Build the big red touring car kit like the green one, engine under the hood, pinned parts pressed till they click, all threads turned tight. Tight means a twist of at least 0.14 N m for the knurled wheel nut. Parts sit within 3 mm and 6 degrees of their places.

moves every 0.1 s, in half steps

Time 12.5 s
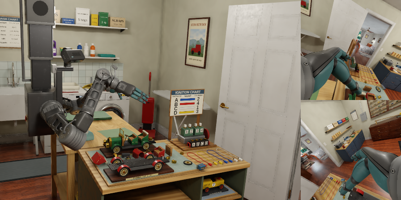C512 R492576635564553555563504423096t515488623i521606624m504606625r487607622e418618573 L465604768568551447432516428096t515512623i521394624m504394625r487393622e359643817

hold
R500496500 L500498500
R500490500e500490500 L500490500e500490500
R500480500e501482502 L500480500e500478500
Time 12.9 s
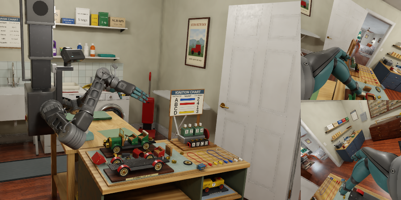C512 R492575635564553555563504423096t515488623i521606624m504606625r487607622e418617573 L465603768568551447432516428096t515512623i521394624m504394625r487393622e359642817

R500470500e501472502 L500470500e500468500
R500462500e499460498 L500462500e500462500
R500452500e497450497 L500452500e503456500
R500450500e497448497 L500450500e504456499
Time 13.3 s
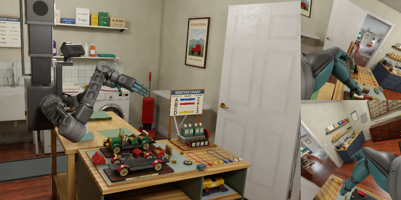C512 R492565635564553555563504423096t515488623i521606624m504606625r487607622e417608572 L465593768568551447432516428096t515512623i521394624m504394625r487393622e359634817

R500454500e497450497 L500454500e504456499
R500462500e500460500 L500460500e500460500
R500462500e501464502 L500462500e500460500
R500460500e500460500 L500460500e500460500
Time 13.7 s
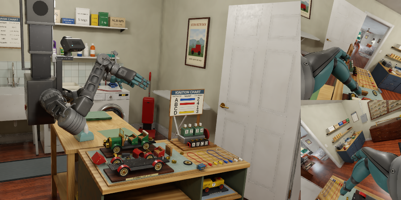C512 R492558635564553555563504423096t515488623i521606624m504606625r487607622e417598572 L465585768568551447432516428096t515512623i521394624m504394625r487393622e359625817

R500460500e500460500 L500460500e500460500
R500460500e500458500 L500460500e500460500
R500460500e500460500 L500462500e500462500
R500462500e500462500 L500462500e500462500
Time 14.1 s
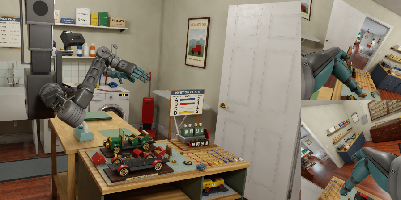C512 R492548635564553555563504423096t515488623i521606624m504606625r487607622e417589572 L465576768568551447432516428096t515512623i521394624m504394625r487393622e360616817

R500464500e501464502 L500462500e500462500
R500464500e501464502 L500462500e500462500
R500464500e501464502 L500464500e499464498
R500460500e501462502 L500462500e499460498
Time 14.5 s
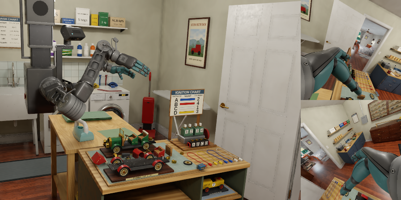C512 R492540635564553555563504423096t515488623i521606624m504606625r487607622e417581572 L465568768568551447432516428096t515512623i521394624m504394625r487393622e359608816

R500456500e500456500 L500456500e500456500
R500456500e500456500 L500458500e500456500
R500458500e500458500 L500458500e500458500
R500458500e500458500 L500458500e500458500
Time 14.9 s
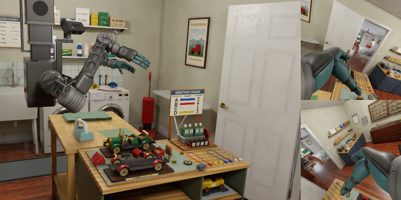C512 R492530635564553555563504423096t515488623i521606624m504606625r487607622e417572572 L465558768568551447432516428096t515512623i521394624m504394625r487393622e359599816

R500458500e500458500 L500458500e500458500
R500458500e500458500 L500460500e500458500
R500460500e501462502 L500462500e500460500
R500466500e503470503 L500466500e497464500
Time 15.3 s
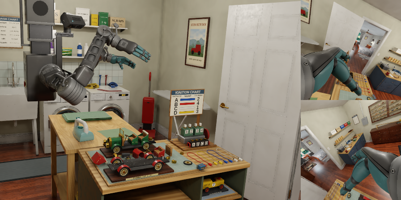C512 R492521635564553555563504423096t515488623i521606624m504606625r487607622e417563572 L465550768568551447432516428096t515512623i521394624m504394625r487393622e359590817

R500476500e504482505 L500474500e494470500
R500488500e503490503 L500486500e496482501
Re501496502
hold
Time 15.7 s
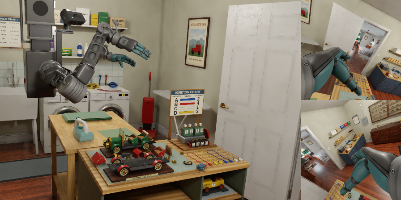C512 R492519635564553555563504423096t515488623i521606624m504606625r487607622e418561573 L465547768568551447432516428096t515512623i521394624m504394625r487393622e358586817

hold
R500498500
hold
B501500498
B505500491
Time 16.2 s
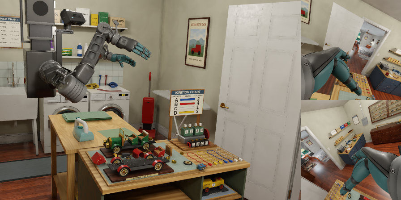C512 R492519634565553555563504422096t515488623i521606624m504606625r487607622e418561573 L466547768567551447432516429096t515512623i521394624m504394625r487393622e359586817

B512500479
B520500465
B527501453
B533502443
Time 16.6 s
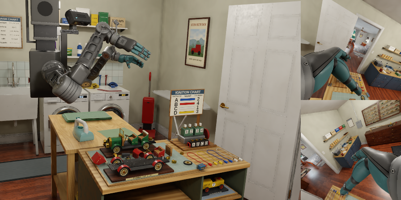C512 R493519621570553548554504416096t515488623i521606624m504606625r487607622e413561569 L482547757561551439424516437096t515512623i521394624m504394625r487393622e378586817

B538504436
B542506430
B544509425
B544511423
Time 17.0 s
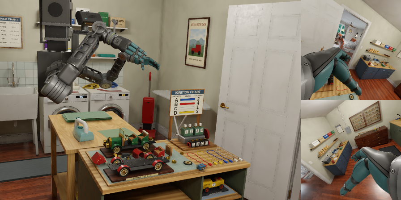C512 R490519600579553531535504406096t515488623i521606624m504606625r487607622e401561566 L508547734546551428412516455096t515512623i521394624m504394625r487393622e418586816

B542513425
B539516428
B536516433
B531515440
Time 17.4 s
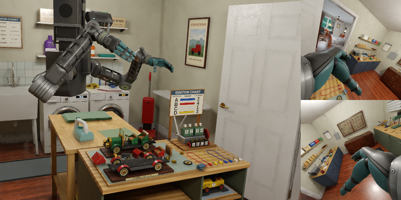C512 R481519583584553514514504401096t515488623i521606624m504606625r487607622e387561568 L528547711530551420405516474096t515512623i521394624m504394625r487393622e458586808

B525515450
B519512461
B513509473
B506505485
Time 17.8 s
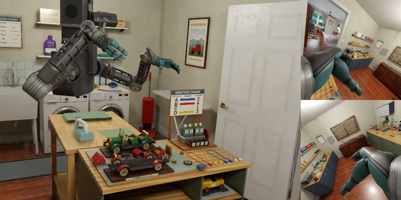C512 R474519577585553505503504400096t515488623i521606624m504606625r487607622e378561573 L534547699521551417402516485096t515512623i521394624m504394625r487393622e479586802

hold
hold
hold
hold
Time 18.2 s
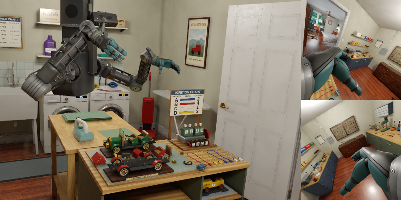C512 R474519576585553505503504400096t515488623i521606624m504606625r487607622e377561573 L534547698521551417402516485096t515512623i521394624m504394625r487393622e480586802

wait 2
Lr500502500
Li501500500m501500500r500520501
Li502500500m502500500r501552487
Li502500500r502562458
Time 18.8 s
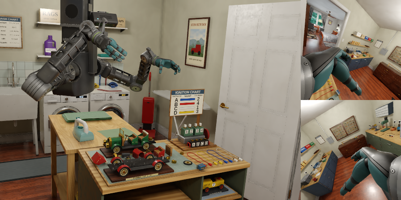C512 R474519576585553505503504400096t515488623i521606624m504606625r487607622e377561573 L534547698521551417402516485096t515512623i522395624m505394625r488432617e480586802

Lr502542447
Lr502515460
Lr501502486
Lr500500495
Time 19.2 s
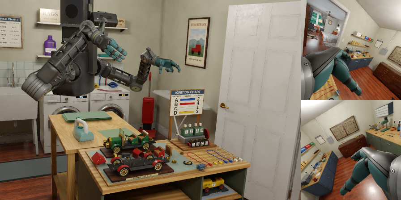C512 R474519576585553505503504400096t515488623i521606624m504606625r487607622e377561573 L534547698521551417402516485096t515512623i523394624m506394625r490461569e480586802

L500502500t500495501i501506501m500505500
L501512502501506502500r500499497
L502526506504512502500i500505501m500505500
L505546509507518502500t500495501m500501500
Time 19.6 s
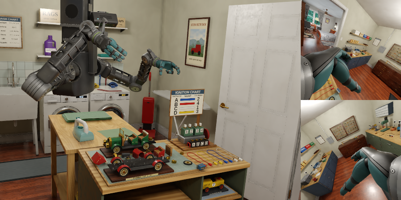C512 R474519576585553505503504400096t515488623i521606624m504606625r487607622e377561573 L534551699516553417402515491092t515507624i524401625m506399625r490460566e479587804

L506562510510524502500t500498500m500502500
L506582513513530502500
L507594518514532504500
L509604519514534504500
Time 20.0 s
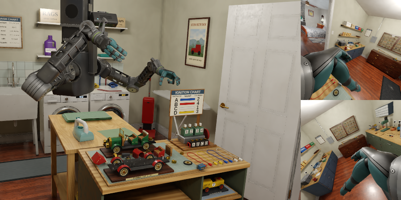C512 R474519576585553505503504400096t515488623i521606624m504606625r487607622e377561573 L535570703496561421402512514090t515505624i523401626m506400625r490460566e473590811

L509604519514534501500
L507604518513532500500
L507604518513532500500
L509608516514532498500
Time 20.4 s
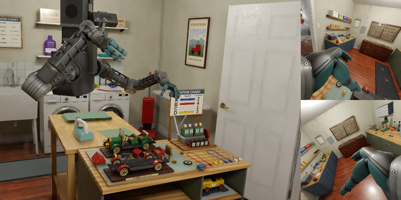C512 R474519576585553505503504400096t515488623i521606624m504606625r487607622e377561573 L536593707478568431408509539089t515505624i523401626m506400625r490460566e469593815

L509606516513532497500
L506606516513530497500e498514489
L506604516515530495500
L506604516513530494500
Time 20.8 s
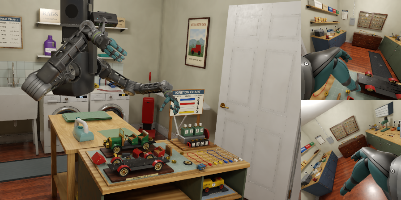C512 R474519576585553505503504400096t515488623i521606624m504606625r487607622e377560573 L537616711465575444420506559089t515505624i523401626m506400625r490460566e468597812

L505606515512530495500
L502608514513530494500
L502606511512530492500
L501606510511530491500
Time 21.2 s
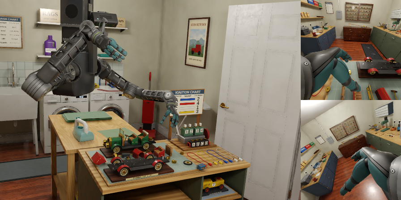C512 R474519576585553505503504400096t515488623i521606624m504606625r487607622e377560573 L537640714457581460435503576089t515505624i523401626m506400625r490460566e469601805

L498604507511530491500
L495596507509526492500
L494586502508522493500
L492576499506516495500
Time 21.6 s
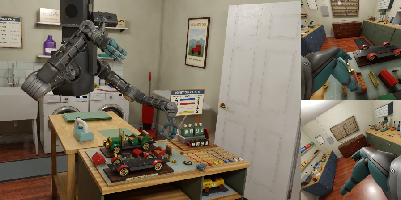C512 R474519576585553505503504400096t515488623i521606624m504606625r487607622e377560573 L536660716455585473451501587089t515505624i523401626m506400625r490460566e471604794

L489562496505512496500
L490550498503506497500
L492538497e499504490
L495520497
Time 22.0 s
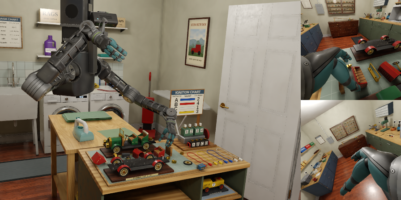C512 R474519576585553505503504400096t515488623i521606624m504606625r487607622e377560573 L534670715455586476454500589089t515505624i523401626m506400625r490460566e470606789

hold
hold
hold
L505484503
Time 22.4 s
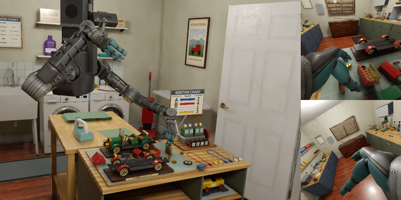C512 R474519576585553505503504400096t515488623i521606624m504606625r487607622e377561573 L533670715455586476454500589089t515505624i523401626m506400625r490460566e470606789

L511464506
L515444508500498500500
L514432507498492501500
L510426502498480504500
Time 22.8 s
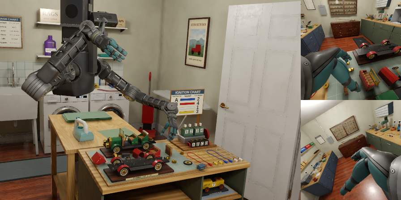C512 R474519576585553505503504400096t515488623i521606624m504606625r487607622e377561573 L537658717456586474450501587089t515505624i523401626m506400625r490460566e471604794

L503430497497470505500
L495440494497466505500
L487448490495466507500
L484454487495464507500e481494548
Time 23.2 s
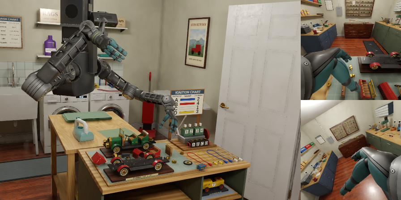C512 R474519576585553505503504400096t515488623i521606624m504606625r487607622e377561573 L535645715461583461430500571089t515505624i523401626m506400625r490460566e468603805

L483458486495464507500
L481460484494466505500
L478464484494466505500
L477466483494466505500
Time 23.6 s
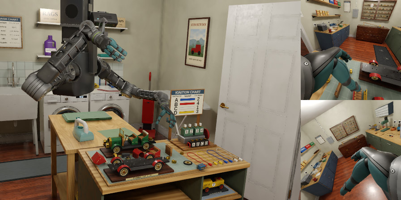C512 R474519576585553505503504400096t515488623i521606624m504606625r487607622e377561573 L532637711469581450415500553089t515505624i523401626m506400625r490460566e463602813

L477466483493466504500
L477468483493466504500
L477468483493466504500
L479468481494464502500
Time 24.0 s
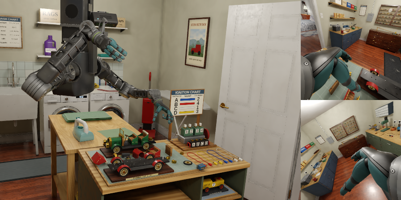C512 R474519576585553505503504400096t515488623i521606624m504606625r487607622e377561573 L527629706483577438404500527089t515505624i523401626m506400625r490460566e459603816

L479468481494464502500
L477468483491464502500
L480468486493466501500
L483474486493470501500
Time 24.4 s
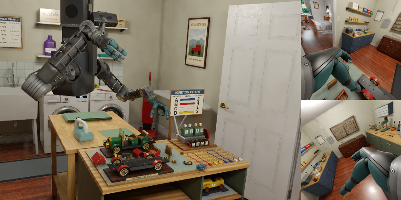C512 R474519576585553505503504400096t515488623i521606624m504606625r487607622e377561573 L523622703499573432400500502089t515505624i523401626m506400625r490460566e455610813

L487476488494472500500
L487482490496476501500
L491484492496480501500
L493488495497484500500e497510484
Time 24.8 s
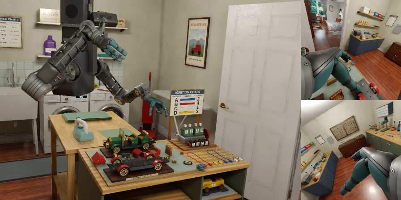C512 R474519576585553505503504400096t515488623i521606624m504606625r487607622e377561573 L521618700511571430401500485089t515505624i523401626m506400625r490460566e452615808

L495492497499488498500
L499496498
hold
hold
hold
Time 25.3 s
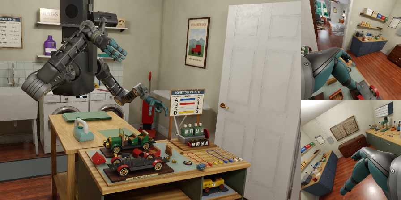C512 R474519576585553505503504400096t515488623i521606624m504606625r487607622e377561573 L521617700514571430402500481089t515505624i523401626m506400625r490460566e452616806

B503502503
B512510511
B525520522
B537527531
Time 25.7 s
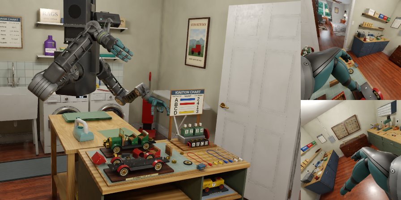C512 R484519582584553507506504400096t515488623i521606624m504606625r487607622e388561575 L527617707516571431402500478089t515505624i523401626m506401625r490460566e455616811

B542530535
B542529534
B536523529
B525515520
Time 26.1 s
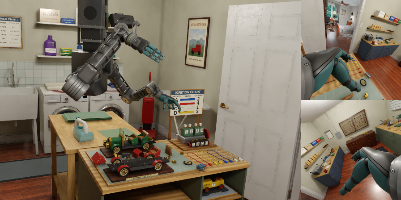C512 R517519601583553516516504401096t515488623i521606624m504606625r487607622e421560585 L547617730523571433405501468089t515505624i523401626m506401625r490460566e465616826

B510506508
hold
hold
hold
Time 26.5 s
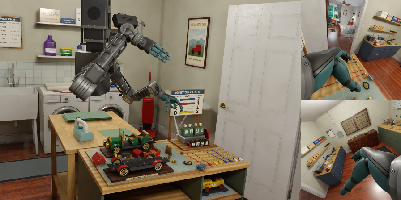C512 R521519604583553517517504402096t515488623i521606624m504606625r487607622e426560586 L549617733523571433406500467089t515505624i523401626m506401625r490460566e466616828

hold
hold
hold
Ri499500500m500493500r500499500
Ri497500500m500467494r500480501
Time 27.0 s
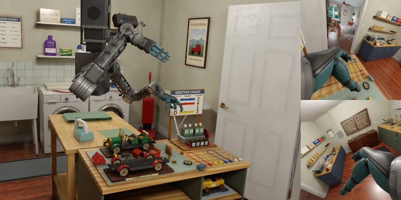C512 R521519604583553517517504402096t515488623i521606624m504602625r487606622e426561586 L549617733524571433406500467089t515505624i523401626m506401625r490460566e466616828

Ri495500500m501444473r501448487
Ri495500500m502449457r502437457
Rm501472460r502458447
Rm501492478r502486461
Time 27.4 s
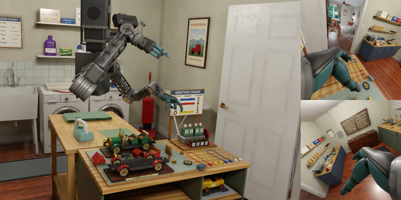C512 R521519604583553517517504402072t515488623i515605624m506544582r489540576e426561586 L549617733524571433406500467089t515505624i523401626m506401625r490460566e466616828

Rm501497492r501498486
Rm500500495r500500494
Rm500500496
hold
hold
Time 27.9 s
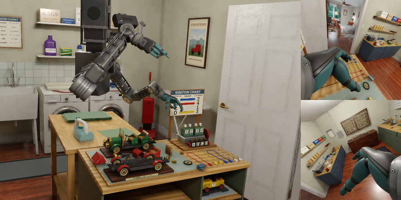C512 R521519604583553517517504402072t515488623i515605624m506543574r490540566e426561586 L549617733524571433406500467089t515505624i523401626m506401625r490460566e466616828

hold
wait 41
R505512506500494503500t500511502i500490502
R512526514498488504500
R520544523500484506500t500512501i500491501
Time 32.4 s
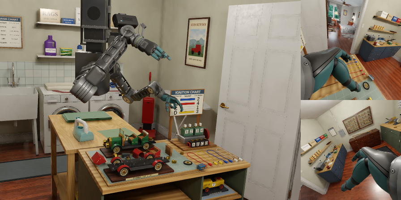C512 R523523606581555521523504403058t515498625i515596626m506543574r490540566e427563587 L549617733524571433406500467089t515505624i523401626m506401625r490460566e466616828

R525558532498478507500t500503500i500495500
R531574539497474508500t500502500i500496500
R534584542495472510500t500499500i500499500
R535588544495474510500t500511501i500489501m500500498r500500499
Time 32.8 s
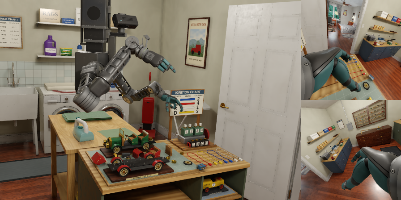C512 R529540615572560534541503409053t515500625i515592626m506543574r490540566e430575589 L549617733524571433406500467089t515505624i523401626m506401625r490460566e466616828

R535588544497474508500t500502500i500499500m501500500r501500500e496544514
R536588545497474508500t500511500i500488500m500500499r500500499e492538512
R535590544494476508500t500497499i500505499m500500501r500500501
R535590544495476507500
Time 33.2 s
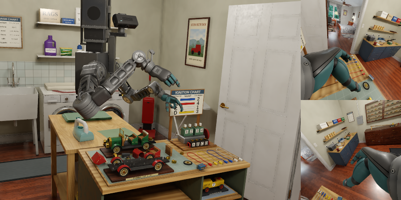C512 R536559626561566544557503418043t515507625i515586626m506543574r490540566e429584592 L549617733524571433406500467089t515505624i523401626m506401625r490460566e466616828

R535590544495476507500t500494499
R535590544494478505500
R535590544494478505500
R534590542494478505500
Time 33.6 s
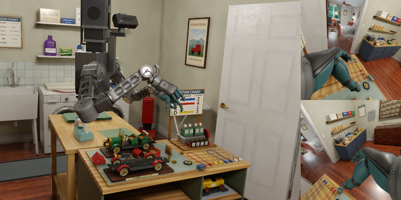C512 R543579636549571551570502429050t515502624i515591625m506543574r490540566e429590595 L549617733524571433406500467089t515505624i523401626m506401625r490460566e466616828

R534590542494478505500e509514508
R534590545494478505500
R534590542494480505500
R534590542494480505500
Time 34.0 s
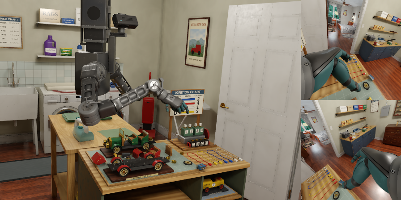C512 R549599645538575555581502441050t515502624i515591625m506543574r490540566e432594597 L549617733524571433406500467089t515505624i523401626m506401625r490460566e466616828

R532592543493478504500
R532592541494478502500
R532592541494480502500
R531592542493480504500
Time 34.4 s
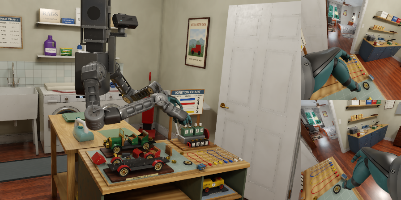C512 R556619655527578556589502455050t515502624i515591625m506543574r490540566e438601603 L549617733524571433406500467089t515505624i523401626m506401625r490460566e466616828

R531592542493480504500
R531592542493480501500
R531594542493480501500
R530594540493480501500
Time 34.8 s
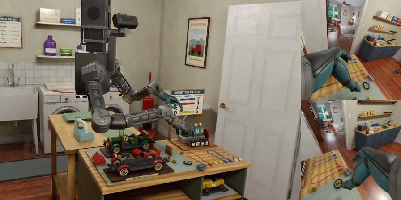C512 R562640664516582555595501470050t515502624i515591625m506543574r490540566e444608611 L549617733524571433406500467089t515505624i523401626m506401625r490460566e466616828

R528592539493480501500
R526594539493480501500
R524594540493480501500
R521586537493482501500
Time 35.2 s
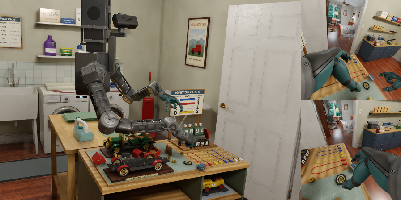C512 R567660673507585552599501485050t515502624i515591625m506543574r490540566e452612620 L549617733524571433406500467089t515505624i523401626m506401625r490460566e466616828

R519578531493486501500
R514568525494490500500
R508558522497492500500
R504546517
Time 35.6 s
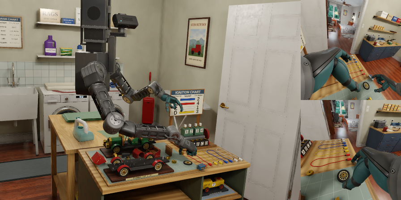C512 R569674678503586550600501493050t515502624i515591625m506543574r490540566e458615628 L549617733524571433406500467089t515505624i523401626m506401625r490460566e466616828

R504532510500498500500
R501518504
hold
R500502500
hold
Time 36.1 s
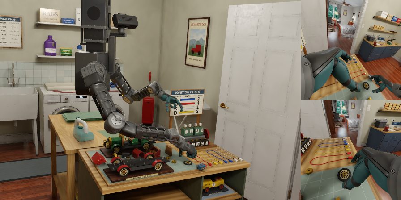C512 R569678680503586550600501493050t515502624i515591625m506543574r490540566e459616631 L549617733524571433406500467089t515505624i523401626m506401625r490460566e466616828

R500504503
R506518513499500498500
R512536524
R511542525
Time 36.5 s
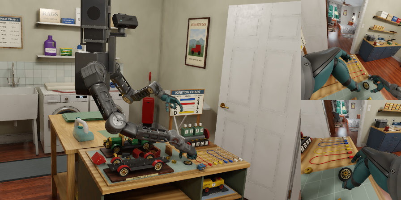C512 R570682682503587550600500494050t515502624i515591625m506543574r490540566e461616634 L549617733524571433406500467089t515505624i523401626m506401625r490460566e466616828

R504540517
R501532510
R501524507
R501512504
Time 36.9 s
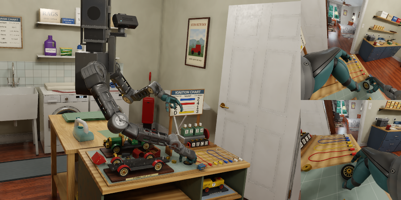C512 R571689685503587550600500494050t515502624i515591625m506543574r490540566e463617639 L549617733524571433406500467089t515505624i523401626m506401625r490460566e466616828

hold
hold
hold
R500502500
hold
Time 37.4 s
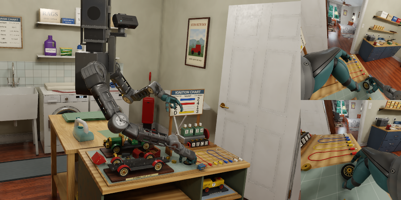C512 R571690685503587550600500494050t515502624i515591625m506543574r490540566e463618639 L549617733524571433406500467089t515505624i523401626m506401625r490460566e466616828

R500502500
R500502500t500506500i500494500
hold
Ri500494500
R500502500t499507500i500494500
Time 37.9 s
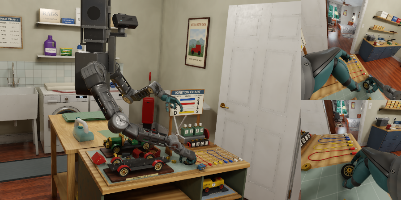C512 R571690685503587550600500494044t516505624i515585625m506543574r490540566e463617640 L549617733524571433406500467089t515505624i523401626m506401625r490460566e466616828

Ri500494500
Rt499506500i500495500
Ri500495500
Rt499505500i500495500
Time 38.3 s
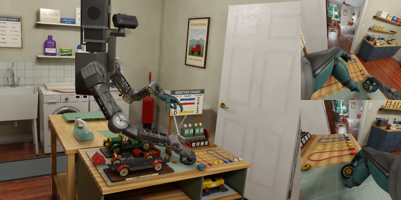C512 R571690685503587550600500494039t516508624i515580625m506543574r490540566e463617640 L549617733524571433406500467089t515505624i523401626m506401625r490460566e466616828

Rt499505500i500495500
Rt499503500i500498500
Rt500510500i501492499m500500498r500500498
Rt500517499i501485498m500500497r500500497
Rt500519498i501483497m500500497
Rt499521498m500500497r500500497
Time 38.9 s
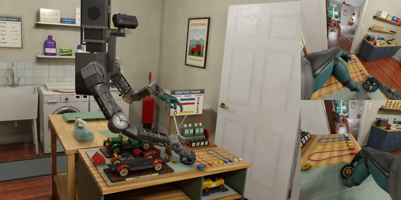C512 R571690685503587550600500494036t516510624i515577625m506544572r490540564e463617640 L549617733524571433406500467089t515505624i523401626m506401625r490460566e466616828

Ri502483497m500500497r500500497
Rt500520498m500500497
Rm500500497r500500497
R500498500
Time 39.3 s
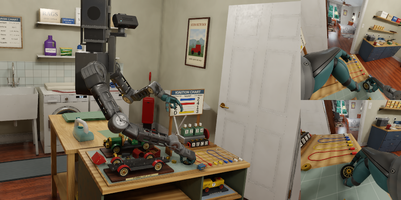C512 R571690685503587550600500494036t516510624i515577625m506544568r490540561e463617640 L549617733524571433406500467089t515505624i523401626m506401625r490460566e466616828

R500482500m500500497r500501497
R497464500
R492448497500506500500m500500497r500501498
R485438492500512500500
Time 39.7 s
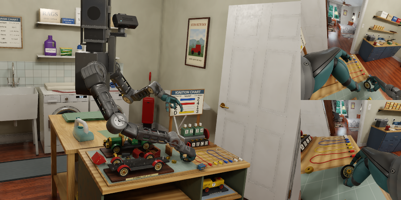C512 R571685685503587550600500493035t515510624i516577625m506544565r490541558e461618636 L549617733524571433406500467089t515505624i523401626m506401625r490460566e466616828

R471438488500520500500
R459442483500530500500m500501499r500501499
R449448478500536500500
R447454475500536500500
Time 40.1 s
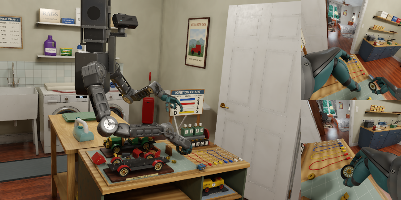C512 R562670681514587547596500472036t515510624i516577625m506544563r490542556e448622631 L549617733523571433406500467089t515505624i523401626m506401625r490460566e466616828

R444460472500536500500
R441466472500538500500t502520497i501483497r500501500
R440470473500538500500
R441474474500536500500
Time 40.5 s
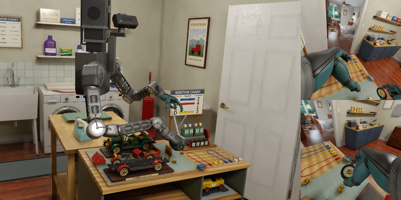C512 R551662674527587542584499446035t515511624i515578625m506545563r490543556e432626632 L549617733523571433406500467089t515505624i523401626m506401625r490460566e466616828

R441478474500536500500
R441482474500538500500e446512520
R442488476500538500500
R446494478498536501500
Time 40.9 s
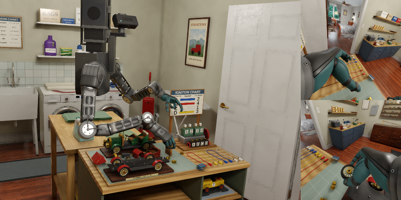C512 R538657668538587532566499425035t516511624i515578625m506545563r490543556e420629636 L549617733523571433406500467089t515505624i523401626m506401625r490460566e466616828

R455508481498534501500
R463520485500530500500
R474536491500522500500
R485548495500514500500
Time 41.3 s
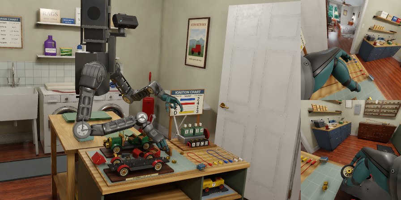C512 R530661663544587523548499412035t516511624i515578625m506545563r490543556e412631643 L549617733523571433406500467089t515505624i523401626m506401625r490460566e466616828

R493546498e492502507
R499536498498502501500e499500498
R500520497
hold
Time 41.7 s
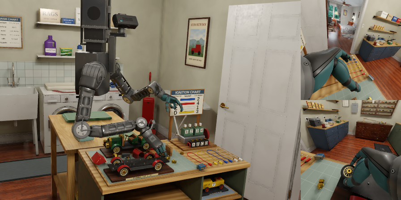C512 R529669663544587521545499411035t516511624i515578625m506545563r490543556e411631644 L549617733524571433406500467089t515505624i523401626m506401625r490460566e466616828

hold
R500500500
hold
R500500503
R500500506503500500500
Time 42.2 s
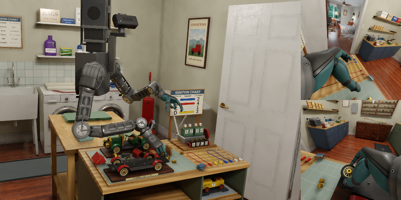C512 R529669663544587521545499411035t516511624i515578625m506545563r490543556e411631644 L549617733524571433406500467089t515505624i523401626m506401625r490460566e466616828

R501502507
R500502506
R500500503502498499500
hold
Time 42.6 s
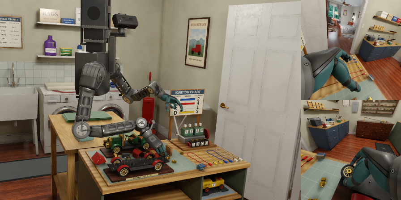C512 R529669664545586523546500411035t516511624i515578625m506545563r490543556e411631644 L549617733524571433406500467089t515505624i523401626m506401625r490460566e466616828

R500500500500500500500
hold
hold
hold
R502502499
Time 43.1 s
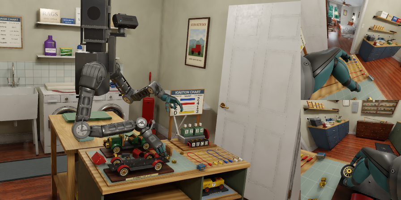C512 R529669665545587523545500411035t516511624i515578625m506545563r490543556e411631644 L549617733524571433406500467089t515505624i523401626m506401625r490460566e466616828

R502504499498502501500
R500504500
R498504501500500500500
R500506500
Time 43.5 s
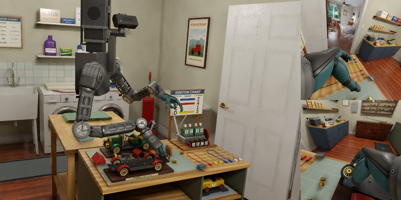C512 R529670665544587522545500411035t516511624i515578625m506545563r490543556e411632645 L549617733524571433406500467089t515505624i523401626m506401625r490460566e466616828

R500506500
R500506500
R500508500
R500510500
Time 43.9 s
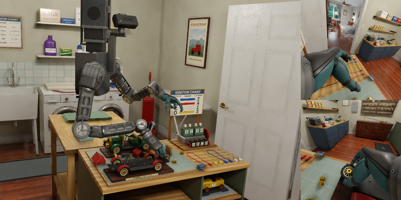C512 R529672664544587522545500411035t516511624i515578625m506545563r490543556e411632645 L549617733524571433406500467089t515505624i523401626m506401625r490460566e466616828

R500512500
R500512500
R500512500
R500512500
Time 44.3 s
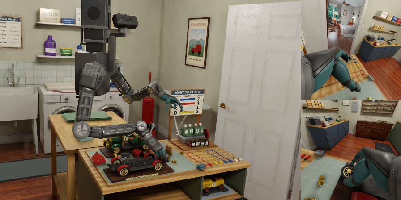C512 R530674664544587522545500411035t516511624i515578625m506545563r490543556e410632646 L549617733524571433406500467089t515505624i523401626m506401625r490460566e466616828

R500512500
R500510500
R500500500
hold
hold
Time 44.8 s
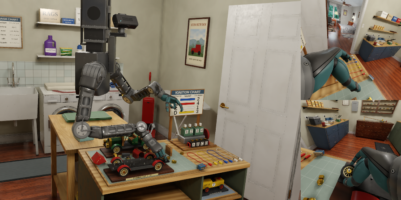C512 R530675664544587522545500411035t516511624i515578625m506545563r490543556e410632646 L549617733524571433406500467089t515505624i523401626m506401625r490460566e466616828

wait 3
R498500501t501516499i502485498
Rt500507500i500494500
R498500501t500499500i500501500
R498500501t500499500
Rt500497500i500502500
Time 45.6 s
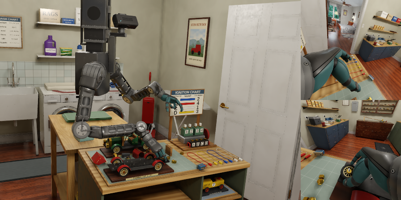C512 R529675665544587522545500411038t516509624i515580625m506545563r490543556e410632646 L549617733524571433406500467089t515505624i523401626m506401625r490460566e466616828

Rt500495500i500505500m500500501
Rt499494500i500509500m500499505r500498504
Rt499498500m500500506r500497506
Ri500504500m500500506r500497507
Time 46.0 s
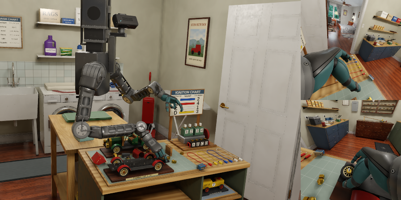C512 R529675665544587522545500411047t515504624i515588625m506544568r490541561e410632646 L549617733524571433406500467089t515505624i523401626m506401625r490460566e466616828

Rm500500506r500499506
Ri500499500m500499505
hold
Rr500500501
hold
R500498500
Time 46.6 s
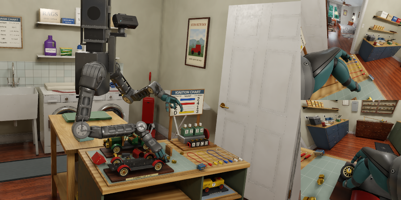C512 R529675665544587522545500411045t515505624i515588625m506543574r490540566e410632646 L549617733524571433406500467089t515505624i523401626m506401625r490460566e466616828

R496482495
R493466492498498501500
R505456496497488508500
R520456504493478514500t500506500i500494500
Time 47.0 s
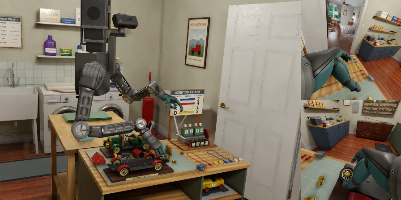C512 R528671664543588522546500411045t515505624i515588625m506543574r490540566e411631644 L549617733523571433406500467089t515505624i523401626m506401625r490460566e466616828

R537466513486466520500t500512500i500488500
R547480520481458524500i500488500
R551488525480456525500t500510500i500488500
R548492528478454524500t500509500i500495500e588484477
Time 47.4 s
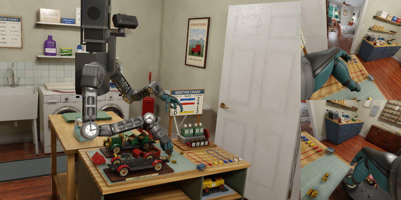C512 R537664668520596519571499430027t515517624i515575626m506543574r490540566e426630638 L549617733524571433406500467089t515505624i523401626m506401625r490460566e466616828

R542498530474454522500t500499500i500499500
R539500530472454519500t501503499i501493499
R534502534472454516500t500503500i500497500
R530504535472454514500t500506499i500494499
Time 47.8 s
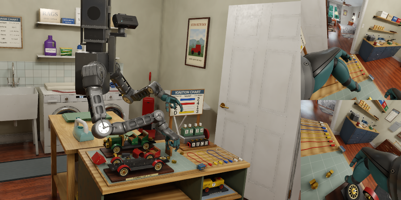C512 R545664674502600502591500458020t515521624i515569625m506543574r490540566e443626636 L549617733524571433406500467089t515505624i523401626m506401625r490460566e466616828

R524506534469456511500t500502500i500501500
R520506536468456509500i500501500
R514506535468454506500
R509508535469454503500
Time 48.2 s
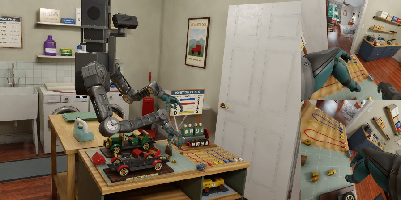C512 R549666681498598478600500491018t515524624i515570625m506543574r490540566e452623638 L549617733524571433406500467089t515505624i523401626m506401625r490460566e466616828

R502512533467454499500
R499512533468454496500
R492512528468456493500
R488514526468456493500e503490482
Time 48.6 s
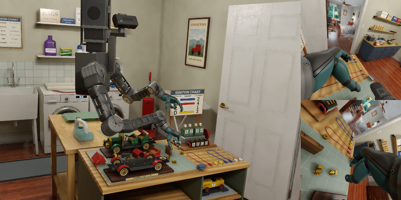C512 R549668687512589456597499526018t515524624i515570625m506543574r490540566e455621637 L549617733524571433406500467089t515505624i523401626m506401625r490460566e466616828

R484516524470456489500e499490477
R481516521470456486500
R476520515474458485500
R476520512478462487500
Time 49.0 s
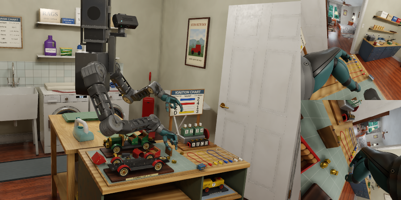C512 R546671691537576446583500555018t515524624i515570625m506543574r490540566e454620632 L549617733523571433406500467089t515505624i523401626m506401625r490460566e466616828

R478522505481468487500
R483522502487474488500
R492524497492482491500
R499522493495490494500
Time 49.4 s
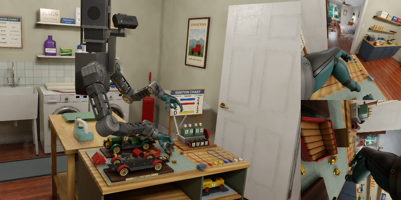C512 R543675691553566447571500571018t515524624i515570625m506543574r490540566e450619627 L549617733523571433406500467089t515505624i523401626m506401625r490460566e466616828

R500514494
hold
R500500500500500500500
R500500500
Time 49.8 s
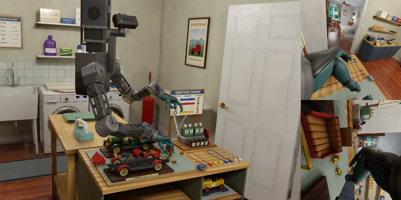C512 R543677691555564447569500572018t515524624i515570625m506543574r490540566e450619627 L549617733524571433406500467089t515505624i523401626m506401625r490460566e466616828

R502504499
R511524491498500501500
R521546485500500503500
R523548483
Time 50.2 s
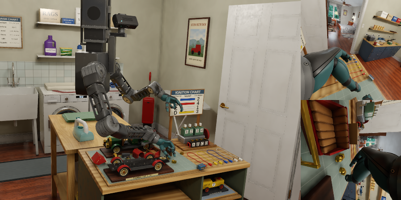C512 R546684688555565447569501572018t515524624i515570625m506543574r490540566e450619629 L549617733524571433406500467089t515505624i523401626m506401625r490460566e466616828

R518540484
R512530487e508498506
R508520491
R506508495
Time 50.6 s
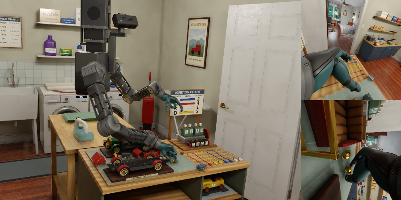C512 R549689686555565447569501572018t515524624i515570625m506543574r490540566e452620631 L549617733524571433406500467089t515505624i523401626m506401625r490460566e466616828

hold
R500500500
R500500500t500504500i500496500
hold
Ri500496500
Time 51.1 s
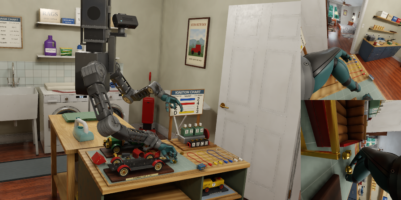C512 R549689686555565447569501572014t515526624i515567625m506543574r490540566e452620631 L549617733524571433406500467089t515505624i523401626m506401625r490460566e466616828

Rt500503500i500496500
Rt500503500i500496500
Ri500496500
Rt500503500i500495500
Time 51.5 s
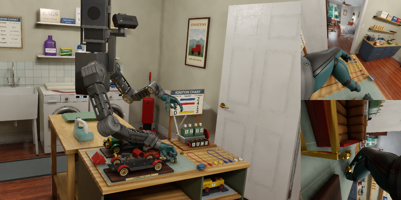C512 R549689686555565447569501572009t515530624i516563625m506543574r490540566e452620631 L549617733524571433406500467089t515505624i523401626m506401625r490460566e466616828

Rt499503500i500495500
Rt499503500i500495500
Rt500499500i500499500
Rt501505499i501493498
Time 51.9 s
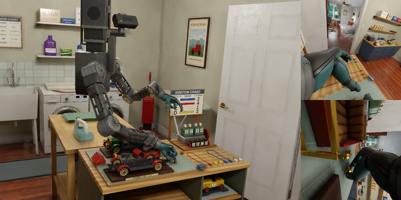C512 R549689686555565447569501572006t515531624i516559626m506543574r490540566e452620631 L549617733524571433406500467089t515505624i523401626m506401625r490460566e466616828

Rt502512496i502488495m500500497r500500497
Rt502517494i503484493
Ri503485494m500500497r500500497
Rt502516495m500500497r500500497
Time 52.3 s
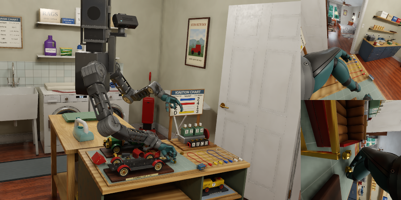C512 R549689686555565447569501572003t515533623i516557625m506543571r490540563e452620631 L549617733524571433406500467089t515505624i523401626m506401625r490460566e466616828

Rt501516495m500500497
Rm500500497r500500497
R500498500
R500482500t502516495m500500497r500501497
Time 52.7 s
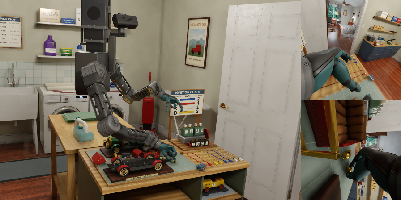C512 R549689686555565447569501572003t515533624i517558625m506543568r490540559e452620631 L549617733524571433406500467089t515505624i523401626m506401625r490460566e466616828

R499464498500498500500
R501446492504494505500
R500436482509490511500t503515495i502484494m500501497r500501498
R497438469514486517500
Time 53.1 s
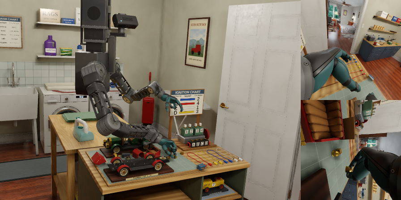C512 R548679684554569451566501575003t515533624i517558625m506544565r490541557e452615623 L549617733524571433406500467089t515505624i523401626m506401625r490460566e466616828

R490448461517482520500
R483458456517478523500
R478466456518478524500t502516495r500501500
R475472458517480523500
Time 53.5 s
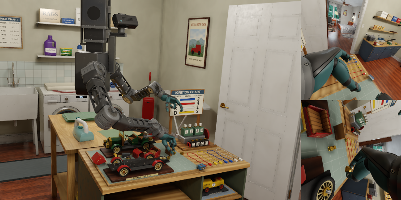C512 R546671677549580466556501583004t516533624i517558625m506545563r490542556e452600608 L549617733524571433406500467089t515505624i523401626m506401625r490460566e466616828

R473476460514482522500
R471480464513484521500
R473484465511486519500
R473488468509488519500
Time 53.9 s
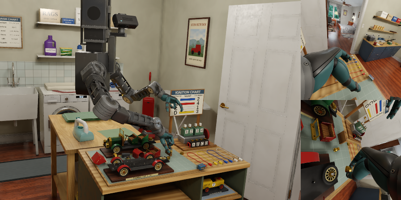C512 R539666668538591481543501590004t516533624i517558625m506545563r490543556e451585598 L549617733524571433406500467089t515505624i523401626m506401625r490460566e466616828

R474488470507488518500
R472488471507488515500
R471490472506488516500
R467490471507486520500
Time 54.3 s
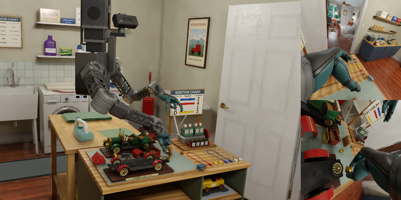C512 R532663662528595488535501594004t516533624i517558625m506545563r490543556e449577594 L549617733523571433406500467089t515505624i523401626m506401625r490460566e466616828

R463488466508486522500
R453488458508482525500
R445486455508480528500
R440486454508478528500t503516495
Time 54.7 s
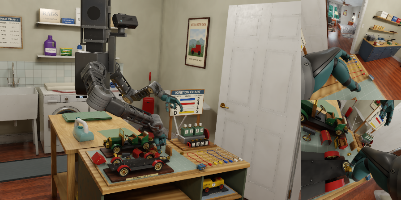C512 R522661653512599496522501597004t516533624i517558625m506545563r490543556e444573592 L549617733524571433406500467089t515505624i523401626m506401625r490460566e466616828

R437488454506478529500
R432488455505478530500
R432490455505478530500e489484494
R429492458502478530500
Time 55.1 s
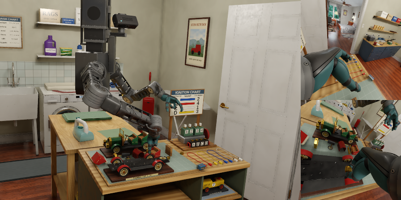C512 R507658643490600501506500600004t516533624i517558625m506545563r490543556e440570590 L549617733523571433406500467089t515505624i523401626m506401625r490460566e466616828

R427494458501480531500
R425498459499480533500
R424500460498478531500
R420502463496478530500
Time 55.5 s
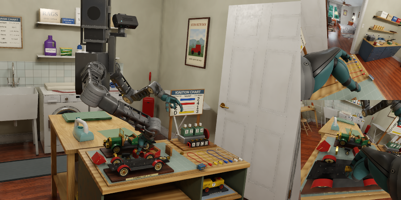C512 R490657634469595497490500599004t516533624i517558625m506545563r490543556e438568589 L549617733524571433406500467089t515505624i523401626m506401625r490460566e466616828

R419506464495478531500
R420510469495478531500
R423516472494478529500
R429524476494480526500
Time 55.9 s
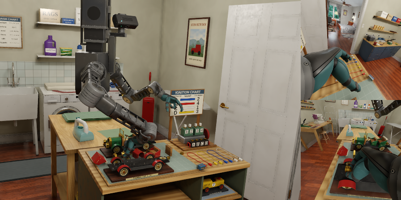C512 R474658627452587488476500597004t516533624i517558625m506545563r490543556e436569589 L549617733524571433406500467089t515505624i523401626m506401625r490460566e466616828

R440532483493484522500
R455540488495488515500
R471544494496492511500e521518509
R486542496
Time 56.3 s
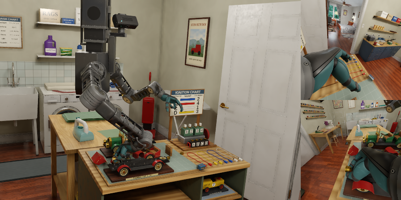C512 R461666623441578478465499594004t516533624i517558625m506545563r490543556e438573590 L549617733524571433406500467089t515505624i523401626m506401625r490460566e466616828

R497534500
R500520500
hold
R500500500
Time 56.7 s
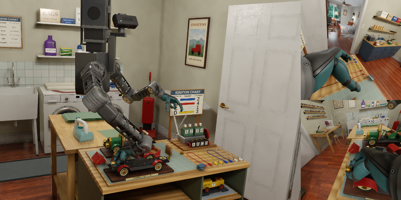C512 R461671623441577478465500593004t516533624i517558625m506545563r490543556e440575591 L549617733524571433406500467089t515505624i523401626m506401625r490460566e466616828

hold
R500500500500498500500
R498502501500494497500
R497504505500492497500
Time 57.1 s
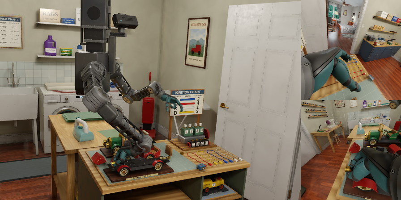C512 R461671623442578477463500593004t516533624i517558625m506545563r490543556e440575591 L549617733524571433406500467089t515505624i523401626m506401625r490460566e466616828

R495506504
hold
R500504500
R500506500
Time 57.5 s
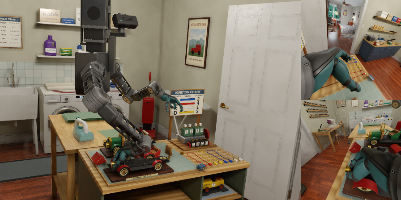C512 R460672623443578476461500592004t516533624i517558625m506545563r490543556e441575591 L549617733524571433406500467089t515505624i523401626m506401625r490460566e466616828

R500508500
R500508500
R500506500
R500506500
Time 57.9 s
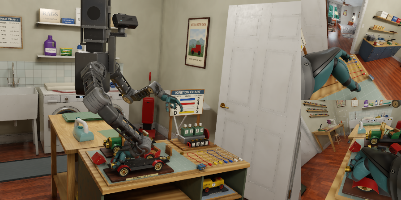C512 R460674623443578476461500592004t517533624i517558625m506545563r490543556e441576592 L549617733524571433406500467089t515505624i523401626m506401625r490460566e466616828

hold
R500502500
hold
hold
Rt502508498i501492498
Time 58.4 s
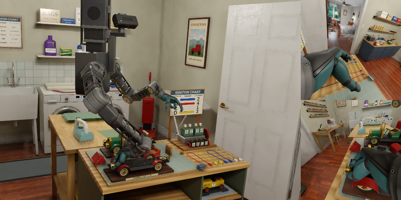C512 R460674623443578476461500592004t517533624i517558625m506545563r490543556e441577592 L549617733524571433406500467089t515505624i523401626m506401625r490460566e466616828

Rt499500500i500499500
Rt500498500i500502500
Rt500496500i500504500
Rt500494500i499508500m500500502r500499502
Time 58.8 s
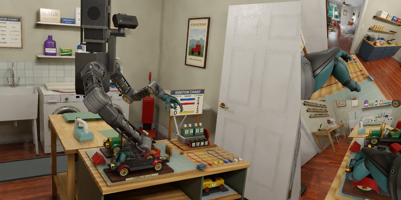C512 R460674623443578476461500592007t517530624i517560626m506545563r490543556e441577592 L549617733524571433406500467089t515505624i523401626m506401625r490460566e466616828

Rt499494500i498508500m500497504r500499505
Rt499498500m500500506r500499505
Rt499500500i499502500m500500506r500499506
Rm500500505r500499505
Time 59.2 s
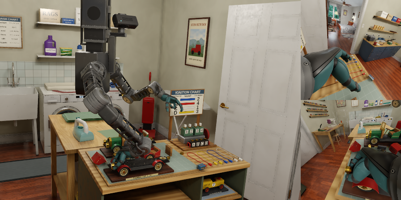C512 R460674623443578476461500592015t516526624i515568626m506544569r490541562e441577592 L549617733524571433406500467089t515505624i523401626m506401625r490460566e466616828

Rm500500505r500499504
Rm500500502
Rm500500502
Rm500500502r500500501
R505496503
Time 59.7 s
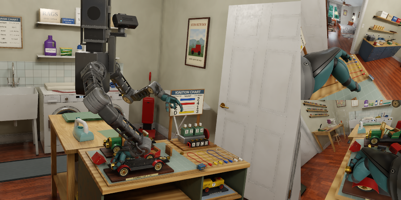C512 R460674623443578476461500592015t515526624i515568626m507543574r490540566e441577592 L549617733524571433406500467089t515505624i523401626m506401625r490460566e466616828

R515490505
R523486509
R525484510
R519488510
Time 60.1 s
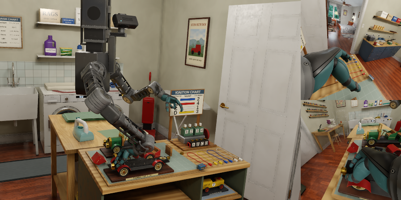C512 R465671625443578476461500592015t515526624i515568626m507543575r490540566e443577592 L549617733524571433406500467089t515505624i523401626m506401625r490460566e466616828

R510494505
hold
hold
R497490497502498496500t500504500i500494500
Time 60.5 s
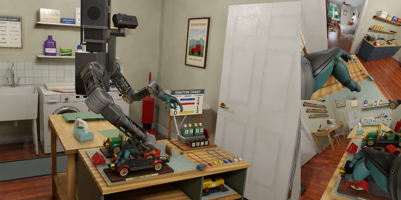C512 R466671626443578476461500592015t515526624i515568626m507543575r490540566e444577593 L549617733524571433406500467089t515505624i523401626m506401625r490460566e466616828

R496478495503498492500
R493476492507498483500t499504500i500493499
R492480491510498475500t499504500
R488482489514498470500i500498500
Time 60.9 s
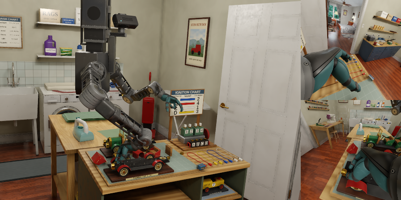C512 R465667624453586479459500591007t515531624i516561625m507543575r490540566e437571589 L549617733523571433406500467089t515505624i523401626m506401625r490460566e466616828

R485482486514498467500t501507498i501492498m500500499r500500499
R486484483515498466500t500501500i500500501r500499500
R486486483515498466500t501510497i501491497m500500498r500500499
R487490485514498470500t500498501i500504501m499500500r500500501
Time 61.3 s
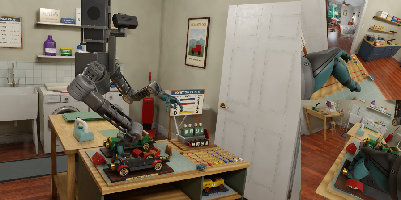C512 R463664621479597490458500591000t515538623i516554624m507543573r490540566e424561586 L549617733523571433406500467089t515505624i523401626m506401625r490460566e466616828

R487492488513498473500
R489496491512498477500i499506502m500500501
R492500491510500481500
R495506494508500485500
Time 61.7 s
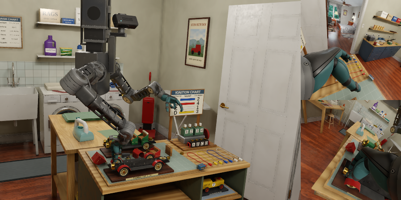C512 R461663619495600498457499590003t515533624i516560626m506543574r490540567e416554586 L549617733524571433406500467089t515505624i523401626m506401625r490460566e466616828

R496510495504500489500r500500499
hold
hold
hold
R500502500
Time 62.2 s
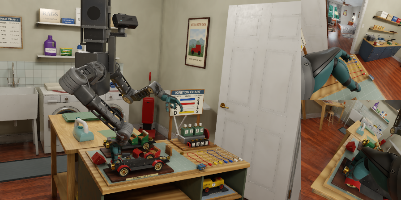C512 R461664619499600499457500590004t515533624i516560626m506543574r490540566e415553586 L549617733524571433406500467089t515505624i523401626m506401625r490460566e466616828

R500506500502500499500
R498508501
R498510501
R500510503
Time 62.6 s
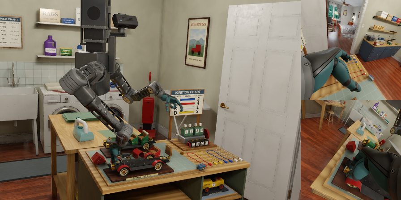C512 R461666619499600500457500590004t515533624i516560626m506543574r490540566e415554586 L549617733524571433406500467089t515505624i523401626m506401625r490460566e466616828

R501508502
R500508500
R500510500
R500510500
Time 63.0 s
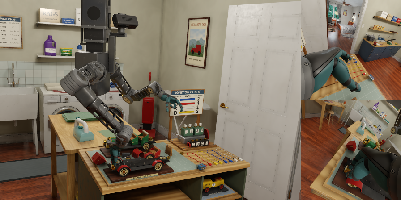C512 R461668619499600500457499590003t515533624i516559625m506543574r490540566e416555586 L549617733524571433406500467089t515505624i523401626m506401625r490460566e466616828

R500500500i500501500
hold
hold
hold
hold
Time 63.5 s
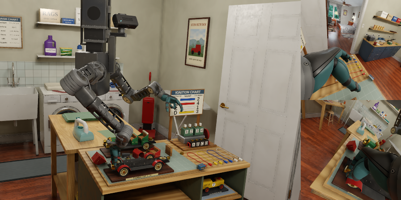C512 R461667619499600500457500590004t515533624i516560625m506543574r490540566e416555586 L549617733524571433406500467089t515505624i523401626m506401625r490460566e466616828

hold
R502502499
R502506499i500501500
R500512500i499501500
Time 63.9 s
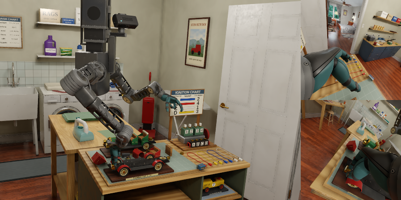C512 R461668619499600500457499590003t515533624i516560625m506543574r490540566e416555586 L549617733524571433406500467089t515505624i523401626m506401625r490460566e466616828

R500516500
R500516500500500500500
R502516499i499504501
R502516499
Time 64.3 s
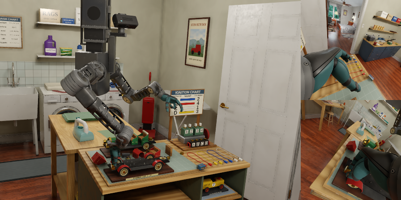C512 R461668619498600501457498590003t515533624i516559625m506543574r490540566e417555586 L549617733524571433406500467089t515505624i523401626m506401625r490460566e466616828

Ri499504501
hold
Ri499504502
hold
R500500503500500500500
R501502502499500498500i499505502
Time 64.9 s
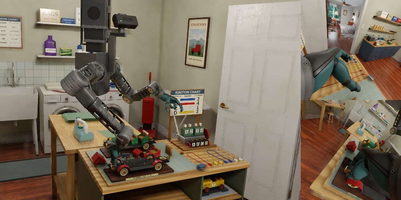C512 R461668620498600502457498590005t515533624i515562626m506543574r490540566e417555586 L549617733524571433406500467089t515505624i523401626m506401625r490460566e466616828

R500502500i499502501
R499492498i500499499
R500488500499500498500i501497499
R500492500
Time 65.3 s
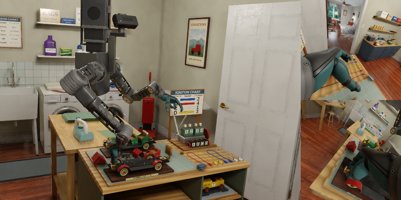C512 R461667620499600501457499590004t515533624i515561626m506543574r490540566e416555586 L549617733524571433406500467089t515505624i523401626m506401625r490460566e466616828

Ri500499500
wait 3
Lt500501500i499498499m500509499
Lt500504500i496496499m499530491
Lt500506499i493494498m499548470
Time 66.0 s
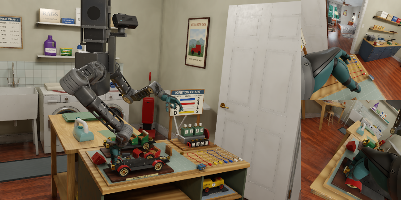C512 R461667619499600501457499590004t515533624i515560626m506543574r490540566e416554586 L549617733524571433406500467083t515508624i521398625m505422620r490460566e466616828

Lt500505499i493495499m500544458
Lt500503499i497497499m500524464
Li498499500m500507482
Li499500500m501502493
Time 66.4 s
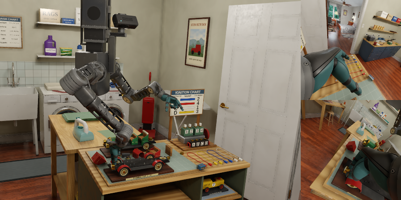C512 R461667619499600501457499590004t515533624i516560626m506543574r490540566e416554586 L549617733524571433406500467072t515512623i516394624m505456580r490460566e466616828

Lm501501494
Lt500498501i499501501
R500488500 L500502497504504502500t500483502i500512502
R500468500 L498508491510508502500i500512502
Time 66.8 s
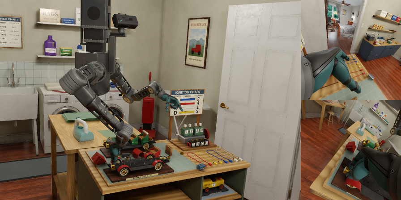C512 R461666620499600501457499590004t515533624i515560626m506543574r490540566e415554586 L549617733522571434405500468066t515508624i515398625m506457574r490460566e467616828

R508448501498506501500 L496514483518516506500t500487500i500512500
R518432500498514504500 L492522475526522506500t500492499
R542430503498528507500 L490526467534528505500t500490500
R565436505498542513500 L485534458536532506500t500486500i500508499
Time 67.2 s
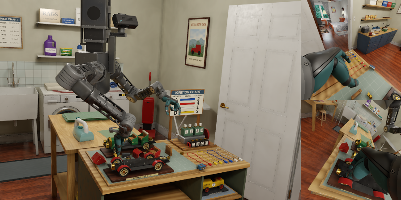C512 R467651620495600499471499596004t515533624i516560626m506543574r490540566e411549587 L547623727508585448401501486040t515489625i515411625m506457574r490460566e474613825

R582448509499552514500 L481536450539534503500t500488500i500513500
R587458512499556514500 L478540447543534500500t500491499i500513500
R586464513500556516500 L476542444543534497500t500499500i500512500
R584468515502556514500 L476542444541534496500t500499500i500505500
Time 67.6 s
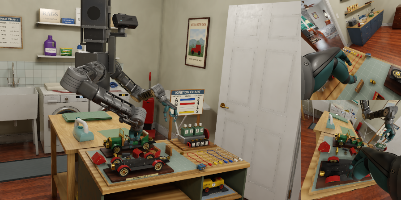C512 R485642623484599502512499599004t515533624i515560626m506543574r490540566e415552586 L542632717498597477401501512023t515480624i515427625m506457574r490460566e483609815

R582474516505556515500 L474544443542534493500t500499500i500504500
R581476517505556515500 L473546444541534489500t500497500i500503500e533482440
R579478519506556513500 L472548443539536487500t500495499i500506499
R576480521508556512500 L473548444539536484500t501481496i502520495m500500498r500500498
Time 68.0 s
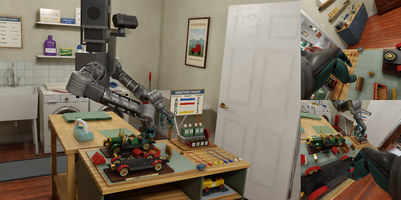C512 R502637628477596514551500586004t515533624i515560626m506543574r490540566e422556586 L537643705504600507407501538017t515476624i515432625m506457574r490460566e490606802

R574480521509556511500 L471552445537534481500t501493499i501507499m500499500r500500499
R572480522510556512500 L474554448536534480500t501485496i502513496m500500498r500500498
R568482523512556511500 L475558453534534478500t499510502i498488503m500500501r500500501
R566484525512556508500 L478558456532534475500m500500501
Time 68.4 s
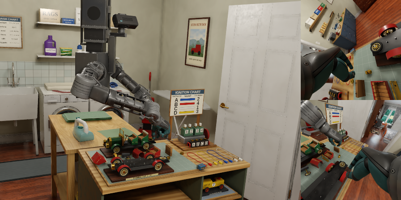C512 R518632633478592531582500557004t515533624i515560626m506543574r490540566e427559586 L532654695524592531420500560006t515468623i516438624m506457573r490460565e492605788

R561484524512554508500 L481564463529532475500r500500502
R558484527514554507500 L486564472526528475500t500505501e493500458
R551486525514552504500 L496562483519524479500i500499500
R544488523513548502500 L502560493514518483500
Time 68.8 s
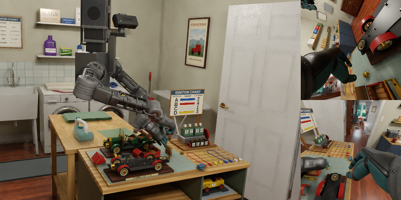C512 R530629640489588546598501522004t515533624i515560626m506543574r490540566e429561586 L531667690546580540434501575018t515476624i515430625m506456574r490460566e491605779

R537490521511542501500 L507552502509512489500
R531490521510538499500 L508540503e479522500
R525492520508534501500 L507524505e480522504
R522492516508530501500 L501512504
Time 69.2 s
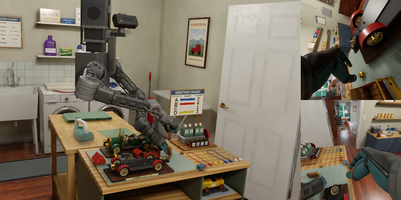C512 R537627644502585553600501495004t515533624i515560626m506543574r490540566e431561587 L532675691550577540437500577018t515477624i515430625m506456574r490460566e487609777

R520492514508528501500
R519494516507528499500
R516496515507526499500
R513494515507526499500
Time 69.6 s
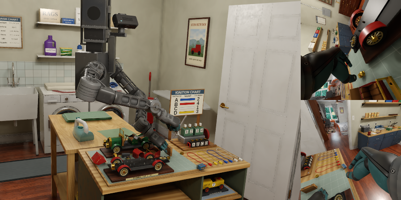C512 R541626648513581556597501476004t515533624i515560626m506543574r490540566e432562587 L533675691550577540437500577018t515477624i515430625m506456574r490460566e487609778

R513494515506526498500
R513494515507528496500e513502502
R514494517507530496500e517506504
R514490519507532496500
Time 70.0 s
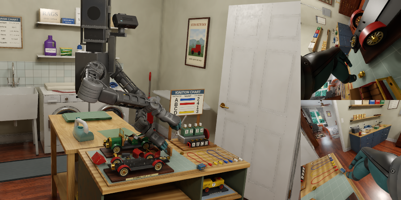C512 R545624652527578556590500456004t515533624i515560626m506543574r490540566e434563588 L533675691550577540437500577018t515477624i515430625m506456574r490460566e487609778

R511492522509534495500
R508492522509536495500
R505492522509536495500
R504492520506534495500
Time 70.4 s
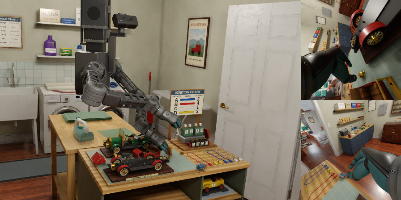C512 R547622656542574552577501436004t515533624i515560626m506543574r490540566e439568589 L533675691549577540437500577018t515477624i515430625m506456574r490460566e487609778

R500494516506528495500
R499496514505522496500
R499498508503514497500
hold
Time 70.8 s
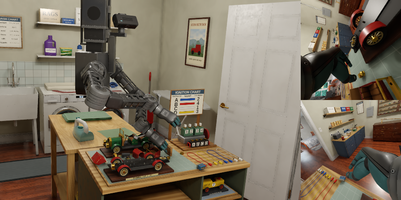C512 R547621658553571547565501424004t515533624i515560626m506543574r490540566e442572591 L533675691549577540437500577018t515477624i515430625m506456574r490460566e487609778

hold
L503502500
L512516508
L522530516502500499500
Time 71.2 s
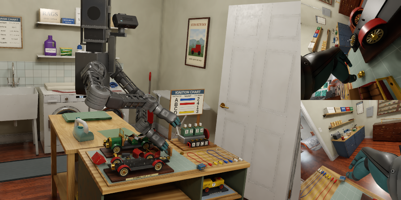C512 R547621658553571547565501424004t515533624i515560626m506543574r490540566e442572591 L534676692549577540437500577018t515477624i515430625m506456574r490460566e486609778

L527536522
L527536519
L523538517499500498500
L517538514
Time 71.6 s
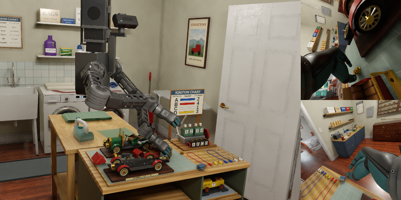C512 R547621658553571547565501424004t515533624i515560626m506543574r490540566e442572591 L539685697550576540437501577018t515477624i515430625m506456574r490460566e485611778

L511530509
L507520505
L504512502
hold
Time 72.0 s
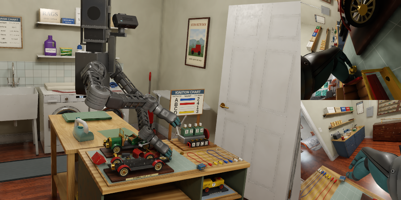C512 R547621658553571547565501424004t515533624i515560626m506543574r490540566e442572591 L541689698550576540437501577018t515477624i515430625m506456574r490460566e484612778

hold
Lt500495500i500505500
hold
Lt500495500i500505500
Lt500496500i500505500
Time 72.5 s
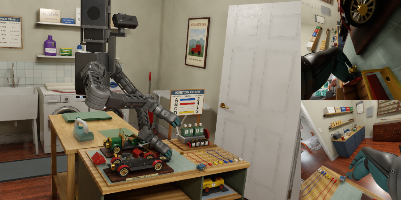C512 R547621658553571547565501424004t515533624i515560626m506543574r490540566e442572591 L541689698550576540437501577012t515472624i515434626m506456574r490460566e484612778

Lt500496500i500505500
Lt500496500i501506500
Lt500496500i501506500
Lt500500499i500502500
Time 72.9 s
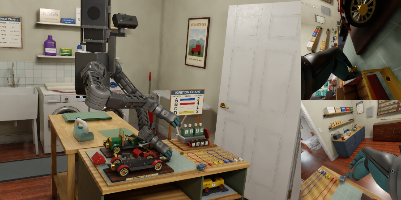C512 R547621658553571547565501424004t515533624i515560626m506543574r490540566e442572591 L541689698550576540437501577005t515468625i516440626m506456574r490460566e484612778

Lt501494498i501507497m500500499r500500499
Lt501487496i502513495m500500497r500500497
Lt502482494i503516493
Li503515494m500500497r500500497
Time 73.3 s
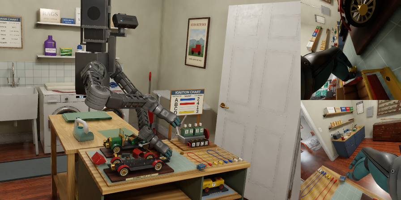C512 R547621658553571547565501424004t515533624i515560626m506543574r490540566e442572591 L541689698550576540437501577003t515468624i516442625m507456572r490459564e484612778

Lm500500497r500500497
Lm500500497
Lm500500497r500500497
L500498500
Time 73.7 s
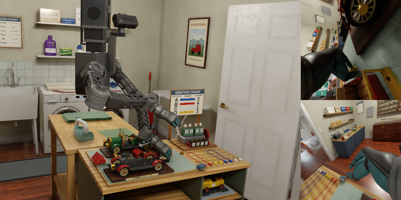C512 R547621658553571547565501424004t515533624i515560626m506543574r490540566e442572591 L541689698550576540437501577003t515467624i517442625m507456568r490459561e484612778

L500482500t502484495m500500497r500499497
L500462500
L500442500m500500497r500499498
L498428501
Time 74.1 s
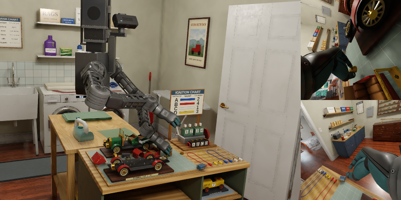C512 R547621658553571547565501424004t515533624i515560626m506543574r490540566e442572591 L541682698550577540437501577003t515467624i517442625m507456565r490458558e486610781

L500412500m500499498r500499498
L500402500
L500396500
L500396500e527468513
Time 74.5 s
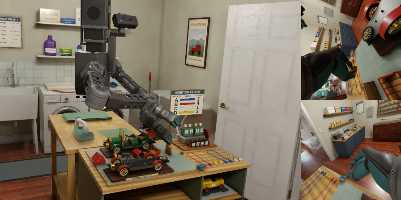C512 R547621658553571547565501424004t515533624i515560626m506543574r490540566e442572591 L541664698550577540437501577003t515467624i517442625m507455563r490457556e491606786

L500402500e528466508
L502412499
L500430500
L500450500
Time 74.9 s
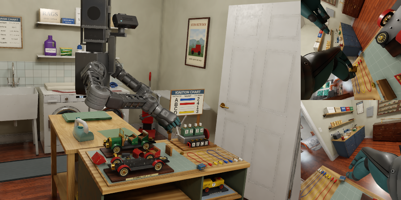C512 R547621658553571547565501424004t515533624i515560626m506543574r490540566e442572591 L541642698550577540437501577003t515467624i517442625m507455563r490457556e496600788

L500474500
L500492500
hold
Lt503484495m500500499r500499500
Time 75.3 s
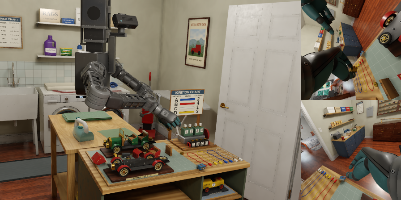C512 R547621658553571547565501424004t515533624i515560626m506543574r490540566e442572591 L541639698550577540437501577003t515467624i517442625m507455563r490457556e496599788

hold
B501501495
B503502485
B505503474
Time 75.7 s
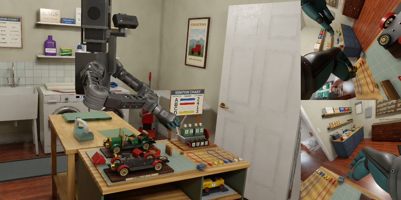C512 R546621656554571546564501423004t515533624i515560626m506543574r490540566e440572591 L541639696551577539438501578003t516467624i517442625m507455562r490457556e498599787

B507504464
B509505454
B511507446
B512509438
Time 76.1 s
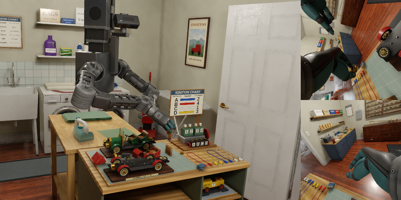C512 R538621639560571537551501414004t515533624i515560626m506543574r490540566e426572590 L538639679556576531451501587003t516467624i517442625m507455562r490457556e509599777

B513510432
B513511427
B513513423
B513515421
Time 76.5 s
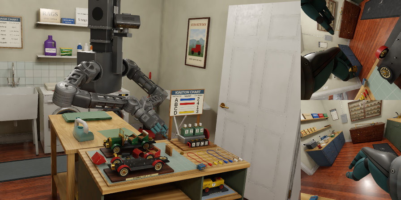C512 R521621618567571522531501405004t515533624i515560626m506543574r490540566e401572596 L530639657562576518471501596003t516467624i517442625m507455562r490457556e523599760

B513515421
B512515421
B510516423
B508516427
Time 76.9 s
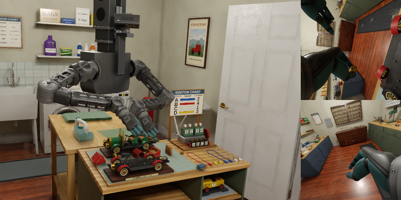C512 R501621604570571508510501401004t515533624i515560626m506543574r490540566e377572609 L519639640564576505492501600003t516467624i517442625m507455562r490457556e534599740

B507515432
B506513438
B504511446
Lt503484495 B503510455
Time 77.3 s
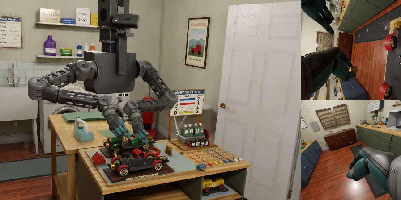C512 R479621597570571494490501401004t515533624i515560626m506543574r490540566e359572625 L503639628564576491512501599003t516467624i517442625m507455562r490457556e538599724

B502508464
B501506474
B501503485
B500501494
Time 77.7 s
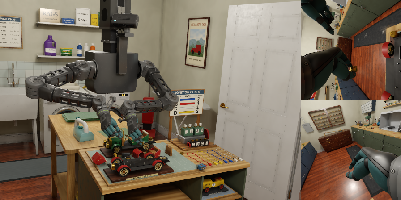C512 R471621595570571489483501401004t515533624i515560626m506543574r490540566e352572633 L497639625563576487519501598003t517467624i517442625m507455562r490457556e538599717

B500502493
B501504484
B501506472
B501509462
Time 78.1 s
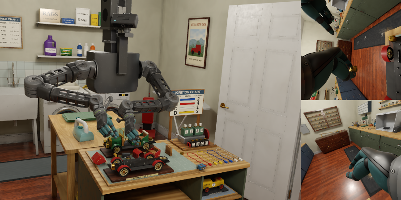C512 R465621595569571486479501402004t515533624i515560626m506543574r490540566e348572638 L493639623562576484524501597003t517467624i517442625m507455562r490457556e538599713

R498500501 B502511452
B502513444
B500515437
B500517431
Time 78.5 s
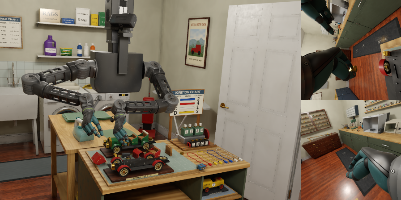C512 R442621596565571473461501408004t515533624i515560626m506543574r490540566e337572657 L475639619558577473541501591003t517467624i517442625m507455562r490457556e537599701

B500519426
B498519422
B497519420
B496519420
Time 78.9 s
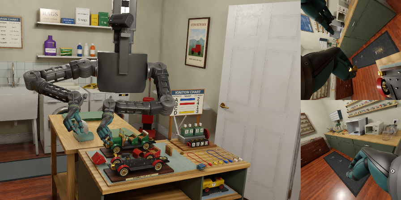C512 R415621605557571458440501420004t515533624i515560626m506543574r490540566e327572689 L452639620550576460562501579003t517467624i517442625m507455562r490457556e531599685

B495519422
B494518425
B493516428
B493514433
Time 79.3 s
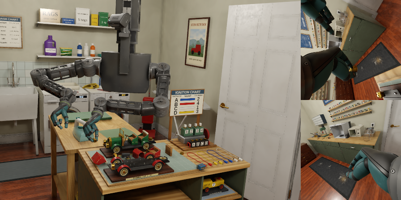C512 R391621622546571447424501435004t515533624i515560626m506543574r490540566e324572723 L430639628540576450578501563003t517467624i517442625m507455562r490457556e522599673

B494513440
B494511449
B494508458
B495506467
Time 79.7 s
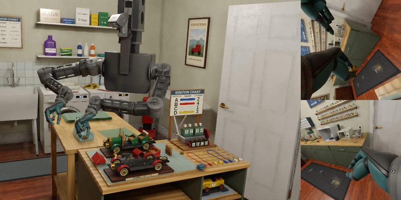C512 R377621636538571441415501447004t515533624i515560626m506543574r490540566e326572748 L417639636532577444586501551003t517467624i517442625m507455562r490457556e513599667

B497504477
B499502488
hold
hold
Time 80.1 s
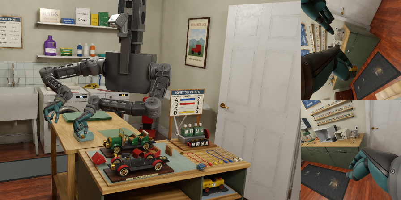C512 R374621639536571439413501450004t515533624i515560626m506543574r490540566e327572755 L414639638530576443588501548003t517467624i517442625m507455562r490457556e511599665

hold
hold
L504502499505494503500
L510504496512486508500
L516504494519480513500
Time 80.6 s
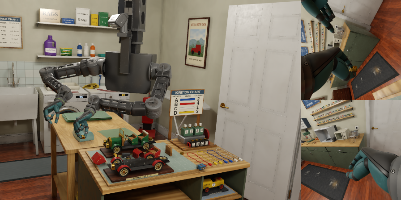C512 R374621639536571439413501450004t515533624i515560626m506543574r490540566e327572755 L415639638531580448585501552003t517467624i517442625m507455562r490457556e511600666

L520506493522474516500
L529508494525468520500
L536510493528464526500
L542510490526462530500
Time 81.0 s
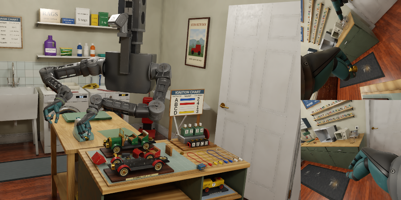C512 R374621639536571439414501450004t515533624i515560626m506543574r490540566e327572755 L421641638526592471571502571003t517467624i517442625m507455562r490457556e516605668

L542512490525462532500
L543512492523462533500e551526519
L546512492520462533500t501483494
L549512492517462535500
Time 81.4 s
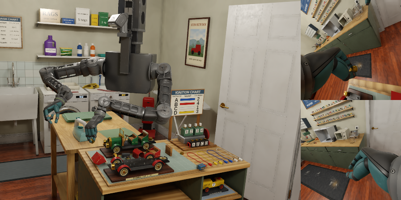C512 R374621639536571439414501450004t515533624i515560626m506543574r490540566e327572755 L430644637507599492547504588003t517467624i517442625m507455562r490457556e528611673

L549516495516462537500
L549516495511462538500
L547516494510462539500
L547520496507462539500
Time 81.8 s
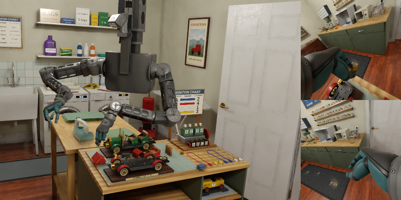C512 R374621639536571439414501450004t515533624i515560626m506543574r490540566e327572755 L439647636479598500519504598003t516467624i517442625m507455562r490457556e541617683

L548522498503462540500e564522556
L547524499500462540500
L546528498498462541500
L541532499496462541500
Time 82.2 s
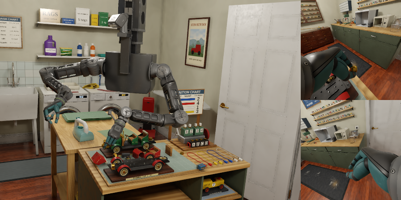C512 R374621639536571439414501450004t515533624i515560626m506543574r490540566e327572755 L448652635452587490489505599003t516467624i517442625m507455562r490457556e554622696

L540538500493462538500
L533544501490464535500
L525548502489470530500
L517552501493478522500e498514552
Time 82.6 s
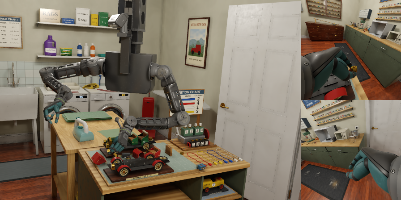C512 R374621639536571439414501450004t515533624i515560626m506543574r490540566e327572755 L455661635436571471463505593003t516467624i517442625m507455562r490457556e557627713

L511552501495486515500e492510533
L504546499
L501536502498498501500
L500518500500498500500
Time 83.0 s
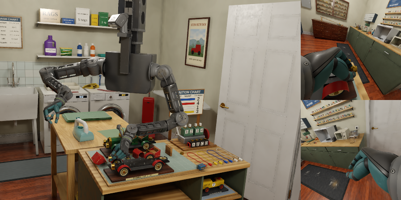C512 R374621639536571439413501450004t515533624i515560626m506543574r490540566e327572755 L456670635434566465457505590003t516467624i517442625m507455562r490457556e556629719

L500506500
hold
hold
L498502501506498500500
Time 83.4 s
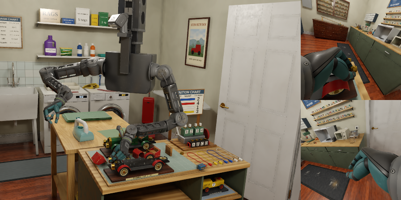C512 R374621639536571439413501450004t515533624i515560626m506543574r490540566e327572755 L456671635434566465457504590003t516467624i517442625m507455562r490457556e555629719

L497502503510498502500
L496502501510498502500
L497502500510498502500
L498502501507498502500
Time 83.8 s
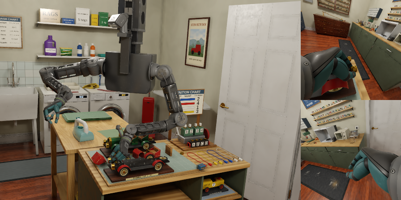C512 R374621639536571439413501450004t515533624i515560626m506543574r490540566e327572755 L455672636433568469455497589003t516467624i517442625m507455562r490457556e554629718

hold
hold
L498500501499498498500
L498502501493496495500
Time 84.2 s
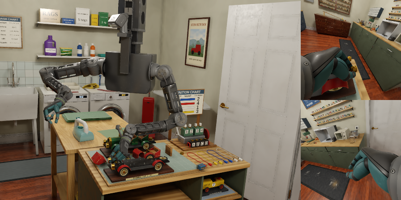C512 R374621639536571439413501450004t515533624i515560626m506543574r490540566e327572755 L455672636434568468454497589003t516467624i517442625m507455562r490457556e554629718

L500504503493496495500
hold
L500502500
L499504498
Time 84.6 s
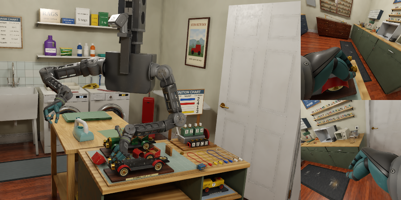C512 R374621639536571439413501450004t515533624i515560626m506543574r490540566e327572755 L455673636436568465453500588003t516467624i517442625m507455562r490457556e553630720

L500506500
L500506500
L500508500
L500508500
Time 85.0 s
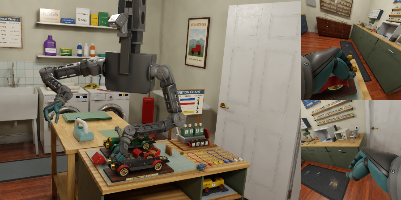C512 R374621639536571439413501450004t515533624i515560626m506543574r490540566e327572755 L455674636436568465453500588003t516467624i517442625m507455562r490457556e552630720

L500506500
hold
hold
Lt502488496i501511496
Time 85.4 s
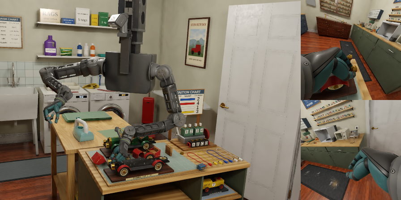C512 R374621639536571439413501450004t515533624i515560626m506543574r490540566e327572755 L455675636436568465453500588003t516467624i517442625m507455562r490457556e552630720

Lt501496499i500504499
Lt500501500i500499500
Lt500503500i500497500
Lt500505500i500495500
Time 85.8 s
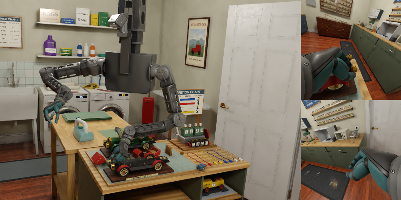C512 R374621639536571439413501450004t515533624i515560626m506543574r490540566e327572755 L455675636436568465453500588007t516469624i517439625m507455562r490457556e552630720

Lt499506500i499493500m500501505r500502504
Lt499504500m500501506r500503506
Li499497500m500499507r500502507
Lm500500506r500501506
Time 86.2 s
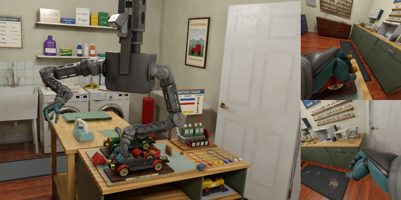C512 R374621639536571439413501450004t515533624i515560626m506543574r490540566e327572755 L455675636436568465453500588015t516474624i516433625m507455569r490459562e552630720

Lm500500502
Lm499500502r500500503
Lm499500502
Lr500500501
L501500502t499500500m500500502
L507494505
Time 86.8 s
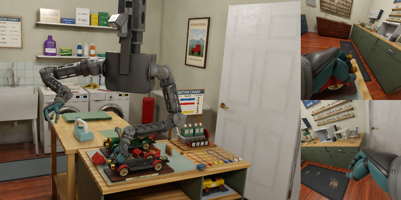C512 R374621639536571439413501450004t515533624i515560626m506543574r490540566e327572755 L455675636436568465453500588015t515474624i516433625m506456573r490460566e552630720

L515488508m500500501
L519486510
L518488511502500499500e521492500
L511492506
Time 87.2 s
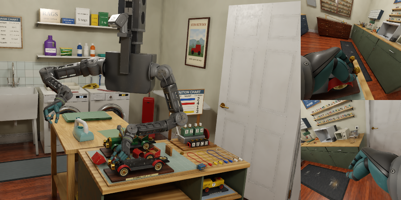C512 R374621639536571439414501450004t515533624i515560626m506543574r490540566e327572755 L459672638436569466453500588015t515474624i516433625m506456574r490460566e556629721

hold
hold
hold
L502490506500500497500t500496500i500505500
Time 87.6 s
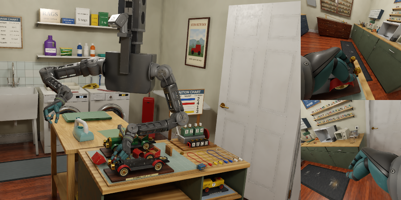C512 R374621639536571439413501450004t515533624i515560626m506543574r490540566e327572755 L459672638436569466453500588015t515474624i516433625m506456574r490460566e557629721

L508482512503500495500
L512482524508502488500t500496500i500505500
L515484529510502481500t500496500i500504500
L513486531512502474500
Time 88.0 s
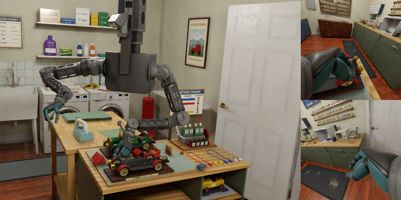C512 R374621639536571439414501450004t515533624i515560626m506543574r490540566e327572755 L462668644444577470453500588006t515469624i516439626m506456574r490460566e559628721

L511486528515502471500i500504499
L503486521516502470500t501487496i502515495m500500498r500500498e480504477
L496486514515502468500t500497499i500504499m500501500r500500499
L490488504515502468500t501490497i501509497m500500498r500500498
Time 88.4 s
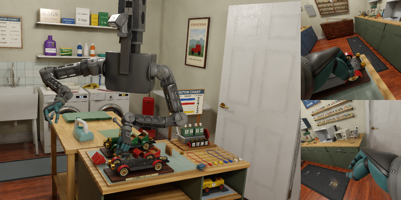C512 R374621639536571439413501450004t515533624i515560626m506543574r490540566e327572755 L463665648463591480454500589000t515462622i517447623m506457573r490460565e555629717

L483490496515504468500t500505502i499491502m500500502r500500501
L477490488514504470500i499492502
L473490481515502471500
L469494476513502473500
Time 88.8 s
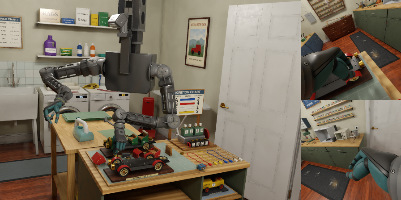C512 R374621639536571439413501450004t515533624i515560626m506543574r490540566e327572755 L459664645483598492456500590002t515466624i516440625m506456575r490460566e541631709

L468496472510502475500
L471498475510502481500
L473500475508502485500
L479504479505500488500
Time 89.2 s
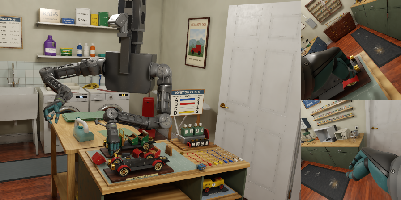C512 R374621639536571439413501450004t515533624i515560626m506543574r490540566e327572755 L454664640497600499457500590003t515466624i516440625m506456575r490459566e528629701

L484506485503500492500
L493504492
L499502496
L502500499499500498500
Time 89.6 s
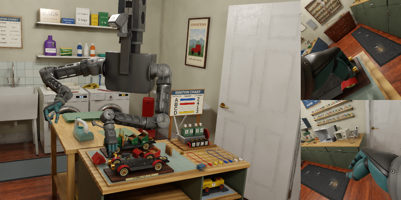C512 R374621639536571439413501450004t515533624i515560626m506543574r490540566e327572755 L453665639500600500457500591003t515466624i516440625m506456575r490459566e524629699

L500500500
hold
hold
L500504500
L500506500
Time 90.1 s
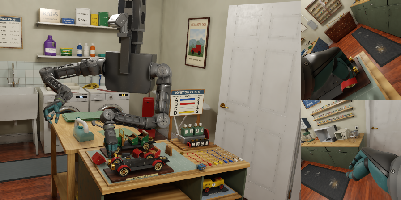C512 R374621639536571439413501450004t515533624i515560626m506543574r490540566e327572755 L453665638501600499457501591003t515466624i516440625m506456575r490459566e524629699

L500508500
L502508499498500501500e506498495
L500508500
L502508499
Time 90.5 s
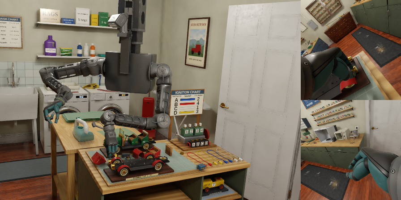C512 R374621639536571439413501450004t515533624i515560626m506543574r490540566e327572755 L453667638500600499457501590003t515466624i516440625m506456575r490459566e525628699

L498510501
L500510500
L501512502
L500500503
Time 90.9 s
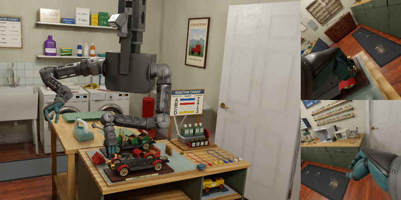C512 R374621639536571439413501450004t515533624i515560626m506543574r490540566e327572755 L452668638500600498457502590002t515466624i516441625m506456575r490459566e525628699

hold
Li499498501
hold
hold
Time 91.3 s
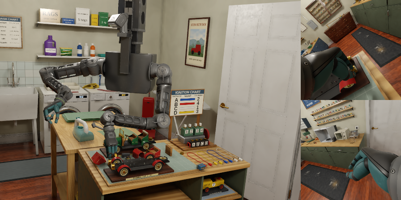C512 R374621639536571439413501450004t515533624i515560626m506543574r490540566e327572755 L452667638500600499458501591003t515466624i516441625m506456575r490459566e525629699

hold
L501504502
L501510502i500498500
L501514502
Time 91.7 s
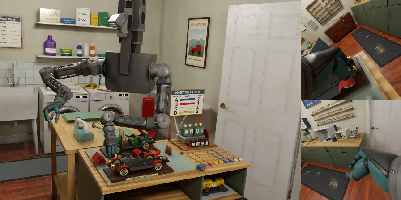C512 R374621639536571439413501450004t515533624i515560626m506543574r490540566e327572755 L452668638500600498457502591002t515466624i516442625m506456575r490459566e525629699

L501520502i499497501
L503522503i499496501
L505524506i499494502
L505526509
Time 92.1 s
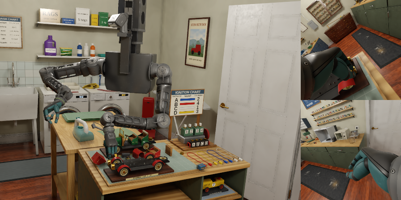C512 R374621639536571439413501450004t515533624i515560626m506543574r490540566e327572755 L452668637500600497457503590001t515466624i516444624m506456575r490459566e525629699

Li498491503
L504524510i498490503
Li498489503
Li498488503
L504528510i498488503
L504532510i498487503
L505538509i497486503
L504542510i497485504
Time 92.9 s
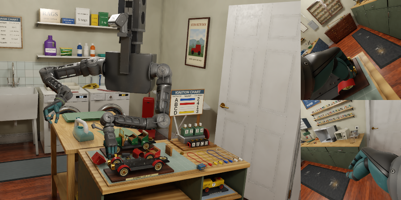C512 R374621639536571439414501450004t515533624i515560626m506543574r490540566e327572755 L452668637500600496457503590001t515466624i516444624m506456575r490459566e525629699

L505544512i497483504
L503544513i497481505
Li496480505
L502546514i496478505
Li496477505
Li496476504
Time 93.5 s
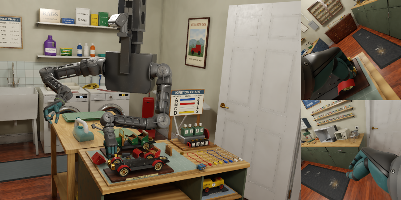C512 R374621639536571439413501450004t515533624i515560626m506543574r490540566e327572755 L452668637500600496457504590000t515466624i516446624m506456575r490459566e525629699

Li496475504
Li496474504
Li496473504
L505548512
L505550512i496472504
hold
Li496471503
Li496470503
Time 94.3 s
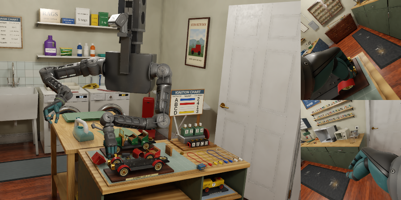C512 R374621639536571439413501450004t515533624i515560626m506543574r490540566e327572755 L452668637500600496457504590001t515466624i516444624m506456575r490459566e525629699

Li496470503
Li496470504
hold
L506550510
hold
hold
L507552508
hold
Li496470503
L506554510i496469503
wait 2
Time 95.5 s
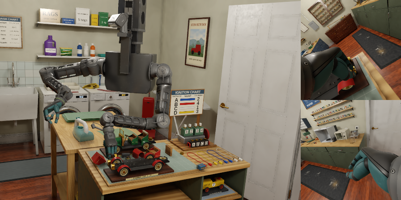C512 R374621639536571439413501450004t515533624i515560626m506543574r490540566e327572755 L452668637500600496457504590002t515466624i516443624m506456575r490459566e524629699

L506540510
L506528510
L508516509
L510508505
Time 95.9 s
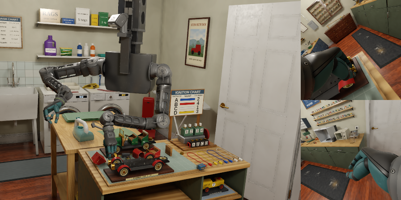C512 R374621639536571439413501450004t515533624i515560626m506543574r490540566e327572755 L452668639500600498458502591012t515466624i513421628m506456575r490459566e524629700

L510510502i498482501
Li502517499
L498498501500500500500i503524498
Li502522498
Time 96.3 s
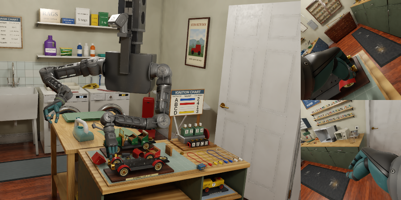C512 R374620639536571439413501450004t515533624i515560626m506543574r490540566e327572755 L453668639501600498457502590008t515466624i515431627m506456575r490459566e525629700

Li501511498
Li501509498
L498502501i501509498
hold
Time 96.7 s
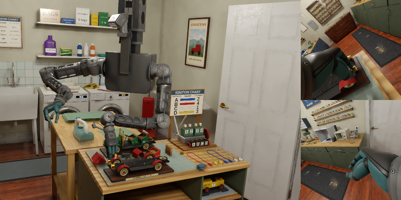C512 R374621639536571439413501450004t515533624i515560626m506543574r490540566e327572755 L453668638501600498457502590004t516466624i515438626m506456575r490459566e525629700

Li501508499
hold
hold
Li501507498
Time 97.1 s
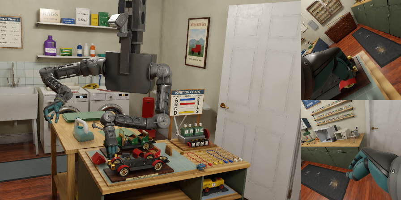C512 R374621639536571439413501450004t515533624i515560626m506543574r490540566e327572755 L453668638501600498457502590003t516466624i515439626m506456575r490459566e525629700

hold
hold
hold
hold
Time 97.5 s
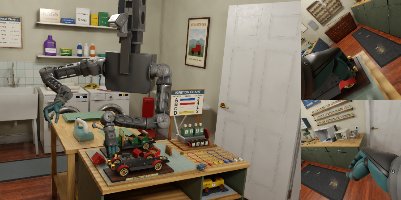C512 R374621639536571439413501450004t515533624i515560626m506543574r490540566e327572755 L453668638501600498457502590003t516466624i516440626m506456575r490459566e525629700

Li501505498
hold
hold
hold
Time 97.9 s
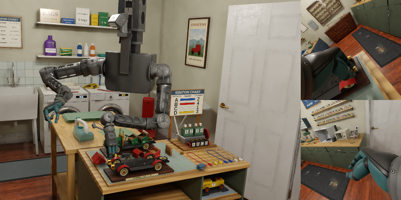C512 R374621639536571439413501450004t515533624i515560626m506543574r490540566e327572755 L453668638501600498457502590003t516466624i516440625m506456575r490459566e525629700

hold
hold
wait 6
Li500504499
hold
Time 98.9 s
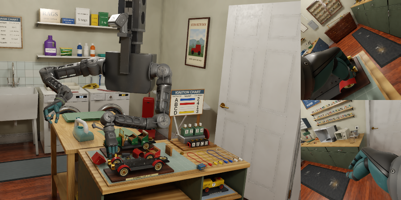C512 R374621639536571439413501450004t515533624i515560626m506543574r490540566e327572755 L453668638501600498457502590003t516466624i516440625m506456575r490459566e525629700

hold
hold
hold
hold
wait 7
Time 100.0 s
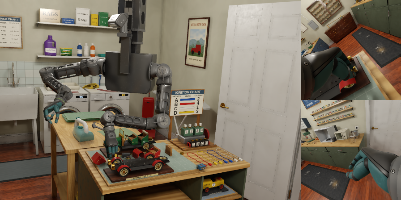C512 R374621639536571439413501450004t515533624i515560626m506543574r490540566e327572755 L453668638501600498457502590003t516466624i515440625m506456575r490459566e525629700

L498498504
L498492504
L498488504
L498486501i500501499
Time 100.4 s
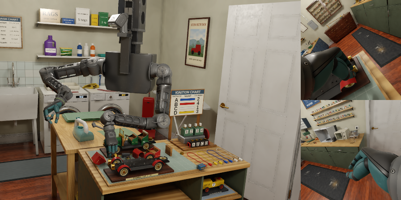C512 R374621639536571439413501450004t515533624i515560626m506543574r490540566e327572755 L453667639501600498457502590002t516466624i516443625m506456575r490459566e525629700

Li499497501
Li499496501
hold
hold
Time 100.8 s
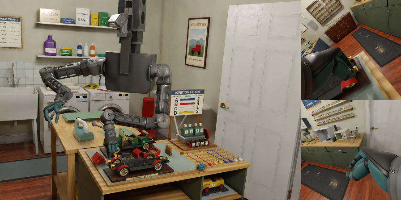C512 R374621639536571439413501450004t515533624i515560626m506543574r490540566e327572755 L453665639501600498457502590003t516466624i516441625m506456575r490459566e525629699

L503490500500500503500t499508500i499492500
L503484500498500507500
L508488501493498514500
L511496501491498521500
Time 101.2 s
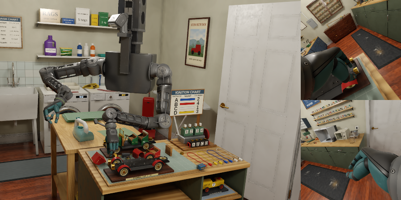C512 R374621639536571439414501450004t515533624i515560626m506543574r490540566e327572755 L453663639493600495457501590014t514474624i515433625m506456575r490459566e527629701

L514504501488498526500
L514508501485498529500e558504527
L518510503486498530500
L520510501485498532500
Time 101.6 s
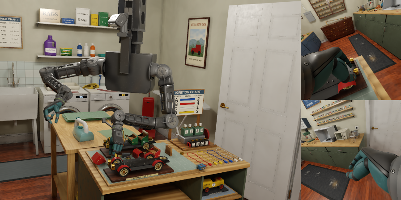C512 R374621639536571439414501450004t515533624i515560626m506543574r490540566e327572755 L456664639472595485455501589014t514474624i515433625m506456575r490459566e539630707

L520512501485496532500
L517514501485496532500
L516514500485498532500
L517514501485498529500
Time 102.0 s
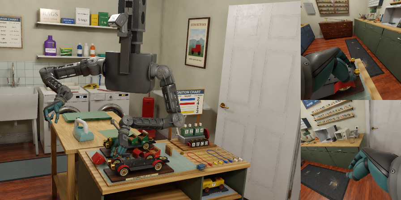C512 R374621639536571439414501450004t515533624i515560626m506543574r490540566e327572755 L459667639452584474454501589014t514474624i515433625m506456575r490459566e550630715

L514514501485498526500
L510514499488498523500
L507514499490498519500e520496517
L504512499490498516500e513498512
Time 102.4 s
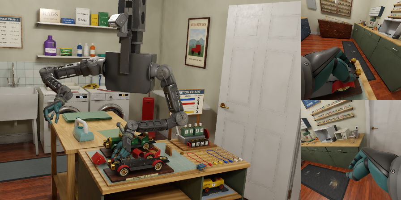C512 R374621639536571439414501450004t515533624i515560626m506543574r490540566e327572755 L460669638440572466452501588014t514474624i515433625m506456575r490459566e556629721

L499516498494500511500
L496516498498500507500
L496510498
hold
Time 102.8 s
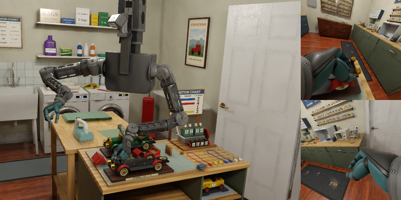C512 R374621639536571439413501450004t515533624i515560626m506543574r490540566e327572755 L460672638436569465452500588014t514474624i515433625m506456575r490459566e556629722

hold
hold
L490506495498502501500
L482512489497506503500
L480514489498508501500
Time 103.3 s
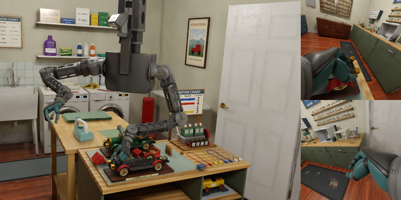C512 R374621639536571439413501450004t515533624i515560626m506543574r490540566e327572755 L458673637435568466454501589014t514474624i515433625m506456575r490459566e555629721

L481512490498506501500
L488508495
hold
hold
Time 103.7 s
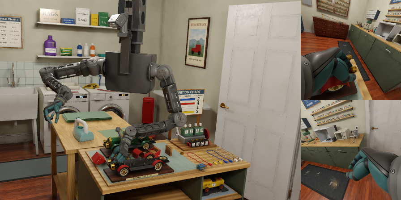C512 R374621639536571439413501450004t515533624i515560626m506543574r490540566e327572755 L455675636434567467456501590014t514474624i515433625m506456575r490459566e553630720

Lt500495500i500504500
hold
Lt500495500i500504500
Lt500496500i500505500
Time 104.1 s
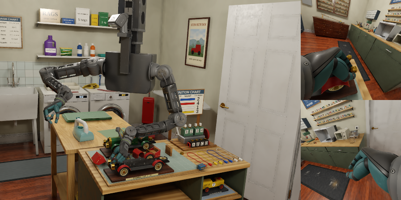C512 R374621639536571439413501450004t515533624i515560626m506543574r490540566e327572755 L455675636434567467456501590007t515469624i515437625m506456575r490459566e553630720

Lt500496500
Lt500498500i500505500
Lt500499500i500501500
Lt501495498i501505498m500500499
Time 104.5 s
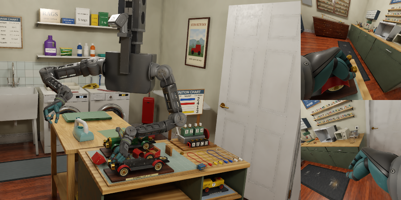C512 R374621639536571439413501450004t515533624i515560626m506543574r490540566e327572755 L455674636434567467456501590005t515468625i515440626m506456575r490459566e553630720

Lt501490497i501509497m500500497r500500497
Lt501488496i502511496
Lm500500497r500500497
Lm500500497r500500497
Lm500500497
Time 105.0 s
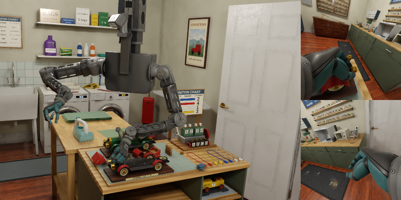C512 R374621639536571439413501450004t515533624i515560626m506543574r490540566e327572755 L455675636434567467456501590003t515467624i516441625m506456570r490459561e553630720

Lm500500497r500500497
hold
Lm500500497r500499497
L500500500500496500500
L500500500500490500500
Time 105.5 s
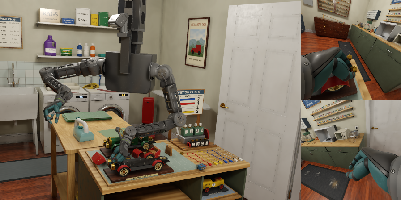C512 R374621639536571439413501450004t515533624i515560626m506543574r490540566e327572755 L455675636435567466454501589003t515467624i516441625m506456566r490458558e553630720

L498500501500488500500m500500497r500499498
L498500501500488500500
hold
Lm500499498r500499499
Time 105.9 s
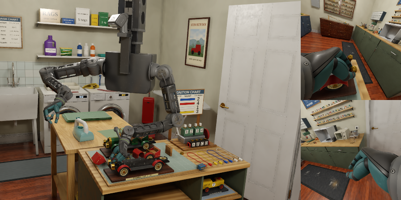C512 R374621639536571439413501450004t515533624i515560626m506543574r490540566e327572755 L455675636437567461449501586003t515467624i516441625m506456564r490458556e549631723

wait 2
Lt501494499i501505499
Lt500501500i500501500m500501501
Lt500502500i500498500
Lt500504500i500496500
Lt500505500i499493500m500500502r500501503
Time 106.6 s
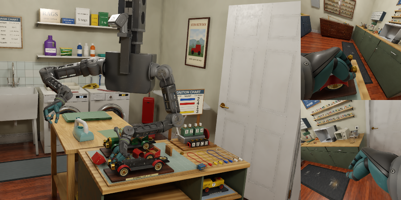C512 R374621639536571439413501450004t515533624i515560626m506543574r490540566e327572755 L455675636437567461449501586007t515469624i516439625m506456563r490457555e549631723

Lt500505500m500502504r500503506
Lt500503500i499496500m500501507r500502507
Lm500500505r500502506
Lm500500503r500500505
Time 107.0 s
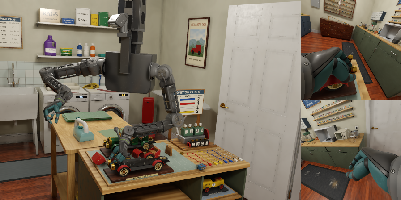C512 R374621639536571439413501450004t515533624i515560626m506543574r490540566e327572755 L455675636437567461449501586014t515474624i515433625m507457570r490460563e549631723

Lm500500502r500500503
Lm500500502r500500502
Lm500500502
Lm500500502
L504496502m500500502
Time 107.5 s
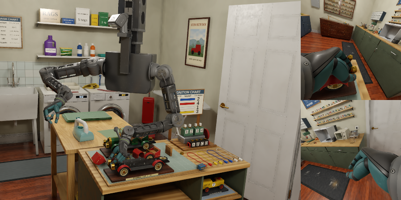C512 R374621639536571439413501450004t515533624i515560626m506543574r490540566e327572755 L455674636437567461449501586014t515474624i515432625m507457573r490460566e549631723

L511490506
L516486510
L518486511
L515490508e517494501
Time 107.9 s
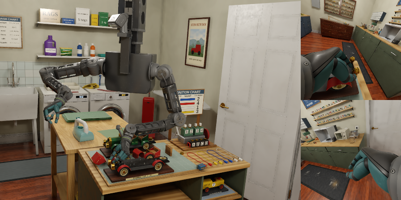C512 R374621639536571439414501450004t515533624i515560626m506543574r490540566e327572755 L458672638437567461449501586014t515474624i515433625m507457573r490460566e553631724

Le510496496
L500498500498500501500
hold
hold
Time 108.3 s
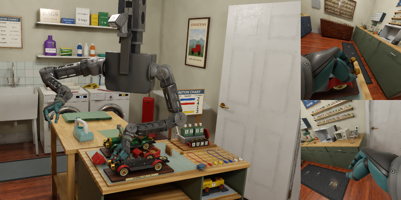C512 R374621639536571439413501450004t515533624i515560626m506543574r490540566e327572755 L459671638437567461449501586014t515474624i515433625m507457574r490460566e554630724

L504492505502500496500t500495500i500505500
L508484512503500492500
L514482522507502486500i500505500
L516484528513502481500t500496500i500504500
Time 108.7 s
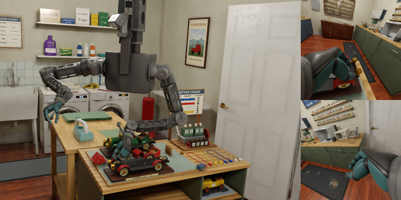C512 R374621639536571439414501450004t515533624i515560626m506543574r490540566e327572755 L461668642442573464449502586007t515469624i515437626m507457574r490460566e556630724

L515486529515504474500t501496499i501506499
L509486529515504471500t502483495i503518494m500499498r500500498
L504488523516504470500t500495499i501506498m500499500r500500499e483504477
L497488515518504469500t501488496i502511495m500500498r500500498
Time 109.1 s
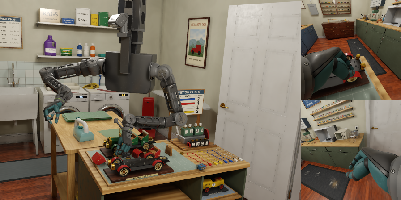C512 R374621639536571439413501450004t515533624i515560626m506543574r490540566e327572755 L464666647458587475452502588000t516461622i517448623m507456573r490460565e555630722

L490488504518504469500t499506502i499491503m500500502r500500501
L483490496516504470500
L478490487516504470500
L473492481516504470500r500500501
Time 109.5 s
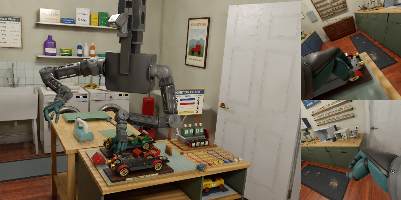C512 R374621639536571439413501450004t515533624i515560626m506543574r490540566e327572755 L461664646479597488455501589002t515466624i516440626m507456574r490460566e544632714

L469494476513504473500
L469496474510502475500
L472498474509502479500
L473500475508502482500
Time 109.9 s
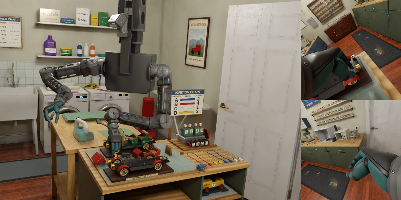C512 R374621639536571439413501450004t515533624i515560626m506543574r490540566e327572755 L455664641496600496457501590003t515466624i516440626m507456574r490460566e529631705

L479504479507502486500
L484506485503502492500
L493506492
hold
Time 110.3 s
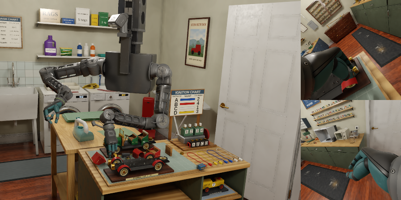C512 R374621639536571439413501450004t515533624i515560626m506543574r490540566e327572755 L453665638501600499458501591003t515466624i516440626m507456574r490460566e523630701

hold
hold
L500502500
L502504499
L502506499
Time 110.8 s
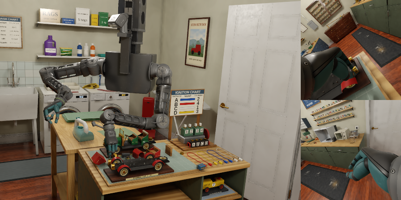C512 R374621639536571439413501450004t515533624i515560626m506543574r490540566e327572755 L453665638501600499458502591003t515466624i516440626m507456574r490460566e523630701

L502508499501498502500
L500508500
L499508498
L499510498
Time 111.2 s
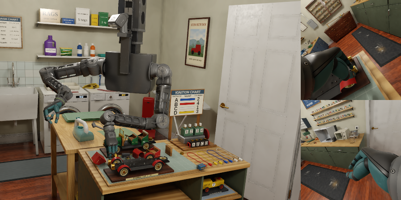C512 R374621639536571439413501450004t515533624i515560626m506543574r490540566e327572755 L453667638500600499457501590003t515466624i516440626m507456574r490460566e523630702

L500510500
L501510502
L501500502i499499500
hold
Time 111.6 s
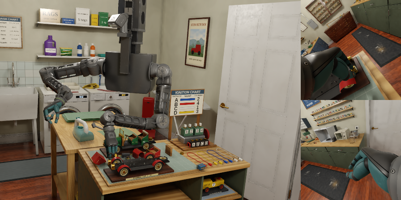C512 R374621639536571439413501450004t515533624i515560626m506543574r490540566e327572755 L453667638500600499457501590003t515466624i516440625m507456574r490460566e523630702

hold
hold
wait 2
L500502500
L500506500
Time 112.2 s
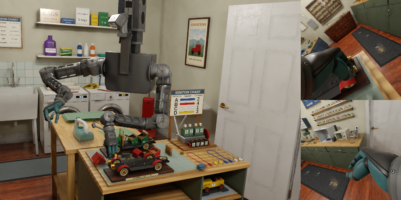C512 R374621639536571439413501450004t515533624i515560626m506543574r490540566e327572755 L453667638500600499457501590003t515466624i516440625m507456574r490460566e523630702

L501512502
L500518503
L501522504502500499500i499498501
L502522506i499496501
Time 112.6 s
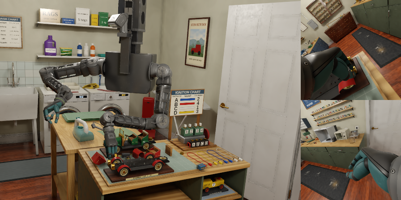C512 R374621639536571439413501450004t515533624i515560626m506543574r490540566e327572755 L452668637500600498457502590002t515466624i516442624m507456574r490460566e523630702

L502524509
L502526509i499494502
L502526509i499493502
hold
Li498491503
Li498490503
hold
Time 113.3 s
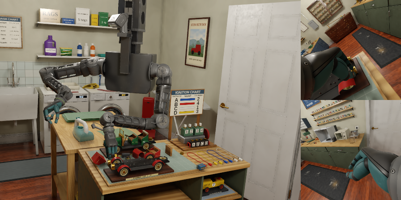C512 R374621639536571439413501450004t515533624i515560626m506543574r490540566e327572755 L453668637500600497457502590001t515466624i516443624m507456574r490460566e523630702

L504528510i498489503
L504530510i498488503
L504532510
L504534510503500497500i498487504
Li498486504
Li497485504
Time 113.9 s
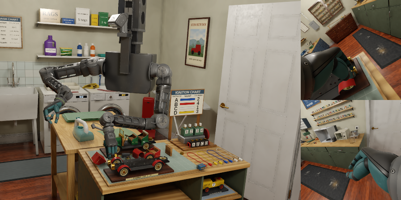C512 R374621639536571439413501450004t515533624i515560626m506543574r490540566e327572755 L452668637501600496457504590001t515466624i516444625m507456574r490460566e523630702

L505536512504500499500i497483503
Li497483503
L506536510503502497500i497482503
Li497482503
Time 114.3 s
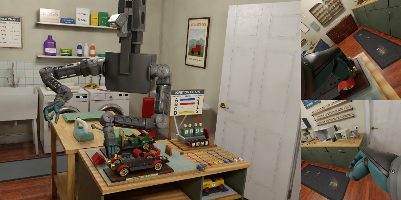C512 R374621639536571439413501450004t515533624i515560626m506543574r490540566e327572755 L452668637501600495457505590002t515466624i516443625m507456574r490460566e523630702

L506534510504500499500i497481503
hold
Li497481503
hold
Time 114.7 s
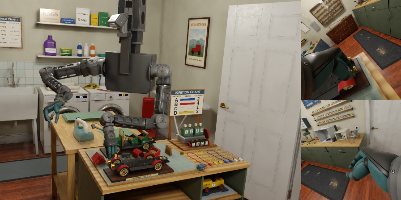C512 R374621639536571439413501450004t515533624i515560626m506543574r490540566e327572755 L452668637501600494457506590003t515466624i516441625m507456574r490460566e523630703

L508536509i497481503
L508540509
L508542512
L508542512506500498500
L508544512505500496500i497481503
L509544513
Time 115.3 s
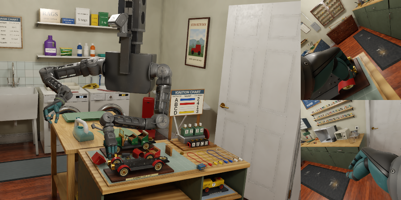C512 R374621639536571439413501450004t515533624i515560626m506543574r490540566e327572755 L452668638502600493457507590003t515466624i516440625m507456574r490460566e523630703

L508542512506500498500i497480503
L509544511506500498500
L510544512506500498500
L511544509506500498500
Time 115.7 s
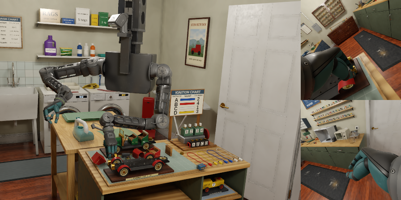C512 R374621639536571439413501450004t515533624i515560626m506543574r490540566e327572755 L452668638502600491457509590004t515466624i515439626m507456574r490460566e523630703

L511544509i498482502
hold
Li498483501
L511540509
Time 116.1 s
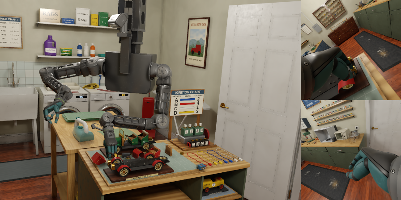C512 R374621639536571439413501450004t515533624i515560626m506543574r490540566e327572755 L452668638502600490457509590004t515466624i515438625m507456574r490460566e523630704

L511530509
L511518509i498485502
L511508506
L510504505i498489502
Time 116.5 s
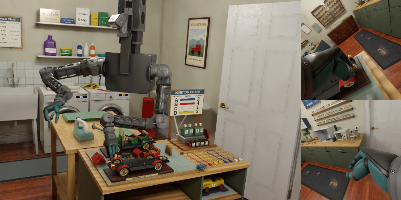C512 R374621639536571439414501450004t515533624i515560626m506543574r490540566e327572755 L453669640503600493457507590011t515466624i514424627m507456574r490460566e524631704

L501496502i499501501
Li501512499
Li502515498
Li502512498
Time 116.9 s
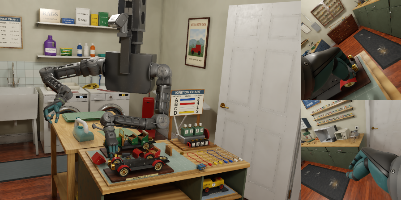C512 R374620639536571439413501450004t515533624i515560626m506543574r490540566e327572755 L453668640503600494457507590007t515466624i515433627m507456574r490460566e524631704

L500494500i501509498
L498478501i501509498
L499458498
L498438491500500503500i500499500
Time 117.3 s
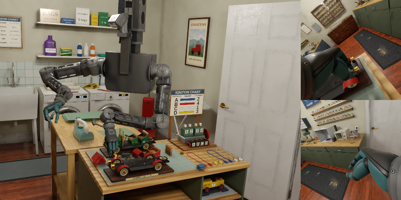C512 R374621639536571439413501450004t515533624i515560626m506543574r490540566e327572755 L453663640503600494457506590002t515466624i516442625m507456574r490460566e523630703

L502430477498500507500e499490477
L506426455495500512500e505488469
L515428434492498518500e512488468
L521436424490498522500
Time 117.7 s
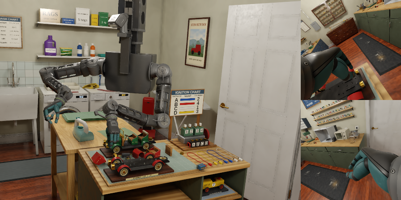C512 R374621639536571439413501450004t515533624i515560626m506543574r490540566e327572755 L455646629492599489455506589003t515466624i516440625m507456574r490460566e524628697

L531446420490498525500
L543452418489498528500
L552456423488498529500
L563460430485498532500e559496502
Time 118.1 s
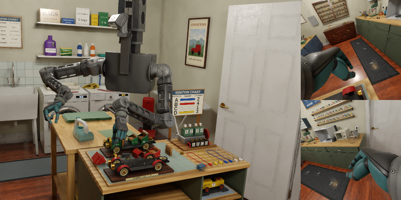C512 R374621639536571439414501450004t515533624i515560626m506543574r490540566e327572755 L464635611472594481453504588003t515466624i516440625m507456574r490460566e531626694

L572462440485498532500e567498511
L581464454485498532500e568500523
L580466468486498530500e567500535
L576470484487496527500e564500540
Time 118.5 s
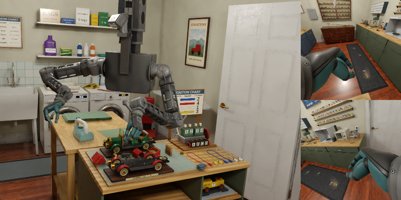C512 R374621639536571439414501450004t515533624i515560626m506543574r490540566e327572755 L480627602452583471451502587003t515466624i516440625m507456574r490460566e546626699

L568476497488496523500
L559482507491498521500
L547484512493500517500
L535488512493500514500
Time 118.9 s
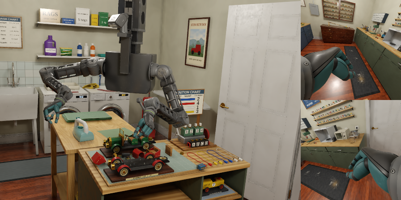C512 R374621639536571439414501450004t515533624i515560626m506543574r490540566e327572755 L491622603442574466450501587003t515466624i516440625m507456574r490460566e556626708

L522492510
L510498505497498503500
L501500502
hold
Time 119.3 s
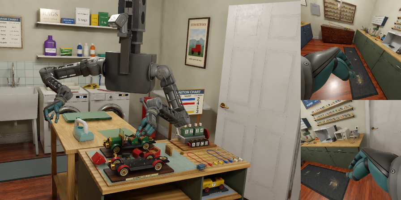C512 R374621639536571439413501450004t515533624i515560626m506543574r490540566e327572755 L494621605440571463449502586003t515466624i516440625m507456574r490460566e559626712

hold
L511506504502506499500t500512500i499489500
L525512510502514499500t500524500i499477500
L544518520503520497500t500523500i499477500
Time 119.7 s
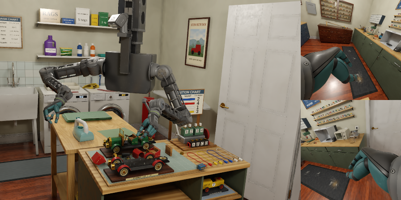C512 R374621639536571439414501450004t515533624i515560626m506543574r490540566e327572755 L497623606438571468455501589026t515482625i515424626m507456574r490460566e562625713

L559524528503526495500t500515500i500485500
L575528535503532495500e604436545
L589532542503536495500
L592532545503536495500
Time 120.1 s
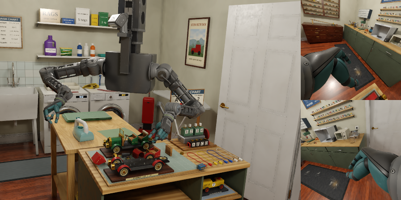C512 R374621639536571439414501450004t515533624i515560626m506543574r490540566e327572755 L514630615436575485478500598041t515492624i515415625m507456574r490460566e583612723

L588530543503532495500
L582528540502530496500
L578526538502528496500
L575526538502528496500e520466536
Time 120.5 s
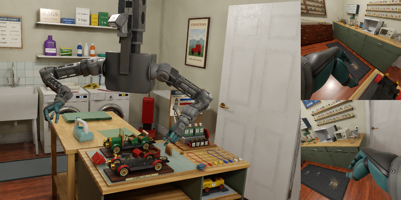C512 R374621639536571439414501450004t515533624i515560626m506543574r490540566e327572755 L532636625437578500499499600041t515492624i515415625m507456574r490460566e597595732

L572526538502528496500
L576528540502528496500
L585530543500530494500
L589534545500532494500
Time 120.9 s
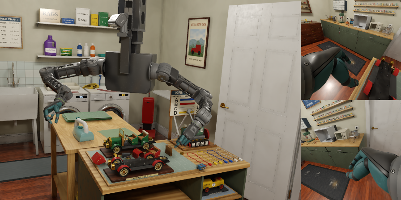C512 R374621639536571439414501450004t515533624i515560626m506543574r490540566e327572755 L549642635441580514520498598041t515492624i515415625m507456574r490460566e597594739

L590536546500532494500
L590536546498532494500
L589538548498534494500
L587540549499534493500
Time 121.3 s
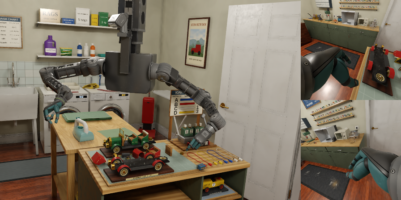C512 R374621639536571439414501450004t515533624i515560626m506543574r490540566e327572755 L569650646449582527543498590041t515492624i515415625m507456574r490460566e596595741

L587540546498534491500
L584546549498534491500e510488481
L579550548498534494500e510488475
L569554546498532494500
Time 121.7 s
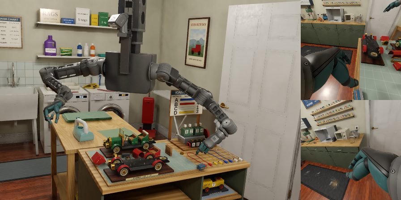C512 R374621639536571439414501450004t515533624i515560626m506543574r490540566e327572755 L587660657461585536564497577041t515492624i515415625m507456574r490460566e597594738

L555556542498530494500
L539556535498524494500
L524552527499518496500
L509546519500510497500
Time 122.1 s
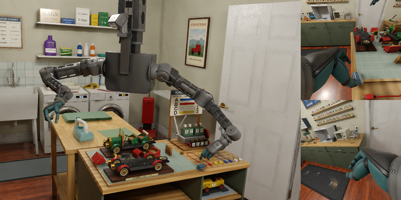C512 R374621639536571439413501450004t515533624i515560626m506543574r490540566e327572755 L595671664469586540575496566041t515492624i515415625m507456574r490460566e597595733

L500536513
L498520507500502500500
hold
hold
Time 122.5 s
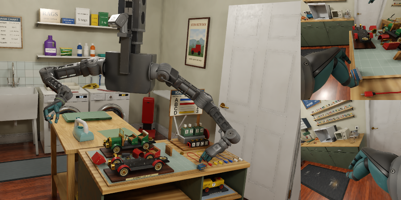C512 R374621639536571439413501450004t515533624i515560626m506543574r490540566e327572755 L595675666470586541576495565041t515492624i515415625m507456574r490460566e596597732

L500500500
L500498500
L503482495
L506462489
L504442480500496500500
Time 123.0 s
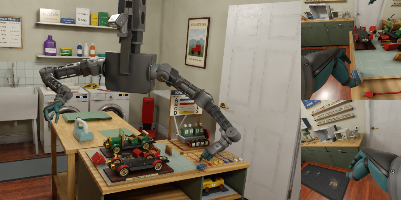C512 R374621639536571439413501450004t515533624i515560626m506543574r490540566e327572755 L595673665471586541576495565041t515492624i515415625m507456574r490460566e597595732

L495430473501490502500e515472511
L473426463503480503500
L450428454504470505500
L430440449504464505500
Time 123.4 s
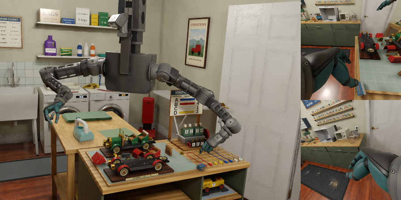C512 R374621639536571439414501450004t515533624i515560626m506543574r490540566e327572755 L592658658465586538569495573041t515492624i515415625m507456574r490460566e599591736

L422450449502464506500
L417456450501466507500
L413460451501466507500e498502513
L411464452502466506500
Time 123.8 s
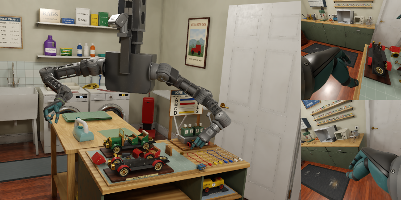C512 R374621639536571439413501450004t515533624i515560626m506543574r490540566e327572755 L571646645452583528545497589041t515492624i515415625m507456574r490460566e598593740

L410466454502466506500
L409468452501466507500
L409470452501468507500
L410472454500468506500
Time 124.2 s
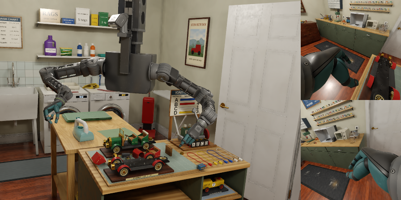C512 R374621639536571439413501450004t515533624i515560626m506543574r490540566e327572755 L552639634443581516522497597041t515492624i515415625m507456574r490460566e598592738

L414474455500470506500
L422476462498472507500e510480465
L430478465500474506500e510480462
L436480468500476506500e501494462
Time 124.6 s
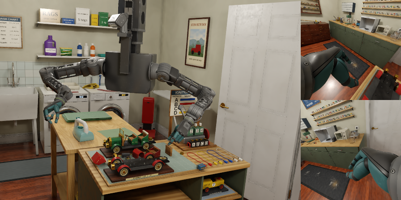C512 R374621639536571439413501450004t515533624i515560626m506543574r490540566e327572755 L534634624438578503502498600041t515492624i515415625m507456574r490460566e600588731

L437482470498476504500e493512464
L436482468498476504500e483528462
L432480467498474504500e466554461
L424476460498470504500e445580458
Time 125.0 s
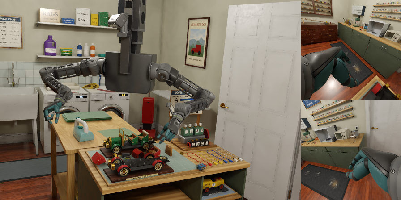C512 R374621639536571439413501450004t515533624i515560626m506543574r490540566e327572755 L520629617436576491484499599041t515492624i515415625m507456574r490460566e597594722

L415474457498468507500
L417474458497468505500
L426476463495468504500
L440480470497472503500
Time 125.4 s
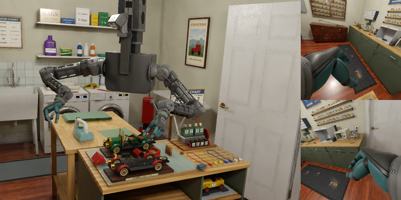C512 R374621639536571439413501450004t515533624i515560626m506543574r490540566e327572755 L503624607437573474462500592041t515492624i515415625m507456574r490460566e579613712

L453484477498478504500
L469488482497484503500
L480492489498488501500
L489496496
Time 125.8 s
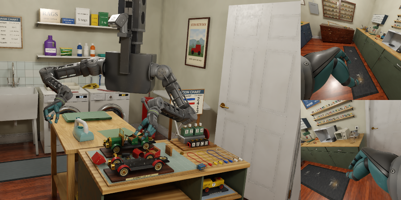C512 R374621639536571439413501450004t515533624i515560626m506543574r490540566e327572755 L495621603440572465450500586041t515492624i515415625m507456574r490460566e568620706

L496498498
hold
hold
hold
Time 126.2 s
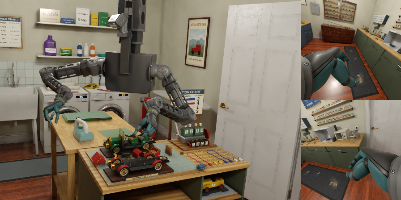C512 R374621639536571439413501450004t515533624i515560626m506543574r490540566e327572755 L494621602440572465449500586041t515492624i515415625m507456574r490460566e567620706

B502497505
B506493514
B511487525
B514482536
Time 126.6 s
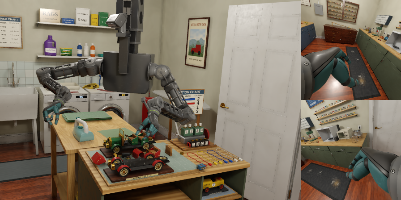C512 R376621634538571441416501447004t515533624i515560626m506543574r490540566e324572748 L497621602442572462446500584041t515492624i515415625m507456574r490460566e566620708

B518477545
B521471553
B523465560
B525460567
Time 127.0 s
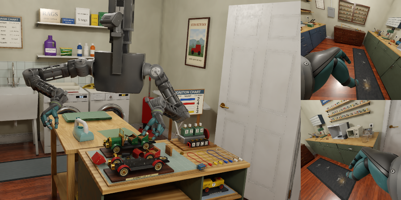C512 R383621612548571449426501432004t515533624i515560626m506543574r490540566e313572719 L508621603449572452432500573041t515492624i515415625m507456574r490460566e558620718

B525456573
B524452577
B521448579
B518446580
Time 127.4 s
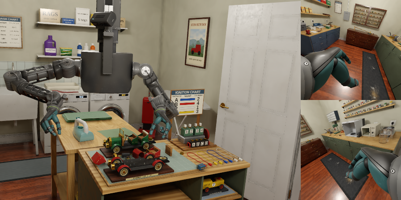C512 R395621590559571461444501417004t515533624i515560626m506543574r490540566e303572679 L519621610461572442417500555041t515492624i515415625m507456574r490460566e542620732

B516445580
B513446578
B508448575
B504451571
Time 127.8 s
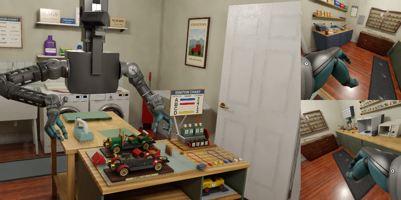C512 R408621576566571476465501406004t515533624i515560626m506543574r490540566e299572639 L524621624476572435406500535041t515492624i515415625m507456574r490460566e518620748

B502455566
B500460560
B498466552
B497472542
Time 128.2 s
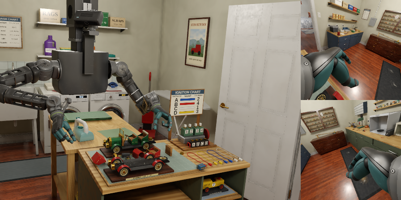C512 R419621571569571488482501402004t515533624i515560626m506543574r490540566e301572613 L525621638488572431402500518041t515492624i515415625m507456574r490460566e497620760

B497478533
B497485523
B498492513
hold
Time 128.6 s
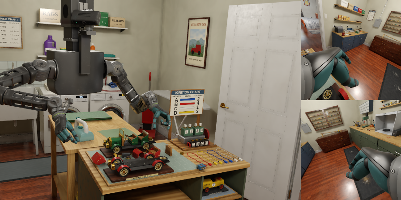C512 R423621570570571492488501401004t515533624i515560626m506543574r490540566e302572603 L525621644492572431401500512041t515492624i515415625m507456574r490460566e487620764

hold
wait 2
L500500500
hold
hold
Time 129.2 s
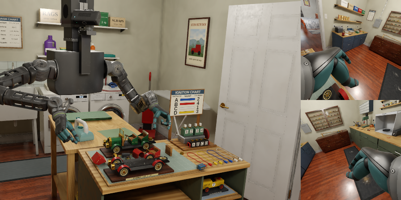C512 R423621570570571492487501401004t515533624i515560626m506543574r490540566e302572603 L525621644492572431401500512041t515492624i515415625m507456574r490460566e487620764

L508508506500494500500
L520520514499488498500
L531532524497484497500
L542540533497480497500
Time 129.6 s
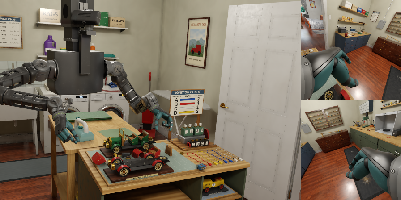C512 R423621570570571492487501401004t515533624i515560626m506543574r490540566e302572603 L529625647498571430400501505041t515492624i515415625m507456574r490460566e484621766

L552548542497476497500
L562554547497474497500e473508524
L564558550497474497500e473508521
L566558552496474495500e472510514
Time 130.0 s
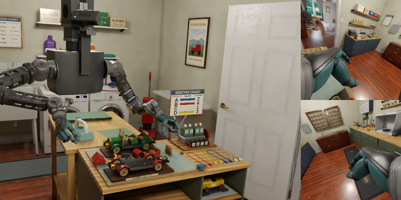C512 R423621570570571492487501401004t515533624i515560626m506543574r490540566e302572603 L542636657512570429401503487041t515492624i515415625m507456574r490460566e478623771

L563558551496474495500e471512506
L564558550499474496500e475512498
L565558547499474496500e477514491
L565560547499474496500e480514486
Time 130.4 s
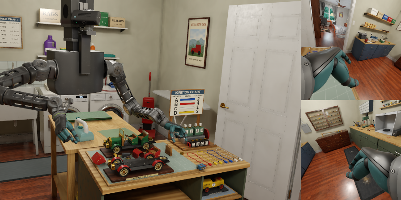C512 R423621570570571492487501401004t515533624i515560626m506543574r490540566e302572603 L556648668527568432405506468041t515492624i515415625m507456574r490460566e473626771

L563562546499474496500e483514477
L565562542499474496500e487514469
L563564536499476496500e490514461
L560566530499476496500e495512451
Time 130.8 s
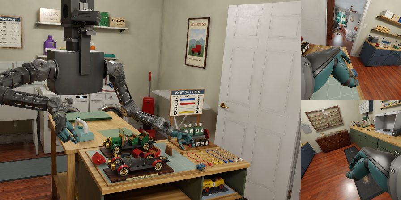C512 R423621570570571492487501401004t515533624i515560626m506543574r490540566e302572603 L569660677540566437412508453041t515492624i515415625m507456574r490460566e470628765

L554566520499478496500
L546562510500482497500
L535554501500488497500
L529546494500492497500
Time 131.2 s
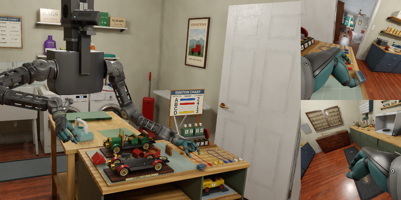C512 R423621570570571492487501401004t515533624i515560626m506543574r490540566e302572603 L580674681550565443420510441041t515492624i515415625m507456574r490460566e471630753

L521538490500494500500
L512530490
L506516495
hold
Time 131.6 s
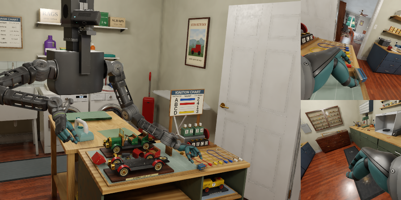C512 R423621570570571492487501401004t515533624i515560626m506543574r490540566e302572603 L584682679552565444422510439041t515492624i515415625m507456574r490460566e473629746

L500500500
hold
L498498501
L494484508
L487468516
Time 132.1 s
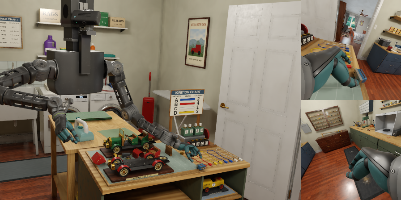C512 R423621570570571492487501401004t515533624i515560626m506543574r490540566e302572603 L584680679552565444422510438041t515492624i515415625m507456574r490460566e472629748

L483448520e488502547
L481432521e490500553
L484414519e494498548
L489406512e500496537
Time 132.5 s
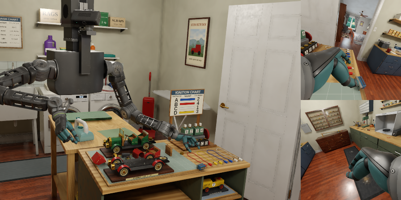C512 R423621570570571492488501401004t515533624i515560626m506543574r490540566e302572603 L580664684552565444422510438041t515492624i515415625m507456574r490460566e470630758

L495408504e508492525
L502416499e515492514
L503428495
L506440492
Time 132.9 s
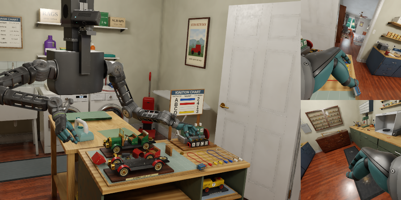C512 R423621570570571492487501401004t515533624i515560626m506543574r490540566e302572603 L580646684552565444422510438041t515492624i515415625m507456574r490460566e472628761

L508454493
L506466495
L503482497
hold
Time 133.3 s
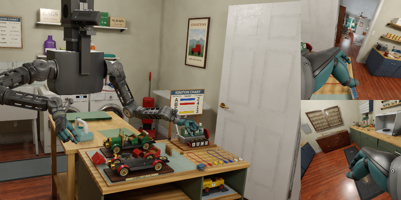C512 R423621570570571492487501401004t515533624i515560626m506543574r490540566e302572603 L581640683552565444422510438041t515492624i515415625m507456574r490460566e475628760

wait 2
Lt500502500i501497500m499500504
Lt500508501i503490501m498496522
Lt500515500i506487501m498472544
Lt500517498i506484498m500448543
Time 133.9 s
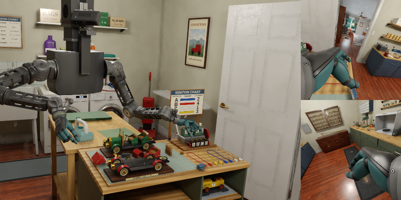C512 R423621570570571492487501401004t515533624i515560626m506543574r490540566e302572603 L581640683552565444422510438057t515500625i518404626m505452599r490460566e475628760

Lt500512498i502490498m501447527
Li503495498m501462507
hold
Lt500501500
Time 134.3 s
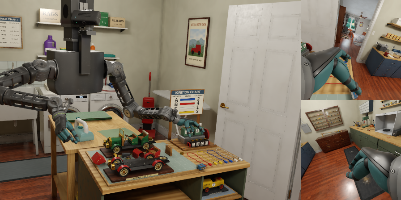C512 R423621570570571492487501401004t515533624i515560626m506543574r490540566e302572603 L581640683552565444422510438096t515512623i522395624m506398626r490460566e475628760

Li501499500m500498500
L498500501501500502500t500491501i500514501m500510500
L497504508507502505500t500487501i500517501m500512500
L494510518511502509500t500486501m500512500
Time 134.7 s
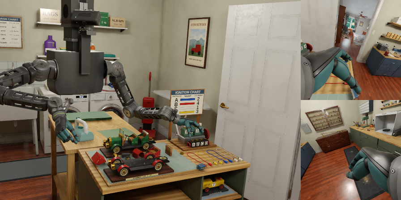C512 R423621570570571492487501401004t515533624i515560626m506543574r490540566e302572603 L580641683551566445421510439086t515506624i523407626m506403625r490460566e475627760

L491514532515504514500i500511500m500512500e511488528
L488518542520506517500t500496499i500513500m500512500e516484537
L485522553525506520500t500497498i500513500m500512500
L482526558528506523500t500491499i500505500m500512500
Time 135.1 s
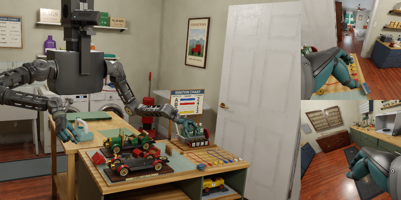C512 R423621570570571492487501401004t515533624i515560626m506543574r490540566e302572603 L578645691542577452419509442064t515496625i523420625m506415625r490460566e477625767

L480528565529506525500t500489500i500503500m500505500
L481528567531508524500t500488500m500505500
L480532565530508522500t501491500i500507499m500505499r500500499e511478541
L481536564530506522500t500499500i500501500m500502500r500499500e511478538
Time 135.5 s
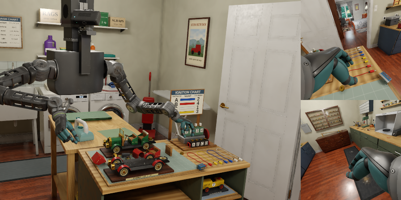C512 R423621570570571492487501401004t515533624i515560626m506543574r490540566e302572603 L572652707523593472414506449042t515483624i523426625m506425625r490460566e479621776

L481542564530506522500t500492499i500504500m500504499r500500499
L482548558530506522500t500499500i500497501m500498501r500500501
L484556548527506519500
L489560536523504514500
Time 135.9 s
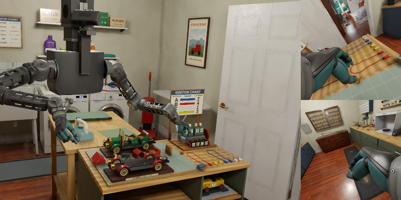C512 R423621570570571492487501401004t515533624i515560626m506543574r490540566e302572603 L567663720507599491412502453039t515480624i523426626m506426625r490460566e480618781

L492562525516504510500
L496556514511502506500
L498546507
L500532500501500502500
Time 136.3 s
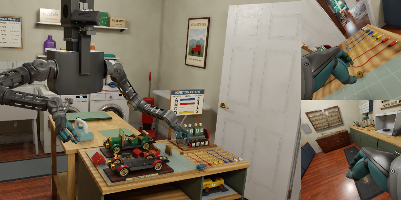C512 R423621570570571492487501401004t515533624i515560626m506543574r490540566e302572603 L566675725501600500411501455041t515481624i523425626m506425626r490460566e480619779

L500516500
hold
hold
L503518497e506498498
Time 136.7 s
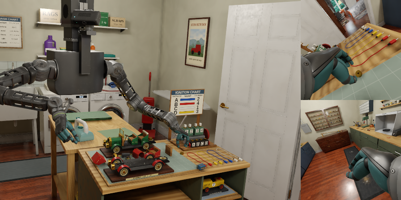C512 R423621570570571492487501401004t515533624i515560626m506543574r490540566e302572603 L566677725501600500411501455041t515481624i523425626m506425626r490460566e479619779

L506536495501502502500
L505544496
L500542497
L497534500
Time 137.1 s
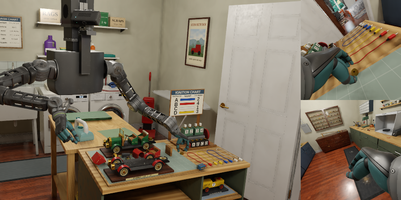C512 R423621570570571492487501401004t515533624i515560626m506543574r490540566e302572603 L567684724500600501410501456041t515481624i523425626m506425626r490460566e480620776

L500524500
hold
L500504500
hold
Lt500495500i500506500m500506500
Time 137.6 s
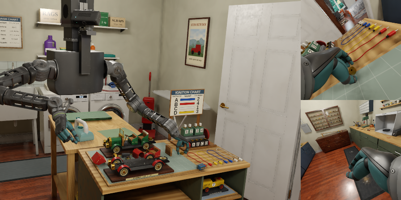C512 R423621570570571492487501401004t515533624i515560626m506543574r490540566e302572603 L567689724500600501410501456041t515481624i523425626m506425626r490460566e480621775

hold
Li500506499m500506499
Lt500496500i500507499m500506499
Li500506500m500505500
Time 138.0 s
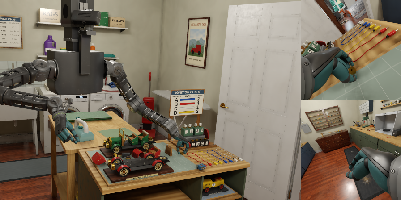C512 R423621570570571492487501401004t515533624i515560626m506543574r490540566e302572603 L567689724500600501410501456029t515476624i523432625m506431625r490460566e480621775

Lt500496500m500504500
Lt500496500i500504500m500504500
Lt500496500i500505500m500505500
Lt500498500i500506500m500505500
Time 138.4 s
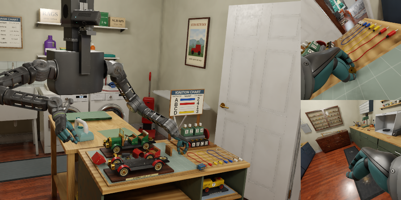C512 R423621570570571492487501401004t515533624i515560626m506543574r490540566e302572603 L567689724500600501410501456020t515472625i524438626m506437625r490460566e480621775

Lt500497499i500502499m500501499
Lt501488497i499504498m500503498r500500498
Lt502480494i499506497m500506497r500500497
Lt502479493i498509497m500508496
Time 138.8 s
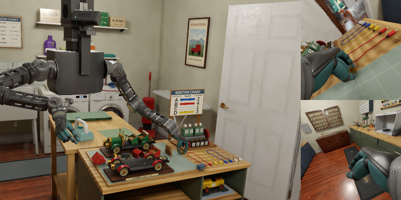C512 R423621570570571492487501401004t515533624i515560626m506543574r490540566e302572603 L567689724500600501410501456017t515470624i524439625m506438625r490460565e480621775

Li498510497m500510496r500500497
Lm499510496r500500497
Lt501482494
Lr500500497
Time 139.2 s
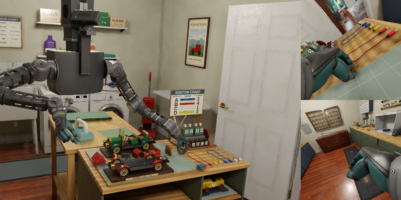C512 R423621570570571492487501401004t515533624i515560626m506543574r490540566e302572603 L567689724500600501410501456016t516469624i523439625m506438625r490460561e480621775

L500490500
L500472500r500499497
L498450494500504500500
L492432488500508500500
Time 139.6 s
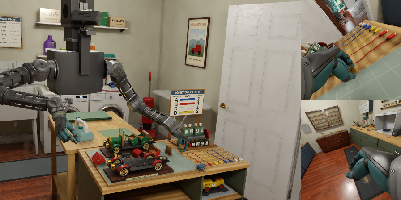C512 R423621570570571492487501401004t515533624i515560626m506543574r490540566e302572603 L566683723500600501410501457016t515470624i523439625m506438625r490459558e480620777

L484426472500518500500r500499498
L471428451500528500500e511482522
L461436436500536500500e514482517
L456448427500538500500e512488505
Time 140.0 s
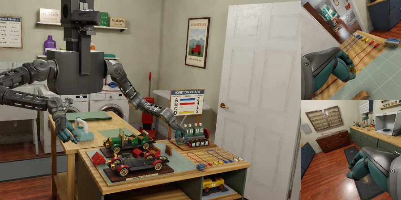C512 R423621570570571492487501401004t515533624i515560626m506543574r490540566e302572603 L561668714501600501403501475016t515469624i523439625m506438625r490458556e482616781

L452458423500538500500e512494495
L451462418500538500500e514496488
L451466418498538501500e517498483
L449470417498538501500
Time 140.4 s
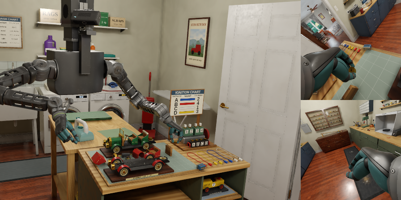C512 R423621570570571492487501401004t515533624i515560626m506543574r490540566e302572603 L550659696501600501400501503016t515469624i523439625m506438625r490458556e485615779

L449474417500538500500
L449478417500536500500
L453484421498536501500
L456492424498538501500
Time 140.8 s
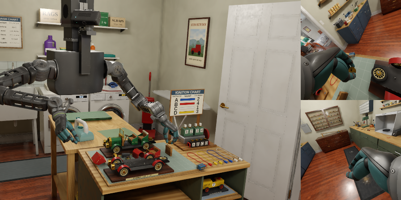C512 R423621570570571492487501401004t515533624i515560626m506543574r490540566e302572603 L540655678501600501405501530016t515469624i523439625m506438625r490458556e488616773

L460506432501536502500
L465520441500532500500
L473534457498526501500
L483548475498516501500
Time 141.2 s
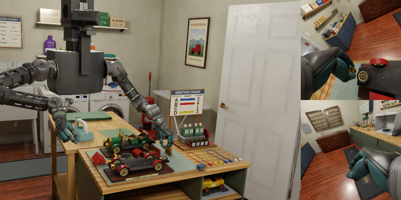C512 R423621570570571492487501401004t515533624i515560626m506543574r490540566e302572603 L533658666501600501415500552016t515469624i523439625m506438625r490458556e489618767

L492550488500508500500
L496542495
L500528500
hold
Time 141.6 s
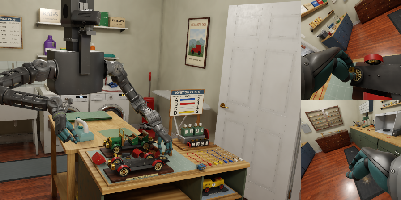C512 R423621570570571492487501401004t515533624i515560626m506543574r490540566e302572603 L532667664501600501417500555016t515469624i523439625m506438625r490458556e487620766

L500502500
hold
hold
L498502501e505494506
L497506503498500501500e504496507
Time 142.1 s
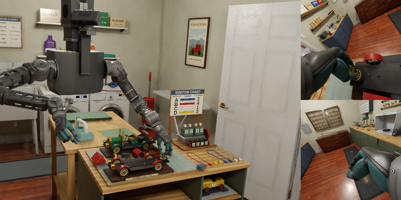C512 R423621570570571492487501401004t515533624i515560626m506543574r490540566e302572603 L531668664501600501417500555016t515469624i523439625m506438625r490458556e487619766

L498508504
L495508504
L497504503
hold
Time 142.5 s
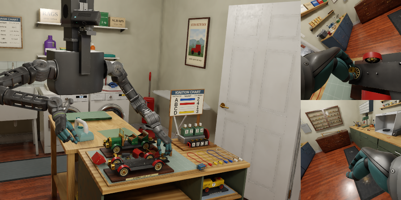C512 R423621570570571492487501401004t515533624i515560626m506543574r490540566e302572603 L531669665500600500417500555016t515469624i523439625m506438625r490458556e486619767

hold
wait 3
L503502500500502500500
hold
L500504500
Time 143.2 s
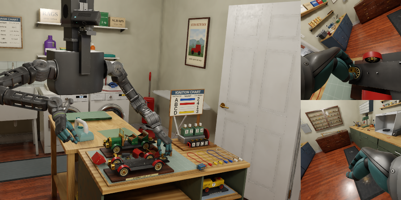C512 R423621570570571492487501401004t515533624i515560626m506543574r490540566e302572603 L531670665500600500417500556016t515469624i523439625m506438625r490458556e487619767

L499506498
L500506500
L500506500
L500508500
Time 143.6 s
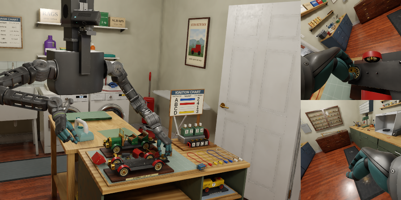C512 R423621570570571492487501401004t515533624i515560626m506543574r490540566e302572603 L531671665500600500417500556016t515469624i523439625m506438625r490458556e486619767

L500508500
L500508500
L500500500
hold
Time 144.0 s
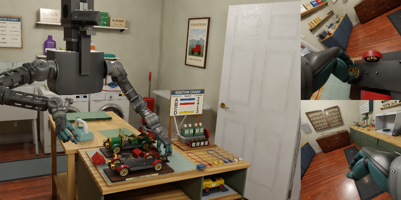C512 R423621570570571492487501401004t515533624i515560626m506543574r490540566e302572603 L531672665501600500417500556016t515470624i523440625m506439625r490458556e486620767

hold
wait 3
L498500504500546503500t502482495m500508497r500499499
L497502505500588503500t502484496i499508497
L497502505498594501500m500508497
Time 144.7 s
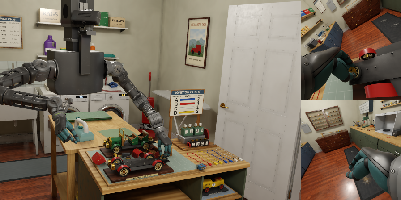C512 R423621570570571492487501401004t515533624i515560626m506543574r490540566e302572603 L531671665500600500439500579016t516470624i523439625m506438625r490457555e493613772

L495502504498586501500t500486496
L497502503498580501500t500487496m500508497
L498502504500576500500e544456483
L500502503500574500500i499508497
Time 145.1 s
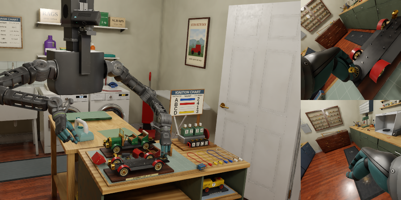C512 R423621570570571492487501401004t515533624i515560626m506543574r490540566e302572603 L531672665500600500487500599016t515470624i524439625m506438625r490457555e504601772

L500500503498576501500
L498500501498584501500
L500500500500594500500
L500500500500602500500
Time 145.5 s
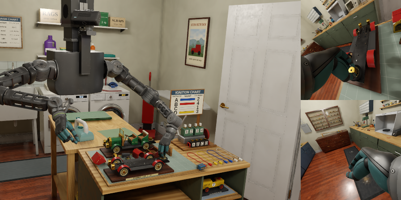C512 R423621570570571492487501401004t515533624i515560626m506543574r490540566e302572603 L531672665500600500553500585016t515470624i524439625m506438625r490457555e507602761

L500500500500606500500
L499500498500608500500
L499500498500606500500t501489497i499506498m500506497e506476384
L500502497500570500500t500496499i499502499m500502499
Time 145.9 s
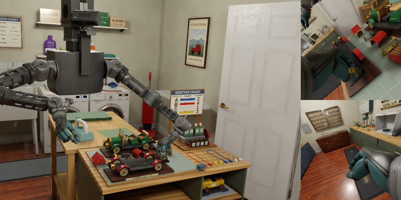C512 R423621570570571492487501401004t515533624i515560626m506543574r490540566e302572603 L531672666500600500597501522017t515471624i524440625m506439625r490457555e509600737

L500504497500522500500t499500500i500499500m500498500
L498506501502460499500t499502500i500497500m500496500
L498506501502410499500t499504500i500495500m500495500
L498504504501388502500t499505499i500493500m500494500r500502504e498512620
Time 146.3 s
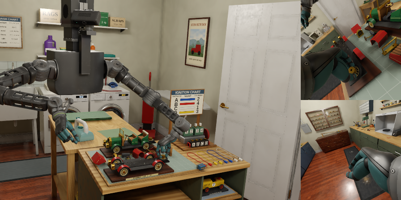C512 R423621570570571492487501401004t515533624i515560626m506543574r490540566e302572603 L531672665500600500595500532021t515473624i524437625m506436625r490457555e508601743

L500500500500384500500t500503500r500503506
L500500500500394500500t500502500r500502508
L498498501498406501500t500499500
L498500501498414501500r500500504
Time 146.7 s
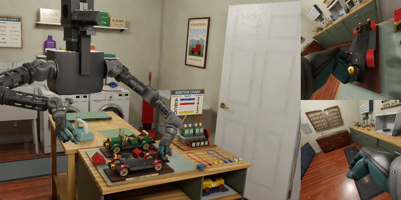C512 R423621570570571492488501401004t515533624i515560626m506543574r490540566e302572603 L531673666500600501535499594031t515477624i524431625m506431625r490460563e507600765

L497500500500418500500r500500503e478510551
L496500498500420500500e452546536
L496500498500418500500e439562524
L500500500500414500500
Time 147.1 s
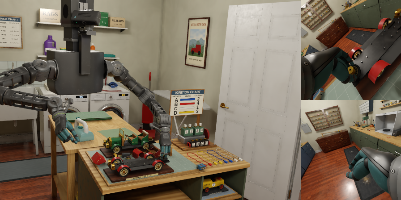C512 R423621570570571492487501401004t515533624i515560626m506543574r490540566e302572603 L530673665499600501476499597030t515476624i524431625m506431625r490460566e499607773

L503500500500412500500
L503500500502406499500
L502500499502394499500
L500500497502384499500
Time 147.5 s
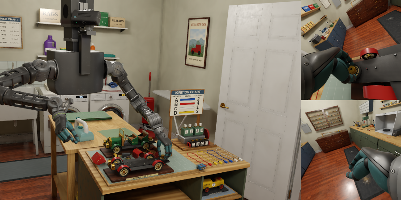C512 R423621570570571492487501401004t515533624i515560626m506543574r490540566e302572603 L531672666499600500425499567030t515476624i524431625m506431625r490460566e484621767

L499500498503382500500
L499500498503382500500
L499500498503382500500e451520373
L496500495503408500500t500496500i500504500m500504500e480502401
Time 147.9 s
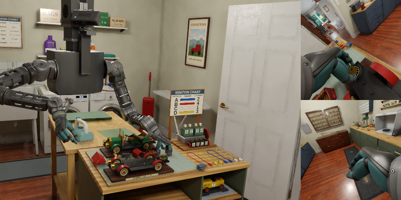C512 R423621570570571492487501401004t515533624i515560626m506543574r490540566e302572603 L531673666499600499401499486030t515475624i524431625m506431625r490460566e470630744

L496498495503454500500
Lm500504500
Lt500497500i500504500m500504500
Lt500497500i500504500m500504500
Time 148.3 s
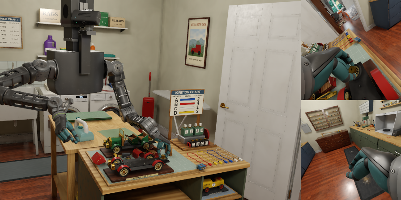C512 R423621570570571492487501401004t515533624i515560626m506543574r490540566e302572603 L531672665500600500410500456021t515471624i524435625m506436625r490460566e470630737

Li499499500
Lt500501500i499500500m501500500
Lt500496499i499503499m500502499r500500499
Lt501491498i499506499m500504498r500500497
Lt500495499i500504499m500503499
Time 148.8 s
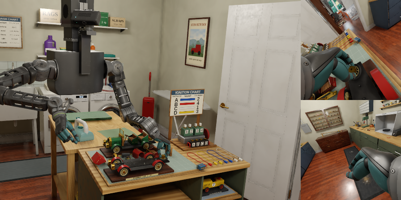C512 R423621570570571492487501401004t515533624i515560626m506543574r490540566e302572603 L531672665500600500410500456018t515469624i524435625m506437625r490460564e470630737

L500502500500526500500t500495499i499505499m500503499r500500497
L500502500500572500500t501494499m500504499r500500497
L500500503500606500500t501492498i499506499m500505498e543484614
L498500501497616500500t501490497r500500497
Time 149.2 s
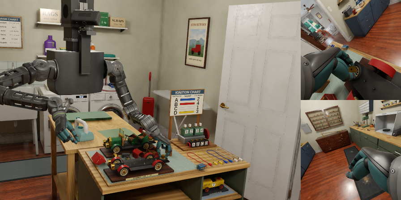C512 R423621570570571492488501401004t515533624i515560626m506543574r490540566e302572603 L531672665500600501401500511017t516469624i524436626m506438625r490460561e474629751

L498502501497618500500t500489497i499507498m500505498
L497502500498618501500r500499497e580434592
L497500500498610501500m500506498
L497500500497598503500r500499498
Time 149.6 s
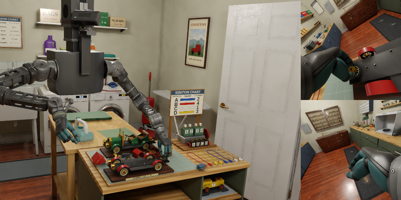C512 R423621570570571492487501401004t515533624i515560626m506543574r490540566e302572603 L531672666500600501442500581017t515468624i524436625m506437625r490459558e490616771

L497502500497590503500t501490497r500499498
L497500500498582501500
L496500498498578501500
L497502500498576501500
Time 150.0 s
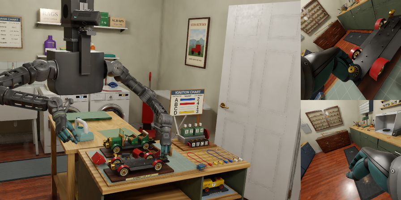C512 R423621570570571492487501401004t515533624i515560626m506543574r490540566e302572603 L531672666501600500498500600017t514468624i524437625m506437625r490458556e502603772

L497500500500580503500
L497500500500584503500
L497500500498588501500
L497500500500600500500t503489497r500499500
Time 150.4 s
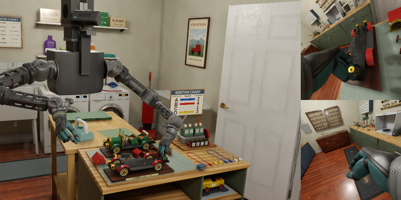C512 R423621570570571492487501401004t515533624i515560626m506543574r490540566e302572603 L531673666500600500558500582017t514469624i524437625m506437625r490458556e506603761

L496500498500612500500e518488386
L496500498500618500500
L497500500500610500500
L497498500501570502500
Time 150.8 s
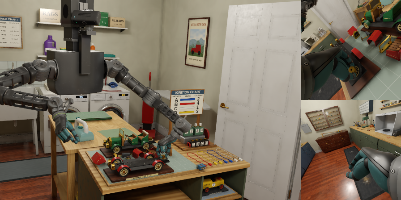C512 R423621570570571492487501401004t515533624i515560626m506543574r490540566e302572603 L531672665500600499599501516017t516470624i524437625m506439625r490457556e508600737

L498498501503526500500
hold
hold
L500500500500500500500
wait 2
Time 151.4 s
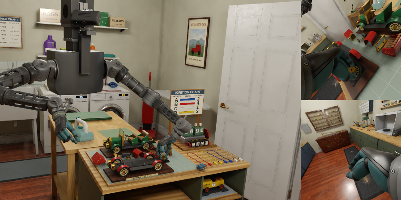C512 R423621570570571492487501401004t515533624i515560626m506543574r490540566e302572603 L531673665499600499599501511017t516470624i524437625m506439625r490457556e508599733

Lt500487496m500504498
Lt500489497i499505499m500503499
Lt500495499i500502500m500501500
L498500501t500501500i500499500m500499500
Lt500503500i500497500m500498500
Lt500505500i500495500m500495500
hold
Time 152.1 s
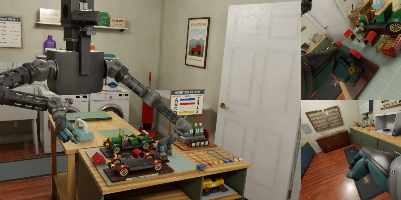C512 R423621570570571492487501401004t515533624i515560626m506543574r490540566e302572603 L531673665499600499599501511023t515473624i524434626m506436625r490457556e508599733

Lm500496500
Lm500497500r500502504
L500500500500496500500i500499500r500503506
L500500500503462500500r500502508
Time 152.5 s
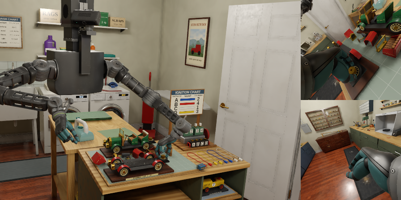C512 R423621570570571492487501401004t515533624i515560626m506543574r490540566e302572603 L531673665500600499599501515029t515475624i524431626m506431625r490459561e508600733

L500500500503416500500
L501502504503388500500r500500504
L498500504500382500500e492508626
L498500501498390501500
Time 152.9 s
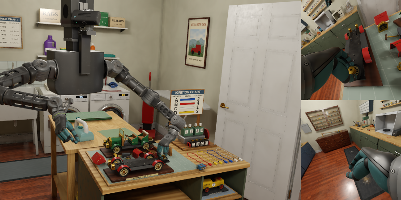C512 R423621570570571492488501401004t515533624i515560626m506543574r490540566e302572603 L531673666500600501559499581029t515475624i524431626m506431625r490460566e507603755

L498500501498402501500
L497500500500410500500e482502568
L496500498500414500500e461530552
L496500498498414501500e441554535
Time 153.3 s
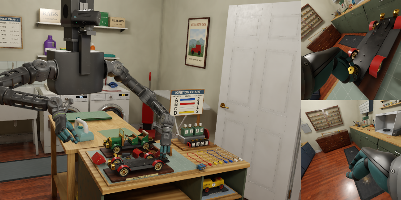C512 R423621570570571492487501401004t515533624i515560626m506543574r490540566e302572603 L531672665500600501504499600029t515475624i524431626m506431625r490460566e502604770

L497500500500414500500e435558519
L501500502502412499500
L500500500502408499500
L500500500502400499500
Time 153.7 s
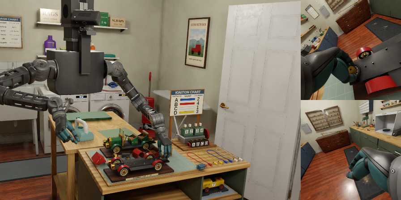C512 R423621570570571492487501401004t515533624i515560626m506543574r490540566e302572603 L530672665499600500435500576029t515475624i524431626m506431625r490460566e488617771

L499502498502390499500
L500502497503382500500
L500500497503380500500
L499500498503382500500e446526380
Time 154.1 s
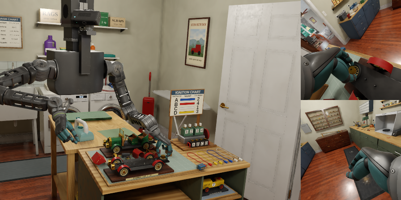C512 R423621570570571492487501401004t515533624i515560626m506543574r490540566e302572603 L531672665499600499400499500029t515475624i524431626m506431625r490460566e470630753

L496500498503386500500t500497500i500504500m500504500e486502388
L496500498503422500500t500496500i500506500m500505500e511492427
L499500498503468500500t500496500i500506500m500505500
Lt499496500i500505500m500505500
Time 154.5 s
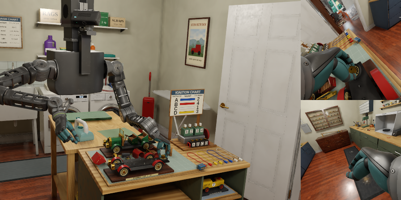C512 R423621570570571492487501401004t515533624i515560626m506543574r490540566e302572603 L531672665500600499410500456021t516472624i524435626m506436625r490460566e469630737

Lt499496500i500501499
Lt500499500i499503499m500501500
Lt501496499i499505499m500502499
Lt501492497i499508498m500505497r500500497
L499500498500504500500t501488496i498510497m500507497
L499500498500538500500r500500497
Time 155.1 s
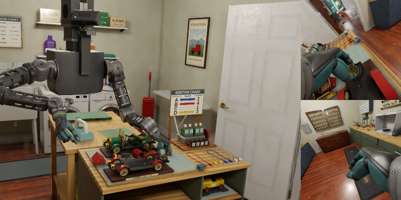C512 R423621570570571492487501401004t515533624i515560626m506543574r490540566e302572603 L531672665500600500410500457017t515469624i524436626m506438625r490460563e469630737

L499500498500584500500r500500497
L498500501499612498500t501491498i499508498m500505498e547480618
L497500500497618500500t501493498m500504498r500500497
L497500500498618501500t501491498r500499497
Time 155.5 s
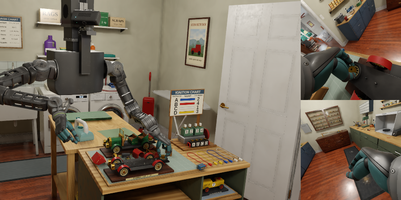C512 R423621570570571492488501401004t515533624i515560626m506543574r490540566e302572603 L531673665500600501404500528017t515469624i524436626m506438625r490460560e478626759

L496500498498616501500t501490497i499509498m500505498e582430585
L496500498498608501500t501489497i499509497m500506498r500499498
L496500498497596503500t502489497r500499498
L496500498498588504500
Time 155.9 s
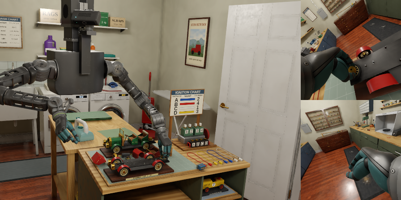C512 R423621570570571492487501401004t515533624i515560626m506543574r490540566e302572603 L531672665501600501453500588016t513469624i524437626m506437625r490458557e494611773

L497500500497580503500t504489497r500499499
L497500500497576503500
L497500500498576501500
L497500500500582503500
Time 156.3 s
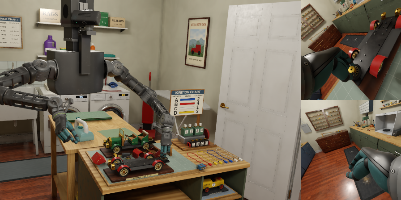C512 R423621570570571492487501401004t515533624i515560626m506543574r490540566e302572603 L531673665501600500509500600016t514469624i524437625m506438625r490457556e503602770

L497500500500586503500
L497500500500592500500
L497500500500604500500
L497500500501614502500e517486382
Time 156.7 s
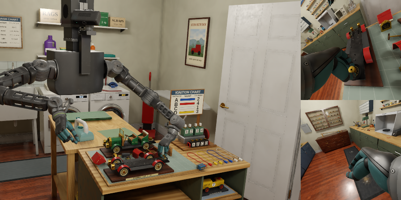C512 R423621570570571492487501401004t515533624i515560626m506543574r490540566e302572603 L532673665500600500571500571016t515469624i524437625m506438625r490457556e506603754

L499500498500618500500
L500500500500600500500t501493498i499505499m500503499
L498498501501554502500t499499500i500501500m500501500
Lt499501500i500498500m500498500
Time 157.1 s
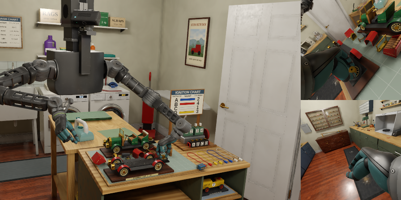C512 R423621570570571492487501401004t515533624i515560626m506543574r490540566e302572603 L531673665499600500599501512018t516470624i524437626m506439625r490457556e508599733

L501500502502502499500t499503500i500496500m500495500
Lt500504500i500495500m500494500
L500500500500500500500
Lt500502500i500497500m500497500r500501504
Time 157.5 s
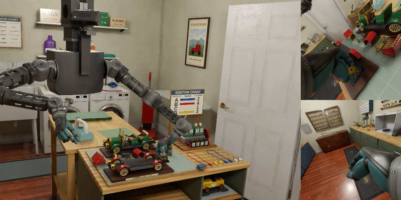C512 R423621570570571492487501401004t515533624i515560626m506543574r490540566e302572603 L531673665499600500599501510027t515474624i524432626m506433625r490457556e508599732

Lm500498500r500501505
L500500500500482500500t500501500r500501505
L500502500500438500500r500501505
L500502503502400499500r500501505e500516611
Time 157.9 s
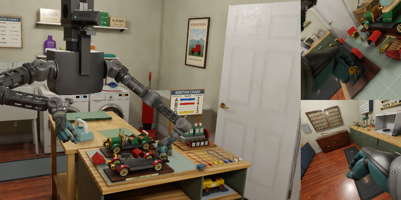C512 R423621570570571492487501401004t515533624i515560626m506543574r490540566e302572603 L531673665500600500595500530029t515475624i524430626m506431625r490459562e508601738

L498500504501384502500
L497500503498386501500
L497500500500396500500i499500500
L497500500500404500500
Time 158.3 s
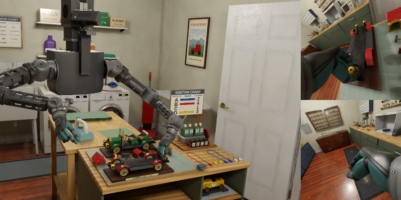C512 R423621570570571492488501401004t515533624i515560626m506543574r490540566e302572603 L531673666500600501543499590030t515476624i524431625m506431625r490459566e506602762

L496500498498410501500e476510561
L496500498498416501500e449544544
L497500500500416500500e437558528
L500500500502412499500
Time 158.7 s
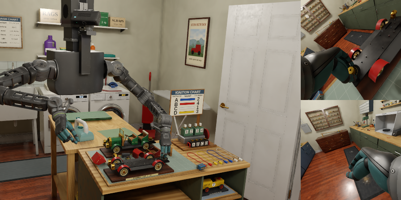C512 R423621570570571492487501401004t515533624i515560626m506543574r490540566e302572603 L530673665499600500481499598030t515476624i523431625m506431625r490459566e497608772

L500500500502410499500
L499500498500404500500e421572473
L499500498500394500500
L499502498502386499500
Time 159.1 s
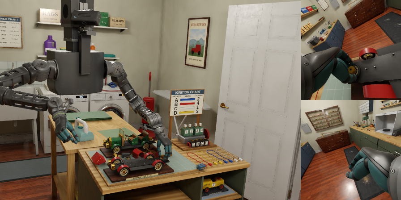C512 R423621570570571492487501401004t515533624i515560626m506543574r490540566e302572603 L530673665499600499421499561030t515476624i523431625m506431625r490459566e481623767

L500500497503382500500
L500500497503382500500
L497500497503382500500e464514378
L496500495503400500500t500496500i501505500m500505500e495496399
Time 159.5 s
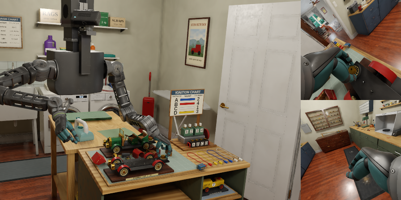C512 R423621570570571492487501401004t515533624i515560626m506543574r490540566e302572603 L531672665499600498402499479030t515476624i523431625m506431625r490459566e468631744

L497500497504446499500
L497500500503484500500t500496500i500506500m500505500
Lt500496500i500505500m500501500
L499500498501500502500t500496500i500501500m500499500
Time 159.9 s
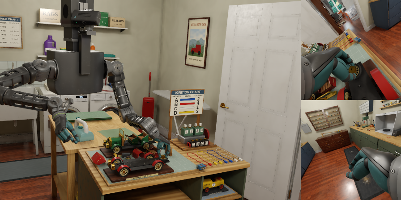C512 R423621570570571492487501401004t515533624i515560626m506543574r490540566e302572603 L531672665500600499410500456021t515471624i524436626m506435625r490459566e468630737

Lt500499500i500502499m500501500
Lt500496499i499505499m500504499
Lt501492498i498508498m500507498r500500497
Lt501487496i498510497m499508497
Lr500500497
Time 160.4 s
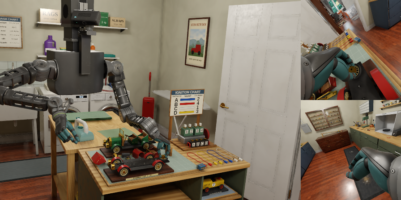C512 R423621570570571492487501401004t515533624i515560626m506543574r490540566e302572603 L531672665500600500410500456018t515469624i524437626m507436625r490459564e468630737

L497500500500518500500t501487496i499510497r500500497
L500500500498562501500
L498500501498600501500m500507497r500500497e540488611
L498500501499616498500t501491498i498507498m501505498r500500497
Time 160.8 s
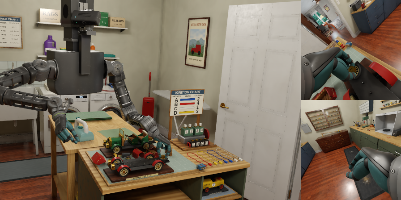C512 R423621570570571492487501401004t515533624i515560626m506543574r490540566e302572603 L531672665499600500401499485017t515469624i525437626m505437625r490459561e472629749

L498500501499618498500i498508498m501506498
L497500500498618501500t501488497m500506498r500499497
L497500500498614501500t501487496i499510497m500507497e587424576
L497500500497602503500
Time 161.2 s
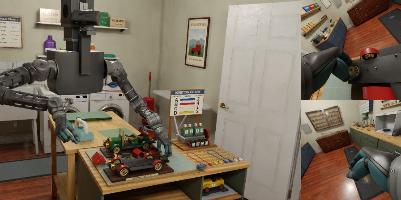C512 R423621570570571492488501401004t515533624i515560626m506543574r490540566e302572603 L531672665500600501432500573017t514469624i524438626m506436625r490459557e488618770

L497502500497592503500t502487496r500499499
L497500500498584501500i498509497
L497500500498580501500
L497500500498576501500
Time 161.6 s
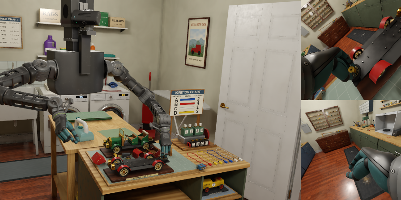C512 R423621570570571492487501401004t515533624i515560626m506543574r490540566e302572603 L531672665501600501482500598017t514469624i524438625m507436625r490458556e501604772

L500500500498578501500
L500500500500582503500
L499500498498588501500
L499500498498598501500
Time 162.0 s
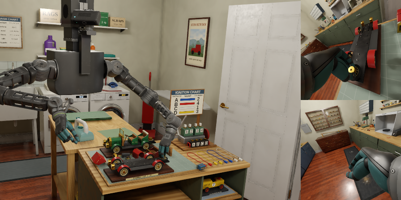C512 R423621570570571492487501401004t515533624i515560626m506543574r490540566e302572603 L531673665500600500547500588017t514469624i524439625m507437625r490458556e505603761

L499500498500610500500
L500500497499616498500e517480379
L500500497499614498500
L502498499500578500500
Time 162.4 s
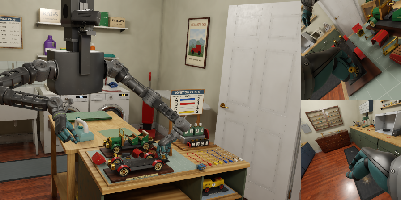C512 R423621570570571492487501401004t515533624i515560626m506543574r490540566e302572603 L531673665500600500597500525017t516470624i524439625m507438625r490458556e508600737

L500498500500532500500
hold
hold
Lt501488496i499506498m499505498r500499500
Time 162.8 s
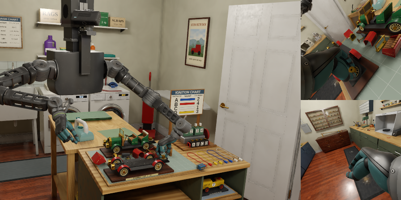C512 R423621570570571492487501401004t515533624i515560626m506543574r490540566e302572603 L531673665499600500599501511017t516470624i524439625m507438625r490458556e508599733

Lt500495499i499503500m500502500
Lt500501500i500499500m500499500r500501500
Lt500503500i500497500m501497500r500501500
Lt500504500i500495500m500495500
Lt500505500i500493500m500494500r500501504
Lt500503500i500495500m500496500r500501505
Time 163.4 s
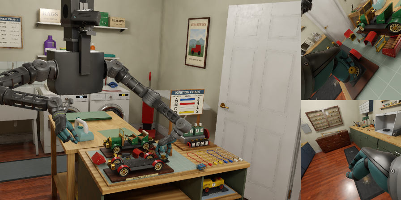C512 R423621570570571492487501401004t515533624i515560626m506543574r490540566e302572603 L531672665500600500599500511027t515474624i524433626m507432625r490458557e508599733

Lr500500506
L500500500500498500500r500501506
L500502500500462500500r500501505
L500502500501414502500
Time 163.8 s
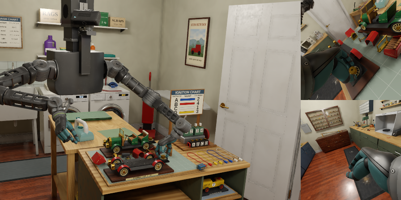C512 R423621570570571492487501401004t515533624i515560626m506543574r490540566e302572603 L531672665500600499598500522030t515476624i524431626m507431625r490460564e508600736

L500502506503388500500e495514620
L498500504501384502500
L497500503498390501500i499500500
L496500501498400501500
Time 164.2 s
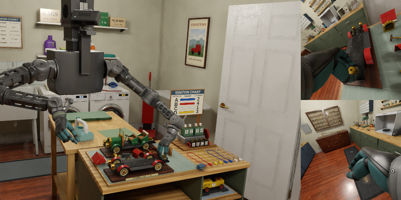C512 R423621570570571492487501401004t515533624i515560626m506543574r490540566e302572603 L531673666500600501551499586030t515476624i524431626m507431625r490460566e506602760

L497500500500408500500e484500570
L497500497500414500500e462528551
L496500498498416501500e441554535
L498500501500414500500e436558521
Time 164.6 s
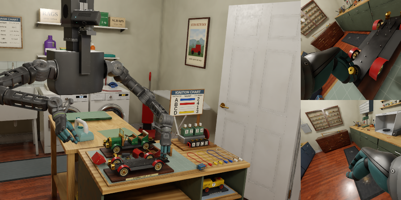C512 R423621570570571492487501401004t515533624i515560626m506543574r490540566e302572603 L530672665499600500488500599030t515476624i523431626m507431625r490460566e498607771

L501500502502412499500
L500500500502408499500
L499502498500400500500
L499502498500390500500
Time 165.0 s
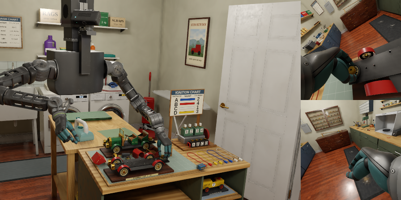C512 R423621570570571492487501401004t515533624i515560626m506543574r490540566e302572603 L530672665499600499428500569030t515476624i523431626m507431625r490460566e484621769

L500500500503382500500
L500500500503380500500
L497502497503382500500e447526377
L496502495504386502500t500497500i500504500m499503500e486502386
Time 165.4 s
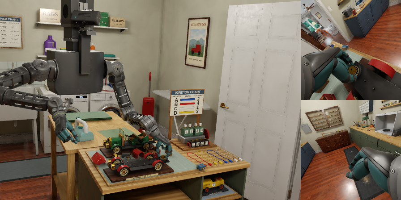C512 R423621570570571492487501401004t515533624i515560626m506543574r490540566e302572603 L531672665499600498401499490030t515476624i523431626m507431625r490460566e468631747

L497500497504422502500t500495500i500506500m499505500e511490424
L497500500504468499500
L497502503503494500500t500496500i500505500m500505500
Lt500496500i500501499m500504500
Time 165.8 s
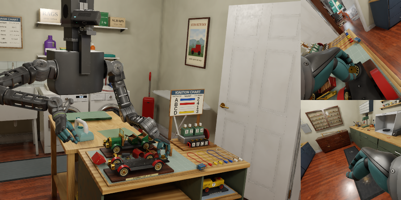C512 R423621570570571492487501401004t515533624i515560626m506543574r490540566e302572603 L531672665500600500410500456021t516471624i524435626m506436625r490460566e469630737

Li500501499
Lt500498499i500504499m500501499
Lt500493498i499508498m500503498r500500498
L497500500500504500500t500490497i498510498m500505498r500500497
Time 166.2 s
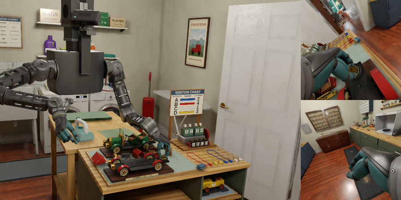C512 R423621570570571492487501401004t515533624i515560626m506543574r490540566e302572603 L531672665500600500410500456018t516469624i524435626m506437625r490460565e469630737

L499500498500538500500t501489497m500506498
L500500500498584501500r500500497e530494593
L498500501497612500500i499510497r500500497
L498500501497618500500
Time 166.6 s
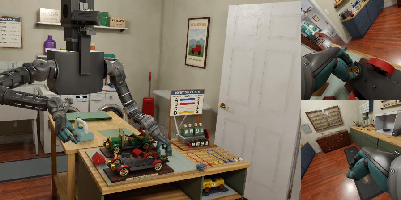C512 R423621570570571492488501401004t515533624i515560626m506543574r490540566e302572603 L531672665500600500402500517016t516468624i524436626m506438625r490460561e475628753

L497500500498618501500i499509497r500500497e572446605
L497500500498618501500
L497500500497608500500
L496500498498596501500r500499498
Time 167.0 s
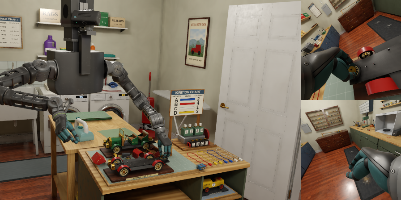C512 R423621570570571492488501401004t515533624i515560626m506543574r490540566e302572603 L531673666500600501446500584016t515468624i524437625m506437625r490460558e490615771

L496502498498588501500
L497500500497582503500
L497500500497576503500r500499499
L497500500498576501500
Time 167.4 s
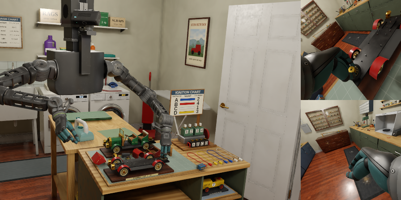C512 R423621570570571492487501401004t515533624i515560626m506543574r490540566e302572603 L531673666500600500502500600016t515468624i524437625m506437625r490458557e502603771

L499500498498580501500
L499500498500586503500r499499499
L499500498500592500500
L499500498500604500500
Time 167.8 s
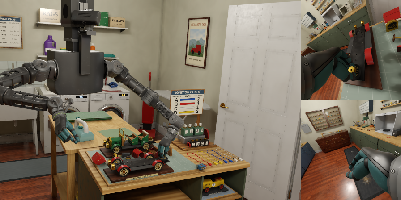C512 R423621570570571492487501401004t515533624i515560626m506543574r490540566e302572603 L531673666500600500563500578016t515469624i524437625m506438625r489457556e506603759

L499500498500614500500e518484384
L499500498500618500500
L500500500500600500500t500493498i499504499m500502499
L500500500500554500500t499499500i500501500m500500499
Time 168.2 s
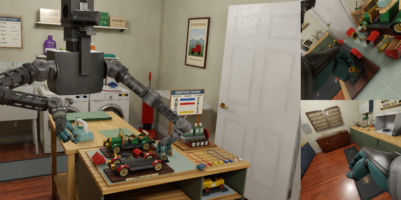C512 R423621570570571492487501401004t515533624i515560626m506543574r490540566e302572603 L531673665499600500598501518016t516469624i524438625m506439625r489457555e508600735

L500500500500516500500t499501500i500498500m500498500
Lt499503500i500496500m500495500
Lt499504500i500495500m500495501
L500500500m500496500
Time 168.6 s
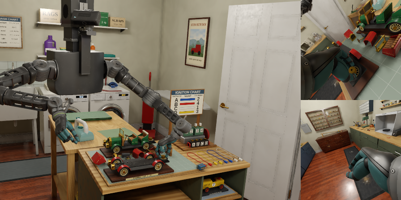C512 R423621570570571492487501401004t515533624i515560626m506543574r490540566e302572603 L531673665499600500599501511025t515473624i524433625m506434625r489457555e508599733

Lm500497500r500501503
Li500499500r500502504
Lt500501500r500501505
Lr501501506
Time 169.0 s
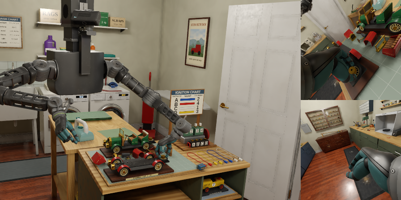C512 R423621570570571492487501401004t515533624i515560626m506543574r490540566e302572603 L531673665499600500599501511028t515475624i524431625m506431625r489459560e508599733

L500500500500482500500t500501500i499499500r501501505
L500502500502438499500r500501504
L500502503502400499500r500500503e502514609
L500500506501384502500r500500502
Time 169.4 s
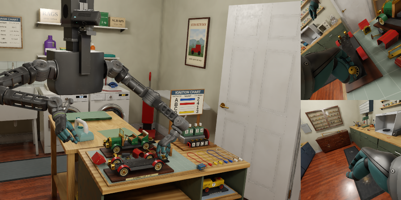C512 R423621570570571492488501401004t515533624i515560626m506543574r490540566e302572603 L531673665501600501587499549029t515475624i524431625m506431625r490460565e508601745

L497500503500388503500
L497500500498400501500
L497500500500410500500
L496500501500414500500e484496561
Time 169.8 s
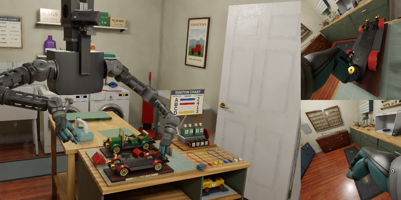C512 R423621570570571492487501401004t515533624i515560626m506543574r490540566e302572603 L531673666500600501521499598029t515475624i523431625m506431625r490460566e506601766

L496500498497418500500e464526547
L496500498497418500500e440558531
L497502500500414500500e431568515
L501500502503410500500
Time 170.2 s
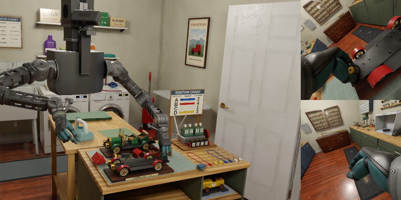C512 R423621570570571492487501401004t515533624i515560626m506543574r490540566e302572603 L530673665499600500461500592029t515475624i523431625m506431625r490460566e495610773

L503500500502406499500
L502500499502396499500
L499500498501386502500
L497500497503382500500
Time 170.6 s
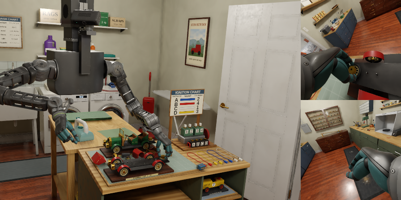C512 R423621570570571492487501401004t515533624i515560626m506543574r490540566e302572603 L531672665499600499412499547029t515475624i523431625m506431625r490460566e478625764

L499500498503382500500
L497500497503382500500e451524376
L496500495503392500500t500495500i500505500m501504500e485502391
L496500495504436499500
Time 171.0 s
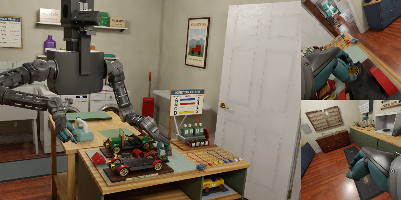C512 R423621570570571492487501401004t515533624i515560626m506543574r490540566e302572603 L530672665500600499409499459025t515473624i523433626m506433625r490460566e469631740

L499500498504478499500i500505500m500504500
Lt500496500i500505500m500504500
Lt500500499i500501500m500499500
Lt500496499i500503499m500501500r500500499
Lt501492497i499505498m500503498r500500497
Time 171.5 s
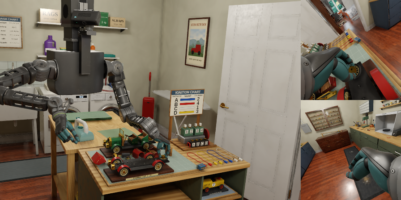C512 R423621570570571492487501401004t515533624i515560626m506543574r490540566e302572603 L530672665500600500410500456020t515470624i524435626m506435625r490460566e469630737

Lt501491498
L500500500498512501500i499506498m500504498r500500497
L500500500498554501500i499507498m500504499r500500497
L500500500500594500500i499506498e536490603
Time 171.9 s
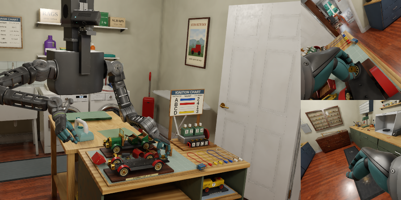C512 R423621570570571492487501401004t515533624i515560626m506543574r490540566e302572603 L530673665499600500404499472018t515468624i524436625m506436624r490460562e470630742

L498500501499614498500r500500497
L500500500497616500500
L497500500498616501500t500491498i500506499r500499497e575440599
L497500500498614501500t500490497i499507498r500499497
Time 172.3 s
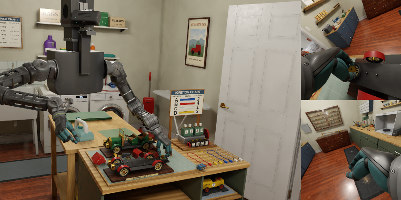C512 R423621570570571492488501401004t515533624i515560626m506543574r490540566e302572603 L531673666500600501416500554017t515468624i524435625m506437625r490459559e483622766

L499500498497604503500t501492498
L496500498497594503500t501490497m500505498r500499498
L496500498498586501500t502491497
L497500497498580501500t502492498i500506499m500504499r500498499
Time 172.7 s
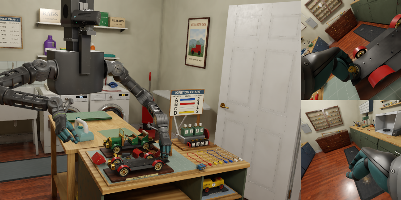C512 R423621570570571492487501401004t515533624i515560626m506543574r490540566e302572603 L531673666501600501472499596017t514468624i523436625m506436625r490458556e499606773

L496500498497576503500t502491498i500507499
L497500500497576503500t502492498i500505499m500503499
L497500500498582501500
L496500498498586501500
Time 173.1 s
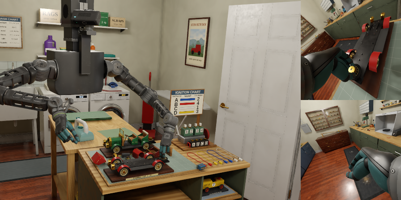C512 R423621570570571492487501401004t515533624i515560626m506543574r490540566e302572603 L532673666500600500529500596017t515469624i524436626m506437625r490456555e504603766

L497500497500596500500
L497500497500608500500t502490497i499506498
L499500498500616500500t502488496m500504498e517482379
L499500498500618500500t501487496i499507498
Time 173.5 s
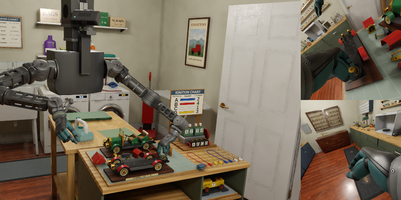C512 R423621570570571492487501401004t515533624i515560626m506543574r490540566e302572603 L532673665500600500587500548017t516469624i524437625m506437624r490456555e508602745

L499500498500588500500i499506498
L497498500500540500500i499507498
hold
hold
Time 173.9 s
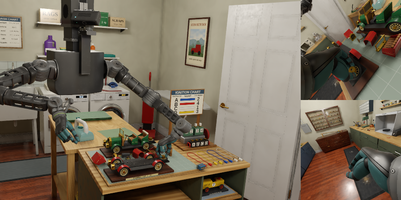C512 R423621570570571492487501401004t515533624i515560626m506543574r490540566e302572603 L532673665499600499599501511017t516469624i524437625m507438624r490456555e508599733

L500500500503500500500i499506498
Lt500494499i499503500m500501500
Lt500501500i500499500m500499500
Lt500503500i500498500m500498500
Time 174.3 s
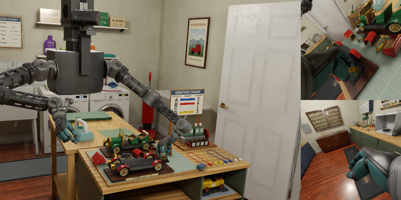C512 R423621570570571492487501401004t515533624i515560626m506543574r490540566e302572603 L532673665499600500599501511018t516470624i524436626m507437624r490456555e508599732

Lt500504500i500496500m500496500
hold
Li500497500r500501501
Lt500502500m500498500r500502505
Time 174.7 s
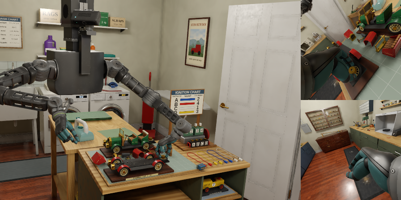C512 R423621570570571492487501401004t515533624i515560626m506543574r490540566e302572603 L531673665499600500599501511026t515473624i524432626m507433624r490457556e508599732

Lm500498501r500503506
L498500501500470500500r500502507
L498500501500422500500r500501505
L498502504500392500500m500499500r500500504e500516622
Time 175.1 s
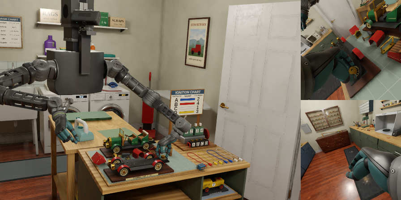C512 R423621570570571492487501401004t515533624i515560626m506543574r490540566e302572603 L531673665500600500593500536029t515475624i524431625m507431625r490460563e508601741

L500500503500384500500
L498500501500388500500t500501501
L497500500500398500500i500499500
L497500500498408501500e485496571
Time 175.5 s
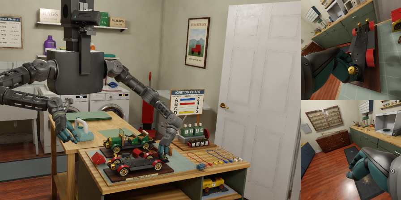C512 R423621570570571492488501401004t515533624i515560626m506543574r490540566e302572603 L531673666500600501538499593030t515476625i524431625m507431625r490460565e506601764

L496500498498412501500e466522556
L496500498498414501500e443550538
L497500500500414500500e436558524
L498500501502412499500t501500499
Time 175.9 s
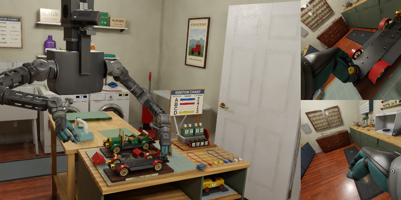C512 R423621570570571492487501401004t515533624i515560626m506543574r490540566e302572603 L530672665499600500475499597030t515476625i524430625m507431625r490460565e496609772

L500500500502410499500
L502500499502402499500
L500500497502392499500
L499500498502384499500
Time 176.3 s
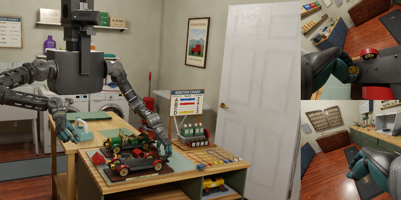C512 R423621570570571492487501401004t515533624i515560626m506543574r490540566e302572603 L530673665499600500417499556030t515476624i524430625m507431625r490460565e481623766

L499500498502382499500
L499500498503382500500
L497500497503382500500i500501500m500501500e468512377
L497500497503412500500t500497500i500505500m500505500e498496412
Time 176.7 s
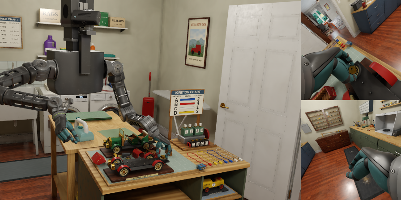C512 R423621570570571492487501401004t515533624i515560626m506543574r490540566e302572603 L530672665499600498404499473030t515476624i524431625m507431625r490460565e468631742

L499500498504460499500
Lt500497501i500505500m500505500
Lt499497501m500505500
Lt499497500i499500500m499500500
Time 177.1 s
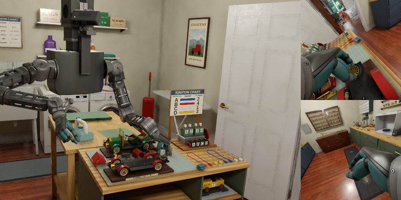C512 R423621570570571492487501401004t515533624i515560626m506543574r490540566e302572603 L530672665500600500410500456022t515473625i524435626m507436626r490460565e469630737

Lt500495500
Lt500496499i499504499m500503499
Lt501492497i500507498m500506498r500500498
Lt501490497i499509498m500508498r500500497
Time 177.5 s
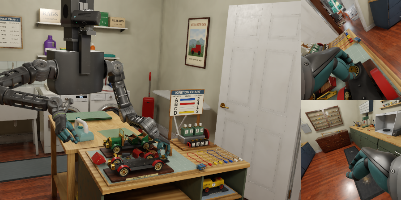C512 R423621570570571492487501401004t515533624i515560626m506543574r490540566e302572603 L530672665500600500410500456018t515469624i524435625m506436625r490459564e469630737

Lt501489497
L500500500498530501500t501488497i499508498m500507497r500500497
L500500500498576501500r500500497
L498500501500608500500e544486615
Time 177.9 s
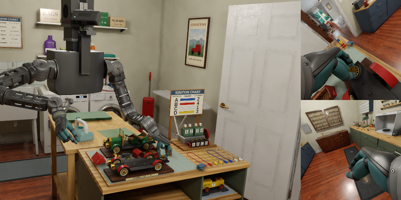C512 R423621570570571492488501401004t515533624i515560626m506543574r490540566e302572603 L531673665499600500400499491017t515468624i524436626m506437625r490459561e470630745

L497500500499616498500t501488496r500500497
L497500500497618500500
L497500500498618501500e581432591
L499500498498610501500r500499498
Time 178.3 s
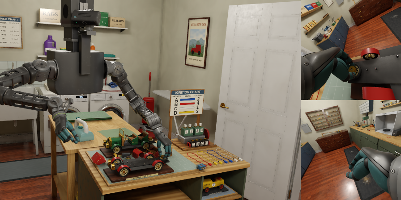C512 R423621570570571492488501401004t515533624i515560626m506543574r490540566e302572603 L531673666500600501422500563017t515468624i524436626m506436625r490459558e485620768

L496500498497596503500
L496500498497588503500
L496500498497582503500t503489497m500508497r500499499
L496500498498578501500
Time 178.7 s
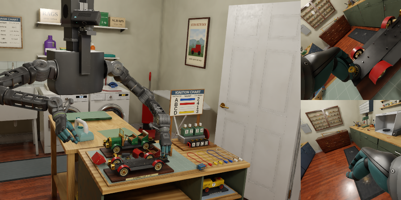C512 R423621570570571492487501401004t515533624i515560626m506543574r490540566e302572603 L531673666501600500486500599017t514468624i524437625m506436625r490458556e499606773

L497500500500576503500
L497500500500580503500
L496500498500584503500
L496500498500590500500
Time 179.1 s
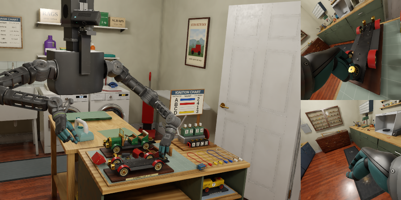C512 R423621570570571492487501401004t515533624i515560626m506543574r490540566e302572603 L532673666500600500544500590017t515469624i524437625m506437625r490458556e505603764

L496500498500602500500
L496500498501614502500e518488384
L499500498501618502500
L499500498500608500500t501491498i499504499m500504499r500499500
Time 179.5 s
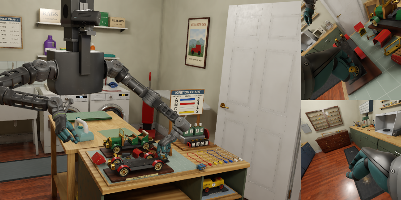C512 R423621570570571492487501401004t515533624i515560626m506543574r490540566e302572603 L532673665500600499596500529017t517469624i524437625m506438625r490458556e508601742

L498498501500566500500t499498500i500501500m500501500r500499500
L498498501t499501500i500499500m500498500r500501500
Lt499503500i500497500m500496500r500501500
Lt500504500i500495500m500495500
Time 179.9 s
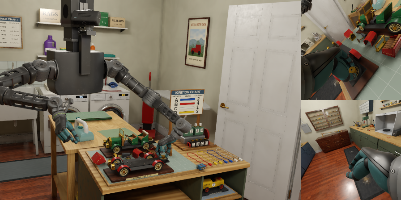C512 R423621570570571492487501401004t515533624i515560626m506543574r490540566e302572603 L531672665500600500599500511022t516472624i524435625m506435625r490458556e508600733

Lm500496500
Lt500502500i500497500m500497500r500501502
Lt499501500r500501505
Lt499501500r500501506
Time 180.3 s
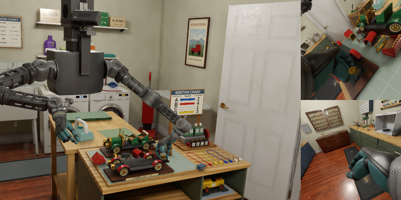C512 R423621570570571492487501401004t515533624i515560626m506543574r490540566e302572603 L531672665500600500599500511028t516475624i524431626m506431625r490459559e508600733

Lr500501506
L500500500500490500500r500501505
L500502500501452502500
L500502503501414502500r500500502e500514592
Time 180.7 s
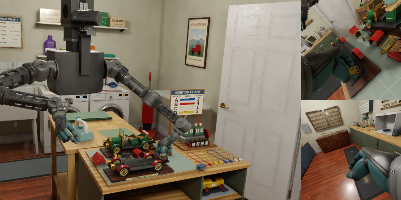C512 R423621570570571492487501401004t515533624i515560626m506543574r490540566e302572603 L531673665500600500594500534029t515475624i524431626m506431625r490460565e508601737

L500500506501396502500
L498500504500392500500
L497500500500398500500
L496500501500404500500
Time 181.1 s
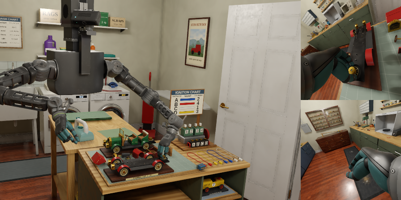C512 R423621570570571492487501401004t515533624i515560626m506543574r490540566e302572603 L531673665500600501552499585029t515475624i524431626m506431625r490460566e506602760

L497500500500408500500
L497500500498412501500e468518554
L497500500498426501500t500495500i499506500m500505500e452542536
L498500501498458501500
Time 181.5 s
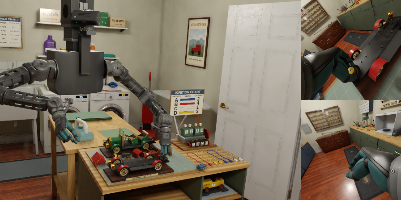C512 R422621570570571492487501401004t515533624i515560626m506543574r490540566e302572603 L530673665499600500488500599025t515473625i524434626m506433625r490460566e500606771

Lt500495500i500506500m500505500
L503500500i500501500m500502500
Lt500495499i500503499m500503499
Lt501491497i499504498m500504498r500500497
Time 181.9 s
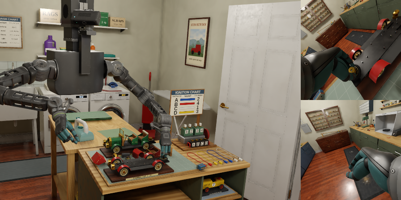C512 R423621570570571492487501401004t515533624i515560626m506543574r490540566e302572603 L531672665499600500486500599019t515470625i524437625m506436626r490460566e499606772

L500502500500512500500t501490497i499505499m500505498
L500502500500542500500t501490497i499505499m500506498r500500497
L500502500500568500500r500500497
L500500500500582500500t500490497i500506498
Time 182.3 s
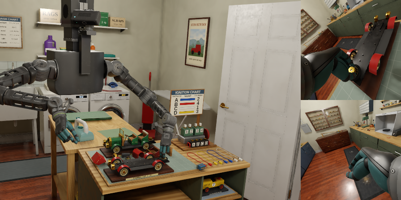C512 R423621570570571492487501401004t515533624i515560626m506543574r490540566e302572603 L531672666500600500521500598017t516469624i523438625m506437625r490460562e502605769

L500500500500590500500t499488497m500506498r500500497
L502500499499596498500t499487496i499507498r500500497
L502500499497602500500i499506498
L503500497497606500500r500499498
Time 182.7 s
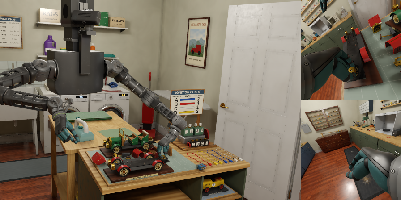C512 R423621570570571492487501401004t515533624i515560626m506543574r490540566e302572603 L531673666499600499581501559016t516469624i524439625m507437625r490460558e506605752

L502500496499608498500r500499498e514474382
L502500496502592499500
L502500496502550499500
L500500497r500499499
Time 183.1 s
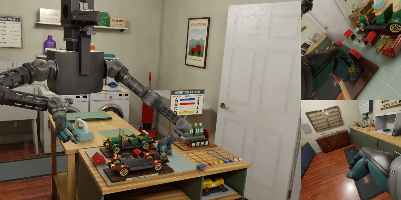C512 R423621570570571492487501401004t515533624i515560626m506543574r490540566e302572603 L531673666499600500599501511016t516469624i524439625m507437625r490459557e507600733

hold
Lt499488497i499505499r500498499
Lt499493498i499503499m500503499r500499500
Lt500499500i500501500m500501500r500501500
L500500497t500502500i500498500m500498500
Lt500503500i500496500m500496500
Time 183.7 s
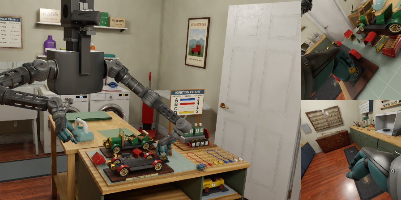C512 R423621570570571492487501401004t515533624i515560626m506543574r490540566e302572603 L531672665499600500599501511020t517471624i524437625m507436625r490458556e507600733

Lt499504500i500495500m500495500
Lm500496500
Li500497500r500500501
Lr500501505
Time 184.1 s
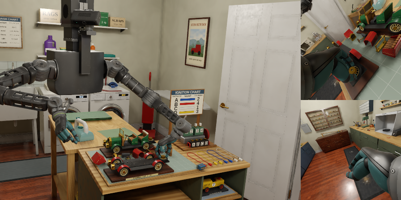C512 R423621570570571492487501401004t515533624i515560626m506543574r490540566e302572603 L531672665500600500599500511028t516475624i524432625m507431625r490459556e507600733

L500500500500484500500i500498500r500502506
L498502501500444500500t499501500r500501506
L498502504500408500500i499499500r500500505e501518602
L498500504501394502500r500500504
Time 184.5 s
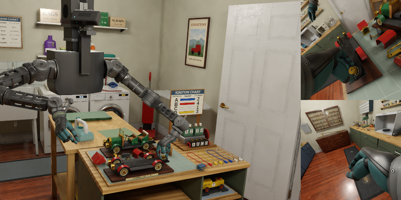C512 R423621570570571492488501401004t515533624i515560626m506543574r490540566e302572603 L531673666500600500583500555029t515475624i524431625m507431625r490460564e507603744

L497500503501392502500
L497500500500396500500r500500501
L498500501500400500500
L497500500498406501500e469516569
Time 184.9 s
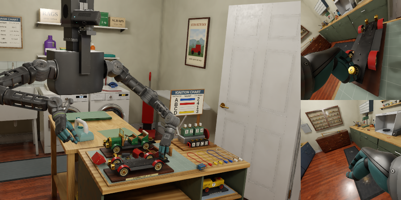C512 R423621570570571492488501401004t515533624i515560626m506543574r490540566e302572603 L531672666500600501523499597029t515475624i523431625m507431625r490460566e505603765

L496500498497410500500t500498500i500502500m500502500e443548547
L496500498497436500500t500495500i500504500m500505500e446548526
L500498500499472498500i500504500
L503498500500494500500t501495500i500505500m500505500
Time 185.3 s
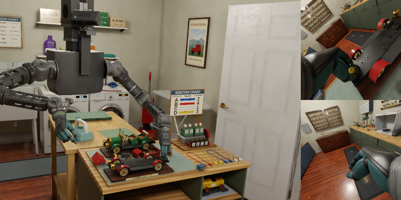C512 R423621570570571492487501401004t515533624i515560626m506543574r490540566e302572603 L531672665500600500486500599021t515471624i523435625m507435625r490460566e496610772

Lt500496500i500505500m500504500
L500502500t501495499i500502500m499503499
Lt501486496i499505498m499507497r500499498
Lt502479492i499508497m499510495r500500497
Lt501484495i499506498m500508497r500500497
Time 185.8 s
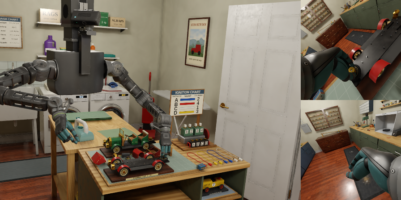C512 R423621570570571492487501401004t515533624i515560626m506543574r490540566e302572603 L531672665499600500486500599016t515468624i523438625m506436625r490459564e496610772

L500500500500524500500t501484495i499507498m500510497r500500497
L500500500500560500500r500500497
L502502499500580500500r500500497
L502502499499584498500t501482494i499508498m499510496r500500497
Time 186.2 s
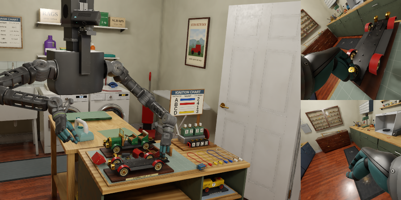C512 R423621570570571492487501401004t515533624i515560626m506543574r490540566e302572603 L531672665499600500522500598016t517469624i523438625m506437625r490460560e500608767

L500500500499584498500t499479492i499509497m499511495r500499497
L500502500500586500500t497476491i499511496
L502502499500586500500r500499498
L500500497500584500500t494477491r500499499
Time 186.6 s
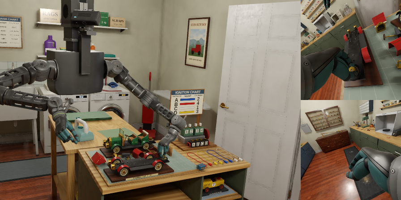C512 R423621570570571492487501401004t515533624i515560626m506543574r490540566e302572603 L531673666500600500575500567013t522467624i524438625m505439625r490459557e504606751

L499500498500560500500t491478491m501510495
L499500498500528500500r499499499
L497500500t489479492m501509496
hold
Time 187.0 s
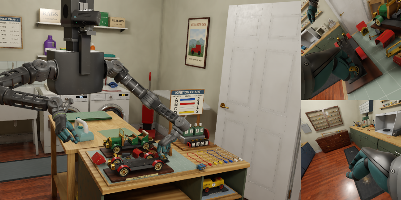C512 R423621570570571492487501401004t515533624i515560626m506543574r490540566e302572603 L532673665499600500590501544014t520467624i524437625m505440625r489457556e506605742

L500500500500500500500t490481492m501508496
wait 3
L498500501
Lt495490497i499506499m501504499
Lt501500500i500500501m500501500
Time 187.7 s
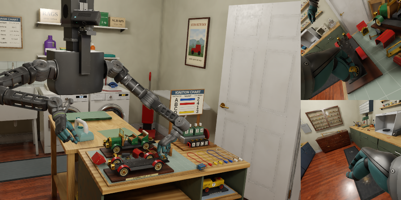C512 R423621570570571492487501401004t515533624i515560626m506543574r490540566e302572603 L532673665499600499590501545015t517468624i525436625m505439625r489457556e506605743

Lt500502500i500498500m500498500
Lt500504500i500496500m500495500
Lt499505500i500494499m500492500r500501502
Lt498506500i499495500m501492500r500501505
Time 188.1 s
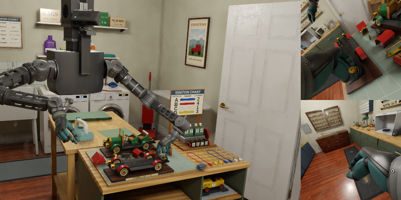C512 R423621570570571492487501401004t515533624i515560626m506543574r490540566e302572603 L531673665499600499590501544026t518473624i525432625m505433625r489458557e506605743

Lt498504500i499498500m501495500r500501506
Lm501498500r501501506
L500500500500482500500t499500500r501501505
L497500500502448499500t499500500m500501500r501501504
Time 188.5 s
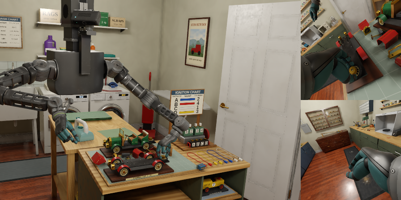C512 R423621570570571492487501401004t515533624i515560626m506543574r490540566e302572603 L531673665500600500585501553031t516476624i524431625m506430625r490459564e505605744

L495500504503424500500
L497500503501416502500r500500501
L500500500500414500500
L498500501500416500500
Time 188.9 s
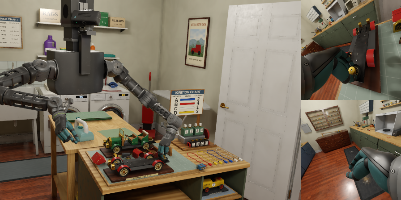C512 R423621570570571492488501401004t515533624i515560626m506543574r490540566e302572603 L531673666500600501538499593030t515476624i524431625m506431625r490460566e502608761

L497498500498436501500t500496500i500505500m500504500
L499498498498468501500
Li500505500m500504500
Lt500497500i500505500m500504500
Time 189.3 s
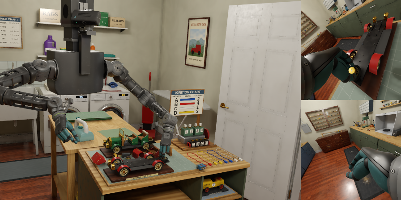C512 R423621570570571492487501401004t515533624i515560626m506543574r490540566e302572603 L531672665499600500517500599022t515472624i524436626m506435625r490460566e500608768

Lt500497500m500504500
Lt500497500m500499500
L498502501500500500500t500497499i499503499m500502499
Lt501487496i499507497m500507497r500500498
Lt502479493i498511496m500511496r500500497
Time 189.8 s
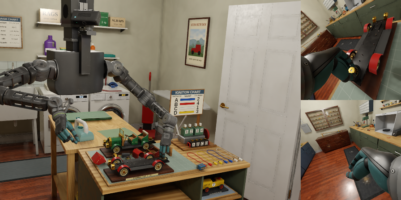C512 R423621570570571492487501401004t515533624i516560626m506543574r490540566e302572603 L531672665499600500517500599017t515470624i524439625m506436625r490460565e500608768

Lt501484495i499508497m500509496
L500500500500518500500r500500497
L501500502500552500500m499509497r500500497
L503500500500576500500
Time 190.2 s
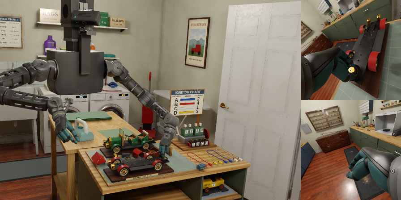C512 R423621570570571492487501401004t515533624i515560626m506543574r490540566e302572603 L531673665499600500527500596016t516469624i524440625m506437625r490460562e501608764

L502500499499584498500r500500497
L502500499499584498500t497484495i498509497
L502500499499584498500t495482494i498511497r500499497
L503500497500566500500t493481493i498512496m501509496
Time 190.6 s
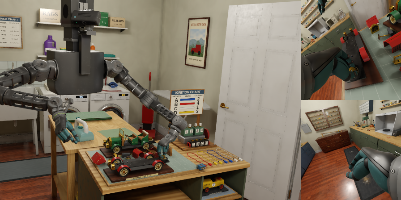C512 R423621570570571492487501401004t515533624i515560626m506543574r490540566e302572603 L531673666500600500582501557012t524466623i524440625m505439624r490459558e505606748

L502498499500534500500t490481493i498512496
Lt487482493m501509496r499499499
Lt486482493
Lt485483493i499509497r500499499
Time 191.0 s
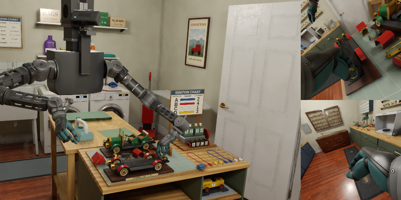C512 R423621571570571492487501401004t515533624i515560626m506543574r490540566e302572603 L531673666499600500590501544010t523466623i523442624m506438625r490458557e505605743

L502500496500500500500t487485494i499507498r500499499
hold
Lt487484494i499505498
hold
Lt493491497i499503499m500506498
L506498492t499498499i500501500m500501499
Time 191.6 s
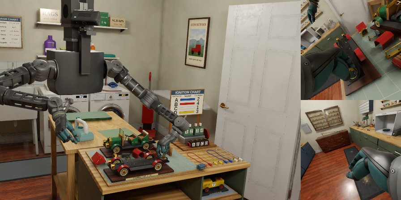C512 R423621570570571492487501401004t515533624i515560626m506543574r490540566e302572603 L530673666498600500590501544010t521466623i524443624m506438625r490457556e505605743

Lt500502500i500498500m500498500
Lt499504500i500497500m500497500
Lt497509500i500490500m500493500r500501502
Lt493513501i500486500m500490500r500501505
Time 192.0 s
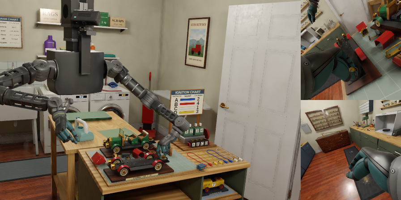C512 R423621570570571492487501401004t515533624i515560626m506543574r490540566e302572603 L531672666499600500590501544020t522471623i524438625m506434625r490457556e506605743

Lt492512501i500486500m500494500r500503506
L500502500t495505501i500494501r500502507
Lt498500500
Li500502500r500500504
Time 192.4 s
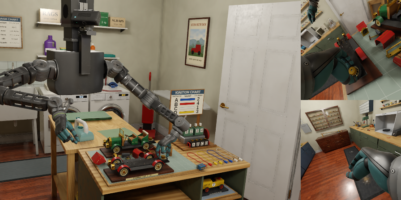C512 R423621570570571492487501401004t515533624i515560626m506543574r490540566e302572603 L531673665499600500590501544038t515480624i524426626m506428625r490460564e505605742

hold
hold
hold
L500482500
L498462501
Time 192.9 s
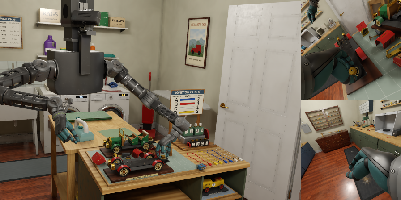C512 R423621570570571492487501401004t515533624i515560626m506543574r490540566e302572603 L531671665499600500590501544036t515479624i524428625m506428625r490460566e506605743

L501442502
L501428502
L501414502
L501406502
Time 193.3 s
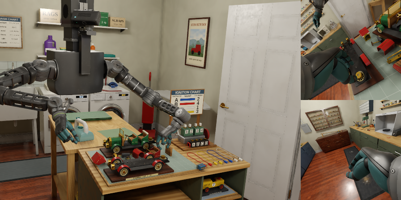C512 R423621570570571492487501401004t515533624i515560626m506543574r490540566e302572603 L531656665499600500590501544036t515479624i524428625m506428625r490460566e508601747

L501408502
L500418500
L500430500
L500442500
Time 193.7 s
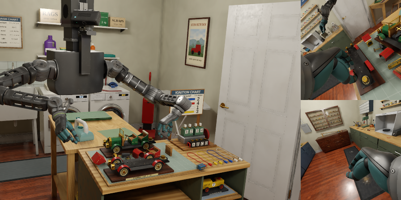C512 R423621570570571492487501401004t515533624i515560626m506543574r490540566e302572603 L531638666499600500590501545036t515479624i524428625m506428625r490460566e511597749

L500456500
L500468500
L500482500
hold
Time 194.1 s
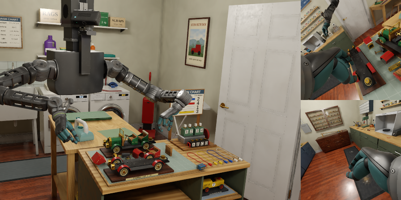C512 R423621570570571492487501401004t515533624i515560626m506543574r490540566e302572603 L531631666499600500590501545036t515479624i524428625m506428625r490460566e513595749

L500500500
hold
hold
L500502500501498502500
L500504500503496500500
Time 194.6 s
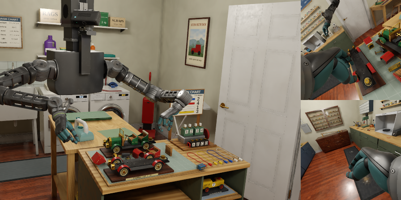C512 R423621570570571492487501401004t515533624i515560626m506543574r490540566e302572603 L531631666498600500589501545036t515479624i524428625m506428625r490460566e513595749

L497506500506492498500
L496508501509488498500
L496512501511482498500
L494514500513478497500
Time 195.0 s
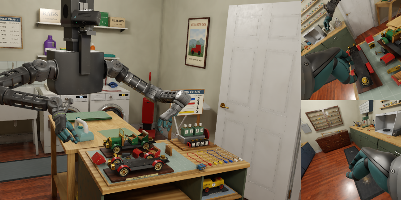C512 R423621570570571492487501401004t515533624i515560626m506543574r490540566e302572603 L531633666500600508584496555036t515479624i524428625m506428625r490460566e512595750

L493516498515474495500e493512504
L492516499516470494500e490516504
L490518498518464493500e490516506
L492518497518460493500e491514508
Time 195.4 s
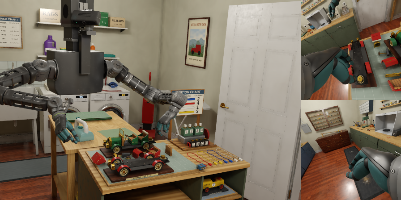C512 R423621570570571492487501401004t515533624i515560626m506543574r490540566e302572603 L529637666501598520568485572036t515479624i524428625m506428625r490460566e511598751

L492520497516456494500e489516509
L490518495515452493500e488516510
L489518494512448492500e486518512
L488516489509446492500e486518512
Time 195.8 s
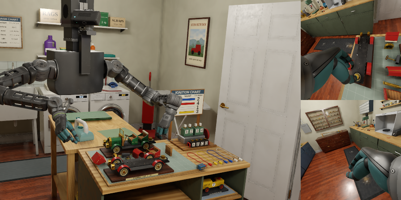C512 R423621570570571492487501401004t515533624i515560626m506543574r490540566e302572603 L527640665496595529536474589036t515479624i524428625m506428625r490460566e508601753

L488516489508444493500e486518512
L488512486505440493500e485518513
L491510484500438494500e483520514
L493506482496438495500
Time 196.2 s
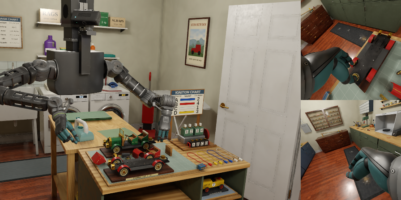C512 R423621570570571492487501401004t515533624i515560626m506543574r490540566e302572603 L524643662487595528493471595036t515479624i524428625m506428625r490460566e505605755

L493504482492436497500
L493500480487436498500
L495494478483438499500e483516517
L496490480480440501500e483514517
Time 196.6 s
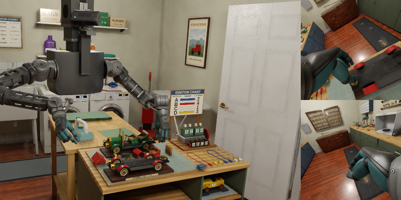C512 R423621570570571492487501401004t515533624i515560626m506543574r490540566e302572603 L523643657480597513454479586036t515479624i524428625m506428625r490460566e501609758

L499486480476442502500e482514519
L499480480474446504500e480514517
L500476482473448505500e482514516
L500474484470452505500e482514516
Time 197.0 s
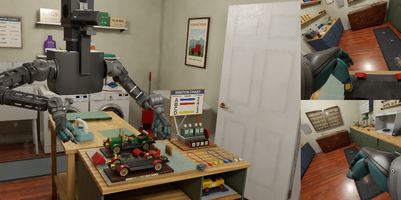C512 R423621570570571492487501401004t515533624i515560626m506543574r490540566e302572603 L523638651479596482420494560036t515479624i524428625m506428625r490460566e497612762

L498472486468456506500e483512517
L500470487470460508500e483510514
L501468489470462508500e485510513
L501468492470466508500e486508512
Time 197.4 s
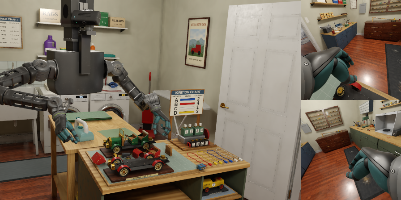C512 R423621570570571492487501401004t515533624i515560626m506543574r490540566e302572603 L523631648484587454406501535036t515479624i524428625m506428625r490460566e493615765

L499470496472472508500e488508513
L499472496474476507500e488506510
L500474497477480507500e489506509
L499476498481484506500e491504508
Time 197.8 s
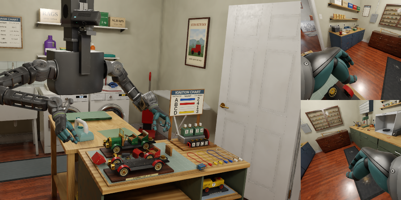C512 R423621570570571492487501401004t515533624i515560626m506543574r490540566e302572603 L523625646488578438402501520036t515479624i524428625m506428625r490460566e491616768

L499480498485486505500e494504505
L499486498487490503500e495502504
L500492500491494502500e495502504
L500494500e497500503
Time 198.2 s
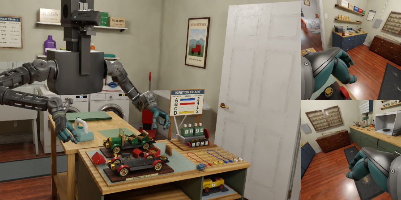C512 R423621570570571492487501401004t515533624i515560626m506543574r490540566e302572603 L523621646492571430401500512036t515479624i524428625m506428625r490460566e490617769

hold
L500500500
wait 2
B500501499
B501504493
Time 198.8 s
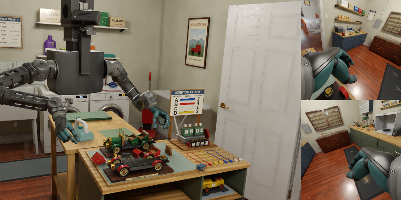C512 R423621570570571492487501401004t515533624i515560626m506543574r490540566e302572603 L523621646492571430401500512036t515479624i524428625m506428625r490460566e490616769

B502510484
B504517473
B505523463
B505530454
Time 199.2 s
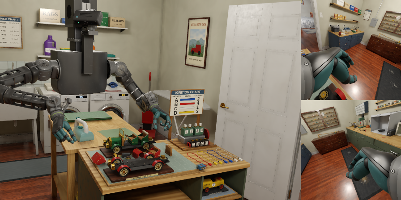C512 R418621571569571487480501402004t515533624i515560626m506543574r490540566e300572613 L523621639487571431402500519036t515479624i524428625m506428625r490460566e499617764

B505536446
B504541438
B503546432
L498500501498500501500 B501550427
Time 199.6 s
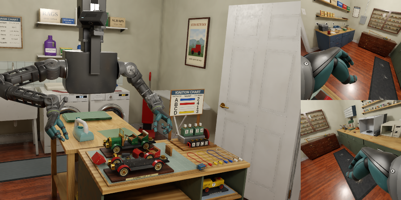C512 R406621577566571474463501407004t515533624i515560626m506543574r490540566e298572639 L522621624474571435407500537036t515479624i524428625m506428625r490460566e521617751

B498553423
B495555421
B491556420
B488555420
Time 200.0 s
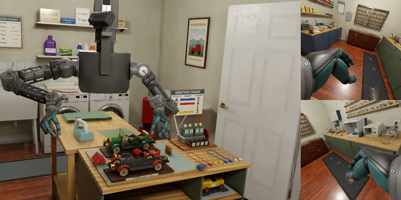C512 R392621592558571460442501419004t515533624i515560626m506543574r490540566e302572678 L516621611459571442418500557036t515479624i524428625m506428625r490460566e545617735

B486552421
B483549424
B481544429
B481539435
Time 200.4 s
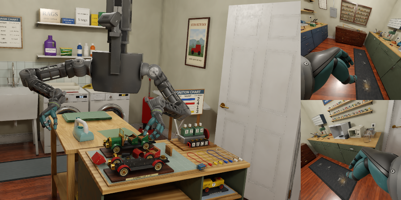C512 R380621615547571447425501434004t515533624i515560626m506543574r490540566e312572719 L505621605447571453433500575036t515479624i524428625m506428625r490460566e562617719

B481534441
B482529449
B485523458
B488517467
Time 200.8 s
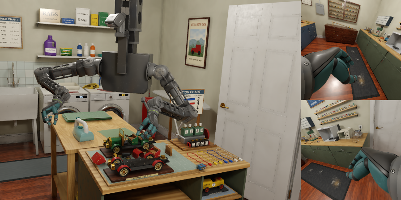C512 R374621632539571441416501446004t515533624i515560626m506543574r490540566e323572747 L497621604441571461445500583036t515479624i524428625m506428625r490460566e569617708

B491511477
B495506487
hold
hold
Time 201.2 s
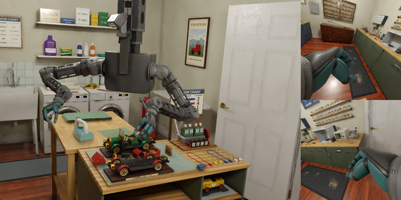C512 R372621640535571439413501451004t515533624i515560626m506543574r490540566e326572756 L493621605439571465450500587036t515479624i524428625m506428625r490460566e571617705

hold
hold
hold
Li500499501
Lt499507502i498491502m499509495
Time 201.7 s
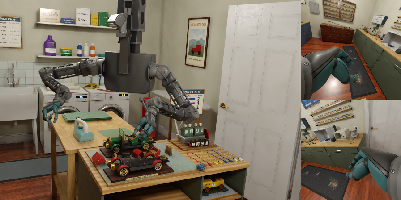C512 R372621640535571439413501451004t515533624i515560626m506543574r490540566e326572755 L492621605439571465450500587037t515479624i524427626m506428625r490460566e571617705

Lt499518502i495480502m499524479
Lt500527500i494473499m499525464
Lt500526497i494477496m500517460
Li497486497m500505475
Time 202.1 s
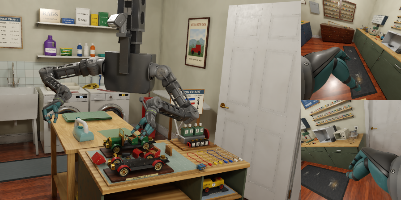C512 R372621640535571439413501451004t515533624i515560626m506543574r490540566e326572756 L493621605439571465450500587066t515508624i517398625m505456584r490460566e571617705

Li497495498m501502489
Lm501501494
hold
Lt500498500i499504501
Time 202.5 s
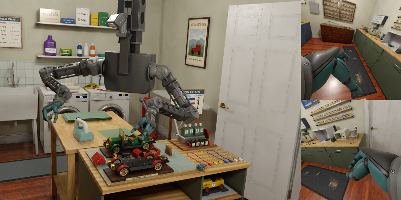C512 R372621640535571439413501451004t515533624i515560626m506543574r490540566e326572756 L493621605439571465450500587072t515512623i515394624m506457575r490460566e571617705

L509496498500504500500t500488502i499511502m500500499
L523492493500510500500t501484501i500516501
L542492490502516499500t500485501i500514501
L557492493502522499500t500490500i500509500
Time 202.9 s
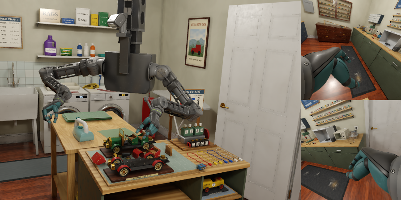C512 R372621640536571439413501451004t515533624i515560626m506543574r490540566e326572756 L499620604436571471458499591047t515496625i515412626m506456575r490460566e576612706

L573492495500528497500t500494500i500506500m500500499
L585496501500530497500t500497500i500499500e589404524
L586498505500528500500t500493500i500504500
L582502509500526500500t499500500i500500499
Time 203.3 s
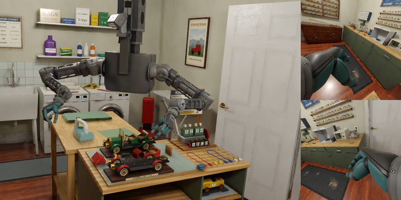C512 R372621640536571439413501451004t515533624i515560626m506543574r490540566e326572756 L516619605432572484478500597038t515489625i515415626m506456574r490460566e594594711

L571504512502524499500t500501500i500501500m500500501
L563506512502522499500
L559508513500520500500
L558510516500518500500
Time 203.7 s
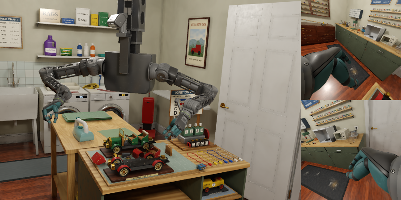C512 R372621640536571439413501451004t515533624i515560626m506543574r490540566e326572756 L530620608431573495493500600041t515491625i515415626m506456575r490460566e601581716

L561514519502520499500
L566516522500522497500
L576520527499526498500
L584526533499528498500
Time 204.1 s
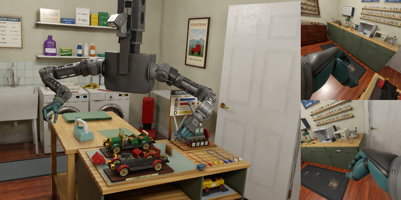C512 R372621640536571439413501451004t515533624i515560626m506543574r490540566e326572756 L546624614432573507510500599041t515491625i515415626m506456575r490460566e599588723

L588530538499528498500
L588534540499530498500
L586540545500530497500
L585542546500528497500
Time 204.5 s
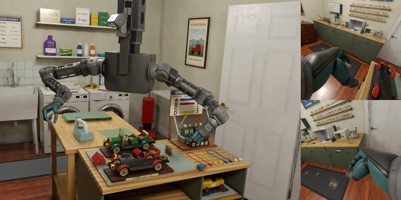C512 R372621640536571439413501451004t515533624i515560626m506543574r490540566e326572756 L565632624436574521531500595041t515491625i515415626m506456575r490460566e597593726

L582546549499528498500e500498494
L578548551499528498500
L574552552499528496500
L568556555499528496500
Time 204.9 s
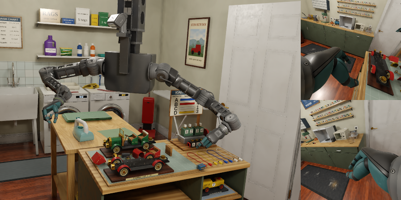C512 R372621640535571439413501451004t515533624i515560626m506543574r490540566e326572756 L582643636443575532550500587041t515491625i515415626m506456575r490460566e597593724

L564560559500526497500
L561562558499526498500
L554566559499526498500
L547570560499524498500
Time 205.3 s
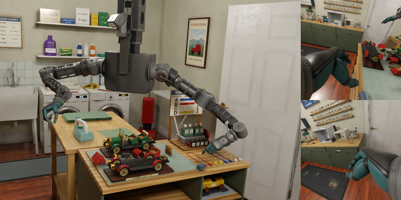C512 R372621640535571439413501451004t515533624i515560626m506543574r490540566e326572756 L594657650450576542565501576041t515491625i515415626m506456575r490460566e596594720

L536570557500522497500
L526568552500520497500
L515562542499516498500
L509556535499512498500
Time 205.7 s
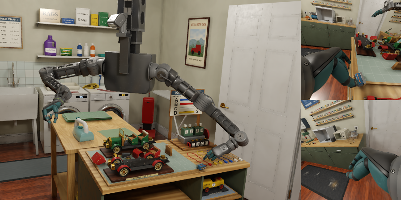C512 R372621640535571439413501451004t515533624i515560626m506543574r490540566e326572756 L599671661457576548575500567041t515491625i515415626m506456575r490460566e592598715

L502546527
L497536518
L496522511
hold
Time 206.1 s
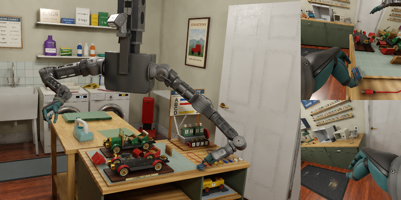C512 R372621640535571439413501451004t515533624i515560626m506543574r490540566e326572756 L599677664458577549576500565041t515491625i515415626m506456575r490460566e590600714

L500502500
hold
L500500500500502500500
L490512501
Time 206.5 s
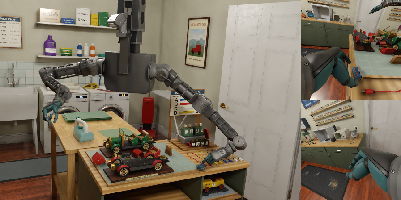C512 R372621640535571439413501451004t515533624i515560626m506543574r490540566e326572756 L599678664458577549576500565041t515491625i515415626m506456575r490460566e590600714

L476530505
L471542512499500498500
L481542514
L491534511
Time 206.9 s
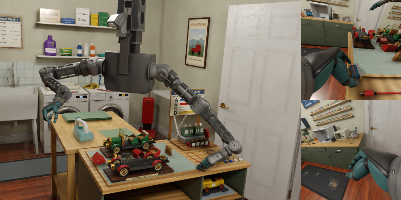C512 R372621640535571439413501451004t515533624i515560626m506543574r490540566e326572756 L594686667459577549576500565041t515491625i515415626m506456575r490460566e588604715

L492524507
L495514504
hold
hold
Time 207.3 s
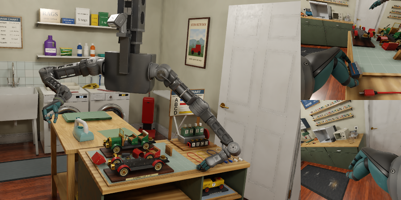C512 R372621640535571439413501451004t515533624i515560626m506543574r490540566e326572756 L593689667459577548576500565041t515491625i515415626m506456575r490460566e586605714

Lt500499500i500501500
Lt500496500i500504500
hold
Lt500496500i500504500
Lt500497500i500504500
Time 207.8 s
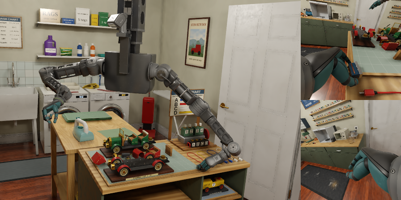C512 R372621640535571439413501451004t515533624i515560626m506543574r490540566e326572756 L593689667459577548576500565035t515488625i515419626m506456575r490460566e586605714

Lt500497500i500505500
Lt500497500i500505500
Lt500496500i500506500
Lt500496500i500506500
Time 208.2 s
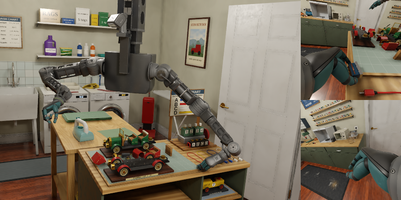C512 R372621640535571439413501451004t515533624i515560626m506543574r490540566e326572756 L593689667459577548576500565029t515485625i515424626m506456575r490460566e586605714

Lt500498499i500504499
Lt501485498i502515497m500500498r500500498
Lt502473494i503526493m500500497r500500497
Lt503468491i504530490m500500497
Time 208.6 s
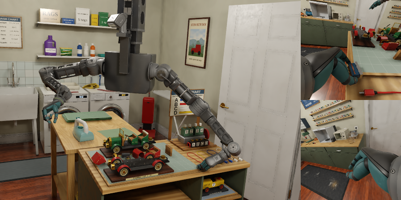C512 R372621640535571439413501451004t515533624i515560626m506543574r490540566e326572756 L593689667459577548576500565027t515484624i515426625m506456573r490460564e586605714

Lm500500497r500500497
Lt503467491i505532490m500500497r500500497
Lm500500497
Lm500500497r500499497
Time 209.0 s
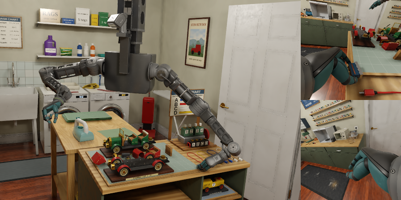C512 R372621640535571439413501451004t515533624i515560626m506543574r490540566e326572756 L593689667459577548576500565026t515483624i516426626m506456569r490460561e586605714

hold
L500486500m500500497r500499497e513490510
L500468500
L496450493497500497500m500500497r500499498
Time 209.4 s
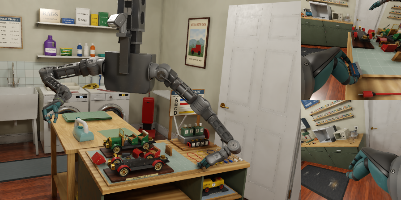C512 R372621640536571439413501451004t515533624i515560626m506543574r490540566e326572756 L593684667459578548576500565026t515483624i517427626m506456566r490459557e589603717

L484438482493502495500
L464432470485502489500
L444432456478504484500t504467491m500499498r500499499
L427438452476504481500
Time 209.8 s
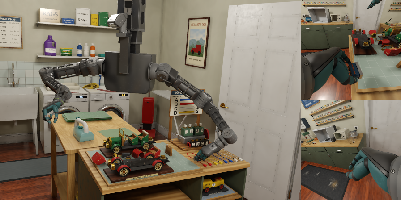C512 R372621640536571439413501451004t515533624i515560626m506543574r490540566e326572756 L586672661467585541578499563027t515483624i517427626m506456564r490458556e595597729

L416446448472504479500
L410454451470504481500e506486529
L407458453470504481500
L404462456470504481500
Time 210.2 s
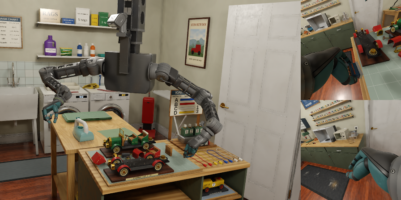C512 R372621640535571439413501451004t515533624i515560626m506543574r490540566e326572756 L566661648485597520580500560027t515483624i517427626m506455562r490457556e596593736

L399468460470506481500
L398472464470506481500
L397474467470504481500
L396478471472504482500
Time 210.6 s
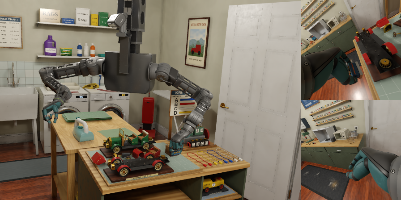C512 R372621640535571439413501451004t515533624i515560626m506543574r490540566e326572755 L544656639501600499582500557027t515483624i517427626m506455562r490457556e597592734

L396480474470504484500
L397484478469504482500t505467491
L401486483470506484500
L402488484470506484500
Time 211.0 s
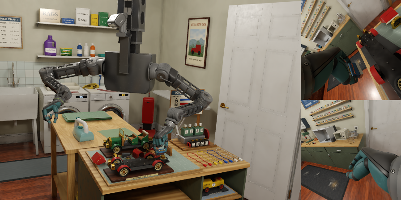C512 R372621640535571439413501451004t515533624i515560626m506543574r490540566e326572755 L523652633513596477585501553027t517483624i517427626m506455562r490457556e595596726

L402492487470504484500e443576480
L398496493470504484500e429586488
L398498495469504482500e421584491
L401500498469504482500e416576498
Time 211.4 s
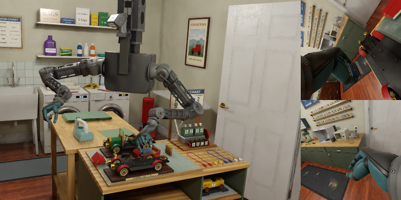C512 R372621640535571439413501451004t515533624i515560626m506543574r490540566e326572755 L501651630524586456586501550027t517483624i517427626m506455562r490457556e580613722

L400504504467506483500e413568506
L404514509466506482500
L410522515466504482500
L422530517468504485500
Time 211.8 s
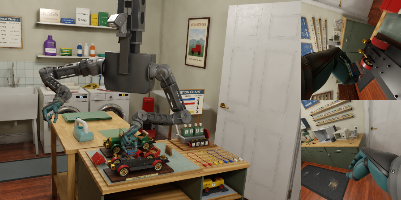C512 R372621640535571439413501451004t515533624i515560626m506543574r490540566e326572755 L481654632533570436588502547027t517483624i517427626m506455562r490457556e561627724

L436536518473504487500
L456544517481504490500
L472550514486502493500
L485548507492502497500
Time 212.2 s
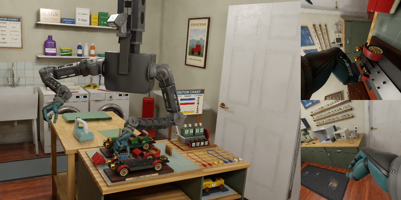C512 R372621640535571439413501451004t515533624i515560626m506543574r490540566e326572756 L472662634536559427589501545027t517483624i517427626m506455562r490457556e551631731

L494540502
L500524500
hold
hold
hold
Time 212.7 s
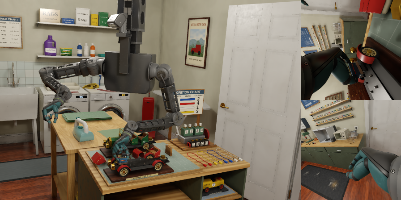C512 R372621640535571439413501451004t515533624i515560626m506543574r490540566e326572756 L471668635535558426590502544027t517483624i517427626m506455562r490457556e550631732

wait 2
L500500503
L500500506500498497500
L498502510
L498502510500498497500
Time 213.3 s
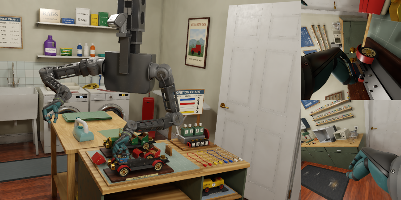C512 R372621640535571439413501451004t515533624i515560626m506543574r490540566e326572756 L471668636536557427589501545027t517483624i517427626m506455562r490457556e549632733

hold
hold
L500502500
L500506500
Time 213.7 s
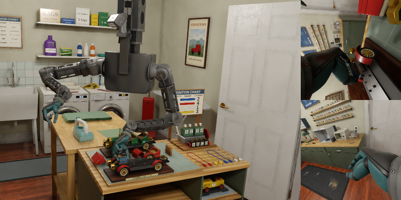C512 R372621640535571439413501451004t515533624i515560626m506543574r490540566e326572756 L471668637537557427589500545027t517483624i517427626m506455562r490457556e549632733

L500506500t502467491
L500506500
L500508500
L500510500
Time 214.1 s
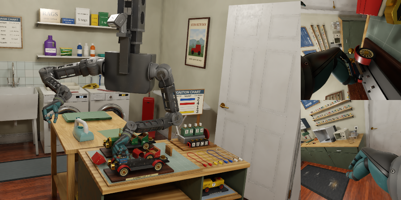C512 R372621640535571439413501451004t515533624i515560626m506543574r490540566e326572756 L471669637537557427589500545027t516483624i516427626m506455562r490457556e549632734

L500500500
hold
hold
hold
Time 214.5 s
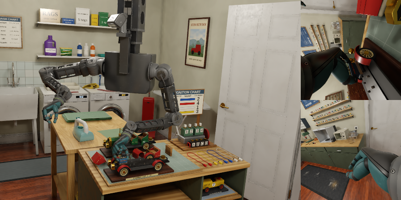C512 R372621640535571439413501451004t515533624i515560626m506543574r490540566e326572756 L471669637537557427589500545027t516483624i516426626m506455562r490457556e549632734

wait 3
L500502500
L500504500
L500506500
hold
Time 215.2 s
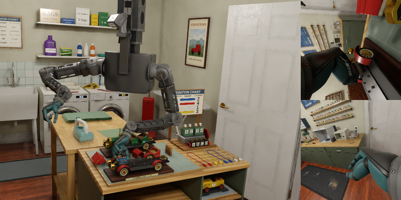C512 R372621640535571439413501451004t515533624i515560626m506543574r490540566e326572756 L471669637537557427589500545027t515483624i516427626m506455562r490457556e548632734

hold
L500498500
L500496503
L495496504500502500500
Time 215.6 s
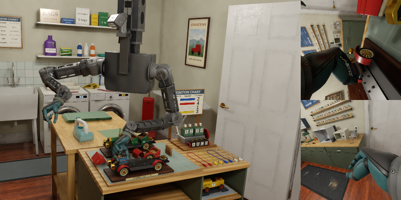C512 R372621640535571439413501451004t515533624i515560626m506543574r490540566e326572756 L471669637537557427589500545027t516483624i516426626m506455562r490457556e549632734

L491498502500504500500
L493500501
L497504500
L498506501
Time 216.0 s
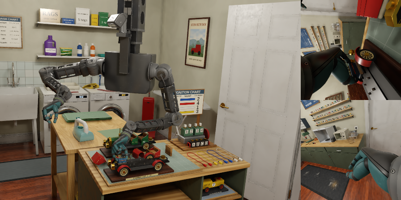C512 R372621640535571439413501451004t515533624i515560626m506543574r490540566e326572756 L470669637536557426590500544027t516483624i516426626m506455562r490457556e548632733

L500508500
hold
hold
L501500502
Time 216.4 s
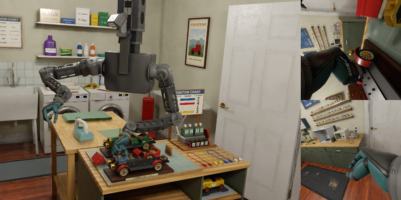C512 R372621640535571439413501451004t515533624i515560626m506543574r490540566e326572756 L470669637536557426590500544027t515483624i516427626m506455562r490457556e548632733

L500496500
L502496496
L503498492
L503500495
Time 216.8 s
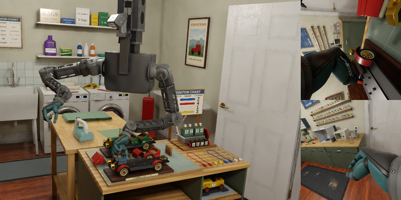C512 R372621640535571439413501451004t515533624i515560626m506543574r490540566e326572756 L470669637536557426590500544027t516483624i517426626m506455562r490457556e549632733

L502504499
L500508500
L500508500
hold
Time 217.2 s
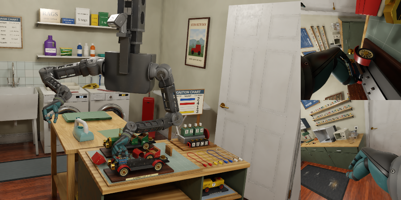C512 R372621640535571439413501451004t515533624i515560626m506543574r490540566e326572756 L471670636536557426590500544027t516483624i517427626m506455562r490457556e549632733

hold
hold
hold
L499502498
L499504498497500500500
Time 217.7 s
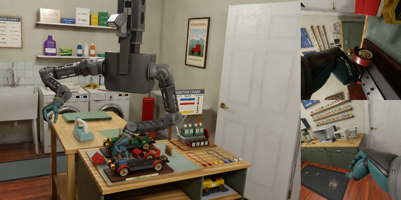C512 R372621640535571439413501451004t515533624i515560626m506543574r490540566e326572756 L471671636536557426590500544027t516483624i517427626m506455562r490457556e548632733

L497506497
hold
hold
L500500500t505467491i503530490
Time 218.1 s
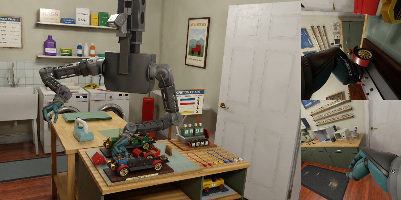C512 R372621640535571439413501451004t515533624i515560626m506543574r490540566e326572756 L470671636536556426590500544027t516484624i517427626m506455562r490457556e548632733

hold
L499500498
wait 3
L499504498t505456483i504540482
L499510498t505453482i504542481
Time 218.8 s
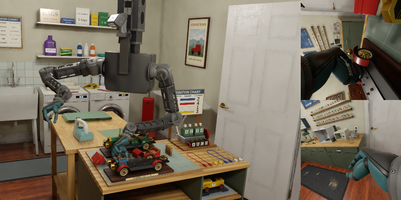C512 R372621640535571439413501451004t515533624i515560626m506543574r490540566e326572756 L471671636536556426590500544027t517484624i517427625m506455562r490457556e548632733

L499514498t505453481i505542480
L499514498t507453481
L499516498
L502518499
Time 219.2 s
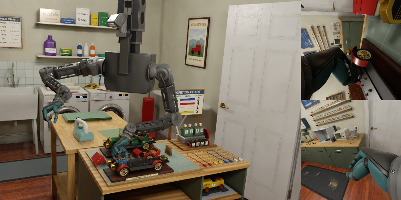C512 R372621640535571439413501451004t515533624i515560626m506543574r490540566e326572756 L470672636536556425590500544027t513484624i515428625m506455562r490457556e547632734

L502518499
L502518499t507453482i508542480
L502518499
hold
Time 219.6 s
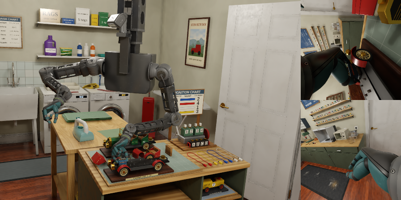C512 R372621640535571439413501451004t515533624i515560626m506543574r490540566e326572756 L470672636536556425590501544027t512484624i514429625m506455562r490457556e547632734

hold
L500504500
L502506499
L500504497
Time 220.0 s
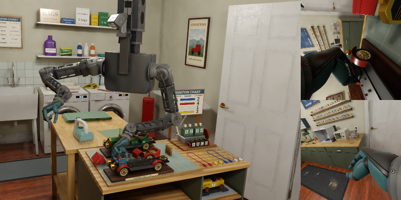C512 R372621640536571439413501451004t515533624i515560626m506543574r490540566e326572756 L470672636536556426590500544027t513484624i514428625m506455562r490457556e547632734

L502500499
hold
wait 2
L500498497
L500494497
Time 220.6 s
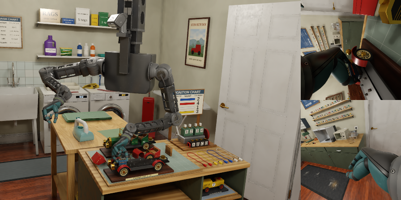C512 R372621640535571439413501451004t515533624i515560626m506543574r490540566e326572756 L470672636536557426590500544027t514483624i514428625m506455562r490457556e548632733

Lt505454482
hold
hold
L502496499t501475495i504524494
Lt500501500i500501500
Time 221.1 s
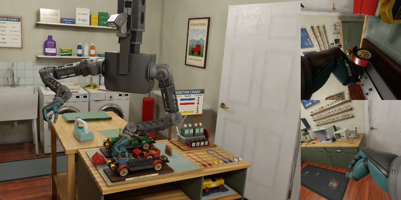C512 R372621640535571439413501451004t515533624i515560626m506543574r490540566e326572756 L470672636536557426590500544028t515484624i515427625m506455562r490457556e548632733

L503498500500500500500t500502500i500498500
L504498502t499500500i499500500
L504500502t499501500i499499500
Lt499504500i499497500
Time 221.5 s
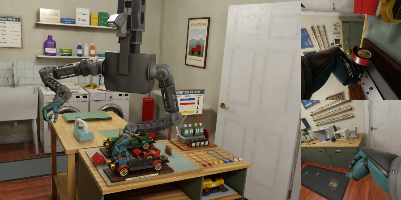C512 R372621640535571439413501451004t515533624i515560626m506543574r490540566e326572756 L471671636536557426590500544031t514486624i514423625m506455562r490457556e549632733

Lt500507500i500491500m500501505r500502504
Lt501505500i501490500m500501506r500501505
Lt501501500i501496500m500499507r500500506
Lm500500506r500501506
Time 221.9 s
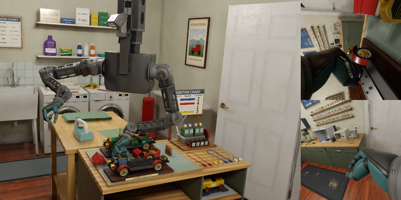C512 R372621640535571439413501451004t515533624i515560626m506543574r490540566e326572756 L471671636536557426590500544040t515491624i515415625m506456569r490458561e549632733

Li500503500m500500505
Lt500499500m500501504r500502503
Li500501500r500501502
hold
R501500502500498500500t500495500i500506500 L498498501
R510506505501492502500t500483500i500518500 L492486509
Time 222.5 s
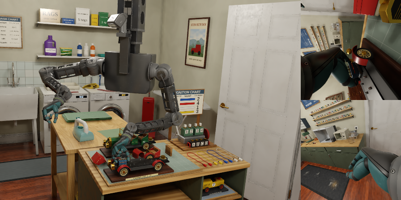C512 R372621640536571439413501451004t515533624i515560626m506543574r490540566e326572756 L471671636536557426590500544038t515490624i515417625m506457574r490460566e549632734

R522512510505482503500t500474500i500526500 L487470519500498500500
R540520516507472505500t500479500 L493452522504492502500
R555524521508462506500 L504440517510482505500
R572532528511454509500 L531438502518470511500
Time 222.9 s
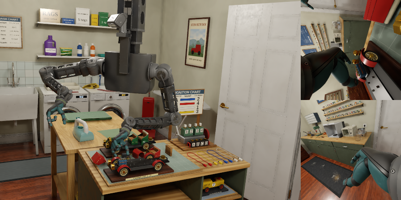C512 R379624643543574448422501437041t515509625i515586626m506543574r490540566e326572757 L469663640538559429588500547038t515490624i515417625m506457574r490460566e546632736

R586536532510450512500 L553446488524458516500
R595538534509450511500 L570454480524454519500e472506501
R594538535508450512500 L577458476523454520500e493502480
R594536535506450513500 L583462473520452523500e498502476
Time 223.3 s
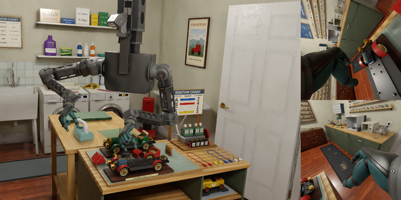C512 R400633652551582474454501411044t515506624i515587626m506543574r490540566e327574753 L484652638548576457567500575038t515490624i515417625m506457574r490460566e542633736

R595536534506450513500 L588466474518452524500e500502479
R594540535506452513500 L591470477518452527500e511498480
R594542535503452513500 L597470477514452528500e508498485
R594544535500452513500e521524445 L601472479511452528500
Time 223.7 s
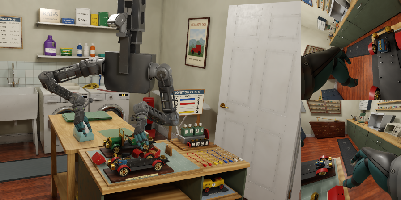C512 R421642661548587495489501401044t515506624i515587626m506543574r490540566e330580744 L504645634542589483536501593038t515490624i515417625m506457574r490460566e543633732

R592546537500454513500e524524439 L599474483509454529500e502500496
R590550534499454514500 L600474485506454529500e519494491
R588554532498454513500 L605474486502454530500e516496497
R577558531499458511500 L606478491501452531500e504500505
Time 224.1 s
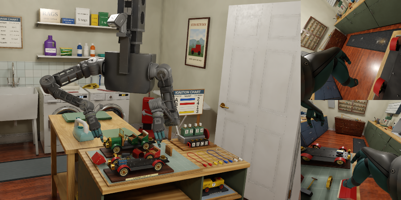C512 R440653670538592510524500403044t515506624i515587626m506543574r490540566e337586731 L526640632523597499501500600038t515490624i515417625m506457574r490460566e545633731

R562558526498464510500 L604480495499452530500e518496503
R547554518498474507500 L604478495495454528500e517494504
R534552515498482504500 L605478499492454528500e504498507
R519544510497490503500 L602480505489452530500e515496514
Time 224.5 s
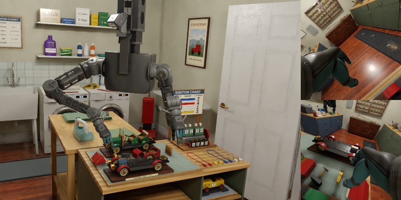C512 R450665675530594515544501410044t515506624i515587626m506543574r490540566e344591723 L547635631500600500467500594038t515490624i515417625m506457574r490460566e547632732

R511536506498496501500 L600480506487452527500e512498514
R508520503 L602480507484452524500e512496516
L597482511484452524500e509496519
L595482516480454523500e512494526
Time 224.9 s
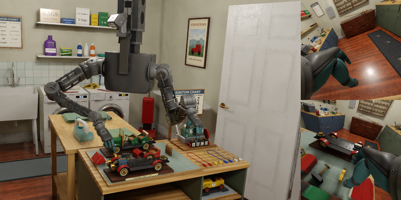C512 R452670675529594515546500411044t515506624i515587626m506543574r490540566e346594722 L568631633482597485435500576038t515490624i515417625m506457574r490460566e550631736

L592482518479454521500e513492531
L591484522477452520500e516490537
L588482522475452517500e511490541
L582484527474452512500e513486549
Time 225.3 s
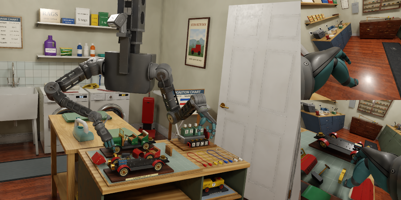C512 R452670675530594515546500411044t515506624i515587626m506543574r490540566e346594722 L586627636477590464415499553038t515490624i515417625m506457574r490460566e553629743

L576486530474454512500e519480555
L567486529474456509500e514480554
L555488527476460505500e505484546
L539492524479466503500e499490538
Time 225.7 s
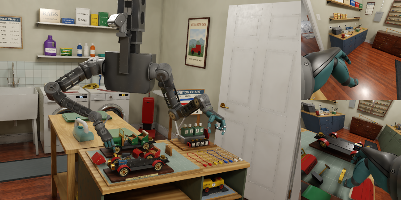C512 R452670675530594515545500411044t515506624i515587626m506543574r490540566e346594722 L602623641486579441402500522038t515490624i515417625m506457574r490460566e556625754

L531492521481472503500e496492530
L523492517486480502500e494494521
L516496515490486501500e495494515
L508500509496492501500e497498508
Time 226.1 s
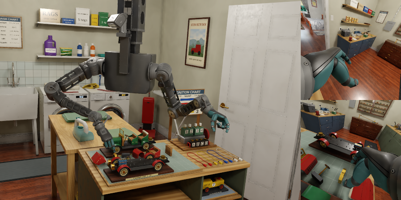C512 R452670675530594515545500411044t515506624i515587626m506543574r490540566e346594722 L608621645497571430400500504038t515490624i515417625m506457574r490460566e555624760

hold
hold
hold
R512526505502500499500
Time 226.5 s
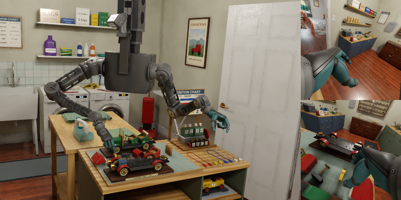C512 R452670675529594515545500411044t515506624i515587626m506543574r490540566e346594722 L609621646498570429400499501038t515490624i515417625m506457574r490460566e554624760

R523550509
R522554510502500499500
R512544505
R505534503
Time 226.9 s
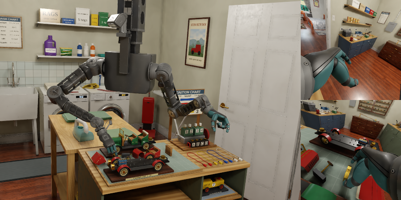C512 R456680677530594516546501411044t515506624i515587626m506543574r490540566e351601723 L609621646498570429400499502038t515490624i515417625m506457574r490460566e554624760

R505524503
hold
hold
R500500500
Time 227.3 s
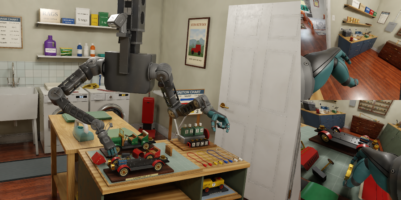C512 R456683677530594516545501411044t515506624i515587626m506543574r490540566e352603724 L609621646498570429400499502038t515490624i515417625m506457574r490460566e554624760

Rt500505500i500497500
hold
Rt500505500i500496500
Rt500504500i500496500
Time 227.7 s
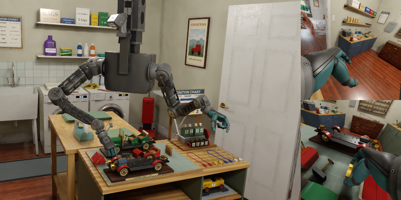C512 R456683678530594516545501411037t515511624i516583626m506543574r490540566e352603724 L609621646498570429400499502038t515490624i515417625m506457574r490460566e554624760

Rt500503500i500496500
Rt500503500i500496500
Rt500503500i500495500
Rt500503500i500495500
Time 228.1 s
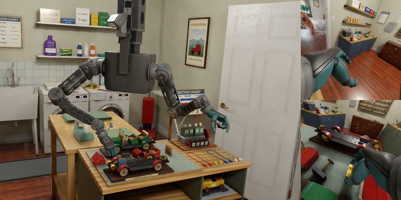C512 R456683678530594516545501411031t515515624i516579626m506543574r490540566e352603724 L609621646498570429400499502038t515490624i515417625m506457574r490460566e554624760

Rt500504500i500495500
Ri500495499
Rt501516498i501483497m500500498r500500498
Rt502528494i503473493m500500497r500500497
Rt503532491i504470491m500500497r500500497
Rt503534490i504468490m500500497r500500497
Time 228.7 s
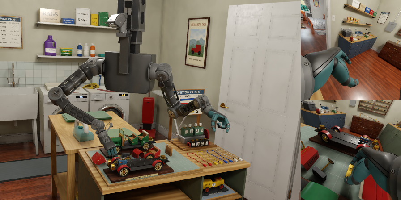C512 R456683678530594516545501411028t515517624i516576625m506543571r490540563e352603724 L609621646498570429400499502038t515490624i515417625m506457574r490460566e554624760

Rm500500497r500500497
Rt503532491m500500497
Rm500500497r500501497
R500490500
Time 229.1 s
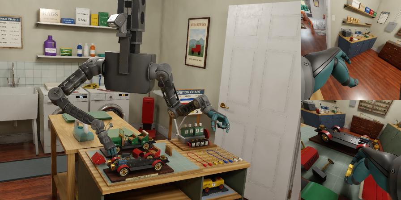C512 R456683678530594516545501411027t515517624i515576625m506543568r490540560e352603724 L609621646498570429400499502038t515490624i515417625m506457574r490460566e554624760

R500474500m500500497r500501497
R500454494
R500436487e484466482
R504424470t502532491m500501498r500501499e488458471
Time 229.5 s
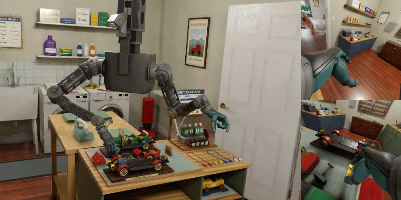C512 R457674676530594516545501411028t515517624i515576625m506543565r490542557e350598722 L609621646498570429400499502038t515490624i515417625m506457574r490460566e554624760

R507422449e497454457
R511426430499500498500e508454448
R510436417e517456446
R512444410499502498500e524458445
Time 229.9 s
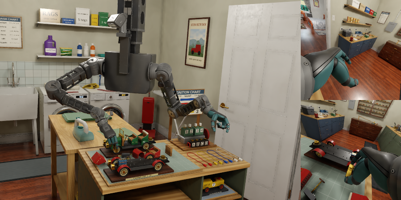C512 R458659663531594516545500411028t515517624i515576625m506544563r490542556e351589712 L609621646498570429400499502038t515490624i515417625m506457574r490460566e554624760

R513450405
R511460403
R513470402
R512494413499502498500
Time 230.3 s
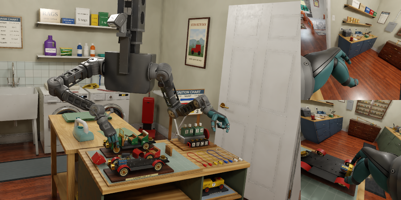C512 R461650642531594515545500410028t515517624i515576625m506544563r490542556e359581701 L609621646498570429400499502038t515490624i515417625m506457574r490460566e554624760

R509526431
R504552459
R501558483e526522493
R499554496498502501500e517520498
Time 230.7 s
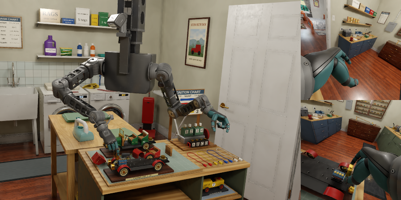C512 R463659632532594515544499410028t515517624i515576625m506544563r490542556e367584697 L609621646498570429400499502038t515490624i515417625m506457574r490460566e554624760

R499544498
R500528500
R500512500
hold
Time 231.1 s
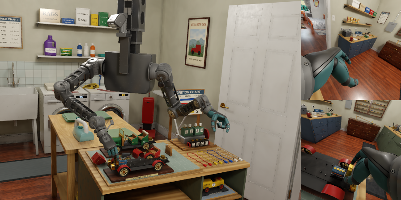C512 R463665631531594514543499410028t515517624i515576625m506544563r490542556e369587697 L609621646498570429400499502038t515490624i515417625m506457574r490460566e554624760

hold
hold
R497500500
R496502501
R496504501500498503500
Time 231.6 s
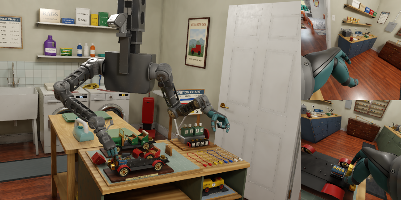C512 R462666632531594514543499410028t515517624i515576625m506544563r490542556e369587697 L609621646498570429400499502038t515490624i515417625m506457574r490460566e554624760

R496504501
hold
hold
R500500500
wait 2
R502502499
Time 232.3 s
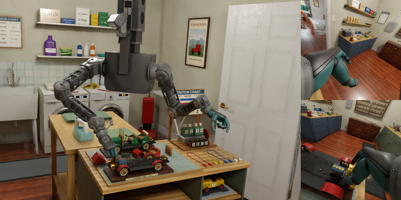C512 R462666632530594514544499410028t515517624i515576625m506544563r490542556e369587697 L609621646498570429400499502038t515490624i515417625m506457574r490460566e554624760

R502504499498500501500
R502504499
R500502500
R500504500
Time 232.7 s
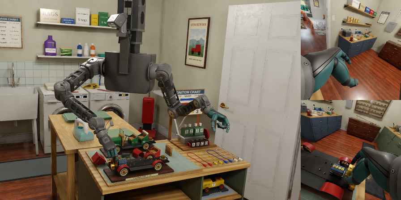C512 R462667631529595513544499410028t515517624i515576625m506544563r490542556e369587697 L609621646498570429400499502038t515490624i515417625m506457574r490460566e554624760

R500506500
R500506500
R499506498
R499508498
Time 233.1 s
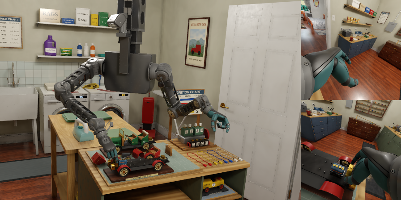C512 R462668631529595514544499410028t515517624i515575625m506544563r490542556e370588697 L609621646498570429400499502038t515490624i515417625m506457574r490460566e554624760

R502510499
R502508499
R502506499
R500500500
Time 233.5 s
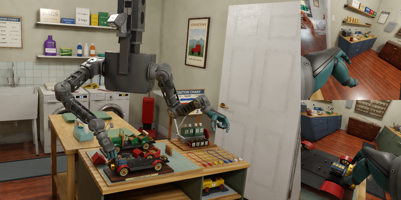C512 R462669631529595514544499410028t515517624i515575625m506544563r490542556e370589697 L609621646498570429400499502038t515490624i515417625m506457574r490460566e554624760

hold
hold
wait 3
R500502500t504544484i506459484m500501499
R502508499t504546482i506457482r500501499
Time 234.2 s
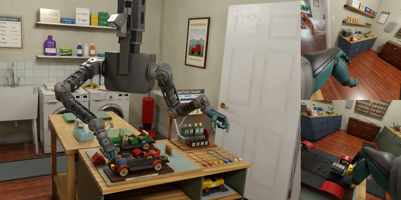C512 R462669631529595514544499410028t515517624i515575625m506545563r490542556e370589697 L609621646498570429400499502038t515490624i515417625m506457574r490460566e554624760

R499514498i507456481
R499518498
R500520500
hold
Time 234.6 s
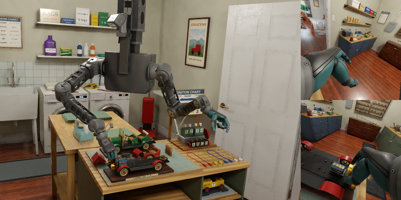C512 R462670631530594514544499410029t516516624i515574625m506545562r490543555e370589697 L609621646498570429400499502038t515490624i515417625m506457574r490460566e554624760

R498522501
hold
hold
hold
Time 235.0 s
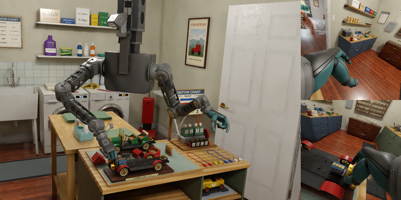C512 R462670631530594514544499410029t516516624i515574625m506545562r490543555e371589697 L609622646498570429400499502038t515490624i515417625m506457574r490460566e554624760

R501502502
R500504503
hold
R500506500500502500500
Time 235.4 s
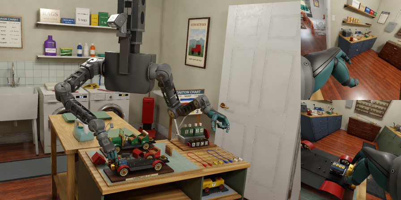C512 R462670631529595514544499410028t516517624i515575625m506545562r490543555e370589697 L609621646498570429400499502038t515490624i515417625m506457574r490460566e554624760

hold
hold
R500500500
R498496501
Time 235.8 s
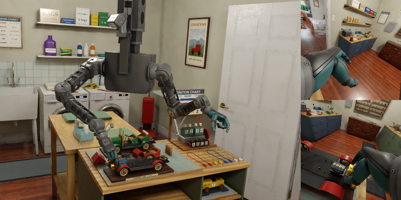C512 R462670631529595514544500410028t515517624i515575625m506545562r490543555e370589697 L609621646498570429400499502038t515490624i515417625m506457574r490460566e554624760

R500496500
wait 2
Rt502524495i503475494
Rt501500500i500499500
Rt500498500i500502500
Rt500497500i500504500
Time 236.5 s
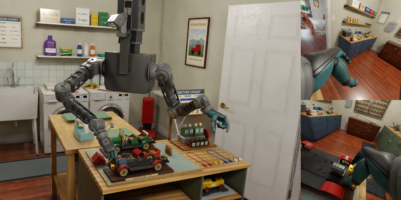C512 R462669631529595514544500410032t515515624i514577625m506545562r490543555e370589697 L609621646498570429400499502038t515490624i515417625m506457574r490460566e555624760

Rt501490499i501510500m500499503r500499503
Rt501491500i501510500m500499506r500499505
Rt501495500i501504500r500499505
Rt500501500m500500506r500499505
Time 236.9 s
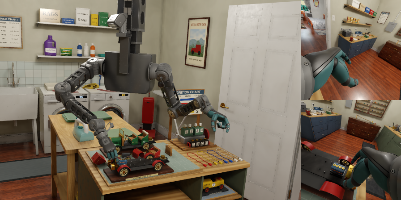C512 R462669631530595514544499410045t515506624i515586625m506544568r490542560e370589697 L609621646498570429400499502038t515490624i515417625m506457574r490460566e554624760

Rm500500505r500499505
Rm500499505r500499504
Rr500499503
hold
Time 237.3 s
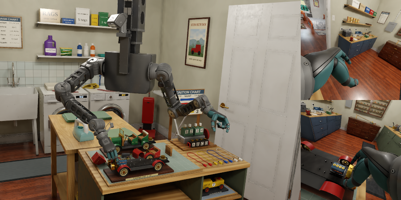C512 R462669631530595514543499410041t515508624i515585625m506544573r490541565e370589697 L609621646498570429400499502038t515490624i515417625m506457574r490460566e554624760

Rm500500501
R497490500 L493500495500502500500e510494505
R494476500 L480500486500508500500e518490506
R487456498 L462498475500514500500e516492500
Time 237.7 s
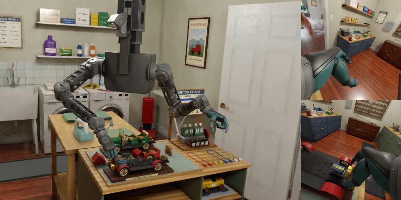C512 R461666631529595514544499410041t515509624i515585625m506543574r490540566e369588697 L606621644496570429400499505038t515490624i515417625m506457574r490460566e556623761

R480440496502504499500 L444498466500518500500e510498494
R464428494502514496500 L426498461500522500500e508500491
R442426500503528492500 L414496458500526500500e507502486
R422432504504538489500 L407496459500526500500e507504483
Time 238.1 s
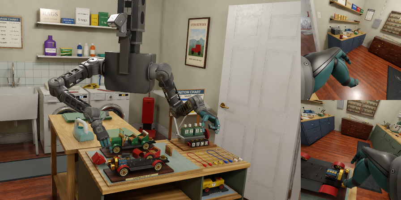C512 R452650630535593510530499404041t515509624i515585625m506543574r490540566e359582701 L589621635484571431403500522038t515490624i515417625m506457574r490460566e558623758

R412442508502542487500 L402498460500526500500e507506481
R406452510502542487500 L401496464500526500500e504506478
R401458511502544487500 L400496467500524500500e505506475
R399464511501544486500 L399496468498524501500e505506472
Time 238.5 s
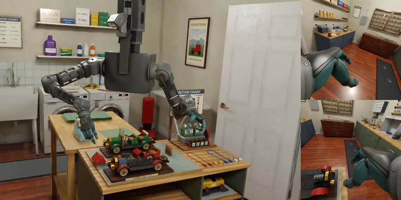C512 R431640632546589498497499400041t515509624i515585625m506543574r490540566e344581715 L567620627472570435408500540038t515490624i515417625m506457574r490460566e559624753

R400468512498544486500 L399496471498524501500
R398470514497544487500 L398496474500524500500
R398470514497544487500 L398496474500524500500
R398472514497544487500e466484571 L398496477500524500500e503508461
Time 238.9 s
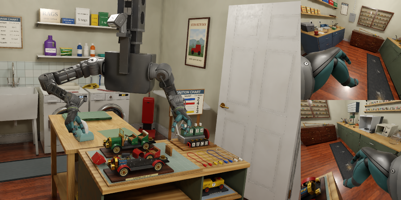C512 R409633633551584480464499407041t515509624i515585625m506543574r490540566e334580732 L544619621461570441417500555038t515490624i515417625m506457574r490460566e559626746

R398474514494544487500e471480567 L398496480500524500500e502506459
R401474514492544488500 L396496481500524500500e496508456
R404474514492546488500 L396496484500524500500e489510454
R408474513492544488500 L396496487500524500500e486510454
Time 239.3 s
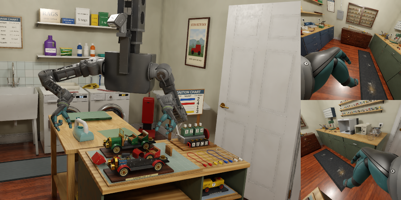C512 R388627635548577459435500424041t515509624i515585625m506543574r490540566e329576746 L522619618451571449428500569038t515490624i515417625m506457574r490460566e558628736

R417476511492542491500 L396496487500524500500e482510452
R431480509492538494500 L395496488498524501500e479508452
R446482507492532494500 L394496491498526501500
R458486507493526495500 L395498495501526502500
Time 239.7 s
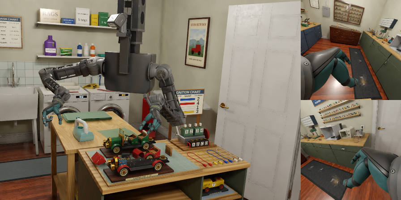C512 R373622636539572443418500443041t515509624i515585625m506543574r490540566e327573753 L498618616442570458442501581038t515490624i515417625m506457574r490460566e554630725

R471490504495520497500 L395496498501524502500
R483494502496512498500 L394496499500524500500
L393496502500526500500e467502452
L395496504500526500500
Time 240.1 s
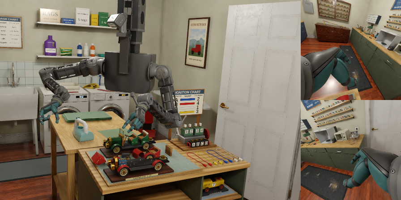C512 R370621637535570438413500450041t515509624i515585625m506543574r490540566e327573755 L475617616436571470458500591038t515490624i515417625m506457574r490460566e546631715

L397496507500526500500
L401496511498526501500
L411496513498526501500
L424496516500524500500
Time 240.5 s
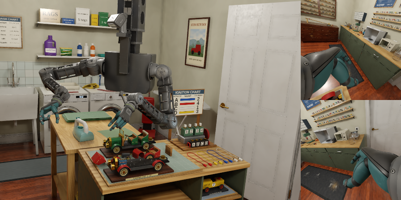C512 R370621636535570438414499450041t515509624i515585625m506543574r490540566e327573755 L454617618431571482476501597038t515490624i515417625m506457574r490460566e538631707

R500500500 L436496515500520500500e481494474
L449498515500516500500
L464500513500512500500
L477500510501508502500
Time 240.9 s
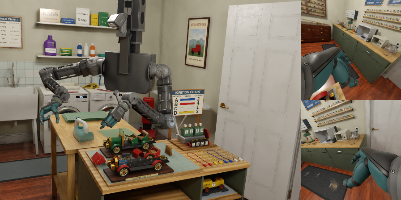C512 R370621637535570438414499450041t515509624i515585625m506543574r490540566e327573755 L444616621430571490486501599038t515490624i515417625m506457574r490460566e534630703

hold
L498500501500502500500
L500500500
hold
B500499502
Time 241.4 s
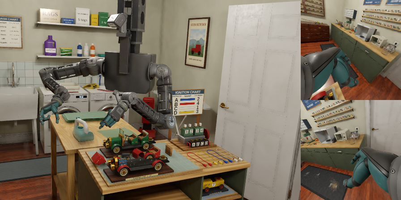C512 R370621636536570438414500450041t515509624i515585625m506543574r490540566e327573755 L443616622430570491488500599038t515490624i515417625m506457574r490460566e533630703

B501499506
B502498513
B503496522
B505494529
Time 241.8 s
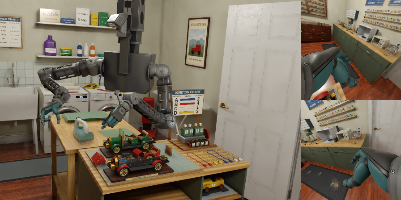C512 R374621633538570440416500446041t515509624i515585625m506543574r490540566e326573749 L447616620430570488484500599038t515490624i515417625m506457574r490460566e534630705

B506493536
B506491542
B507489549
B509488554
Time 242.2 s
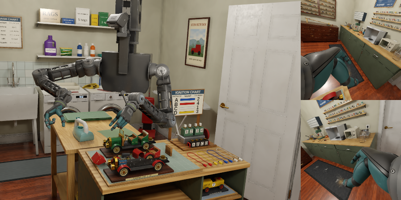C512 R383621622544570444422500438041t515509624i515585625m506543574r490540566e323573729 L458616618432570481474500596038t515490624i515417625m506457574r490460566e536630711

B509486560
B508484565
B509482570
B509480573
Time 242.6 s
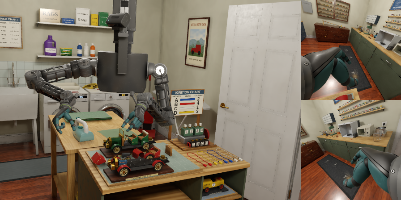C512 R402621606553570453434500424041t515509624i515585625m506543574r490540566e323573699 L476616616436570469456500590038t515490624i515417625m506457574r490460566e535630723

B508478577
B507476580
B506475582
L500500500 B505474583
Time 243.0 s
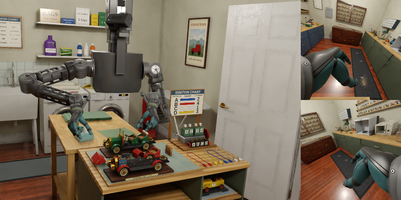C512 R432621592564570469457500410041t515509624i515585625m506543574r490540566e330573665 L501616620447570453434500575038t515490624i515417625m506457574r490460566e530630738

B503474584
B501474584
B500474584
B498474583
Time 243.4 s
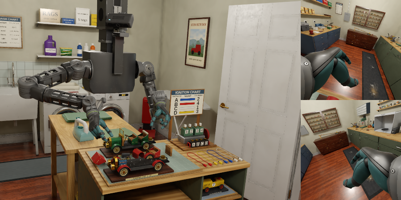C512 R461621588570570486481500402041t515509624i515585625m506543574r490540566e343573633 L520616633460570441417500556038t515490624i515417625m506457574r490460566e519630754

B496475581
B495476579
B494478576
B494480572
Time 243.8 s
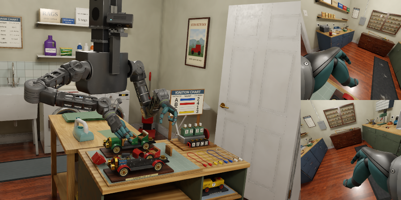C512 R487621594571570503505500400041t515509624i515585625m506543574r490540566e362573610 L534616652476570433406500535038t515490624i515417625m506457574r490460566e503630769

B493482567
B492485563
B493486558
B494488552
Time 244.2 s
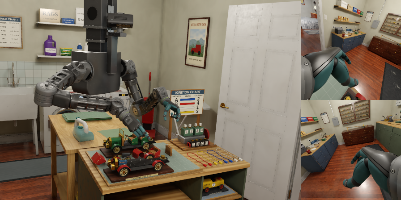C512 R506621605569570517524500403041t515509624i515585625m506543574r490540566e380573596 L541616671489570430401500516038t515490624i515417625m506457574r490460566e489630780

B493490546
B494492540
B495493533
B496495526
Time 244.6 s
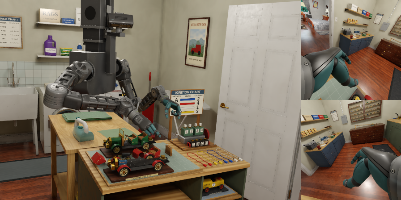C512 R517621614566570525536499407041t515509624i515585625m506543574r490540566e393573590 L543616684498570429400500504038t515490624i515417625m506457574r490460566e478630786

B497497518
B498498511
hold
hold
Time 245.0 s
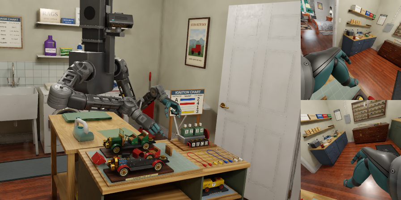C512 R520621618565570528539500408041t515509624i515585625m506543574r490540566e397573589 L544616689500570429400500500038t515490624i515417625m506457574r490460566e474630788

hold
hold
R502502517t500494500i500507500 L506502513500496500500
R504506536500500503500t500488500i500512500 L513504531500490500500
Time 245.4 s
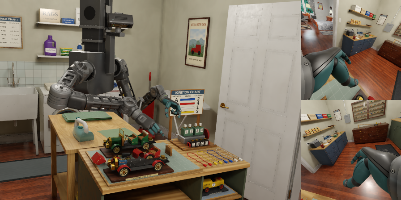C512 R520621618566570527539499408041t515508624i515585625m506543574r490540566e398574589 L544616689500570429400500500038t515490624i515417625m506457574r490460566e474630788

R507512560498498504500 L522506550500486500500
R509516574498498504500t500493500 L529506562500484500500
R509520590498498504500 L536508575500482500500
R510524600497498505500e565548523 L541510584500480500500
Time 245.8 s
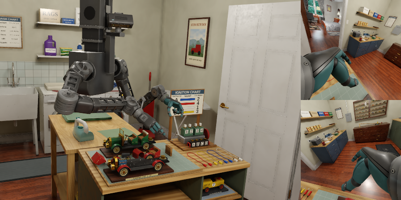C512 R521624631563572527540500408059t515497624i515596625m506543574r490540566e407581592 L549617700508570429401500489038t515490624i515417625m506457574r490460566e471631794

R508528604498498507500e570548529 L542510588500480500500
R509528603e571550536 L542508585500482500500
R509532603498500504500e570554545 L538508578500482500500
R509534603497498505500e571552552 L533508569500482500500
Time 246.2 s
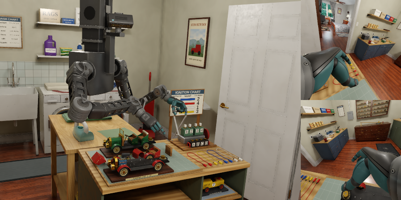C512 R523631657560575527541500409059t515496624i515597625m506543574r490540566e422592600 L559619721519570431404500474038t515490624i515417625m506457574r490460566e467630803

R509536603497498505500e568548557 L527508559500484500500
R510538600500498506500e562546563 L523506549500488500500
R511540599500498506500e557544567 L520504538500490500500
R511544599498498504500e554542572 L514504528500490500500
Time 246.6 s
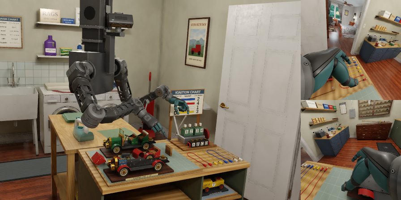C512 R524639679557578527543500410059t515496624i515597625m506543574r490540566e435602613 L565621732526570433407500464038t515490624i515417625m506457574r490460566e465629806

R511548596498498504500e550538576 L507502515
R512552593498498504500e544534578
R513556589498498504500e538532578
R515560585498498504500e533528578
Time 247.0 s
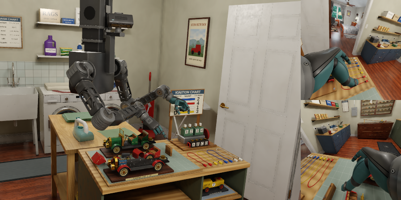C512 R526650699554580526544500410059t515496624i515597625m506543574r490540566e445610630 L566621734527570434408500462038t515490624i515417625m506457574r490460566e465630807

R516562571498498504500e525522571
R516560558e518518564
R515558542500500503500e510514552
R516552531e507510542
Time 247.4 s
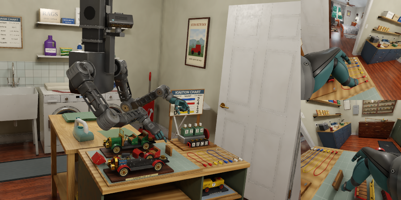C512 R530663712552582525544500410059t515496624i515597625m506543574r490540566e449614645 L566621734527570434408500462038t515490624i515417625m506457574r490460566e465630807

R514542519
R509532511
R505518503
R503506500
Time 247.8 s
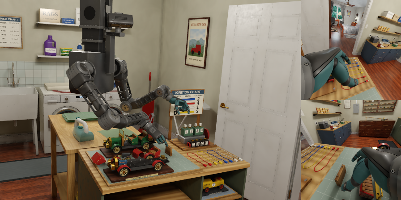C512 R532670715552582526544500410059t515496624i515597625m506543574r490540566e449616650 L566621734527570434408500462038t515490624i515417625m506457574r490460566e465629807

hold
hold
R525512510
R550524521500498500500
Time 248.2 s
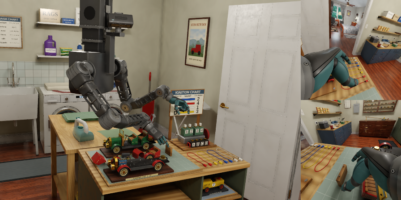C512 R534671716552582526544500410059t515496624i515597625m506543574r490540566e450616651 L565621734527570434408500462038t515490624i515417625m506457574r490460566e465629807

R544530520
R523534512
R510532505e507498520
R507522505
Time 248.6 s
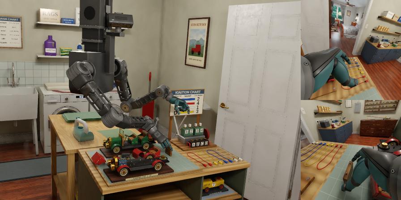C512 R541679720551582526545500411059t515496624i515597625m506543574r490540566e452615659 L565621734527570434408500462038t515490624i515417625m506457574r490460566e465629807

R506510500
hold
hold
R500500500t500507500i500494500
hold
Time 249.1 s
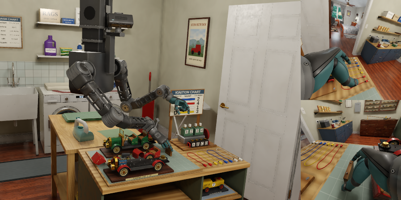C512 R541680720551582526545500411057t515498624i515595625m506543574r490540566e453615660 L566621734527570434408500462038t515490624i515417625m506457574r490460566e465629807

Rt500507500i500494500
Rt500507500i500494500
Rt500507500i500494500
Rt500506500i500494500
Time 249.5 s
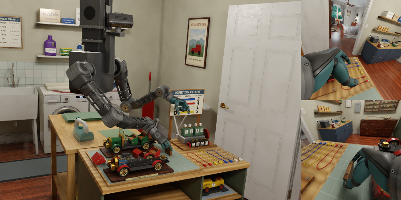C512 R541680720551582526545500411045t515506624i515588625m506543574r490540566e453615660 L566621734527570434408500462038t515490624i515417625m506457574r490460566e465629807

Rt500507500i500493500
Rt501519499i502481499m500500497r500500498
Rt502531496i503469496r500500497
Rt502534495i503467495m500500497
Rt502535494i502466494m500500497r500500497
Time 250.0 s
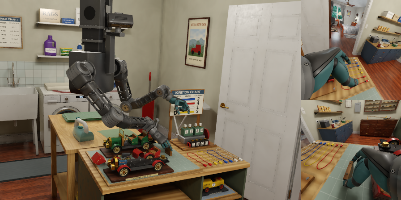C512 R541680720551582526545500411043t515507624i515586625m506543571r490541563e453615660 L566621734527570434408500462038t515490624i515417625m506457574r490460566e465629807

Rm500500497r500500497
Rm500500497
Rm500500497r500500497
hold
R500498500m500500497r500501497
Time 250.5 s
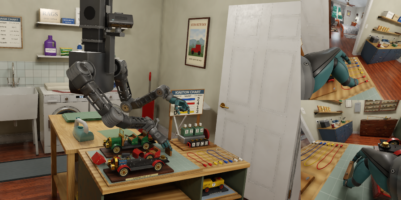C512 R541680720551582526545500411042t515508624i514586625m506544567r490541559e453615660 L566621734527570434408500462038t515490624i515417625m506457574r490460566e465629807

R500484500
R502464499m500500497r500501498
R503444492
R504432480
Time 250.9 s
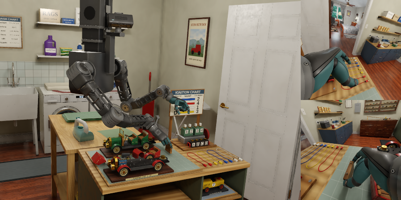C512 R541673719551582526545500411042t515508624i514586625m506544564r490542556e453614657 L566621734527570434408500462038t515490624i515417625m506457574r490460566e465629807

R502428459m500502499r500501499e506480442
R495432436
R483440419
R471450414e470484413
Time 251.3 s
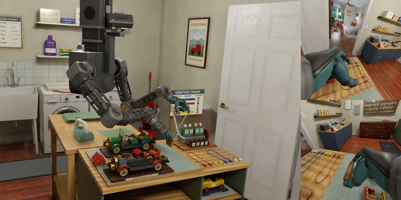C512 R540658706551582526545500411043t515508624i514586625m506545563r490543555e452611642 L566621734527570434408500462038t515490624i515417625m506457574r490460566e465630807

R460460413e461482409
R454466413499500498500e454482413
R447472417e445480418
R442474418e439476420
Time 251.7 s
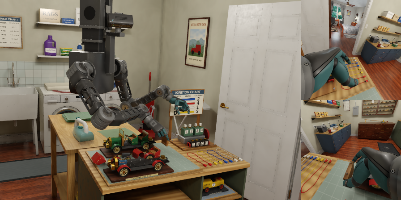C512 R530650687552582526545499411043t515508624i514586625m506545563r490543555e442607623 L565621734527570434408500462038t515490624i515417625m506457574r490460566e465629807

R438478419e432474424
R435480421e427472428
R432482424e423466432
R430486425497498500500e417462437
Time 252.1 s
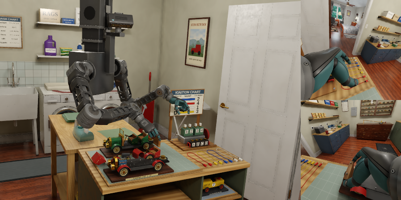C512 R517646670552582526545500411043t515508624i514586625m506545563r490543555e427600607 L566621734527570434408500462038t515490624i515417625m506457574r490460566e465630807

R427490428e412456444
R423492429500500500500e409450449
R421494430e405442455
R420500435t501534494i505466494
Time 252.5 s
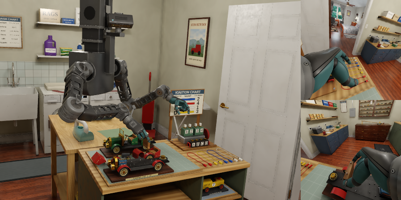C512 R500644654552582526546499411043t515508624i514586625m506545563r490543555e407589595 L566621734527570434408500462038t515490624i515417625m506457574r490460566e465630807

R420508437
R422520443
R432534455
R448546468
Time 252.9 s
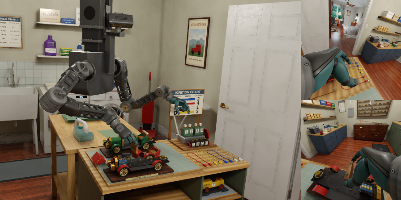C512 R486647643552582526546499411043t513508624i517586625m506545563r490543555e389577591 L565621734527570434407500462038t515490624i515417625m506457574r490460566e465630807

R470552481
R488554492t505534494i501466494 L500500500
R500546500
R500536500
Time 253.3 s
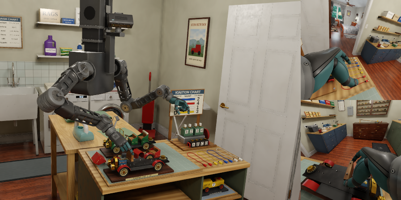C512 R480658640552582526546499411043t513508624i516586625m506545563r490543555e387579592 L565621734527570434408500462038t515490624i515417625m506457574r490460566e465630807

R500520500497500500500
hold
R500500500500500500500
hold
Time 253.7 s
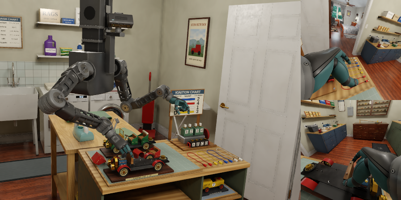C512 R480661639552582525546498411043t515508624i514586625m506545563r490543555e388581592 L565621734527570434408500462038t515490624i515417625m506457574r490460566e465630807

hold
R498502501
R497504503
R495506504502502499500
R495504504
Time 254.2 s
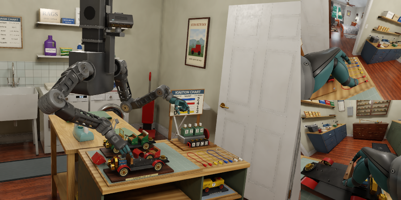C512 R480662640552581525545499411043t515508624i514586625m506545563r490543555e387581593 L565621734527570434408500462038t515490624i515417625m506457574r490460566e465630807

R497502503
hold
R500500500
hold
R500500500501500502500
R500502500
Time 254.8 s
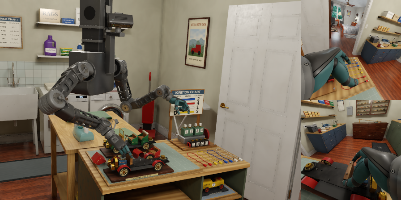C512 R479662640552581526545499411043t515508624i514586625m506545563r490543555e387582593 L565621734527570434408500462038t515490624i515417625m506457574r490460566e465630807

R500502500
R500504500
hold
R500504500
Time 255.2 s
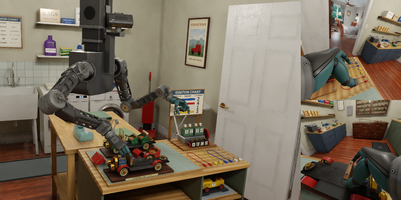C512 R479663640552581526545500411043t515508624i514586625m506545563r490543555e388582593 L565621734527570434408500462038t515490624i515417625m506457574r490460566e465630807

R499506498e506498498
R499508498
R502506499
R500506500
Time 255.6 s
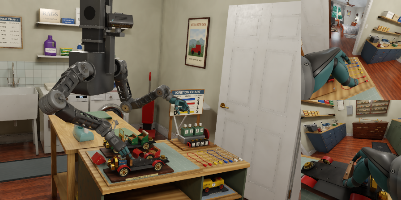C512 R479665640552581526545500411043t515508624i514586625m506545563r490543555e388582593 L565621734527570434408500462038t515490624i515417625m506457574r490460566e465630807

R500508500
R500508500
R500508500
hold
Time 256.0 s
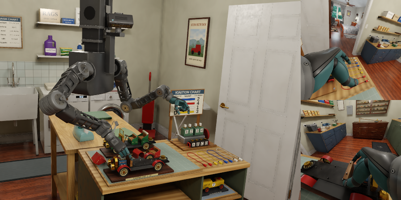C512 R479666640552581526545500411043t516508624i514586625m506545563r490543555e389583593 L565621734527570434408500462038t515490624i515417625m506457574r490460566e465630807

R500500500
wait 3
R500500500
hold
Rt501538492i504462492
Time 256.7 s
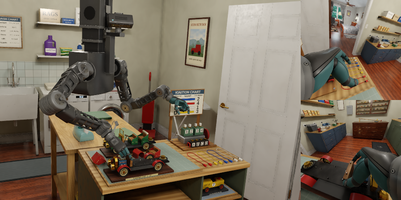C512 R479666640552581526545500411043t516508624i514586625m506545563r490543555e389583593 L565621734527570434408500462038t515490624i515417625m506457574r490460566e465630807

R500506500t502547487i505454487
R500512500t503548486i506452486
R499516498t503549486
R499518498
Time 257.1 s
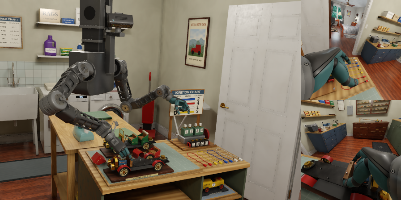C512 R479666640552581526546499411043t516509624i514586625m506545563r490543555e389583593 L566621734527570434408500462038t515490624i515417625m506457574r490460566e465630807

R499518498
R499518498t503548486
hold
R500518500
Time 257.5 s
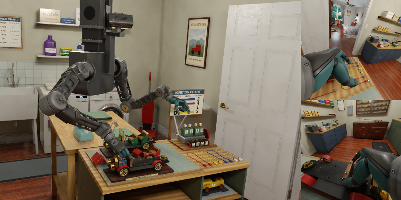C512 R479667640552581526546499411043t518508624i515586625m506545563r490543555e389583593 L565621734527570434408500462038t515490624i515417625m506457574r490460566e465630807

hold
hold
R500504500
R500508500
R503506500
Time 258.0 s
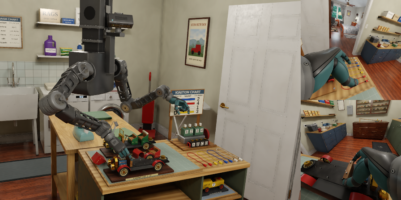C512 R479666640552581526546499411043t517509624i515586625m506545563r490543555e389583593 L565621734527570434408500462038t515490624i515417625m506457574r490460566e465630807

R502504499
R502504499
R502504499
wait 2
R502500499
R502496499
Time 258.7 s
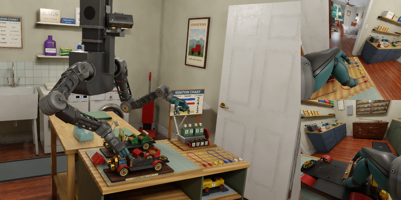C512 R479666640552581526545500411043t516509624i515586625m506545563r490543555e389583593 L565621734527570434408500462038t515490624i515417625m506457574r490460566e465630807

R502496499
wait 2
Rt502526497i503474498
Rt501500500i501500500
Rt500498500i500502500
Rt500497500i500504500
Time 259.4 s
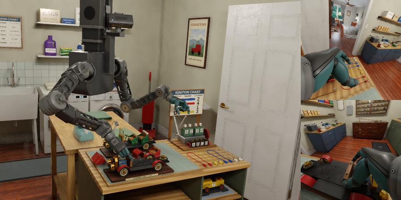C512 R479666640552581526545500411045t516506624i514587625m506545563r490543555e389583593 L565621734527570434408500462038t515490624i515417625m506457574r490460566e465630807

R500498500t500490499i500509500m500499503r500499503
Rt500487499i500512500m500499506r500499505
Rt500491500i501506500r500499506
Rt500498500i501500500m500500506r500499506
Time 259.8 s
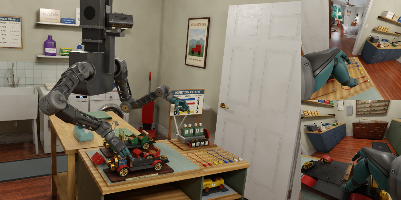C512 R479665640552581526545499411063t515494624i514599625m506544568r490542560e388583593 L565621734527570434408500462038t515490624i515417625m506457574r490460566e465630807

Rt500503501m500500505r500499505
Rm500499505r500499504
hold
hold
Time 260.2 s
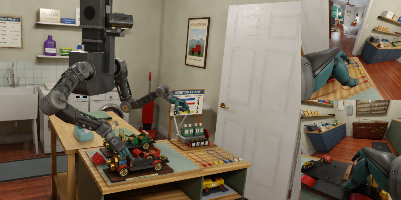C512 R479666640552581526545500411059t515497625i515597625m506543574r490540566e388583593 L565621734527570434408500462038t515490624i515417625m506457574r490460566e465630807

R493486498
R488470495
R490452488
R497436481
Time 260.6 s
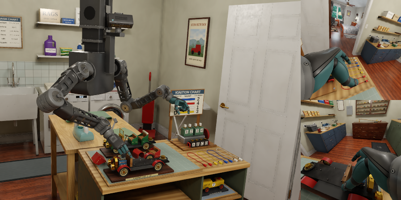C512 R477660639552582526545500411059t515497625i515597625m506543574r490540566e385578592 L565621734527570434408500462038t515490624i515417625m506457574r490460566e465630807

R521430472502500499500
R545432466503500497500
R566438464502502496500
R578446462502502496500
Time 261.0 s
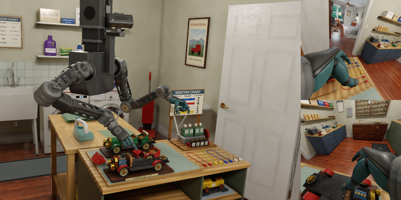C512 R486645632553580526544500410059t515497625i515597625m506543574r490540566e384571590 L565621734527570434408500462038t515490624i515417625m506457574r490460566e465630807

R582454461503502495500
R584456462503502495500e536506496
R583458465503504495500e543506495
R583458468503504492500
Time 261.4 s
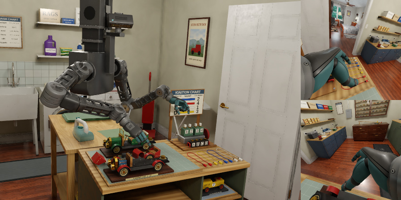C512 R504636624557578527543501410059t515497625i515597625m506543574r490540566e391572589 L565621734527570434408500462038t515490624i515417625m506457574r490460566e465630807

R573460471503504492500
R561462476502504493500
R544460483503504492500
R526460491503504492500
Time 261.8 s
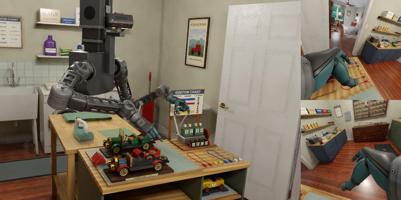C512 R517628620561574528541501409059t515497625i515597625m506543574r490540566e398574589 L565621734527570434408500462038t515490624i515417625m506457574r490460566e465630807

R503466497502502493500
R490478504502502496500
R490490504
R496496501
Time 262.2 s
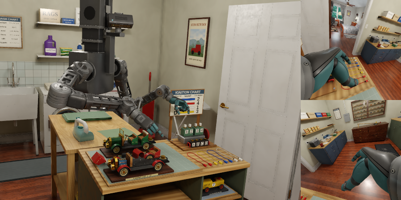C512 R518622619564571528539501408059t515497625i515597625m506543574r490540566e397572589 L565621734527570434408500462038t515490624i515417625m506457574r490460566e465630807

hold
hold
R498504510498492501500t500505500i500494500
R496508520497482505500t500511500
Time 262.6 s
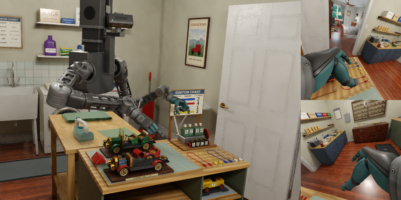C512 R517622620564572529541500409057t515498625i515595625m506543574r490540566e397572589 L566621734527570434408500462038t515490624i515417625m506457574r490460566e465630807

R491514532494472511500i500494500
R488518545490464516500t500503499i500494500
R484524558487456519500t500502500i500494501
R482528571486452517500t501515499i501482499m500500498r500500498e514494498
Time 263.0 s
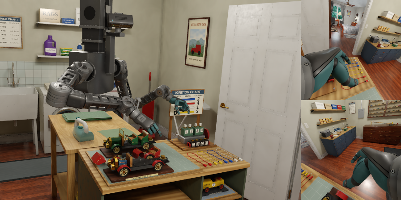C512 R514626630547580538563500422044t515506624i515587625m506543574r490540566e397571589 L565621734527570434408500462038t515490624i515417625m506457574r490460566e465630807

R479530579483450517500t500501500i500499500m500500501r500500501
R478530585482448516500m500500501r500500501
R476530589481448514500t499493500r500500501
R475532590478448511500
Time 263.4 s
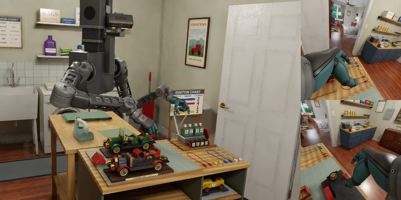C512 R508633648522589539587500451041t515508624i515585625m506543574r490540566e402572589 L565621734527570434408500462038t515490624i515417625m506457574r490460566e465630807

R475534590477450510500
R473534592475450508500
R472534593477448507500e557516511
R472536593477448504500
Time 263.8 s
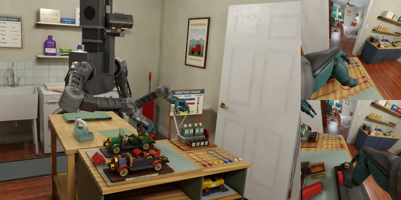C512 R501640667504596527599500488042t515508624i515586625m506543574r490540566e413577591 L565621734527570434408500462038t515490624i515417625m506457574r490460566e465630807

R475540590476450500500
R474544589475450498500
R474546586476450497500
R476550582476450494500
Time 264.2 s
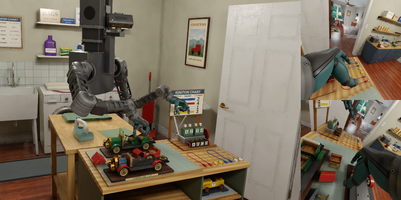C512 R495650686498600509597500526042t515508624i515586625m506543574r490540566e426583597 L565621734527570434408500462038t515490624i515417625m506457574r490460566e465630807

R478554572479454491500e554526535
R480558560482460492500
R486558541486468493500
R491556526490476495500
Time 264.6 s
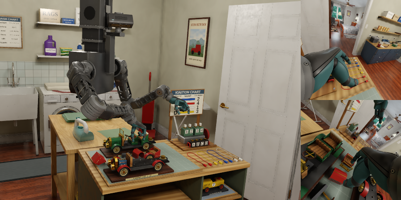C512 R491662698504600495584500554042t515508624i515586625m506543574r490540566e436589605 L566621734527570434408500462038t515490624i515417625m506457574r490460566e465629807

R495548512495486497500
R498536504
R500520503
hold
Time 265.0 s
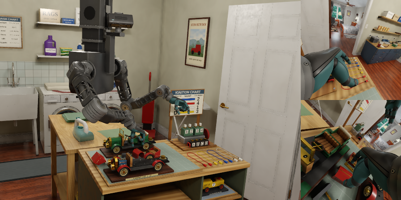C512 R490670700505600493581500559042t515508624i515586625m506543574r490540566e437593607 L565621734527570434408500462038t515490624i515417625m506457574r490460566e465629807

R502500499
hold
hold
hold
R505526496
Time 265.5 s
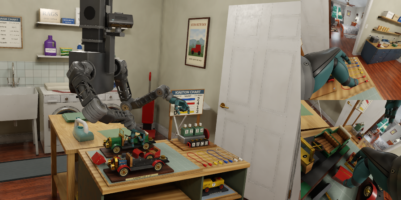C512 R490670700505600493581499559042t515508624i515586625m506543574r490540566e437593607 L565621734527570434408500462038t515490624i515417625m506457574r490460566e465629807

R508552493500500503500e506512510
R505556496
R503546497
R499536498
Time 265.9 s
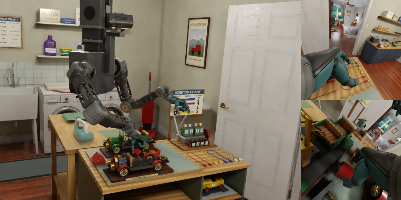C512 R491681699504600493581501559042t515508624i515586625m506543574r490540566e437597610 L566621734527570434408500462038t515490624i515417625m506457574r490460566e465630807

R499524498
R502512499
hold
hold
Rt500506500i500495500
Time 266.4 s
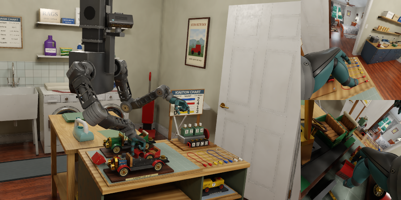C512 R491684699504600493581501559042t515508624i515586625m506543574r490540566e436598611 L565621734527570434408500462038t515490624i515417625m506457574r490460566e465630807

hold
Ri500495500
Rt500504500i500495500
Rt500503500i500495500
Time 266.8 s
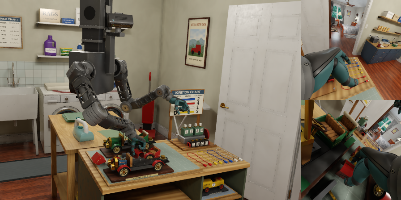C512 R491684699504600493581501559033t515514624i515580625m506543574r490540566e436598611 L565621734527570434408500462038t515490624i515417625m506457574r490460566e465630807

Rt500503500i500495500
Rt500503500i500495500
Rt500499500i499500500
Rt501507499i501494499m500500499r500500499
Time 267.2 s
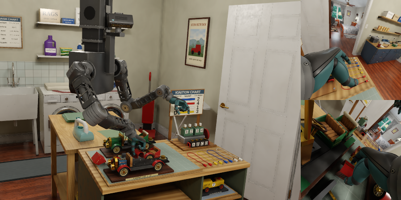C512 R491684699504600493581501559030t515515624i515576625m506543574r490540566e436598610 L565621734527570434408500462038t515490624i515417625m506457574r490460566e465630807

Rt501515498i501486498m500500497r500500497
Rt501521497i502480496
Rm500500497r500500497
Rt502521496i503479495m500500497r500500497
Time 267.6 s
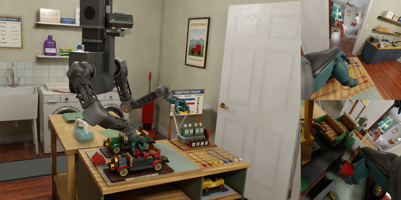C512 R491684699504600493581501559027t515517624i515575625m506543571r490540563e436598610 L565621734527570434408500462038t515490624i515417625m506457574r490460566e465630807

Rm500500497
Rm500500497r500500497
R500496500t501521496m500500497
R500482500m500500497r500501497
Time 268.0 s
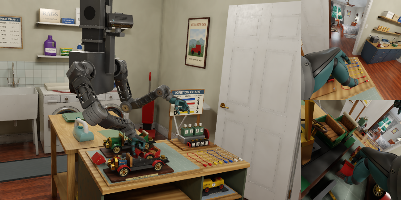C512 R491683699504600493581501559027t515517624i516575625m506544567r490540559e436598610 L565621734527570434408500462038t515490624i515417625m506457574r490460566e465630807

R502464499
R506442495500496500500m500500497r500501498
R511426491500490500500e516446476
R519412479500482500500t502521496m500501498r500501499
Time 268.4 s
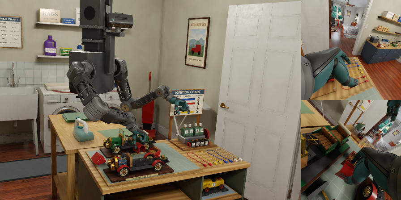C512 R493670697505600493577500563027t514517624i516575625m507544564r490542557e438591607 L565621734527570434408500462038t515490624i515417625m506457574r490460566e465630807

R522408468500474500500
R521408460500470500500
R519414455500468500500
R515426453501468502500e498390473
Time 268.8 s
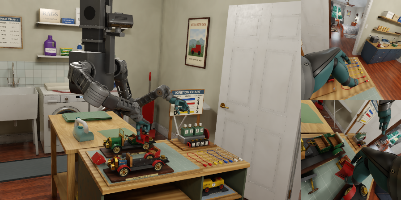C512 R498651688507600495561500579027t515517624i516575625m506544563r490542557e439571599 L565621734527570434408500462038t515490624i515417625m506457574r490460566e465629807

R510438454501470502500
R506450461501474502500
R503460463501478502500
R498468464500480500500
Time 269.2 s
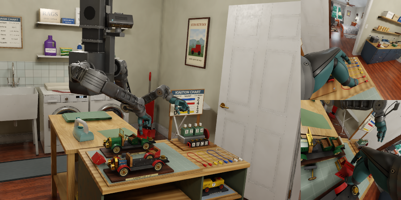C512 R499641681507600496547500588027t515517624i516575625m506544563r490542557e437553596 L565621734527570434408500462038t515490624i515417625m506457574r490460566e465630807

R497472466500480500500
R496472464498478501500
R494470460498476501500
R488470452501474502500e457502484
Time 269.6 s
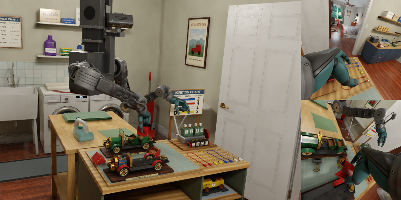C512 R498635672507600497533500595027t515517624i516575625m506544563r490542557e430551593 L566621734527570434408500462038t515490624i515417625m506457574r490460566e465630807

R481472448501470502500e454506484
R477474443500466500500e457510487
R472478440500462500500e458508488
R466488437500462500500e460506490
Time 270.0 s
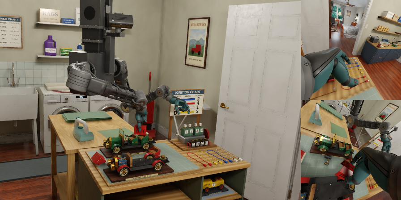C512 R493629658508600500505499600027t515517624i516575625m506544563r490542557e420552589 L565621734527570434408500462038t515490624i515417625m506457574r490460566e465630807

R462494438501464502500e464506492
R456504440501464502500t503521496r500501499e468506496
R452516441500462500500e469506495
R449530444500462500500
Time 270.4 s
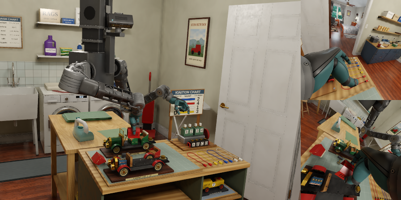C512 R483631645507600503478498597027t515517624i516575625m506544563r490543556e412554588 L565621734527570434408500462038t515490624i515417625m506457574r490460566e465630807

R447540448500464500500
R449552459498470501500
R457558468498476501500
R470560481498482501500
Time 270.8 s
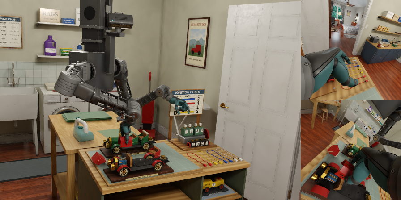C512 R473642637505600505458498591027t516517624i516575625m506544563r490543556e408557587 L565621734527570434408500462038t515490624i515417625m506457574r490460566e465630807

R482556489500490500500
R493546495e511506501
R499534498
R500518500
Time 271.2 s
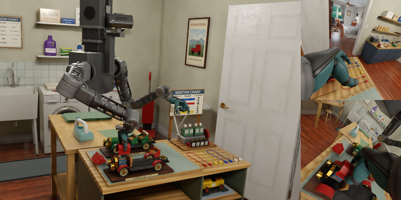C512 R471651636505600505455498589027t516517624i516575625m506544563r490543556e410559588 L565621734527570434408500462038t515490624i515417625m506457574r490460566e465630807

hold
hold
hold
R500500497
R497504497497498500500
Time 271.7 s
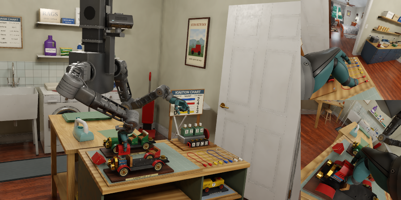C512 R471652636506600505455498589027t516517624i516575625m506544563r490543556e410560588 L565621734527570434408500462038t515490624i515417625m506457574r490460566e465630807

R497508497
R499510498
R499510498
R500510500
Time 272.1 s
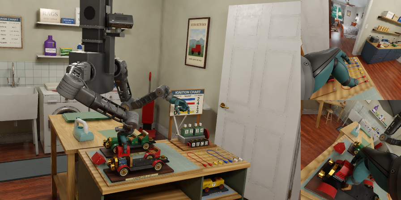C512 R471654635506600504454499589027t516517624i516575625m506544563r490543556e411560588 L565621734527570434408500462038t515490624i515417625m506457574r490460566e465630807

R500512500
R500512500
R500510500
R500510500
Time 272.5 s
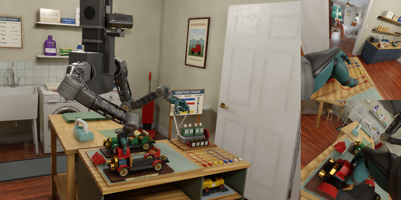C512 R471656635505600504454499589027t516517624i516575625m506544563r490543556e412561588 L565621734527570434408500462038t515490624i515417625m506457574r490460566e465630807

R500512500
R500512500
R502512499
R502510499
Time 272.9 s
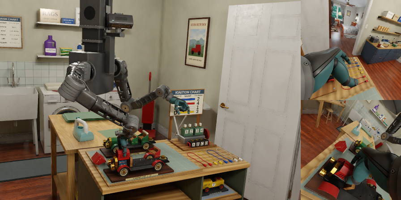C512 R471659635506600504454499589027t516517624i516575625m506544563r490543556e413562588 L565621734527570434408500462038t515490624i515417625m506457574r490460566e465630807

R500510500
R500512500
R500512500
R500510500
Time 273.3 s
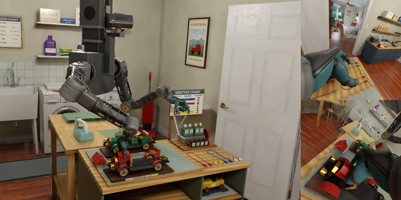C512 R471661635505600504454499589027t516517624i516575625m506544563r490543556e414563588 L565621734527570434408500462038t515490624i515417625m506457574r490460566e465630807

R500510500
R500512500
R499512498
R499512498
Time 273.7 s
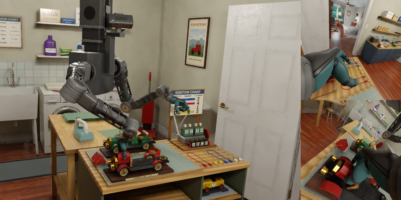C512 R471664635506600504454499589027t516517624i516575625m506544563r490543556e414565589 L565621734527570434408500462038t515490624i515417625m506457574r490460566e465630807

R500512500
R500512500
R500510500
R500510500
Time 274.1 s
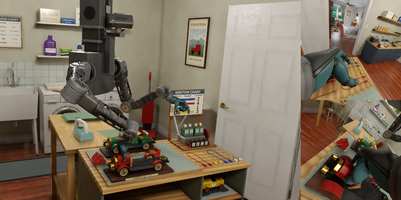C512 R471666635506600504454499589027t516517624i516575625m506544563r490543556e415566589 L565621734527570434408500462038t515490624i515417625m506457574r490460566e465630807

R500512500
R500512500
R500510500
R499508498
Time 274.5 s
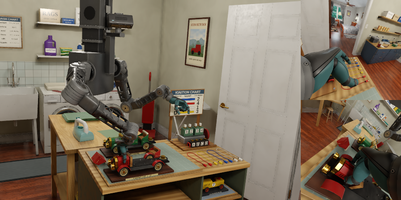C512 R471669635505600504454499589027t516517624i516575625m506544563r490543556e416567589 L565621734527570434408500462038t515490624i515417625m506457574r490460566e465630807

R499506498
R500506500
R500508500t501521495i502479495e510498502
R500510497
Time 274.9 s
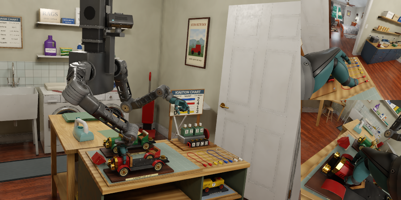C512 R471670635505600504454499589027t516518624i515575625m506544563r490543556e417567590 L566621734527570434408500462038t515490624i515417625m506457574r490460566e465630807

R500508497
R500500500 L500500500
Rt501519496
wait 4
Rt501518497i502479496
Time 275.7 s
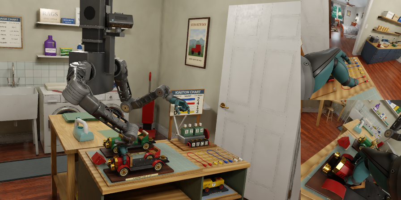C512 R470670635506600504454499589028t515518624i515576626m506544563r490543556e417567590 L566621734527570434408500462038t515490624i515417625m506457574r490460566e465630807

Rt500509499i501490499
Rt500499500i500501500
Rt500498500i500502500
Rt500496500i500504500
R500500500t500492500i500507500m500499503r500499503
Rm500500506r500499505
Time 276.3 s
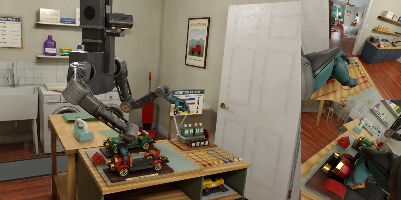C512 R471670635506600504454499589036t515512624i515582626m506544565r490543557e417567590 L566621734527570434408500462038t515490624i515417625m506457574r490460566e465630807

Rt500496500i500503500m500500506r500499505
Rm500500506r500499505
Rm500500505r500499505
Rm500500504r500499504
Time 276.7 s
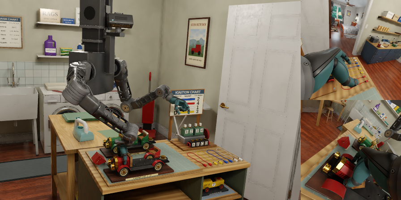C512 R471670635506600504454499589039t515510624i515584626m506544572r490541564e417567590 L566621734527570434408500462038t515490624i515417625m506457574r490460566e465630807

Rr500499503
hold
hold
R500488500
R499470498t500498500i500502500
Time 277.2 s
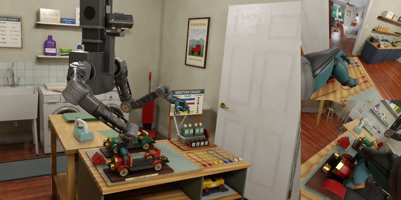C512 R471669635506600504454499589039t515510624i515584626m506544574r490540566e417566589 L566621734527570434408500462038t515490624i515417625m506457574r490460566e465630807

R497446500498504501500t500496500i500504500
R497428505500510503500t500496500
R499416517498522507500e464466492
R499410533496540511500e462462493
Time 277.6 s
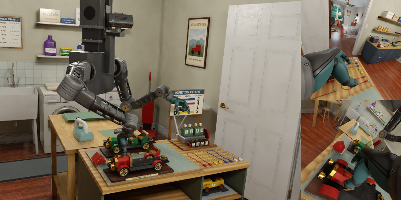C512 R470655637503600502462499593045t515506624i515588626m506544574r490540566e410561588 L566621734527570434408500462038t515490624i515417625m506457574r490460566e465630807

R502420546496550514500e464470494
R505438551497554515500
R506454556500556516500
R506468556500556516500
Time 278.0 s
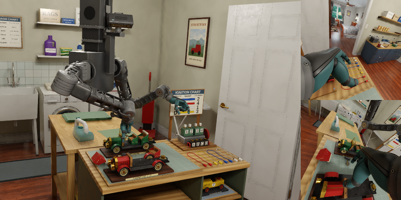C512 R470640647493600500501500600045t515506624i515588626m506544574r490540566e404556587 L566621734527570434408500462038t515490624i515417625m506457574r490460566e465629807

R504482557503554516500
R506494559505556515500
R504504557505554515500e507496499
R505510554506552513500e514496501
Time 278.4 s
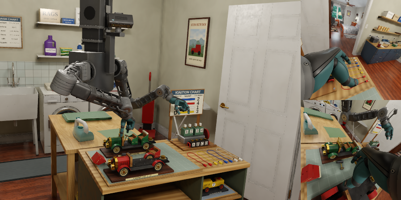C512 R471638660483598506540501592045t515506624i515588626m506544574r490540566e404556587 L565621734527570434408500462038t515490624i515417625m506457574r490460566e465630807

R506516550508548512500
R502522546508544509500
R500526540507538508500e511522504
R502526536507534508500
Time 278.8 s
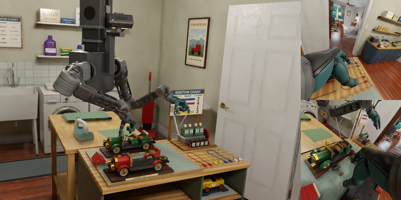C512 R471642669480597516565501576045t515506624i515588626m506544574r490540566e407557587 L566621734527570434408500462038t515490624i515417625m506457574r490460566e465630807

R503526531508532506500
R502526527507528505500
R499530527505526503500
R499534527505526503500
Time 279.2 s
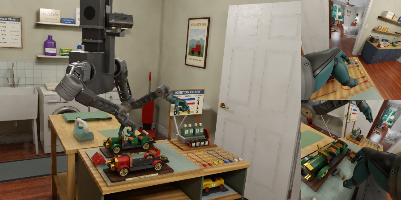C512 R472649677481595526582501558045t515506624i515588626m506544574r490540566e410562588 L566621734527570434408500462038t515490624i515417625m506457574r490460566e465630807

R501540528507528505500
R501546528507532505500
R499554530508532503500
R499560530507530502500
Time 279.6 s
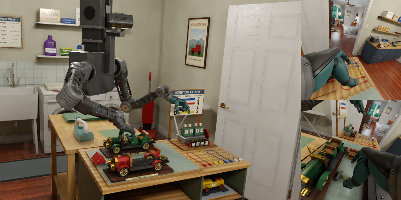C512 R472658684484592535592502539045t515506624i515588626m506544574r490540566e409575590 L566621734527570434408500462038t515490624i515417625m506457574r490460566e465630807

R499562527506526500500
R498560523506522500500
R496552517504516502500
R498542513
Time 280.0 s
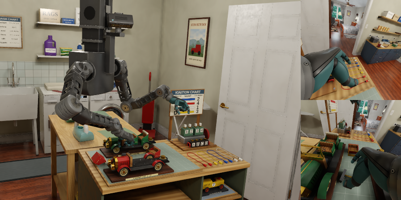C512 R471671690489591541597502523045t515506624i515588626m506544574r490540566e407589595 L565621734527570434408500462038t515490624i515417625m506457574r490460566e465630807

R501528507
hold
R500502500
hold
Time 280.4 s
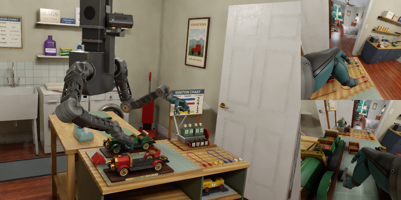C512 R471674691489591541597502523045t515506624i515588626m506544574r490540566e407592596 L566621734527570434408500462038t515490624i515417625m506457574r490460566e465630807

hold
R500514506500502497500
R502538514
R499552520502500499500
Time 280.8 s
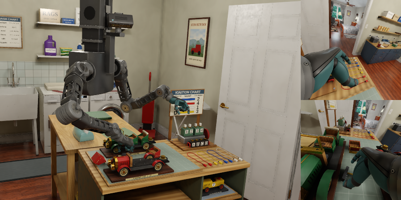C512 R471678692490591541598501522045t515506624i515588626m506544574r490540566e407595598 L565621734527570434408500462038t515490624i515417625m506457574r490460566e465630807

R500548516
R498538510
R498526507e506514510
R500516506
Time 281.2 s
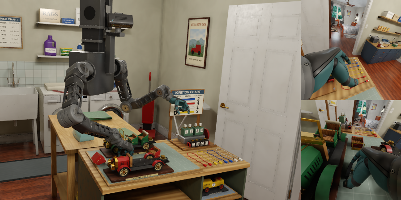C512 R471687695490590541598500522045t515506624i515588626m506544574r490540566e407600602 L565621734527570434408500462038t515490624i515417625m506457574r490460566e465630807

hold
hold
Rt500502500
Rt500506500i500496500
hold
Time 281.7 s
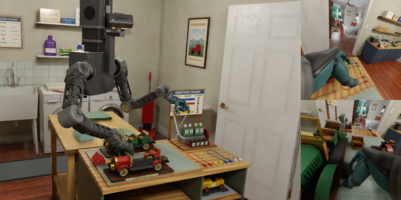C512 R471687695491591541598500522043t515508624i515587626m506544574r490540566e408601602 L566621734527570434408500462038t515490624i515417625m506457574r490460566e465630807

Rt500505500i500496500
Rt500504500i500496500
Ri500496500
Rt500503500i500496500
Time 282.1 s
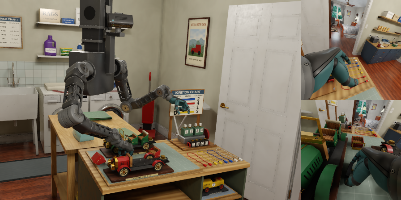C512 R471687695491591541598500522035t515513624i515582626m506544574r490540566e408601602 L566621734527570434408500462038t515490624i515417625m506457574r490460566e465630807

Rt500503500i500495500
Rt500504500i500495500
Rt500501500i500498500
Rt501509499i501492499m500500499r500500499
Rt502517497i502484497m500500497r500500497
Rt502520496i502480496
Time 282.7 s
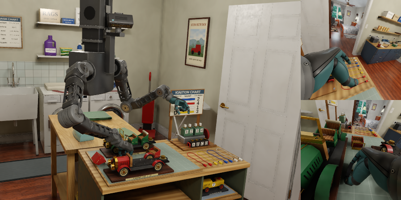C512 R471687695490591541598500522030t515516624i515578625m506544572r490540564e408601602 L566621734527570434408500462038t515490624i515417625m506457574r490460566e465630807

Rm500500497r500500497
Rt501521496i502479496m500500497r500500497
Rm500500497
Rm500500497r500500497
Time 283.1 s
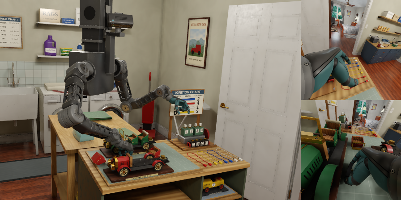C512 R471687695491591541598500522030t515516624i515577625m506544568r490540561e408601602 L566621734527570434408500462038t515490624i515417625m506457574r490460566e465630807

hold
R500488500m500500497r500501497
R500472500
R507452499500502500500
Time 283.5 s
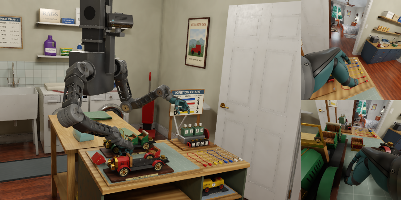C512 R471683695491591541598500522030t515516624i515577625m507544565r490541558e408600601 L566621734527570434408500462038t515490624i515417625m506457574r490460566e465630807

R517436501500508500500m500501498r500501498
R539432506500516500500
R565440508500524500500e529502506
R586452511500528500500e546514516
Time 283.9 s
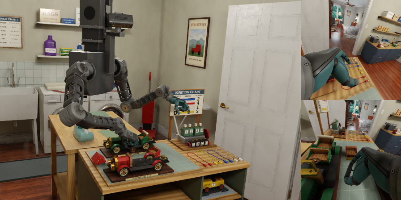C512 R482670696496591542600500508030t515516624i515577625m507545563r490542556e410598600 L565621734527570434408500462038t515490624i515417625m506457574r490460566e465630807

R599466510500530500500e553526528
R600478512500530500500e557532535
R601484510500530500500e559530541
R604488511500530500500e562528547
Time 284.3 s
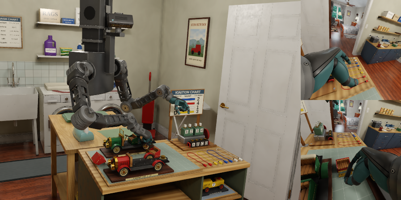C512 R501666699504591542599501488030t515516624i515577625m507545563r490542556e422603608 L566621734527570434408500462038t515490624i515417625m506457574r490460566e465630807

R603492512499530498500e564526553
R603498512499530498500
R603502512500530500500
R601508510500530500500
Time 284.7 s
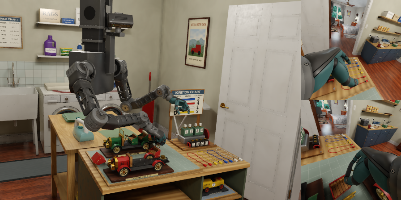C512 R527665702514591540593501464030t515516624i515577625m507545563r490542556e436609620 L566621734527570434408500462038t515490624i515417625m506457574r490460566e465630807

R599514510497532500500e561516574
R586526511497530500500e556512574
R573538508499526498500e543512571
R549550505500520500500
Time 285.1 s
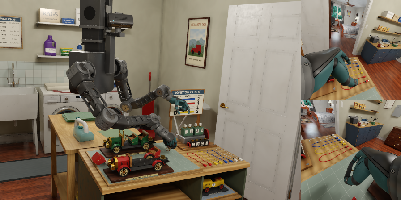C512 R545672704522591535584501446030t515516624i515577625m507545563r490542556e447612636 L566621734527570434408500462038t515490624i515417625m506457574r490460566e465630807

R527556503500512500500
R510550499
R502540499
R500526500
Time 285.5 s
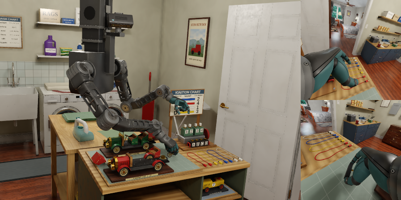C512 R547682704523591534582501443030t515516624i515577625m507545563r490542556e448615644 L566621734527570434408500462038t515490624i515417625m506457574r490460566e465630807

hold
R500502500
hold
hold
R500502497
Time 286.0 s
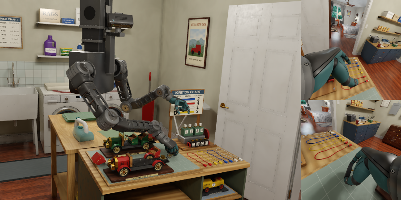C512 R547682704523591534582501443030t515516624i515577625m507545563r490542556e448615644 L566621734527570434408500462038t515490624i515417625m506457574r490460566e465630807

R502504496499500498500
R502508496
R500508500
R500510500
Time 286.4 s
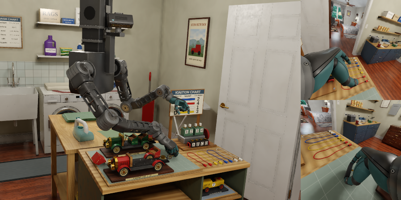C512 R547684704524591534582500443030t515516624i515577625m507545563r490542556e448615645 L566621734527570434408500462038t515490624i515417625m506457574r490460566e465630807

R500510500
R500510500
R500510500
R500510500t503521496m500500499r500501500
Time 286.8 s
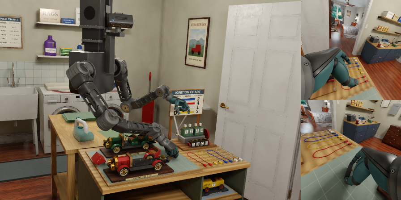C512 R547686703524591534582500443030t515516624i515577625m507545563r490542556e448616646 L566621734527570434408500462038t515490624i515417625m506457574r490460566e465630807

R500508500e504498502
R500506500e504496499
hold
hold
Rt501520496i502481496
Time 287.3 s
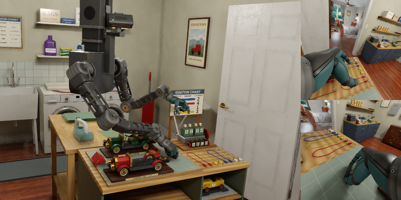C512 R547687703524591534582500443030t516516624i515577625m507545562r490543556e448615646 L566621734527570434408500462038t515490624i515417625m506457574r490460566e465630807

Rt500510499i500491499
Rt500499500i500501500
Rt500497500i500502500
Rt500496500i500504500
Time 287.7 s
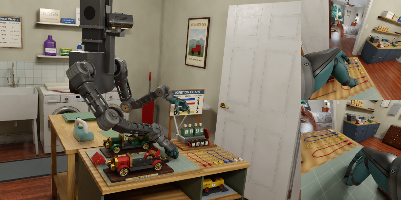C512 R547687703524591534582500443034t516514624i515580625m507545562r490543556e448615646 L566621734527570434408500462038t515490624i515417625m506457574r490460566e465630807

Rt500493500i500507500m500499503r500499503
Rm500498507r500499505
Rm500499508r500499505
Rt499499500i500501500m500499507r500499506
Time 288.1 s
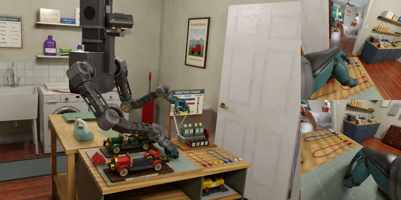C512 R547687704524591534582500443042t516508624i515586625m507543570r490542561e448615646 L566621734527570434408500462038t515490624i515417625m506457574r490460566e465630807

Rm500500505r500499505
Rr500499504
Rr500499502
hold
Lt500501500i500498500
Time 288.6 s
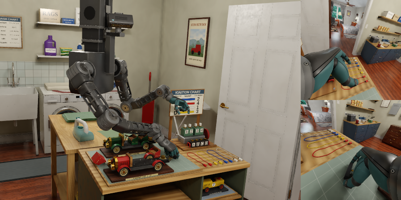C512 R547687703524591534582500443042t515508624i515586625m507543574r490540566e448615646 L566621734527570434408500462038t515490624i515417625m506457574r490460566e465630807

R497490497m500500501 L497502497504504502500t500505500i500494500
R495472494 L496506493511508504500
R491452484500502500500 L494512484521512506500
R488434476502504499500 L491518474529518509500
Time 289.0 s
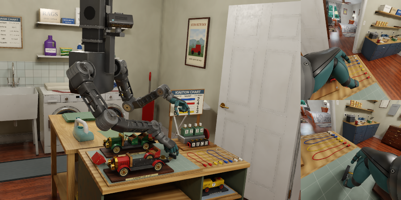C512 R546680701524591534581500442042t515508624i515586625m507543574r490540566e447615642 L564623732520578441405501468045t515494624i515412625m506457574r490460566e469628807

R481424463503506497500e482484442 L486526465538522510500
R477420449505510496500e474480433 L479532457543526510500
R472422431506512495500e463482429 L475536450548528509500
R469430424509514495500e454484431 L473538447551528507500
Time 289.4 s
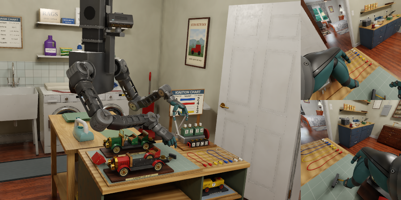C512 R541663689530589535577500436042t515508624i515586625m507543574r490540566e441611628 L559631723505594467401501488045t515494624i515412625m506457574r490460566e481625804

R468438417508516493500e448482434 L471540445549528502500
R468442414508516493500e446478438 L470542444548528501500
R468444414508516493500e445474439 L467544444550528499500
R468446411506516492500e442472442 L467544441548528498500
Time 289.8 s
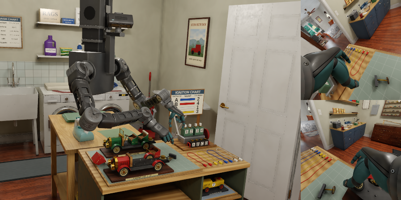C512 R535650670539585536568500427042t515508624i515586625m507543574r490540566e430607614 L553641713501600504400501509045t515494624i515412625m506457574r490460566e490621794

R467448410506516492500e440470446 L467546444547528494500
R467450410508516493500e438466450 L467550447547528491500
R468450411506516492500e438462453 L467552447548528488500
R468450411506516492500e437460457 L468552448545528485500
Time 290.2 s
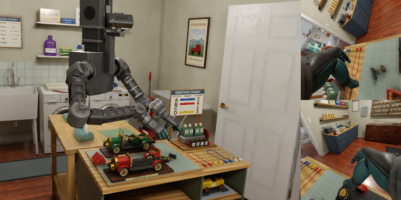C512 R529640653547581535560500420042t515508624i515586625m507543574r490540566e417599603 L547650703510593534404501527045t515494624i515412625m506457574r490460566e495619781

R467452410506516492500e436456460 L469556452544528483500
R465452411506516489500e437450464 L472560458544528481500
R469454415505516490500 L477560467541526480500
R472458424505516490500 L483562477536524480500
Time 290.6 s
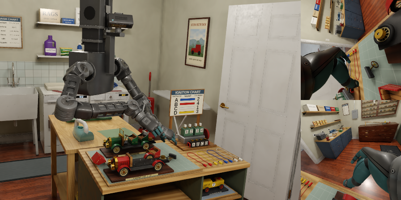C512 R522628631557575532548500412042t515508624i515586625m507543574r490540566e404589595 L542663695534572560412501548045t515494624i515412625m506457574r490460566e494618769

R478464437503514492500 L494560490530520482500
R480470446503512495500 L498560501524516485500
R485474458503510495500 L505552509515510490500
R488480468503508495500 L508542512506506495500
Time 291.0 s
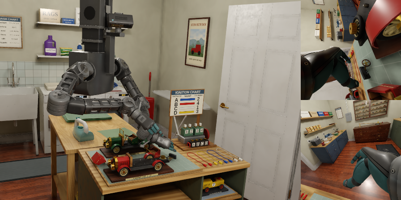C512 R518622620564572529541500409042t515508624i515586625m507543574r490540566e395582592 L542675695547558566418501557045t515494624i515412625m506457574r490460566e491619764

R493488480502506496500 L508524509
L504510505
R499498498 L501502502
hold
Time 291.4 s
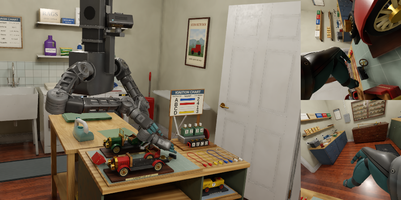C512 R518621618565571528539501408042t515508624i515586625m507543574r490540566e394580591 L543677696548558566418501558045t515494624i515412625m506457574r490460566e491619764

R500500500
L507514508
L514536519503500500500
L518546527504500499500
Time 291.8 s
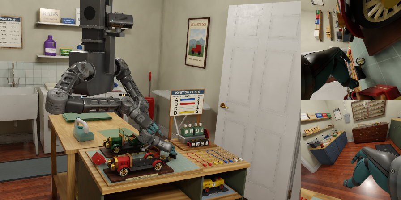C512 R518621618565571528539500408042t515508624i515586625m507543574r490540566e394580591 L545682699547557567418500558045t515494624i515412625m506457574r490460566e491620765

L517542523
L513532518
L509522513
L505512506
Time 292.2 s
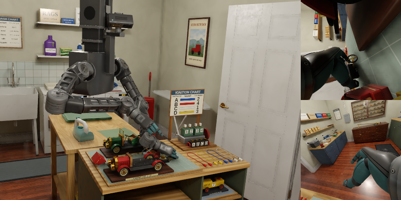C512 R518621618565571528539500408042t515508624i515586625m507543574r490540566e394580591 L548688703548557567418500558045t515494624i515412625m506457574r490460566e490620765

L503504503
hold
L500500500t500494500i500505500
hold
Lt500494500i500505500
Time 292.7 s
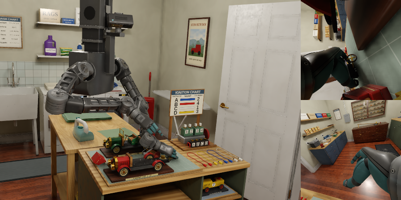C512 R518621618565571528539500408042t515508624i515586625m507543574r490540566e394580591 L548688703548557567418500558039t515490624i515415625m506457574r490460566e490621766

Lt500495500i500505500
Li500505500
Lt500497500i500505500
Lt500497500i500505500
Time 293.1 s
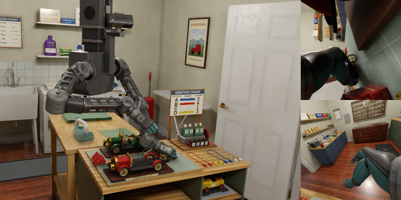C512 R518621618565571528539500408042t515508624i515586625m507543574r490540566e394580591 L548688703548557567418500558032t515486624i515421625m506457574r490460566e490621766

Lt500501500i500501500
Lt501488499i501512499m500500499r500499498
Lt502476495i503523495m500500497r500500497
Lt503468492i504530492
Lm500500497r500500497
Lt502468492i503532491m500500497r500500497
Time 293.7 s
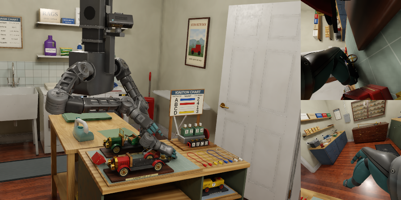C512 R518621618565571528539500408042t515508624i515586625m507543574r490540566e394580591 L548688703548557567418500558029t515484624i516423625m506457571r490460563e490621766

Lm500500497
Lm500500497r500499497
L500496500
L500478500t503467491i504531491m500500497r500499497
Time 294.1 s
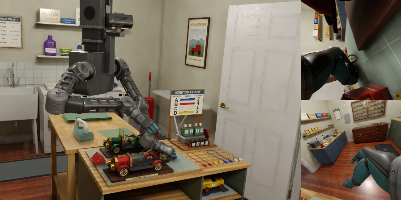C512 R518621618565571528539500408042t515508624i515586625m507543574r490540566e394580591 L548688703548557567418500558029t515484624i515424625m507456568r490459560e490621766

L497460500498500501500e519492518
L487440500492502507500m500500497r500499498
L474430501485506513500
L452426496474510522500
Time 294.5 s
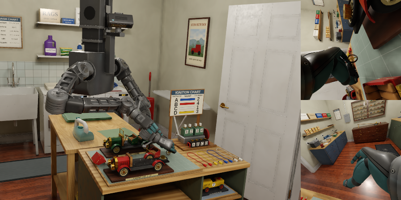C512 R518621618565571528539500408042t515508624i515586625m507543574r490540566e394580591 L545676702546563562420500560029t515484624i515423625m507456564r490458557e494619774

L433426489465512530500m500499499r500499499
L422430477461512534500
L420440466460514537500e494504542
L420446456460514540500e491504526
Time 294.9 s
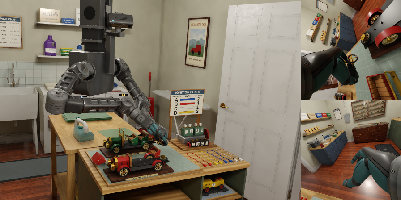C512 R518621618565571528539501408042t515508624i515586625m507543574r490540566e394580591 L529663697533587537426499568029t515484624i515423625m507456563r490457556e493620787

L423452450462514541500e487508516
L425458443462514541500e484510503
L430462437463514543500
L433464431464514544500
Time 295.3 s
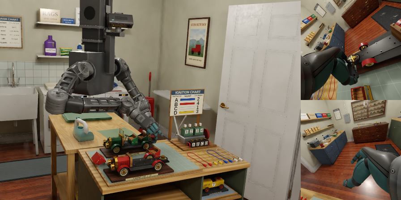C512 R518621618565571528539500408042t515508624i515586625m507543574r490540566e394580591 L511654683506600507434499575029t515484624i515423625m507455563r490457556e490622788

L436468426464514544500
L442474421467514544500
L447480417468514546500
L454488413468514546500
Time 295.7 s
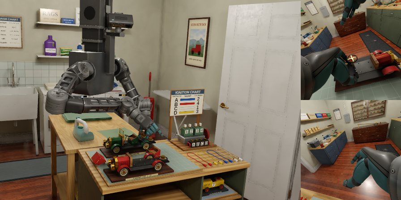C512 R518621619565571528539500408042t515508624i515586625m507543574r490540566e394580591 L499648667477596486442498581029t515484624i515423625m507455563r490457556e486625781

L460500411470514547500
L470522410471514549500
L479544420474512543500
L489568451484506527500
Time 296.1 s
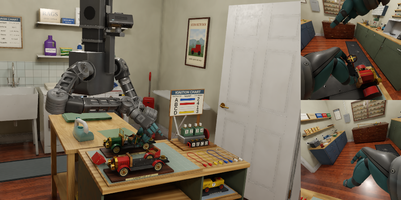C512 R518621618565571528539500408042t515508624i515586625m507543574r490540566e394580591 L489651646441574469452498588029t515484624i515423625m507455563r490457556e482625769

L497582479494502511500
L500580494
L500566497
L500552500
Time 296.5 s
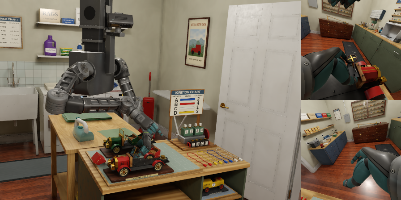C512 R518621618565571528539500408042t515508624i515586625m507543574r490540566e394580591 L489666643437570468453499588029t515484624i515423625m507455563r490457556e479626765

L500538503
L498520501
L500506500
hold
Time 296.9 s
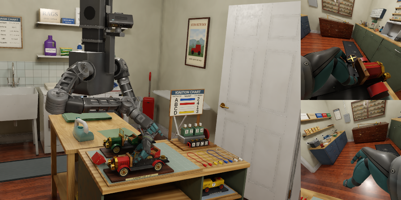C512 R518621618565571528539500408042t515508624i515586625m507543574r490540566e394580591 L489672643437570468453499588029t515484624i515423625m507455563r490457556e478626764

hold
L500502503
L497504503499502498500
L497504503
L497504503
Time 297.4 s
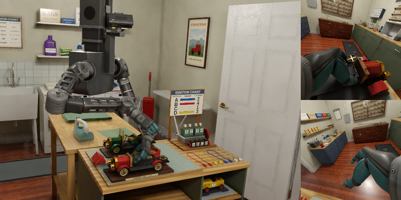C512 R518621618565571528539500408042t515508624i515586625m507543574r490540566e394580591 L488672643437571468454500589029t515484624i515423625m507455563r490457556e478626764

hold
hold
hold
hold
L500500500498502501500
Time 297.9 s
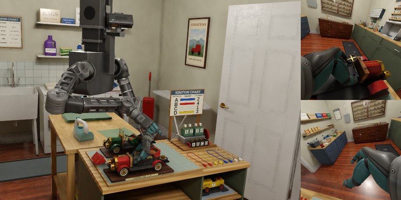C512 R518621618565571528539500408042t515508624i515586625m507543574r490540566e394580591 L488673644437571468454500589029t515484624i515423625m507455563r490457556e477627765

L500502500
hold
L500502500
L500504500
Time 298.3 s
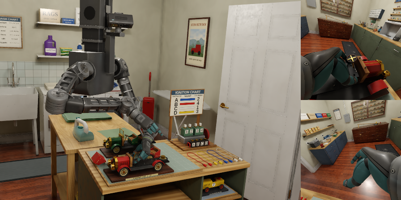C512 R518621618565571528539500408042t515508624i515586625m507543574r490540566e394580591 L488673644436570468455500589029t515484624i515423625m507455563r490457556e477627764

L500506500
L500506500
L500506500
L500506500
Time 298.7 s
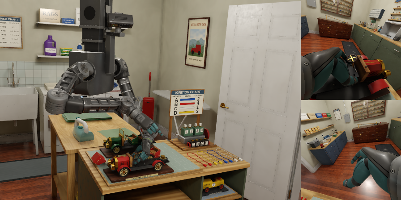C512 R518621618565571528539500408042t515508624i515586625m507543574r490540566e394580591 L488674644436570468455500589029t515484624i515423625m507455563r490457556e477627764

L500508500
L500508500
L500508500
L501504502
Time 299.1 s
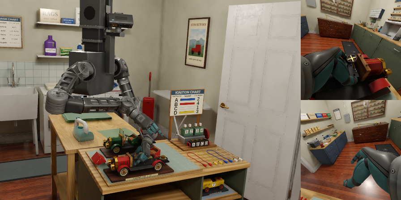C512 R518621618565571528539500408042t515508624i515586625m507543574r490540566e394580591 L488676644436570468455500589029t515484624i515423625m507455563r490457556e477627763

hold
Lt501468491
hold
L501502502
L501508502
L501512502
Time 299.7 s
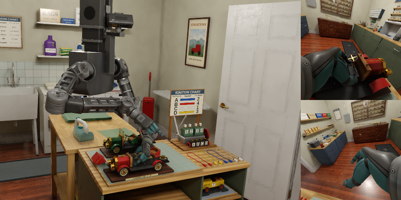C512 R518621618565571528539500408042t515508624i515586625m507543574r490540566e394580591 L488676644436570468455500589029t516484624i515424625m507455563r490457556e477627763

L500514500
L498516501
R500500500
hold
L497516503
hold
Lt501467491
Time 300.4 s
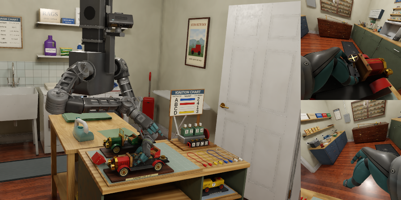C512 R518621618565571528539500408042t515508624i515586625m507543574r490540566e394580591 L488676643436570467455501589030t518485624i516425625m507455563r490457556e477626763

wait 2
L498502501
L497502503
L497504503
hold
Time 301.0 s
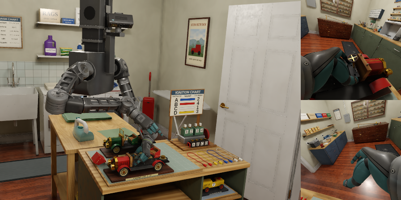C512 R518621618565571528539500408042t515508624i515586625m507543574r490540566e394580591 L488676643437570468455500589030t517485624i516424625m507455563r490457556e477627763

hold
L500500500500500500500
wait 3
Lt500472494i503527493
L498502501t500488498i501511498
L500506503501500502500t500501500i500499500
Lt500503500i500497500
Lt500505500i500496500
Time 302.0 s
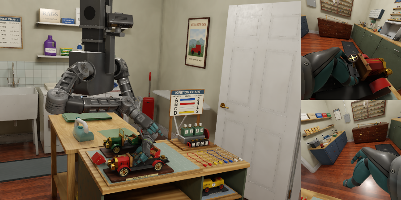C512 R518621618565571528539500408042t515508624i515586625m507543574r490540566e394580591 L488676644436570468455500589032t517486624i516423625m507455563r490457556e477627763

Lt499509500i499490500m500501504r500501504
L498504501t498508500i499489500m500500506r500501505
Lt498503500i498488500m500500506r500501505
Lt499499500i499496500m500500506r500501505
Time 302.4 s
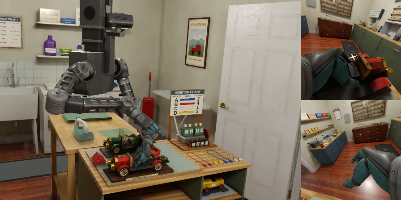C512 R518621618565571528539500408042t515508624i515586625m507543574r490540566e394580591 L488677644436570468455500589045t516495624i515413625m507456568r490458560e477627763

Lm500501506r500502506
Lt500491500i501509500m500500503r500501503
Lt500482499i501519499m500500498r500500499
Lt501475497i502525497
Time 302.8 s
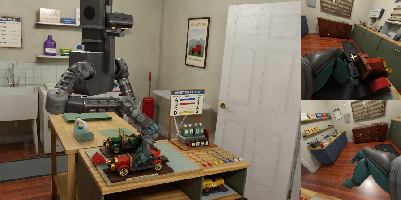C512 R518621618565571528539500408042t515508624i515586625m507543574r490540566e394580591 L488677644436570468455500589036t516488624i515418625m507456573r490460565e477627763

Lt500481498i501518498m500500497r500500497
L500498503t500489499i501511499m500500497r500500497
L498496504501498502500t499492500i500508500m500500497
L500490506498498507500t499495500i500506500m500500497r500499497
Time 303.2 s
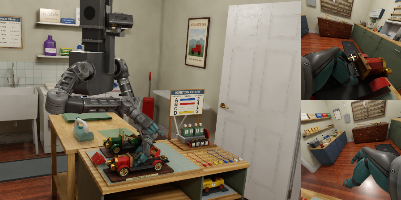C512 R518621618565571528539500408042t515508624i515586625m507543574r490540566e394580591 L488676644436570468454499589035t515486625i515417625m507456568r490459561e477627764

L501484504493500514500t500497500i501505500m500500497r500499497
L501482502492500518500t500505500i500498500m500500504r500500503
L500486500492500515500t500510500i500494500m500501507r500502507
L500492500495500510500t500510500i500493500m500500506
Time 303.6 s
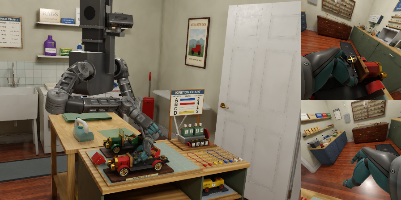C512 R518621618565571528539500408042t515508624i515586625m507543574r490540566e394580591 L488673644429561464454499589037t515489625i515417626m507457571r490460563e476627764

Lt500505500i500497500m500500504r500500504
Lt500500499
Lt500499500
L500500497502500493500t500499500
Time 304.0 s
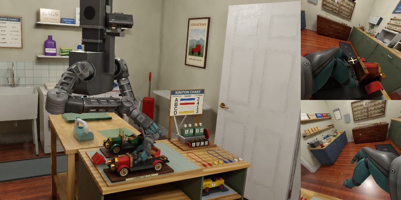C512 R518621618565571528539500408042t515508624i515586625m507543574r490540566e394580591 L488672644428560464454499589042t515493624i515414626m507457574r490460566e476627764

L500500494502502490500
L500496497500502497500
L500492500497500505500
L501494502495500507500
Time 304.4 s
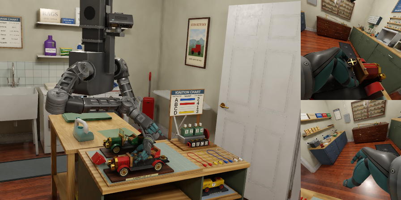C512 R518621618565571528539500408042t515508624i515586625m507543574r490540566e394580591 L488671644429560464455500589042t515492625i515414626m507457575r490460567e476627764

L500498500
hold
Lt500495500i500505500
Lt500489500i500511500
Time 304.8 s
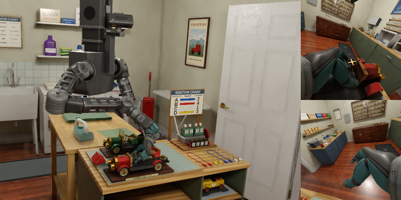C512 R518621618565571528539500408042t515508624i515586625m507543574r490540566e394580591 L488671644428559464455500589038t515490625i515417626m507457575r490460567e476627763

Li500511500
Lt500495500i500502500
Lt501494499i501508499m500500499r500500499
Lt500498500i500504500m500499500
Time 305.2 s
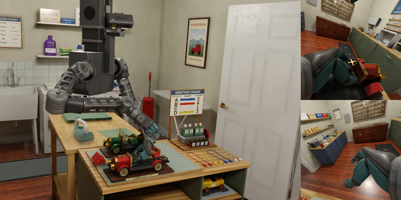C512 R518621618565571528539500408042t515508624i515586625m507543574r490540566e394580591 L488671644428559464455500589024t515480624i516427625m507457574r490460566e476627763

Lt500497500
Lt500491498i500509498m500500499r500500499
Lt500499500i499500500m499500500r500500501
Li500498500r500500501
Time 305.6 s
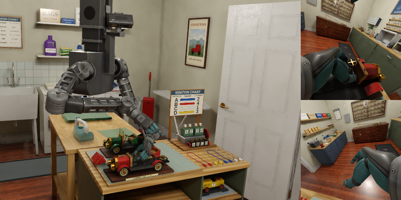C512 R518621618565571528539500408042t515508624i515586625m507543574r490540566e394580591 L488671644428559464455500589017t515476624i515431625m506456574r490460566e476627763

Lm500500501
hold
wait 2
L501502502503500500500
L503504503
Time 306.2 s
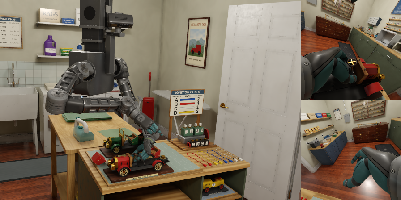C512 R518621618565571528539500408042t515508624i515586625m507543574r490540566e394580591 L488671644428559464455500589022t515479624i515428625m506456574r490460566e476627763

L501508502
L500510500
L500510500
L500508500
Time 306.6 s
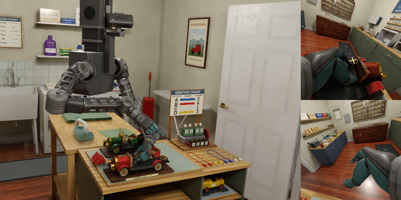C512 R518621618565571528539500408042t515508624i515586625m507543574r490540566e394580591 L488673644428560464455499589022t515479624i516428625m506456574r490460566e476627763

L500510500e506498500
L498510501i499499500e508496501
L498500501e496502501
Lt499499500
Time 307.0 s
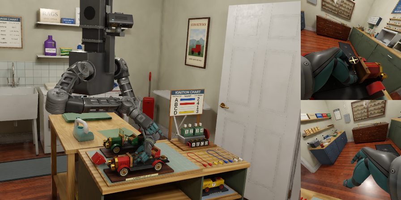C512 R518621618565571528539500408042t515508624i515586625m507543574r490540566e394580591 L488673644428559464455500589022t516479624i516429625m506456574r490460566e476626763

L498500501i498498501
hold
hold
hold
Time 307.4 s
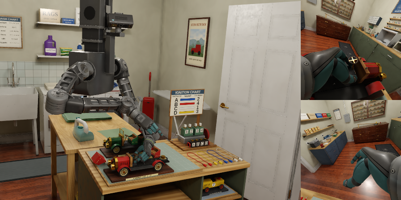C512 R518621618565571528539500408042t515508624i515586625m507543574r490540566e394580591 L488673644428559464455500589021t515479624i515428626m506456574r490460566e476627763

Li499498500
L498506501
L498512501
L500518500
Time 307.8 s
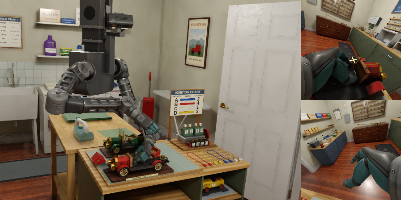C512 R518621618565571528539500408042t515508624i515586625m507543574r490540566e394580591 L488673644428559464455500589021t515479624i515429626m506456574r490460566e476627763

L498520501
L498522504i498496500
L497526505t497499500
Li497494500
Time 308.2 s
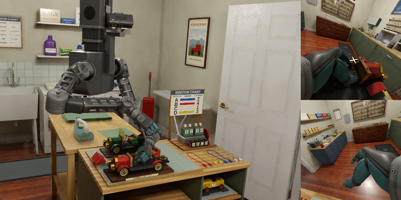C512 R518621618565571528539500408042t515508624i515586625m507543574r490540566e394580591 L489674643428559463455501589021t518480625i516431625m506456574r490460566e476627762

Lt495498499
Li496493500
Lt494497500i496492501
Lt496496500i498497501
L495528507t497489498i499506499m500500498r500500498
L495534507t498481496i500514497m500500497r500500497
L494538508t498483496i500512497m500500497
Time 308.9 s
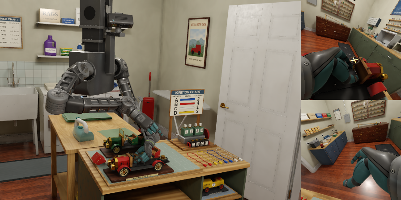C512 R518621618565571528539500408042t515508624i515586625m507543574r490540566e394580591 L489674643428558463455501589021t519481625i517432624m506456573r490460565e476626761

L492542509t497485497i499509498m500500497r500500497
L492544509t496487497i498505499m500500497r500500497
L492544512t496487498i497502500m500500497
L490546513507500499500t496486498i497503500m500500497r500500497
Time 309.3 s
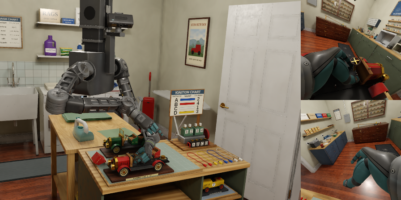C512 R518621618565571528539500408042t515508624i515586625m507543574r490540566e394580591 L489675642428558462455502589023t520484625i519435623m506456569r490460561e475626760

Lt497484497i498504500m500500497
Lt496483497m500500497r500499497
Lm500500497r500499497
Lm500500497
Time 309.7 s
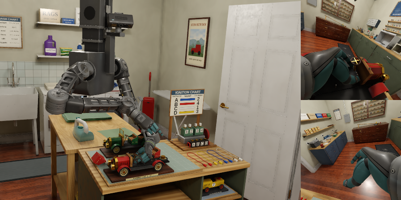C512 R518621618565571528539500408042t515508624i515586625m507543574r490540566e394580591 L489675642427557462455503589023t520484625i519436623m506456566r490459558e475626760

Lm500499498r500499498
hold
L490540513
L492532515i498503500m500499499r500499500e507500508
L492524515t495486498i498502500m500500501r500500501e509498511
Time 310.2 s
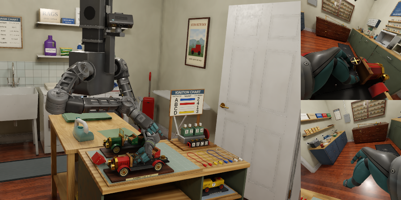C512 R518621618565571528539500408042t515508624i515586625m507543574r490540566e394580591 L489675643428558462455502589023t520483625i519435624m506455563r490458556e476626761

L493516514t495493499i498496501m500501505r500501505
L495514512t495501500i497491501m500501507r500500507
Lt495504500i497491501m500500506r500502508
Lt495506500i497490501m500500506r500502506
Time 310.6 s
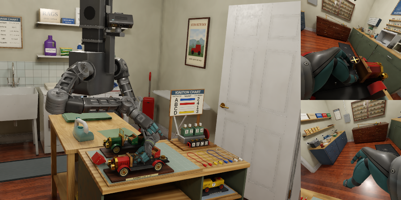C512 R518621618565571528539500408042t515508624i515586625m507543574r490540566e394580591 L489674644428558463455501589021t519479624i519430625m506456569r490458563e477626763

Lt495506500i497489501m500500505
Lt494507500i496488501
L498516504t495506500i495486501
Li494486501
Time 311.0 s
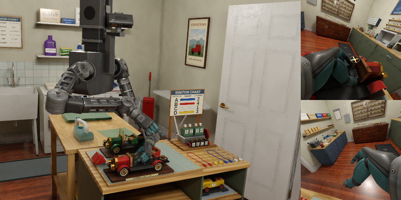C512 R518621618565571528539500408042t515508624i515586625m507543574r490540566e394580591 L489674644428558463455501589029t513486624i519428625m506456574r490460566e477626763

L498516504t501500500i494484500
Lt502498500i493483500
Lt502499500i492480499
Li491479499
L501518504i490478499
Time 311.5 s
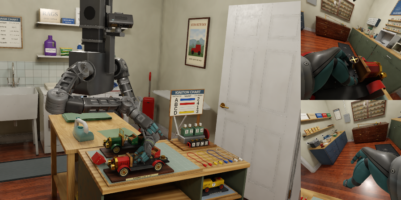C512 R518621618565571528539500408042t515508624i515586625m507543574r490540566e394580591 L488674644428558463456502590030t514486624i517427625m506456574r490460566e477626763

Li490477499
Li490476498
Li490475498
Li490474497
Li490473497
Li490472497
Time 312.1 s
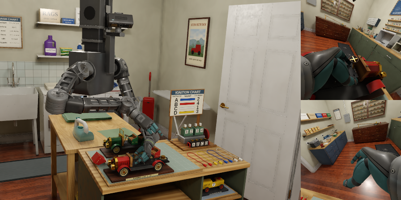C512 R518621618565571528539500408042t515508624i515586625m507543574r490540566e394580591 L488676645428559464455501590040t514486624i511407625m506456574r490461566e477626763

Li494483498
L500502497i502513502
Li504520502r501499501
Li504516501r501498501
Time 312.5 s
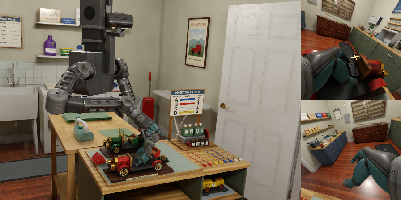C512 R518621619565571528539500408042t515508624i515586625m507543574r490540566e394580591 L488676645428559464455500589037t515487624i513414625m506456574r490461565e477627763

hold
Li501506500r500498502
hold
Li501504500
Li501505500r500498503
Lt501502500i501503500
hold
Lt500502500
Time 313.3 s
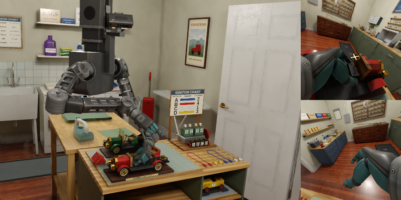C512 R518621619565571528539501408042t515508624i515586625m507543574r490540566e394580591 L488676645429560463454500589036t515487624i515417625m506456574r490460565e476627764

Li500504500r499498503
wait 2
L502498499500500500500r500498503
hold
Li500505500
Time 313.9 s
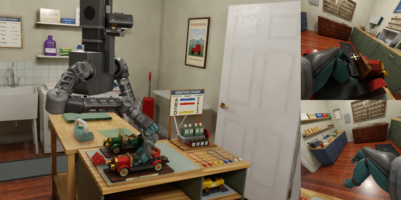C512 R518621619565571528539501408042t515508624i515586625m507543574r490540566e394580591 L488676645429560463453500588037t515489624i515417625m506456574r490459567e476627764

hold
L502500499500500500500
Li501506500r500499502
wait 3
Lt500504500i501501500
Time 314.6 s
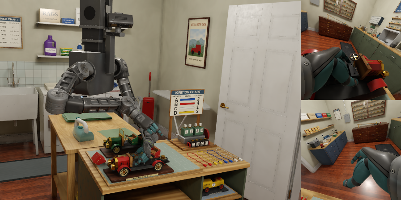C512 R518621618565571528539500408042t515508624i515586625m507543574r490540566e394580591 L488676645430560462453500588037t515489624i515417625m506456574r490459567e476627765

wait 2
Li500501501r500500501
Li500500501
hold
Lr500499500
Li500500499
hold
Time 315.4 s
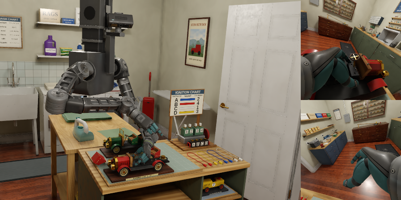C512 R518621618565571528539500408042t515508624i515586625m507543574r490540566e394580591 L488676645430560462453500588042t515493624i516415626m506456574r490460567e476627764

Lt500505500i499493499
Lr500500499
hold
hold
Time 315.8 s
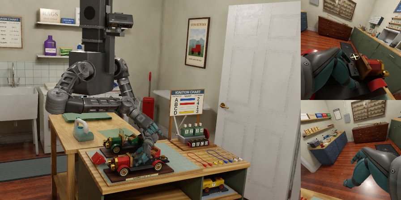C512 R518621618565571528539500408042t515508624i515586625m507543574r490540566e394580591 L488676645430560463453500588050t515497624i515409625m506456574r490460566e476627764

Lr500500501
hold
hold
L513480500498506504500
L528460499495508507500t500506500i500494500
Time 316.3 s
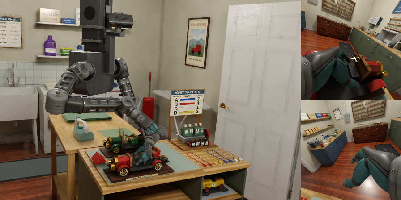C512 R518621618565571528539500408042t515508624i515586625m507543574r490540566e394580591 L490673645427559464455500589051t515498624i515408625m506456574r490460567e477626764

L542448503t500508500i500492500
L547448512
L562452520502500499500
L579456524
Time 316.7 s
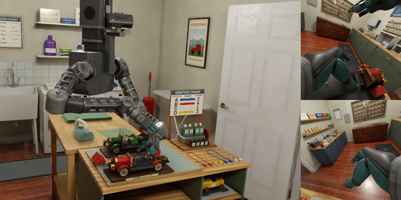C512 R518621618565571528539500408042t515508624i515586625m507543574r490540566e394580591 L502663648427558464456500590062t515506624i515401625m506456574r490460567e483624765

L586470539500498497500r500500499
L584482552
L579492564502498499500
L571498570503498497500
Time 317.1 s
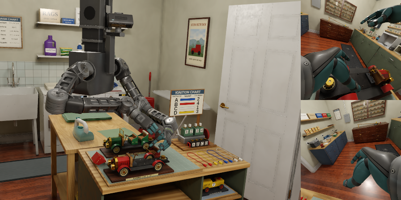C512 R518621618565571528539500408042t515508624i515586625m507543574r490540566e394580591 L520659660428559463455500589062t515506624i515401625m506456574r490460566e491621770

L561502580503496497500
L553506586
L547508591502498499500e511498562
L541510594500498497500e507496566
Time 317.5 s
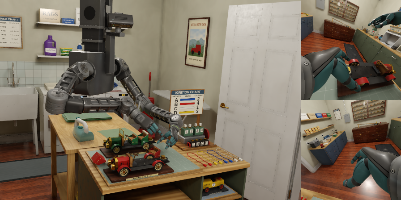C512 R518621618565571528539500408042t515508624i515586625m507543574r490540566e394580591 L531660679430561463453500588062t515506624i515401625m506456574r490460566e493620782

L533512596
L525516597502498499500
L517520596
L510524594502498499500
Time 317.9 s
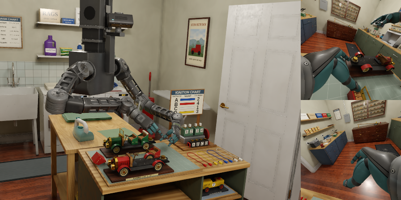C512 R518621618565571528539501408042t515508624i515586625m507543574r490540566e394580591 L535664700432562462451500587062t515506624i515401625m506456574r490460566e492620796

L501528584
L493532572502498499500
L483536551
L481538533
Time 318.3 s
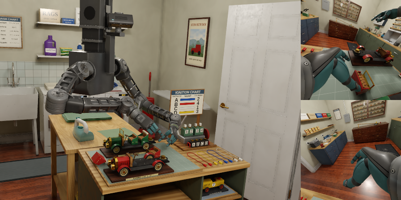C512 R518621619565571528539501408042t515508624i515586625m507543574r490540566e394580591 L533671714433563462450500587062t515506624i515401625m506456574r490460566e486621806

L481534514
L484528503
L490518498
hold
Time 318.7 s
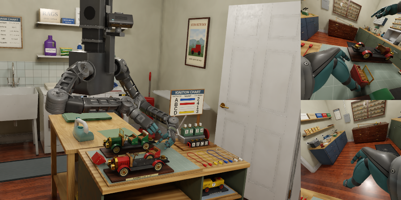C512 R518621618565571528539500408042t515508624i515586625m507543574r490540566e394580591 L530676715433563462450500587062t515506624i515401625m506456574r490460566e484622806

L500500500
hold
L496500498
L474502488500498497500
L452508478500496497500
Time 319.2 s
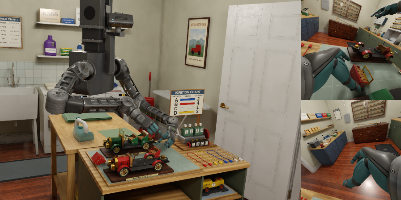C512 R518621618565571528539500408042t515508624i515586625m507543574r490540566e394580591 L528676714433564461450500586062t515506624i515401625m506456574r490460566e482623807

L452522478502496499500
L470530484
L485528492
L490522495
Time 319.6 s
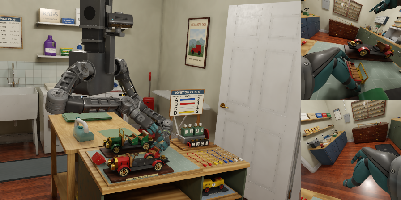C512 R518621618565571528539500408042t515508624i515586625m507543574r490540566e394580591 L521681710435565461448500586062t515506624i515401625m506456574r490460566e478625807

L495512497
hold
hold
Lt500495500i500506500
hold
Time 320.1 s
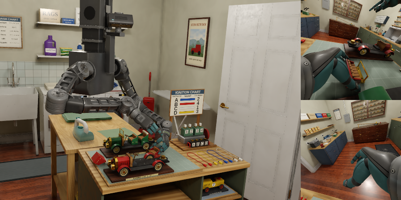C512 R518621618565571528539500408042t515508624i515586625m507543574r490540566e394580591 L520683710435564461448500586060t515505625i515402625m506456574r490460566e477625806

Li500505500
Lt500496500i500505500
Lt500496500i500506500
Lt500496500i500501500
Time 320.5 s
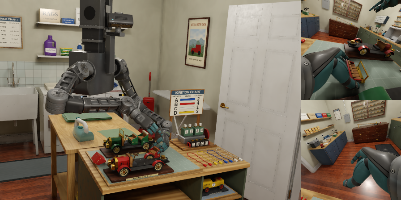C512 R518621618565571528539500408042t515508624i515586625m507543574r490540566e394580591 L520683710435565461448500586050t515498625i515410625m506456574r490460566e477625806

Lt500496500
Lt500496500i501507500
Lt501483500i502520500m500500497r500500498
Lt502472498i503531497r500500497
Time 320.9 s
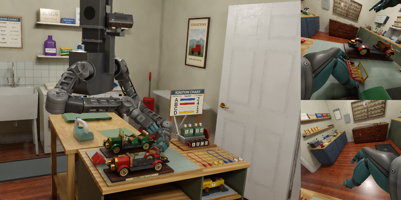C512 R518621618565571528539500408042t515508624i515586625m507543574r490540566e394580591 L520683710435565461448500586047t515496624i515413625m506456573r490460565e477625806

Lt502467497i502532496m500500497r500500497
Lt502465496i502532495m500500497r500500497
Lm500500497r500500497
Li503533495m500500497
Lm500500497r500499497
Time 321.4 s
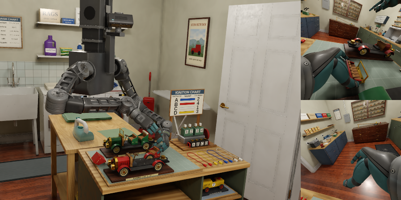C512 R518621618565571528539500408042t515508624i515586625m507543574r490540566e394580591 L520683710435565461448500586046t515496625i515413625m506456568r490459560e477625806

L500496500
L500482500m500500497r500499497
L499462498
L499442493m500500497r500499498e508488525
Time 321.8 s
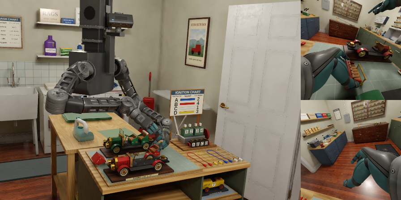C512 R518621618565571528539500408042t515508624i515586625m507543574r490540566e394580591 L520677710435565460448500586046t515496625i515413625m506456565r490458557e477625808

L496430483e514486522
L489422462500502500500
L482422442
L476428426500504500500
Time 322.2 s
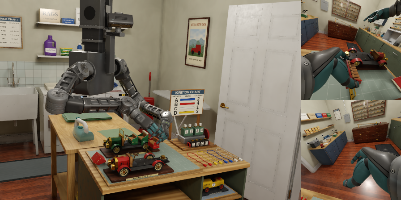C512 R518621618565571528539500408042t515508624i515586625m507543574r490540566e394580591 L517661700434565461449500586046t515496625i515413625m507456563r490457556e481623810

L473438417
L472446413497504500500
L471450409
L470454407500502500500
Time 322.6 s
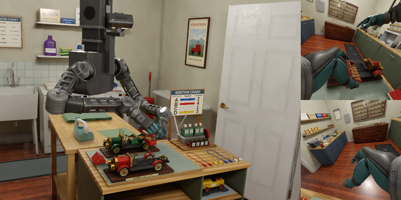C512 R518621618565571528539500408042t515508624i515586625m507543574r490540566e394580591 L512649681433564462451501587046t515496625i515413625m507456563r490457556e485623799

L470458404500502500500
L470466404500502500500
L469474403500504500500
L471498406
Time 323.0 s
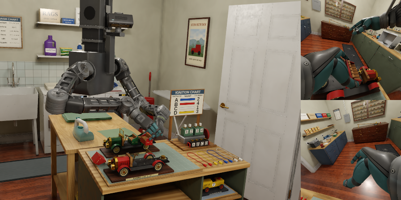C512 R518621618565571528539500408042t515508624i515586625m507543574r490540566e394580591 L505643660432564465454500589046t515496625i515413625m507456563r490457556e489623782

L475524416499502498500
L481552448
L493570477
L499574496500500500500
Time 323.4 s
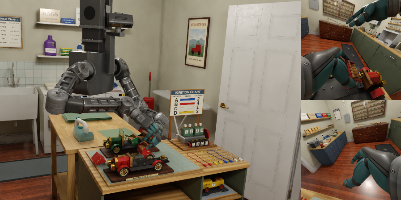C512 R518621618565571528539500408042t515508624i515586625m507543574r490540566e394580591 L502655650432565465455501589046t515496625i515413625m507456563r490457556e487623770

L500562500t504466496m500499499r500499500
L500548500
L501536502
L501520502
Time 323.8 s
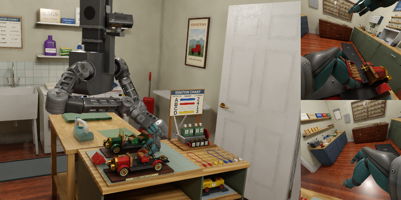C512 R518621618565571528539500408042t515508624i515586625m507543574r490540566e394580591 L502665650432565465455501589047t516496625i515413625m506455562r490457556e484624768

hold
hold
hold
L498502501502500499500
L497504500503500500500
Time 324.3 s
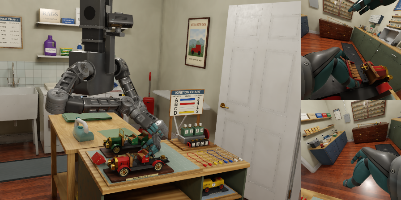C512 R518621618565571528539500408042t515508624i515586625m507543574r490540566e394580591 L502665650432565465455501589047t516496625i515413625m506455562r490457556e484624768

L497504500
Lt502466496
L500504500
L500506500
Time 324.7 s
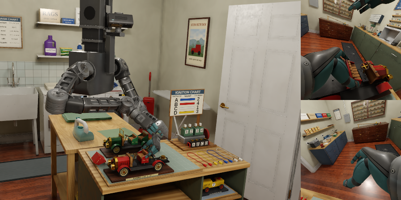C512 R518621618565571528539500408042t515508624i515586625m507543574r490540566e394580591 L502666650432565466455500589047t516496625i515413625m506455562r490457556e484624768

L500506500
L500506500
L500508500
L500508500
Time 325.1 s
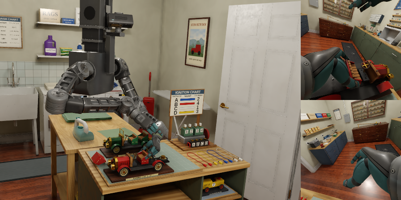C512 R518621618565571528539500408042t515508624i515586625m507543574r490540566e394580591 L502668650432565466455500589047t516496625i515413625m506455562r490457556e484624767

L500508500
L500508500
Lt501466496
hold
hold
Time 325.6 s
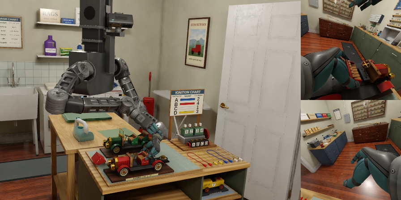C512 R518621618565571528539500408042t515508624i515586625m507543574r490540566e394580591 L502669650432565466455500589047t516496625i515413625m506455562r490457556e483624767

L500504500t502454490i504544489
L500510500t503451489i505546488
L501516502t502451488i505547487
L501518502
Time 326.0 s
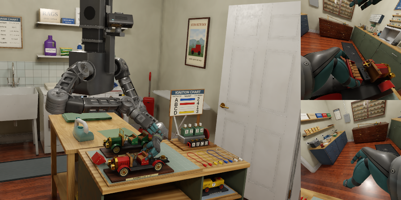C512 R518621619565571528539500408042t515508624i515586625m507543574r490540566e394580591 L502669650432564465455500589046t518495625i514413625m506455562r490457556e483624767

L497518500
L500522503
Lt501451489
L498522504
hold
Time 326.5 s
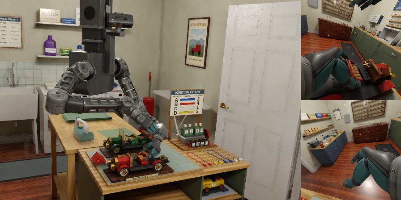C512 R518621618565571528539500408042t515508624i515586625m507543574r490540566e394580591 L502670650432564465455501590046t521496624i516414625m506455562r490457556e483624766

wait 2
L497524503
L497528503
L495528504
L495528504
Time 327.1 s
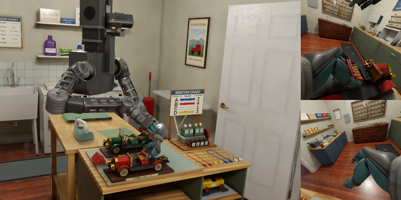C512 R518621618565571528539500408042t515508624i515586625m507543574r490540566e394580591 L503670650432564465456501590047t522497624i517415625m506455562r490457556e483624766

L495530504
hold
hold
hold
L494532505
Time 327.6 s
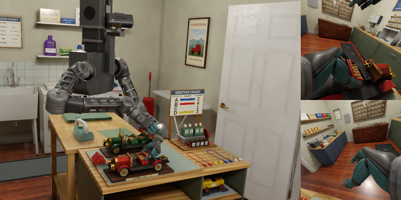C512 R518621618565571528539500408042t515508624i515586625m507543574r490540566e394580591 L503670650432564465456501590047t523497624i517415625m506455562r490457556e483624765

L494536505
L494538505
hold
L494534502
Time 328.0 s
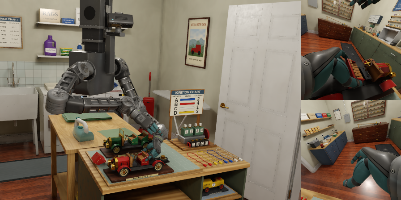C512 R518621619565571528539500408042t515508624i515586625m507543574r490540566e394580591 L503671650431564465456501590047t524498624i517416625m506455562r490457556e483624765

L494536502
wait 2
L493534504
hold
L497502500500500500500
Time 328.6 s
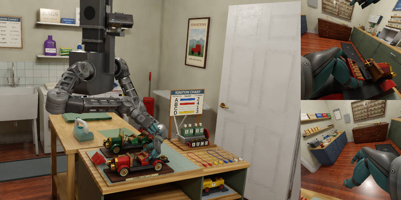C512 R518621619565571528539500408042t515508624i515586625m507543574r490540566e394580591 L503671650431564465456501590047t525498624i517416625m506455562r490457556e483624765

L496508501502498499500
L494520502504496499500
L495516504
L494508502
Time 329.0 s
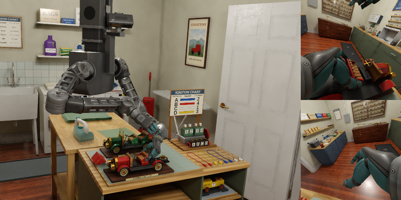C512 R518621618565571528539500408042t515508624i515586625m507543574r490540566e394580591 L502671650432564466456501590047t522497624i515415625m506455562r490457556e483624765

hold
hold
L497510503502498499500
hold
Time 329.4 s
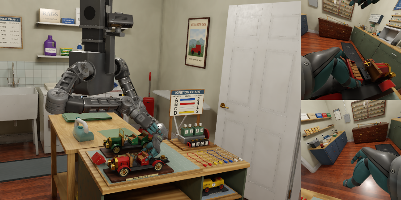C512 R518621618565571528539500408042t515508624i515586625m507543574r490540566e394580591 L502670650432565466455501590047t521496624i515415625m506455562r490457556e483624766

hold
L498504501
L498498501t500451489i505547487
L498496501
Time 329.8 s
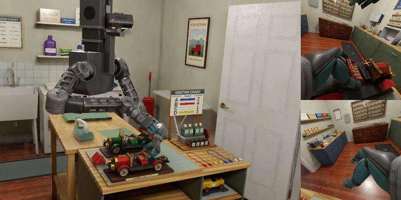C512 R518621618565571528539501408042t515508624i515586625m507543574r490540566e394580591 L502671651432565466455499589046t523495624i522413625m506455562r490457556e483624766

hold
Lt497453490i495549485
hold
Lt500454490i496550485
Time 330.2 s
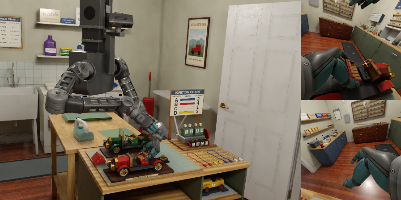C512 R518621618565571528539500408042t515508624i515586625m507543574r490540566e394580591 L501669650432565466455500589046t516494624i512412624m506455562r490457556e483624767

Lt508454490i507549487
L500500500500498500500
hold
hold
hold
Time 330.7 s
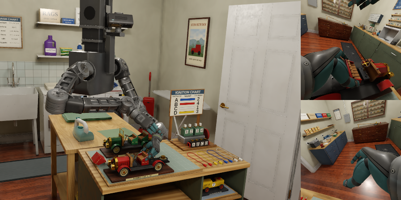C512 R518621618565571528539500408042t515508624i515586625m507543574r490540566e394580591 L501669650432565466456500590046t517494624i512412624m506455562r490457556e483624766

Lt506467495i505536494
L503502500t501490500i501511500
L504502502t500501500i500498500
Lt499503500i499496500
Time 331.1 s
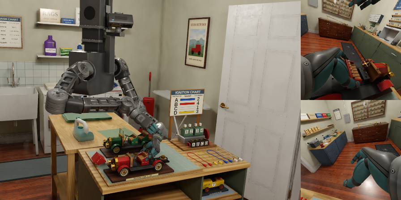C512 R518621618565571528539500408042t515508624i515586625m507543574r490540566e394580591 L502670650432565466455500589049t517497624i513411624m506455562r490457556e483624766

Lt500505500i500495500m500500501
Lt499513499i501486500m500501505r500502504
Lt499509500i502491501m500501506r500503507
Lt499504500i502497500m500500506
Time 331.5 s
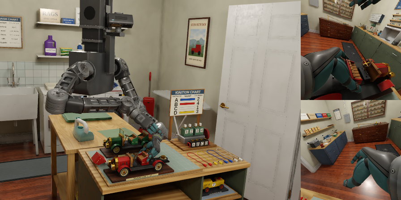C512 R518621618565571528539500408042t515508624i515586625m507543574r490540566e394580591 L502670650432565466455500589066t516508624i514398625m506456567r490459561e483624767

L500502500m500500506r500501505
Lt499498500m500500505r500500503
Li501500500m500501504r500500503
hold
hold
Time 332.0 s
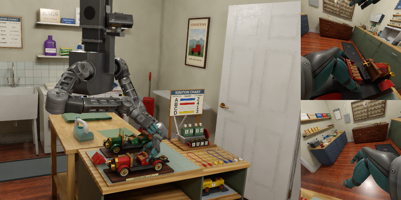C512 R518621618565571528539500408042t515508624i515586625m507543574r490540566e394580591 L502670650432565466455500589062t515506624i515401625m506457574r490460566e483624767

L511488506502500499500
L522472513503498500500t500498500i500502500
L532456522503498500500
L536446532502500499500i500501500
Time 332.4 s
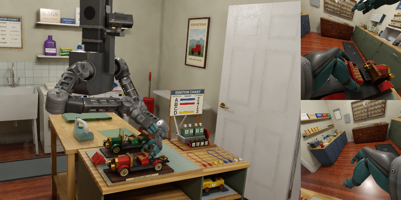C512 R518621618565571528539500408042t515508624i515586625m507543574r490540566e394580591 L506664653433566466454498589059t515504624i515403625m506457574r490460566e485624770

L540450555502500496500
L540462579502502493500
L534484598502502493500
L529498601502502493500
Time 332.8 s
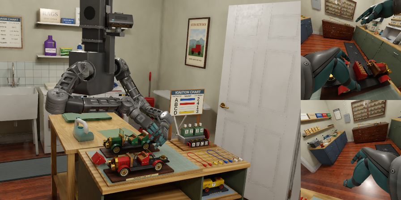C512 R518621618565571528539501408042t515508624i515586625m507543574r490540566e394580591 L513656666435569467454499589059t515504624i515403625m506457574r490460566e489623784

L521512604503502495500
L519518602503502495500
L515526600502502493500
L511534596502502493500
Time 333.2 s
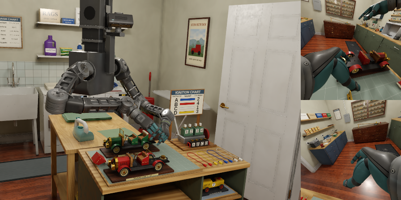C512 R518621618565571528539501408042t515508624i515586625m507543574r490540566e394580591 L518659688438573469455500589059t515504624i515403625m506457574r490460566e486622801

L505542583503502495500
L499548567503502495500
L493554543502500496500
L486554523500500497500
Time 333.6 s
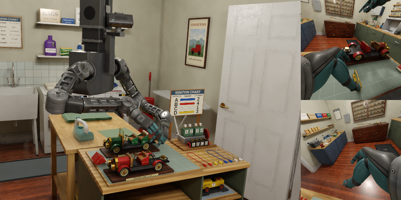C512 R518621619565571528539501408042t515508624i515586625m507543574r490540566e394580591 L518670706442576471456500590059t515504624i515403625m506457574r490460566e481622811

L485544505
L487534498
L493520498
hold
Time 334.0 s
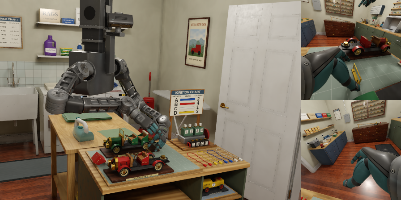C512 R518621618565571528539500408042t515508624i515586625m507543574r490540566e394580591 L515677707442576471456501590059t515504624i515403625m506457574r490460566e479623810

hold
hold
L491520492503500500500
L485542486503498500500
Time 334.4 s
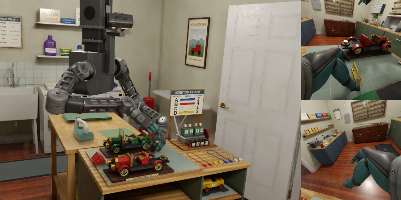C512 R518621619565571528539500408042t515508624i515586625m507543574r490540566e394580591 L514681706442577472456499590059t515504624i515403625m506457574r490460566e478624810

L481548484
L484540490
L488530495
L492522497
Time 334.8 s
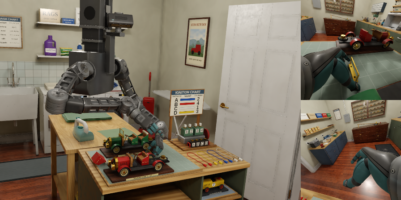C512 R518621618565571528539500408042t515508624i515586625m507543574r490540566e394580591 L511688704442577472455499589059t515504624i515403625m506457574r490460566e476626806

L496512498
hold
L500500500
Lt500494500i500506500
hold
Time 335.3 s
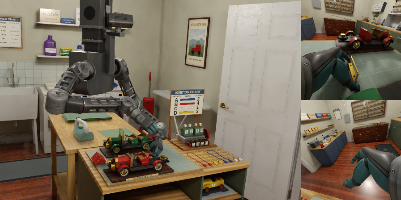C512 R518621618565571528539500408042t515508624i515586625m507543574r490540566e394580591 L511690704442577472455499589059t515503624i515403625m506457574r490460566e476626805

Lt500494500i500505500
Lt500494500i500505500
Lt500494500i500505500
Lt500494500i500505500
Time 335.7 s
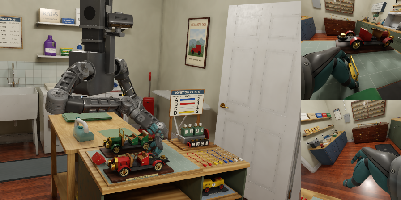C512 R518621618565571528539500408042t515508624i515586625m507543574r490540566e394580591 L511690704442577472455499589045t515494624i515412625m506457574r490460566e476626805

Lt500499500i500501500
Lt501484500i501517500m500500499r500500498
Lt502467496i502533496m500500497r500500497
Lt503455490i504544490
Lm500500497r500500497
Lt503455489i505543489m500500497r500500497
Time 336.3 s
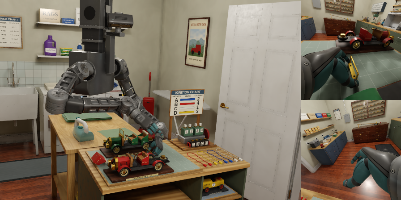C512 R518621618565571528539500408042t515508624i515586625m507543574r490540566e394580591 L511690704442577472455499589042t515492625i515414626m506457570r490460562e476626805

Lm500500497
Lm500500497r500500497
hold
L500492500t504456489m500500497r500499497
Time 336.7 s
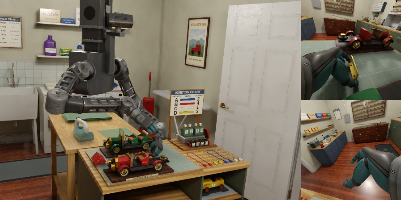C512 R518621618565571528539500408042t515508624i515586625m507543574r490540566e394580591 L511689704442577472455499589041t514492625i518414626m507457567r490459559e476626806

L500474500
L497454497m500500497r500499498
L495438491
L489428475e516488513
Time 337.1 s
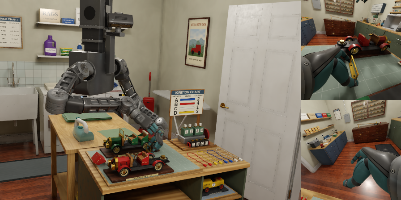C512 R518621618565571528539500408042t515508624i515586625m507543574r490540566e394580591 L510679702443577472455499589041t514492625i518414626m507457564r490458557e476625809

L481422456501500502500t506456489m500499499r500499499
L473424438
L467434428501498502500
L465440422
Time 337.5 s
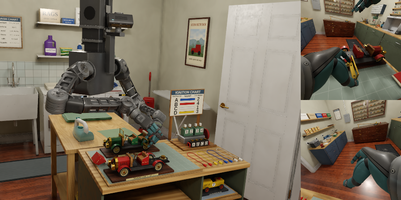C512 R518621618565571528539500408042t515508624i515586625m507543574r490540566e394580591 L504664688442577472454498589042t515492625i518414626m507456563r490457556e480624805

L462446419t506456489m500499500r500499500
L462450416500498500500
L461454415
L461458415
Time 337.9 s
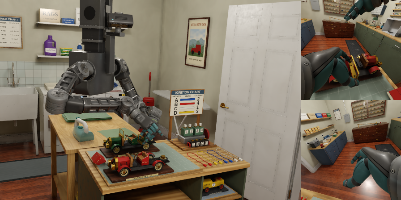C512 R518621618565571528539500408042t515508624i515586625m507543574r490540566e394580591 L496653670442577472453498588042t516492625i518414626m507455563r490456556e482626792

L461460412500498500500
L460464411e518490426
L460472411500498500500e518484426
L466488418500498500500t505456488e502490429
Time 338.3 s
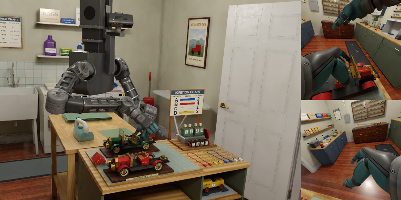C512 R518621618565571528539500408042t515508624i515586625m507543574r490540566e394580591 L488646650443577471452498588042t516492625i518414626m507455563r490456556e485625775

L466508427
L473528447501498502500
L488542471
L496548490
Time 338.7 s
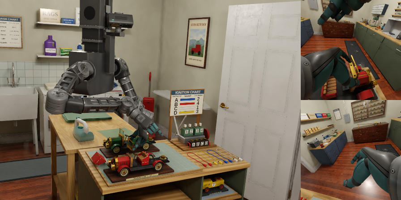C512 R518621618565571528539500408042t515508624i515586625m507543574r490540566e394580591 L484653641442576471452496587042t518492624i518414626m506455563r490456556e482624765

L497540497
L500526500
L500512500
L501504502
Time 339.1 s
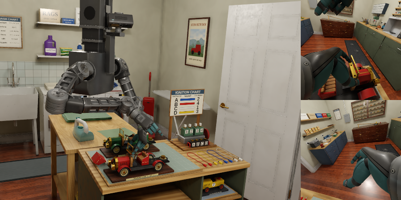C512 R518621618565571528539500408042t515508624i515586625m507543574r490540566e394580591 L483658640442576471452497587042t518492624i518414626m507455563r490456556e481625764

hold
hold
L498500501497502497500
L497504503493504495500
L497506503
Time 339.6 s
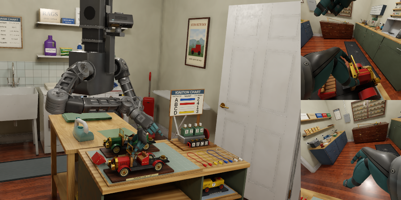C512 R518621618565571528539500408042t515508624i515586625m507543574r490540566e394580591 L483658641444577470453500588042t518492624i518414626m507455563r490456556e481625765

L498504501497502500500
L500504500
L500506500
L500506500
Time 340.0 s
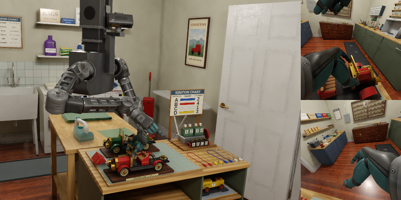C512 R518621618565571528539500408042t515508624i515586625m507543574r490540566e394580591 L483659641443577470454501589042t518492624i518414626m506455563r490456556e480625766

L499504498
L502506499
L500508500
L500508500
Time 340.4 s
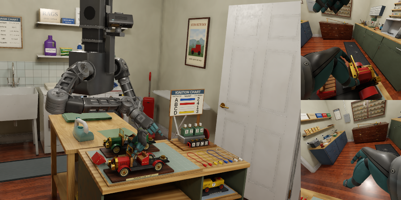C512 R518621618565571528539500408042t515508624i515586625m507543574r490540566e394580591 L483661641443577470454501589042t518492624i518414626m507455563r490456556e480625765

L500508500
L500506500
hold
hold
L500504500t504454488i502546487
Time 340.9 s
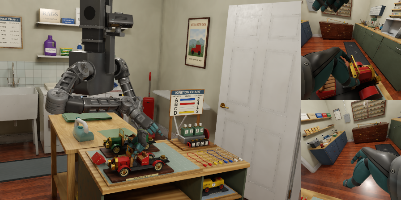C512 R518621618565571528539500408042t515508624i515586625m507543574r490540566e394580591 L483661641443576470454501589042t518492624i518414626m507455563r490456556e480626765

L500508500t503453487i502547486
L500514500
L500518500
L498518501
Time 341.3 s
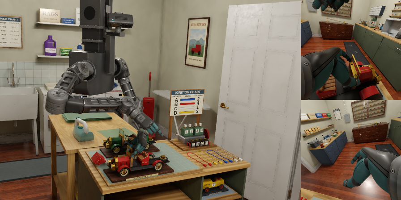C512 R518621619565571528539500408042t515508624i515586625m507543574r490540566e394580591 L483662641443576469454501589042t520492625i522414626m507455563r490456556e480625765

L497520500
L497522500
L497522500t499451486
L496522501
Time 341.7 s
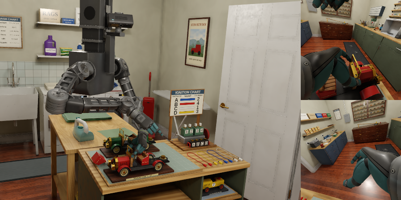C512 R518621619565571528539500408042t515508624i515586625m507543574r490540566e394580591 L484663641443576469454501589043t522493624i522416626m506455563r490456556e480625765

L496520501
hold
hold
L497502500502500499500
L496504501
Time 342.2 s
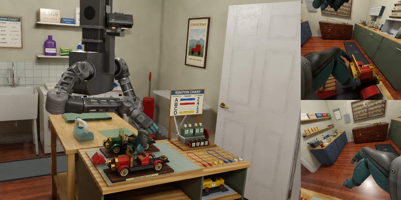C512 R518621618565571528539500408042t515508624i515586625m507543574r490540566e394580591 L483663641443576469454501589043t521493624i522415626m507455563r490456556e480626765

hold
hold
hold
L497502500
L497494500
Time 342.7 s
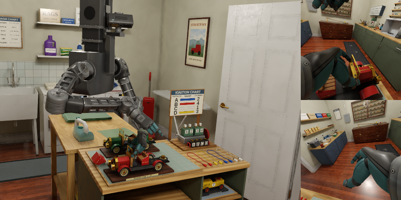C512 R518621618565571528539500408042t515508624i515586625m507543574r490540566e394580591 L483662641443576470454501589042t519492624i521414625m506455563r490456556e480626765

Lt501452487i499547486
hold
L500498500499500498500
hold
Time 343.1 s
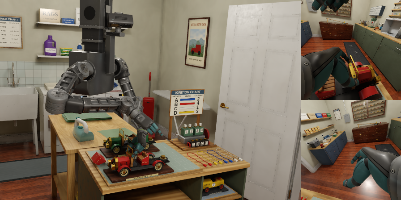C512 R518621618565571528539500408042t515508624i515586625m507543574r490540566e394580591 L483662641444577469454501589042t516492624i514414625m507455563r490456556e480626765

hold
Lt504453487
hold
hold
L500500500
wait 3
L500496500t503453487
L500494500
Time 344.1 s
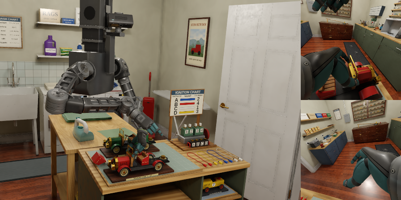C512 R518621618565571528539500408042t515508624i515586625m507543574r490540566e394580591 L483661641444577469454501589042t516492624i514414625m506455563r490456556e480626765

L501492502
L500490500
L502490499t502454487
L502492499
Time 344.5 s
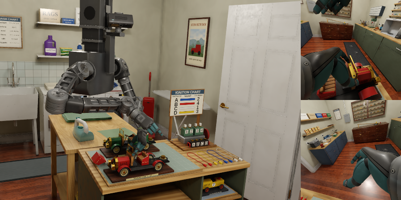C512 R518621618565571528539500408042t515508624i515586625m507543574r490540566e394580591 L483659641444577469454501589042t515492624i514414625m506455563r490456556e480626766

L500492500
L500492500
L500490500
L500492500
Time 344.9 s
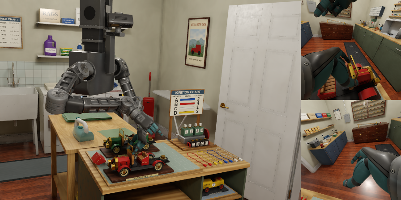C512 R518621618565571528539500408042t515508624i515586625m507543574r490540566e394580591 L483657641444577469454501589042t514491624i514414625m506455563r490456556e480625766

L500496500
hold
hold
hold
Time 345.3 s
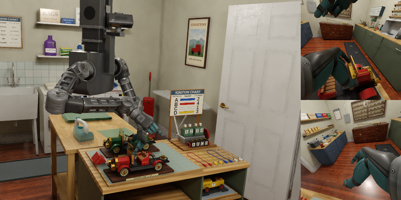C512 R518621618565571528539500408042t515508624i515586625m507543574r490540566e394580591 L483657641444577469454501589042t514491624i514414625m507455563r490456556e480625766

hold
hold
hold
L497502500498500504500
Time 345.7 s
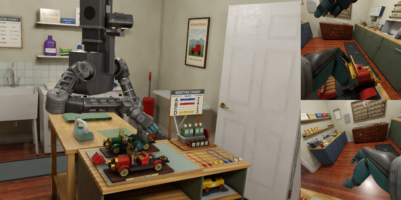C512 R518621618565571528539500408042t515508624i515586625m507543574r490540566e394580591 L483657641443576469454501589042t514491624i514414625m507455563r490456556e480625766

L494504500494500508500
hold
hold
L500500500t502454487i506549486
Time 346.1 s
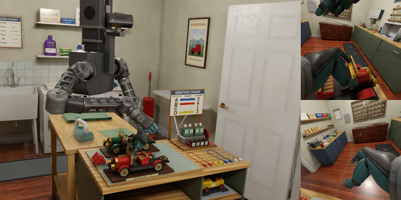C512 R518621618565571528539500408042t515508624i515586625m507543574r490540566e394580591 L482658640441574467453502588042t514491624i514414625m507455563r490456556e480626766

hold
hold
Lt509455488i497548486
Lt513455488
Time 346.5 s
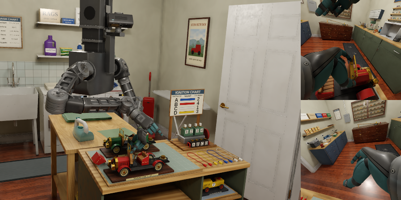C512 R518621618565571528539500408042t515508624i515586625m507543574r490540566e394580591 L482658641441574467453502588040t507490623i525414625m507455563r490456556e480626766

hold
L500502500503498503500t514455488
L500502500504492505500
L500502500507490505500t513454488
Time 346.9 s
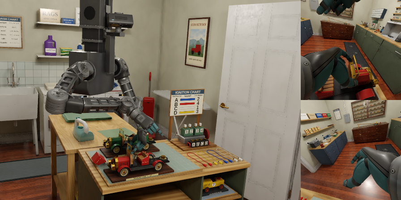C512 R518621618565571528539500408042t515508624i515586625m507543574r490540566e394580591 L482658641441573467450499587042t514491624i523414625m506455563r490456556e479626766

L498502501507490505500
L500500500507488505500
L501502502507488505500
L501502502507490505500
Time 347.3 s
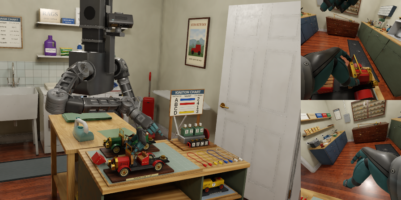C512 R518621618565571528539500408042t515508624i515586625m507543574r490540566e394580591 L482659641441573466443493582042t518491624i522413625m506455563r490456556e477627766

L501502502505490506500
L500502500
L500504500501498502500
L500504500t507454487i498549486
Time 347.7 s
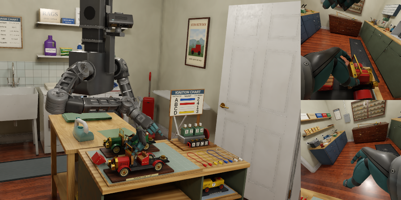C512 R518621618565571528539500408042t515508624i515586625m507543574r490540566e394580591 L482659641440572465441490580042t519491624i522413625m507455563r490456556e476627766

L500506500
L500510500
L498502501
hold
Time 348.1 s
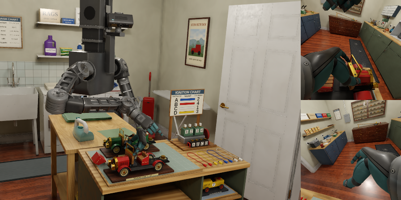C512 R518621618565571528539500408042t515508624i515586625m507543574r490540566e394580591 L483658640440572464441491580041t524490624i514413624m506455563r490456556e476627766

Lt501455488
L497504503
Lt498455488
hold
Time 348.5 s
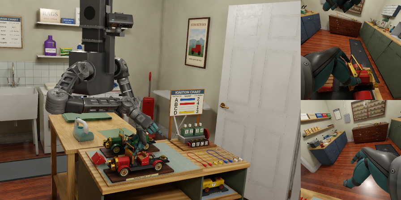C512 R518621618565571528539500408042t515508624i515586625m507543574r490540566e394580591 L482658640440572464441491580041t523490625i513413624m507455563r490456556e476627766

L498502504t497456487
L500490503
L500478503497504500500
L500480500487510498500t499456487i508550486
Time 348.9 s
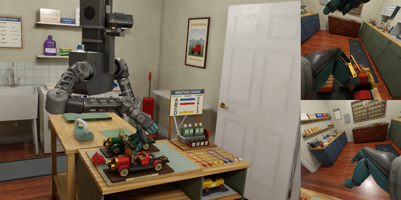C512 R518621618565571528539500408042t515508624i515586625m507543574r490540566e394580591 L482655641440571464442492581041t520490624i512413624m507455563r490456556e476627766

L501492502482516497500
L501500504479518497500t498456488i508551486
L503500503476518497500
L503502503479516500500
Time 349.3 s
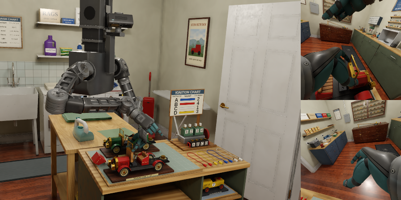C512 R518621618565571528539500408042t515508624i515586625m507543574r490540566e394580591 L482655641437567461454507588041t514489624i517412625m507455563r490456556e479627769

L503504503484512500500
L501512502490506501500
L500520500494502500500
L497516500
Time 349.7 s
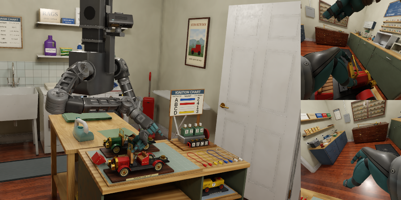C512 R518621618565571528539500408042t515508624i515586625m507543574r490540566e394580591 L483657642435564459457513589041t511489624i519412625m507455563r490456556e479627769

Lt508457488i502551486
hold
hold
hold
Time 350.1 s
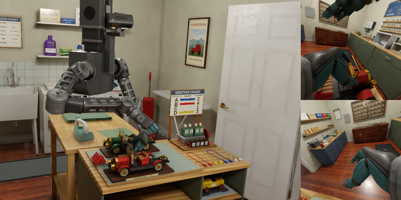C512 R518621618565571528539500408042t515508624i515586625m507543574r490540566e394580591 L482658642435565460457513589041t515490624i514412624m506455563r490456556e478627769

hold
hold
L500498500
L500496500
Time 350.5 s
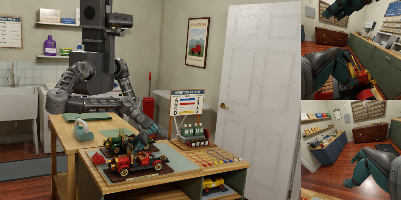C512 R518621618565571528539500408042t515508624i515586625m507543574r490540566e394580591 L482658642435565460457513589041t515490624i514412624m507455563r490456556e478627769

L500496500504500505500
L500498500507498508500
L502498499508496509500
L501498502508496509500
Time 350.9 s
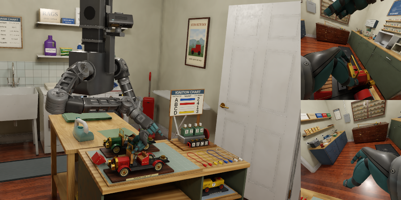C512 R518621618565571528539500408042t515508624i515586625m507543574r490540566e394580591 L482657642432563461455506589041t515490624i514412624m506455563r490456556e479627768

L501498502505498506500
hold
hold
L500498500502498496500
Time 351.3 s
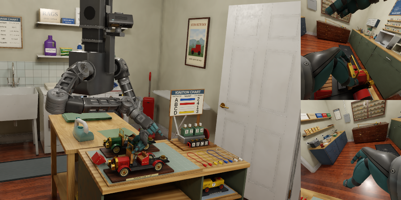C512 R518621618565571528539500408042t515508624i515586625m507543574r490540566e394580591 L482657642432562462454504589041t515490624i514412624m506455563r490456556e479627768

L500498500502498493500t502456488i506552486
hold
L499500498502500499500
Lt507457488i498551486
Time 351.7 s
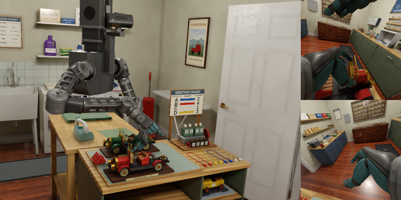C512 R518621618565571528539500408042t515508624i515586625m507543574r490540566e394580591 L482657642434565462454504589040t508488624i524412625m507455563r490456556e479627769

Lt511458488
Lt514458488
hold
Lt514460489i494547488
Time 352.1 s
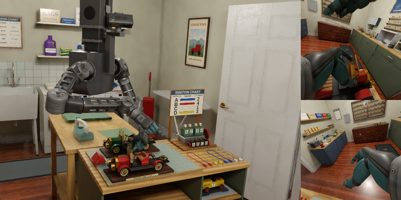C512 R518621618565571528539500408042t515508624i515586625m507543574r490540566e394580591 L482657642434565462454504589040t512489624i526412625m506455563r490456556e479627768

Lt512466492i493542491
Lt511469494i492538493
Lt509472495i494535495
Lt503473496i500531496
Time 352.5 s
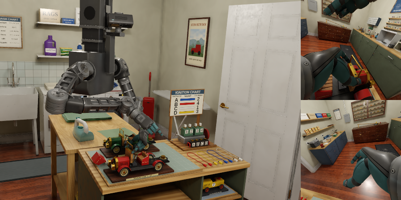C512 R518621618565571528539500408042t515508624i515586625m507543574r490540566e394580591 L482657642434565462454504589042t525492624i514414625m507455563r490456556e479627768

Lt499473496i503529497
Lt496474497i504527497
Lt495475497i503526497
Lt495475497i503526497
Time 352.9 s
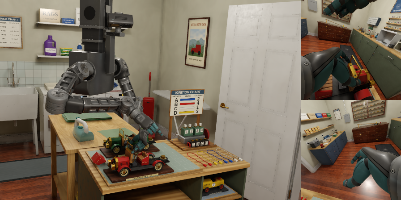C512 R518621618565571528539500408042t515508624i515586625m507543574r490540566e394580591 L482657642434565462454504589043t521493624i515414625m507455563r490456556e479627768

Lt497475497
hold
Lt500476497i503525497
Lt500476497
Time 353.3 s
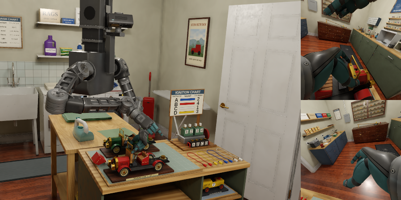C512 R518621618565571528539500408042t515508624i515586625m507543574r490540566e394580591 L482657642434565462454504589043t518493624i516414626m507455563r490456556e479627768

L500500500499500498500
L502502499497500497500
L500504497497502497500
L502506496497502497500
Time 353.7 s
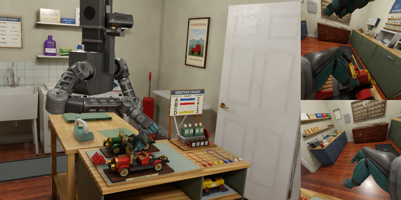C512 R518621618565571528539500408042t515508624i515586625m507543574r490540566e394580591 L482658641435565462455506589043t517493624i517414626m507455563r490456556e479627768

L502504496497502497500
hold
Lt499476497
hold
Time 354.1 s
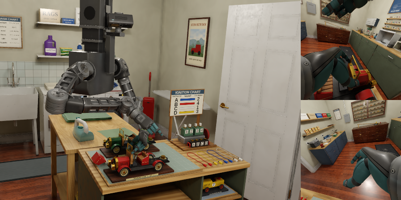C512 R518621618565571528539500408042t515508624i515586625m507543574r490540566e394580591 L483658641435566462455507589043t516493624i517414626m506455563r490456556e479627768

hold
hold
L500500500501496502500
L500500500503494503500t503476497
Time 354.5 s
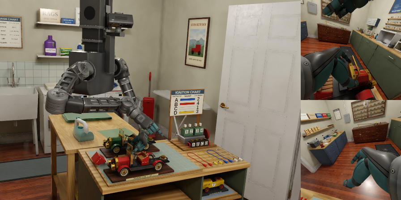C512 R518621618565571528539500408042t515508624i515586625m507543574r490540566e394580591 L483658641435565461454507588043t515493624i517414626m507455563r490456556e479627768

L501500502504494505500
L501498502504496505500
hold
L500500500502498499500
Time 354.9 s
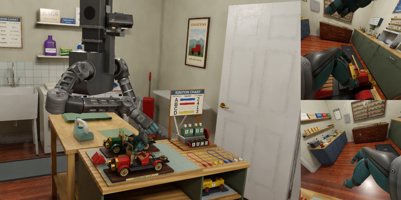C512 R518621618565571528539500408042t515508624i515586625m507543574r490540566e394580591 L483658641435565461451504587043t516493624i517414626m507455563r490456556e478627768

hold
L497500500500500500500
hold
L500500500502500499500
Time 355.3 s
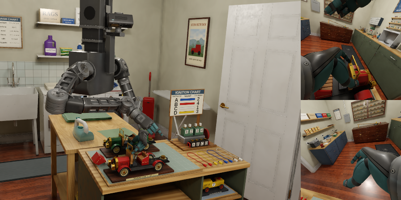C512 R518621618565571528539500408042t515508624i515586625m507543574r490540566e394580591 L483658641435565461451504587043t516493624i517414626m506455563r490456556e478627768

L500502500
hold
L497504500
L500504500
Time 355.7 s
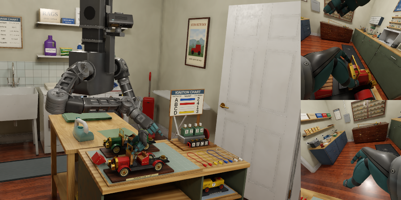C512 R518621618565571528539500408042t515508624i515586625m507543574r490540566e394580591 L482659641436566461451503587043t516493624i517414626m506455563r490456556e478627768

L500504500
L500504500
L500504500
L500506500
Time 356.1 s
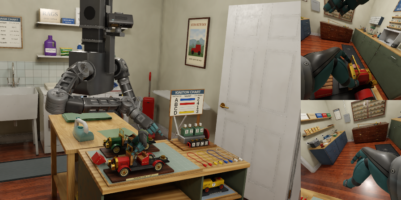C512 R518621618565571528539500408042t515508624i515586625m507543574r490540566e394580591 L482660641436566461451503587043t516493624i517414626m507455563r490456556e478627768

L502506499
L500506500
L500506500
L500506500
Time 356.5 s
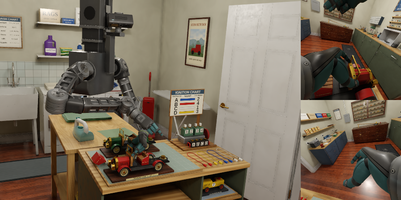C512 R518621618565571528539500408042t515508624i515586625m507543574r490540566e394580591 L483661641436566461451503587043t516493624i517414626m507455563r490456556e478627768

L500506500
hold
hold
Lt502472497i501529496
L500506500t503468495i502533494
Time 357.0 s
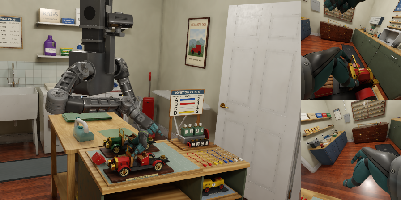C512 R518621618565571528539500408042t515508624i515586625m507543574r490540566e394580591 L483662641436566461451504587043t516493624i517414626m507455563r490456556e477627768

L500512500
L498516501t502467495
L498518501502500499500
L500520503
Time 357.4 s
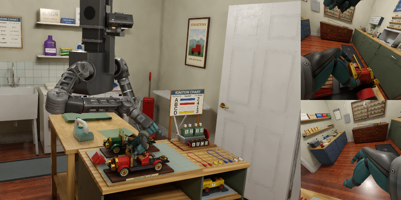C512 R518621618565571528539500408042t515508624i515586625m507543574r490540566e394580591 L483663641436566461451504587043t520493624i519415626m506455563r490456556e477627767

L498520504
L498520504
L498520504t497467494
L497520505
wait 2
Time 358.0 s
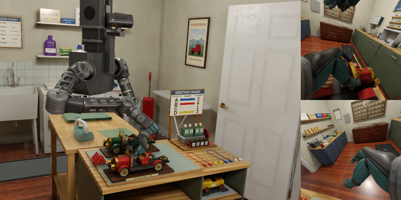C512 R518621618565571528539500408042t515508624i515586625m507543574r490540566e394580591 L483664641436566461451504587043t521493624i519415626m506455563r490457556e477627767

hold
L497506503t497470496i499529495
L495510504t497472497i499526496
Lt497474497i499525497
L497510505t498475497i500524497
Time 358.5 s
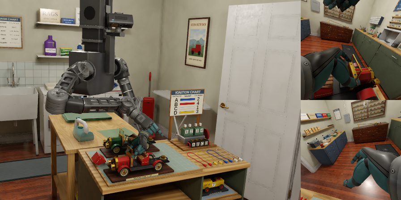C512 R518621618565571528539500408042t515508624i515586625m507543574r490540566e394580591 L483663641436566461451504587043t519493624i517414625m507455563r490456556e477627767

Lt498476498i500523498
L498510504t498477498i500523498
Lt498478498i500523498
hold
Lt498479498i500522498
L498504504
L498502504
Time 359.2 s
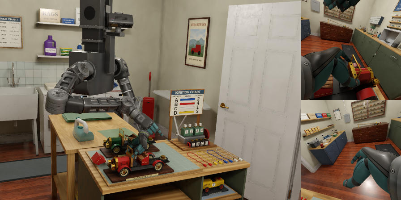C512 R518621618565571528539500408042t515508624i515586625m507543574r490540566e394580591 L483663641436566461451504587043t519492624i517413626m506455563r490456556e477627768

L500502503
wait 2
L500500503
L500496503
hold
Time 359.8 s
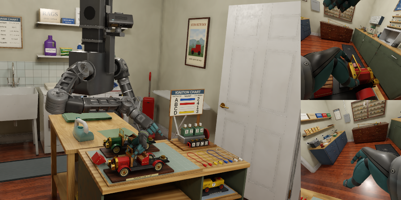C512 R518621618565571528539500408042t515508624i515586625m507543574r490540566e394580591 L482662641436566461451503587043t517492624i516413626m506455563r490456556e477627768

hold
hold
L500498503
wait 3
L501498502
L501496502
Lt502480499
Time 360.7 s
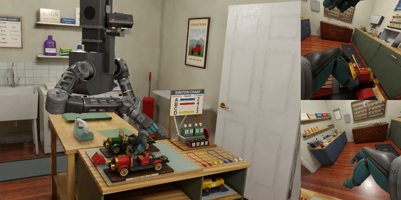C512 R518621618565571528539500408042t515508624i515586625m507543574r490540566e394580591 L482662641436566461451503587043t516492624i515413626m507455563r490456556e477627768

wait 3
Lt502485499i501517499
Lt500495500i500506500
Lt500501500i500499500
Lt500503500i500497500
Lt500505500i500496500
Lt500511500i500491500m500501505r500502504
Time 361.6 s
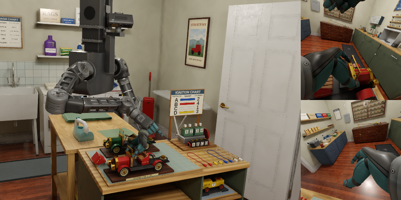C512 R518621618565571528539500408042t515508624i515586625m507543574r490540566e394580591 L483662641436566461451503587050t516496625i515408625m507455563r490457556e477627768

Lt499509500i500493500m500500506r500503506
Lt499505500i500497500m500500506r500503507
Lm500500506r500501505
Lm500501505r500500504
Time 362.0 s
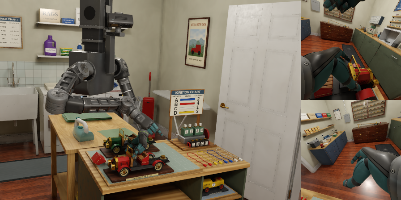C512 R518621618565571528539500408042t515508624i515586625m507543574r490540566e394580591 L483662641436566461451503587059t515504625i515403625m507456571r490460564e477627768

hold
Lm500501502
Lr500500501
L500498500
L505488503
L512474508
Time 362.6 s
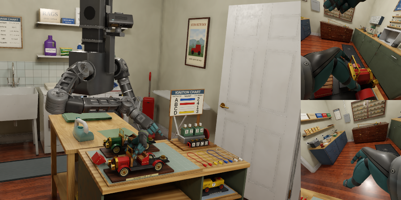C512 R518621618565571528539500408042t515508624i515586625m507543574r490540566e394580591 L482661641436566461451503587059t515504625i515403626m507457574r490460566e478627768

L520460511
L520448511
L515440508
L508440506
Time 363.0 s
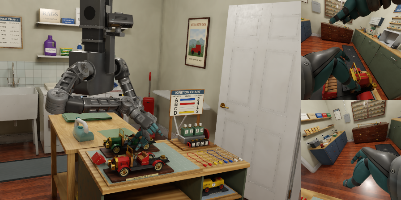C512 R518621618565571528539500408042t515508624i515586625m507543574r490540566e394580591 L487650644436566461451504587059t515504625i515403626m507457574r490460566e481626770

L503446503
L500454500
L499468498
L499482498
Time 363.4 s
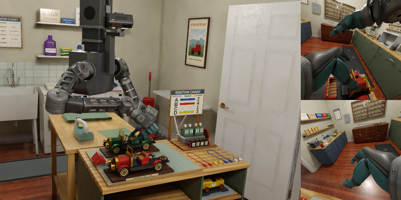C512 R518621618565571528539500408042t515508624i515586625m507543574r490540566e394580591 L487640644436566461451503587059t515504625i515403626m507457574r490460566e483625770

hold
hold
hold
B500500498
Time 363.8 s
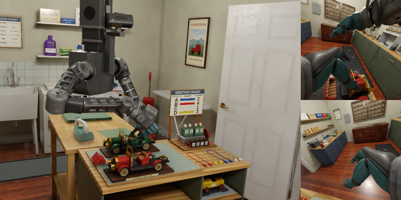C512 R518621618565571528539500408042t515508624i515586625m507543574r490540566e394580591 L487640644436566461451503587059t515504625i515403626m507457574r490460566e483625770

B501501493
B502503486
B504504479
L498500501 B505505472
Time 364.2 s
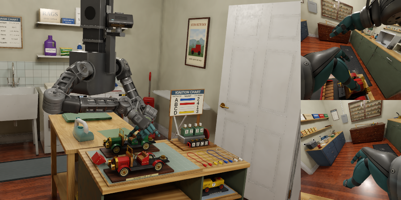C512 R514621614566571525534501406042t515508624i515586625m507543574r490540566e390580593 L484640641434566464455503589059t515504625i515403626m507457574r490460566e486625768

B506507464
B507509457
B508511451
B508512446
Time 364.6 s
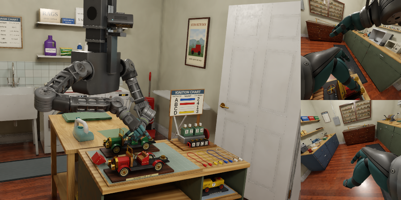C512 R502621604569571516522500402042t515508624i515586625m507543574r490540566e377580599 L476640635430566474468503595059t515504625i515403626m507457574r490460566e494625761

B509514440
L500500500 B510516435
B510518430
B509520427
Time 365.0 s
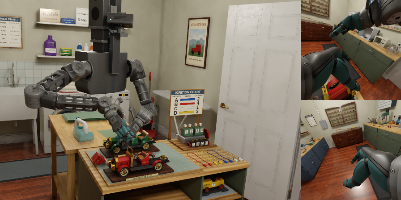C512 R482621594571571501502500400042t515508624i515586625m507543574r490540566e359580613 L463640629426566488487503599059t515504625i515403626m507457574r490460566e506625749

B508522423
B508523420
B507524418
B505526417
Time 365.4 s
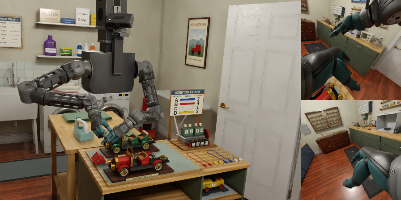C512 R460621590570571487481500402042t515508624i515586625m507543574r490540566e341580637 L448640628425566504508503600059t515504625i515403626m507457574r490460566e516625735

B504527416
B502527416
B500526416
B499525417
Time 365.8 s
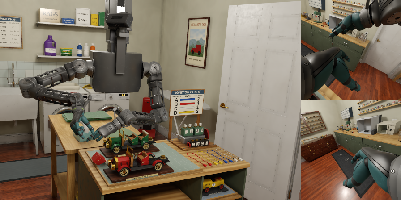C512 R431621594564571470456501410042t515508624i515586625m507543574r490540566e329580670 L430640634429566523533503594059t515504625i515403626m507457574r490460566e523625720

B497525419
B495524422
B495522425
B494520428
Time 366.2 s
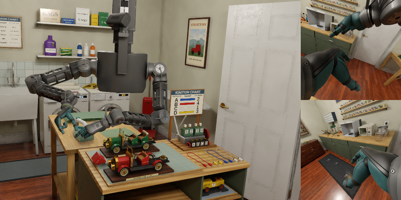C512 R402621608554571454434501425042t515508624i515586625m507543574r490540566e324580704 L412640647437566541557503582059t515504625i515403626m507457574r490460566e524625707

B493518432
B493516437
B493514443
B493512449
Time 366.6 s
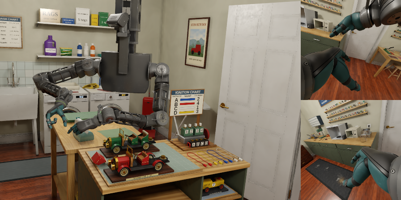C512 R384621624544571445422500438042t515508624i515586625m507543574r490540566e324580734 L400640661446566552571503570059t515504625i515403626m507457574r490460566e521625698

B494510455
B495509461
B496507468
B496505475
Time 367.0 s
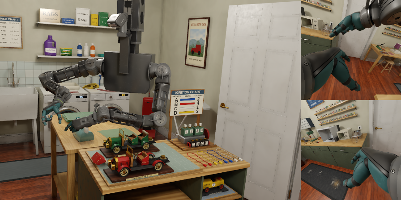C512 R374621635538571440415501447042t515508624i515586625m507543574r490540566e327580752 L394640670452566557578503562059t515504625i515403626m507457574r490460566e518625693

B497503482
B498502489
hold
hold
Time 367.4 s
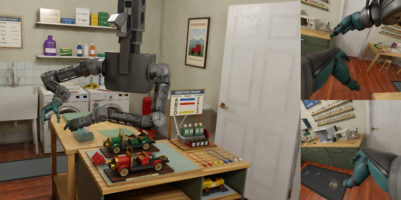C512 R371621638536571439414500449042t515508624i515586625m507543574r490540566e328580758 L392640673453566559580503560059t515504625i515403626m507457574r490460566e517625692

hold
hold
hold
L497494497495506497500t500502500i500497500
L492488494489512494500
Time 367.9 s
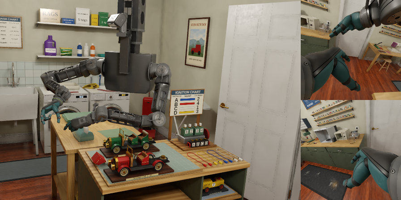C512 R371621638536571439414501449042t515508624i515586625m507543574r490540566e328580758 L392639672455567558581503559059t515504625i515402626m507457574r490460566e517624691

L491482489482520489500
L495480491477528486500
L499478490470532484500
L502478493466536485500
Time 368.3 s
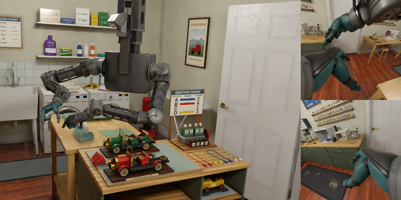C512 R371621638536571439414500449042t515508624i515586625m507543574r490540566e328580758 L392636670473580553591503542062t515506625i515400625m507457574r490460566e511617682

L508482493463538487500
L516488494462538490500
L523492499462538493500
L527496501461538494500
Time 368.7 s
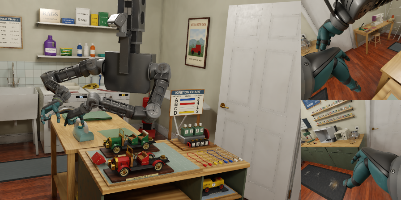C512 R371621638536571439414500449042t515508624i515586625m507543574r490540566e328580758 L395633668491593536598503517062t515506625i515400625m507457574r490460566e509609674

L532502504461538497500
L536504506462538501500
L541510507461538504500
L543514507461538507500
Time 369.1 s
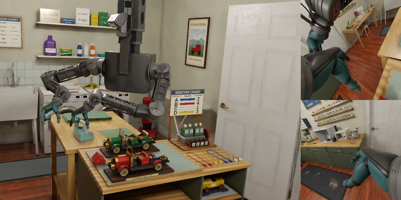C512 R371621638536571439414500449042t515508624i515586625m507543574r490540566e328580758 L404634668498600504599503484062t515506625i515400625m507457574r490460566e515607670

L550518509462538509500
L554524511464538510500
L556528513465538514500
L559532513465538517500
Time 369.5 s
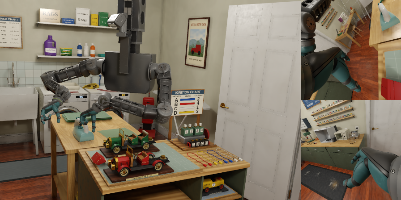C512 R371621638536571439414501449042t515508624i515586625m507543574r490540566e328580758 L415639670487597478590502456062t515506625i515400625m507457574r490460566e529607670

L563540512467538520500
L563544512469538522500
L563548515470538523500
L560550514473536524500
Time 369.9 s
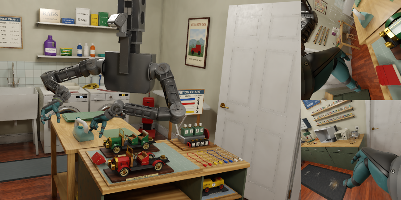C512 R371621638536571439414501449042t515508624i515586625m507543574r490540566e328580758 L426646672467587463576501435062t515506625i515400625m507457574r490460566e549607674

L554550511477532522500
L546548508481528521500
L538544507487524519500
L532540507490520516500
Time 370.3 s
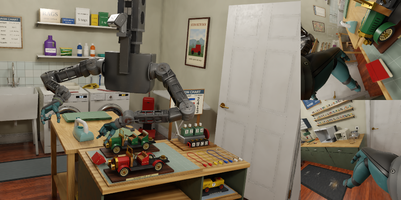C512 R371621638536571439414501449042t515508624i515586625m507543574r490540566e328580758 L437657674444572461557500418062t515506625i515400625m507457574r490460566e563603678

L525534505489518515500
L521534503490516513500
L515532503492514512500
L513530502494512511500
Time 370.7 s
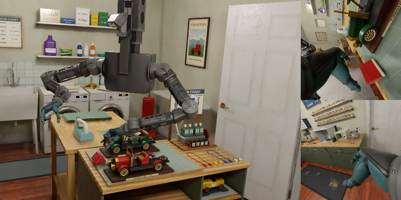C512 R371621638536571439414500449042t515508624i515586625m507543574r490540566e328580758 L441665675432564463547499412062t515506625i515400625m507457574r490460566e567602680

L511530501495510510500
L508532501495510510500
L506532500495510510500
L502532499497508508500
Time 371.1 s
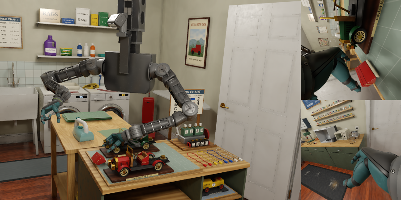C512 R371621638536571439414500449042t515508624i515586625m507543574r490540566e328580758 L443671676425557466541499409062t515506625i515400625m507457574r490460566e568607686

L495530497497506505500e487518509
L490528495
L493516495
hold
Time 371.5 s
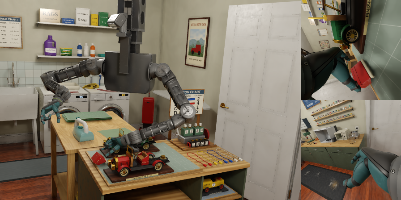C512 R371621638536571439414500449042t515508624i515586625m507543574r490540566e328580758 L442677675423555468538499408062t515506625i515400625m507457574r490460566e565610687

hold
hold
L489522491501500502500
L481544482502500506500
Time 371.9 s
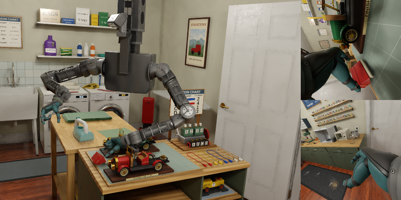C512 R371621638536571439414500449042t515508624i515586625m507543574r490540566e328580758 L442677675423555468538499408062t515506625i515400625m507457574r490460566e563612688

L476548484
L477538488
L482526492
L486518493t500496500i500505500
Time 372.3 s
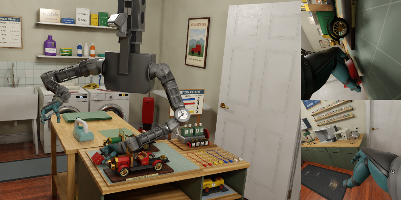C512 R371621638536571439414500449042t515508624i515586625m507543574r490540566e328580758 L436686672423554467539500408062t515506625i515400625m507457574r490460566e556617690

L493514495
hold
Lt500497500i500504500
Lt500497500i500504500
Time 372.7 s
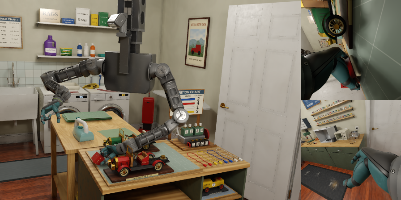C512 R371621638536571439414500449042t515508624i515586625m507543574r490540566e328580758 L435688671423554467539500408055t515501625i515406626m507457574r490460566e554618690

Lt500497500i500504500
Lt500497500i500504500
Lt500497500i500504500
Li500504500
hold
Lt500489500i500511500m500500497r500500498
Lt500481500i501518500r500500497
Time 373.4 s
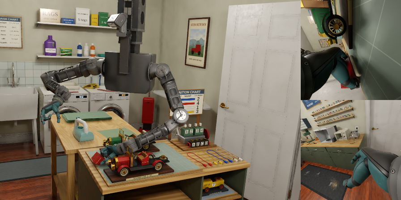C512 R371621638536571439414500449042t515508624i515586625m507543574r490540566e328580758 L435688671423554467539500408047t515497625i515412625m507457573r490460565e554618690

Lt500480499i501520499m500500497
Lt501479499i502521498m500500497r500500497
Lm500500497r500500497
Lm500500497
Lm500500497r500500497
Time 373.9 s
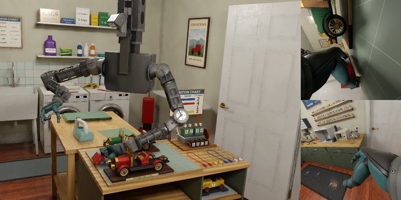C512 R371621638536571439414500449042t515508624i515586625m507543574r490540566e328580758 L435688671423554467539500408046t515496625i515413625m507457568r490459561e554618690

L502496499
L502482499500502500500m500500497r500499497
L500462500500500500500e514480480
L498442501
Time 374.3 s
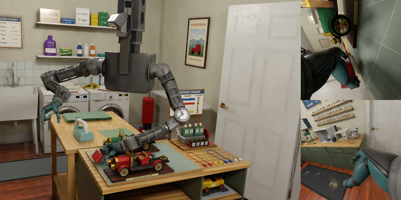C512 R371621638536571439414500449042t515508624i515586625m507543574r490540566e328580758 L436684671423554467540500408046t516496625i516413625m507457565r490459558e556616689

L498426501t500479499m500499498r500499498
L500412500
L500400500e527450461
L501396502
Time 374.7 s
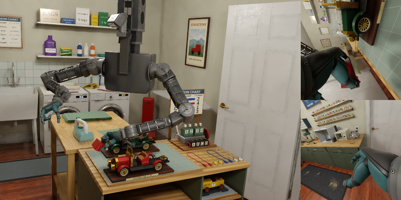C512 R371621638536571439414500449042t515508624i515586625m507543574r490540566e328580758 L435663671423554467540500408047t515496625i516413625m507456563r490458556e562608682

L500396500500502500500
L500404500
L500414500
L501432502500500500500e510464478
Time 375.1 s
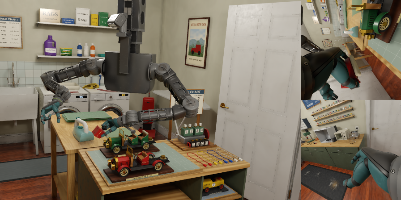C512 R371621638536571439414500449042t515508624i515586625m507543574r490540566e328580758 L435643671422554467539500408047t515496625i516413625m507456563r490458556e566598676

L500450500e506470482
L499472498e502486493
L498490501
hold
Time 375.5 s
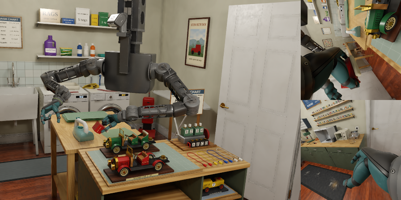C512 R371621638536571439414500449042t515508624i515586625m507543574r490540566e328580758 L435638671423554467539500408047t515496625i516413625m507456563r490458556e567594674

hold
hold
B503497502
B508491505
B514483509
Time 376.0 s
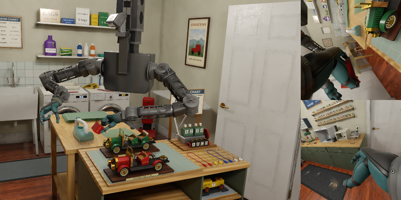C512 R370621636537571439414501449042t515508624i515586625m507543574r490540566e327580756 L433638670423554466540500408047t515496625i516413625m507456563r490458556e566594673

B519477513
B524471517
B528465520
B532459522
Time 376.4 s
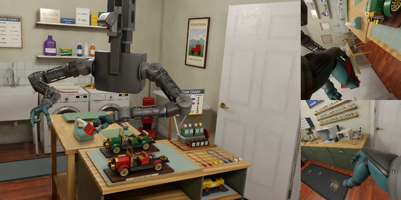C512 R362621626539571441417501445042t515508624i515586625m507543574r490540566e313580743 L424638662424554463544500410047t515496625i516413625m507456563r490458556e556594672

B535455525
B537450527
B538446529
B538443530
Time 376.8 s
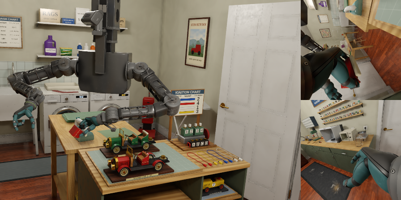C512 R346621604544571445422500437042t515508624i515586625m507543574r490540566e290580720 L405638646428554456552500415047t515496625i516413625m507456563r490458556e538594668

B537441530
B537440530
B535440530
B532441529
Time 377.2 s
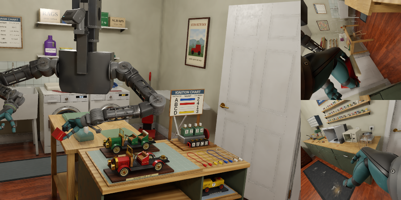C512 R333621587549571449427500431042t515508624i515586625m507543574r490540566e264580694 L388638633432554450559500419047t515496625i516413625m507456563r490458556e516594666

B529444528
B527447526
B523451524
B519455521
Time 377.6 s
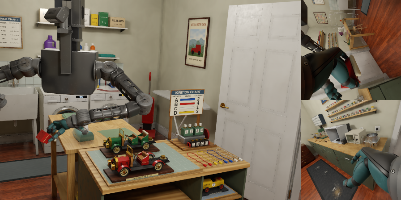C512 R319621569553571453434500425042t515508624i515586625m507543574r490540566e244580672 L370638620436554445566500425047t515496625i516413625m507456563r490458556e497594663

B516461519
B513468515
B510476511
B506484508
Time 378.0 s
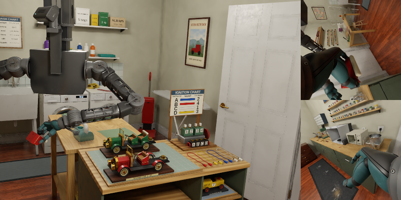C512 R313621560555571456437500423042t515508624i515586625m507543574r490540566e232580659 L361638614439554442569500427047t515496625i516413625m507456563r490458556e485594662

B503492504
hold
Lt502479499m500499499r500499500
hold
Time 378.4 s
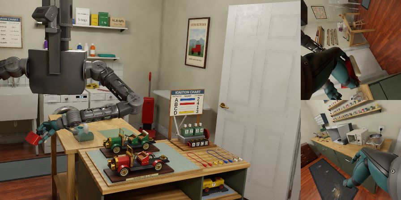C512 R312621560555571456437501422042t515508624i515586625m507543574r490540566e230580657 L361638613439554442569500428047t516496625i516413625m507455563r490457556e483594662

hold
hold
hold
L507502496506502495500
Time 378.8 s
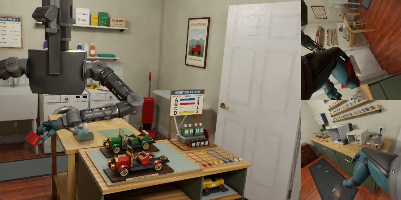C512 R312621560555571456437500422042t515508624i515586625m507543574r490540566e230580657 L361638613439555442569500428047t517496625i516413625m507455562r490457556e483594662

L516502494512502487500
L528504492520504477500
L537508494525506471500
L548508498531508465500t499479499
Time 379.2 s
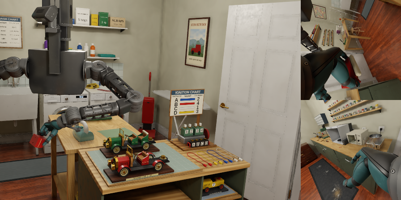C512 R312621560555571456437500422042t515508624i515586625m507543574r490540566e230580657 L368640612449573455566500425047t517496625i516413625m507455562r490457556e483590658

L559510504534508460500
L567512511534508457500
L574512515534508457500e496466474
L578512523534508457500e496468477
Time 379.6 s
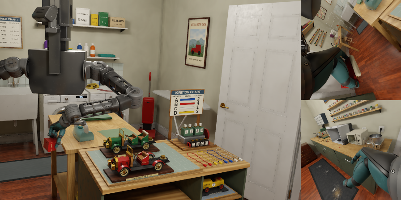C512 R312621560555571456437500422042t515508624i515586625m507543574r490540566e230580657 L384644616472594479562501422047t515496625i516413625m507455562r490457556e483583652

L580514529533510456500e496472480
L583516534535510454500
L584518539533508453500
L586520545532508454500
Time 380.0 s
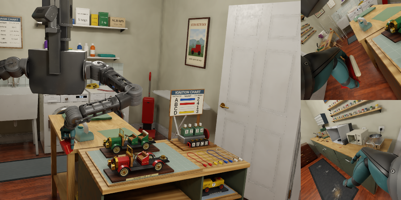C512 R312621560555571456437500422042t515508624i515586625m507543574r490540566e230580657 L403647625504600505557501418047t515496625i516413625m507455562r490457556e482578649

L586520547530508455500
L584520552527508455500
L581522554527510455500e497498497
L581524557526510457500e499500498
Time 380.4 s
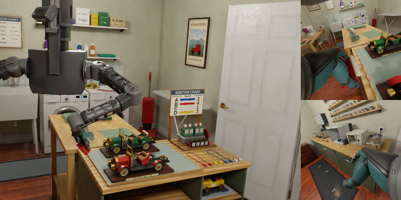C512 R312621560555571456437500422042t515508624i515586625m507543574r490540566e230580657 L422651638536590524553502415047t515496625i516413625m507455562r490457556e482578649

L579526558526508457500e500506503
L579528561524506458500t502479499e500512506
L575530562523508456500
L573532564522508458500
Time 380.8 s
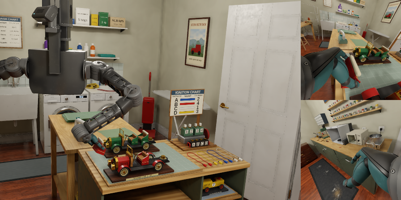C512 R312621560555571456437500422042t515508624i515586625m507543574r490540566e230580657 L440657652564568536548501412047t515496625i516413625m507455562r490457556e482580650

L572534565522508458500
L570538566520508459500
L565544566519508460500
L555548561517506464500
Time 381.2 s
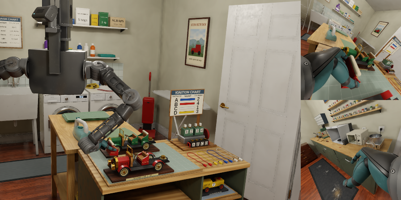C512 R312621560555571456437500422042t515508624i515586625m507543574r490540566e230580657 L455665667582540541544501410047t515496625i516413625m507455562r490457556e481586653

L544552551514504470500
L530554535510504478500e472538498
L517552523505504488500e469534495
L506544510500502494500
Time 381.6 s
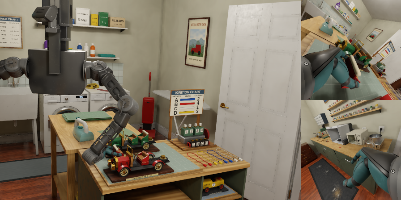C512 R312621560555571456437500422042t515508624i515586625m507543574r490540566e230580657 L461675674588525540541501409047t515496625i516413625m507455562r490457556e475595653

L502534506
L500520500
hold
hold
hold
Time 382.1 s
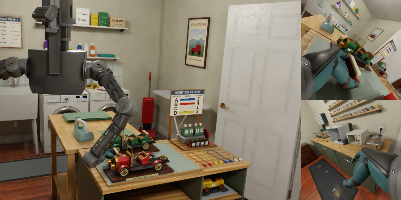C512 R312621560555571456437500422042t515508624i515586625m507543574r490540566e230580657 L461679674588525540542501409047t515496625i516413625m507455562r490457556e473598653

L500500500
L499504498494500500500
L497506500493500498500
L498508501
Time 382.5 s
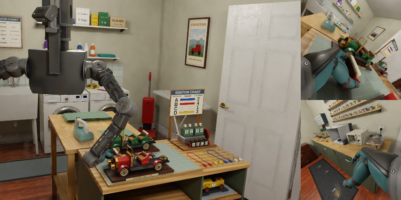C512 R312621560555571456437500422042t515508624i515586625m507543574r490540566e230580657 L461680674588525540541497409047t515496625i516413625m507455562r490457556e473598653

L500508500
L500508500
L500508500
L500510500
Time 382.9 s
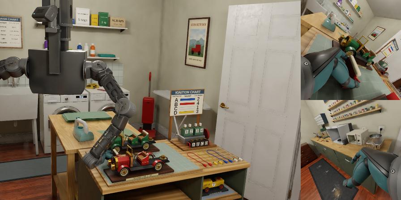C512 R312621560555571456437500422042t515508624i515586625m507543574r490540566e230580657 L461682674588525540542497409047t515496625i516413625m507455562r490457556e472599653

L500510500
L500508500
L500506500
hold
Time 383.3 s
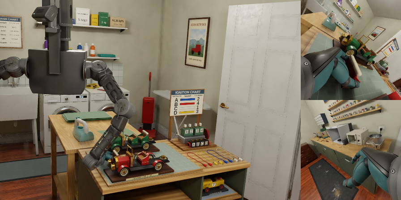C512 R312621560555571456437500422042t515508624i515586625m507543574r490540566e230580657 L461683674588525540542497409047t516496625i516413625m507455562r490457556e471600653

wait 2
Lt501489500i500511500
Lt499500500i499500500
Lt500502500i500498500
Lt500504500i500496500
Lt500509500i500489500m500501503r500501502
Lt500509500m500502507r500502506
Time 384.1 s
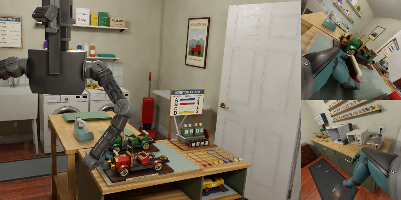C512 R312621560555571456437500422042t515508624i515586625m507543574r490540566e230580657 L461683674588525540542497409059t516504625i516403626m507455564r490457557e471600653

Lt499504500i499494500m500501508r500503507
Li499500500m500501507r500502506
Li500501500m500500505r500501505
Li500501500r500500503
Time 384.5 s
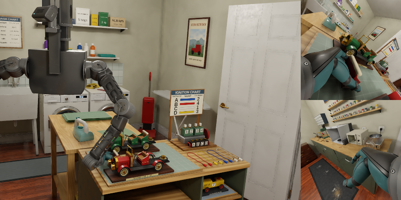C512 R312621560555571456437500422042t515508624i515586625m507543574r490540566e230580657 L461683674588525540541497409061t515505625i515401625m507457573r490460565e471600653

Lm500500502
hold
hold
L489486494
L475472487
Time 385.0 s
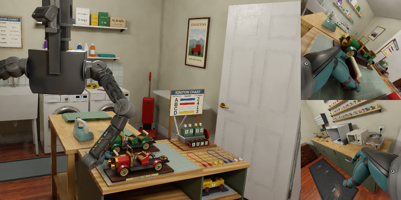C512 R312621560555571456437500422042t515508624i515586625m507543574r490540566e230580657 L459681673588525539541497409061t515505625i515401625m507457574r490460566e471600653

L460458481
L449448478
L438438471e488478471
L432430467e478464453
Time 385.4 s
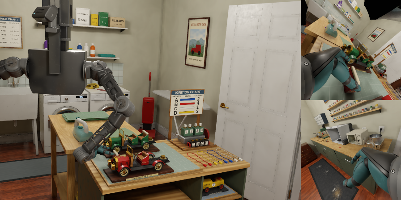C512 R312621560555571456437500422042t515508624i515586625m507543574r490540566e230580657 L448669667588526539541497409061t515505625i515401625m507457574r490460566e470596649

L440426462e479458452
L465424459e487448458
L510424460e513440475
L550426460e541438499
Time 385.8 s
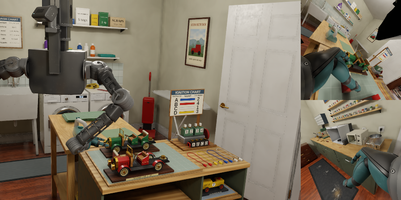C512 R312621560555571456437500422042t515508624i515586625m507543574r490540566e230580657 L444653658588526539541497409061t515505625i515401625m507457574r490460566e469585640

L573430474e560436517
L576432493502500499500e561432524
L560440520e556442531
L537452542e546462535
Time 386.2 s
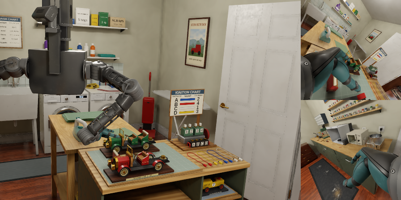C512 R312621560555571456437500422042t515508624i515586625m507543574r490540566e230580657 L458639660588526540542498409061t515505625i515401625m507457574r490460566e481571645

L507470554e531480526
L486486551
L479496540
L479500528
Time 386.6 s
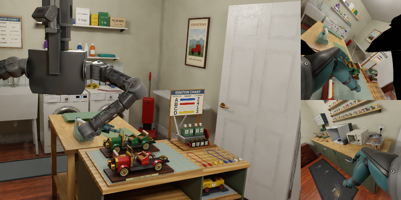C512 R312621560555571456437500422042t515508624i515586625m507543574r490540566e230580657 L456636669588525540541498409061t515505625i515401625m507457574r490460566e485569649

L487500516
hold
hold
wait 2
B499501505
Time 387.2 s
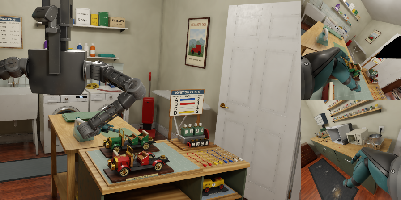C512 R312621560555571456437500422042t515508624i515586625m507543574r490540566e230580657 L454636671588525540542498409061t515505625i515401625m507457574r490460566e485570649

B499503514
B498505525
B497507535
B498509544
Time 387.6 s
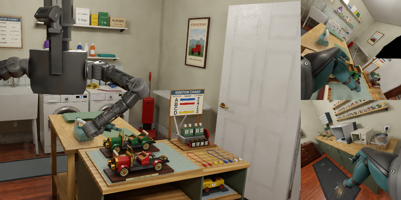C512 R324621558558571460443500418042t515508624i515586625m507543574r490540566e235580649 L458636678585525546548498412061t515505625i515401625m507457574r490460566e490570659

B498510552
B496512560
B497514566
B498515572
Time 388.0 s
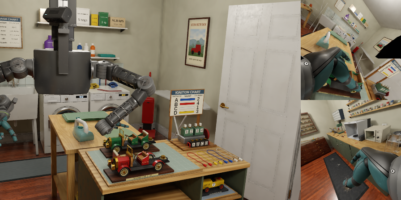C512 R355621556564571470458501409042t515508624i515586625m507543574r490540566e252580630 L466636698576525560562498422061t515505625i515401625m507457574r490460566e501570684

B498516576
B499517579
B501518580
B501518580
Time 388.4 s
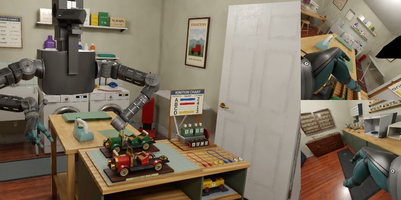C512 R398621560569571486480500402042t515508624i515586625m507543574r490540566e280580608 L473636724560525576579498439061t515505625i515401625m507457574r490460566e510570719

B502517579
B503516577
B504515573
B505513567
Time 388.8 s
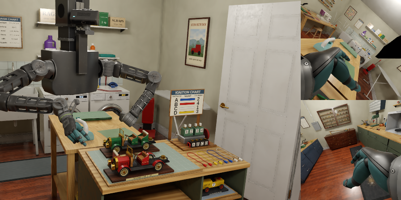C512 R438621573571571503503501400042t515508624i515586625m507543574r490540566e313580592 L473636749541525588591498458061t515505625i515401625m507457574r490460566e510570753

B505512561
B504510554
B504508546
B503506536
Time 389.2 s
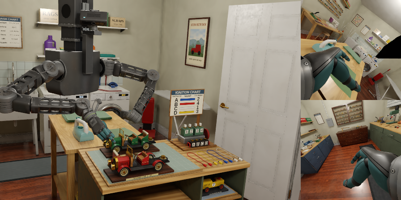C512 R465621586569571514520501402042t515508624i515586625m507543574r490540566e338580584 L471636766526525593597498474061t515505625i515401625m507457574r490460566e507570776

B502505526
B502503517
hold
hold
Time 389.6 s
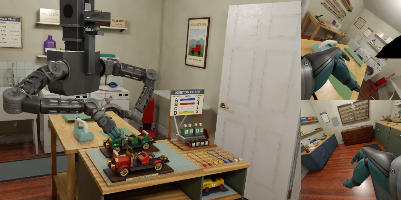C512 R474621591568571518525500403042t515508624i515586625m507543574r490540566e347580583 L469636772520525595598498480061t515505625i515401625m507457574r490460566e504570784

hold
hold
hold
R505496503500490500500t500488500i500512500
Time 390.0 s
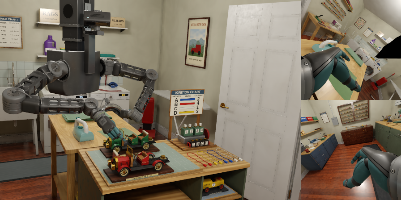C512 R474621591568571518525500403042t515508624i515586625m507543574r490540566e347580583 L469636772520525595598498480061t515505625i515401625m507457574r490460566e504570783

R514492507500480503500t500486500i500513500
R520488511498470504500
R524488519497460505500
R524488524497452505500
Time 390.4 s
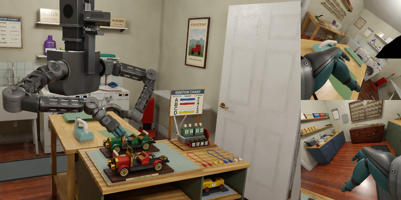C512 R477619594563572529541501409062t515494624i515599625m507543574r490540566e348578582 L469636772520525595598498480061t515505625i515401625m507457574r490460566e504570783

R525486529497450505500
R523488530497452505500
R522492531497454503500
R519494531497456503500
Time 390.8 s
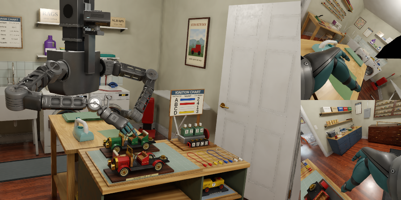C512 R482617602544576549574501433063t515494624i515599625m507543574r490540566e352575580 L469636772520525595598498480061t515505625i515401625m507457574r490460566e504570783

R516496531495458504500
R516498534494458502500
R514502538494456502500
R514502541494452502500
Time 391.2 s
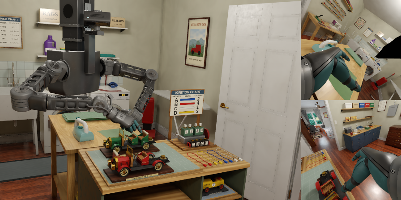C512 R484617609525578557591500459063t515494624i515599625m507543574r490540566e359576580 L469636772520525595598498480061t515505625i515401625m507457574r490460566e504570783

R514504544494450502500e551510501
R513506549493446501500
R512508553493444501500
R509510556493444498500
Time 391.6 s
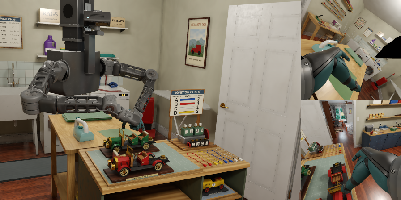C512 R486618620501581558600501497063t515494624i515599625m507543574r490540566e371580581 L469636772520525595598498480061t515505625i515401625m507457574r490460566e504570783

R507514557493442498500
R504518560493442498500
R503520561493442498500
R497522561492444497500
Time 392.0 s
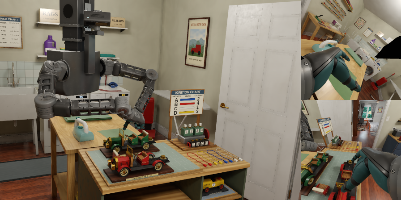C512 R486622633479584550592500540063t515494624i515599625m507543574r490540566e386585586 L469636772520525595598498480061t515505625i515401625m507457574r490460566e504570783

R497524561493444495500
R493528562493444495500e560506527
R491532563493442495500
R487534561495442494500
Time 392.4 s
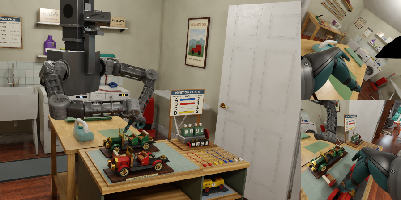C512 R484627644465587535571500570063t515494624i515599625m507543574r490540566e399587592 L469636772520525595598498480061t515505625i515401625m507457574r490460566e504570783

R485538563496444493500
R480542562496444493500
R479546561496444493500
R476550561496444493500
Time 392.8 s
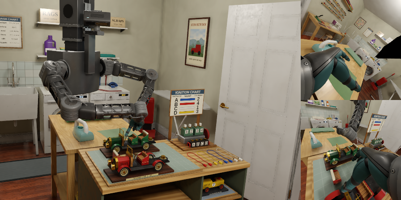C512 R479637658459590514530499595063t515494624i515599625m507543574r490540566e409591601 L469636772520525595598498480061t515505625i515401625m507457574r490460566e504570783

R473554560498444491500e539512543
R467560557499444493500e537512542
R466564553499444493500
R465568548501448492500
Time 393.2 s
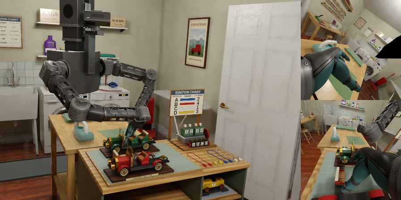C512 R472649669462592496488499599063t515494624i515599625m507543574r490540566e417594611 L469636772520525595598498480061t515505625i515401625m507457574r490460566e504570783

R466568540502452493500
R468564527502462496500
R474556519500474497500
R482546510500484497500
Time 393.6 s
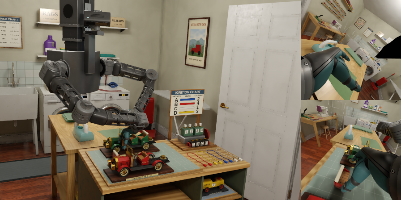C512 R465663676467594487460499592063t515494624i515599625m507543574r490540566e419599618 L469636772520525595598498480061t515505625i515401625m507457574r490460566e504570783

R487538503
R494520500
hold
R501500502
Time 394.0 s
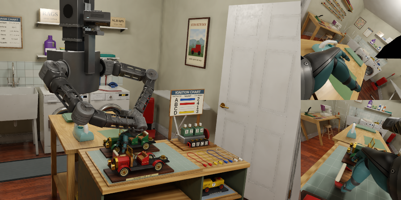C512 R464668676469594486457499590063t515494624i515599625m507543574r490540566e419601620 L469636772520525595598498480061t515505625i515401625m507457574r490460566e504570783

hold
R500500500
hold
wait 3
R496526495497500500500
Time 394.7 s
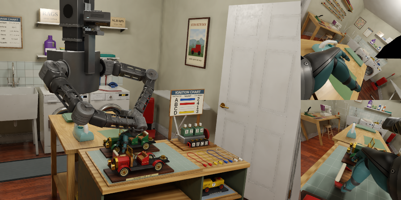C512 R464668676469594486457499590063t515494624i515599625m507543574r490540566e419601620 L469636772520525595598498480061t515505625i515401625m507457574r490460566e504570783

R493550492
R490554495e499512514
R492544497e499508511
R495534497e498508507
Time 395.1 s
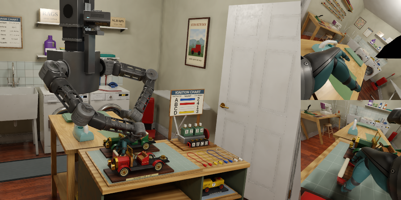C512 R462678675469594485457500590063t515494624i515599625m507543574r490540566e418603622 L469636772520525595598498480061t515505625i515401625m507457574r490460566e504570783

R496524498
R499512498
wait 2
Rt500506500i500495500
hold
Rt500505500i500496500
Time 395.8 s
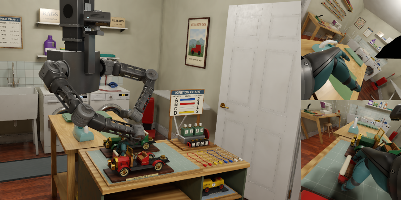C512 R462682674469594485457500590055t515499624i515594626m507543574r490540566e418604623 L469636772520525595598498480061t515505625i515401625m507457574r490460566e504570784

Rt500505500i500496500
Rt500506500i500496500
Ri500496500
Rt500505500i500501500
Rt500505500i500495500
Rt501518500i501482500m500500497r500500498
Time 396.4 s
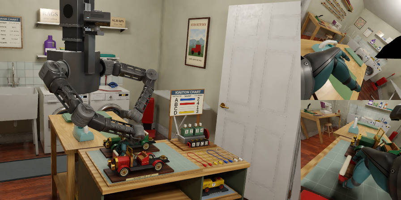C512 R462682674469594485457500590047t515505624i515591625m507543574r490540566e418604623 L469636772520525595598498480061t515505625i515401625m507457574r490460566e504570784

Rt502528497i502469497r500500497
Rt502533496i502467497m500500497
Rt502534495i503466496m500500497r500500497
Rm500500497r500500497
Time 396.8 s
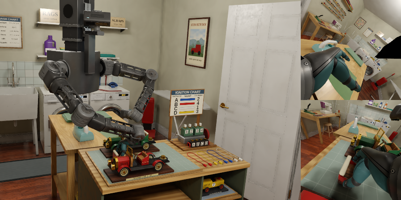C512 R462682674469594485457500590045t515506624i515589626m507543570r490540562e418604623 L469636772520525595598498480061t515505625i515401625m507457574r490460566e504570784

Rm500500497
Ri502466495m500500497r500500497
hold
Rm500500497r500501497
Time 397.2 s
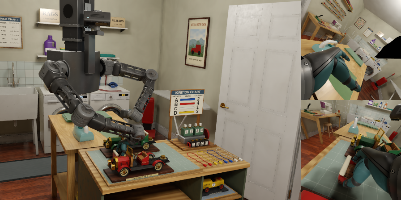C512 R462682674469594485457500590045t515507625i515589625m507543567r490540559e418604623 L469636772520525595598498480061t515505625i515401625m507457574r490460566e504570783

hold
R498500501m500500497
Rm500501498r500501499
hold
hold
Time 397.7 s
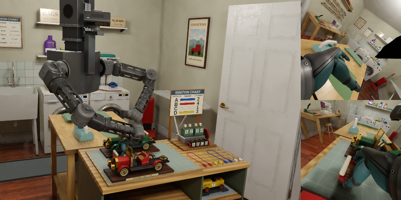C512 R462682674469594485457500590045t515506625i515589625m507544563r490542556e418604623 L469636772520525595598498480061t515505625i515401625m507457574r490460566e504570784

R500482500m500501499r499501499
R500460500500502500500
R500442497500514500500
R499434493500528500500
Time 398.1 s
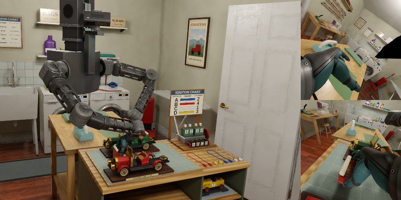C512 R462674674468594486461501592046t515506625i515589625m507545563r489543556e416603619 L469636772520525595598498480061t515505625i515401625m507457574r490460566e504570784

R498436489500542500500
R501442486500552500500
R504452486500556500500e451488447
R510460487501556502500e451488452
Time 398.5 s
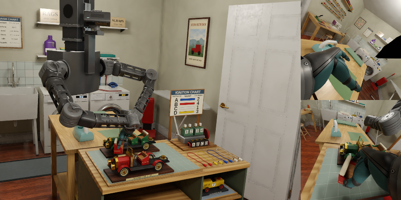C512 R462661672466594499501501600046t515506625i515589625m507545562r489543556e406600606 L469636772520525595598498480061t515505625i515401625m507457574r490460566e504570783

R514466485500556500500
R514470485500556500500
R518472484500556500500
R522474486502558499500
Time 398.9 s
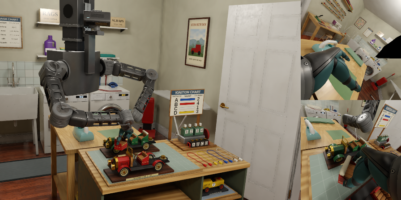C512 R466654669469594513542501591046t515506625i515589625m507545562r489543556e396599598 L469636772520525595598498480061t515505625i515401625m507457574r490460566e504570783

R525478486502558499500
R527480485500556500500
R528482484500556500500
R529482485499556498500
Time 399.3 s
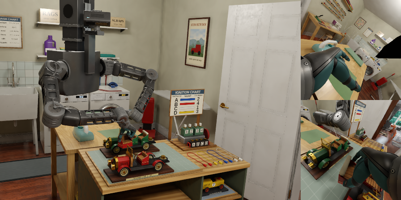C512 R472650667478594525576501565046t515506625i515589625m507545562r489543556e389598594 L469636772520525595598498480061t515505625i515401625m507457574r490460566e504570783

R531484487500556500500
R533486490502554499500e489496494
R535488488502554499500
R535490488499552498500
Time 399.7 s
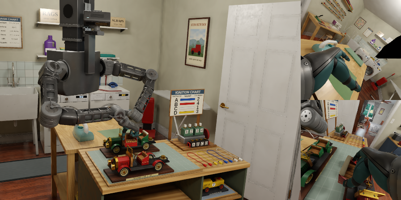C512 R480647664490594532596500529046t515506625i515589625m507545562r489543556e385597593 L469636772520525595598498480061t515505625i515401625m507457574r490460566e504570783

R538492489499554498500
R541494489500556500500
R543496489500556500500
R546498492500556500500
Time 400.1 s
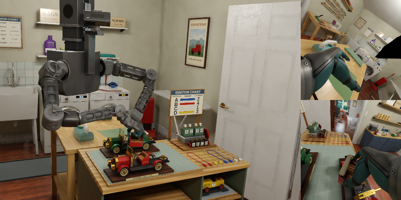C512 R490646662503595533599500489046t515506625i515589625m507545562r489543556e387603597 L469636772520525595598498480061t515505625i515401625m507457574r490460566e504570783

R547500491499558498500
R549502489499558498500
R550508491499558498500
R552512492500558500500
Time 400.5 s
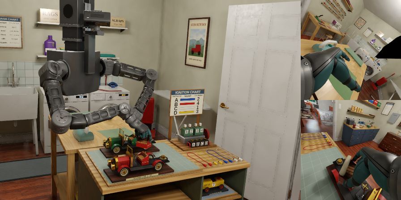C512 R501647660518594528586499448046t515506625i515589625m507545562r489543556e394610608 L469636772520525595598498480061t515505625i515401625m507457574r490460566e504570783

R551518495498556501500e554520562
R551522495497556500500e556514565
R550528497499552498500e552512566
R543538497500546500500e545508564
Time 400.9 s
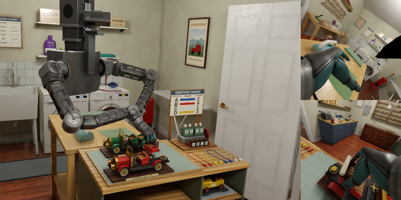C512 R512652659527594519559499419046t515506625i515589625m507545562r489543556e404614622 L469636772520525595598498480061t515505625i515401625m507457574r490460566e504570783

R531546497498534501500e534506552
R520548499497522500500e521506540
R510544499499512498500e508506525
R504536502
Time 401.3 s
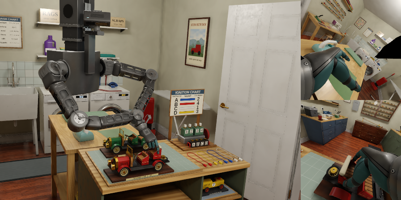C512 R516662659530595513546498411046t515506625i515589625m507545562r489543556e409616631 L469636772520525595598498480061t515505625i515401625m507457574r490460566e504570783

R500520500
hold
hold
R500500500
hold
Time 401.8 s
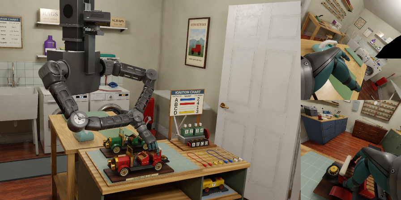C512 R516664659530595513546498411046t515506625i515589625m507545562r489543556e409616631 L469636772520525595598498480061t515505625i515401625m507457574r490460566e504570783

R500502500
R498504501502500499500
R498504501
R500502500
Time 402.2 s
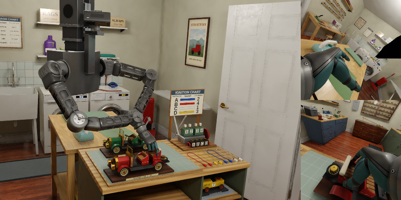C512 R516665659530594514546499411046t515506625i515589625m507545562r489543556e409616631 L469636772520525595598498480061t515505625i515401625m507457574r490460566e504570783

R502504499
R500506500
R500506500
R500506500
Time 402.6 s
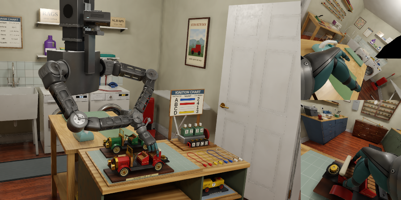C512 R516666659530594514546499411046t515506625i515589625m507545562r489543556e409617632 L469636772520525595598498480061t515505625i515401625m507457574r490460566e504570783

R500506500
R500508500
R500508500
R500506500
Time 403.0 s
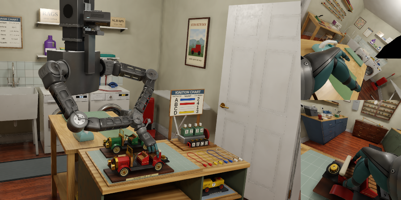C512 R516667659530594514546498411046t515506625i515589625m507545562r489543556e408617632 L469636772520525595598498480061t515505625i515401625m507457574r490460566e504570783

hold
hold
R500500500
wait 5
R500504500t503545489i504455490
R499508498t504548487i505452488
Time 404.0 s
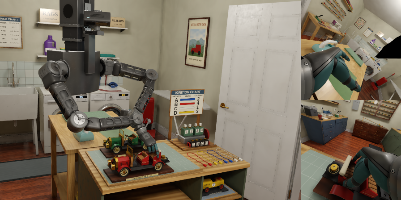C512 R516667659530594514546498411046t515507625i514589625m507545562r489543556e409617632 L469636772520525595598498480061t515505625i515401625m507457574r490460566e504570783

R497514500t504549487
R497518500
R499522498
R499522498
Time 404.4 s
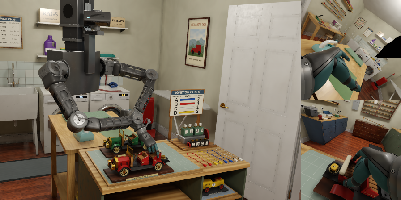C512 R516668659531594515546499411045t515508624i515589625m507545562r489543556e408617632 L469636771520525595598498480061t515505625i515401625m507457574r490460566e504570783

R499524498
hold
R497524500
hold
hold
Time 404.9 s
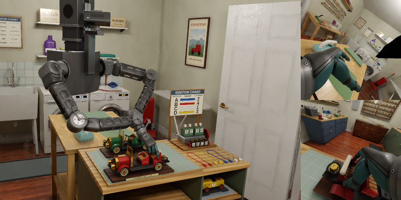C512 R516668659531594515546499411045t515507624i515589625m507545562r489543556e408617632 L469636771520525595598498480061t515505625i515401625m507457574r490460566e504570783

R500506500
R500512500
R500512500
R500508500
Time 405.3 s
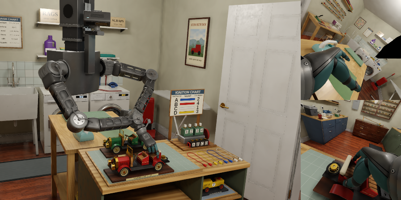C512 R516668659530594515546499411045t515508624i515589625m507545562r489543556e408617633 L469636772520525595598498480061t515505625i515401625m507457574r490460566e504570783

R500508500
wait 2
R500502500
R500496500
R500496500
hold
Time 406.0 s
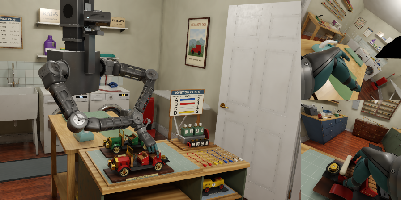C512 R516667659530594515546499411045t515508624i515590625m507545562r489543556e408617633 L469636772520525595598498480061t515505625i515401625m507457574r490460566e504570784

hold
Rt502525497i502474498
R502496499t500501500i500499500
R503498497t500498500i500502500
Rt500499500
R500498497t500499500i500503500
Rt501495500i500505500m500500501r500500501
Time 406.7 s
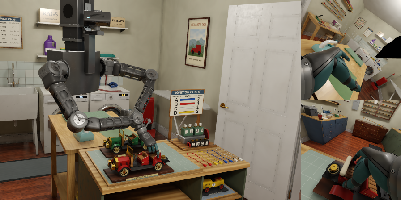C512 R516667659530594514546499411050t515503624i515592625m507545562r489543556e408617632 L469636772520525595598498480061t515505625i515401625m507457574r490460566e504570783

Rt501486499i500510500m500499505r500499505
Rt500488499i500505500m500498507
Rt500495500m500498508r501499505
Rt500502500m500500506r501499505
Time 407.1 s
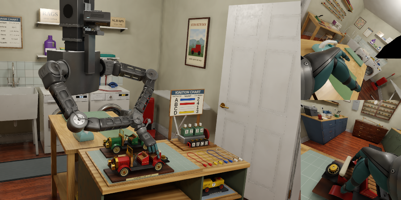C512 R516667659530594514546498411064t515491624i515597626m507543569r490542561e408617632 L469636772520525595598498480061t515505625i515401625m507457574r490460566e504570783

Rt500503501m500501504r500499505
Rm500501503r500499504
hold
hold
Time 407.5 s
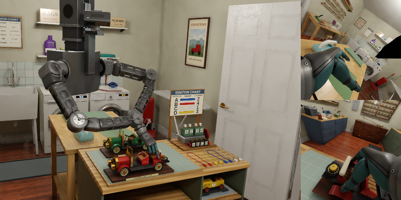C512 R516667659530594514546498411060t515494624i515595627m507544574r490540566e408617632 L469636772520525595598498480061t515505625i515401625m507457574r490460566e504570783

R497484500
R495466497
R492448494
R490436495e500490479
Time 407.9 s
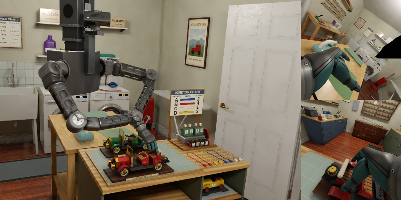C512 R515661658530594514546499411060t515494624i515595627m507544574r490540566e408617630 L469636772520525595598498480061t515505625i515401625m507457574r490460566e504570783

R493430498e506486479
R497430500
R501436502
R501446502
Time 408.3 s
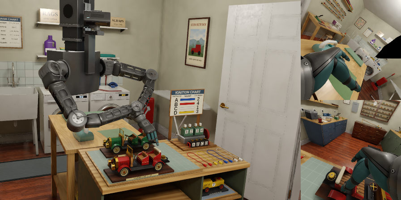C512 R514646658530594514546498411060t515494624i515595627m507544574r490540566e409614627 L469636772520525595598498480061t515505625i515401625m507457574r490460566e504570783

R503458500
R501470502
R500484500
hold
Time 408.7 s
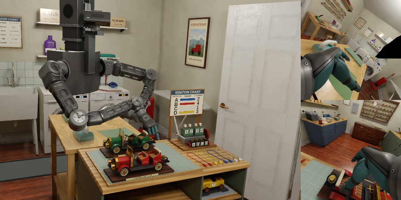C512 R515639658530594514546499411060t515494624i515595627m507544574r490540566e411613627 L469636772520525595598498480061t515505625i515401625m507457574r490460566e504570783

hold
hold
hold
hold
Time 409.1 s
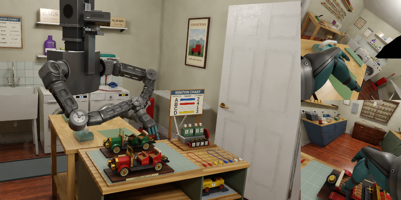C512 R514639658530594514546499411060t515494624i515595627m507544574r490540566e411613627 L469636772520525595598498480061t515505625i515401625m507457574r490460566e504570783

hold
hold
hold
hold
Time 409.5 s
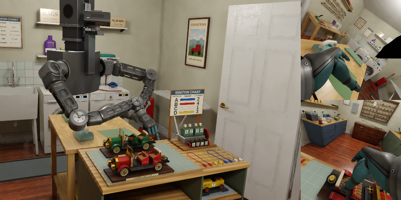C512 R514639658530594514546499411060t515494624i515595627m507544574r490540566e411613627 L469636772520525595598498480061t515505625i515401625m507457574r490460566e504570783

done
